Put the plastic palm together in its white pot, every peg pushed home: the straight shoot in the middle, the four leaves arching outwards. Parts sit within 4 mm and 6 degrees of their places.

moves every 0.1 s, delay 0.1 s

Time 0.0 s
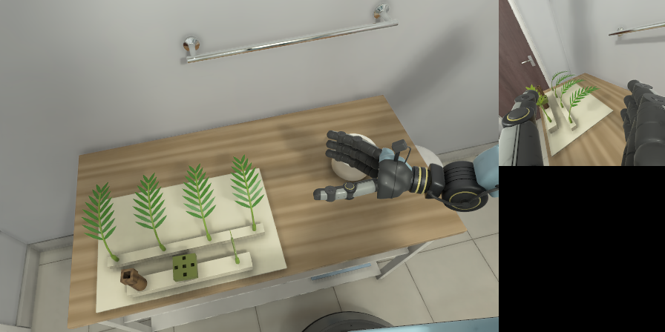C559 R542665347405515528531527591152t500408676i530590678m500590678r470590678e667555320

hold
R500498500
R500492500e500493500
R500485500e500485500
R500478500e500478499
R500475500e499474498
R500474500e499474498
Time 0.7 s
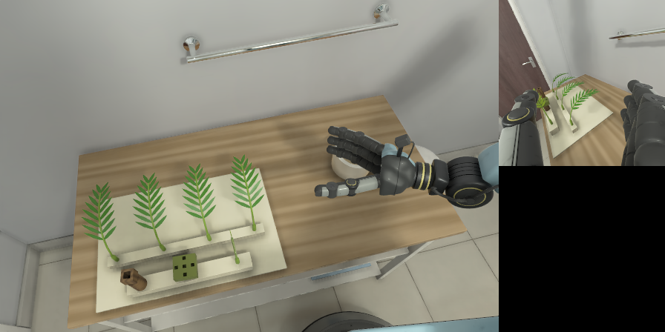C559 R542658347405515528531527591152t500408676i530590678m500590678r470590678e667547319

R500477500e500477499
R500479500e500479500
R500480500e500480501
R500480500e500480501
R500479500e501480500
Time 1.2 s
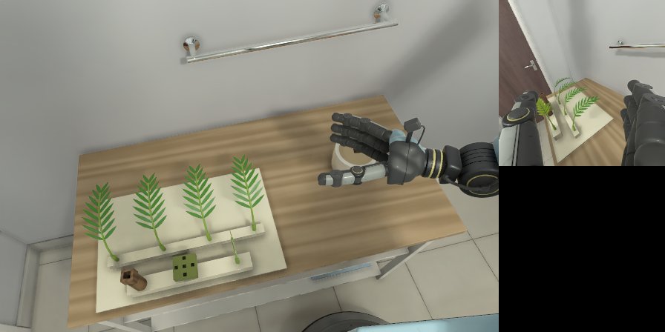C559 R542646347405515528531527591152t500408676i530590678m500590678r470590678e667535319

R500478500e500479500
R500479499e500479501
R500482500e501482502
R500487500e501488503
R500493500e501494502
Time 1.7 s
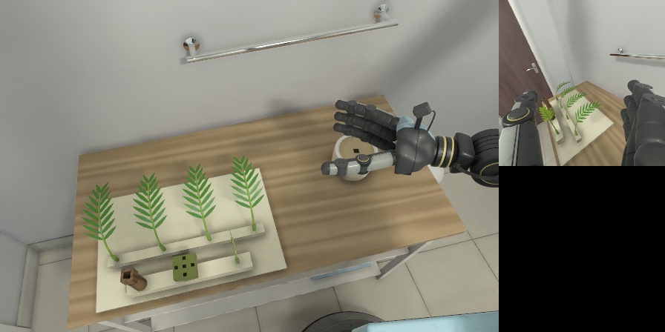C559 R542636347405515528531527591152t500408676i530590678m500590678r470590678e667526320

hold
hold
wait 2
R500500500
Ri500506497r500506497
Ri500517492r500517492
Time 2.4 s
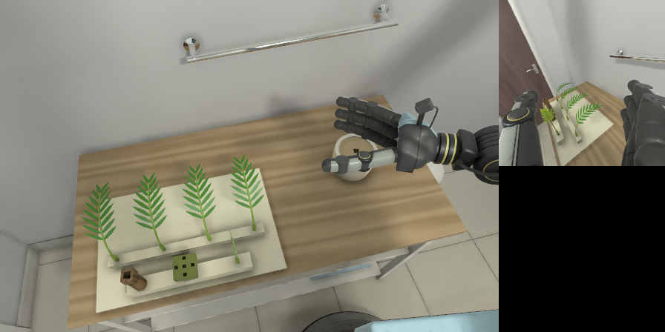C559 R542635347405515528531527591152t500408676i530591678m500590678r470591678e667526320

Ri500522488r500522488
Ri500522487r500522487
Ri500517488r500517488
Ri500513490r500513490
hold
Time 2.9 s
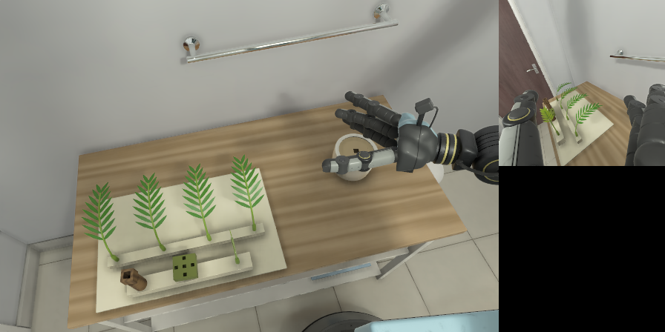C559 R542635347405515528531527591152t500407676i530620661m500590678r470620661e667526320

hold
hold
hold
R499501498499499500500
R499504495498498499500
R498506493497498498500e500501500
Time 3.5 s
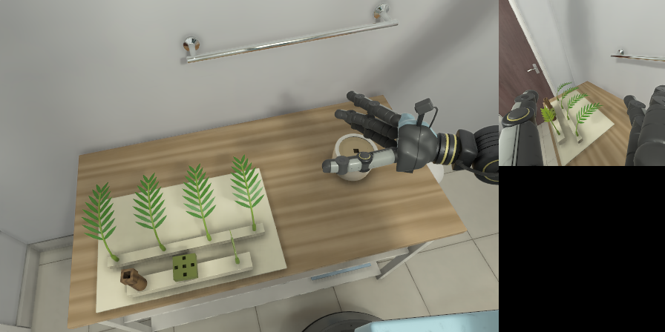C559 R541636346405516526530528591152t500407676i530624658m500590678r470624658e667525320

R498508491496497498500e502502500
R498510488494496497500e500503501
R497512486493495496500e501502501
R497514484493495495500e500503501
R498516483492494495500e498503503
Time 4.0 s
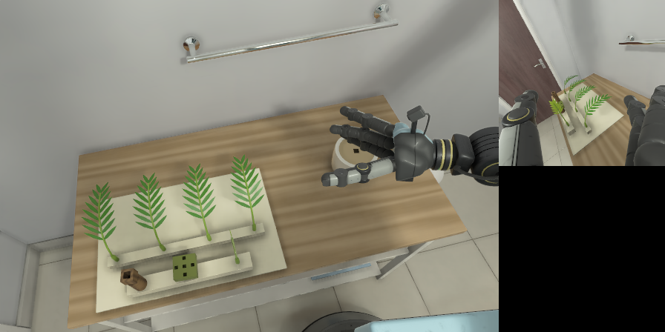C559 R540641340404523518525536590152t500407676i530624658m500590678r470624658e668528321

R500518482491494494500e498502503
R500520481491494492500e499503502
R501522479491494491500e498503503
R503523479490494490500e498503503
R505525480490494489500e498503503
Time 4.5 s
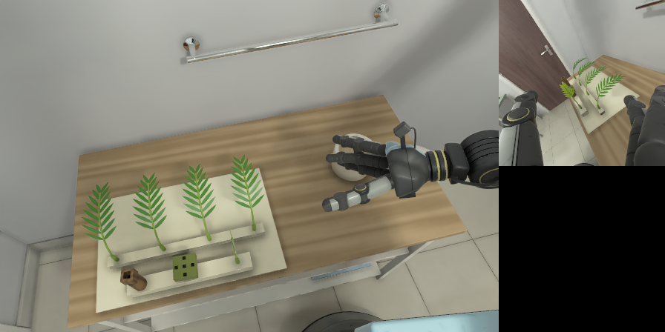C559 R540652329407537503522548585152t500407676i530624658m500590678r470624658e668530322

R507527481491495488500e498504504
R509528482491496487500e497504504
R511529483491497486500e497504504
R513530486492498485500e496504505
R514530489494499484500e496504505
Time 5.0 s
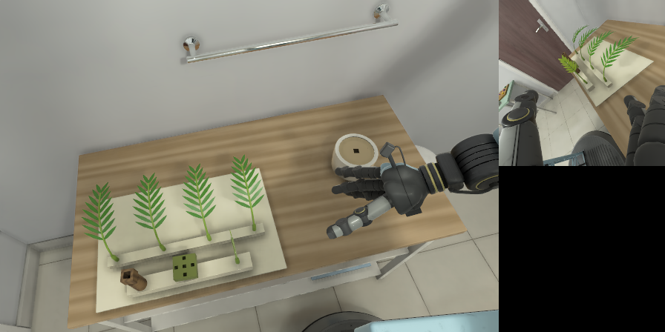C559 R545668320417555490528557577152t500407676i530624658m500590678r470624658e668534324

R515530493495501483500e496504505
R517529497496502483500e495504505
R518529501498504484500e497505505
R519529506500505484500e495505506
R523528508503505482500e493502506
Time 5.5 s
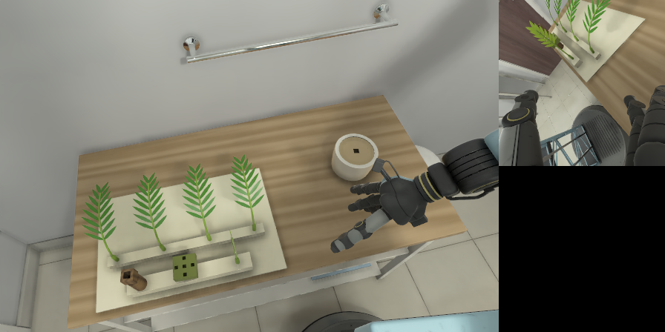C559 R554684318435575490547551572152t500407676i530624658m500590678r470624658e668538326

R527526511507503481500e490497507
R533526517512502479500e486494508
R535522523515501480500e482491509
R531514525515501483500e482489508
R526507527516501486500e482489508
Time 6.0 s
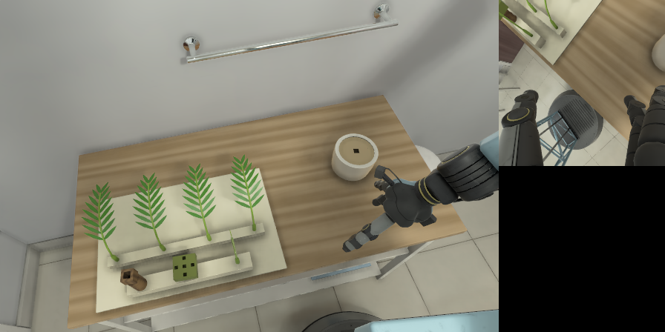C559 R570695327461592506561521576152t500407676i530624658m500590678r470624658e662535329

R521503530517503489500e483492508
R514500534516505494500e485495508
R508499534514508498500e490501507
R503498534512509501500e493505506
R500498531511509504500e496507505
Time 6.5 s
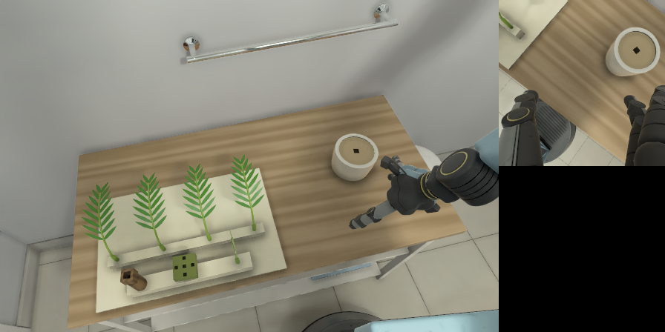C559 R578695344472590533570496571152t500407676i530624658m500590678r470624658e656534333

R498497529510509506500e496507505
R496495526510509507500e497507505
R495493525510508507500e497507505
R494492523509507508500e498507504
R494492521508506508500e497506504
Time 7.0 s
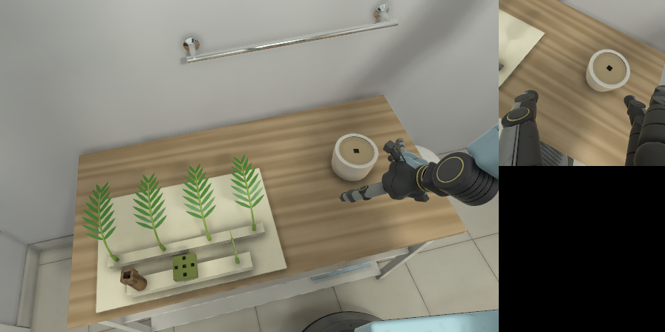C559 R576692359469579552580493559152t500407676i530624658m500590678r470624658e654537335

R493492518507505509500e499506503
R493491516507504509500e499506503
R493491514506504508500e498505503
R493492512505503508500e500505502
R493492510504503508500e501505501
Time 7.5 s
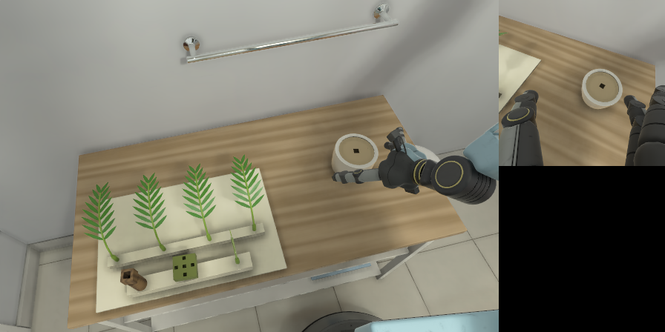C559 R573688367462568563585499552152t500407676i530624658m500590678r470624658e653539337

R494492508504502507500e499504502
R495493506504502506500e497504503
R495495505503501505500e499504502
R496496504502501504500e501503501
R498497503e501502500
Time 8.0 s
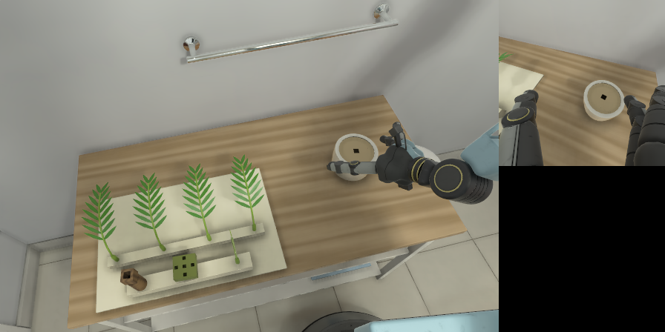C559 R570684371458560568587505550152t500407676i530624658m500590678r470624658e652540338

R499498501501500502500e500501500
Re500501500
hold
hold
hold
R502503501499502499500
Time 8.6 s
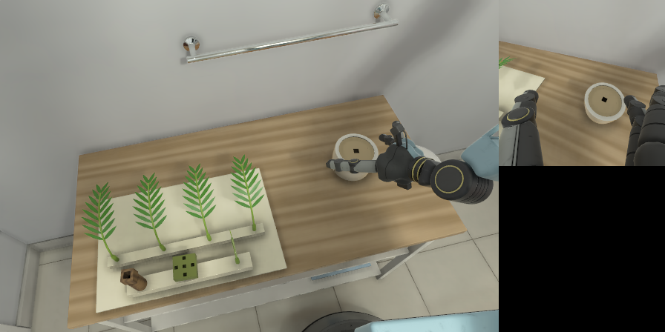C559 R570684371457559568587506550152t500407676i530624658m500590678r470624658e652540338

R504507503498503498500
R508513505497505496500
R512519507496508495500
R515525508494511494500
R517528509493512494500
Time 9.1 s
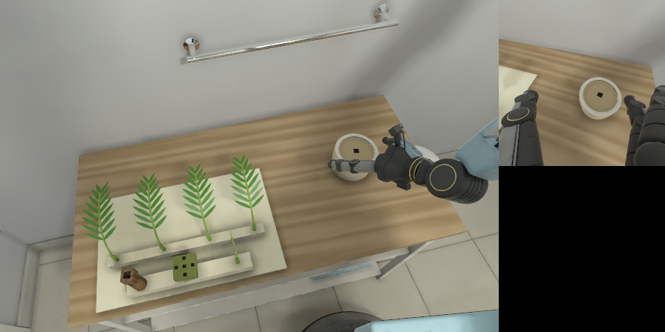C559 R574690374466565569591504541152t500407676i530624658m500590678r470624658e647543341

R516527509493511494500
R514523507494510494500
R510516504495507496500
R507510503496505497500
hold
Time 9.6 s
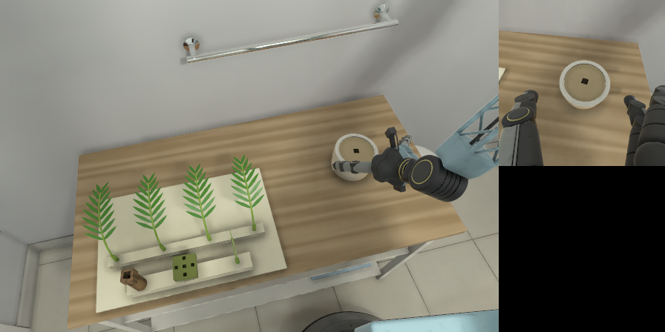C559 R582702377483574565597500526152t500407676i530624658m500590678r470624658e641546345

R501501501
hold
R500500500
hold
hold
hold
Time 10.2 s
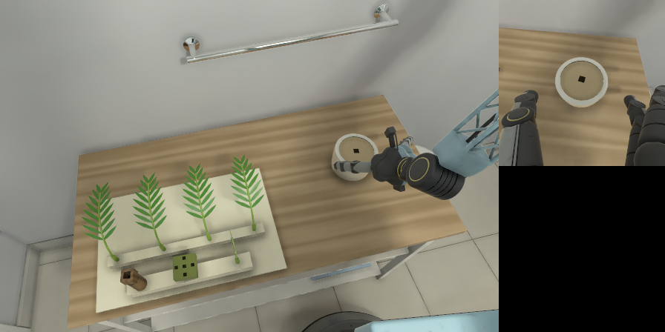C559 R582703377485575565597499524152t500407676i530624658m500590678r470624658e640546346

R499504504
R498510509
R496518516500499501500
R494524523501498501500
R493527525
R493526524t500502500m500498500
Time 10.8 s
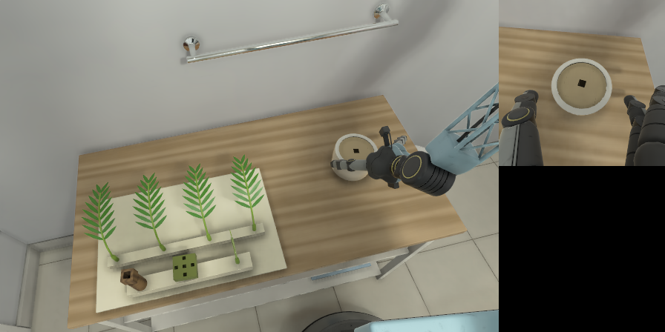C559 R580711385483574565597500526152t500407676i530624658m500590678r470624658e638555348

R494520517t500505500m500495500
R497513511
R499506506t500504500m500496500
Rt500504500m500496500
R500500500t500504500m500496500
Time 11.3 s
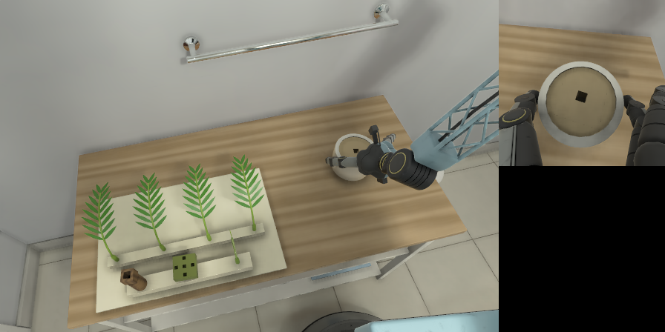C559 R579719392483574565597500526148t500413676i530624658m500584678r470624658e636561350

Rm500496500
Rt500503499m500496499
Rt500503499m500496499
Rt500503500m500496500
Rt500503500m500495500
Rt500503500m500495500
Rt500504500m500499500
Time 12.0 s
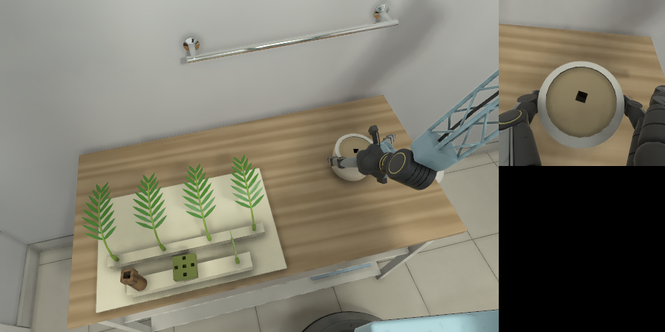C559 R579719392483574565597499526131t500420676i530624658m500575678r470624658e636561350

Rt500505502i500500499m500491502r500500499
Rt500517503i500497502m500470502r500497502
Rt500530503i500494505m500451499r500494505
Rt500533503i500494505m500447497r500494505
Rt500534502i500495504m500446496r500495504
Ri500495503r500495503
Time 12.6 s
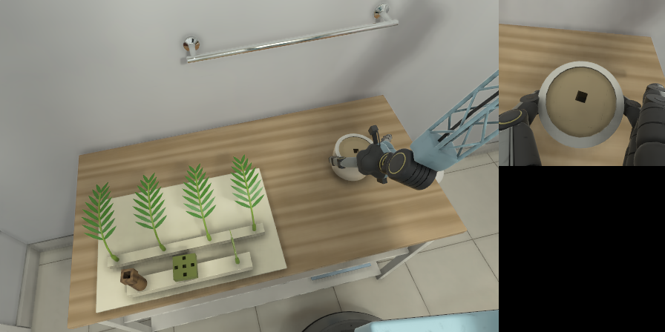C559 R579719392483574565597500526126t500423677i530613667m500573678r470613667e636561350

Ri500496503r500496503
Ri500497502r500497502
R501500499i500495503r500495503
R501500495i500498501r500498501
R503500490i500497501r500497501
R505500482i500496502r500496502
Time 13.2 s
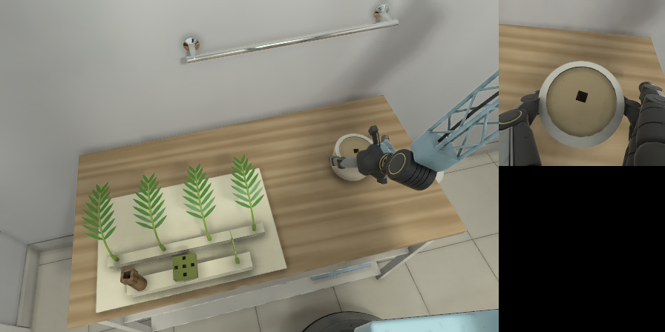C559 R579719391483574565597499526126t500423677i530606671m500573678r470606671e637561350

R506499475i500495503r500495503
R506499474i500494503r500494503
R504499479
R503499487
R502499492i500497501r500497501
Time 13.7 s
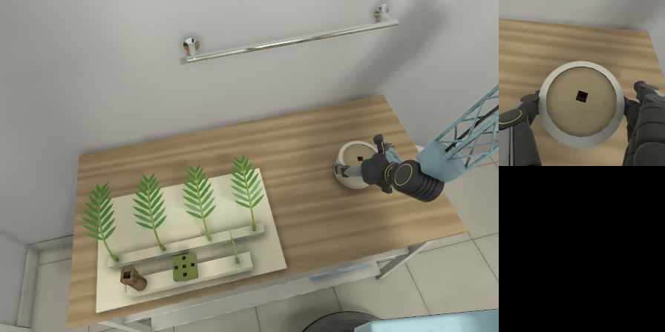C559 R581719383483574565597499526126t500424676i530599675m500573678r470599675e640562349

Ri500496501r500496501
hold
R500500500
hold
hold
hold
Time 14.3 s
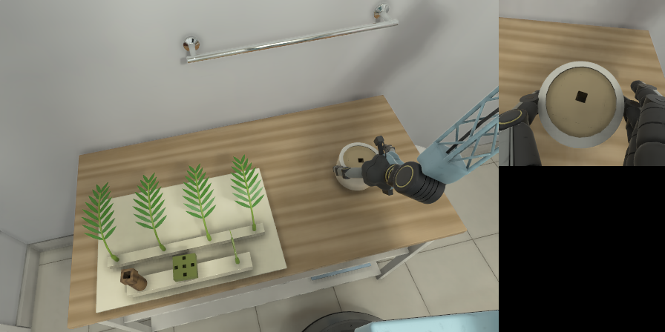C559 R581719383483574565597499526126t500423676i530594676m500572678r470594676e640562349

Rt500529502m500454498
Rt500512502m500481502
Rt500499500m500501500
hold
Rm500501500
Rt500500501
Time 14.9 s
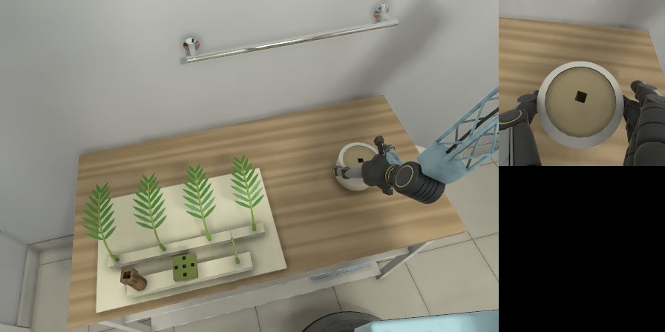C559 R581719383483574565597499526132t500420676i530594676m500574678r470594676e640562349

Rt500499501i500502499m500503500r500502499
Rt500495501i500509496m500508500r500509496
Rt500490500i500515492m500511500r500515492
Rt500490500i500517490m500510500r500517490
Rt500495499i500516490r500516490
Ri500512492r500512492
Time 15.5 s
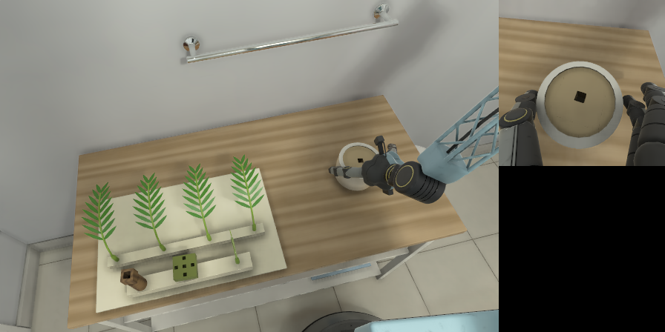C559 R581719383483574565597499526152t500409676i530613666m500588678r470613666e640562349

R500499499t500501500i500510492r500510492
R501496496i500507494r500507494
R502493492
R503490489
R503487488
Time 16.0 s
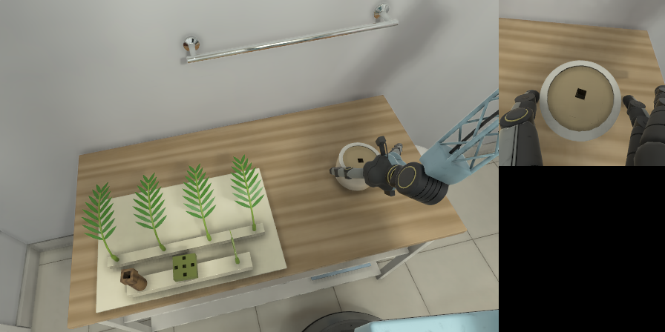C559 R581716380483574565597499526152t500410676i530624657m500588678r470624657e641560348

R504486488
R503486488m500499500
R501484485500499500500t500504500m500496500
R496480483500496500500t500507500m500493500
R484477481501490500500t500509500m500491500
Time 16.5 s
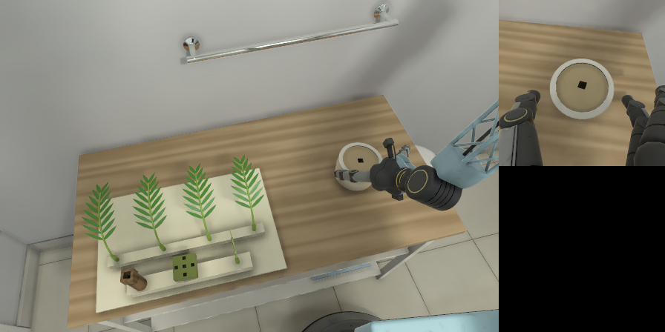C559 R582708373482574565596499528147t500414677i530624657m500583679r470624657e643553346

R469476480501484500500t500510499m500490499
R455477479501479500500t500509499m500489499
R446479478501475500500t500507499m500490499
R442481478501473501500t500506499m500490500
R440484478501472501500t500506500m500490501
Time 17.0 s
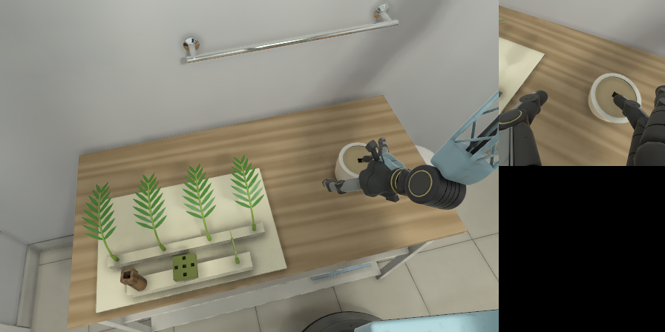C559 R558696362459573555579498561118t500426676i530624657m500567678r470624657e634543347

R440486479501472501500t500507500m500489501
R440487479500472501500t500508500m500488500e473489503
R441487479500472501500t500509500m500489500e474489503
R442488479500472501500t500509500m500489500e477493503
R443490479500472502500t500509500m500489500e482499503
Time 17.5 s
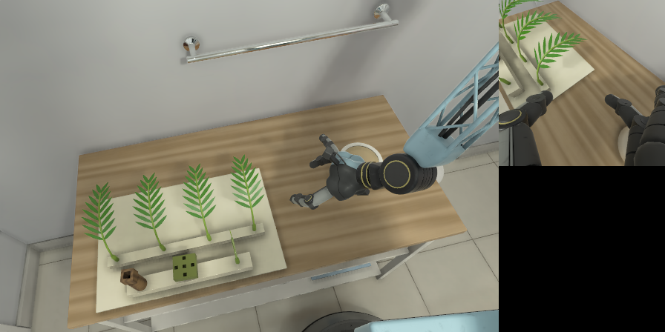C559 R527690351437572530541498591090t500437676i530624657m500550678r470624657e619536350

R444491479500472502500t500509500m500489500e486504504
R446491479500473501500t500509500m500490500e492509504
R450492480500474501500t500509500m500495500e499517506
R454494482500476501500t500509500m500496500e506526507
R459495484500478501500t500510500
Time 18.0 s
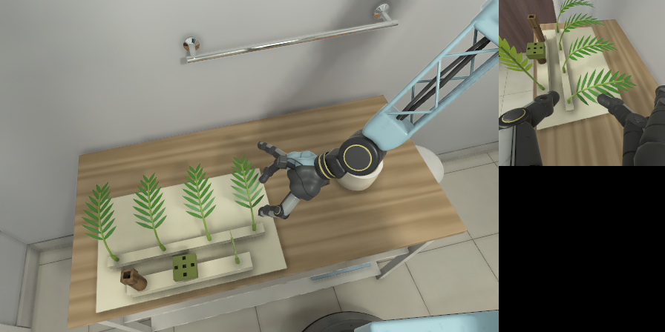C559 R500685341429570498495497600066t500449676i530624657m500538678r470624657e614541353

R461497484500480501500t500511500
R463496485500481501500t500505499i500499501m500491498r500499501
R463496485500481501500t500501500i500501500m500499500r500501500
R463497485499480501500t500502500
R461498484499479501500t500504500
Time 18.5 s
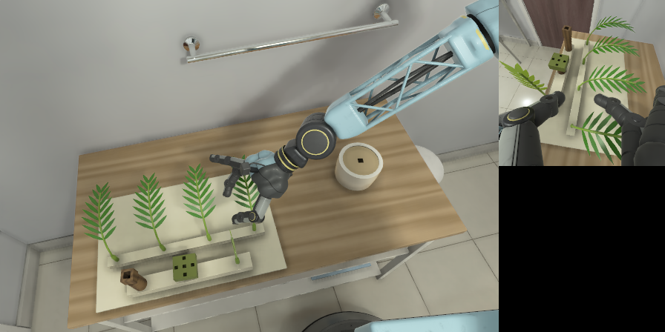C559 R480684332434570473460497592054t500457676i530625656m500534678r470625657e619567356

R460498483499479501500m500502500e482559504
R460498481500478501500e471550503
R461499481500478501500
R462499481499478501500
R461500480499478500500
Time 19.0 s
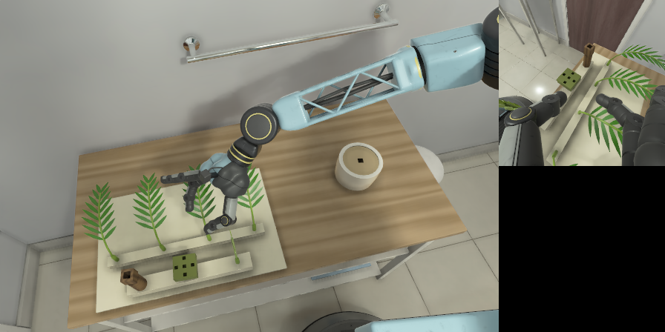C559 R460683323448568449427497569053t500461676i530624658m500536678r470624658e603591358

R461501480500478500500e439521497
R461501480500477500500e435521493
R462502481500477500500e433519489
R462501482500478500500e432518485
R464502483500479500500e433513482
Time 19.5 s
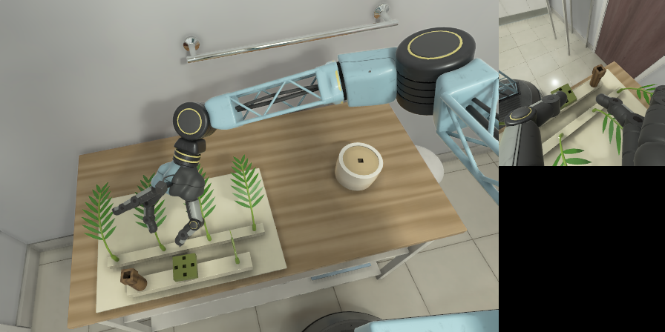C559 R440684314474568432406497534053t500461676i530624658m500536678r470624658e569602355

R466502484500479500500e433509478
R467502486500480500500e433504474
R468502486500481500500e435504470
R470502486501482500500e436505467
R473502488501483500500e442503465
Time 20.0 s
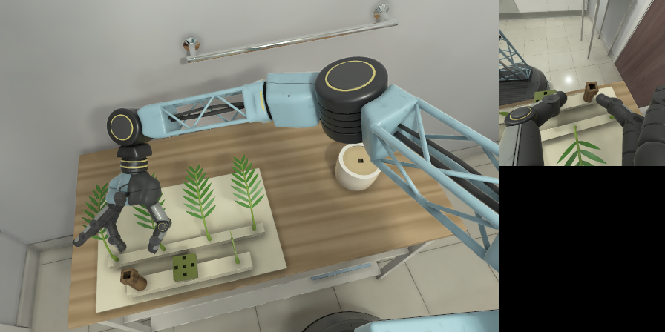C559 R424685307499567426400497498053t500461676i530624658m500536678r470624658e534606342

R478501491501486500500e449498468
R484501494500490500500e463497474
R490500496500494500500
R495500498501497500500
R498499499
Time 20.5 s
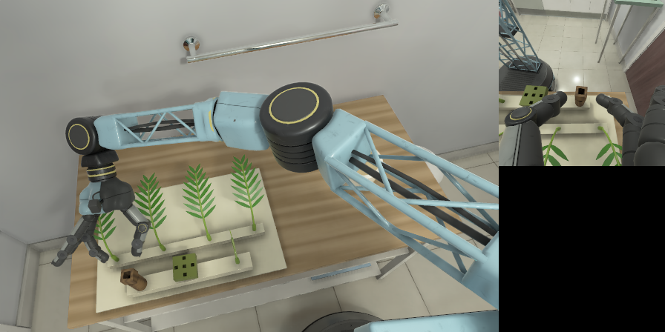C559 R416685304512567427402497482053t500461676i530624658m500536678r470624658e516605330

hold
hold
hold
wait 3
R501504498500501500500
R502509495500503500500
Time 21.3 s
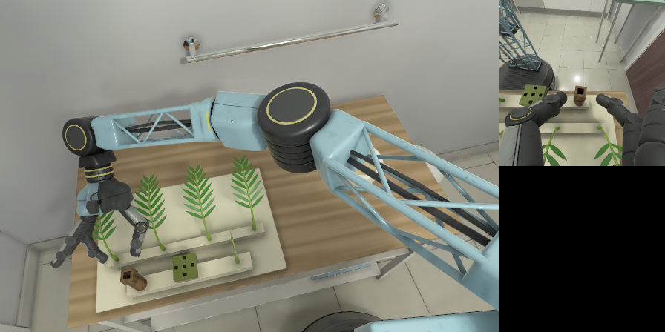C559 R416686303512568427402497482053t500461676i530624658m500536678r470624658e517605331

R504518490500505500500
R505524487500507500500
R505528485500506500500
R503527485t500501500m500498500
R502521489t500505500m500495500e504513497
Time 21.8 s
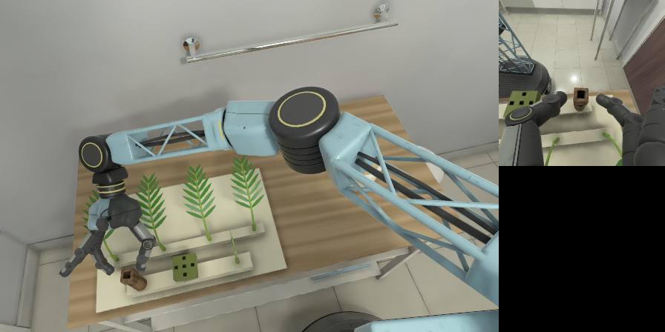C559 R417698297506568427400498490052t500461676i530624658m500536678r470624658e522611332

R501514492e503510497
R501506497t500505500m500495500
Rt500505500m500495500
Rt500505500m500495500
Rt500505500m500495500
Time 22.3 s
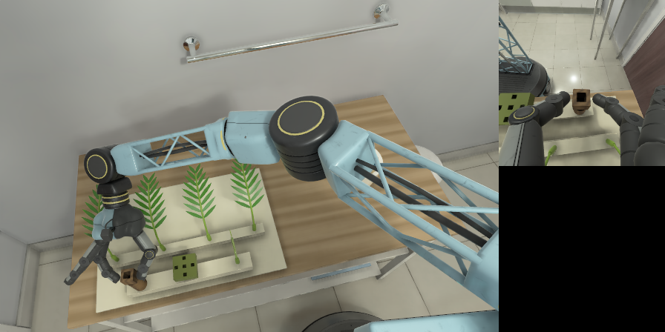C559 R418701295505568427400498490037t500468676i530624658m500528678r470624658e522614331

Rt500505500m500495500
Rt500505500m500495500
Rt500505500m500495500
Rt500500501m500499500
Rt500510497i500499501m500484494r500499501
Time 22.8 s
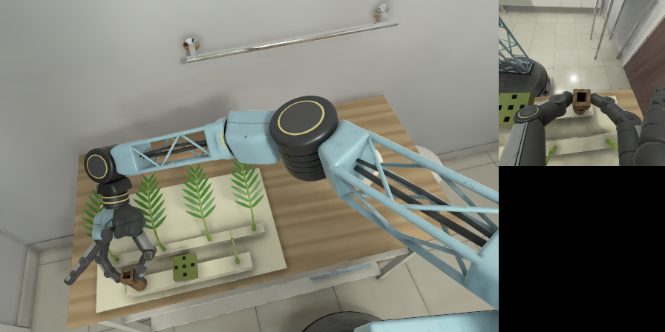C559 R418701295505568427400498491028t500472676i530624658m500524679r470624658e522614332

Rt500521492i500496504m500468486r500496504
R500498500t500529487i500492507m500458478r500492507
R500495500i500491507m500460478r500491507
R500491500t500529487i500492506m500458478r500492506
R501487500i500492506r500492506
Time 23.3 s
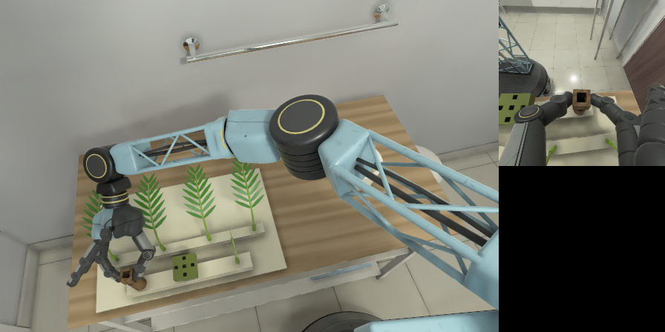C559 R418700295505568427400498490024t500475675i530614666m500522677r470614666e522613332

R501484500i500492505r500492505
R500482500
R500483500
R500484500i500495503r500495503
R501487500t500528488i500493504r500493504
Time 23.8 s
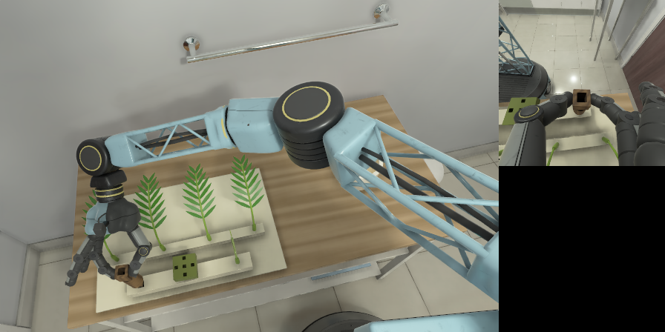C559 R418691295505568427400498491024t500475675i530605671m500522677r470605671e524608335

R501490500e505497503
Re503501501
R500498500
hold
hold
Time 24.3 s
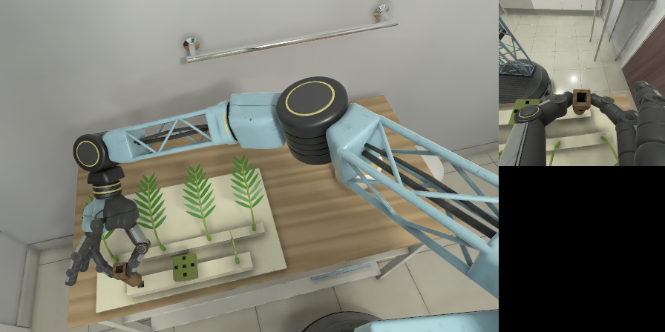C559 R418689295505568427400498490024t500475675i530599675m500522677r470599675e524607335

hold
R503497503500502501500
R507494507500504501500
R513488515500507501500
R517482522500511501500
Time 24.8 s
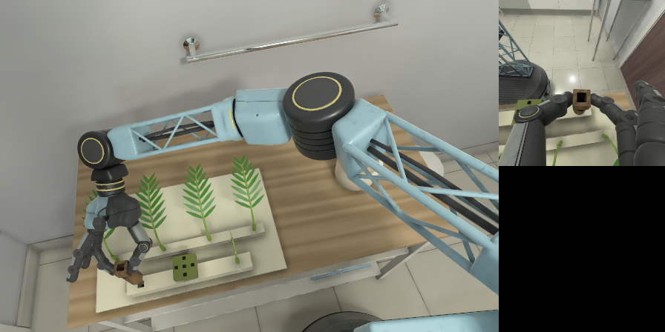C559 R420687297501568427400497496024t500475675i530599675m500522677r470599675e530606340

R524476529500514501500e550475533
R531473533499517501500e558468535
R536473535499518501500e561463532
R540474534499517501500e565466527
R543476531499517501500
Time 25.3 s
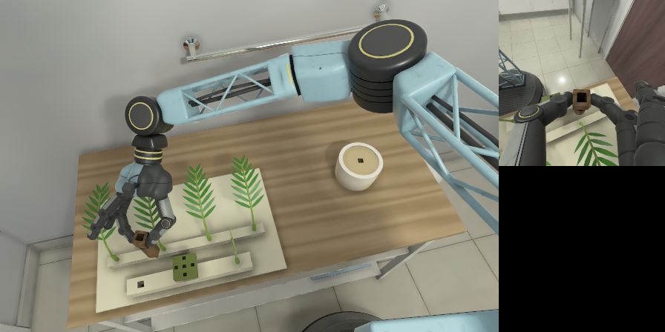C559 R436674313479568430403495525024t500475675i530599675m500522677r470599675e560590355

R547479529498516501500
R550481527498515501500
R553482526498515500500e575484508
R555484524498515500500e576486502
R557486524498515500500
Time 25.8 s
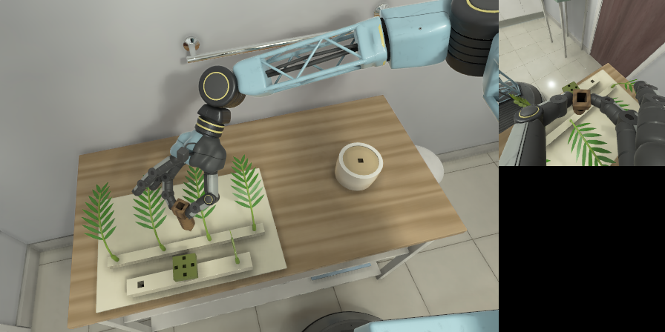C559 R462665326458566438414495551024t500475675i530599675m500522677r470599675e599580359

R558486525498514501500e576484493
R560491524498514500500
R560491525498515500500e575490482
R560492525499515500500e572489478
R562495526499515500500e571492473
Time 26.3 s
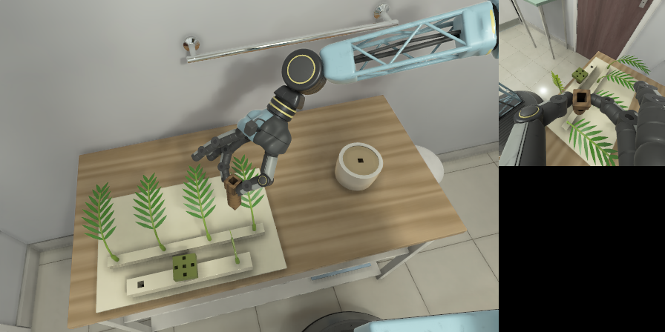C559 R492659338442564450432495573024t500475675i530599675m500522677r470599675e638572350

R563498530499516500500
R563505531499517500500
R562508533500517499500
R560513534500517499500e550498466
R558515535500517498500e546501466
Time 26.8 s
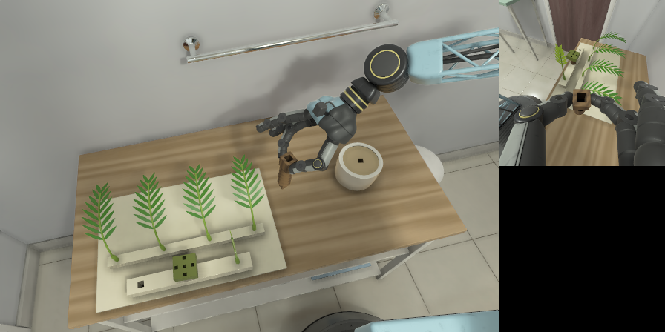C559 R524661354430564469457496590024t500475675i530599675m500522677r470599675e669568332

R558518535500517498500
R558518536501517498500
R557520535501517498500
R554519534501517498500e527503472
R551519533500516498500
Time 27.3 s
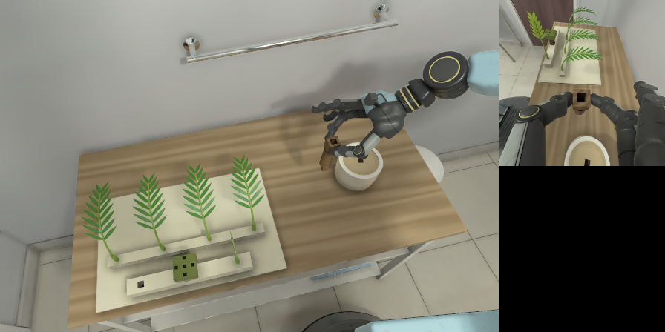C559 R554671372426566492486496599024t500475675i530599675m500522677r470599675e687570315

R546517528500514498500
R538513524501511498500
R528510517501508498500
R518507512500506499500
R510504507500504499500
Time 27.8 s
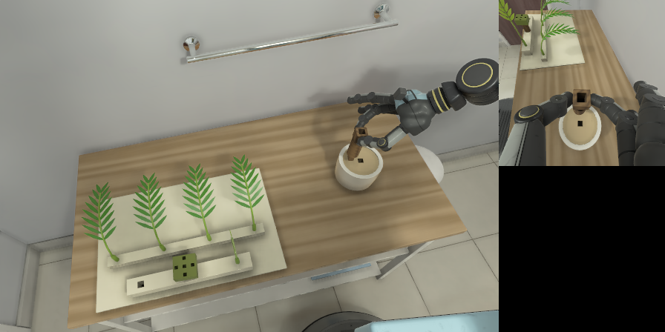C559 R573678383427568506504496600024t500475675i530599675m500522677r470599675e693571308

hold
hold
hold
hold
hold
hold
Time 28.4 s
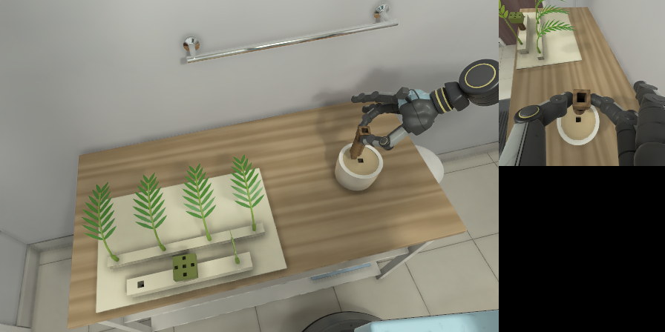C559 R574678384428569507506496600024t500475675i530599675m500522677r470599675e693570308

hold
R503501500
R505502500
R507503500
R506503500e505509494
R506503500e505509494
R506503500e504506495
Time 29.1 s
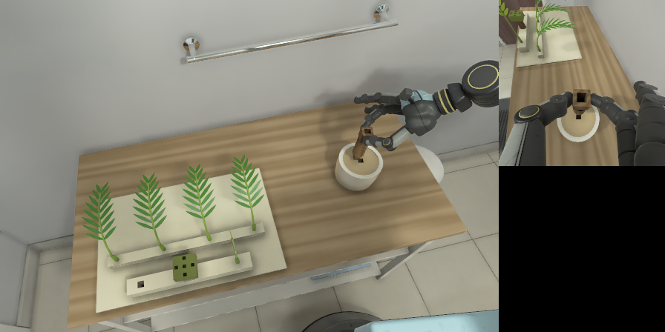C559 R576679384428569507506496600024t500475675i530599675m500522677r470599675e694573305

R507503500e503503496
R506503500500499500500e503504498
R506502500
R506502501
R504504500
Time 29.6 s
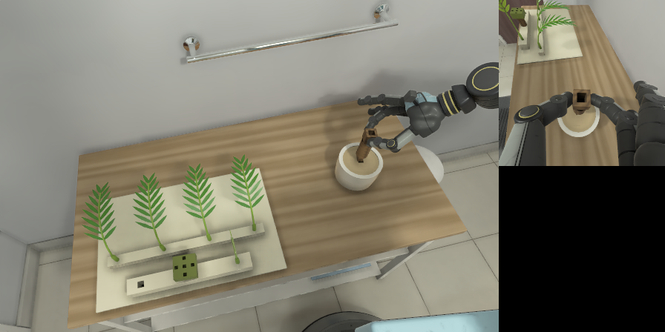C559 R580681384427569506505496600024t500475675i530599675m500522677r470599675e696575304

R501503500
R500504500
R499504500
R500504500
R500504500
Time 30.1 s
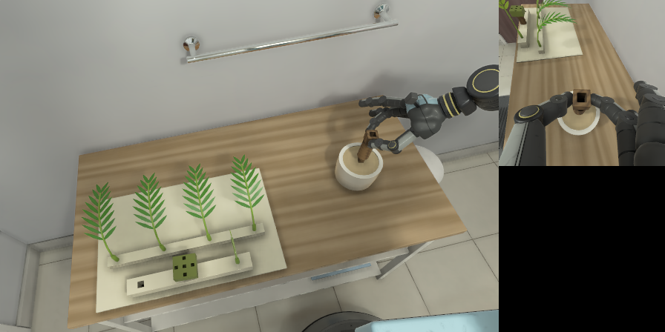C559 R580683384427568506505496600024t500475675i530599675m500522677r470599675e695576304

hold
hold
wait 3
R500502500
R500504500
R500505500
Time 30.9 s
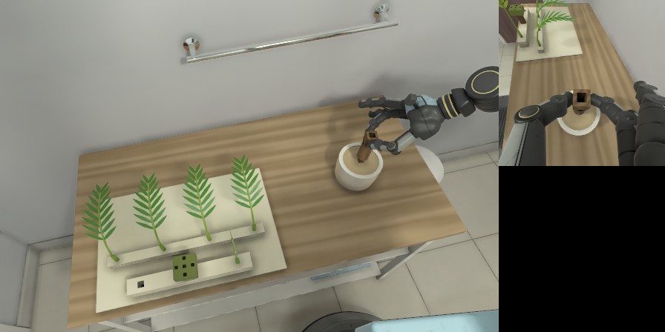C559 R580684384427569506505496600024t500475675i530599675m500522677r470599675e695577304

R500506500
R500507500
R500507500
R500507500
R499507500
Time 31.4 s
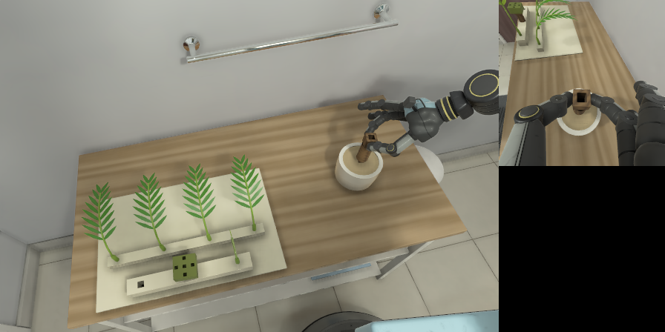C559 R580686384427568506505496600024t500475675i530599675m500522677r470599675e695579304

R499507500
R499507500
R500507500
R500507500
R500507500
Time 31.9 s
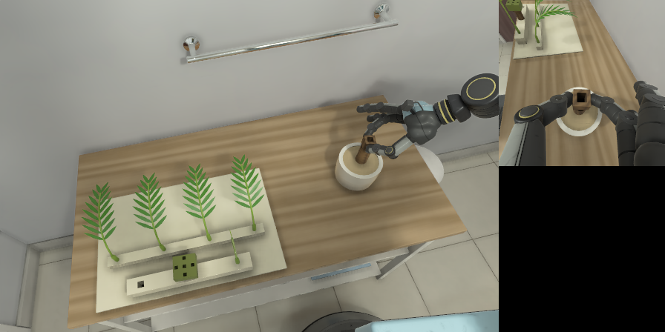C559 R580689384427568506505496600024t500475675i530599675m500522677r470599675e695581305

R499507500
R500507500
R500508499
R499500500
hold
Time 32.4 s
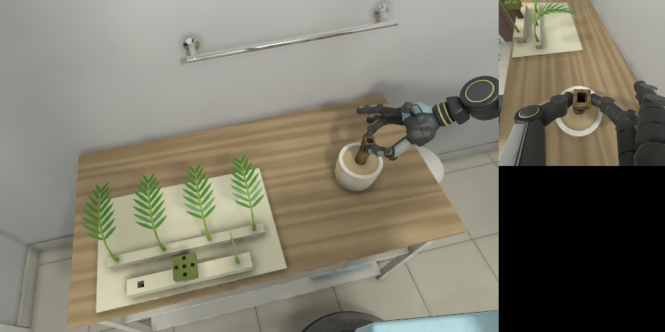C559 R580691384427568507505496600024t500475675i530599675m500522677r470599675e695581305

hold
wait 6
R500502500
R500503500
R500504500
R500506500
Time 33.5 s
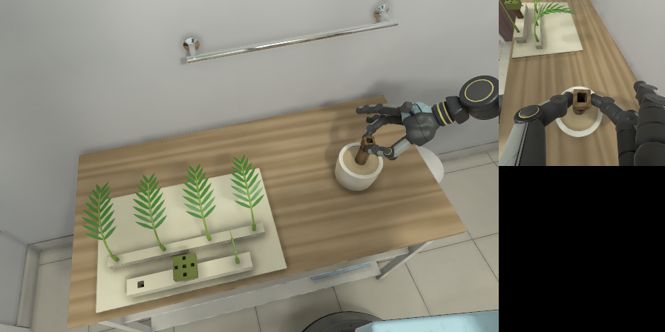C559 R580690384427568506505496600024t500475675i530599675m500522677r470599675e694581305

hold
hold
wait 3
R499502500
R499500500t500521492i500499500m500467485r500499500
R499499500t500507498m500488496
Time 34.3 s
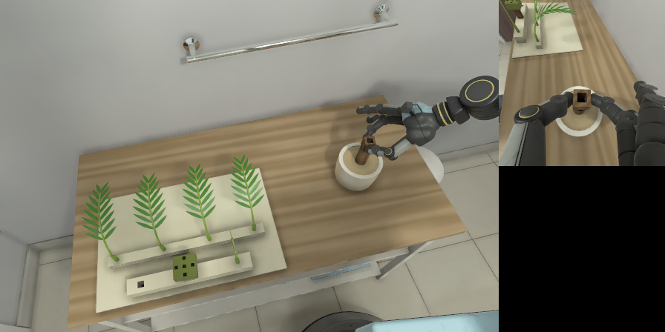C559 R580690384427568506505496600024t500475675i530599675m500522677r470599675e695581305

Rt500499500i500501500m500499500r500501500
Ri500501500m500501500r500501500
hold
Rt500500499
Rt500498500m500502500
Rt500493500i500508495m500507500r500508495
Rt500490501i500514491m500510500r500514491
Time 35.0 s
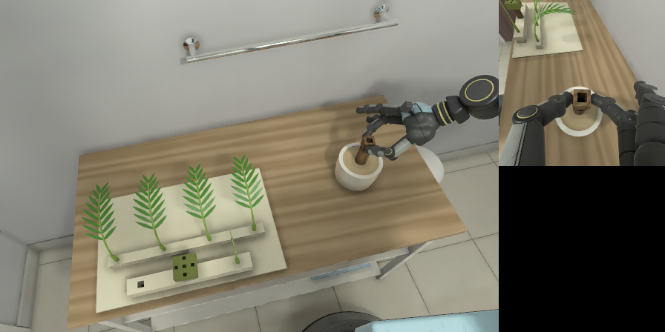C559 R580690384427569506505496600031t500472675i530600675m500526678r470600675e694581305

Rt500493501i500519487m500507500r500519487
Rt500497501i500515489m500503500r500515489
Ri500511491r500511491
Ri500507494r500507494
R503495500
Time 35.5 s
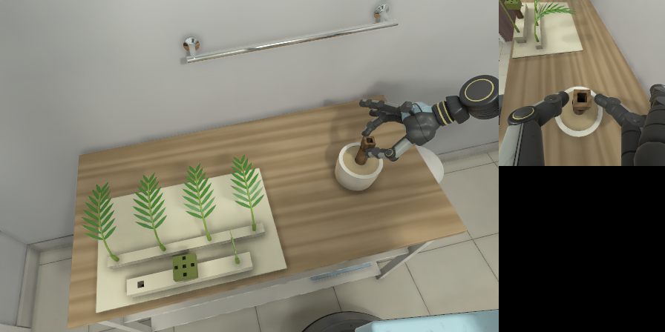C559 R580690384427569506505496600046t500464676i530621660m500533678r470621660e694581305

R505489499
R503483498500498500500
R495480495500496501500t500499500m500501500
R479480489500491501500t500495500m500505500e495493507
R463483482500486500500t500492500m500508500e486495519
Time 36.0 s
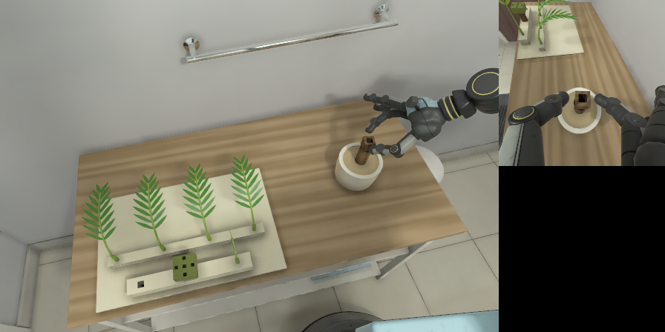C559 R580683383427568504501496600047t500464676i530624657m500534678r470624657e695576305

R449488476500482499500t500489500m500510500e478497529
R442492471500479499500t500488500m500511500
R439496465500477499500
R438499463500476499500m500505500
R437501463500476499500e453504543
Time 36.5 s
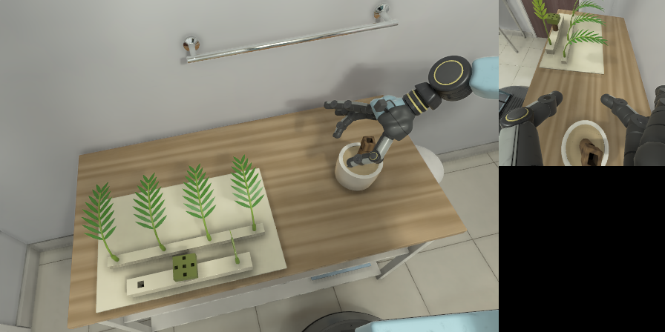C559 R552678368431569479467496594073t500451676i530624657m500547678r470624657e679574324

R437502463500476499500e448507542
R438503463501476499500
R439503463501476499500
R441504464501476498500
R443505465501477498500
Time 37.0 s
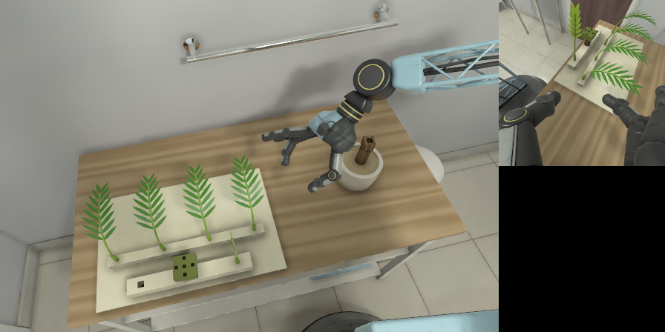C559 R520680349448571453430496571076t500449676i530624657m500548678r470624657e648576346

R445505467501478499500e438525523
R447505468501479499500e439528518
R450506470502480499500
R451506472502480499500
R452506472502481500500e429507509
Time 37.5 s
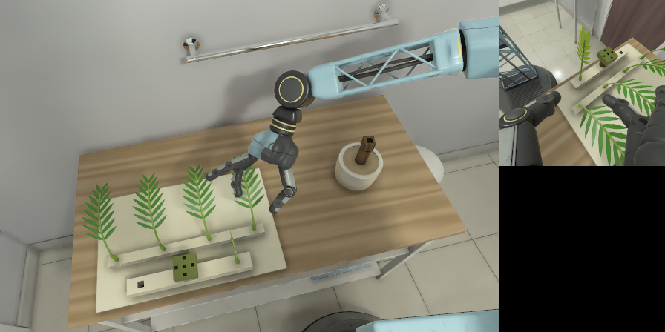C559 R493683333472573438408497539076t500449676i530624657m500548678r470624657e613584357

R454506473501482500500e432511504
R455508473502483500500e431511500
R453509473502482499500e428510495
R452510473502482499500e425510491
R452511473502483500500e425511486
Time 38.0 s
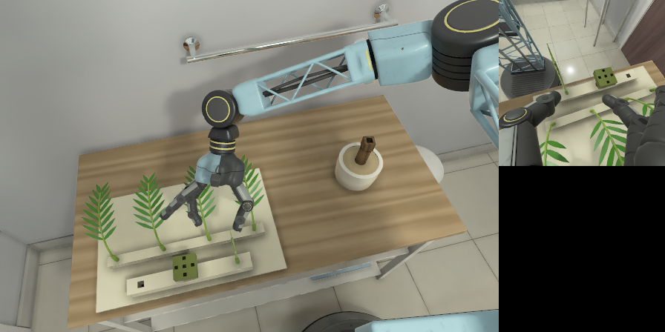C559 R469687320494575434400498506076t500449676i530624657m500548678r470624657e575590358

R458511475502484500500e433510483
R464509478502487500500e445505483
R474507484502490500500e458505485
R483505490501494500500
R491502495501497500500
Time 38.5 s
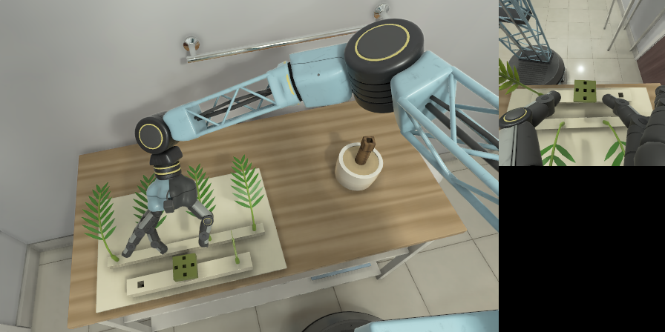C559 R450692310511576436402499481076t500449676i530624657m500548678r470624657e549594351

hold
hold
R501499500500500501500
hold
hold
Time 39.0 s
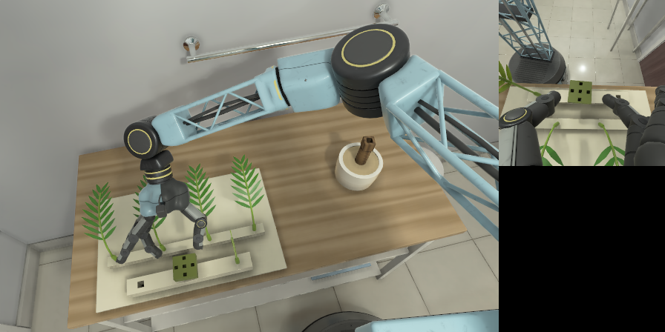C559 R449692309512577437402498480076t500449676i530624657m500548678r470624657e548594350

hold
hold
hold
R501505499500501500500
R502510497500502500500
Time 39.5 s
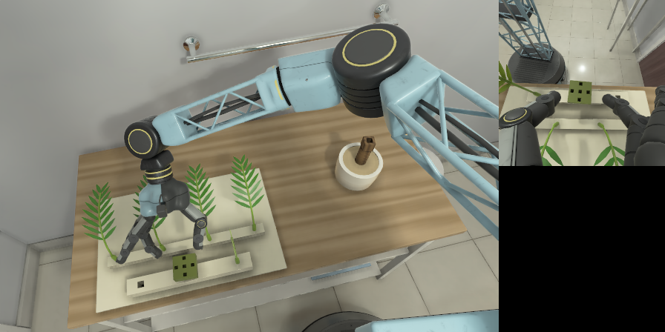C559 R449692309512577437402498480076t500449676i530624657m500548678r470624657e548594350

R504519493500503500500
R504526490500503500500
R504530488500503500500e503519498
R503528488t500502500m500498500e501518497
R503521491t500505500m500495500e499514497
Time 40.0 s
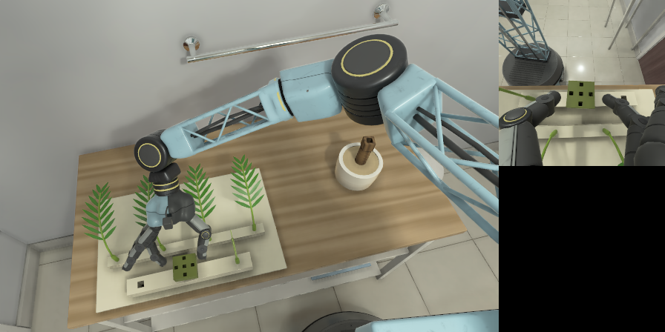C559 R450704304509577436401498485076t500449676i530624657m500548678r470624657e549602349

R502513494e497509497
R501507497t500505500m500495500
Rt500505500m500495500
Rt500505500m500495500
Rt500505500m500495500
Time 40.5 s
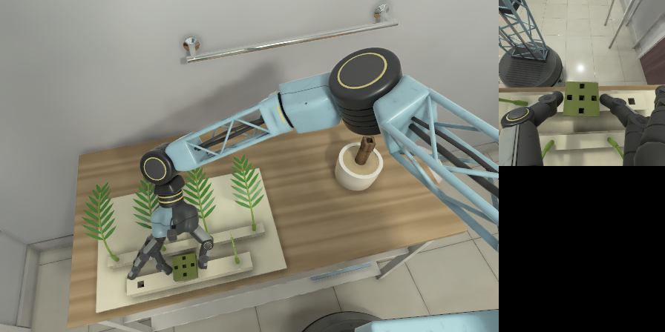C559 R451709302509577436401498485063t500455676i530624657m500542678r470624657e548604349

Rt500505500m500495500
Rt500506500m500495500
Rt500506498m500491498
Rt500517496i500495505m500474493r500495505
R500498500t500527491i500493506m500458484r500493506
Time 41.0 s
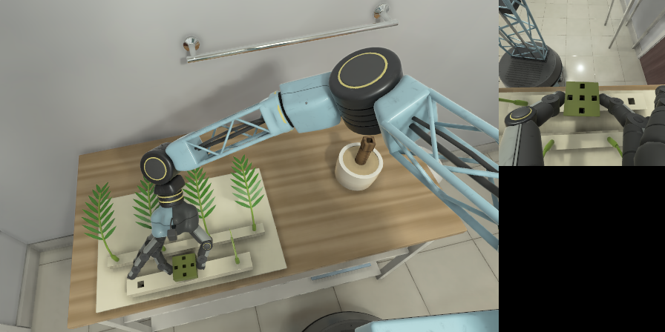C559 R451709302509577436401498485055t500460676i530624657m500538678r470624657e548604349

R500495500t500530491i500493506m500455482r500493506
R500491500t500531490i500490508m500454481r500490508
R500487500i500494504r500494504
R500484500i500496503r500496503
R500482500i500497502r500497502
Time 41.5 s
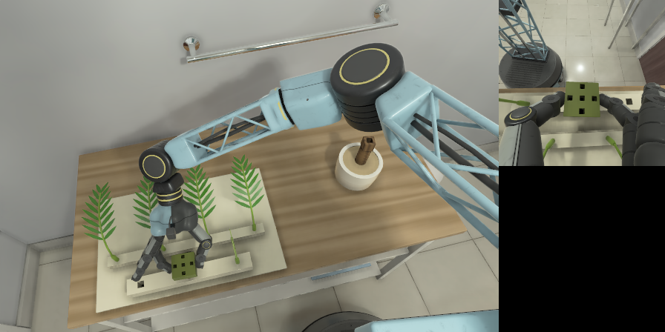C559 R451705302509577436401498485053t500461675i530610669m500537678r470610669e549600350

R500483500i500496503r500496503
R500484500i500498501r500498501e504492503
R500487500e502495502
R501490500e500498501
Ri500497502r500497502
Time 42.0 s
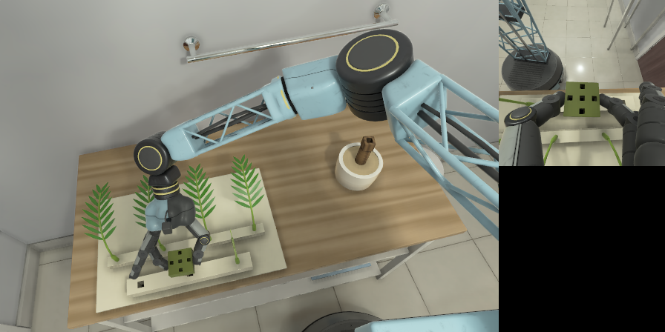C559 R451697302509577436401498485053t500461675i530607671m500537678r470607671e550596351

Ri500495503r500495503
R500500500
Ri500498501r500498501
hold
Ri500499500r500499500
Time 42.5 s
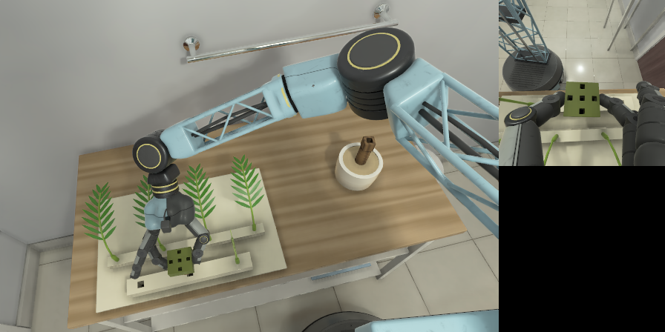C559 R451697302509577436401498485053t500461675i530603673m500537678r470603673e551596351

hold
Ri500498501r500498501
Ri500496502r500496502
hold
hold
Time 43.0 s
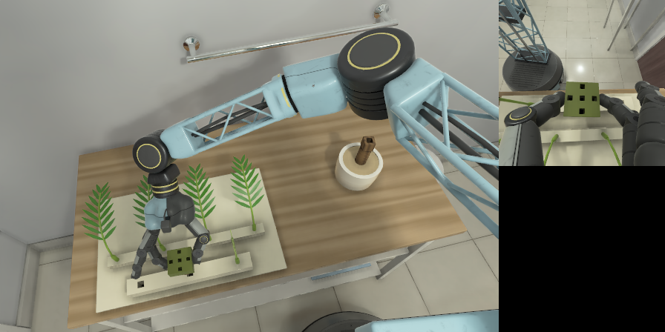C559 R451697302509577436401498485053t500461675i530599675m500537678r470599675e551596351

R502497503500501500500
R503493508500503500500i500498501r500498501
R507487517499506500500
R511481524499509500500
R519474533499514501500
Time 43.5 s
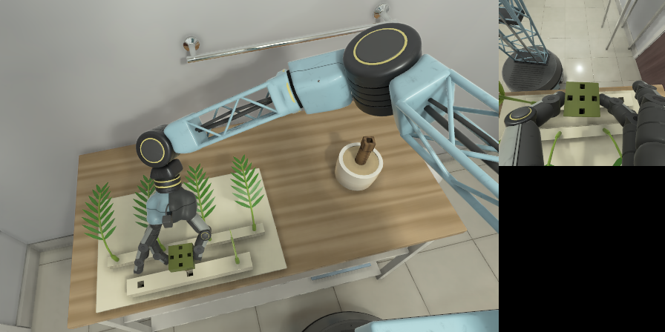C559 R452693307505576435400498491053t500461675i530597676m500537678r470597676e557593354

R526468538498517501500e557483517
R535467539498519501500e569483516
R540470536498520501500e574482512
R543473533498521501500e576481507
R546475531498521501500e575480503
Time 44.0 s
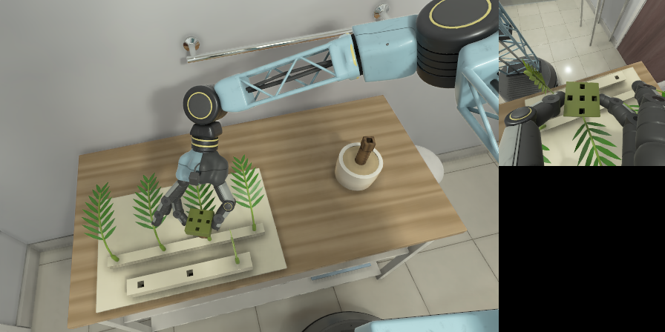C559 R468678325482575436403497523053t500461675i530597676m500537678r470597676e592583359

R548478531498521500500e575480497
R549480531498521500500e575481493
R550480532499521500500e574479487
R553486532500522500500e573481482
R553486535500523500500e569478478
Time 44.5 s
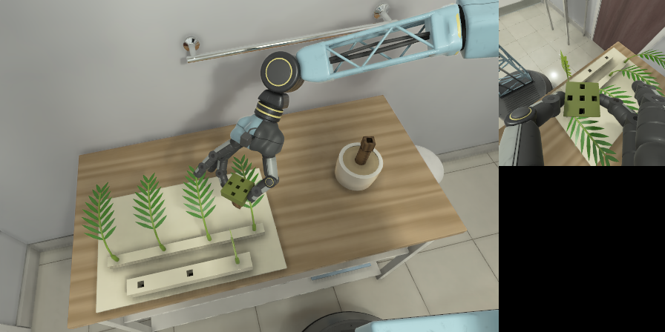C559 R493667340459574446419497558053t500461675i530597676m500537678r470597676e631572353

R556489536500524500500e566480474
R558492537500524499500e564480470
R560492539500524499500e560478467
R560493538500524499500e555479465
R560494538501524499500e549477464
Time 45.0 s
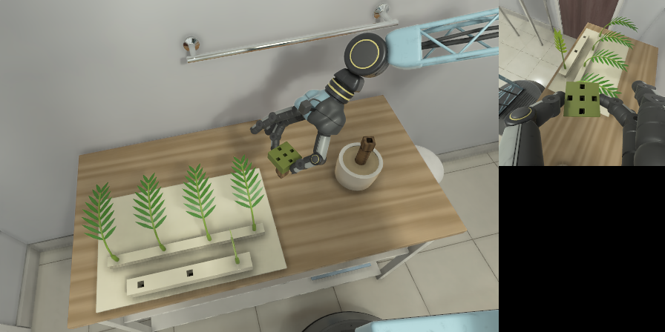C559 R523662359441574469451497587053t500461675i530597676m500537678r470597676e663560336

R560496537501524498500e542478465
R558496536501523498500
R554496534501521498500
R547497528500518498500
R538497522500514499500e516486480
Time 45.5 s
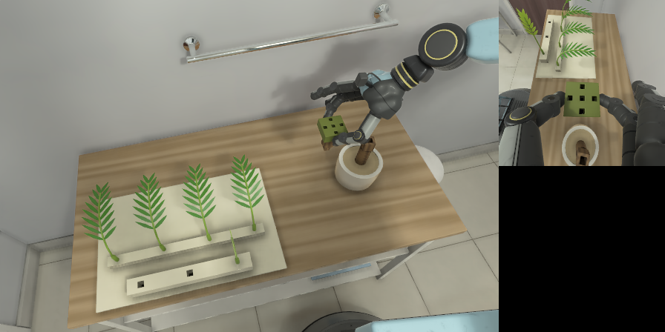C559 R553660378436576496489497599053t500461675i530597676m500537678r470597676e680549319

R527499516500510499500e513493485
R518500511501507499500
R509499506
R502499501500501500500
hold
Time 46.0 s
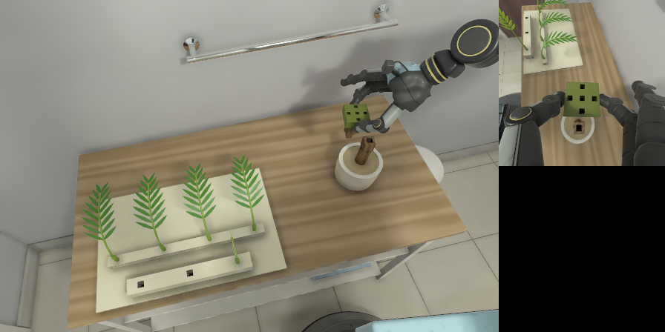C559 R564659384436577505503496600053t500461675i530597676m500537678r470597676e683547315

R500500500
hold
hold
hold
R504501500
R509502500
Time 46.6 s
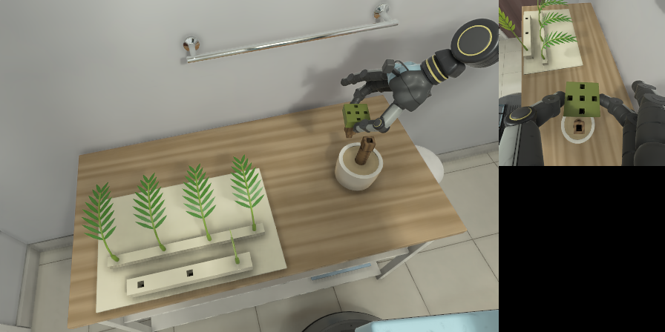C559 R564660384436577505503497600053t500461675i530597676m500537678r470597676e683547314

R518503500
R525503500
R529504501500500499500
R527504501e515509485
R520503501e512509488
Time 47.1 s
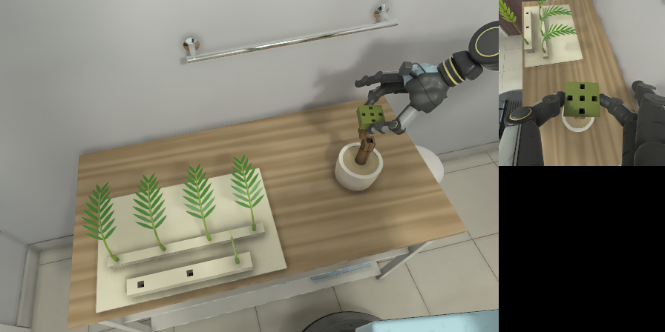C559 R576661384437577505503497600053t500461675i530597676m500537678r470597676e690550308

R514502500e507504492
R506501500
hold
R500500500
hold
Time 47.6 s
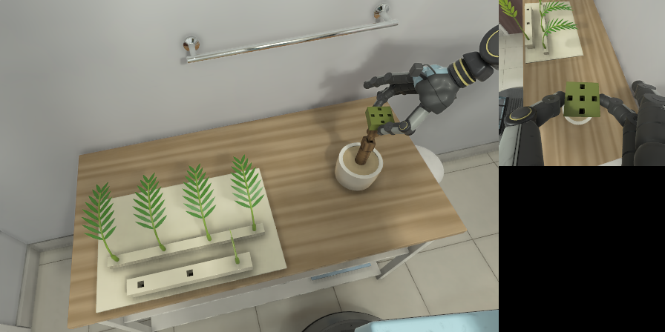C559 R580662384437577505503497600053t500461675i530597676m500537678r470597676e691552306

hold
hold
hold
R500502500
R500504501500500501500
R500505501
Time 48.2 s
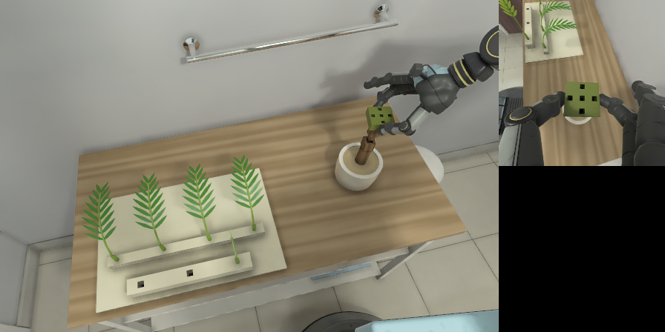C559 R580663384437577505503497600053t500461675i530597676m500537678r470597676e692552306

R500504500
R500503500
R500504500
R500504500
R500504500
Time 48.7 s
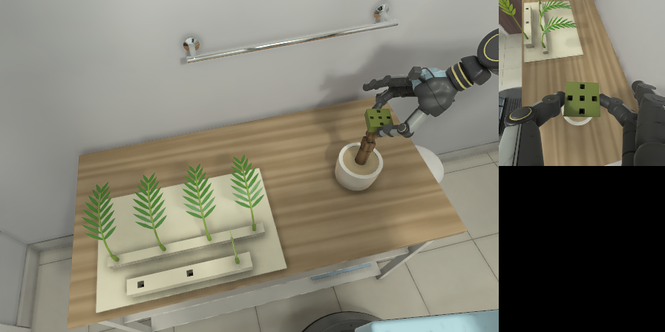C559 R580665384436577505503497600053t500461675i530597676m500537678r470597676e692554306

hold
hold
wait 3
R499502499
R499504499
R499506499
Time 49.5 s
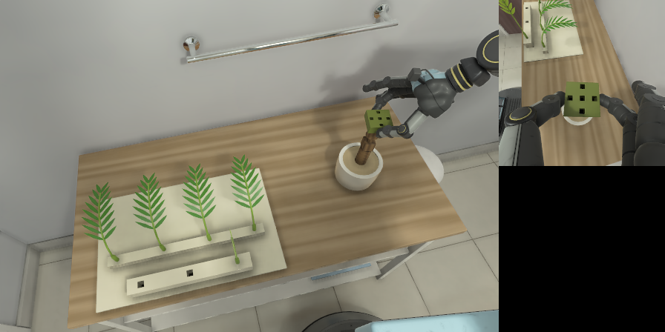C559 R580666384436577505503497600053t500461675i530597676m500537678r470597676e692555306

R499507500
R500508500
R500508500
R499508499
R499508499
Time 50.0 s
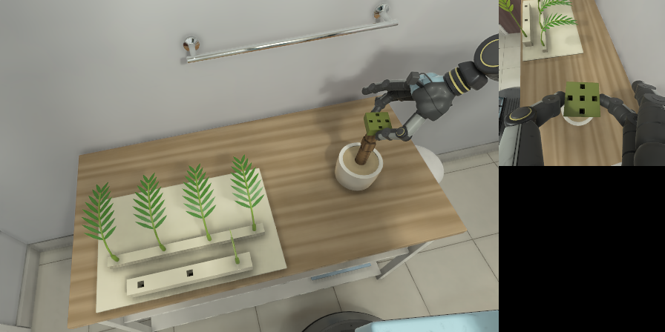C559 R580669384436577505503497600053t500461675i530597676m500537678r470597676e692556307

R499508499
R499508500
R499508500
R499509500
R500508500
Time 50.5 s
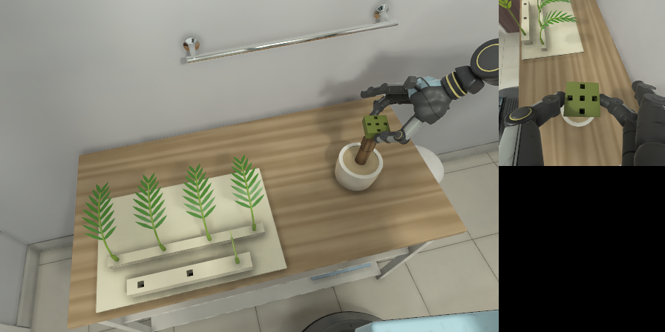C559 R580672384436577505503497600053t500461675i530597676m500537678r470597676e691558308

R500500500
hold
hold
hold
hold
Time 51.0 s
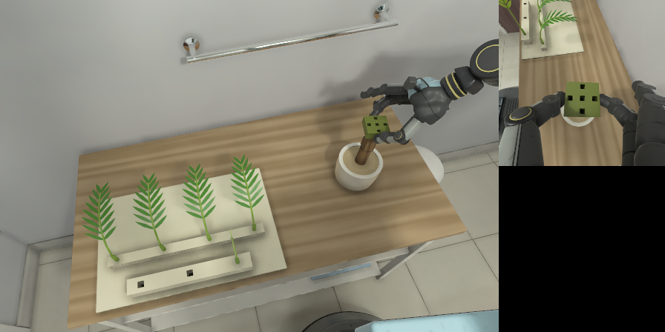C559 R580672384436577504503497600053t500462675i530597676m500537678r470597676e691558308

hold
hold
Rt500529492i500499500r500499500
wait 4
R499500499
hold
hold
Rt500523494i500499500m500464487r500499500
R500500500t500508499i500499500m500487498r500499500
Rt500499500i500501500m500500501r500501500
Ri500501500m500501500r500501500
Rt500499500
hold
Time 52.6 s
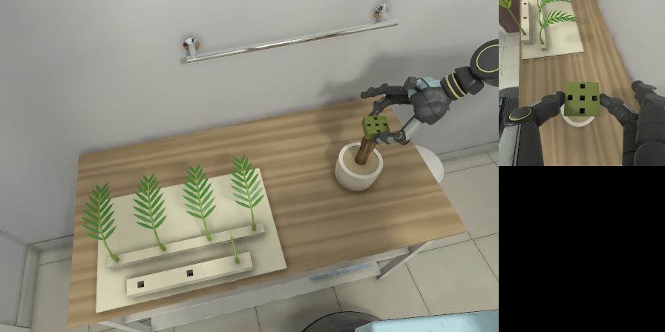C559 R580672384436577505503497600058t500459676i530596676m500540678r470596676e691558308

Rt500497500m500502500
Rt500493500i500509495m500506500r500509495
Rt500490500i500517490m500509500r500517490
Rt500493500i500520488m500506500r500520488
Rt500497500i500516489r500516489
Ri500512491r500512491
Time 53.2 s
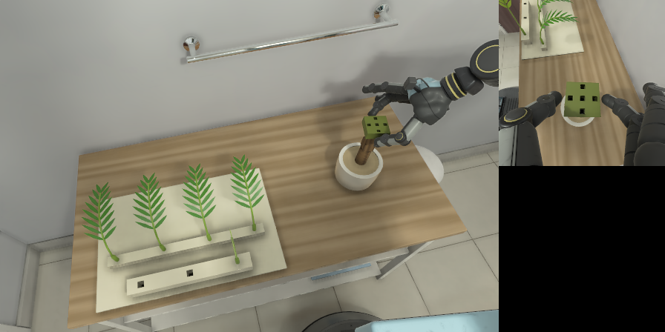C559 R580672384436577505503497600074t500451676i530616664m500547678r470616664e691558308

R500499500i500508493r500508493
R502496499i500505495r500505495
R503493499i500503497r500503497
R505489500
R504486499t500502500m500498500
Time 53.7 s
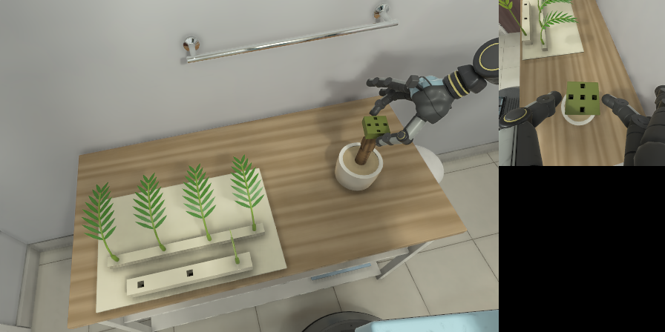C559 R581669383436577505503497600074t500451676i530624657m500548678r470624657e692556306

R500485496t500505500m500495500
R492485492500500502500t500509500m500491500
R479486486501501504500t500511500m500489500
R467488479501501505500t500512500m500489500e499495500
R455494471502502505500t500512500m500489500e494494506
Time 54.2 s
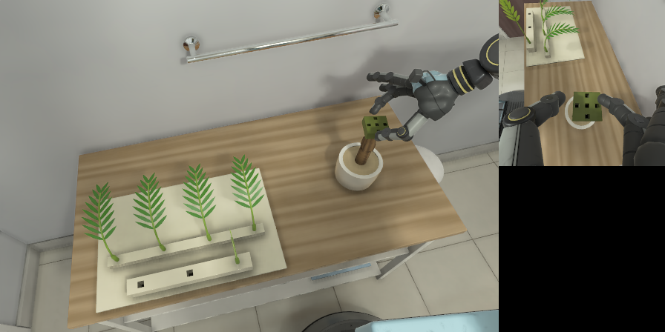C559 R574662378433574506505496600052t500461676i530624657m500536678r470624657e692551305

R449502465502503506500t500512500m500488500e488492513
R449511463502505506500t500512500m500488500e479488522
R453518465502507505500t500507498i500499502m500489497r500499502
R459522468501508505500t500501500i500501500m500499500r500501500
R465524471500508504500t500501500m500499500
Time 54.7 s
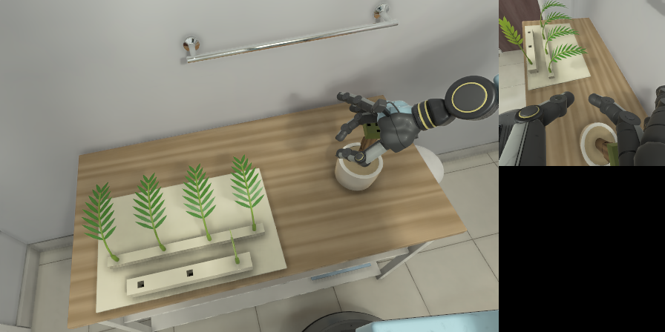C559 R549667362428568516515493599023t500475675i530625657m500521677r470625657e679543318

R470526472500509503500t500505499i500498501m500493498r500498501
R472528472501510503500t500515495i500495504m500477491r500495504
R471531472501511503500t500501501i500501499m500501501r500501499
R472533471500512502500t500502500i500504497m500499501r500504497
R474535471500512502500t500494503m500512505
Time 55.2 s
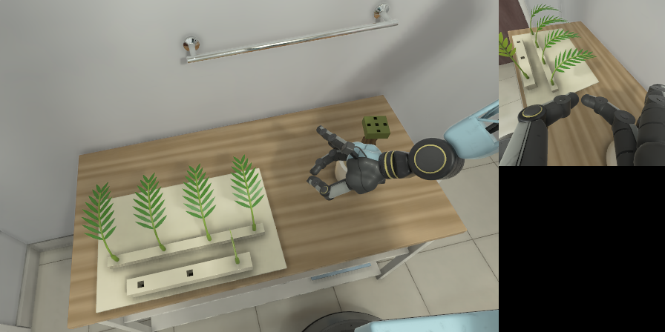C559 R533682348428563529533494594011t500480674i530621660m500514676r470621660e653547339

R474535471501513502500i500504496r500504496
R476534472501512502500t500497501i500502498r500502498
R478532474500512502500
R480530476500511502500
R479530475501512502500e464563511
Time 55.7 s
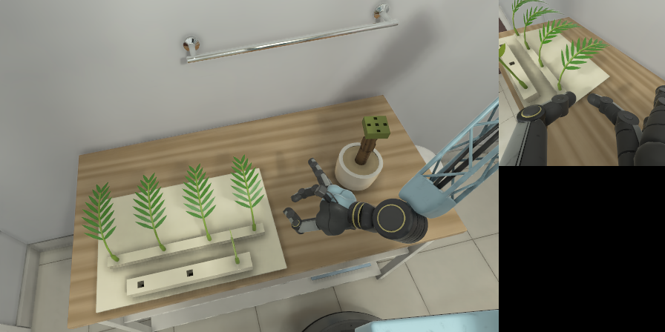C559 R521699335434560544552495585020t500477676i530624657m500521678r470624657e638578351

R478532473501512502500e443558512
R477534472500512502500e435557508
R479531474500512502500e450557501
R484526478501511501500e470558493
R489518484501508501500e484545491
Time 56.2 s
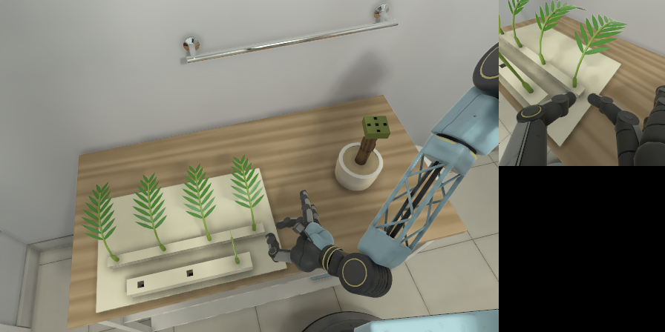C559 R511715322442558557569496573020t500477676i530625657m500521678r470625657e614607353

R492511491
R496505496500502500500
hold
hold
hold
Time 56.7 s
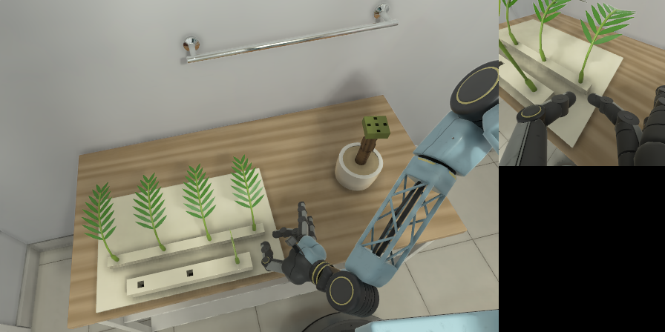C559 R509718320445558560572496570020t500477676i530625657m500521678r470625657e611615352

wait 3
R497501503
R493502507
R486505514500500501500
R481506518
R479505520
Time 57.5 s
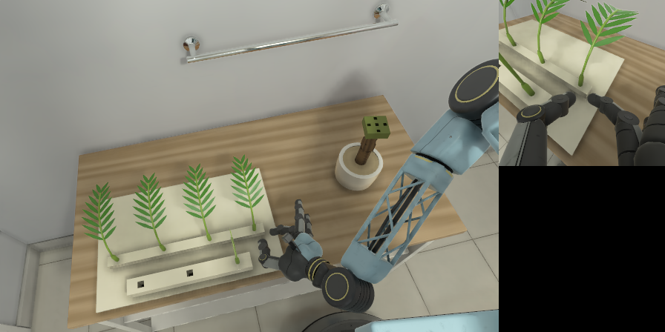C559 R505720324444557560572496570020t500477676i530625657m500521678r470625657e609614352

R480503518t500501500m500498500
R484501514t500505500m500495500
R489500509m500494500
R495500504t500505500m500494500
Rt500505500m500494500
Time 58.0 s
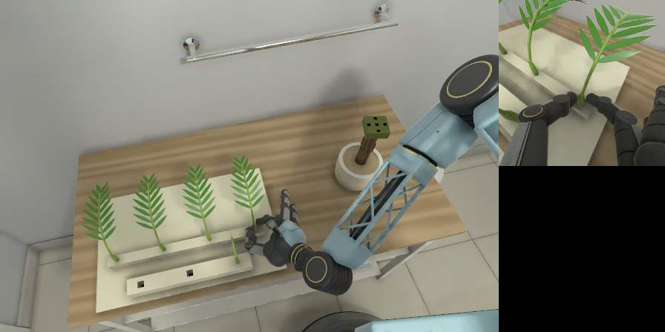C559 R497721332444557560572496570012t500481676i530625657m500516678r470625657e605613353

Rt500505500m500494500
Rt500509496i500497502m500485493r500497502
Rt500519491i500493506m500470483r500493506
R500499501t500527485i500493506m500459473r500493506
R500497500i500492506r500492506
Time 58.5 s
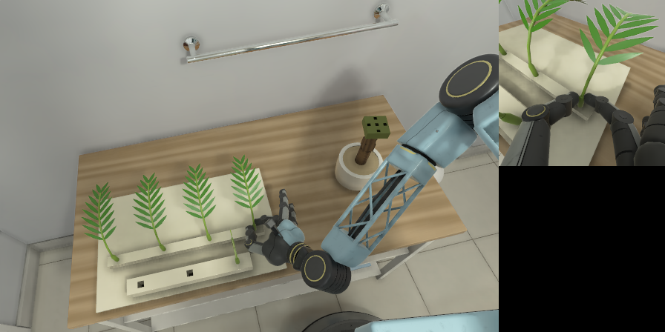C559 R497721332444557560572496570005t500484675i530620661m500512678r470620661e605612353

R500495500t500527486i500492506m500459475r500492506
R500491500i500492506r500492506
R501488500i500492505r500492505
R501485500i500492505r500492505
R500483500i500492505r500492505
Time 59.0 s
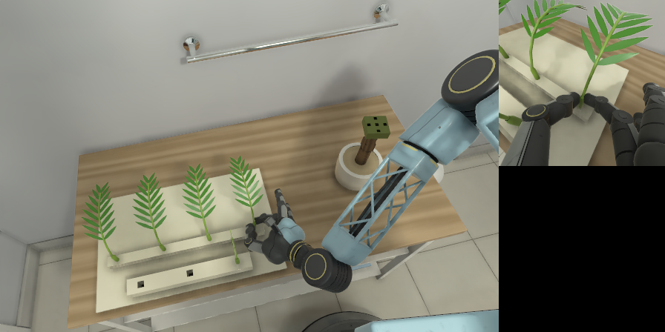C559 R497717332444557560572496570003t500485675i530608670m500511677r470608670e606609354

R500483499i500492505m500460475r500492505
R500484500
R500487500
R500491500
R500496500
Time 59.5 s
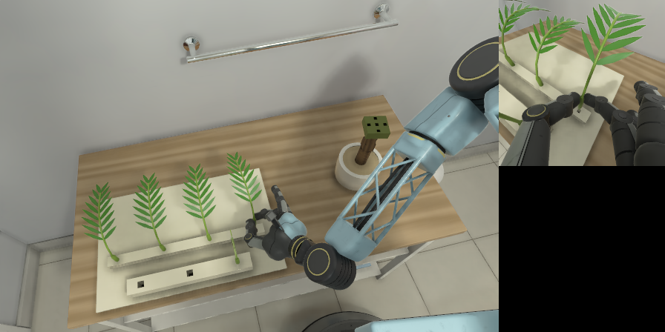C559 R497709332444557560572496570002t500486674i530599675m500511677r470599675e606604355

R500498500
hold
hold
hold
R503497503500498500500
R507494508500497500500
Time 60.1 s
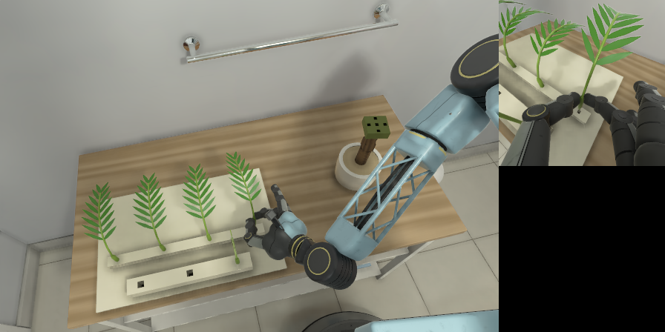C559 R497708332444557560571496570002t500486674i530599675m500511677r470599675e607603356

R513487515501495500500
R517482521501493500500
R522475528501490500500
R527472532501488500500
R531469535501487500500
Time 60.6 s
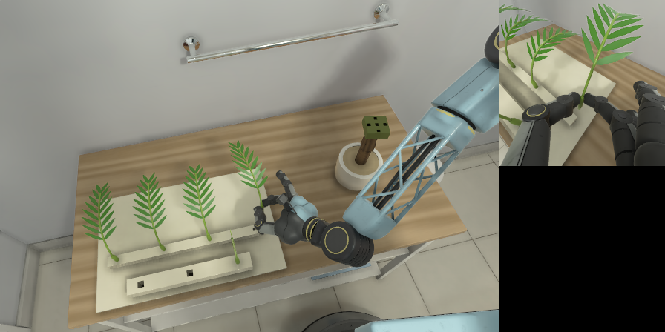C559 R506699342437556554562495578002t500486674i530599675m500511677r470599675e621580356

R532468536501486500500
R533467537501486500500
R534467537501485500500
R532470535501486501500
R529474532501488501500
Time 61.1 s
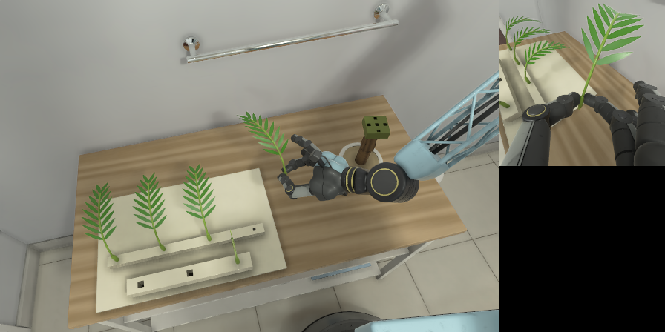C559 R522683359426555538542493591002t500486674i530599675m500511677r470599675e648553344

R526478527501490500500
R522481523501491500500e553509469
R519484520500492501500e556524467
R517487518500494501500e555542465
R515489515501495501500
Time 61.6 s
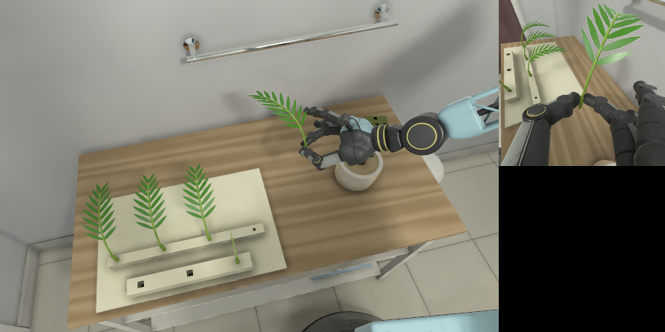C559 R534673371420555525526493596002t500486674i530599675m500511677r470599675e674559327

R513490513501495501500
R514489515501495500500e538561463
R516488516500494500500e527553468
R518486518500492501500e519550472
R522485520501491502500e513549475
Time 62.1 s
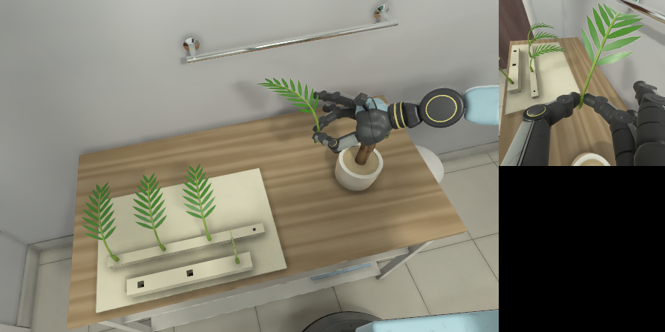C559 R542667378418555518516492598002t500486674i530599675m500511677r470599675e691588309

R527482525501489501500e507540482
R532481528501487501500e501531490
R535481530500486501500e495524499
R538482529500484501500e491514507
R540485525500482500500e488507513
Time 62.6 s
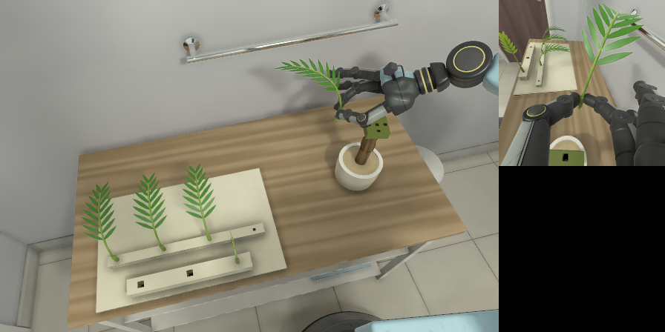C559 R558658391415553500495490599002t500486674i530599675m500511677r470599675e691603305

R541489521500481500500e486499518
R541495516500481499500e485495520
R539499510500482499500e485494520
R533503505500484498500e487495516
R526504502500487498500e488496515
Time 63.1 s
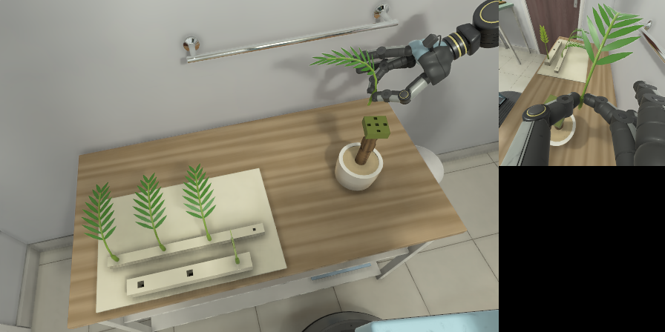C559 R580654398419552474464489593002t500486674i530599675m500511677r470599675e685602313

R518504500500490498500
R510503500500494499500
R504502500500497499500
R500501500
hold
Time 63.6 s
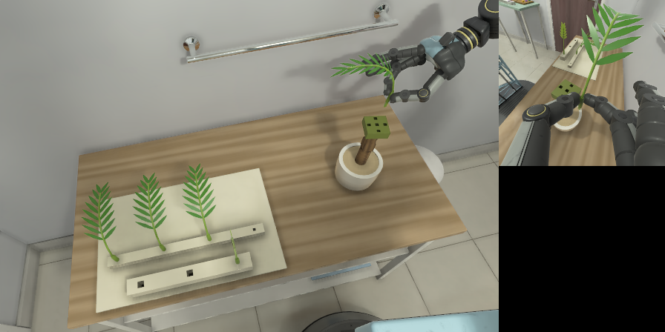C559 R587655398423553465453489587002t500486674i530599675m500511677r470599675e683601316

hold
hold
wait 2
R497499496
R493499491
R487498485500500499500
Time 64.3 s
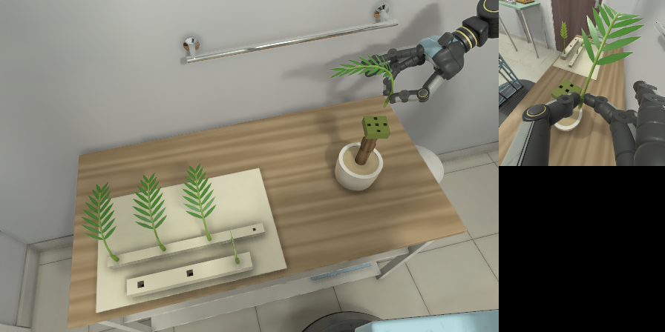C559 R586655397424554465452490587002t500486674i530599675m500511677r470599675e684601315

R483498480
R481499477e507502492
R481500478e506504492
R485501483e504504494
R490501488e503502496
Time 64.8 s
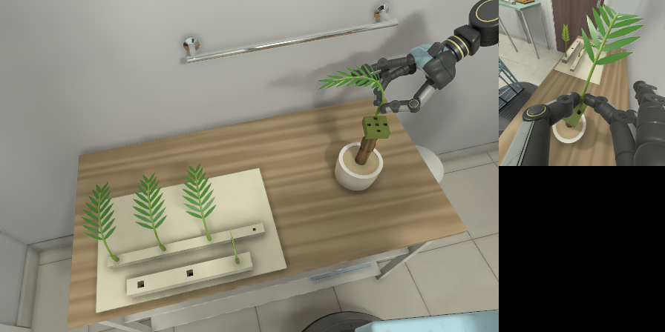C559 R577655387424555464452490587002t500486674i530599675m500511677r470599675e687601311

R495501494e502502497
Re501502498
hold
hold
hold
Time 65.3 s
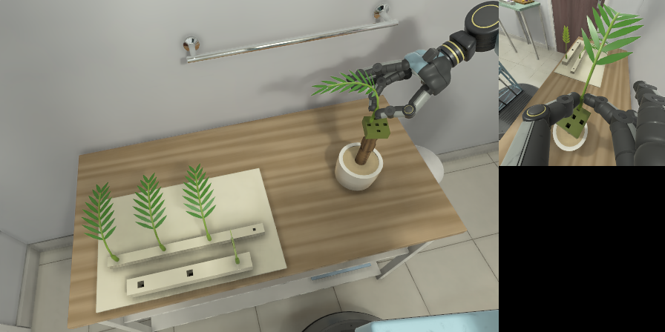C559 R575655385424554465452490587002t500486674i530599675m500511677r470599675e687602311

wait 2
R500501500498500499500
R499503501497499498500
R498505501
R498505500
R500504499
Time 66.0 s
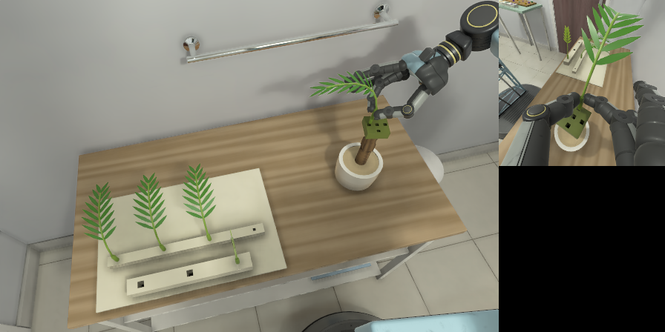C559 R575657385425555462451494587002t500486674i530599675m500511677r470599675e686601313

R500503499
hold
hold
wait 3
R500501500
R500503500500501501500
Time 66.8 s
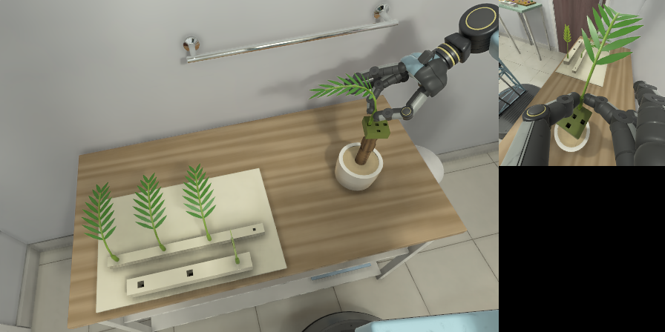C559 R575658385425555462451493587002t500486674i530599675m500511677r470599675e686602313

R500504500
R500506500
R500507500
R500507500
R500500500
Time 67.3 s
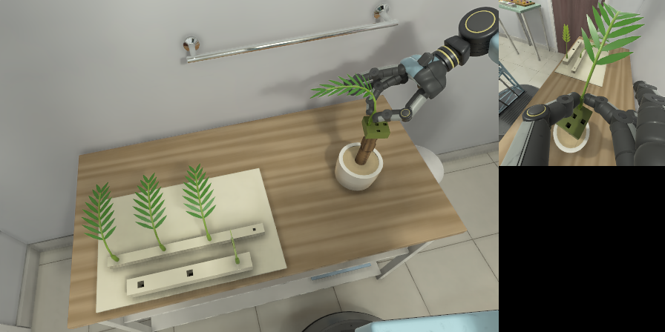C559 R575659385424554463452493588002t500486674i530599675m500511677r470599675e686603312

hold
hold
hold
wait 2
R501501500
R501503500
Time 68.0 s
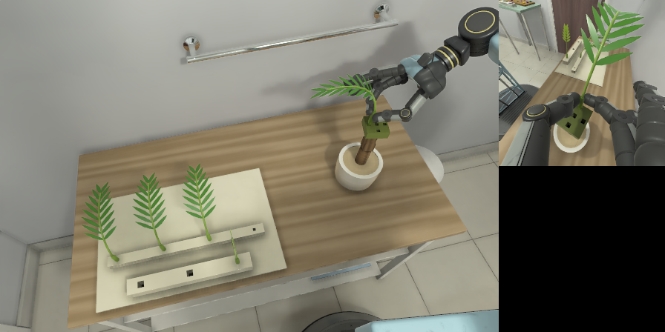C559 R575659385424554463452493588002t500486674i530599675m500511677r470599675e686603312

R500504500
R500504500
R500504500
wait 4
R500505500
R500507500
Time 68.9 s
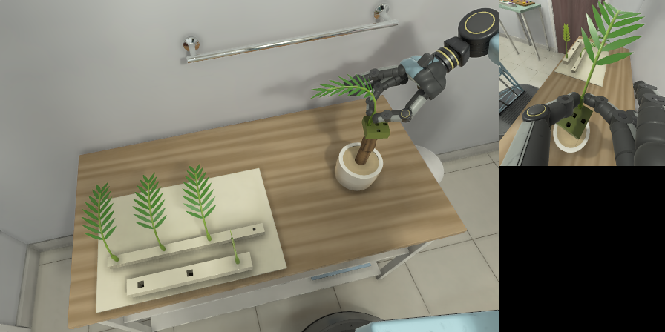C559 R575660385424554463452493588002t500486674i530599675m500511677r470599675e686603312

R500509500
R500509500
R500510500
R500510499
R499509499
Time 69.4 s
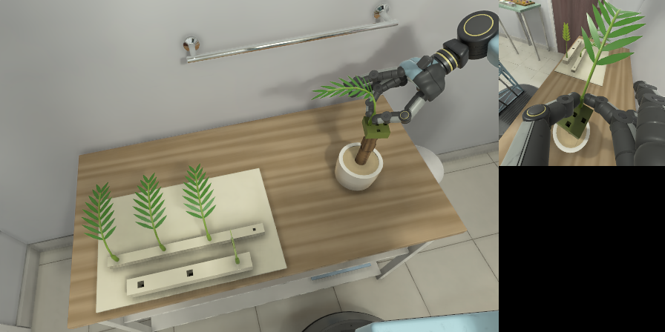C559 R575661385424554463452493588001t500487674i530599675m500511677r470599675e685604312

hold
hold
hold
R500507500
hold
hold
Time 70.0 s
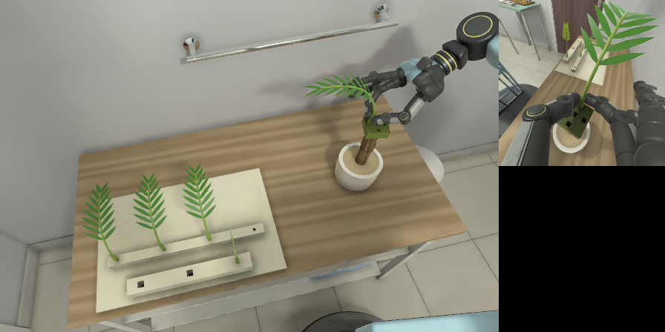C559 R575662385424554463452493588004t500486674i530599675m500513678r470599675e685604312

hold
R500508500
R500509500
R500511500
R500512499
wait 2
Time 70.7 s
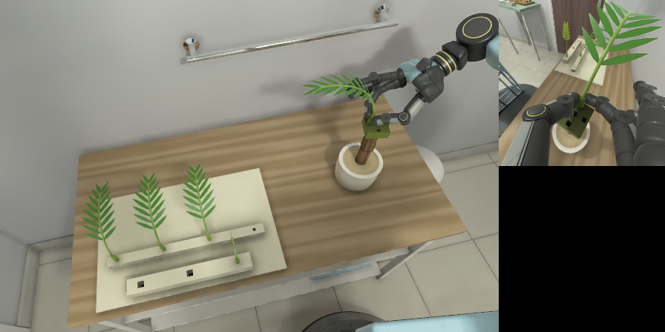C559 R575663385424553463452492588004t500486674i530599675m500513678r470599675e685604312

R499510500
hold
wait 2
R500511500
R500513500
hold
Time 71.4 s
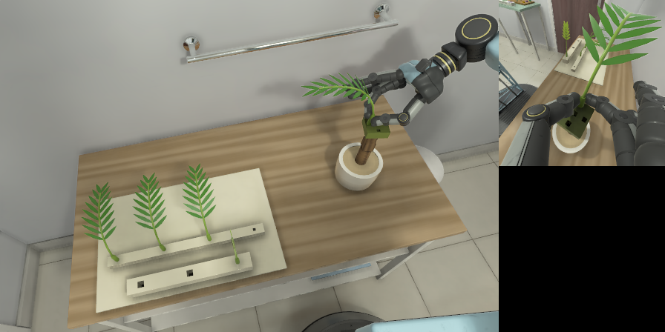C559 R575663385424553463452492588004t500486674i530599675m500513678r470599675e685604312

hold
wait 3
R500505498502500500500e502505496
R501500497504500501500e506504492
R501499496506500502500e508505489
R502500496507500503500t500519491m500467482
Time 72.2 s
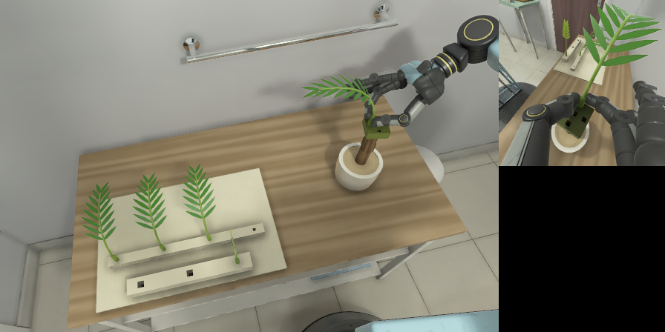C559 R575663384423554466453488587004t500486674i530599675m500513678r470599675e687606310

R501500497t500507497m500488495
Rt500499500m500499500
Rm500500499
Rm500500499
Rt500500499m500500499
Rt500497500m500501500
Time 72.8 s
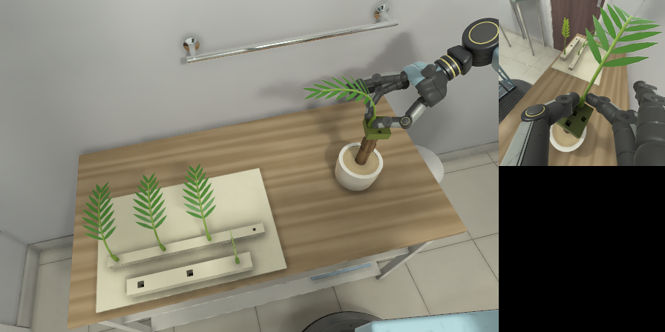C559 R575663384422554468453483587010t500484674i530599675m500517678r470599675e688607308

Rt500496500m500502500
Rt500496500
Rt500499500i500502499r500502499
Rt500499501i500513492m500501500r500513492
R502500501t500499501i500519487r500515491
R505500503t500498501i500518487r500515490
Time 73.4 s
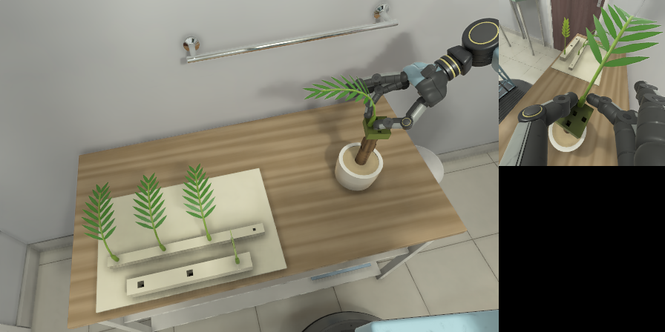C559 R575663384422554468453483587015t500480675i530606671m500519678r470606671e688607308

R510500507i500513490r500511491
R512500508i500508494r500508493
R508500505i500505496r500508493e500490504
Rr500506495e501481506
R500500500e500474509
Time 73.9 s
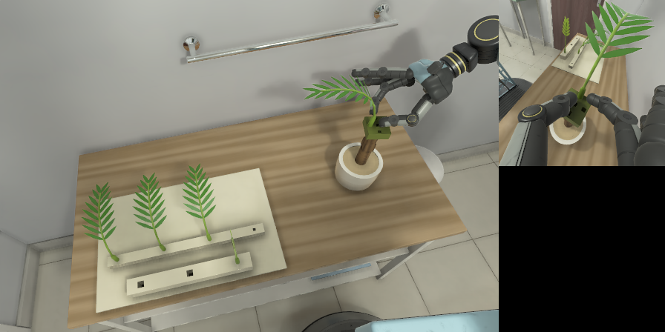C559 R580663386422554468453483587017t500479675i530624658m500519678r470622659e688602309

Ri500503497e500473508
Re500473507
Re498473509
R499500500e496475510
Ri500504496e497475507
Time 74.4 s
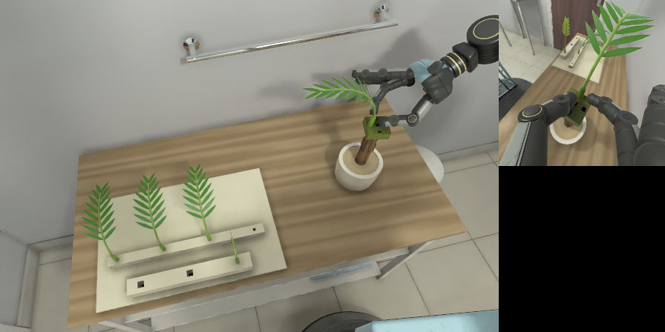C559 R580663386422554468453483587017t500479676i530622660m500519678r470624657e688589313

Re496477507
Re495476508
Ri500503497e493476510
Re493476509
Re491474510
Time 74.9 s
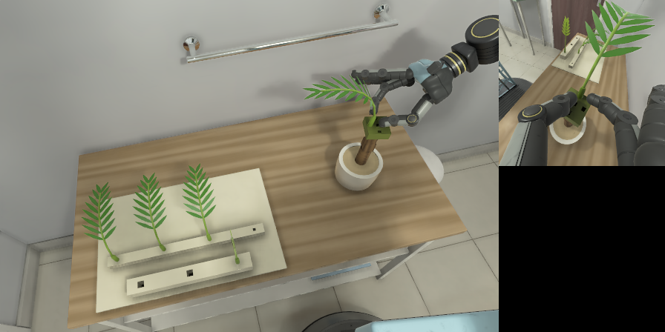C559 R579663386422554468453483587017t500479676i530621660m500519678r470624657e686577317

Re490473510
Re490476509
R500498500t500498501i500503497m500501500e490478509
R504491499500499501500m500502500e497483501
R509480498501499502500t500498500
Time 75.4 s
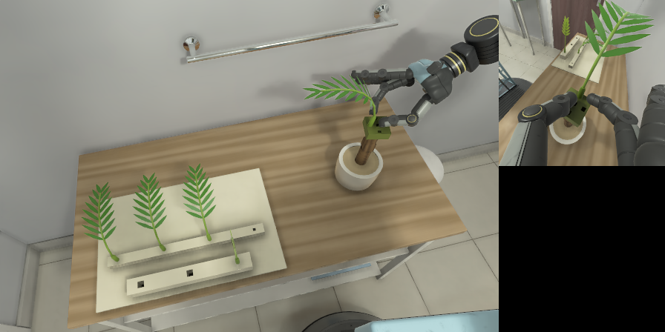C559 R580662386422554468453483587018t500478676i530621661m500519678r470624657e682565320

R508468493501499503500i500503497
R503459486501499504500
R494455478501498504500i500503497
R486455472501497505500i500503497
R477460467500496505500i500503497e510483484
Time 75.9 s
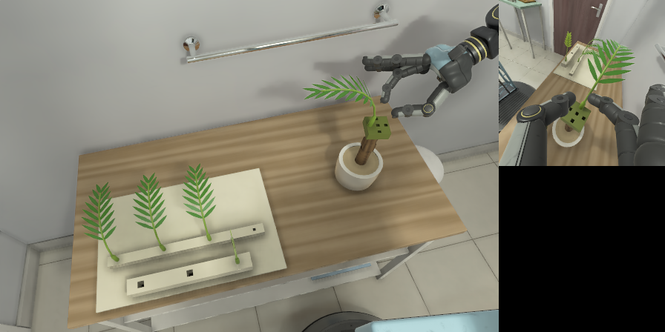C559 R580644379420551468452478585021t500477676i530619662m500521678r470624657e687553312

R471467464500496505500i500507494
R466474462500496505500
R462481461500496505500i500507493
R457489459499496504500i500503497
R453496457499496503500
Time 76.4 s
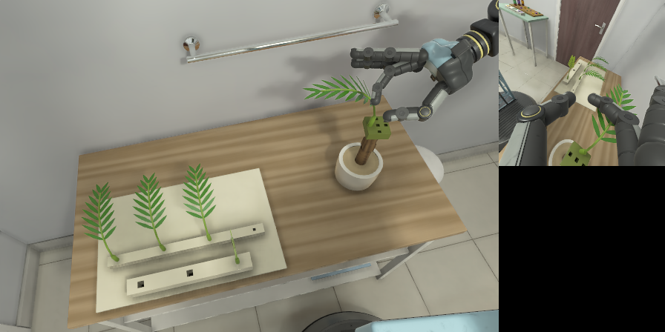C559 R563629361419545463448474581021t500477676i530623659m500521678r470624657e688548309

R451506458
R451514461499499502500i500504496e490514516
R452524467498501501500e488521520
R454533472498503500500
R455542477497505499500i500503497
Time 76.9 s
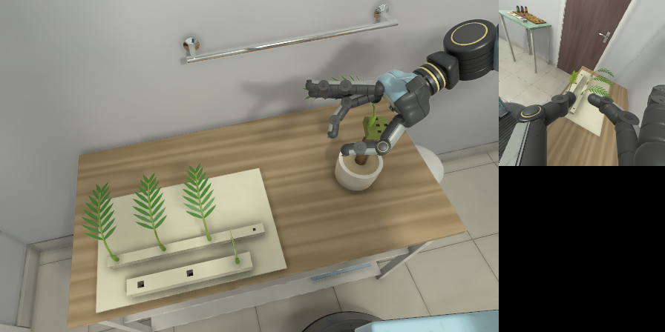C559 R538635342418542460447474581021t500477676i530622659m500521678r470624657e682555318

R455548481497507498500
R457553485497508497500
R458556488497508497500
R460558491497508497500
R462558493497508497500i500503497
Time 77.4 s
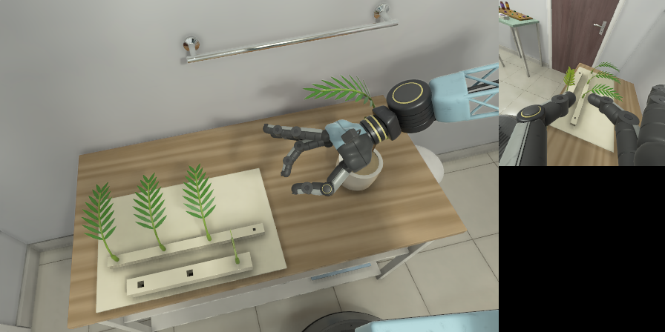C559 R515661334416542466456481588021t500477676i530621660m500521678r470624657e668574333

R464559495497508496500
R464560496497508496500
R463561497497508496500i500503497
R463562498497508496500
R466559499497507497500
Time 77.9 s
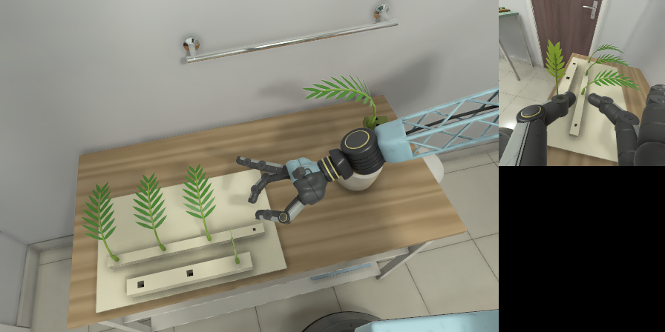C559 R496691332414544474466490594021t500477676i530620661m500521678r470624657e650599342

R469555499497506497500i500503497
R474546499498505497500
R479537499498505497500i500503497
R486527500i500503497
R491517500499502499500i500503497
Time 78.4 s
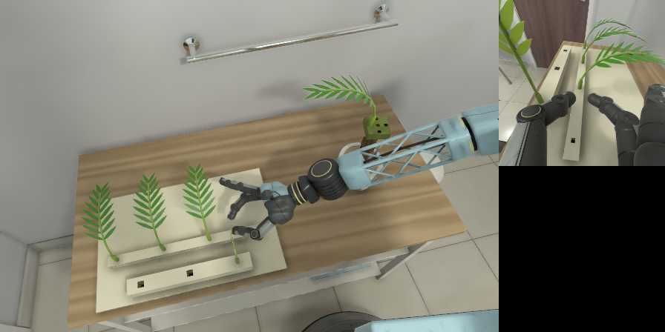C559 R482714332414546479474496597021t500477676i530617663m500521678r470624657e637618343

R496509501
Ri500505496
Ri500506495
hold
Ri500505496
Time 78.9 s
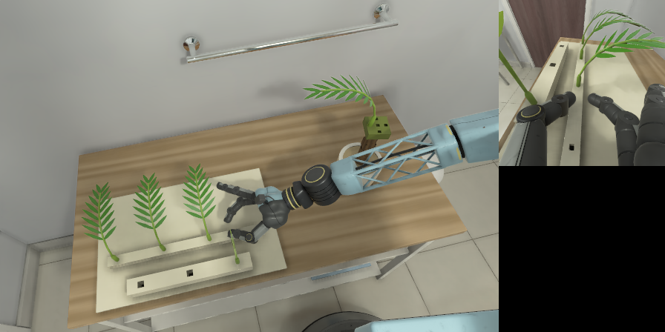C559 R480718332414547480475497597021t500477676i530618663m500521678r470624657e636620343

Ri500505496
Ri500505496
Ri500503497
hold
hold
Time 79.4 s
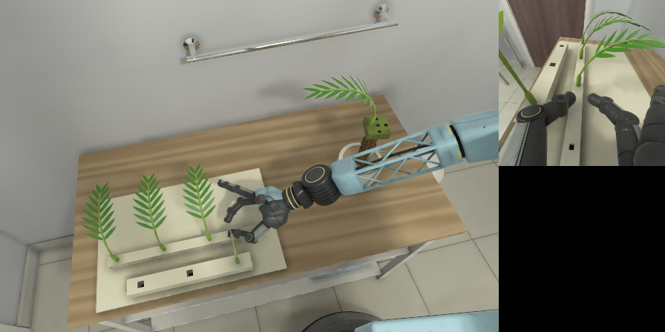C559 R480718332414547480475497597021t500477676i530623658m500521678r470624657e636620343

hold
Re498497502
hold
Re496493504
hold
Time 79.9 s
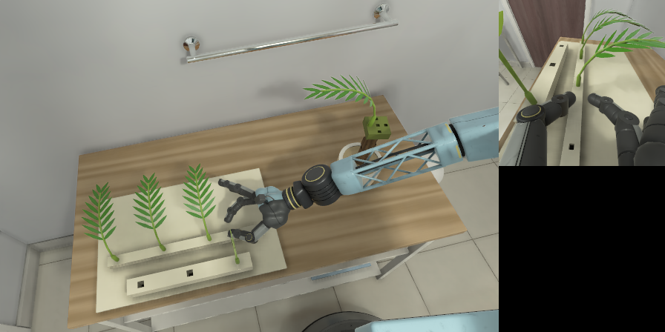C559 R480718332414547480475497597021t500477676i530624657m500521678r470624657e635618344

Re496495503
R497500499
R494501498
R487504495
R480507492
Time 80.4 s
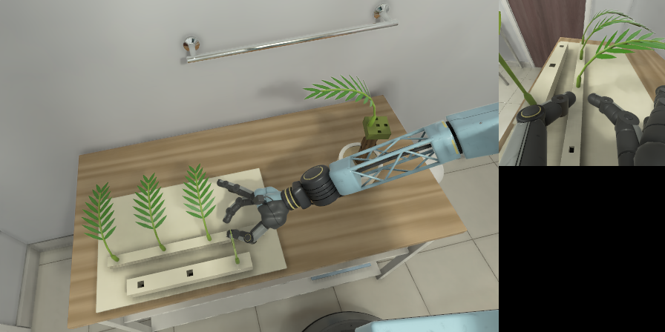C559 R479718331414547480475497597021t500477676i530624657m500521678r470624657e632618345

R474507489500499500500
R473505489
R476502491t500503500m500496500
R483501493t500505500m500494500
R491500496
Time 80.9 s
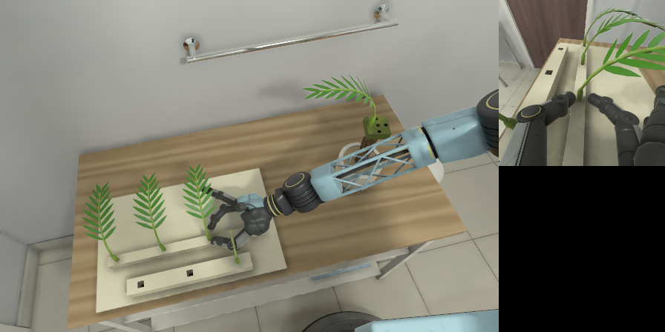C559 R466721327414547479474497597018t500478676i530624657m500519678r470624657e621623346

Rt500505500m500494500
R499499500t500505500m500494500
Rt500499500m500494500
Rt500505498m500491496
R500500500t500516493i500494505m500476488r500494505
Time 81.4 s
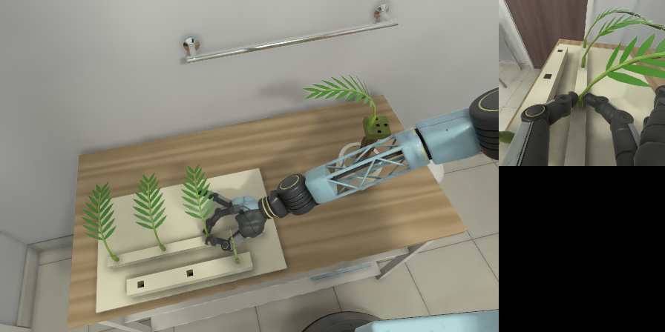C559 R465721327414547479475497597009t500481676i530624657m500513679r470624657e620623346

R500499499t500527487i500493506m500464477r500493506
R500497499t500529485i500492506m500461474r500492506
R500493500i500492506m500460474r500492506
R500489500i500492506r500492506
R500486500i500492505r500492505
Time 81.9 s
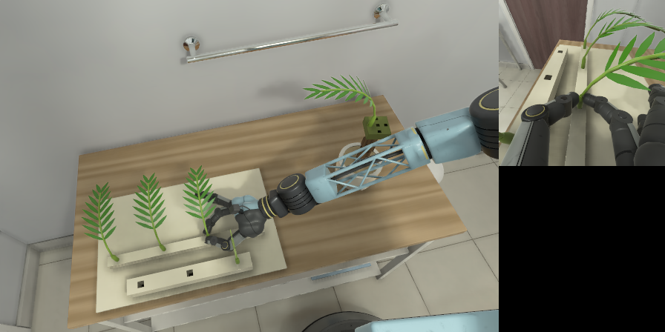C559 R465719326414547479475497597004t500484675i530614665m500511677r470614665e621622347

R500484500i500492505r500492505
R500483500i500492505r500492505
R500483500i500492505r500492505
R500486500i500492505r500492504
R500489500i500493503m500461475r500493503
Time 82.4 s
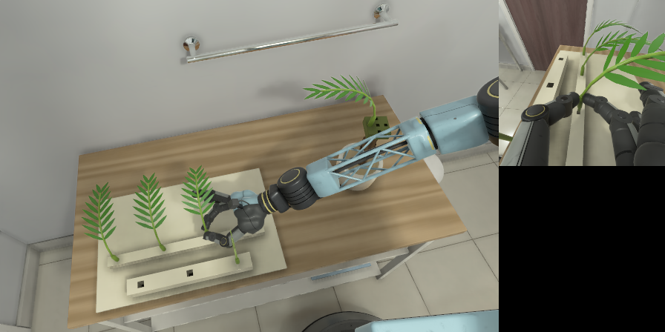C559 R465711326414547479475497597003t500485675i530602673m500510677r470602673e621615349

R500493500i500496502r500494502
hold
Ri500498501r500498501
hold
hold
R505497502500499500500
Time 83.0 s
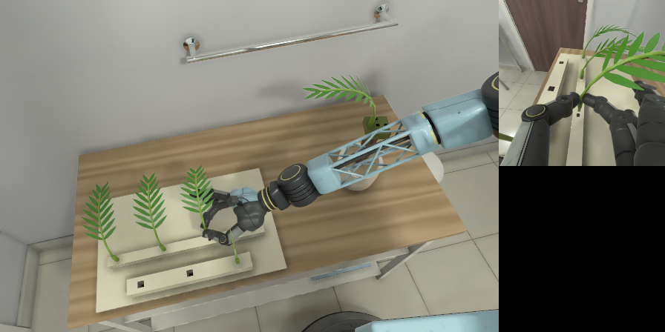C559 R465708326414547479475497597002t500485675i530595676m500510677r470595676e622614350

R510493504501499500500
R518487507501498501500e515482502
R525481509501498502500e520475502
R535474513502497502500e530467500
R543467513502496502500e538461497
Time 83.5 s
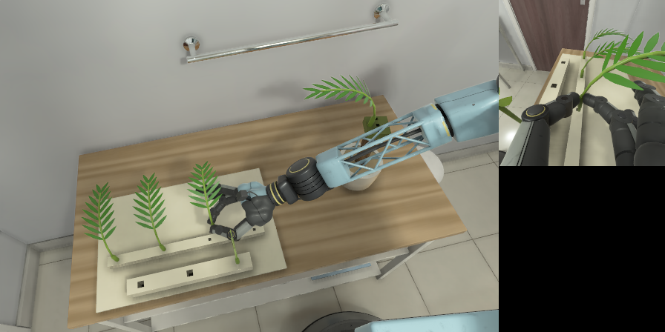C559 R473702329414546478472495596002t500485674i530595676m500510677r470594676e631603350

R551463511502495502500
R555461509502494503500
R557460507502494503500
R558460505502494503500
R558460503501495503500
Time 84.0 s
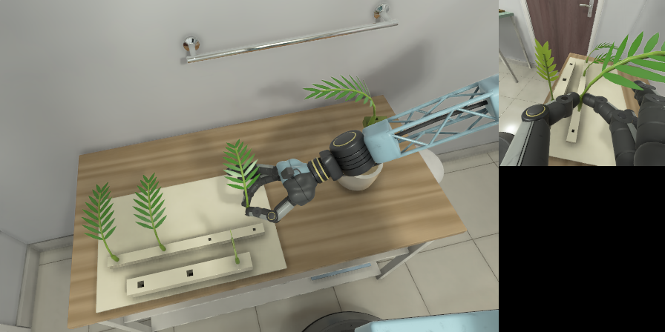C559 R500682333414544473465489593002t500485674i530595676m500510677r470594676e654580342

R558461503501495503500
R559463504501496503500
R560464504501496503500
R560466504501497503500
R560468505500499503500
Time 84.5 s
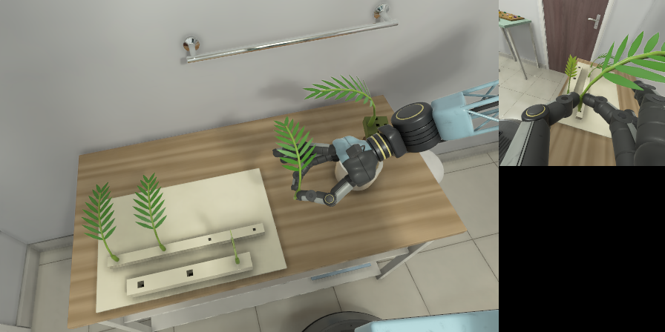C559 R530663334414540469460484590002t500485674i530595676m500510677r470594676e677559325

R561470507500500503500
R562472509500501502500
R563475514499503501500
R563478519499505501500
R560483526499506501500
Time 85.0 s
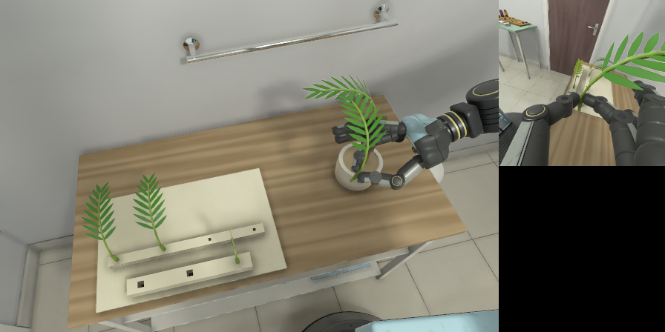C559 R562648338412538473464483592002t500485674i530595676m500510677r470594676e693544301

R554489533499507500500
R544497543498509498500
R536503551497511497500
R529509558497512497500
R524513562498512496500
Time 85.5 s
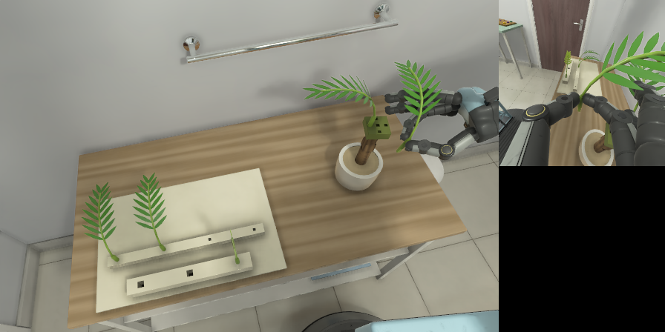C559 R587645358409540486479486597002t500485674i530595676m500510677r470594676e695541295

R518515562498512496500
R514515558498511496500
R510514548498510496500
R508511538498508497500
R505508526499506498500
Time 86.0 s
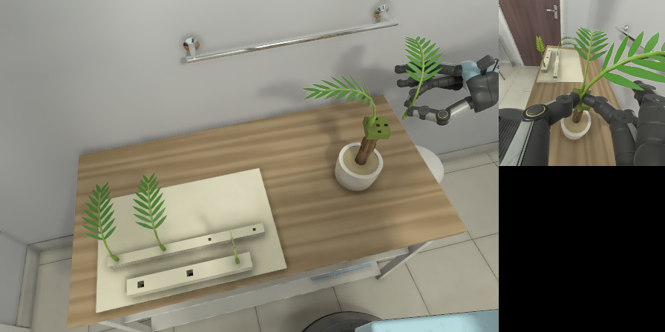C559 R596652387411545500496491600002t500485674i530595676m500510677r470594676e691547305

R503505517500504499500
R501502508500502499500
hold
R500500500
hold
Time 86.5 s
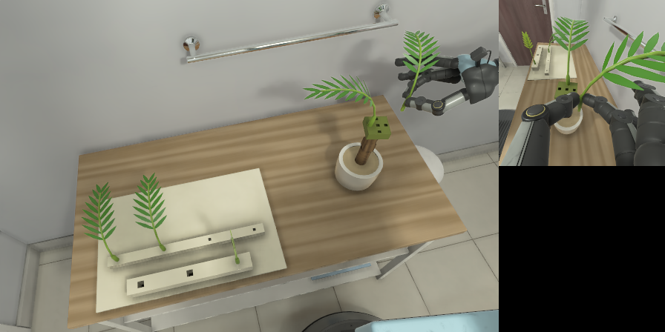C559 R598654393411546503500492600002t500485674i530595676m500510677r470594676e690548307

hold
hold
hold
R496500499
R490499497
R482499495
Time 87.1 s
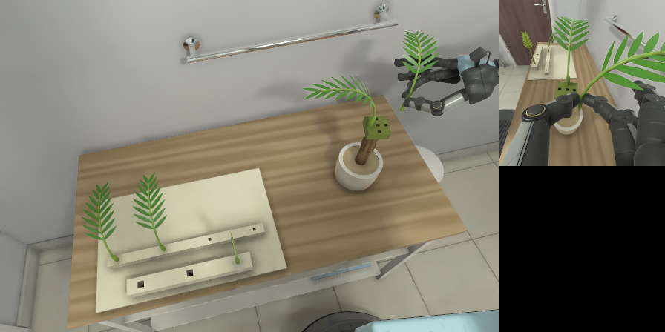C559 R596654392411546504500492600002t500485674i530595676m500510677r470594676e689548307

R476498494
R473500493
R474501493500501500500
R480501494
R487501496
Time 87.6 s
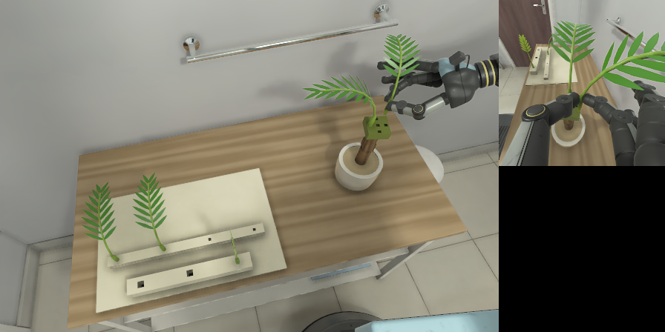C559 R584654389411546504501492600002t500485674i530595676m500510677r470594676e688547309

R494501498
hold
hold
hold
hold
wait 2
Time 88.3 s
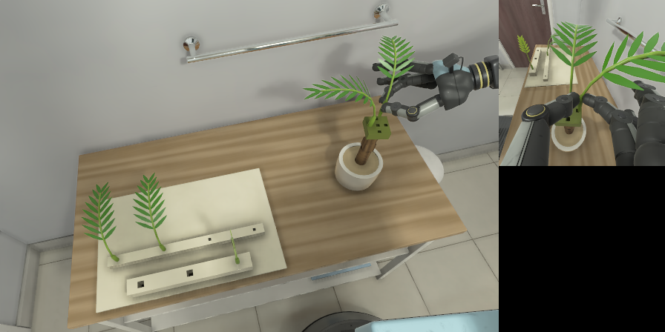C559 R582655389411546504501492600002t500485674i530595676m500510677r470594676e687547309

R499502500
R499504500500499500500
R498505500
R498505501500499500500
R498505500
R498505500
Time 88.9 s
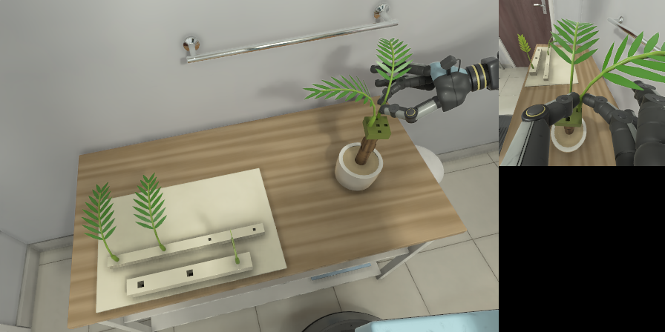C559 R582657389411546503500492600002t500485674i530595676m500510677r470594676e687549311

R498504500
R499503500
hold
hold
hold
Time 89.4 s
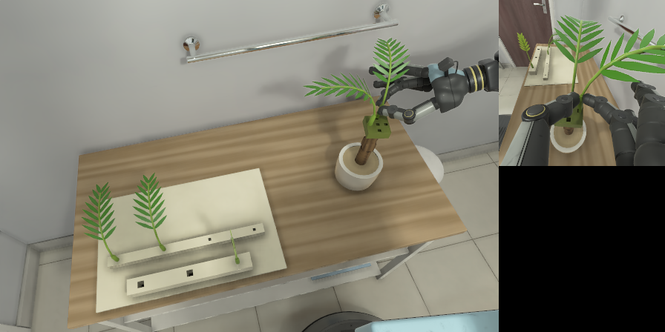C559 R581658389411546503500492600002t500485674i530595676m500510677r470594676e687550311

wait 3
R500500499
R500498499499500500500
R500496499
R501494499499500500500
R501494499
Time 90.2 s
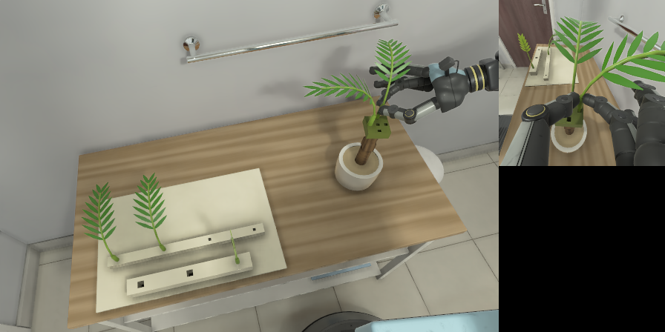C559 R581657389411546503500493600002t500485674i530595676m500510677r470594676e687548311

R501496500
hold
hold
hold
hold
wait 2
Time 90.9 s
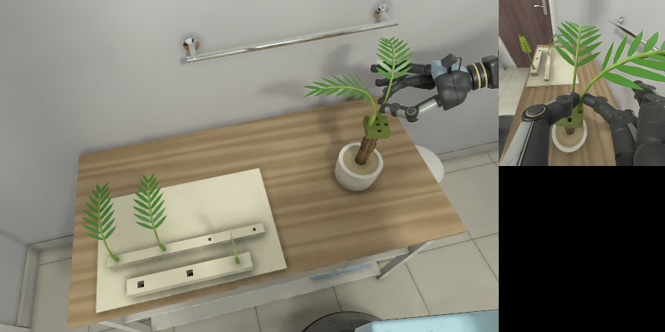C559 R582655389411546503500493600002t500485674i530595676m500510677r470594676e687548311

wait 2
R500501500499500500500
R500503501
R500504502499500500500
R500504502
R499504501
R498505500
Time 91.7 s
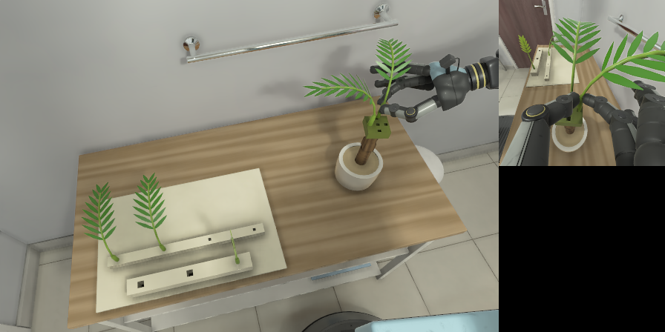C559 R582657390411546502500495600002t500485674i530595676m500510677r470594676e686549312

R498505500
R499504500
R500504500
hold
hold
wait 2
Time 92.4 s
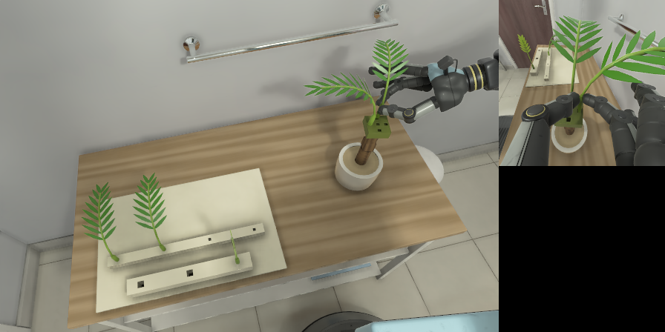C559 R581658390411546502500495600002t500485674i530595676m500510677r470594676e686550312

R500502500
R500500499
R501497499
R501495500
R502494500
R502495500
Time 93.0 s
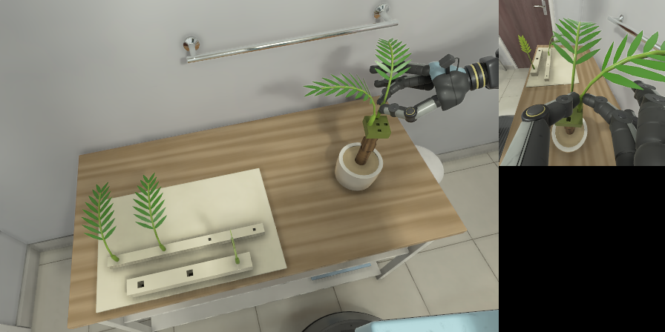C559 R582656390411546502500495600002t500485674i530595676m500510677r470594676e686548312

R501497499
R500498499
hold
hold
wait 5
R499502501
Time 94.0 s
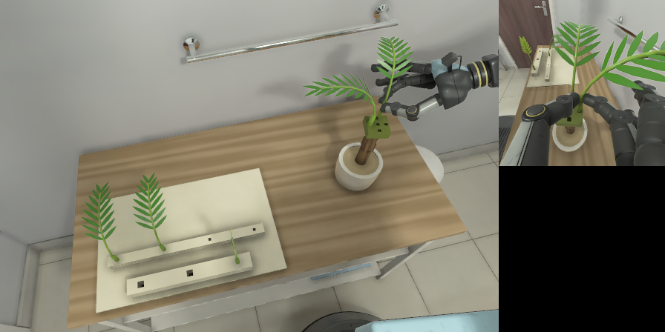C559 R582655389411546502500495600002t500485674i530595676m500510677r470594676e686547311

R498503501499499500500
R498504501
R498504501500499500500
R498505501
R498505500
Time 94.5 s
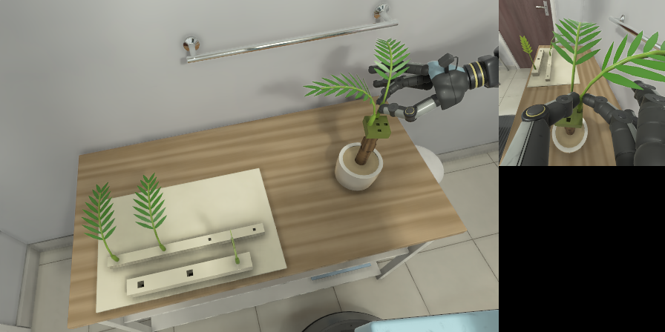C559 R581657390411546501498495600002t500485674i530595676m500510677r470594676e685549313

R499505500
R499504500
R500503500
hold
hold
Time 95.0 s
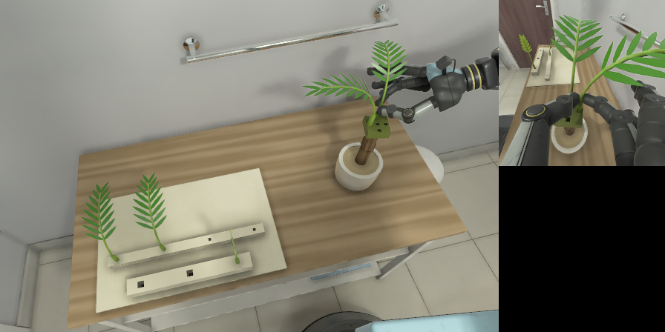C559 R581658390411546501498495600002t500485674i530595676m500510677r470594676e685550313

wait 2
R500502500
R500504499
R500506499
R500508500500501500500
R500508500
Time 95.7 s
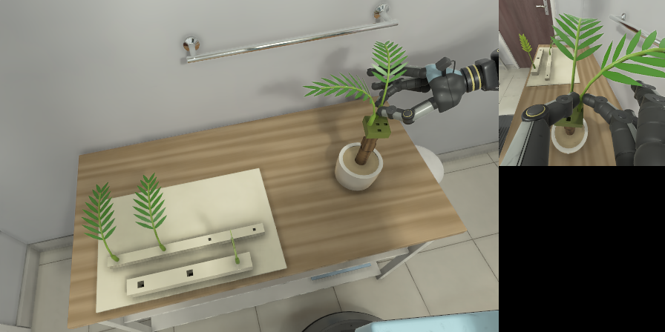C559 R581659390411546501499495600002t500485674i530595676m500510677r470594676e685551313

R500509500
R500510500
R500510500
R500509499
R499509499
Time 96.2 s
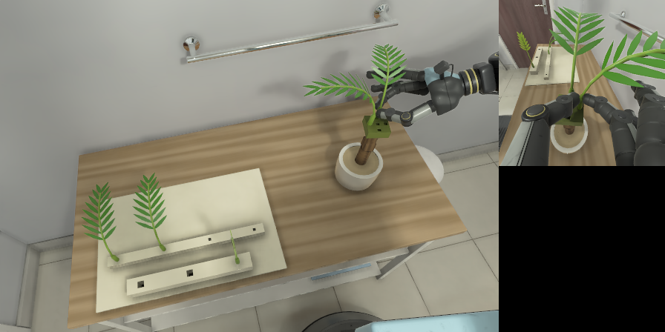C559 R581662390411546501499495600002t500485674i530595676m500510677r470594676e686553314

R499509499
R500508499
R500507500
R500500500500500500500
hold
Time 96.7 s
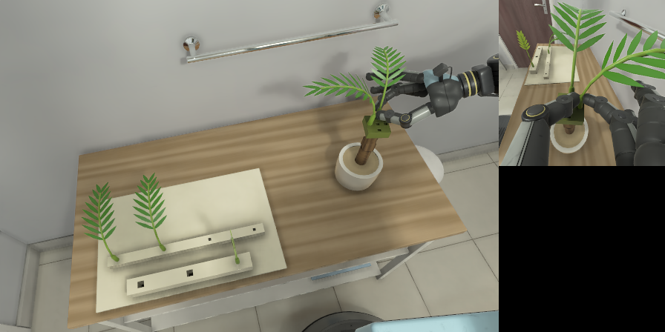C559 R581663390411545501499495600002t500485674i530595676m500510677r470594676e686554314

hold
hold
hold
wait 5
R500501499499500501500
hold
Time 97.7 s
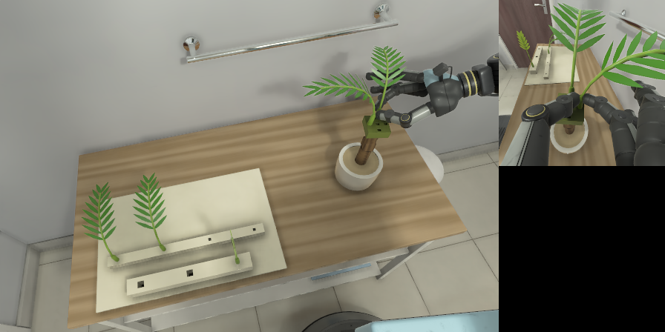C559 R581663390411545501499495600002t500485674i530595676m500510677r470594676e686554314

R501501499498500501500t500520491m500469483
Rt500507497m500489495
R500501500499500501500t500499500m500499500
Rm500501500
Rt500499500
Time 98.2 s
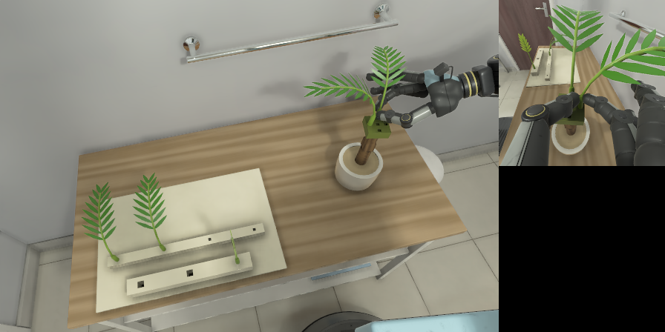C559 R581663390410544500499497600005t500484675i530595676m500512678r470594676e686555314

Rt500499500
Rt500497500m500501500
Rt500496500m500503500
Rt500496500m500503499
Rt500496500m500501499
R501499500t500499500
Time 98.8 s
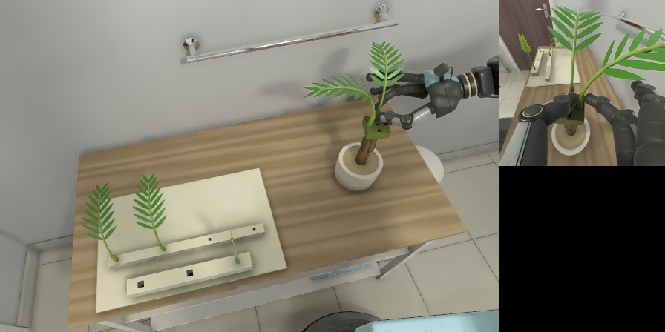C559 R581663390410544500499497600012t500480675i530595676m500515677r470594676e686556314

R505499500i500505497m500501500r500506497
R510500500t500500501i500517491m500503501r500518491
R517500499500501500500i500520489r500520489
R521499497i500518489m500503501r500518488
R515499496500501500500i500511492r500512491e502493496
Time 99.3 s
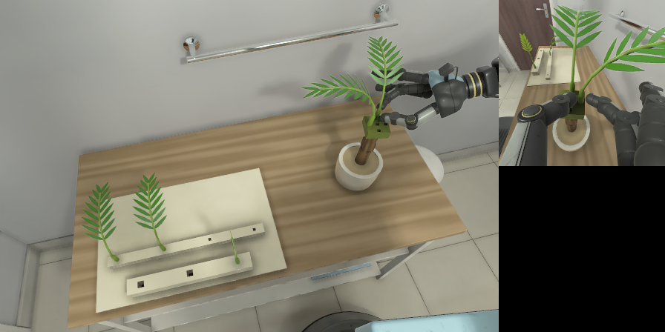C559 R586663389410544501500497600016t500479675i530613667m500518678r470612667e688555311

Ri500507494r500509492e492485505
R498500500500500500500i500505496r500506495e486483511
Ri500505496e484482512
Rr500502498e484484512
Re482483513
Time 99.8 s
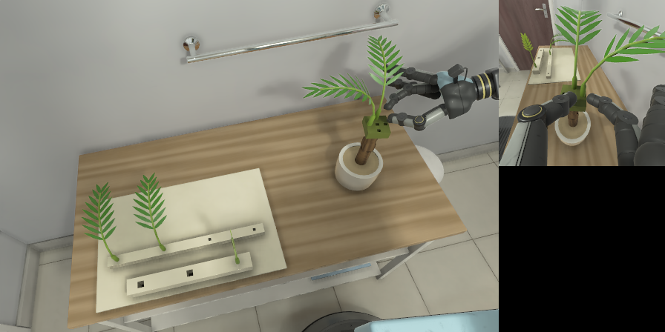C559 R589663389410543502501497600017t500479675i530624658m500519678r470624657e682547316

Ri500502498e482483512
Ri500502498e481485513
Re481486512
Re480486512
Ri500503497e479487513
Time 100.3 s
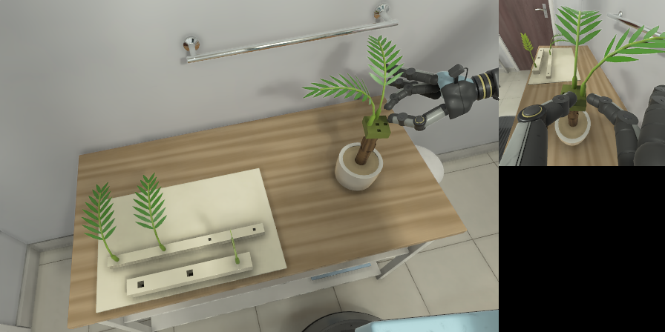C559 R589663389410543502501497600017t500479675i530623659m500519678r470624657e673539322

Re478487513
Re478489513
Re477488512
Re477490512
Re476490512
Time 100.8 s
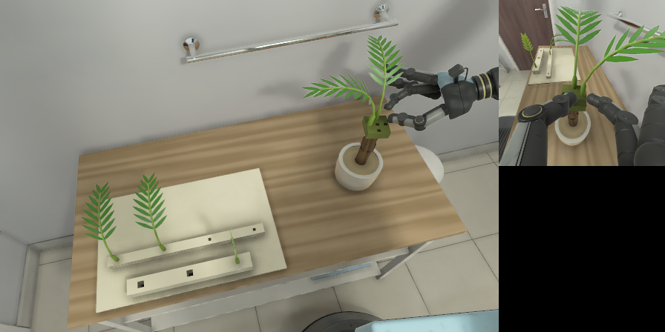C559 R589663389410544502501497600017t500479675i530622659m500519678r470624657e662533329

Re476492512
R499500500e475492512
Re474493512
Re474494512
Re474495512
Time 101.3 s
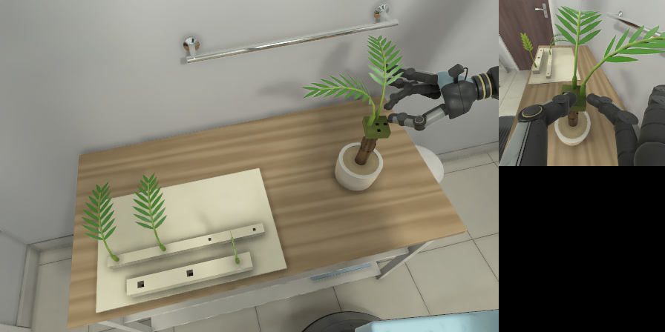C559 R589663389410544502501497600017t500479675i530622659m500519678r470624657e649529335

Re473496512
Re473497511
Re473499511
Re473499510
Re472499510
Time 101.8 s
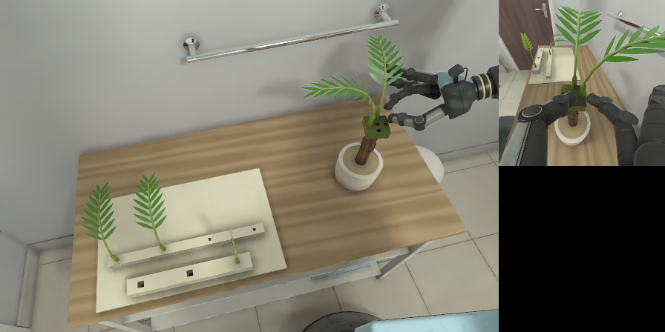C559 R589663389410544502501497600017t500479675i530622659m500519678r470624657e636527341

R499500499e472501510
Re472502510
Re472504510
Re472505509
Re472506509
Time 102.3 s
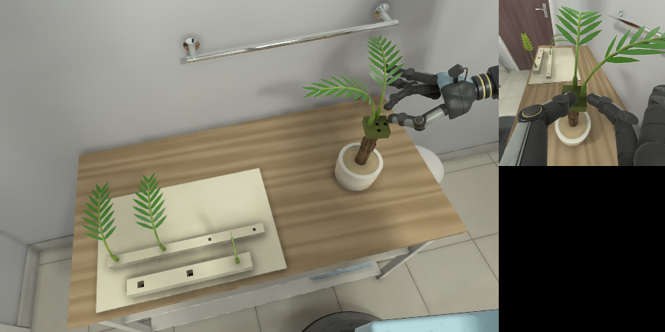C559 R589663389410544502501497600017t500479675i530622659m500519678r470624657e621528346

R501499490500502501500e482501504
R505497471501507502500e500491496
R505495453502510503500e513483490
R498492444503510504500e517481488
R485493443503508504500e513485490
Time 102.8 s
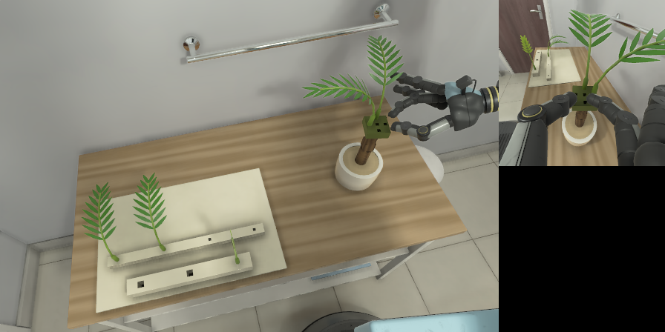C559 R590661375410541512511495599017t500479675i530622659m500519678r470624657e621523344

R475495444503506504500e508490493
R468497447504504504500e504497497
R462500451504503504500e500504502
R458506456503502503500e496512507
R455511461502501502500e493520511
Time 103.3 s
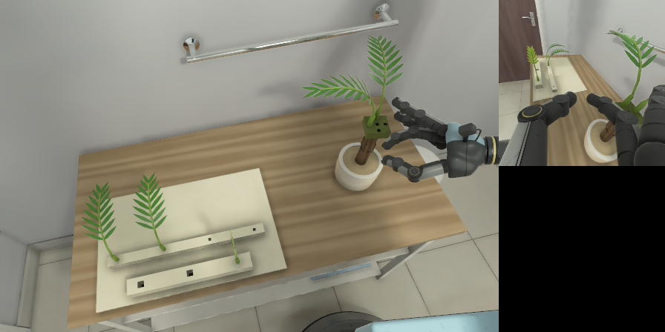C559 R574660349409534525522489597017t500479675i530622659m500519678r470624657e623522343

R454519465501501501500e490530515
R452527467500501501500e485539520
R451534469499502500500e482551521
R450539472498503499500e479557520
R451541473498504498500e477559518
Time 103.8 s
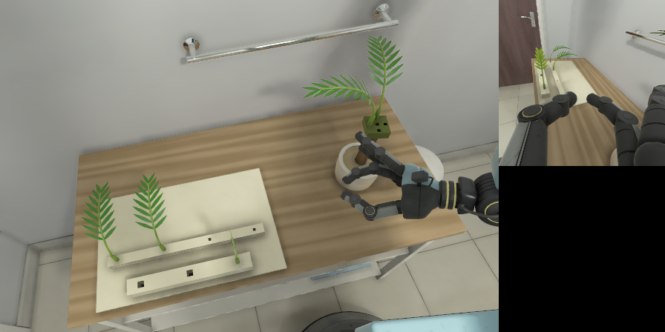C559 R549673332410532528525488596017t500479675i530622659m500519678r470624657e615544353

R452542473498505497500e471560516
R452542472497507496500
R451541471496508496500
R452538469495510494500
R453535467495512493500
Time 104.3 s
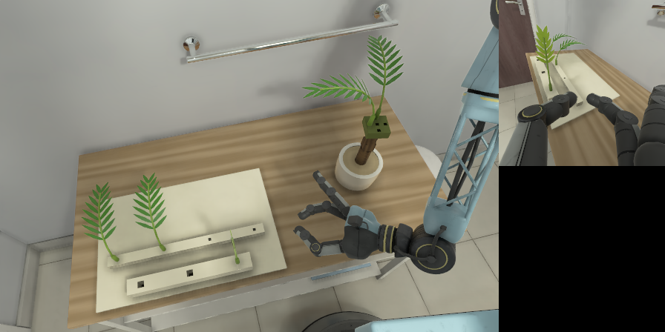C559 R523694319415538536535491593017t500479675i530622659m500519678r470624657e600577359

R456530465494513492500
R461525465494513492500
R469519469494511492500
R476513475494509494500
R483508482496507495500
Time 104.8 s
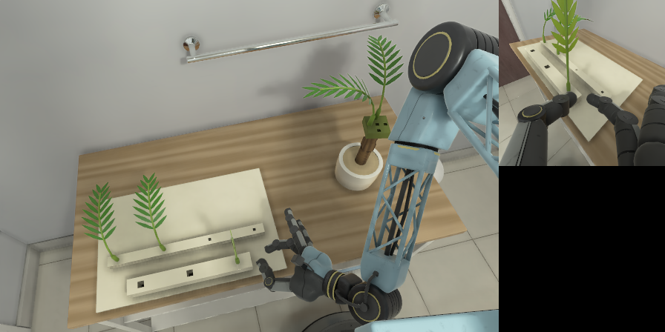C559 R503708303430553547553495585017t500479675i530622659m500519678r470624657e582602356

R490505488497505497500
R495503492498503498500
hold
hold
hold
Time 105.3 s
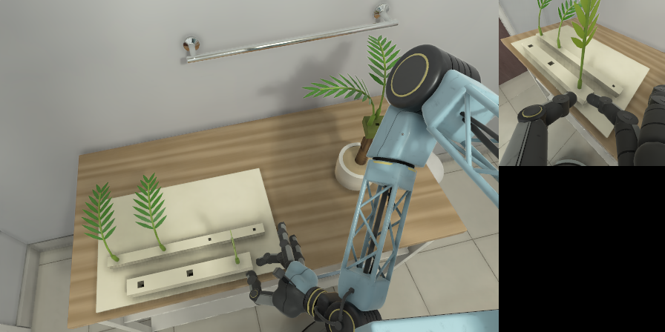C559 R499710298435558550558496581017t500479675i530622659m500519678r470624657e578607355

hold
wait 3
R496501502500499500500
R492502505e500497501
R486505510500498500500e498494501
R481506513500497501500e495492501
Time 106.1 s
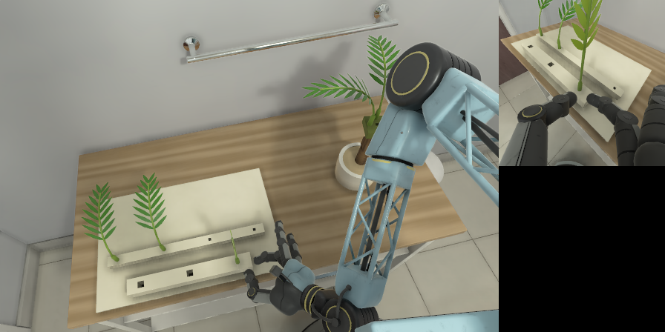C559 R496711300434558548557496582017t500479675i530622659m500519678r470624657e578605355

R477505514501497501500e492490502
R477503513500498500500t500501500i500502498m500499500
R482501510t500504500m500495500
R489500506
R495500503t500504500i500503497m500495500
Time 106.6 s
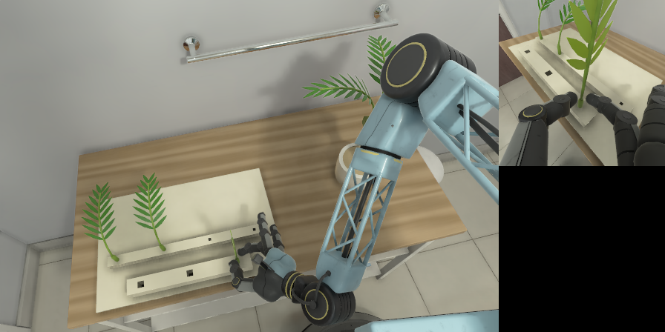C559 R486713307433557547555496584011t500481675i530621660m500516678r470624657e574601356

Rt500504500m500495500
Rt500504500m500495500
Rt500504500m500495500
Rt500501500m500498500
R501499500t500509496i500502498m500485492r500497503
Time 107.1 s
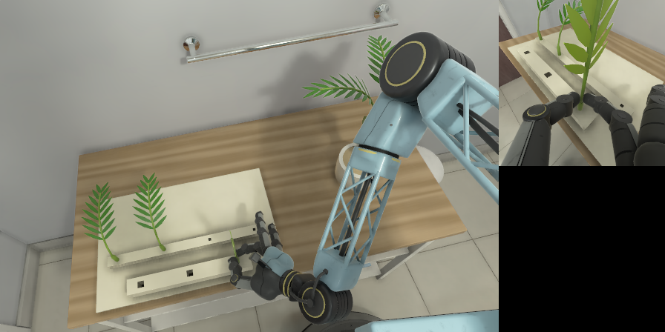C559 R486713307433557547555496584003t500485676i530621660m500511679r470624657e573601356

R501497500t500519490i500499501m500470482r500495505
R500495500t500527485i500495504m500460473r500493506
R500492500i500493505m500462475r500492506e508498502
R500488500t500524487i500492506r500492506e516500503
R501485500i500492505r500492506e532508503
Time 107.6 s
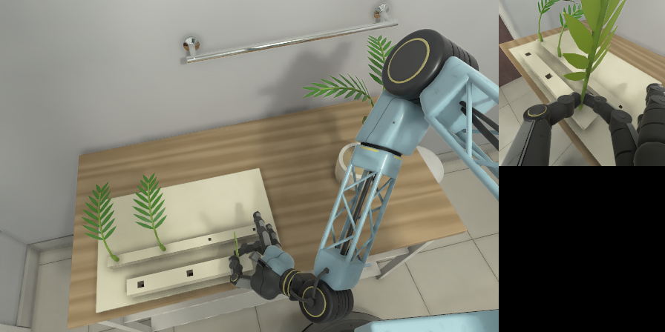C559 R486710307433557547555496584000t500488674i530613666m500509677r470615665e577600356

R501483500t500519490i500492505m500468481r500492505e547518501
R501484500t500514494i500492505m500475487r500492505e555527497
R501486500t500516492i500492505m500471484r500492505e562536492
R500488500t500519491m500467481r500492505e558537488
R501490501t500522488i500497501m500464477r500492504e547532486
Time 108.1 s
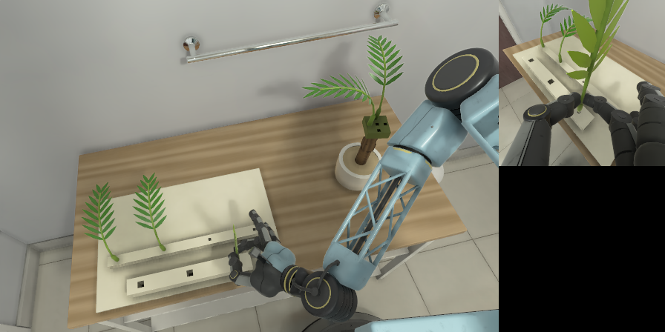C559 R486702307433558547555496583000t500488674i530601674m500509677r470603673e603614353

R500493500t500524487m500461475r500496502e529520490
Ri500499500r500497501e513510495
Rt500521489i500496502m500466479r500496501
Rt500516493i500493503m500473486r500495502
Rt500510496m500480491r500493503
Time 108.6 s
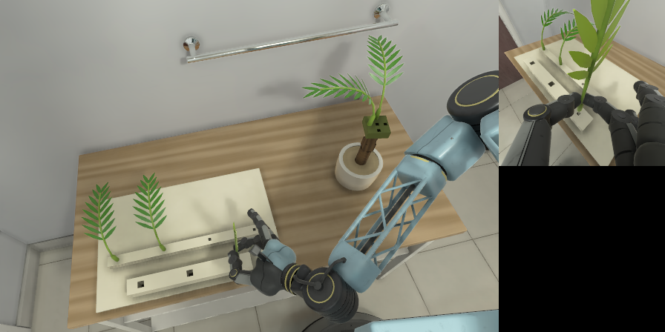C559 R486700307432557546555497584000t500488674i530596676m500509677r470595676e610619350

Rt500509497m500482492r500496502
Rt500510496r500499500
R503499502501499500500r500502499e500492503
R507498505501498500500e500481507
R512495509501496501500i500501499r500502499e501466511
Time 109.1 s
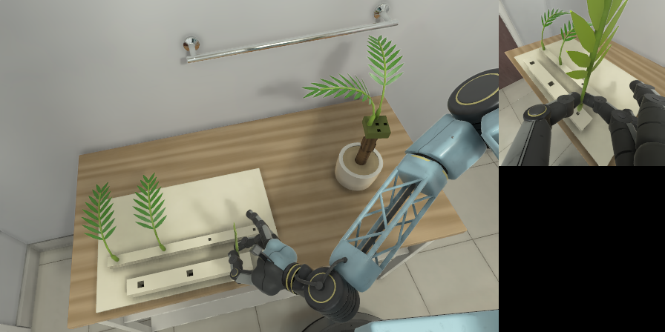C559 R487700308432557546553496584000t500487675i530593677m500509677r470593677e610616351

R518493513501494502500e512459511
R525489519502491502500t500512495m500480490e530455506
R535486524502489503500t500513494m500478489r500501500e550447502
R543482528502488503500t500515493i500501500m500476487e563441495
R547479529502488503500t500517491m500472484e570440487
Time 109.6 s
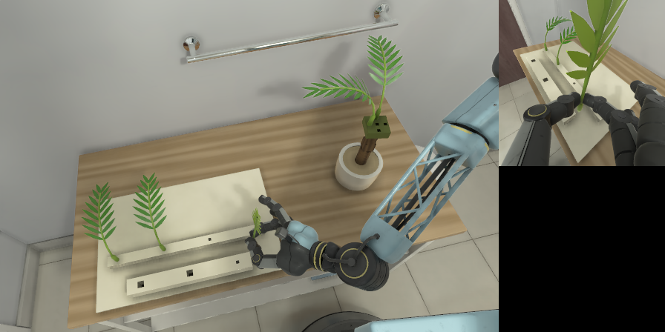C559 R502694317423552537540495591000t500487675i530594676m500509677r470594676e628592353

R548477527502488503500t500520490m500468481e572443479
R548477525502490503500t500522488m500465478e569449473
R547476523502492502500t500524487m500462475
R546475521501494502500
R545474520501495501500e551458463
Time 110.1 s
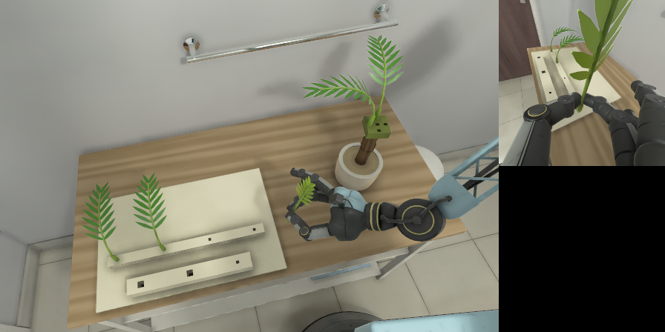C559 R526681329416548526525493596000t500488674i530595676m500508677r470594677e661565338

R545473520501496501500e540453465
R546471520e536453462
R547471520500500500500e541459454
R550468522500503499500e539460449
R552469524500505499500e529456452
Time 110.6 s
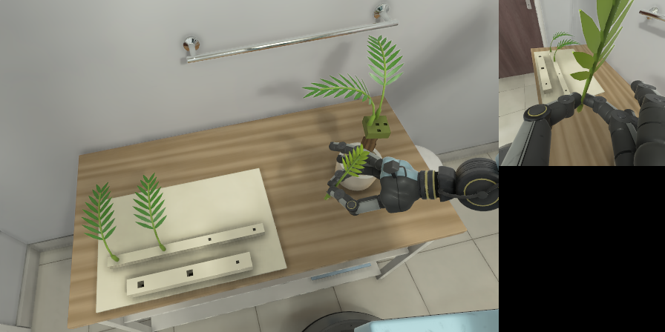C559 R551666339416548525524492597000t500489674i530595676m500508677r470594677e680542316

R549471527500508498500e516453459
R546474530499511498500e508457465
R544478533499515497500
R543481535498518496500
R539485535497520496500
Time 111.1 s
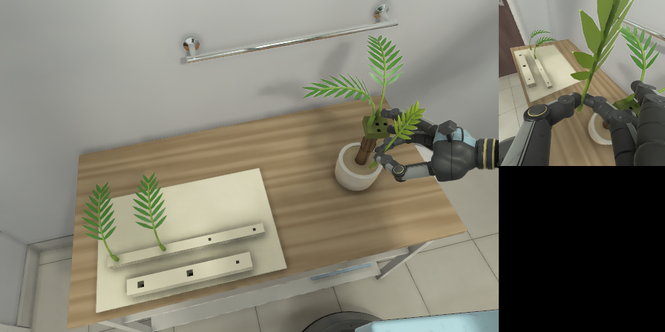C559 R576654354426553541544492590000t500489674i530595676m500508677r470594677e684520298

R535489534497520496500
R531492531497519496500e473467504
R528493527498518496500e469469508
R522495522498516497500e473476508
R517497517498513498500e479483506
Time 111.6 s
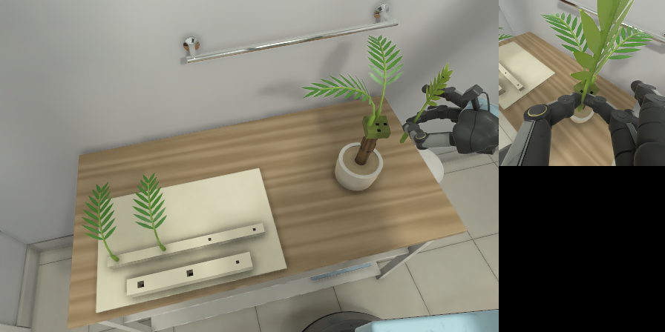C559 R593650369445560558569494572000t500489674i530595676m500508677r470594677e673505297

R512498512498510498500e484488505
R507498507499506499500e489492504
R503499503500503499500e493495503
Rt500521489i500499500m500464478e497498502
Rt500516493i500496501m500471484r500497501
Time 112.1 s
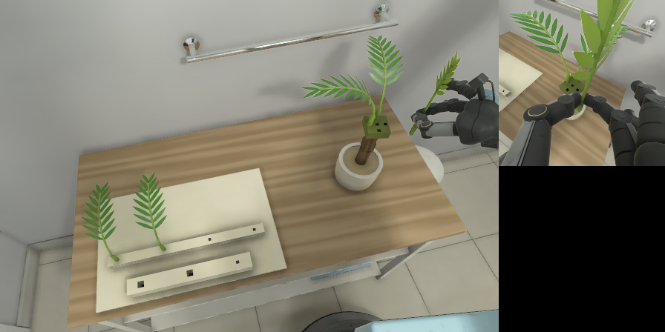C559 R597649372452562562576494565000t500488674i530594676m500508677r470594677e669501299

Rt500511496i500494502m500479490r500495502
Rt500509497i500498501m500482492r500497501
Ri500501500r500501500
Ri500503499r500502499
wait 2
R495499503i500502499r500502499
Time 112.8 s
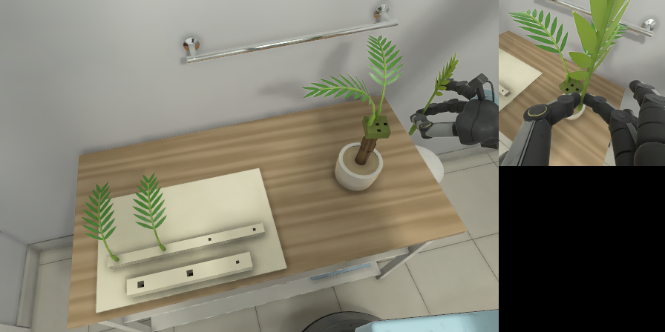C559 R597649372452562562576493565000t500487675i530593677m500509677r470593677e669501299

R489499507
R479499512
R472499516e479500520
R469499518500501500500
R471500517
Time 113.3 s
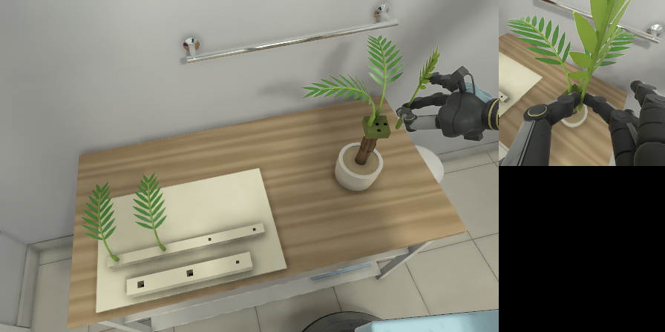C559 R586649379452562562576494564000t500487675i530594676m500509677r470594676e660501307

R478501514
R485502509499500500500
R493501504
hold
hold
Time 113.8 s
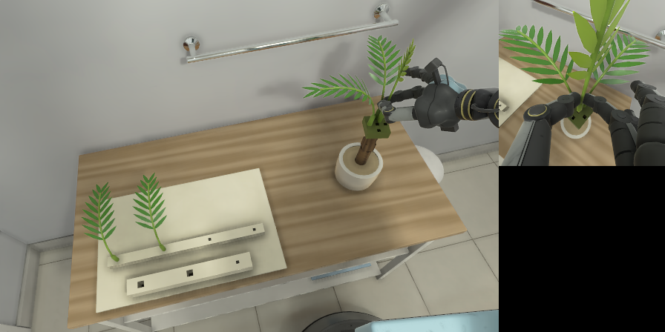C559 R580649383452562562577494564000t500487675i530594676m500509677r470594676e654501313

hold
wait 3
R500501500
R500503501500499500500
R500505501
R500505501501498500500
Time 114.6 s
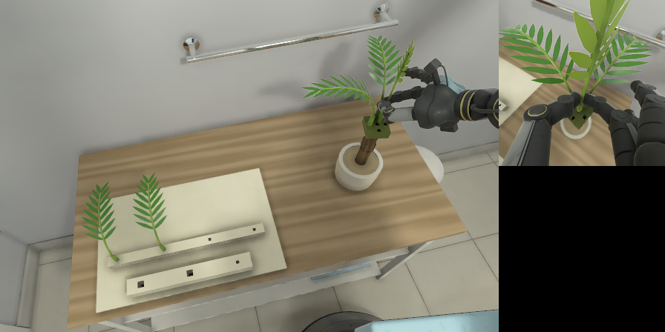C559 R580650383452562562576494565000t500487675i530594676m500509677r470594676e655502314

R499505500e506508503
R499505501
R499504501
R500503500
hold
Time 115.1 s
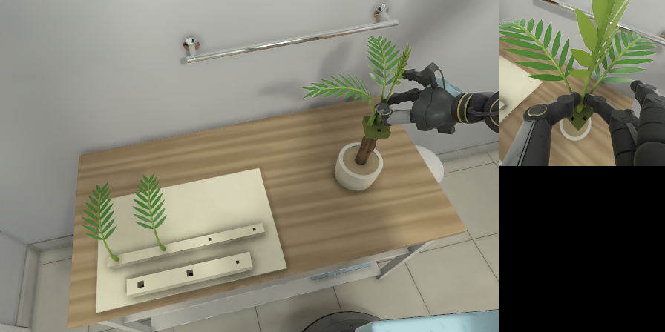C559 R579653384451562562575494566000t500487675i530594676m500509677r470594676e656505315

Rt500512495m500480490
Rt500515493m500476487
Rt500517491m500472484
Rt500520490m500468481
Rt500518491m500469483
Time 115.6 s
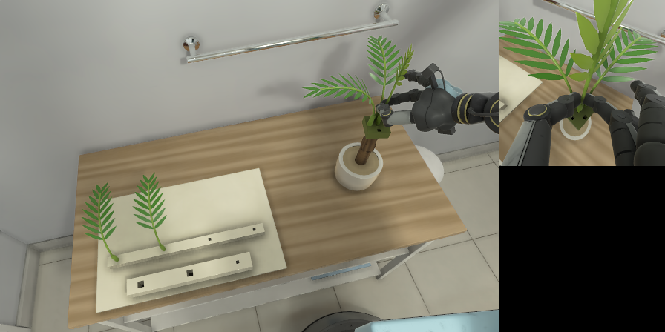C559 R580653384451562562575494566000t500488674i530594676m500508677r470594676e656505315

Rt500513494i500497502m500477488r500497501
Rt500509496m500483492
Rt500513494i500499500m500476488r500499500
R500502500499500500500t500509496m500482491
R500504500r500502500
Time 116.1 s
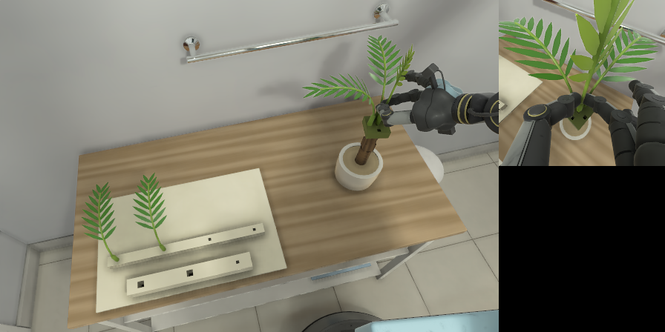C559 R580653384451562561575494566000t500488674i530592677m500509677r470592677e656505315

R500506500499501500500t500511495i500502500m500480490r500502500
R500507500t500514494i500502500m500476488
R499508500t500517492m500472484
R500509500t500519491m500468482
R500499500t500521489m500465478
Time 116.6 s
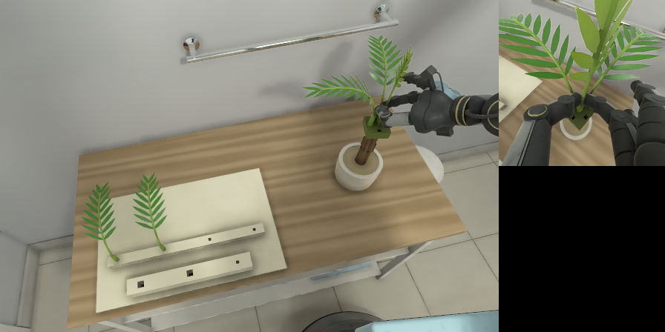C559 R580655384452562562576494565000t500489673i530595677m500508677r470594677e656507317

Rt500520490
hold
R500499500
hold
hold
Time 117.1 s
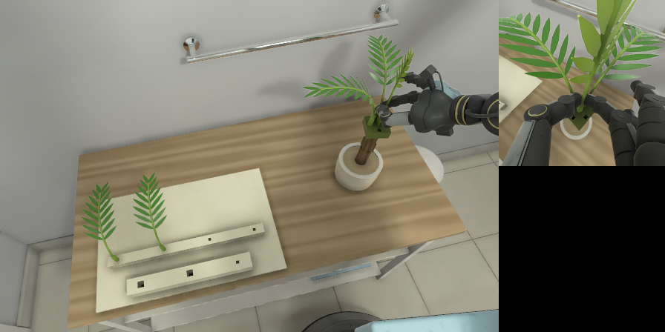C559 R580654384452563561576495565000t500489674i530595677m500508677r470594677e655506316

R500501500t500522488m500462475
R500503500
R500504499t500520489m500465478
R500504499t500521489m500464477
Rt500522489m500462476
hold
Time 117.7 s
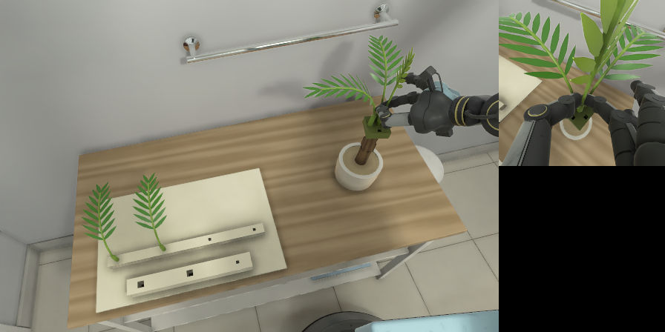C559 R580655384452562562576494565000t500490673i530595677m500508676r470594677e655506317

hold
Rt500522488m500462474
hold
hold
hold
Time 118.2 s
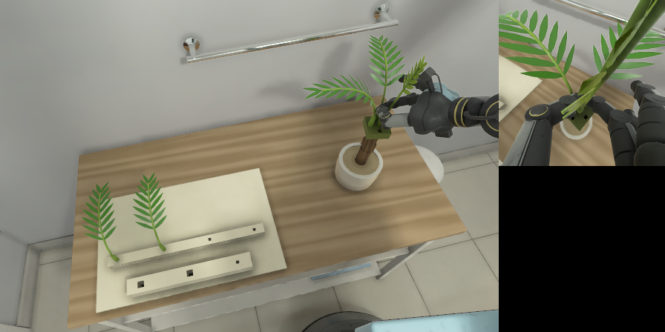C559 R580656384452562561576495565000t500491673i530595677m500507677r470594677e655507317

hold
Rt500517491i500505498m500468480r500505497
Rt500505497i500516491m500486492r500517491
Rt500493502i500522486m500505500r500521488
Rt500489502i500517489m500510501r500520487
Ri500515489r500514489
Rt500493502i500510492r500510492
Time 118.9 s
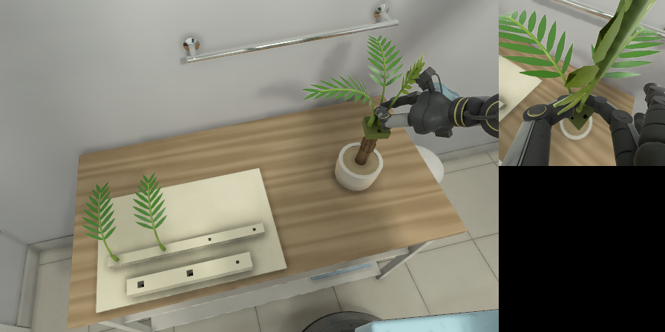C559 R580655384452562561576495565004t500485674i530616664m500513677r470617664e655507317

R502500498m500503501r500506495
R505500495t500498502m500500501
R509500490t500499502m500499500
R514500487t500499502m500501500
R517499485501499502500t500500501m500500499
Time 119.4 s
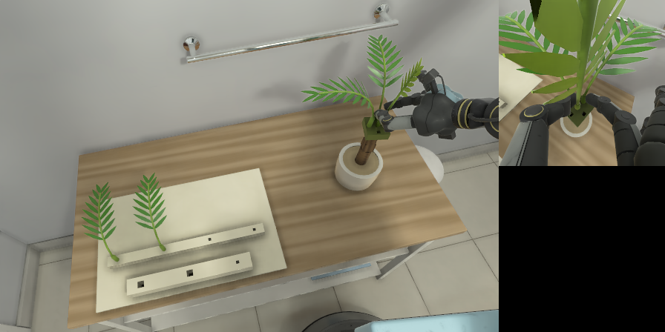C559 R582655381452562561576495565012t500481676i530624657m500516678r470625657e657506315

R517497486503498504500e533509480
R514496488503498504500t500501499m500499500e532511481
R510496492502499503500t500501499
R505498496501499502500
hold
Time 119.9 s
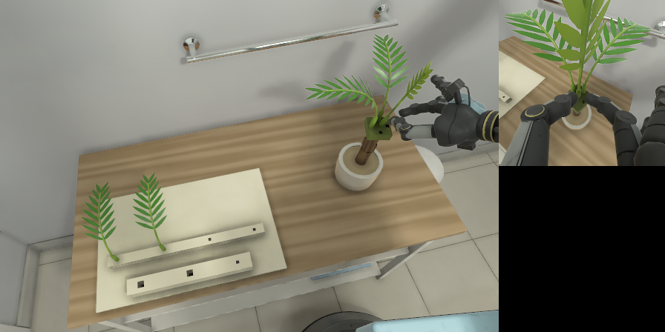C559 R589654375448558563575496566012t500481676i530624657m500516678r470625657e669509307

hold
hold
R499500500
hold
hold
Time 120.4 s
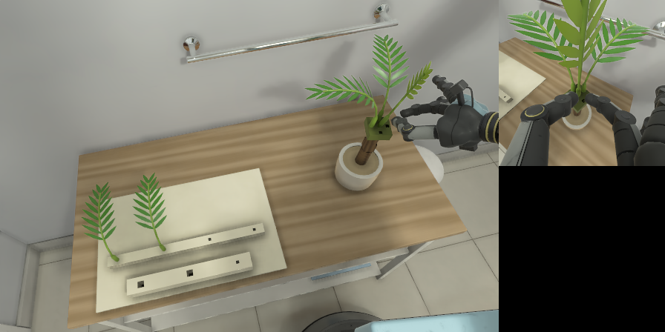C559 R589654375447557562574496567011t500482676i530624657m500516678r470625657e670510307

R499501500501500501500
R497502500502501502500
R495504501505502503500
R493504502506502504500
R491503505505502504500
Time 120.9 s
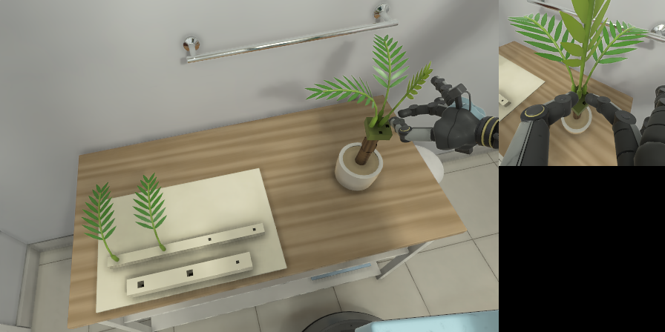C559 R587655375446552567576495565011t500482676i530624657m500516678r470625657e671515309

R489501508503501503500
R489500509502500501500
R491499508
R496499504
hold
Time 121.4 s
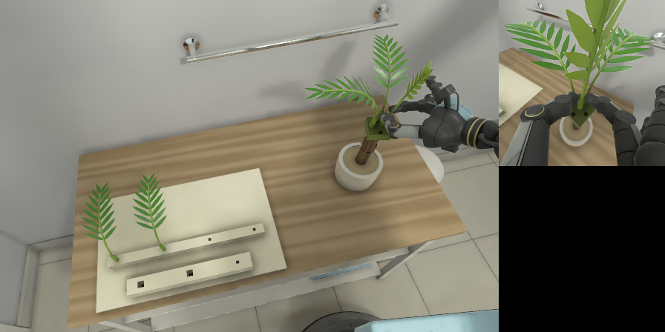C559 R583655379445548569576494565011t500482676i530624657m500516678r470625657e670518313

hold
Rt500504500m500496500
Rt500505500m500495500
Rt500505500m500495500
Rt500505500m500495500
Rt500503500m500495500
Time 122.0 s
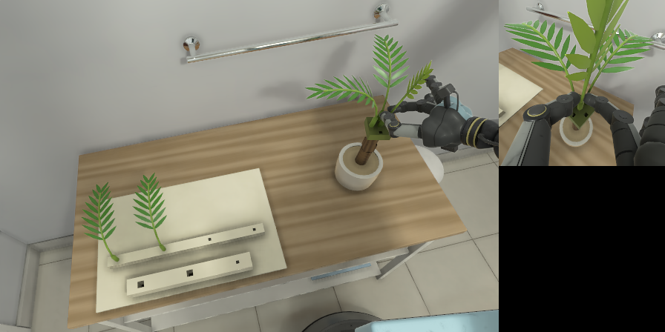C559 R583655379445548569576495564002t500486676i530624657m500511679r470625657e670518313

Rt500509496i500497503m500485493r500498502
Rt500518491i500493506m500472484r500494505
Rt500525486i500493506m500464476r500491508
Ri500492506r500492507
Rt500522489i500492506m500467481r500492506
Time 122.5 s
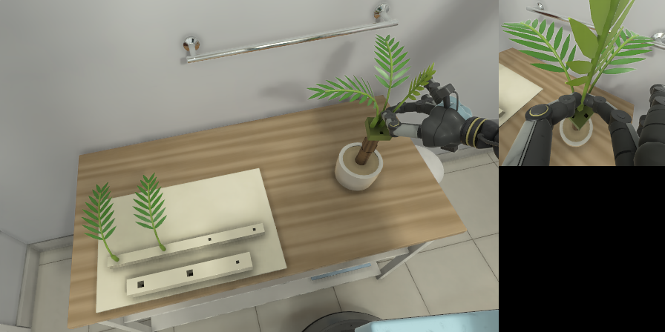C559 R583655379445548569576495565000t500490674i530617663m500508676r470617664e670518313

Rt500515493i500492506m500475487r500492506
Rt500510496i500492505m500483492r500492505
Ri500492505m500482492r500497502
Ri500492505
Ri500492505m500481491r500497501
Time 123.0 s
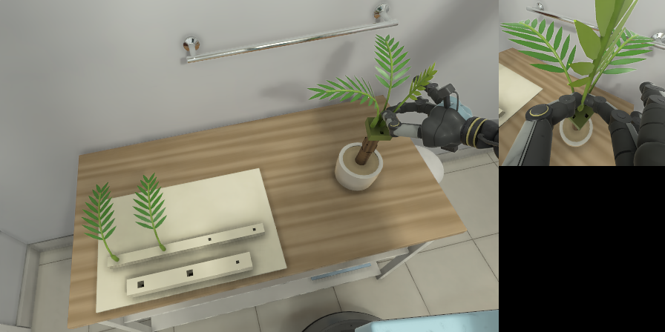C559 R583655379445548569576494564000t500489675i530605672m500509677r470607671e670518313

R499500500r500499501
R499500501498500499500r500498501e497497500
R498500502497500498500e495493500
R498500502496500498500r500501499
R498501502497500498500
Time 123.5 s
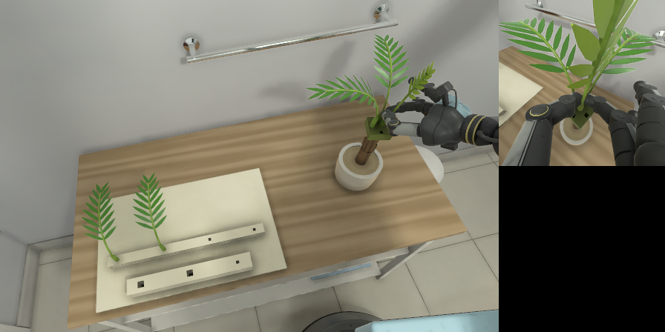C559 R582655380446552567576495565000t500489675i530599675m500509677r470600675e668516313

R499501503497500498500
R499501503497500498500t500512494i500500499m500479489
R499502503496500498500t500515493m500475487
R499503502497499498500t500518492i500499500m500471484
R499504501t500520490i500496501m500468481
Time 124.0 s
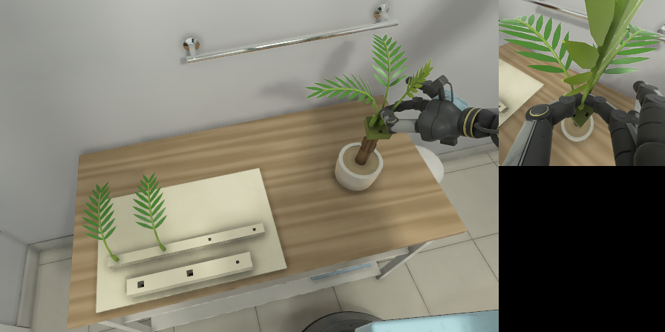C559 R582655381448557564576497565000t500490674i530598675m500508677r470602674e664512314

R500505501t500522489m500464478
R500506500t500523487m500461475
R500505500t500522487m500461474
R500504499t500520489i500500501m500463476
R500505500t500522487m500459473
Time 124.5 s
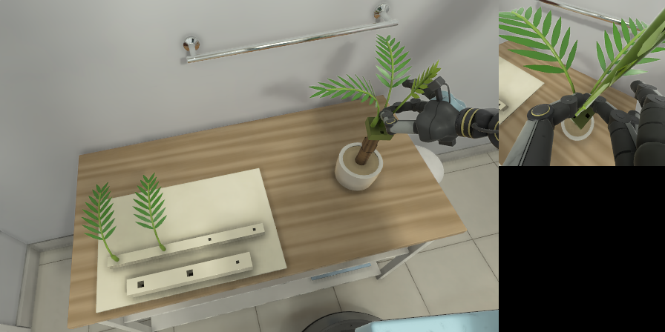C559 R581657381448557563575496566000t500493673i530595676m500509678r470602674e664514315

R500505501
R501505500
R501504500
hold
hold
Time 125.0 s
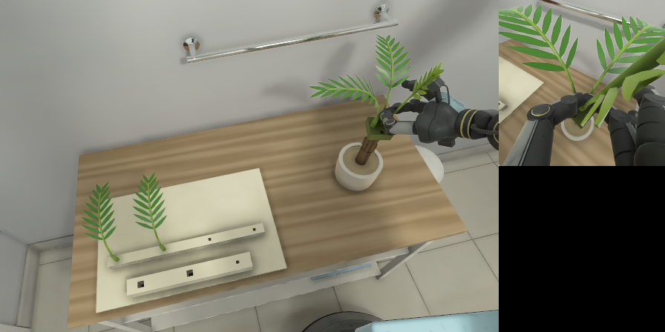C559 R582658381448557563575496566000t500493673i530594677m500509678r470602674e664514316

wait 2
R500502500
R500500500i500501499m500459473
Rt500515492i500508496m500469481
Rt500501499i500520488m500489494r500513491
Rt500491502i500522486m500504499r500521484
Rt500491502i500519487m500506500
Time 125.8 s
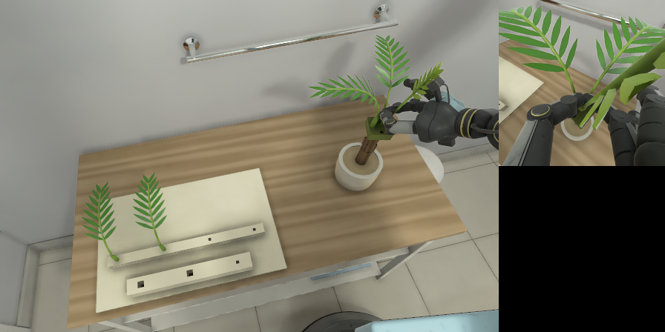C559 R582657381448557563575496566000t500492674i530607670m500509678r470607671e664514316

Ri500512491
Rt500493502i500508494
Rt500493502r500507494
R500500499t500494502m500503501r500507494
R502500497t500495502m500501500r500504497
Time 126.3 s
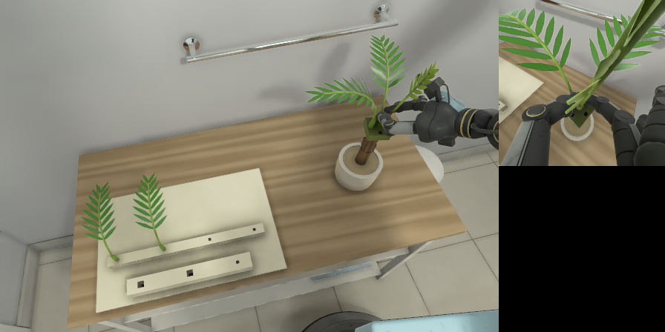C559 R582657381448557563575496565007t500484675i530625657m500514678r470620661e664514316

R505501494t500496502r500503497e506500495
R509501491e509500492
R512500488t500496501m500501500r500502498e511499490
R514497486500501500500t500498500e511495487
R514494485t500501499e510492485
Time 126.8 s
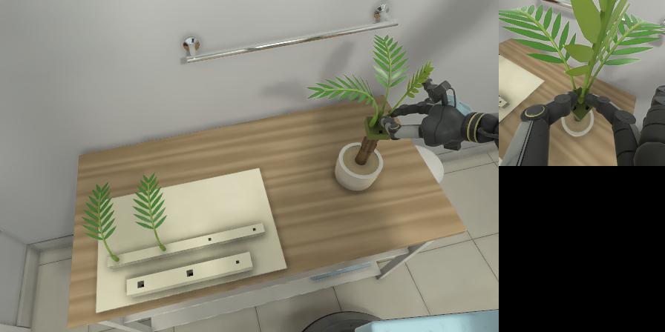C559 R585657377448557563576497565013t500480677i530625657m500515678r470624657e668513311

R511493487t500502499e507492486
R508494491t500502499e505493490
R503498495500500500500e503497495
Re502499498
hold
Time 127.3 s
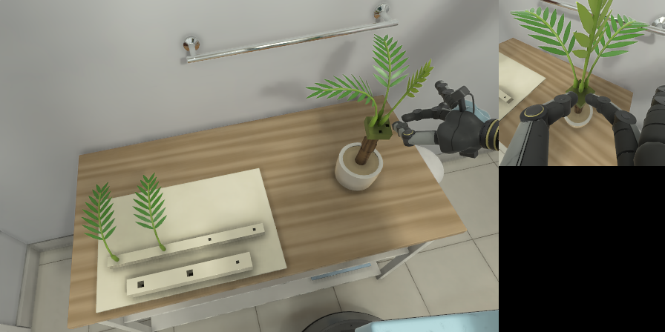C559 R589655372449557564576496565012t500481676i530625657m500516678r470625657e670510307

hold
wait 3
R497501505
R493502510500499500500
R488504516
R485504518500499499500e490505514
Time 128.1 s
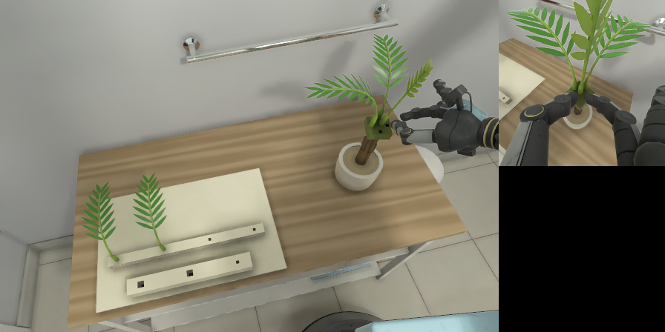C559 R588655375448557564576496565012t500481676i530625657m500516678r470625657e668512310

R486502516e490504512
R489500511e491501509
R494499506500500500500e494500505
Re498500502
hold
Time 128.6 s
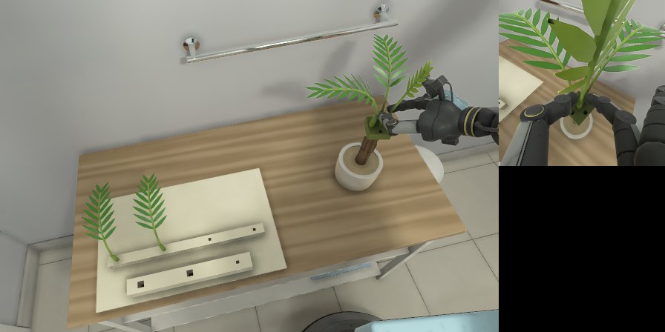C559 R583656381448558563575496566012t500481676i530625657m500516678r470625657e665513314

Rt500502500m500499500
Rt500505500m500495500
hold
Rt500505500m500495500
Rt500505500m500495500
Rt500501500m500499500
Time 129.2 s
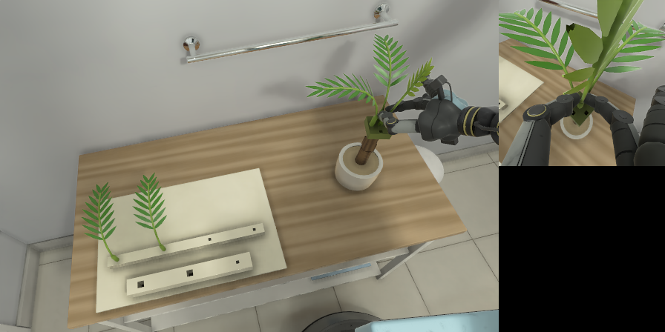C559 R583656381448558563575496566002t500486676i530625657m500511679r470625657e665513314

Rt500508496i500498502m500487494r500497503
Rt500515492i500494505m500476487r500493506
Rt500520489i500491508m500469482
Rt500520490i500492507r500492506
Rt500517492i500492506m500473486r500492506
Rt500511495i500492506m500481491r500492506
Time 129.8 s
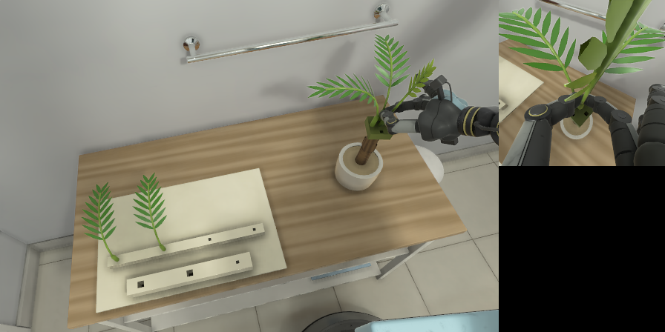C559 R582656381448558563575496566000t500489675i530616664m500508677r470616664e665513314

Ri500494504m500483492r500492505
Rr500492505
Rr500492505
Ri500497501r500492505
R499500500499500499500i500496502
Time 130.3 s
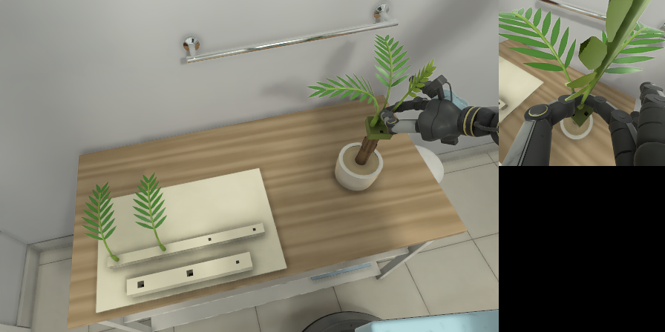C559 R583656381448558563575496566000t500488675i530608670m500509677r470604672e665513314

R498500501498500497500i500495503
R498500501498500496500i500494503r500499500
R498501501498500496500
R499501501498500496500
R499501502498500497500t500514494i500497501m500478489r500498501
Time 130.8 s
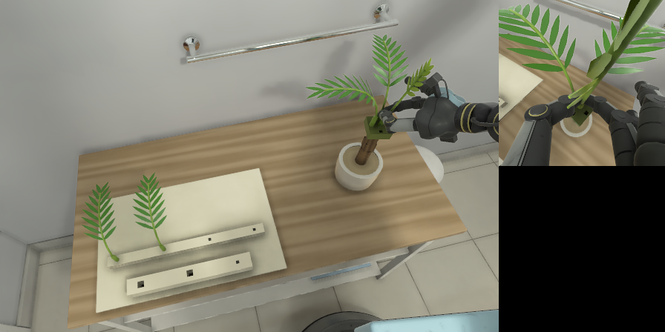C559 R582656381451562561575494566000t500488675i530599675m500509677r470599675e658508316

R498501501498500498500t500516492i500497501m500474486r500497501
R499502500t500519491i500497501m500470483
R500504500t500522489i500498501m500467480r500497501
R501505500t500524487m500463477
R501506500t500524486m500462475
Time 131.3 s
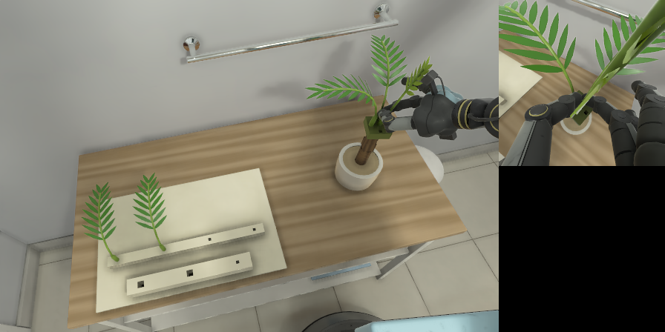C559 R581657382452564560575494566000t500490674i530595676m500508677r470595676e656507317

R500507500t500524487
hold
hold
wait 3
R500504500
R500502500
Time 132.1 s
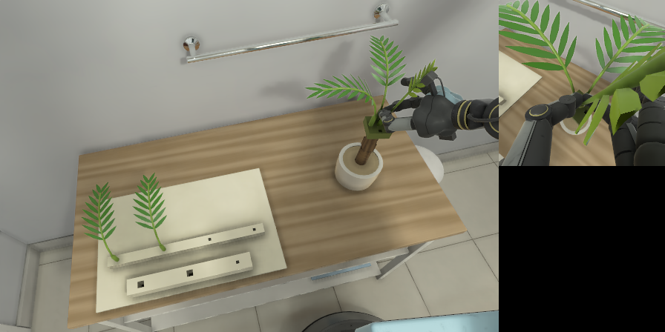C559 R581657382452564560575494566000t500491674i530595676m500508676r470595676e656507317

R500500500
R500499500t500518491m500471483
Rt500506497m500489495
Rt500499500m500500501
Rm500501500
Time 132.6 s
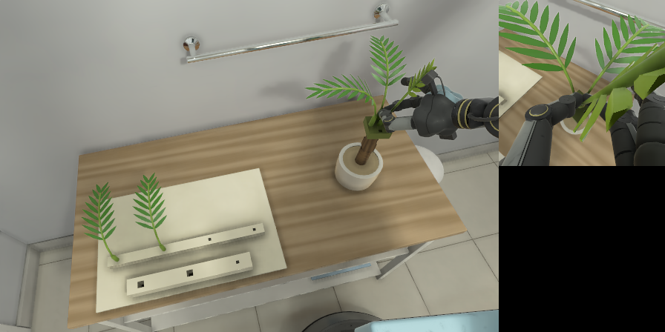C559 R582657382452564560575494566000t500488674i530595676m500510677r470595676e655506316

hold
Rt500500499m500500499
Rt500498499m500501499
Rt500496499m500503499
hold
Rt500498500
Rt500498501i500511494m500502501r500511494
Rt500498502i500518490m500503502r500517491
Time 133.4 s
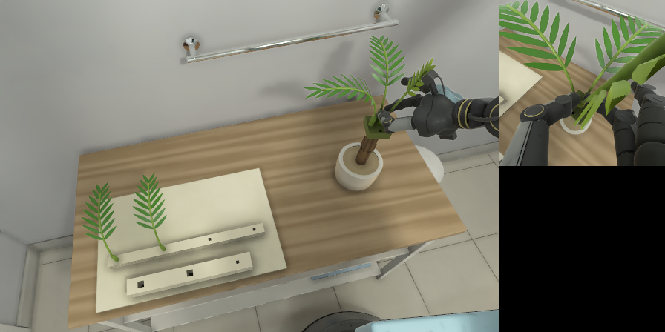C559 R582657382452564560575494566006t500485673i530595676m500514676r470595676e655506316

Rt500497502i500520488r500517490
Ri500518488m500502501r500516489
Rt500498501i500512491m500502500r500513490
Ri500507494r500510492
Ri500503497m500501500r500506495
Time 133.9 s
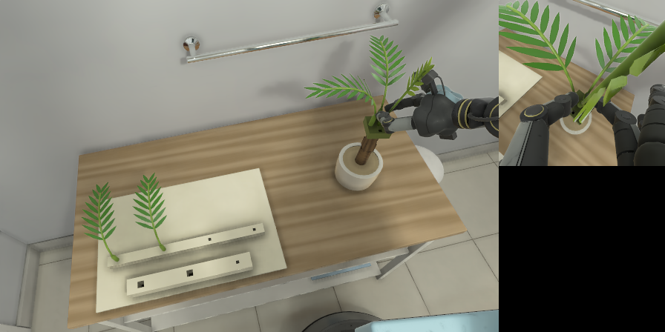C559 R582657382452564560575494566012t500482675i530622660m500517678r470620661e655506316

Ri500504496
hold
Rt500499500
Ri500503497
R500500499501500500500t500498500m500502500
R502501499503500503500
R503502498505499507500i500503497e532525495
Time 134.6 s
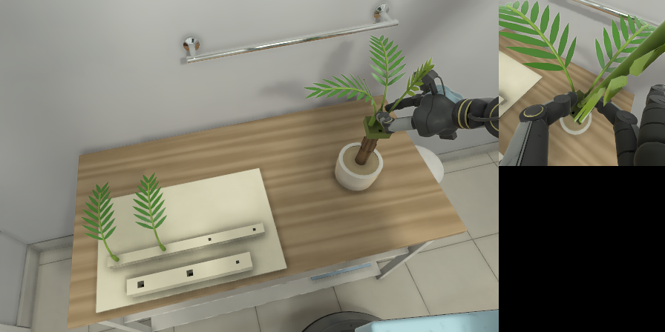C559 R581657382452564561575494566015t500480676i530620662m500518678r470624657e657507316

R505503498508499511500
R506503497510499513500i500503497
R505502497509499512500i500506494
R503502497508499510500
R502501498
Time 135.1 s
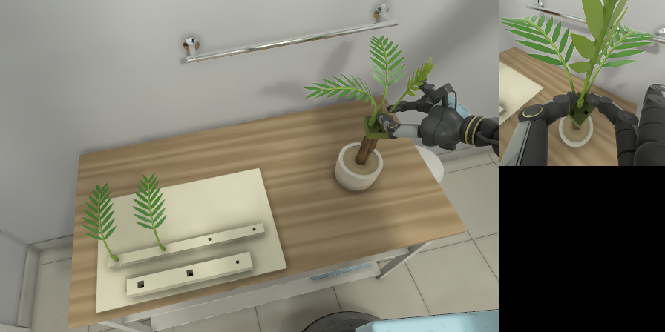C559 R583657381442545567575497566017t500479676i530618663m500519678r470624657e677526311

R501501499502500503500e512513495
hold
hold
hold
hold
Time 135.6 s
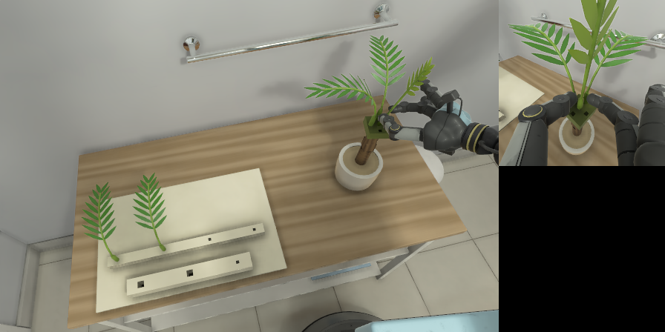C559 R584657380440541569575498566017t500479676i530619662m500519678r470624657e680530310

hold
Rt500503500m500497500
Rt500505500m500496500
Rm500496500
Rt500505500m500496500
Rt500505500m500496500
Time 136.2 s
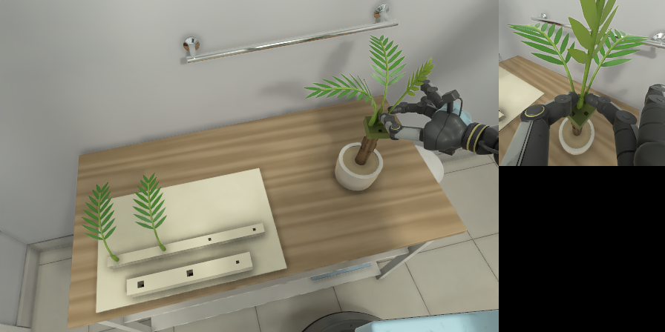C559 R584658380440541569575498566009t500483676i530619662m500515678r470624657e680530310

Rt500505500m500496500
Rt500500499m500499500
Rt500510495i500504496m500485493r500497502
Rt500520490i500501499m500470483r500493506
Rt500528485i500497503m500460475r500492506
Ri500495504r500492506
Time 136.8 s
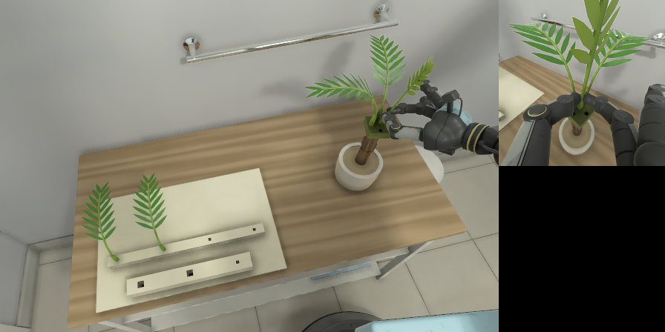C559 R584658380440541569575498566001t500487675i530617664m500511677r470620661e680530310

Ri500494504r500492506
Ri500494504r500492505
Ri500495503r500492505
Ri500494504r500492505
Ri500493504r500492505
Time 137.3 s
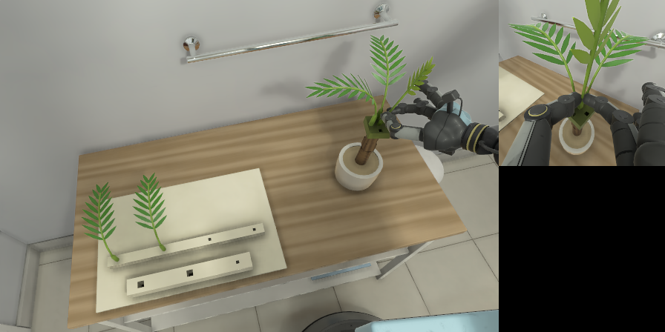C559 R584658380440541569575498566000t500488675i530609669m500511677r470607669e680530310

R499500501499500499500r500492504
R498500502497500496500i500496502r500492504
R497499503495500494500i500496502r500493503
R495498503493500492500
R495499503493500492500
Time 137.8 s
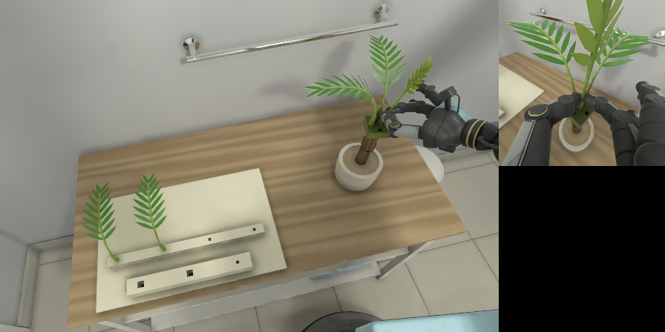C559 R583657381442547567575498566000t500488675i530601674m500511677r470596675e673521313

R496499503494500493500i500497501r500499501
R498500503496500495500
R499500502498500497500i500497501
Ri500497501
hold
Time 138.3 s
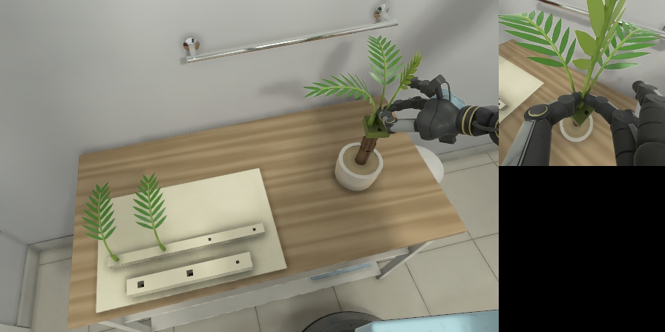C559 R582657382447557562574496567000t500488675i530596676m500511677r470595676e665514315

hold
hold
R499502500
R499504500
R500506500
R500508500
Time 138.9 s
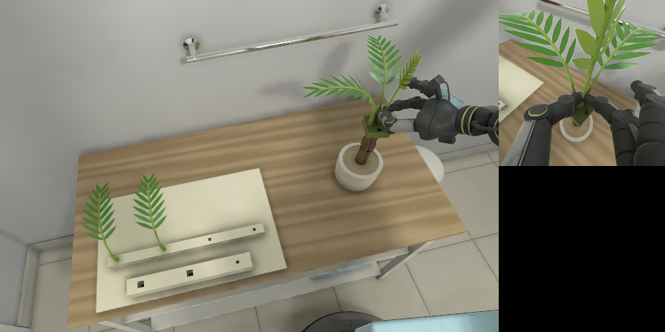C559 R582657382447557563574496567000t500488675i530595676m500511677r470594676e665514315

R500509501
R499510501e503509504
R500510501
R500510500
R500509500
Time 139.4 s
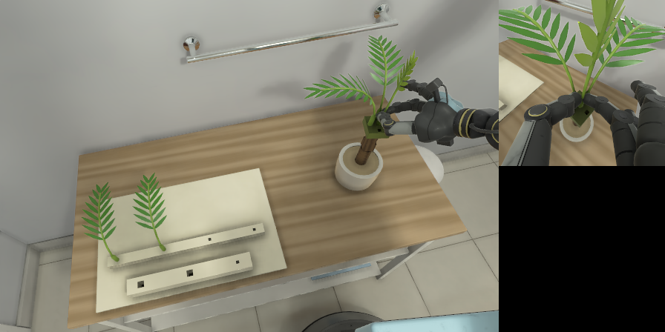C559 R582659382447557563574496567000t500488675i530595676m500511677r470594676e666517316

hold
R500508501
hold
hold
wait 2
R500508501
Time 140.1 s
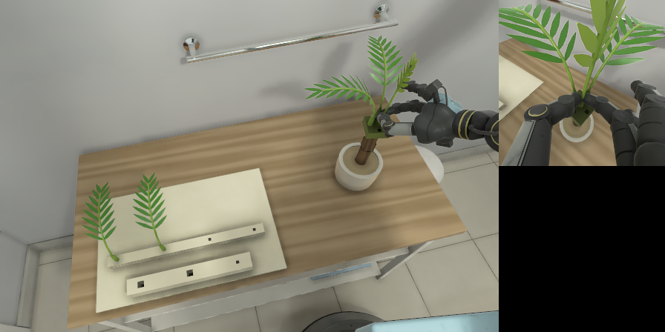C559 R581660382447556563574496567000t500488674i530595676m500511677r470594676e666517316

R500509501
R500510501
R500510501
R500510501
hold
hold
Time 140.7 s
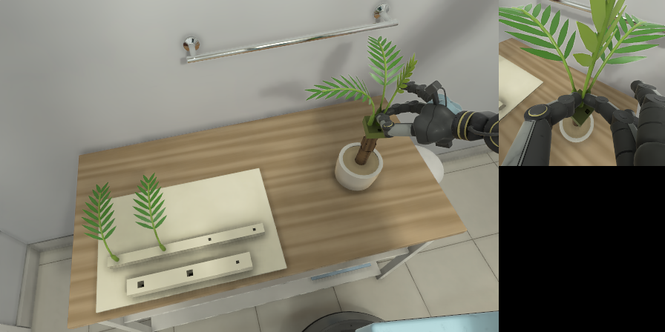C559 R581660382446556563574496567000t500488674i530595676m500511677r470594676e666518317

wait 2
R499504501498500498500
R498500500498500496500
R497499500499500494500
R497500500499500493500
hold
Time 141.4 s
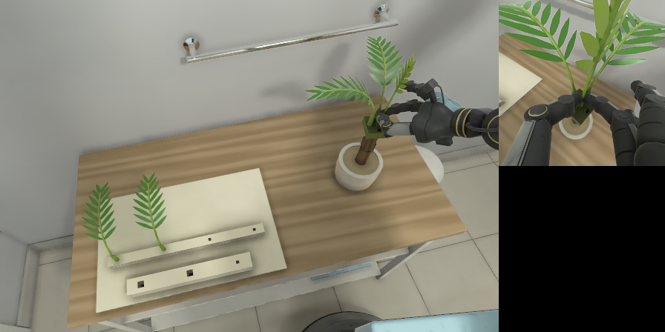C559 R581660382450561562574492567000t500488674i530595676m500511677r470594676e658512319

hold
hold
hold
hold
hold
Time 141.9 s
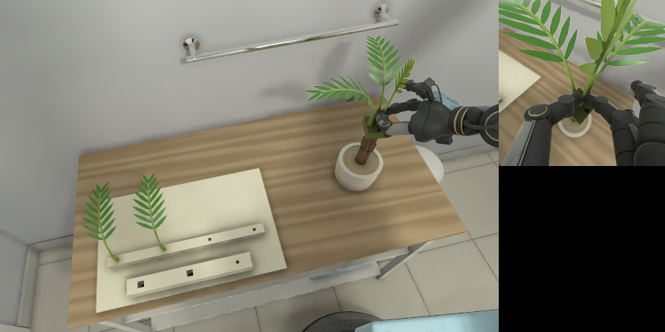C559 R581660382451562562574492567000t500488674i530595676m500511677r470594676e657511319

hold
Rt500519490m500470483
Rt500507497m500489495
Rt500499500m500500501
Rm500501500
Rt500499500
R503500497t500499500m500500499
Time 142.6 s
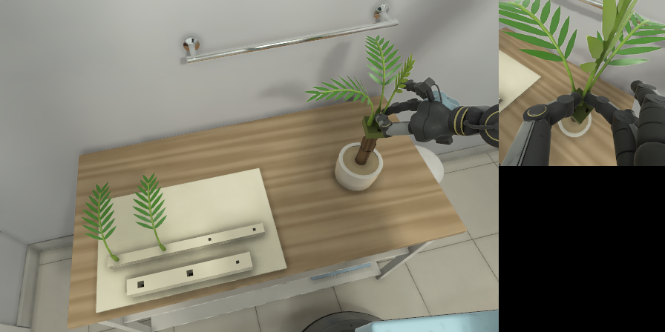C559 R581660382451562562574491567004t500487675i530595676m500514677r470594676e657511319

R507499492e508498493
R512498484500498500500e515498487
R513499475499496500500t500498500m500500499e521499482
R506505462498490500500t500494500i500510495m500505500r500510495e528506481
R496513451497483501500t500493501i500519489m500506501r500517491
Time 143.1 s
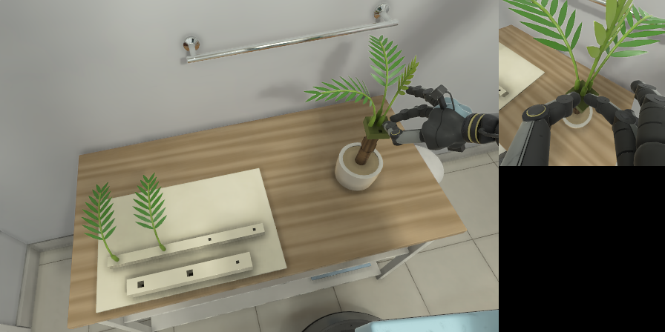C559 R585660371448563557569492572008t500484675i530597675m500515677r470596676e665511312

R489518445496479501500t500494501i500520488r500520488
R484520443495477500500i500518488m500503501r500516489e531525488
R477519447495477499500i500512491r500513490
R473517454495477499500t500498500i500508494r500509493
R465515463496478498500r500506495
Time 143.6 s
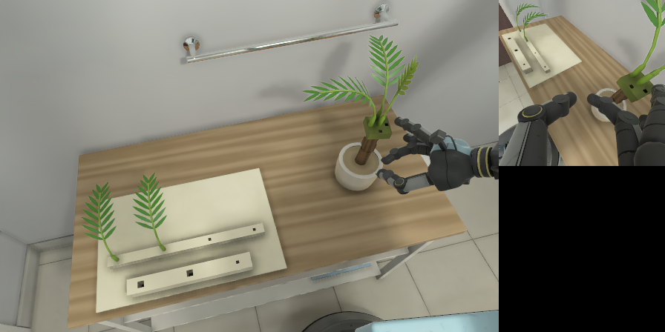C559 R574669344431566529537498593019t500478676i530622659m500520678r470621660e676522309

R461514470497480497500i500502498e486517525
R459511478498483497500e476512530
R463508484498487497500i500501499r500501499e474507528
R472505489499491497500i500503497e475502523
R482503492499494498500e482500515
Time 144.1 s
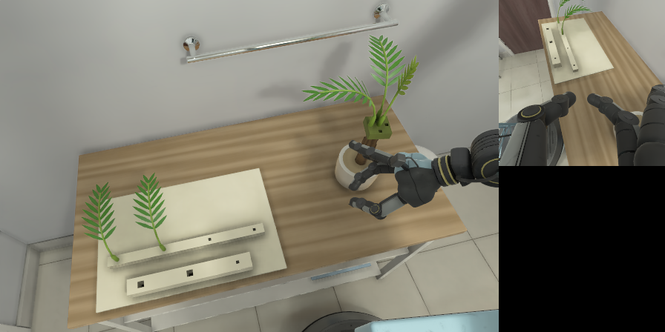C559 R556674333429570508511500599020t500477676i530622660m500520678r470624657e666527322

R491501496i500504496e491500507
Re497500502
Ri500503497
hold
hold
Ri500503497
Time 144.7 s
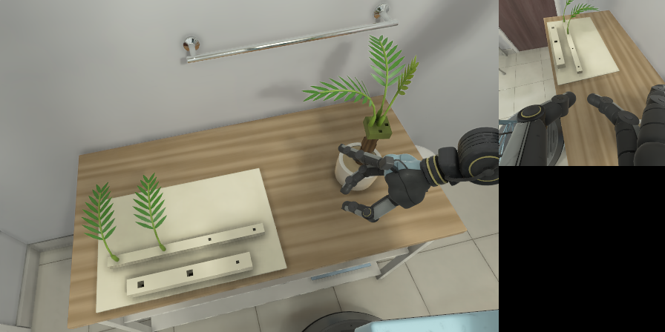C559 R554674332430571506509501600020t500477676i530620661m500520678r470624657e663527324

R500500499
R499500498500499499500i500503497
R499501498i500503497
R498501497499499499500i500503497
R498502496498499499500i500503497e496500503
R498502495498498499500i500503497e492498505
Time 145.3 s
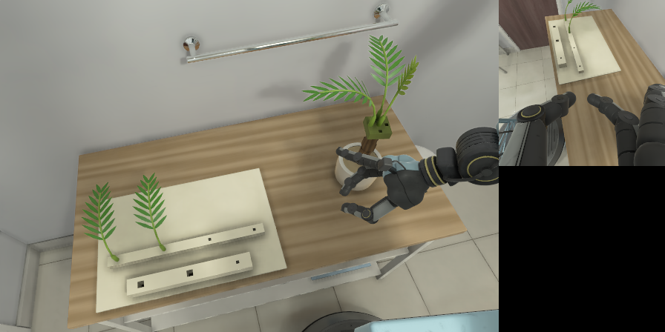C559 R553675331431572504508502600020t500477676i530617664m500520678r470624657e662526325

R497502495498498498500
R497502494498498498500i500505496e490497505
R498502494498497497500i500506495e491497504
R498503493497497497500i500505496e488496506
R497503493497497497500i500505496e486496507
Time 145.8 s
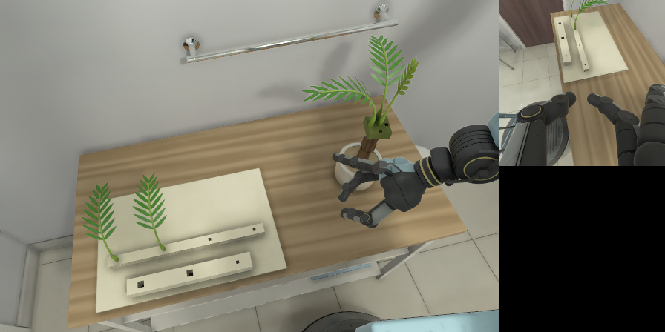C559 R552676328433575498503506600020t500477676i530619662m500520678r470624657e657524328

R497504493497497496500i500505496e484495507
R497504493498497496500i500505496e483495507
R498504493498497495500e482494507
R498504493497496495500e481494507
R498505494497497495500i500502498e479494508
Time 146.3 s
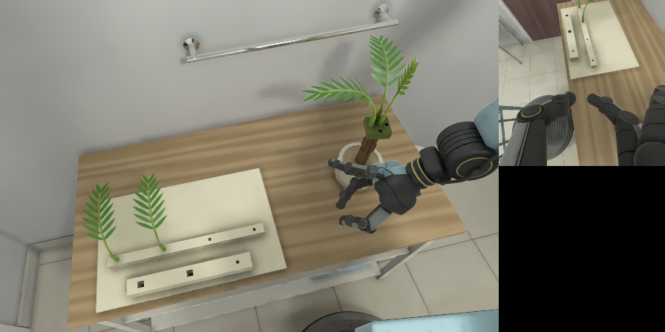C559 R551678324439579491498511599020t500477676i530623659m500520678r470624657e649522332

R499506494498497494500e477493508
R499505495499497493500e476492507
R499504496499497493500e477492506
R499505497499497493500e475492507
R499505498500497493500e473492507
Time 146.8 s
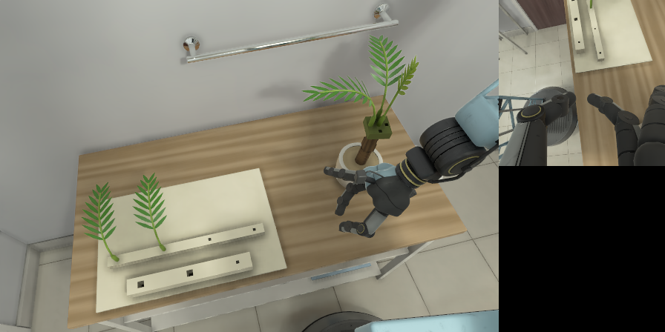C559 R551681322449585485495514599020t500477676i530623659m500520678r470624657e638519336

R498505499500497493500e472492506
R498504501501498493500e472491505
R498504503502498493500e470491505
R496503505503498493500e469490504
R495503505503498493500e470491503
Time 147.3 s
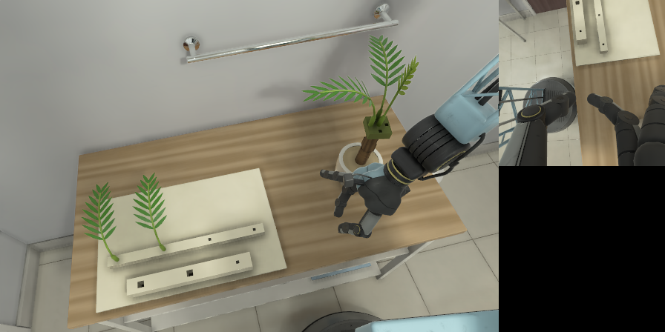C559 R550684323460590485492513599020t500477676i530623659m500520678r470624657e624515339

R495502506504499494500e469491502
R493501508504499495500e470491501
R490501511505499495500
R486499512506499495500e462489500
R485498511506500496500e466490498
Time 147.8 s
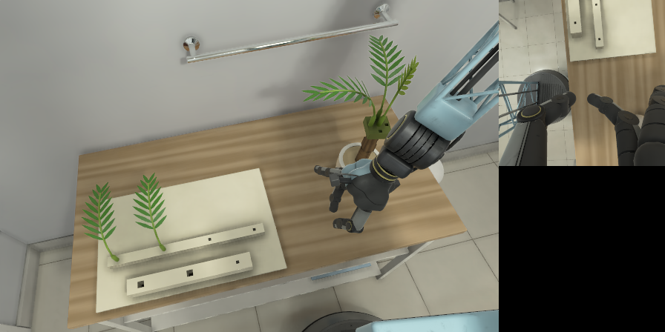C559 R546684327468594491491507599020t500477676i530623659m500520678r470624657e609511340

R485497510506500497500e470491497
R484497510506500498500e470492497
R480496510506500499500e470492496
R478495510506500501500e471492495
R477493508506500502500e471491494
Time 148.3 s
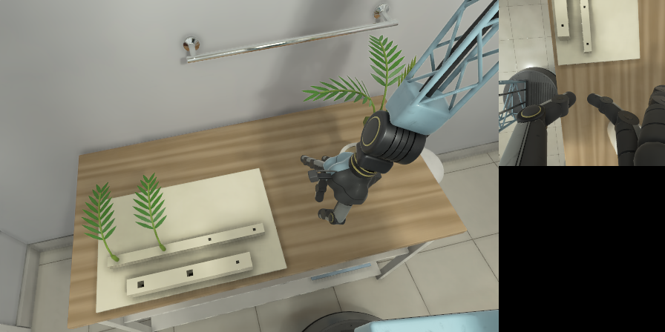C559 R537683333471596501491497600020t500477676i530623659m500520678r470624657e594506339

R475491507506500502500e472491493
R473491505505499503500e472492492
R471491504505499504500e473492492
R470490503504499505500e474493491
R469489500503499505500e475493491
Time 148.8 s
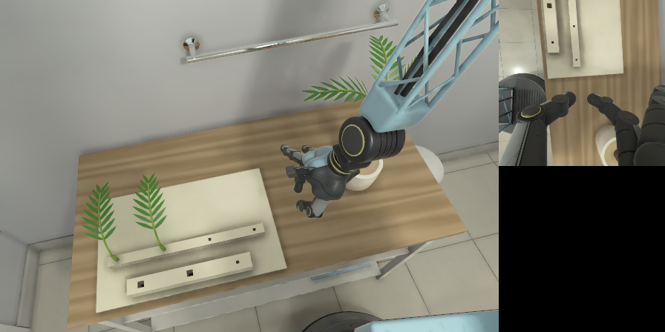C559 R523678337465593509491487599020t500477676i530623659m500520678r470625657e579502335

R469489498502499505500e476493490
R469489496502499506500e477493490
R469488494501498507500e478494489
R469488492501498507500e479493489
R470488490500498506500e480494489
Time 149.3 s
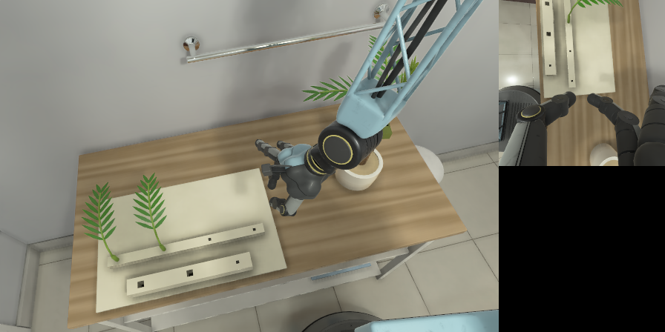C559 R506672335456589511489483598020t500477676i530623659m500520678r470625657e567498330

R471488487499498506500e482494489
R472488486498497506500e483494489
R473488485497497506500e483495489
R474489484497497505500e484495489
R476489482497497505500e485495489
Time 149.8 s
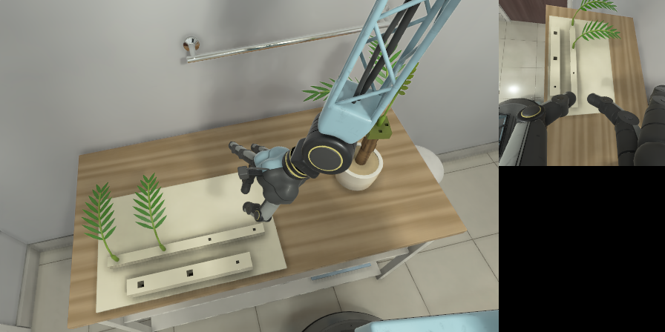C559 R491666328447584505487485598020t500477676i530623659m500520678r470625657e557495324

R478490482497497505500e486495490
R480490482496497504500e487495490
R481491481496497504500e489495491
R483491481496497503500e490496491
R486491482496497503500e490496491
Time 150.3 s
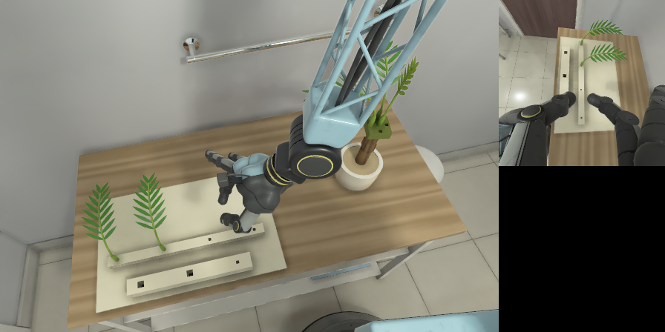C559 R480661319441581498482490598020t500477676i530623659m500520678r470624657e550493318

R487492483496497502500e491496491
R488493484496497502500e492497492
R489494485496497502500e493498493
R491494486497498502500e494498494
R493495487497498501500e494498494
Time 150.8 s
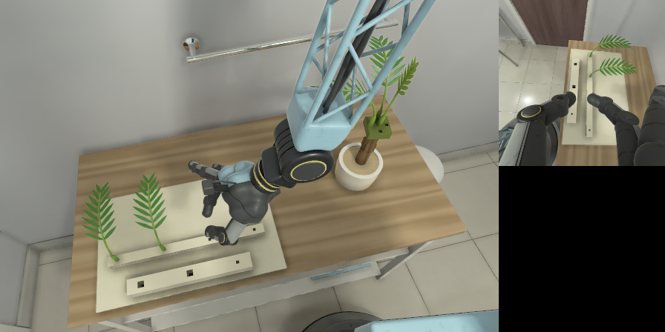C559 R474657311438578490478496597020t500477676i530623659m500520678r470625657e546491314

R494495488497498501500e495498495
R495496490497498501500e496499496
R496497491498498500500e497499497
R497498493e497499497
R498498495499499500500e498499498
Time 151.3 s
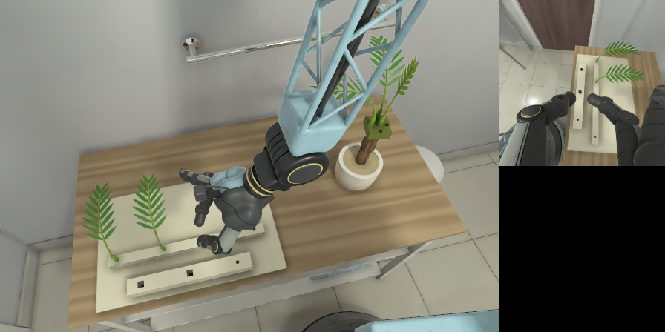C559 R471655305438577485475499597020t500477676i530623659m500520678r470625657e543490312

R499499497e499500498
R499499499e499500499
hold
hold
hold
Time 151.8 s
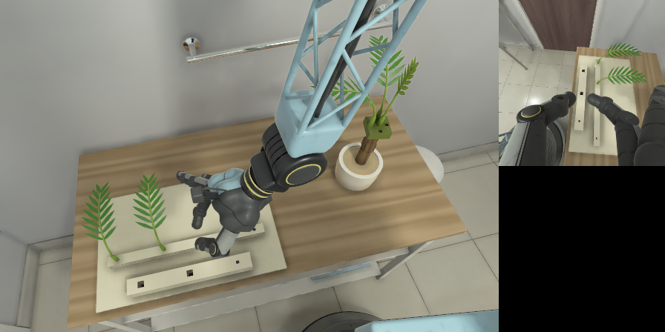C559 R471655305438577484475500597020t500477676i530623659m500520678r470625657e543489311

R501501500
R501504500e500505500
R500509500e501510500
R500515500e501516500
R500519500e500520500
R500524500e498524502
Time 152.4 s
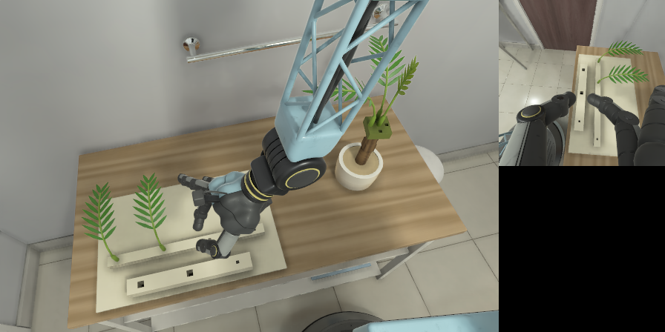C559 R471660305438577484475500597020t500477676i530623659m500520678r470625657e543495312

R500527500e496526503
R500525500e497524502
R500520500e500521500
R501518500e501519499
R501519500e501519499
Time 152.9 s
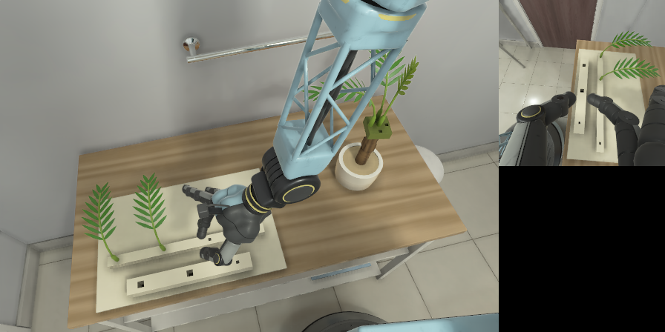C559 R471672305438577484475500597020t500477676i530623659m500520678r470625657e542507312

R500521500e500521500
R500520500e500521500
R501519500e500520500
R501519500e500519499
R500521500e500521500
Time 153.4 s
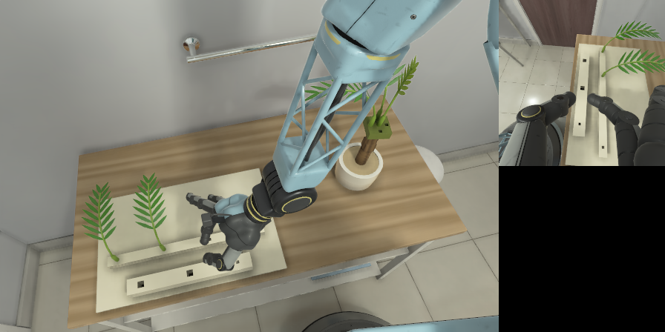C559 R471682305438577484475500597020t500477676i530623659m500520678r470625657e542518312

R500521500e500521500
R500521500e500521500
R500521500e500521500
R500521500e500522500
R500520500e500521500
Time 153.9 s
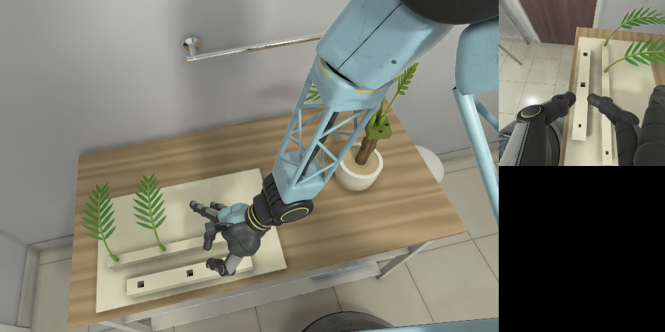C559 R471694305438577484475500597020t500477676i530623659m500520678r470625657e542529313

R501519500e500520499
R501519500e500520499
R500520500e500521500
R500520500e500521500
R500519500e501520499
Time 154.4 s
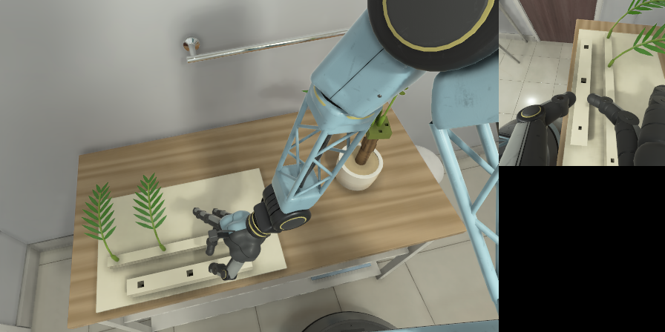C559 R471704305438577484475500597020t500477676i530623659m500520678r470625657e542539312

R500515500e503517497
R500511500e504513497
Re502507499
hold
hold
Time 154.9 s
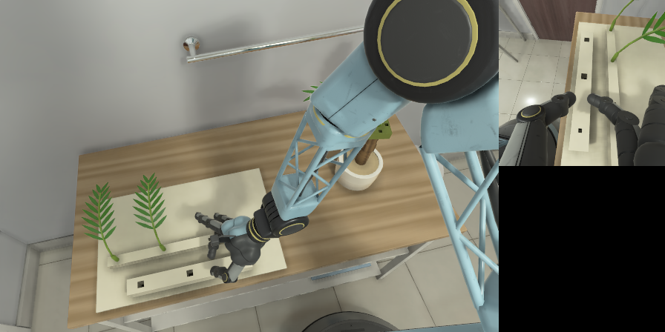C559 R471710305438577484475500597020t500477676i530623659m500520678r470625657e543544311

hold
hold
R499501501499499501500
R497502502499497502500
R493504505499496503500
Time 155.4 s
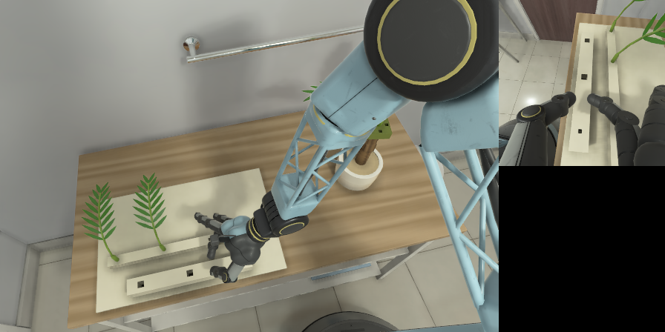C559 R470710305437576482473500596020t500477676i530623659m500520678r470625657e544546313

R490504506499494504500
R487505509498492505500
R484507512497490507500
R481508514496488508500
R479509515496486509500
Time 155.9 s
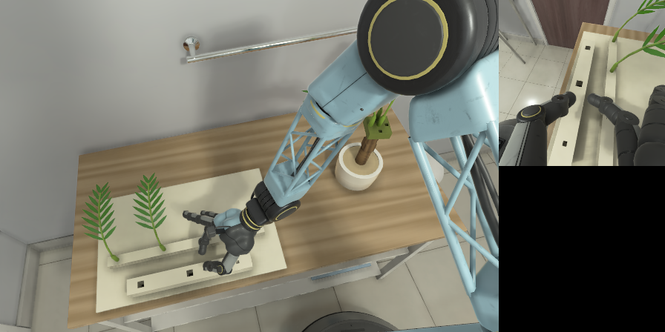C559 R463713310434568469458500591020t500477676i530623659m500520678r470625657e545556324

R477509516494484510500
R475510518493482511500
R473510520492481511500
R472509520491480511500
R473507518490480510500
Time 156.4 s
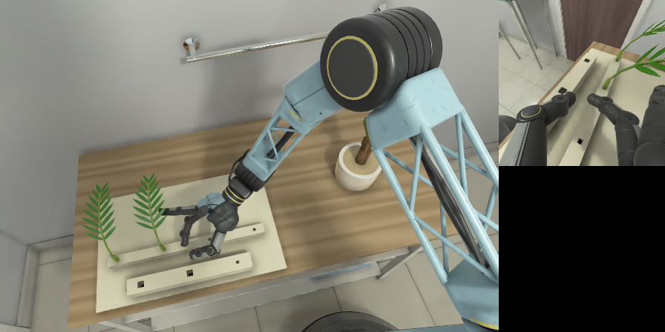C559 R450717319437551441431500572020t500477676i530623659m500520678r470625657e537578334

R475507518490481509500
R477505517490482508500
R478504516490483507500
R480503514491486506500
R483502512492488505500
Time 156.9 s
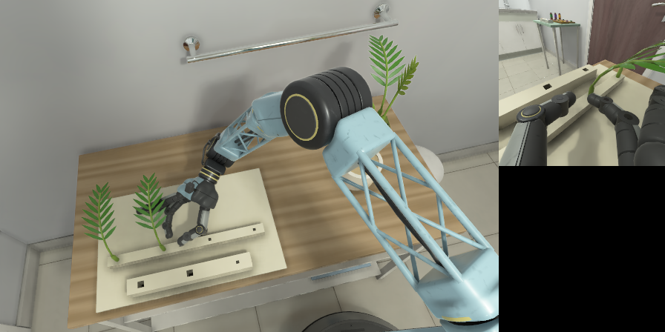C559 R439719327456531416411499546020t500477676i530623659m500520678r470625657e526608339

R487500510494490504500
R490500508495493503500
R493500505496496502500
R497500503497497501500
R498500501
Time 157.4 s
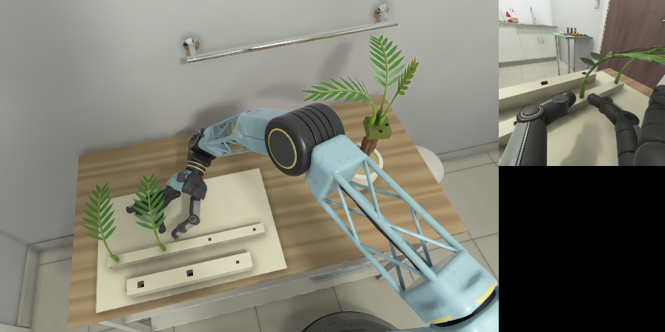C559 R435719331466523409406499535020t500477676i530623659m500520678r470625657e521624338

hold
hold
hold
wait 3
R498500496500499500500
R495500490
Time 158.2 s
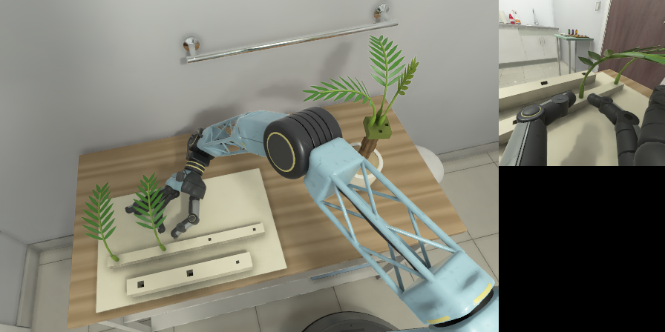C559 R434720331467522408406499534020t500477676i530623659m500520678r470625657e520625337

R492500483500498500500
R492499479500498500500t500501500i500502498m500499500e493496495
R494500481t500504500m500495500e496494496
R496500486e499494498
R499500493t500504500m500495500
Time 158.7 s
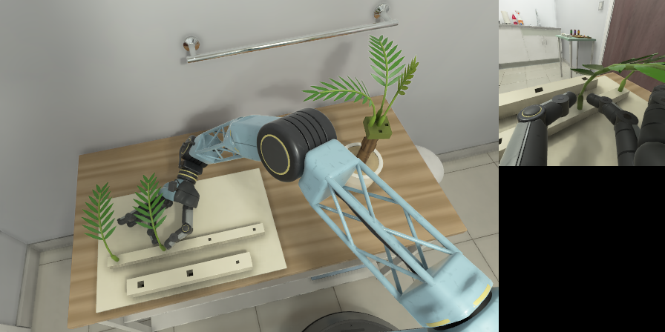C559 R431720322469522408405499532014t500480676i530622659m500517678r470625657e518623335

R500500497t500504500m500495500
Rt500504500m500495500
Rt500504500m500495500
R500500500t500501500m500499499
Rt500508496i500501499m500486493r500497503
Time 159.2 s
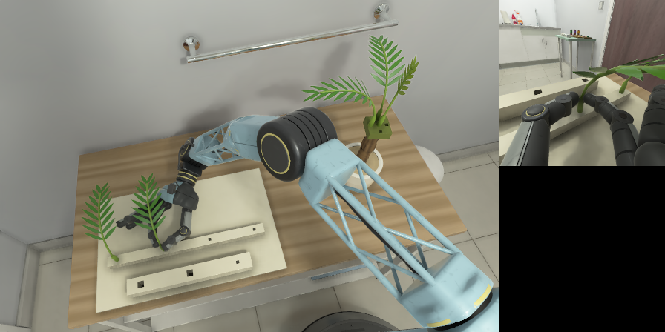C559 R430720321469522408405499532007t500483676i530622659m500513679r470625657e518622335

R500498500t500517492i500497502m500472485r500493506
R500496500t500524487i500493505m500463478r500493506
R500493500t500524488i500492506r500492506
R500490500t500525487i500495503m500464478r500492506
R500488500i500498501r500492506
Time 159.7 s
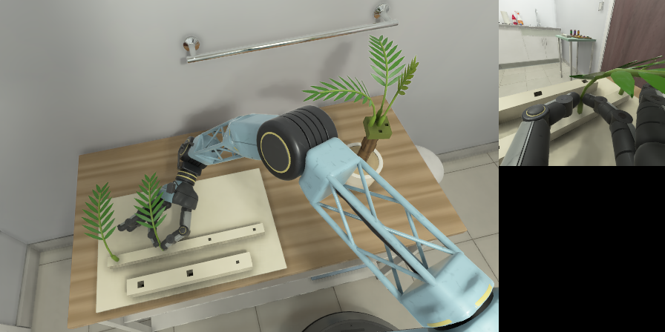C559 R430717321469522408405499532001t500485675i530608670m500510677r470615665e518620335

R501487500t500526486m500462476r500492505
R501487500i500503498r500492505
R500487500r500492505
R500490500t500525487i500504497r500492505
R500493500
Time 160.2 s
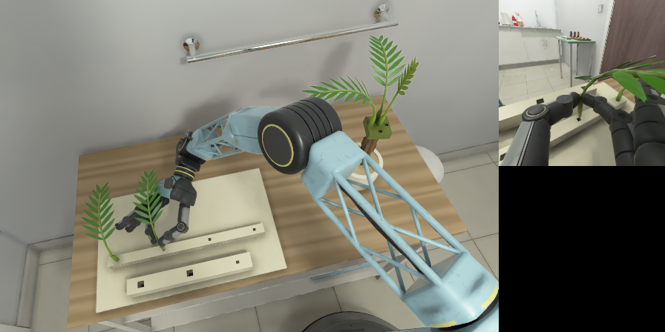C559 R430711321469522408405499532000t500486674i530604673m500509677r470603673e518615335

hold
hold
hold
R502498500501500500500
R504497499
R506495499502501500500
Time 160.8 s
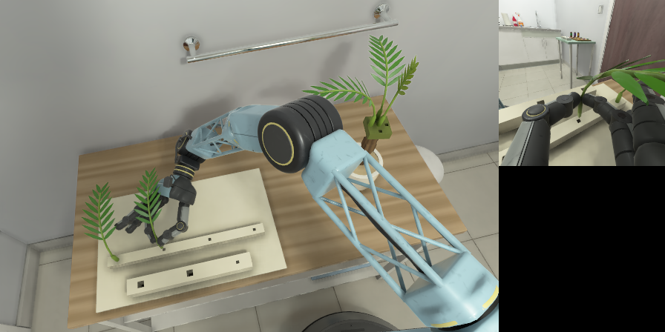C559 R431710321469523408405499532000t500486674i530602674m500509677r470599675e519612335

R508494498502502500500
R512489498503503499500
R517485498504504499500
R523479497506506499500e522450500
R529474495507508498500e530441499
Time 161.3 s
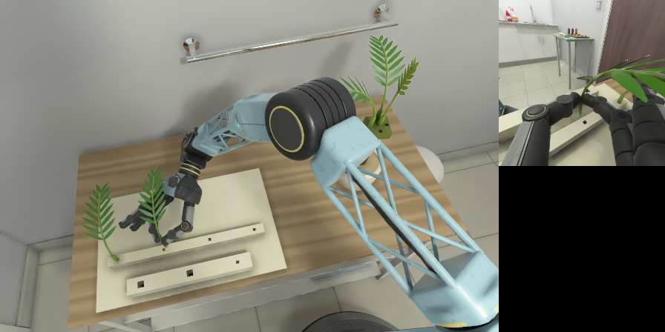C559 R437705320464528411407498537000t500486674i530602674m500509677r470599675e525596335

R535469494508509497500e543435500
R538467494509510497500e555437502
R540466495509510497500e556439497
R541466496508510496500e546440486
R540467496507510496500e538442477
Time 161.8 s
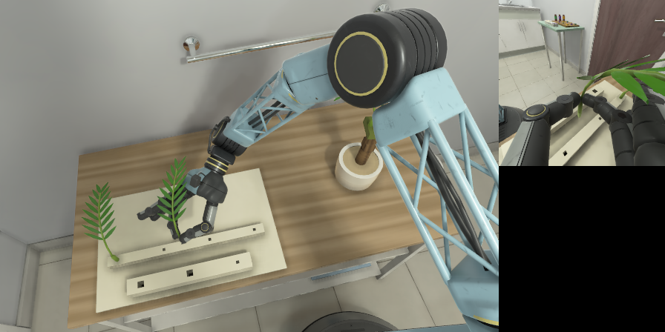C559 R455689317450542424415496553000t500486674i530602674m500509677r470599675e550564332

R542468498506510497500e537445472
R546469499505511497500e538449469
R550470501504511497500e540453468
R551472503504511498500e539457468
R553474507502511499500e538464470
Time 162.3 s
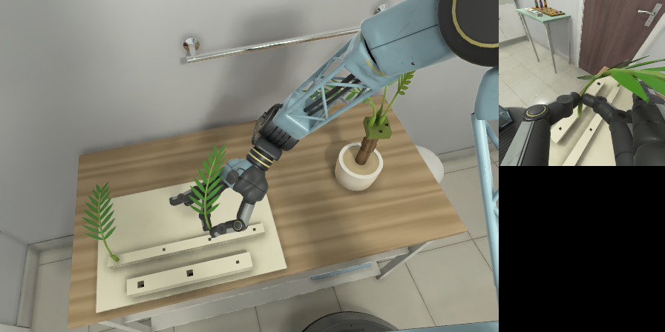C559 R478674316439552440428495569000t500486674i530602674m500509677r470599675e570538315

R554477509501511499500e536469471
R557479511500512500500
R560480512499512501500
R564481513499513502500
R566482515498514502500
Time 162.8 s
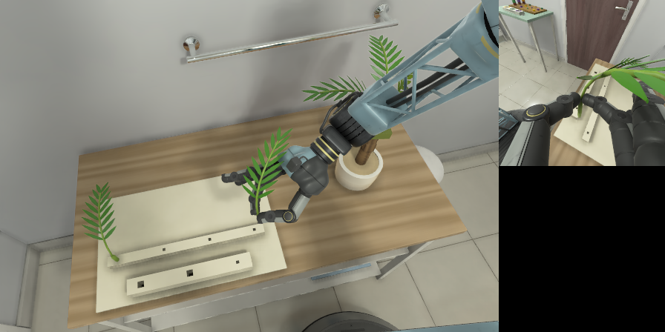C559 R507662321427553456445493583000t500486674i530602674m500509677r470599675e588524299

R567483516498514503500
R568485517498514503500
R568488518498515504500e532494486
R567489520498516504500e532497490
R566491521498517504500
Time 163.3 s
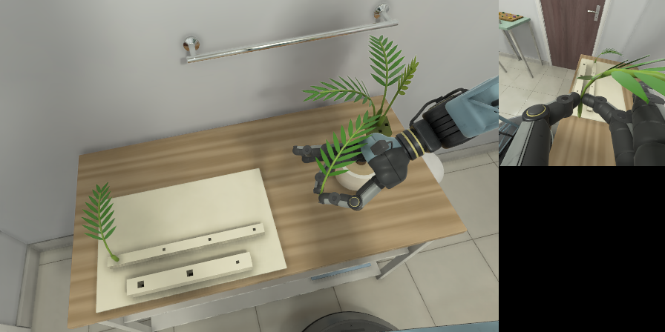C559 R542654328415547478471492595000t500486674i530602674m500509677r470599675e603519289

R563493523499518505500
R559496525499519505500
R556498528499520505500
R552499532499521505500
R549501535499521505500
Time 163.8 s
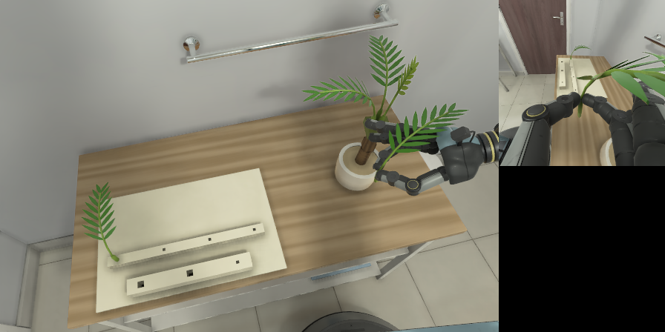C559 R573651341409540508505493600000t500486674i530602674m500509677r470599675e616520288

R548502541499521505500
R547503545500522505500
R545504545500522505500
R542504543501520505500e522513510
R535504537501517504500
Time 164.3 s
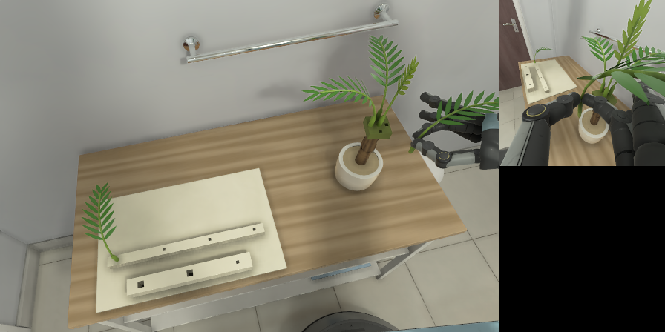C559 R598652362415532541542496591000t500486674i530602674m500509677r470599675e628527293

R528503530501514503500
R518502520501510502500
R511501514501506501500
R505501507500503501500
hold
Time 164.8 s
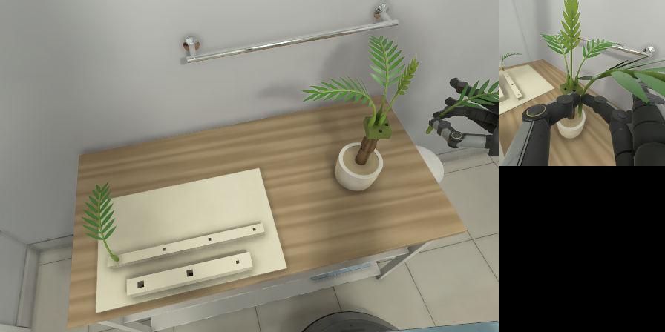C559 R611653374422528556558496581000t500486674i530602674m500509677r470599675e632530296

R499500500500501500500
hold
hold
hold
hold
R494500502
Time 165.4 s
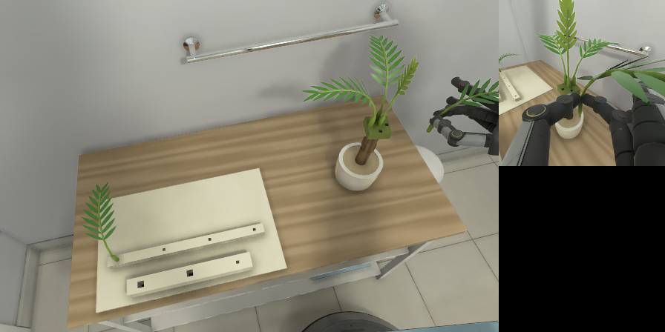C559 R611653374423527557559497581000t500486674i530602674m500509677r470599675e632530296

R486500505
R474500508
R465500511
R460500512
R461500512
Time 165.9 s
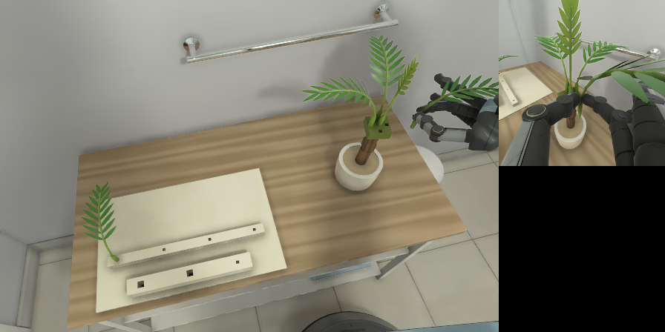C559 R597653379423527557559497581000t500486674i530602674m500509677r470599675e627529298

R470500509
R481500506
R492500503
R498500501
hold
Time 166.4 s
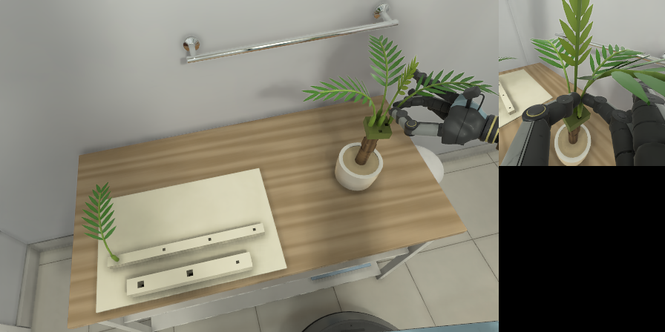C559 R588654382423528557559497581000t500486674i530602674m500509677r470599675e623529299

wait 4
R500502501499499501500
R499505501499498501500
R498506502t500525486m500463477r500499500
R497506501
R498504500
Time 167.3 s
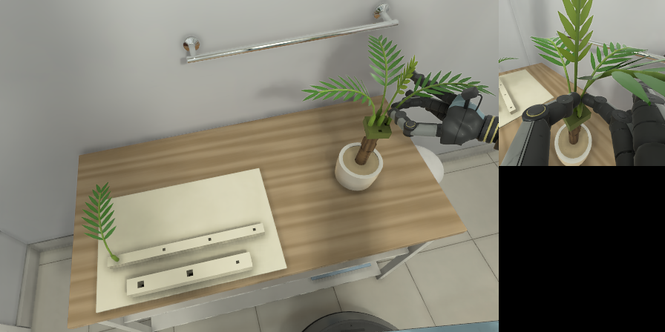C559 R587656383421527556557498582000t500486674i530602674m500509677r470598675e624530302

R499503500t500525487r500497501
R500502500
hold
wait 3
R500501500
R500499500
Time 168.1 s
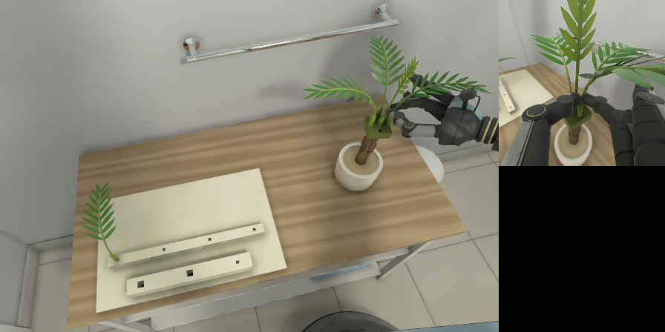C559 R587656383421527556557498582000t500486674i530602674m500509677r470595676e624531302

R501497499
R502496498
R502494498501500500500
R502494498
hold
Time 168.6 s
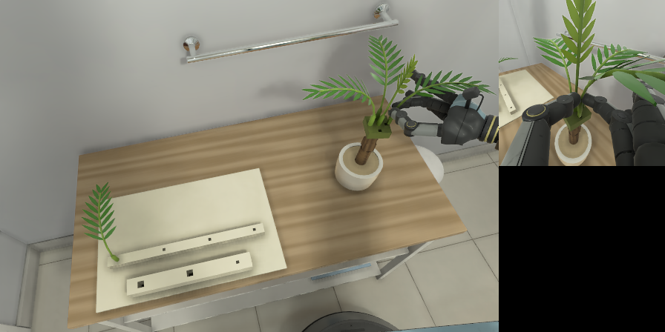C559 R588654382422527556557497582000t500486674i530602674m500509677r470595676e624529300

hold
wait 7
R500501501
R499502502
R499503502499501499500
R499504501
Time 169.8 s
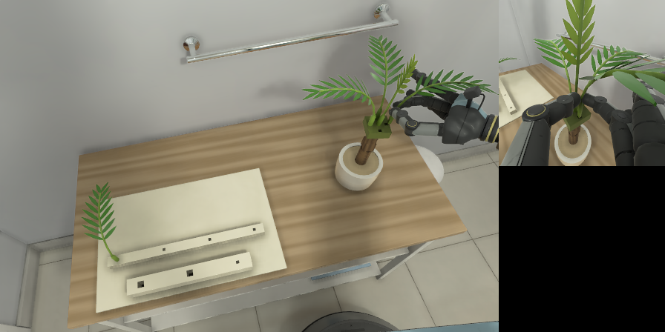C559 R588654383422527556557497582000t500486674i530602674m500509677r470595676e624529300

R498504501
R497505502
R498505502
R499504500
hold
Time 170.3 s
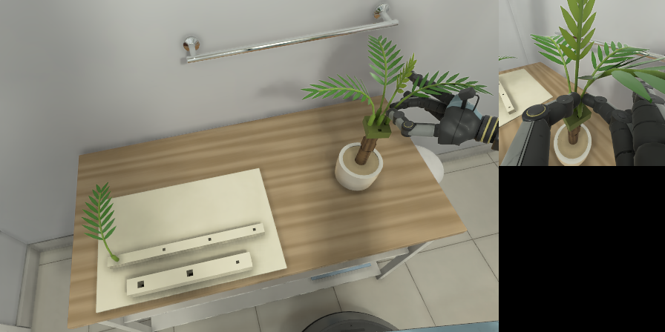C559 R587656384422528556558497581000t500486674i530602674m500509677r470595676e624531302

hold
R500501500500500500500
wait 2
R500502500
R500504500
R500506500
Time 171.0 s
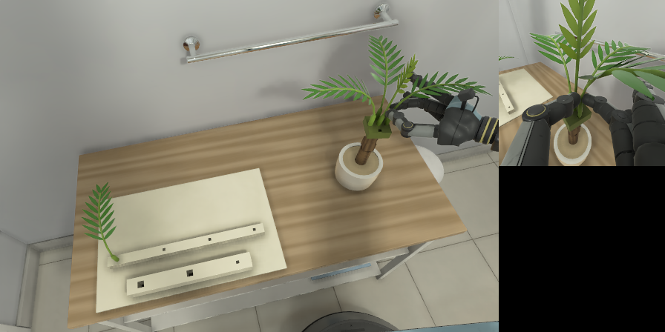C559 R587657383422528556558497581000t500486674i530602674m500509677r470595676e624531303

R500507500500500500500
R500508500
R500508500
R500500500500500500500
Rm500462476r500499500
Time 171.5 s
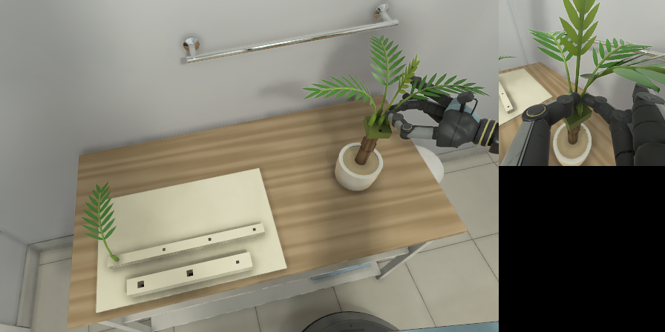C559 R587658383422527556558497581000t500486674i530602674m500509677r470595676e625532304

hold
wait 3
R500502500
R500504500
R500505500
hold
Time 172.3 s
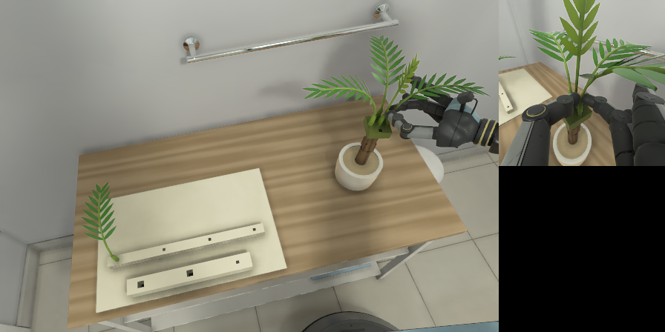C559 R587658383422527557558497581000t500486674i530602674m500509677r470594676e625532304

R499505500
hold
hold
R500503500
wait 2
R499504500
R499506500
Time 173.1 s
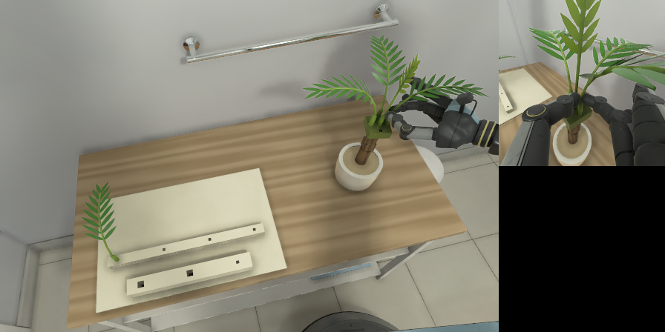C559 R587659383422527557558497581000t500486674i530602674m500509677r470594676e625533304

R499507500
R500508500
R500509500
R500510500
R499509500
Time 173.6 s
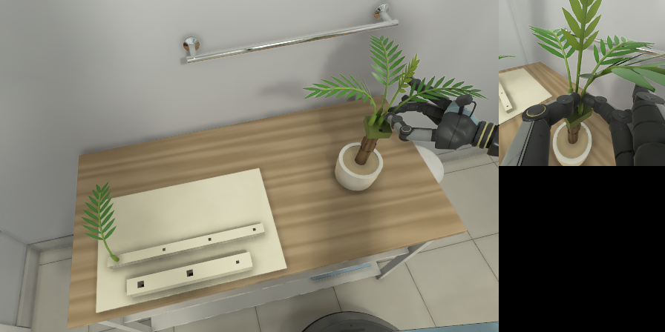C559 R587660383422526557558497581000t500486674i530602674m500509677r470594676e626534306

R499509500
R499509501
R499509501
R499508500
hold
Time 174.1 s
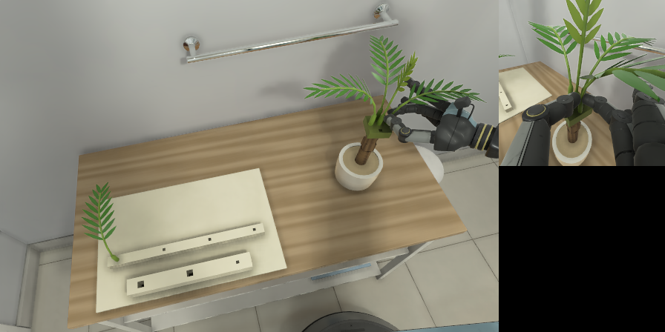C559 R587661383422526557558497581000t500486674i530602674m500509677r470594676e627535307

hold
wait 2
R498504501498500499500
R498500501
R498500501
R498500501t500519491i500505497m500470483
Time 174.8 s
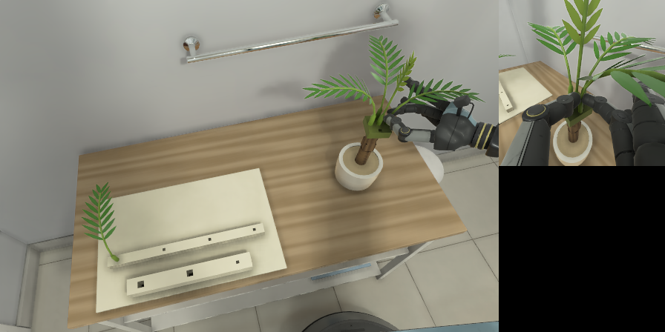C559 R587661383422527556558498581000t500486674i530602674m500509677r470594676e626534306

Rt500507497i500502499m500489495
R499501500t500499500i500501500m500500501
R502500498i500499500m500501500
R507499496t500499500
R513498492i500498502
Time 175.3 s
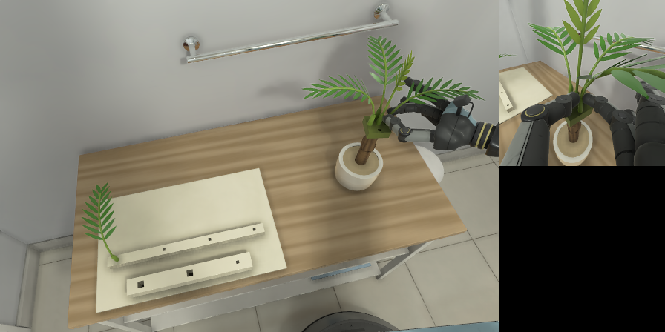C559 R588661383422528556558498581005t500484675i530601674m500512678r470594676e626534305

R516497486500499501500t500499500i500501500m500501500r500506498
R512501473499496502500t500495500i500503499m500506500r500507497
R503507459499492504500t500494500i500514490m500508500r500516491
R491513448499488505500t500495501i500514490r500516490
R484516443498485506500i500511492m500504501r500516489
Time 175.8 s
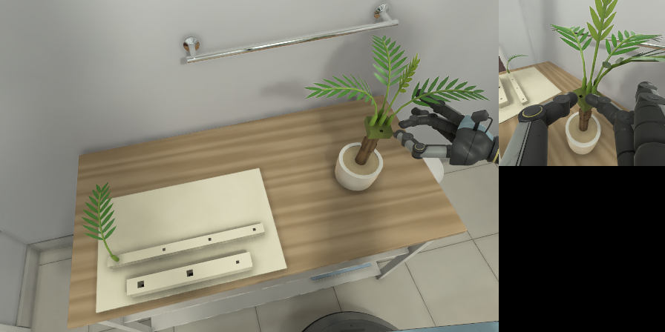C559 R590663366416524548550501586016t500479675i530609670m500518677r470609668e631535304

R479515447498484506500i500515488r500513491
R477514455498484505500r500509493
R476512464498486504500m500501500r500506495
R475510472498487504500i500508493
R472509477498488503500i500505496
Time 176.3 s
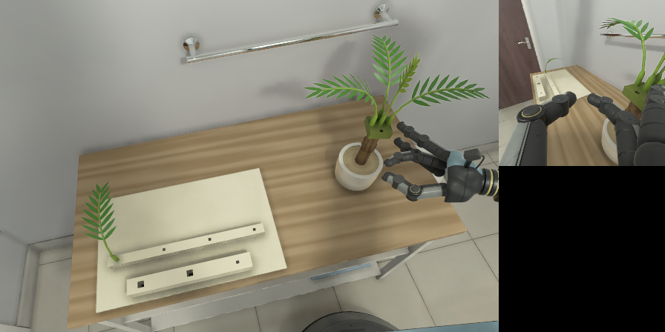C559 R578669344405518526528507596019t500478676i530620661m500520678r470620661e635542311

R469509480499488503500i500505496
R462509481499488503500i500502498
R455510482498487503500
R446512483498487503500i500502498
R438512484498488503500
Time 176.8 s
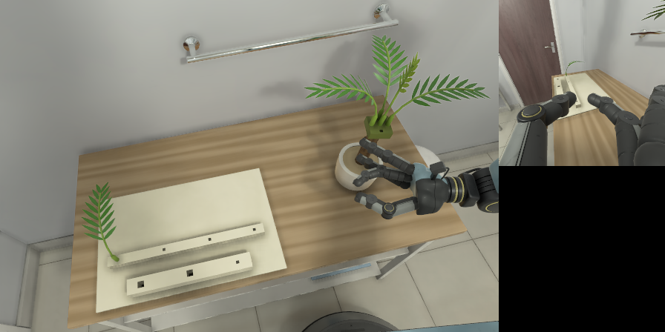C559 R556674335401513504506510599020t500478676i530622659m500521678r470621661e628550323

R434513484498489503500r500505496
R432513485499491502500e468520525
R431513486499492501500e465519523
R431513487499493500500r500501499
R430514488499494500500
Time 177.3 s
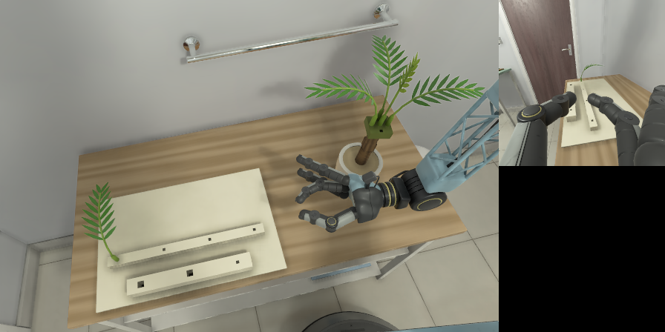C559 R521681328401509487488513598020t500478676i530623659m500521678r470625657e610561336

R430515489500494499500
R431515489501493499500
R431516489501493499500
R431517490501493499500
R431518492501492498500
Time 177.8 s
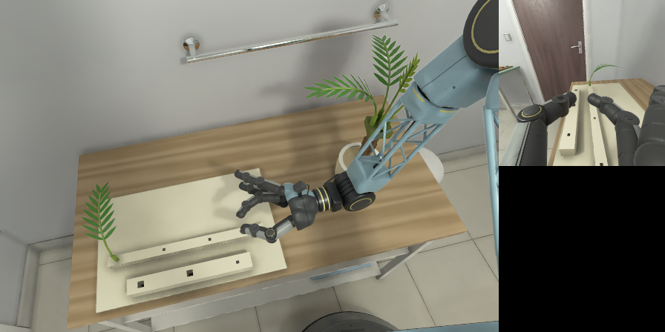C559 R485689323404509473475513596020t500478676i530623659m500521678r470625657e586572345

R430519492502490498500
R430520493503489498500
R431521495503487498500
R433521497503485498500
R435522499504483498500
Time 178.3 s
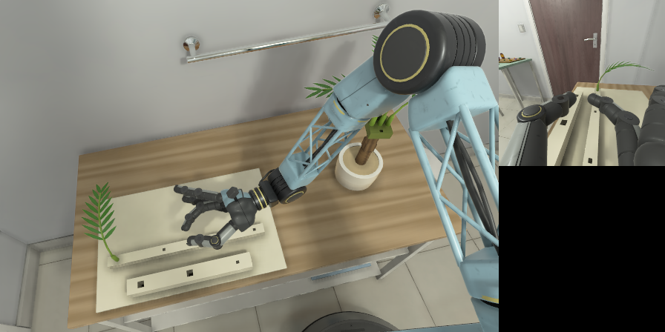C559 R450700320413513452453510588020t500478676i530623659m500521678r470625657e557585346

R438522500505482499500
R444520502505482499500
R450518503504482500500
R457515504504483500500
R462514504504484501500e462540485
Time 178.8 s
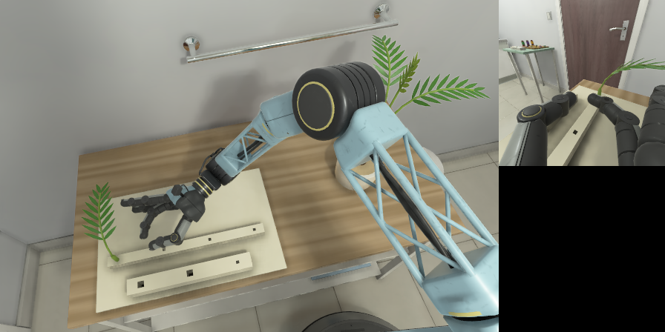C559 R422710321435518426426505567020t500478676i530623659m500521678r470625657e528604339

R467512505504486501500e467541486
R470511505503487501500e470545486
R473509504502488501500e472545484
R476509504502489501500
R479507504502490502500
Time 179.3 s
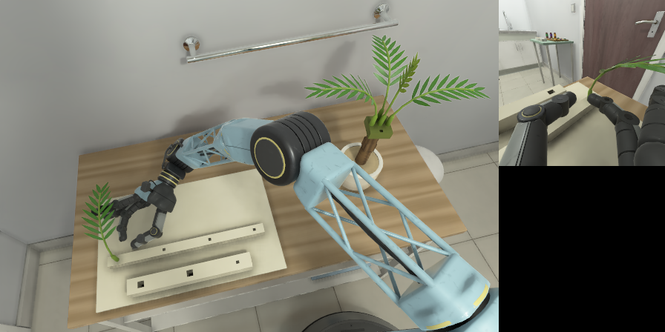C559 R408716323455521413411502546020t500478676i530623659m500521678r470625657e512627331

R482506504502492502500
R486505503501494501500
R491503502500496501500
R494503501500497501500
R496501501500498501500
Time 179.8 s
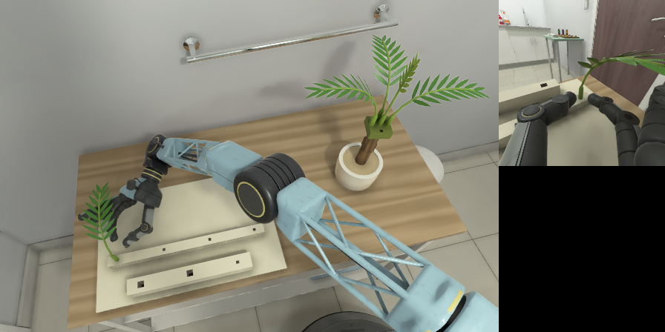C559 R401718325465522409407499536020t500478676i530623659m500521678r470625657e505648323

R497501500500499500500
hold
R500500501
hold
hold
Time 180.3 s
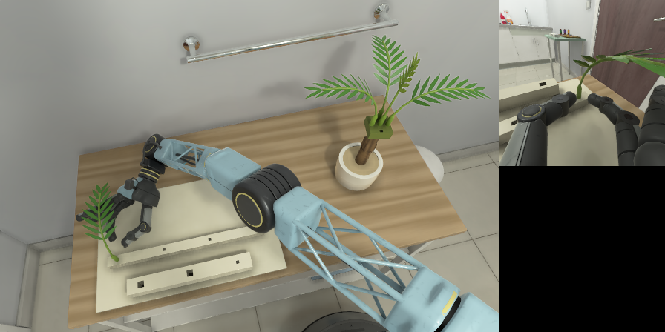C559 R401719325466522409406499535020t500478676i530623659m500521678r470625657e504652322

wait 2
R500502495500499500500
R498503488
R496504480501498500500
R494501476t500501500i500502498m500498500
R495501478t500504500m500495500
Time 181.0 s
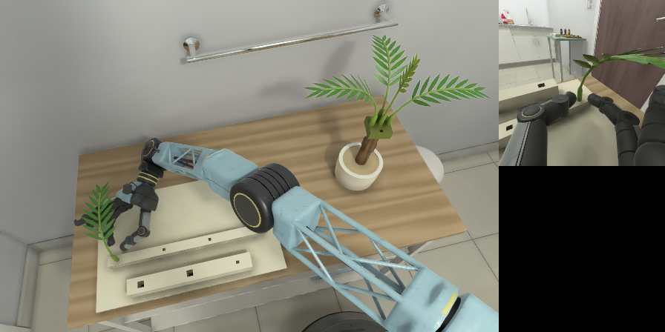C559 R399720319467523408406499533020t500478676i530623659m500521678r470625657e502648320

R496500485
R499500493t500504500m500495500
Rt500504500m500495500
Rt500504500m500495500
Rt500504500m500495500
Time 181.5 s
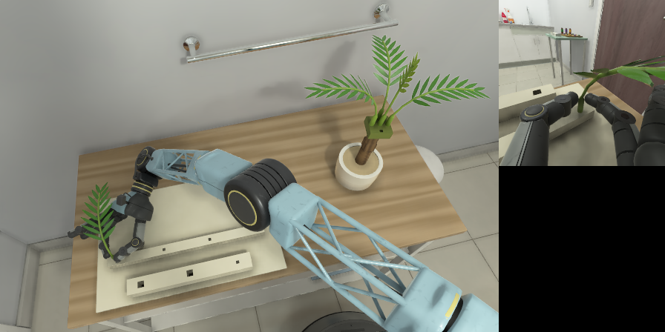C559 R398720314468523408406499533008t500483676i530622659m500514678r470625657e501644320

Rt500504499i500502498m500493497r500499501
Rt500513494i500499501m500479489r500496504
R500498500t500521489i500495504m500467481r500493506
R500496500t500524487i500492506m500464478r500491507
R500493501t500525487i500491506m500463478r500491507
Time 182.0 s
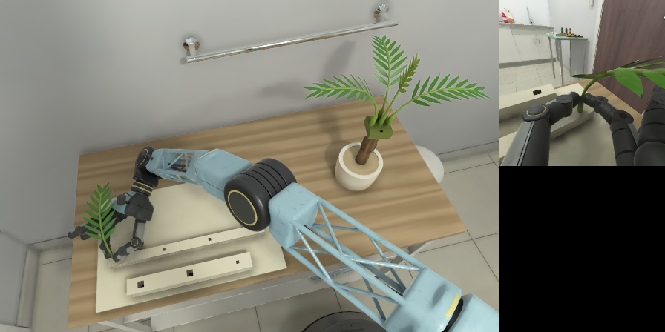C559 R398720314468523408406499533003t500485675i530618663m500511677r470618663e501643320

R501490501t500526486i500492506m500461475r500494504
R501488500i500492505r500497502
R501486500i500492505e502489505
R500486500i500494504m500461476e502490505
R500488501i500493504
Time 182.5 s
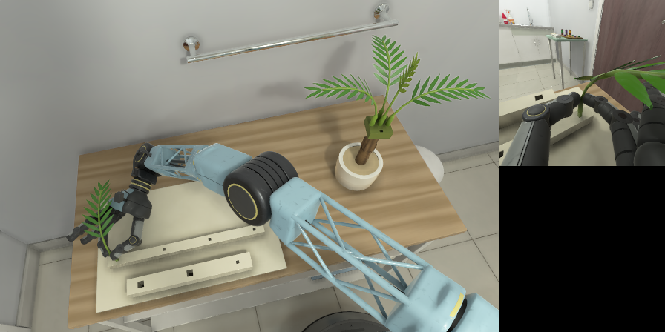C559 R398714314468523408406499533001t500486674i530605671m500510677r470606672e502637322

R500492499
R500492500i500498501m500462476r500502498
R501495500i500498501
hold
hold
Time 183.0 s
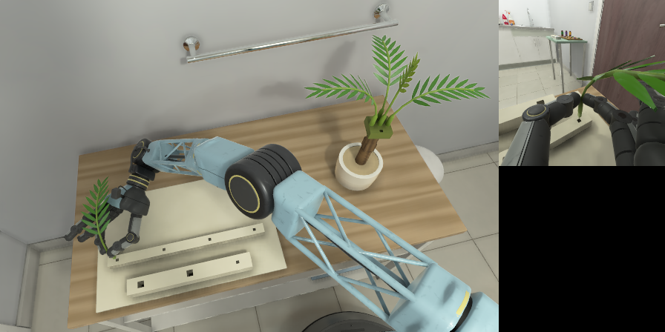C559 R398710314468523408406499533000t500486674i530600674m500510677r470602674e502634322

hold
R500497500
R500491500e500494499
R500484500e500487499
R501479500e499480500
R501476499e500476500
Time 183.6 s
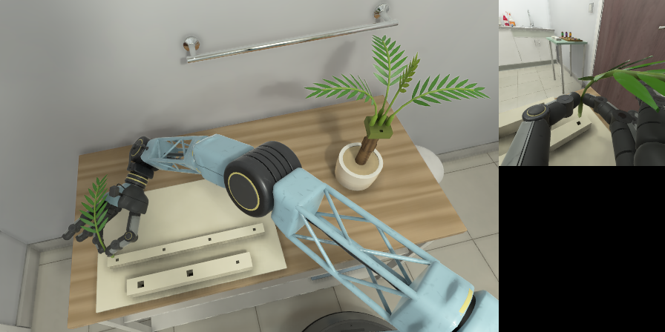C559 R398706314468523408406499533000t500486674i530599675m500510677r470602674e502629322

R500471500e500471500
R500467500e500469500
R501470500e500471500
R501475500e500476500
R500476500e500477500
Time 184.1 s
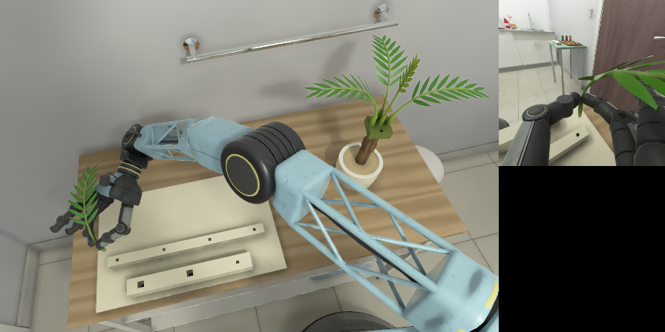C559 R398691314468523408406499533000t500486674i530599675m500510677r470602674e502614322

R500476500e500478500
R501475500e500477500
R501477500e500478499
R500476500e499478499
R500476499e499477499
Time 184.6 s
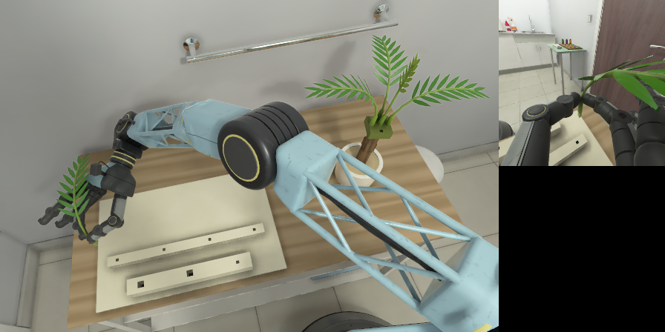C559 R398679314468523408406499533000t500486674i530599675m500510677r470602674e502601322

R500475499e500476500
R501475500e500477500
R501478500e500480500
R501484500e499485499
R500491500
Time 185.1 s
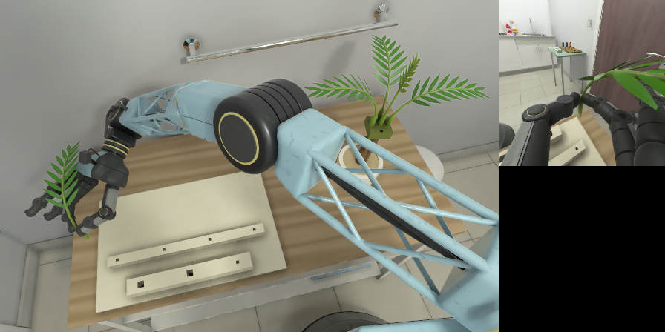C559 R398667314468523408406499533000t500486674i530599675m500510677r470602674e502590322

R500496500
hold
hold
hold
hold
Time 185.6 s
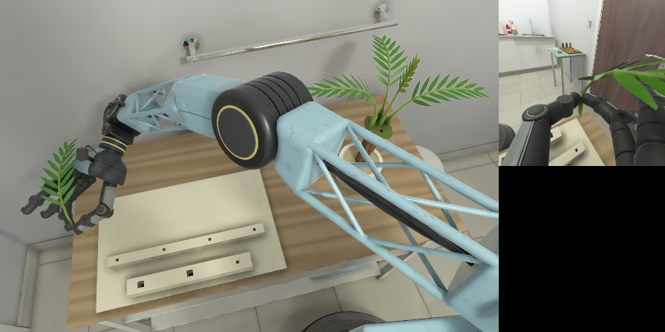C559 R398666314468523408406499533000t500486674i530599675m500510677r470602674e502589322

R502499500500501500500
R504499501500502500500
R506498502500505501500
R508498503500507501500
R513497505500511500500
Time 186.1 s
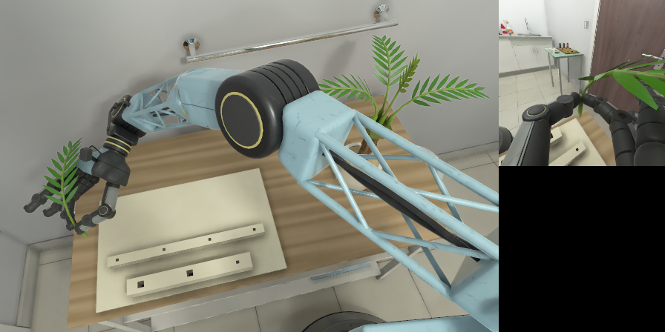C559 R399665314462522410408498539000t500486674i530599675m500510677r470602674e505582325

R517498506500514500500
R521497508500517500500
R523497509501519500500
R526496511501521500500e542458524
R529496512500523500500e545463524
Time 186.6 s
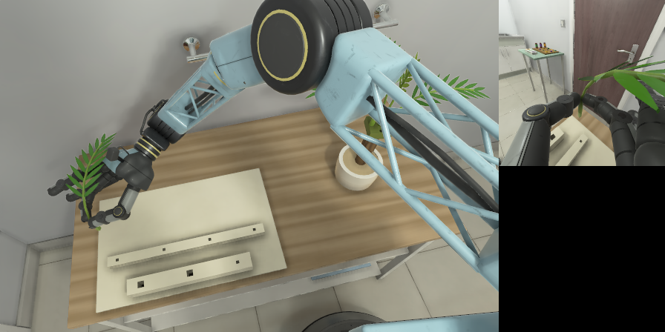C559 R409664318436523427425498566000t500486674i530599675m500510677r470601674e521560335

R532496514500524500500e548468523
R533496514500525499500
R534497514500525499500
R534496514500525500500
R532497514500523500500
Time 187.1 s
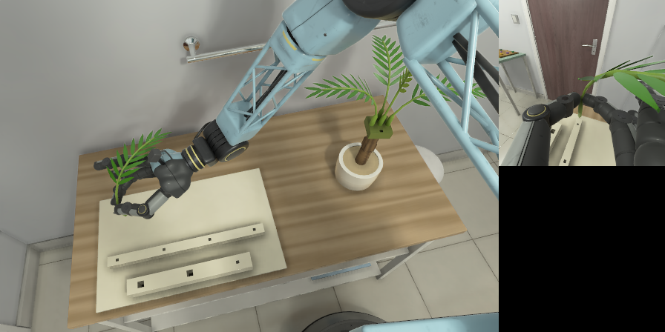C559 R426663326410523462461498592000t500486674i530599675m500510677r470601674e547547346

R530497513500521500500
R529497513500520500500
R530498513500520500500
R531497514500521500500
R533497515500522500500
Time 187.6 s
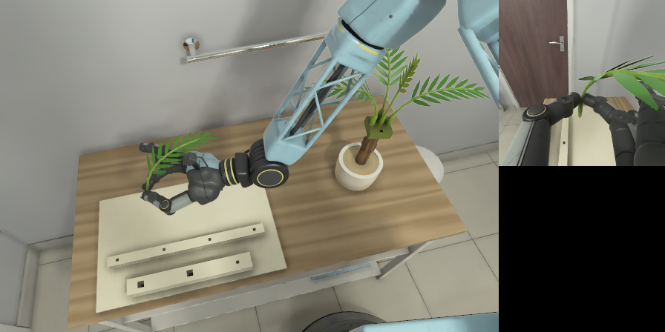C559 R442661334403523498498498600000t500486674i530599675m500510677r470601674e563543349

R537497516500524500500e509493500
R541497517500526500500e507495500
R544497518500527500500e506499501
R546497518500528500500e507504503
R548496518500528501500e506508504
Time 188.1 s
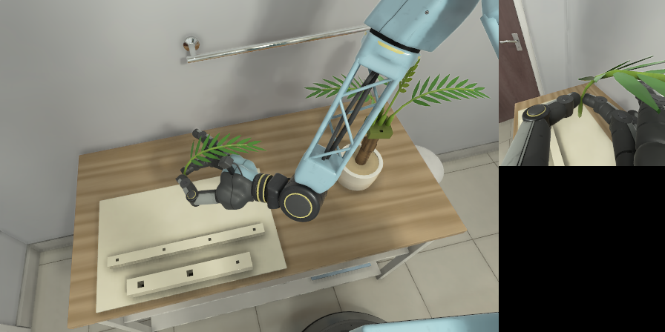C559 R464660343412525541541498591000t500486674i530599675m500510677r470601674e568541349

R549496517500529501500e506513506
R550496517501529500500
R551497516501529500500
R553497515500529501500
R554496514500529501500
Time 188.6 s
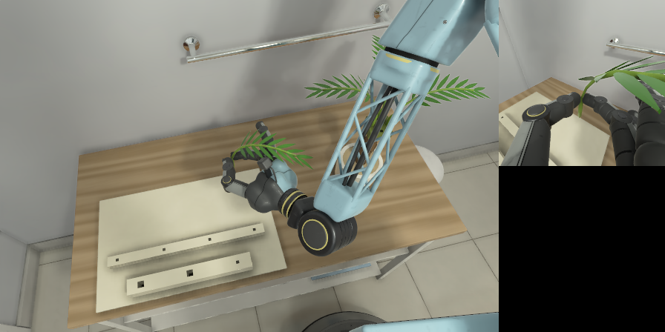C559 R492658350442526578580497560000t500486674i530599675m500510677r470601674e573548353

R554495513501529501500
R554496512501529501500
R548497510501526501500
R540497507501521501500
R533497505501518501500e494502500
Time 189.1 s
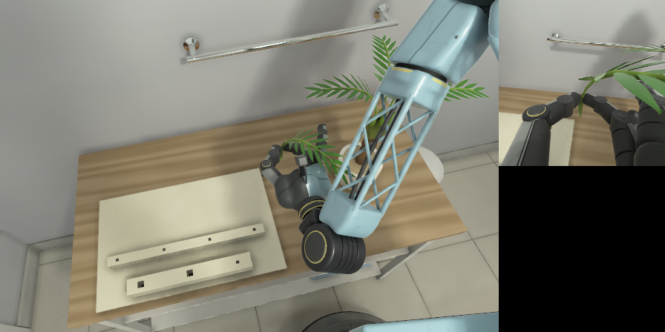C559 R519656355481526595598497520000t500486674i530599675m500510677r470601674e582559357

R534498505500518501500e466475489
R539496504500521500500e456463484
R548494504500524500500e466467484
R557494503500527501500e474469484
R560494502499528501500e477464481
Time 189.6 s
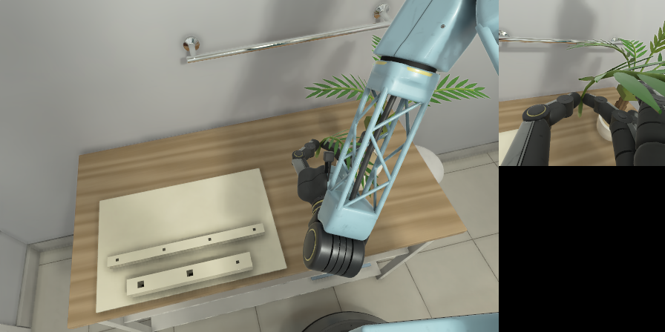C559 R543655356516526595599497484000t500486674i530599675m500510677r470601674e568544351

R557493500499527500500e475460477
R550493499499524500500e476462476
R542494499499520501500e480468478
R529496500500515501500e486477484
R518497500500510501500e491485489
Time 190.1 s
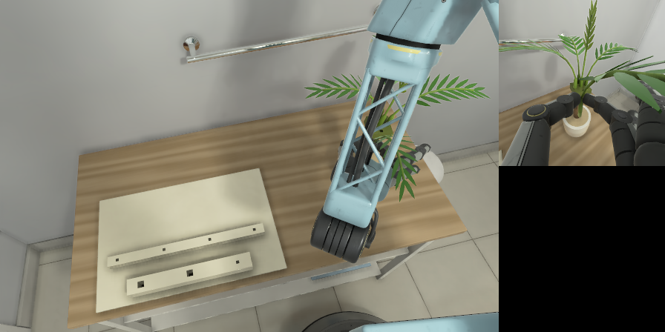C559 R569652354549528583587496450000t500486674i530599675m500510677r470601674e557528341

R508498501500506501500e495491493
hold
R500500501
hold
hold
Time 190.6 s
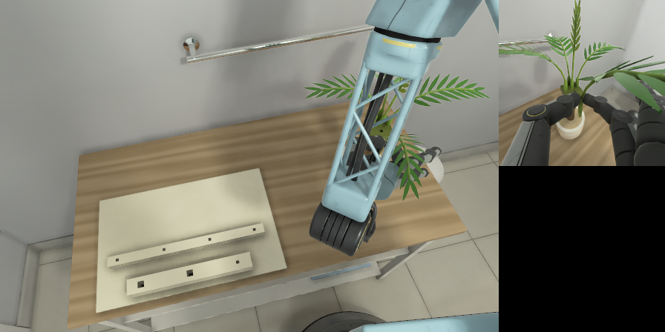C559 R571651354553528580584497446000t500486674i530599675m500510677r470601674e556526339

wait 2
R501500504
R503501509
R506501517
R508502524
R511502531
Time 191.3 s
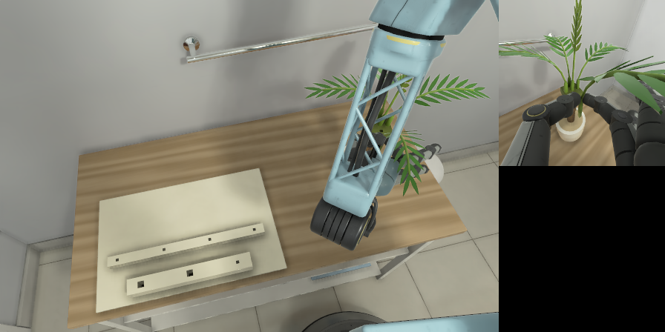C559 R573652359553528580584497445000t500486674i530599675m500510677r470601674e560525340

R513503534
R512503533
R510503528
R507501519
R505500512
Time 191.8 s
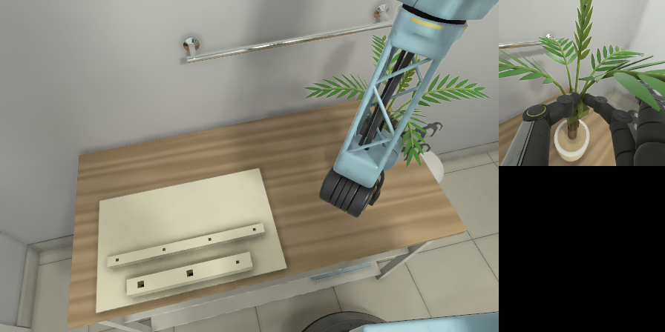C559 R579654374553528580584497445000t500486674i530599675m500510677r470601674e567523341

hold
R500500502
R500500500
Rt500526486i500499500m500463477
hold
hold
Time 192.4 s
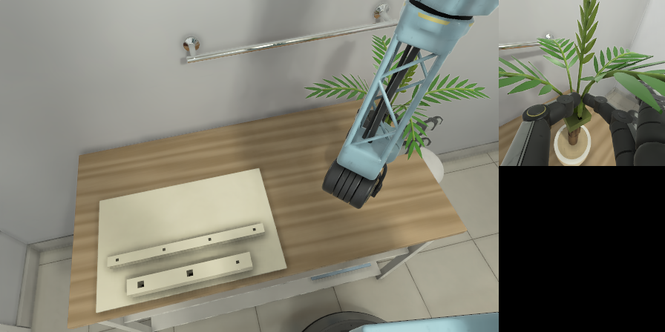C559 R580654376553528580584497446000t500486674i530598675m500510677r470601674e568523341

Ri500497501
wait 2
R500502499500501500500
R500505499500502501500
R501506501
R502506502
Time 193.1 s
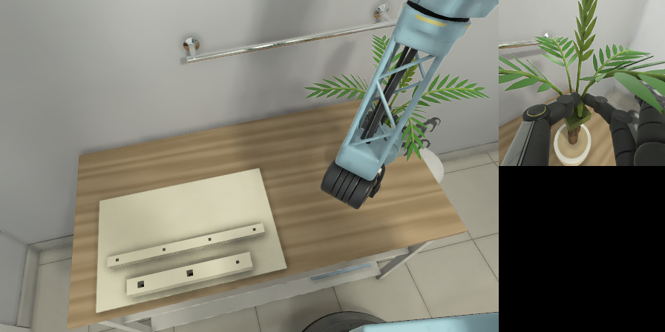C559 R580655376554528579583498444000t500486674i530595676m500510677r470601674e568524342

R502504502
R500503501
hold
hold
hold
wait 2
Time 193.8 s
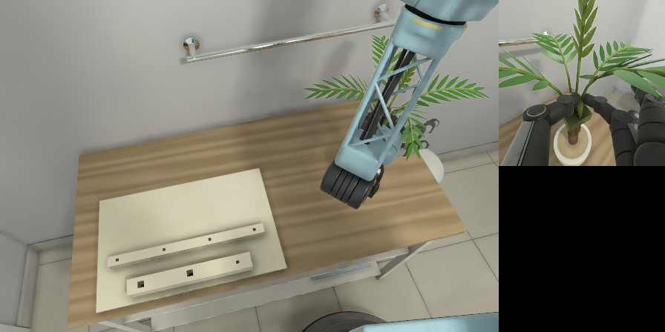C559 R580656377554528579583498444000t500487674i530595676m500510677r470601674e568525342

R500501500
R500503499
R500505499499499500500
R501507500
R501507500
R501508500
R500500500
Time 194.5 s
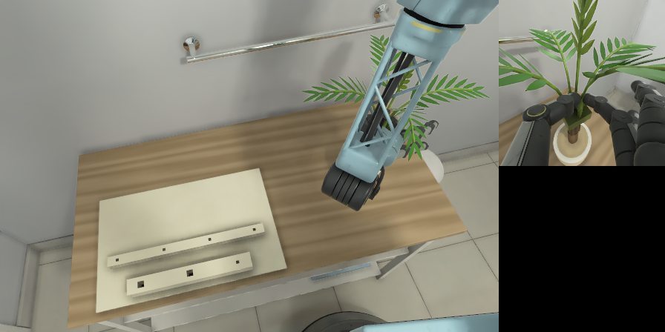C559 R580658376553529579583497445000t500487674i530595676m500510677r470601674e567527343

hold
hold
hold
hold
hold
R501501500
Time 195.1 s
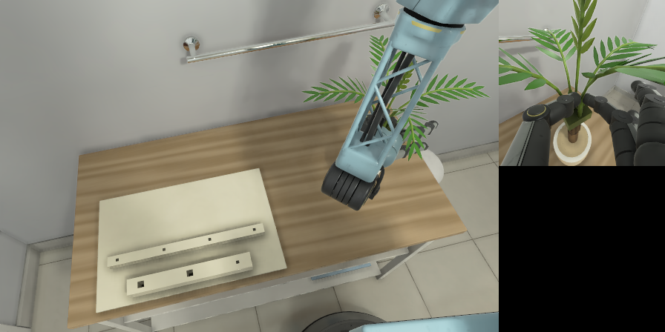C559 R580658377553529579583497445000t500487674i530595676m500510677r470601674e568526343

R501503500
R500504500
R500504500
R500504500
hold
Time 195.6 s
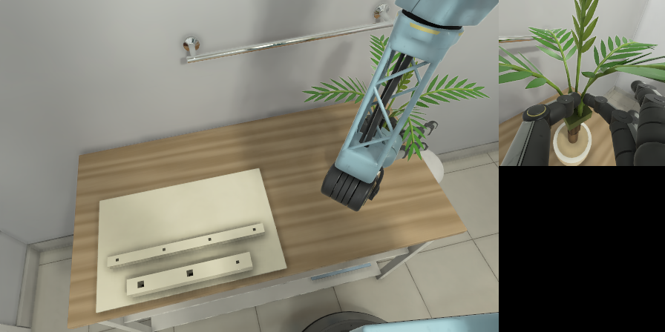C559 R580658377554529579583497445000t500487674i530595676m500510677r470601674e567527343

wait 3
R500505499
R500506499
R500508499
R500510499
R500511499t500525487m500461476
R500512499
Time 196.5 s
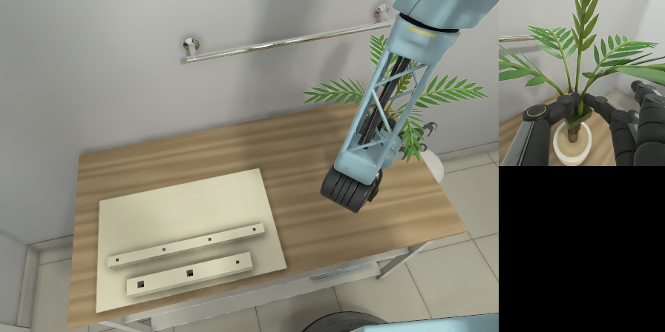C559 R580660376554528580583498445000t500487674i530595676m500510677r470601674e566529344

R500511500
R501511500
R501510500
R501510500
hold
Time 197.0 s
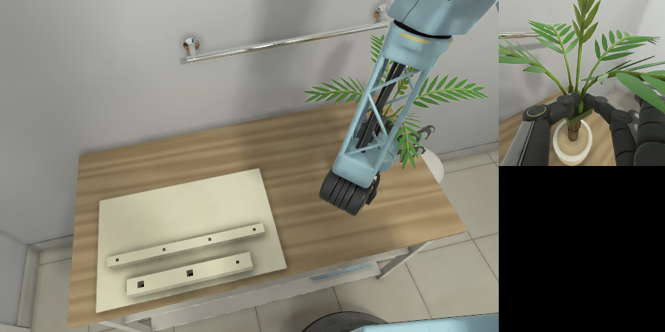C559 R580661376554528580583498445000t500487674i530595676m500510677r470601674e566531345

hold
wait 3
R500504502
R500500503497500500500
R500499504497500499500
R499500503
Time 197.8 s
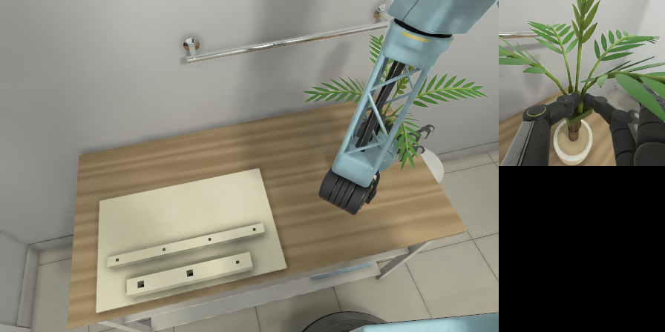C559 R580661377554529579583496445000t500487674i530595676m500510677r470601674e566529344

R499500502499500499500
hold
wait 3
Rt500513495m500479490r500503498
Rt500499500m500499500r500501500
Rm500501500
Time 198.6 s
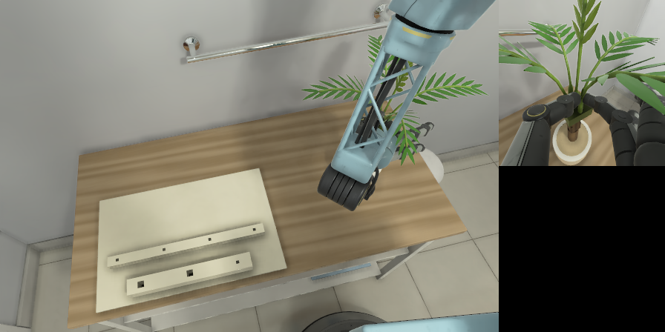C559 R579661377554530579583495445001t500486675i530595676m500510677r470601675e566529344

R500501500
Rt500500499m500500499
Rt500499500i500502499
R499501499i500505497m500501500r500504498
R498500497
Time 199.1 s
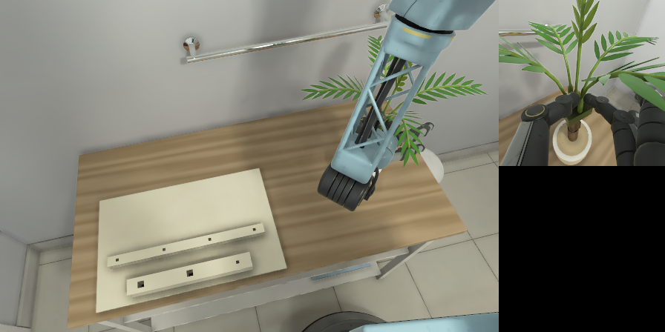C559 R579661377554530579583495445005t500484674i530597675m500513677r470603673e566529344

R497499494t500499500
R495498491
R493498487i500501500
R490500482
R487506478t500495501i500510494m500505500r500508494
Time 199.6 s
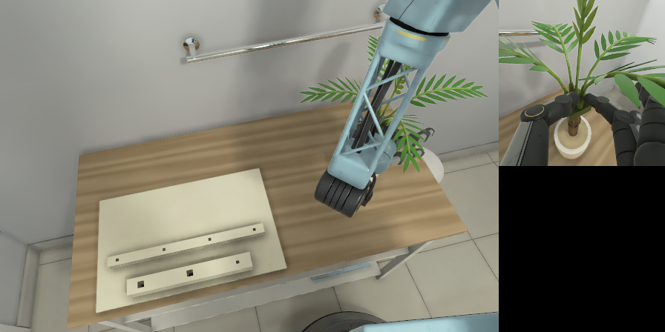C559 R576661372554530579583495445007t500484674i530601673m500513677r470604673e563530343

R483515474500501500500t500491501i500515491m500509500r500515489
R481521472t500488501i500515490m500512501r500513491
R481522473t500487501i500512492m500513501r500511492
R484518478t500487500i500510493m500512500r500512490
R490513484t500489500i500507494m500510500e479516498
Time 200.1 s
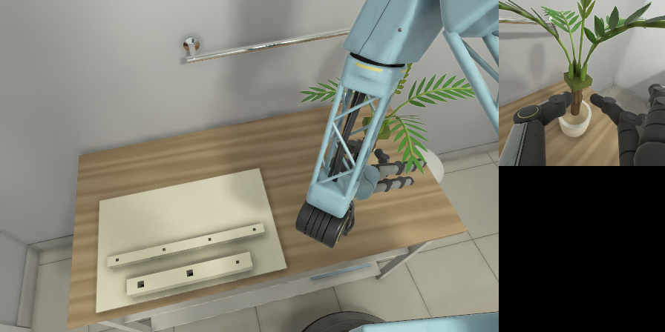C559 R567669359554530578583495444037t500469676i530621660m500529678r470618663e551543345

R494507491t500493500e484506496
Rt500497500i500503497e492501497
Ri500503497m500502500
Ri500503497r500501499
Ri500503497
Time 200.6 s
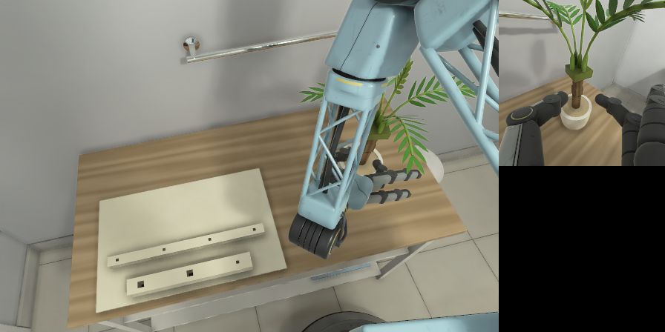C559 R565671357554530578583495444049t500463676i530619662m500535678r470624657e547544344

Ri500503497
Ri500503497
hold
Ri500503497
hold
hold
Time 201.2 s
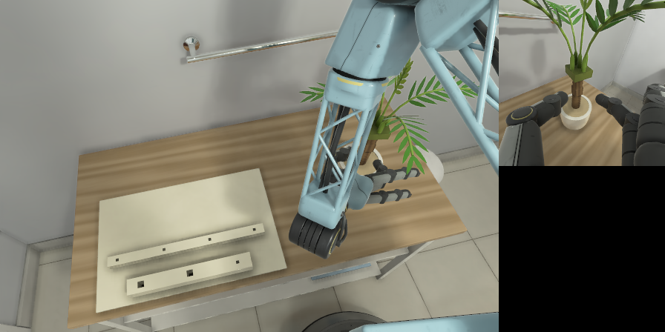C559 R565671357554530578583495444050t500463676i530616665m500536678r470625657e547544344

hold
Ri500506495
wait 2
Ri500505496
Ri500505496
Ri500505496
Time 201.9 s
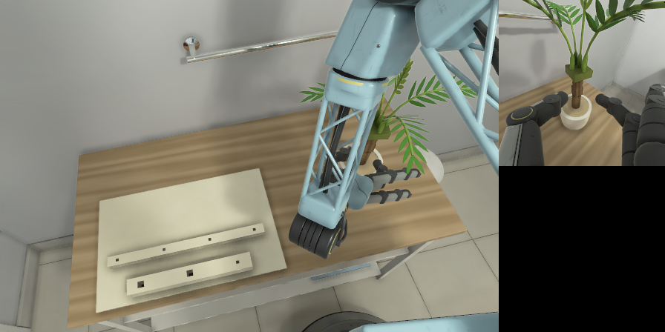C559 R565671357554530578583495444050t500463676i530620661m500536678r470625657e547544344

Ri500504496
hold
Ri500503497
Ri500505496
hold
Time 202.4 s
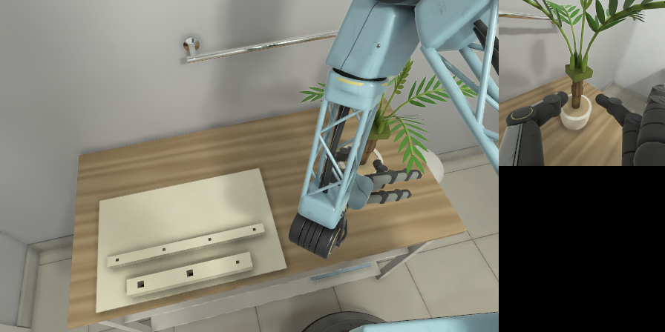C559 R565671357554530578583495444050t500463676i530622660m500536678r470625657e547544344

Ri500502498
done
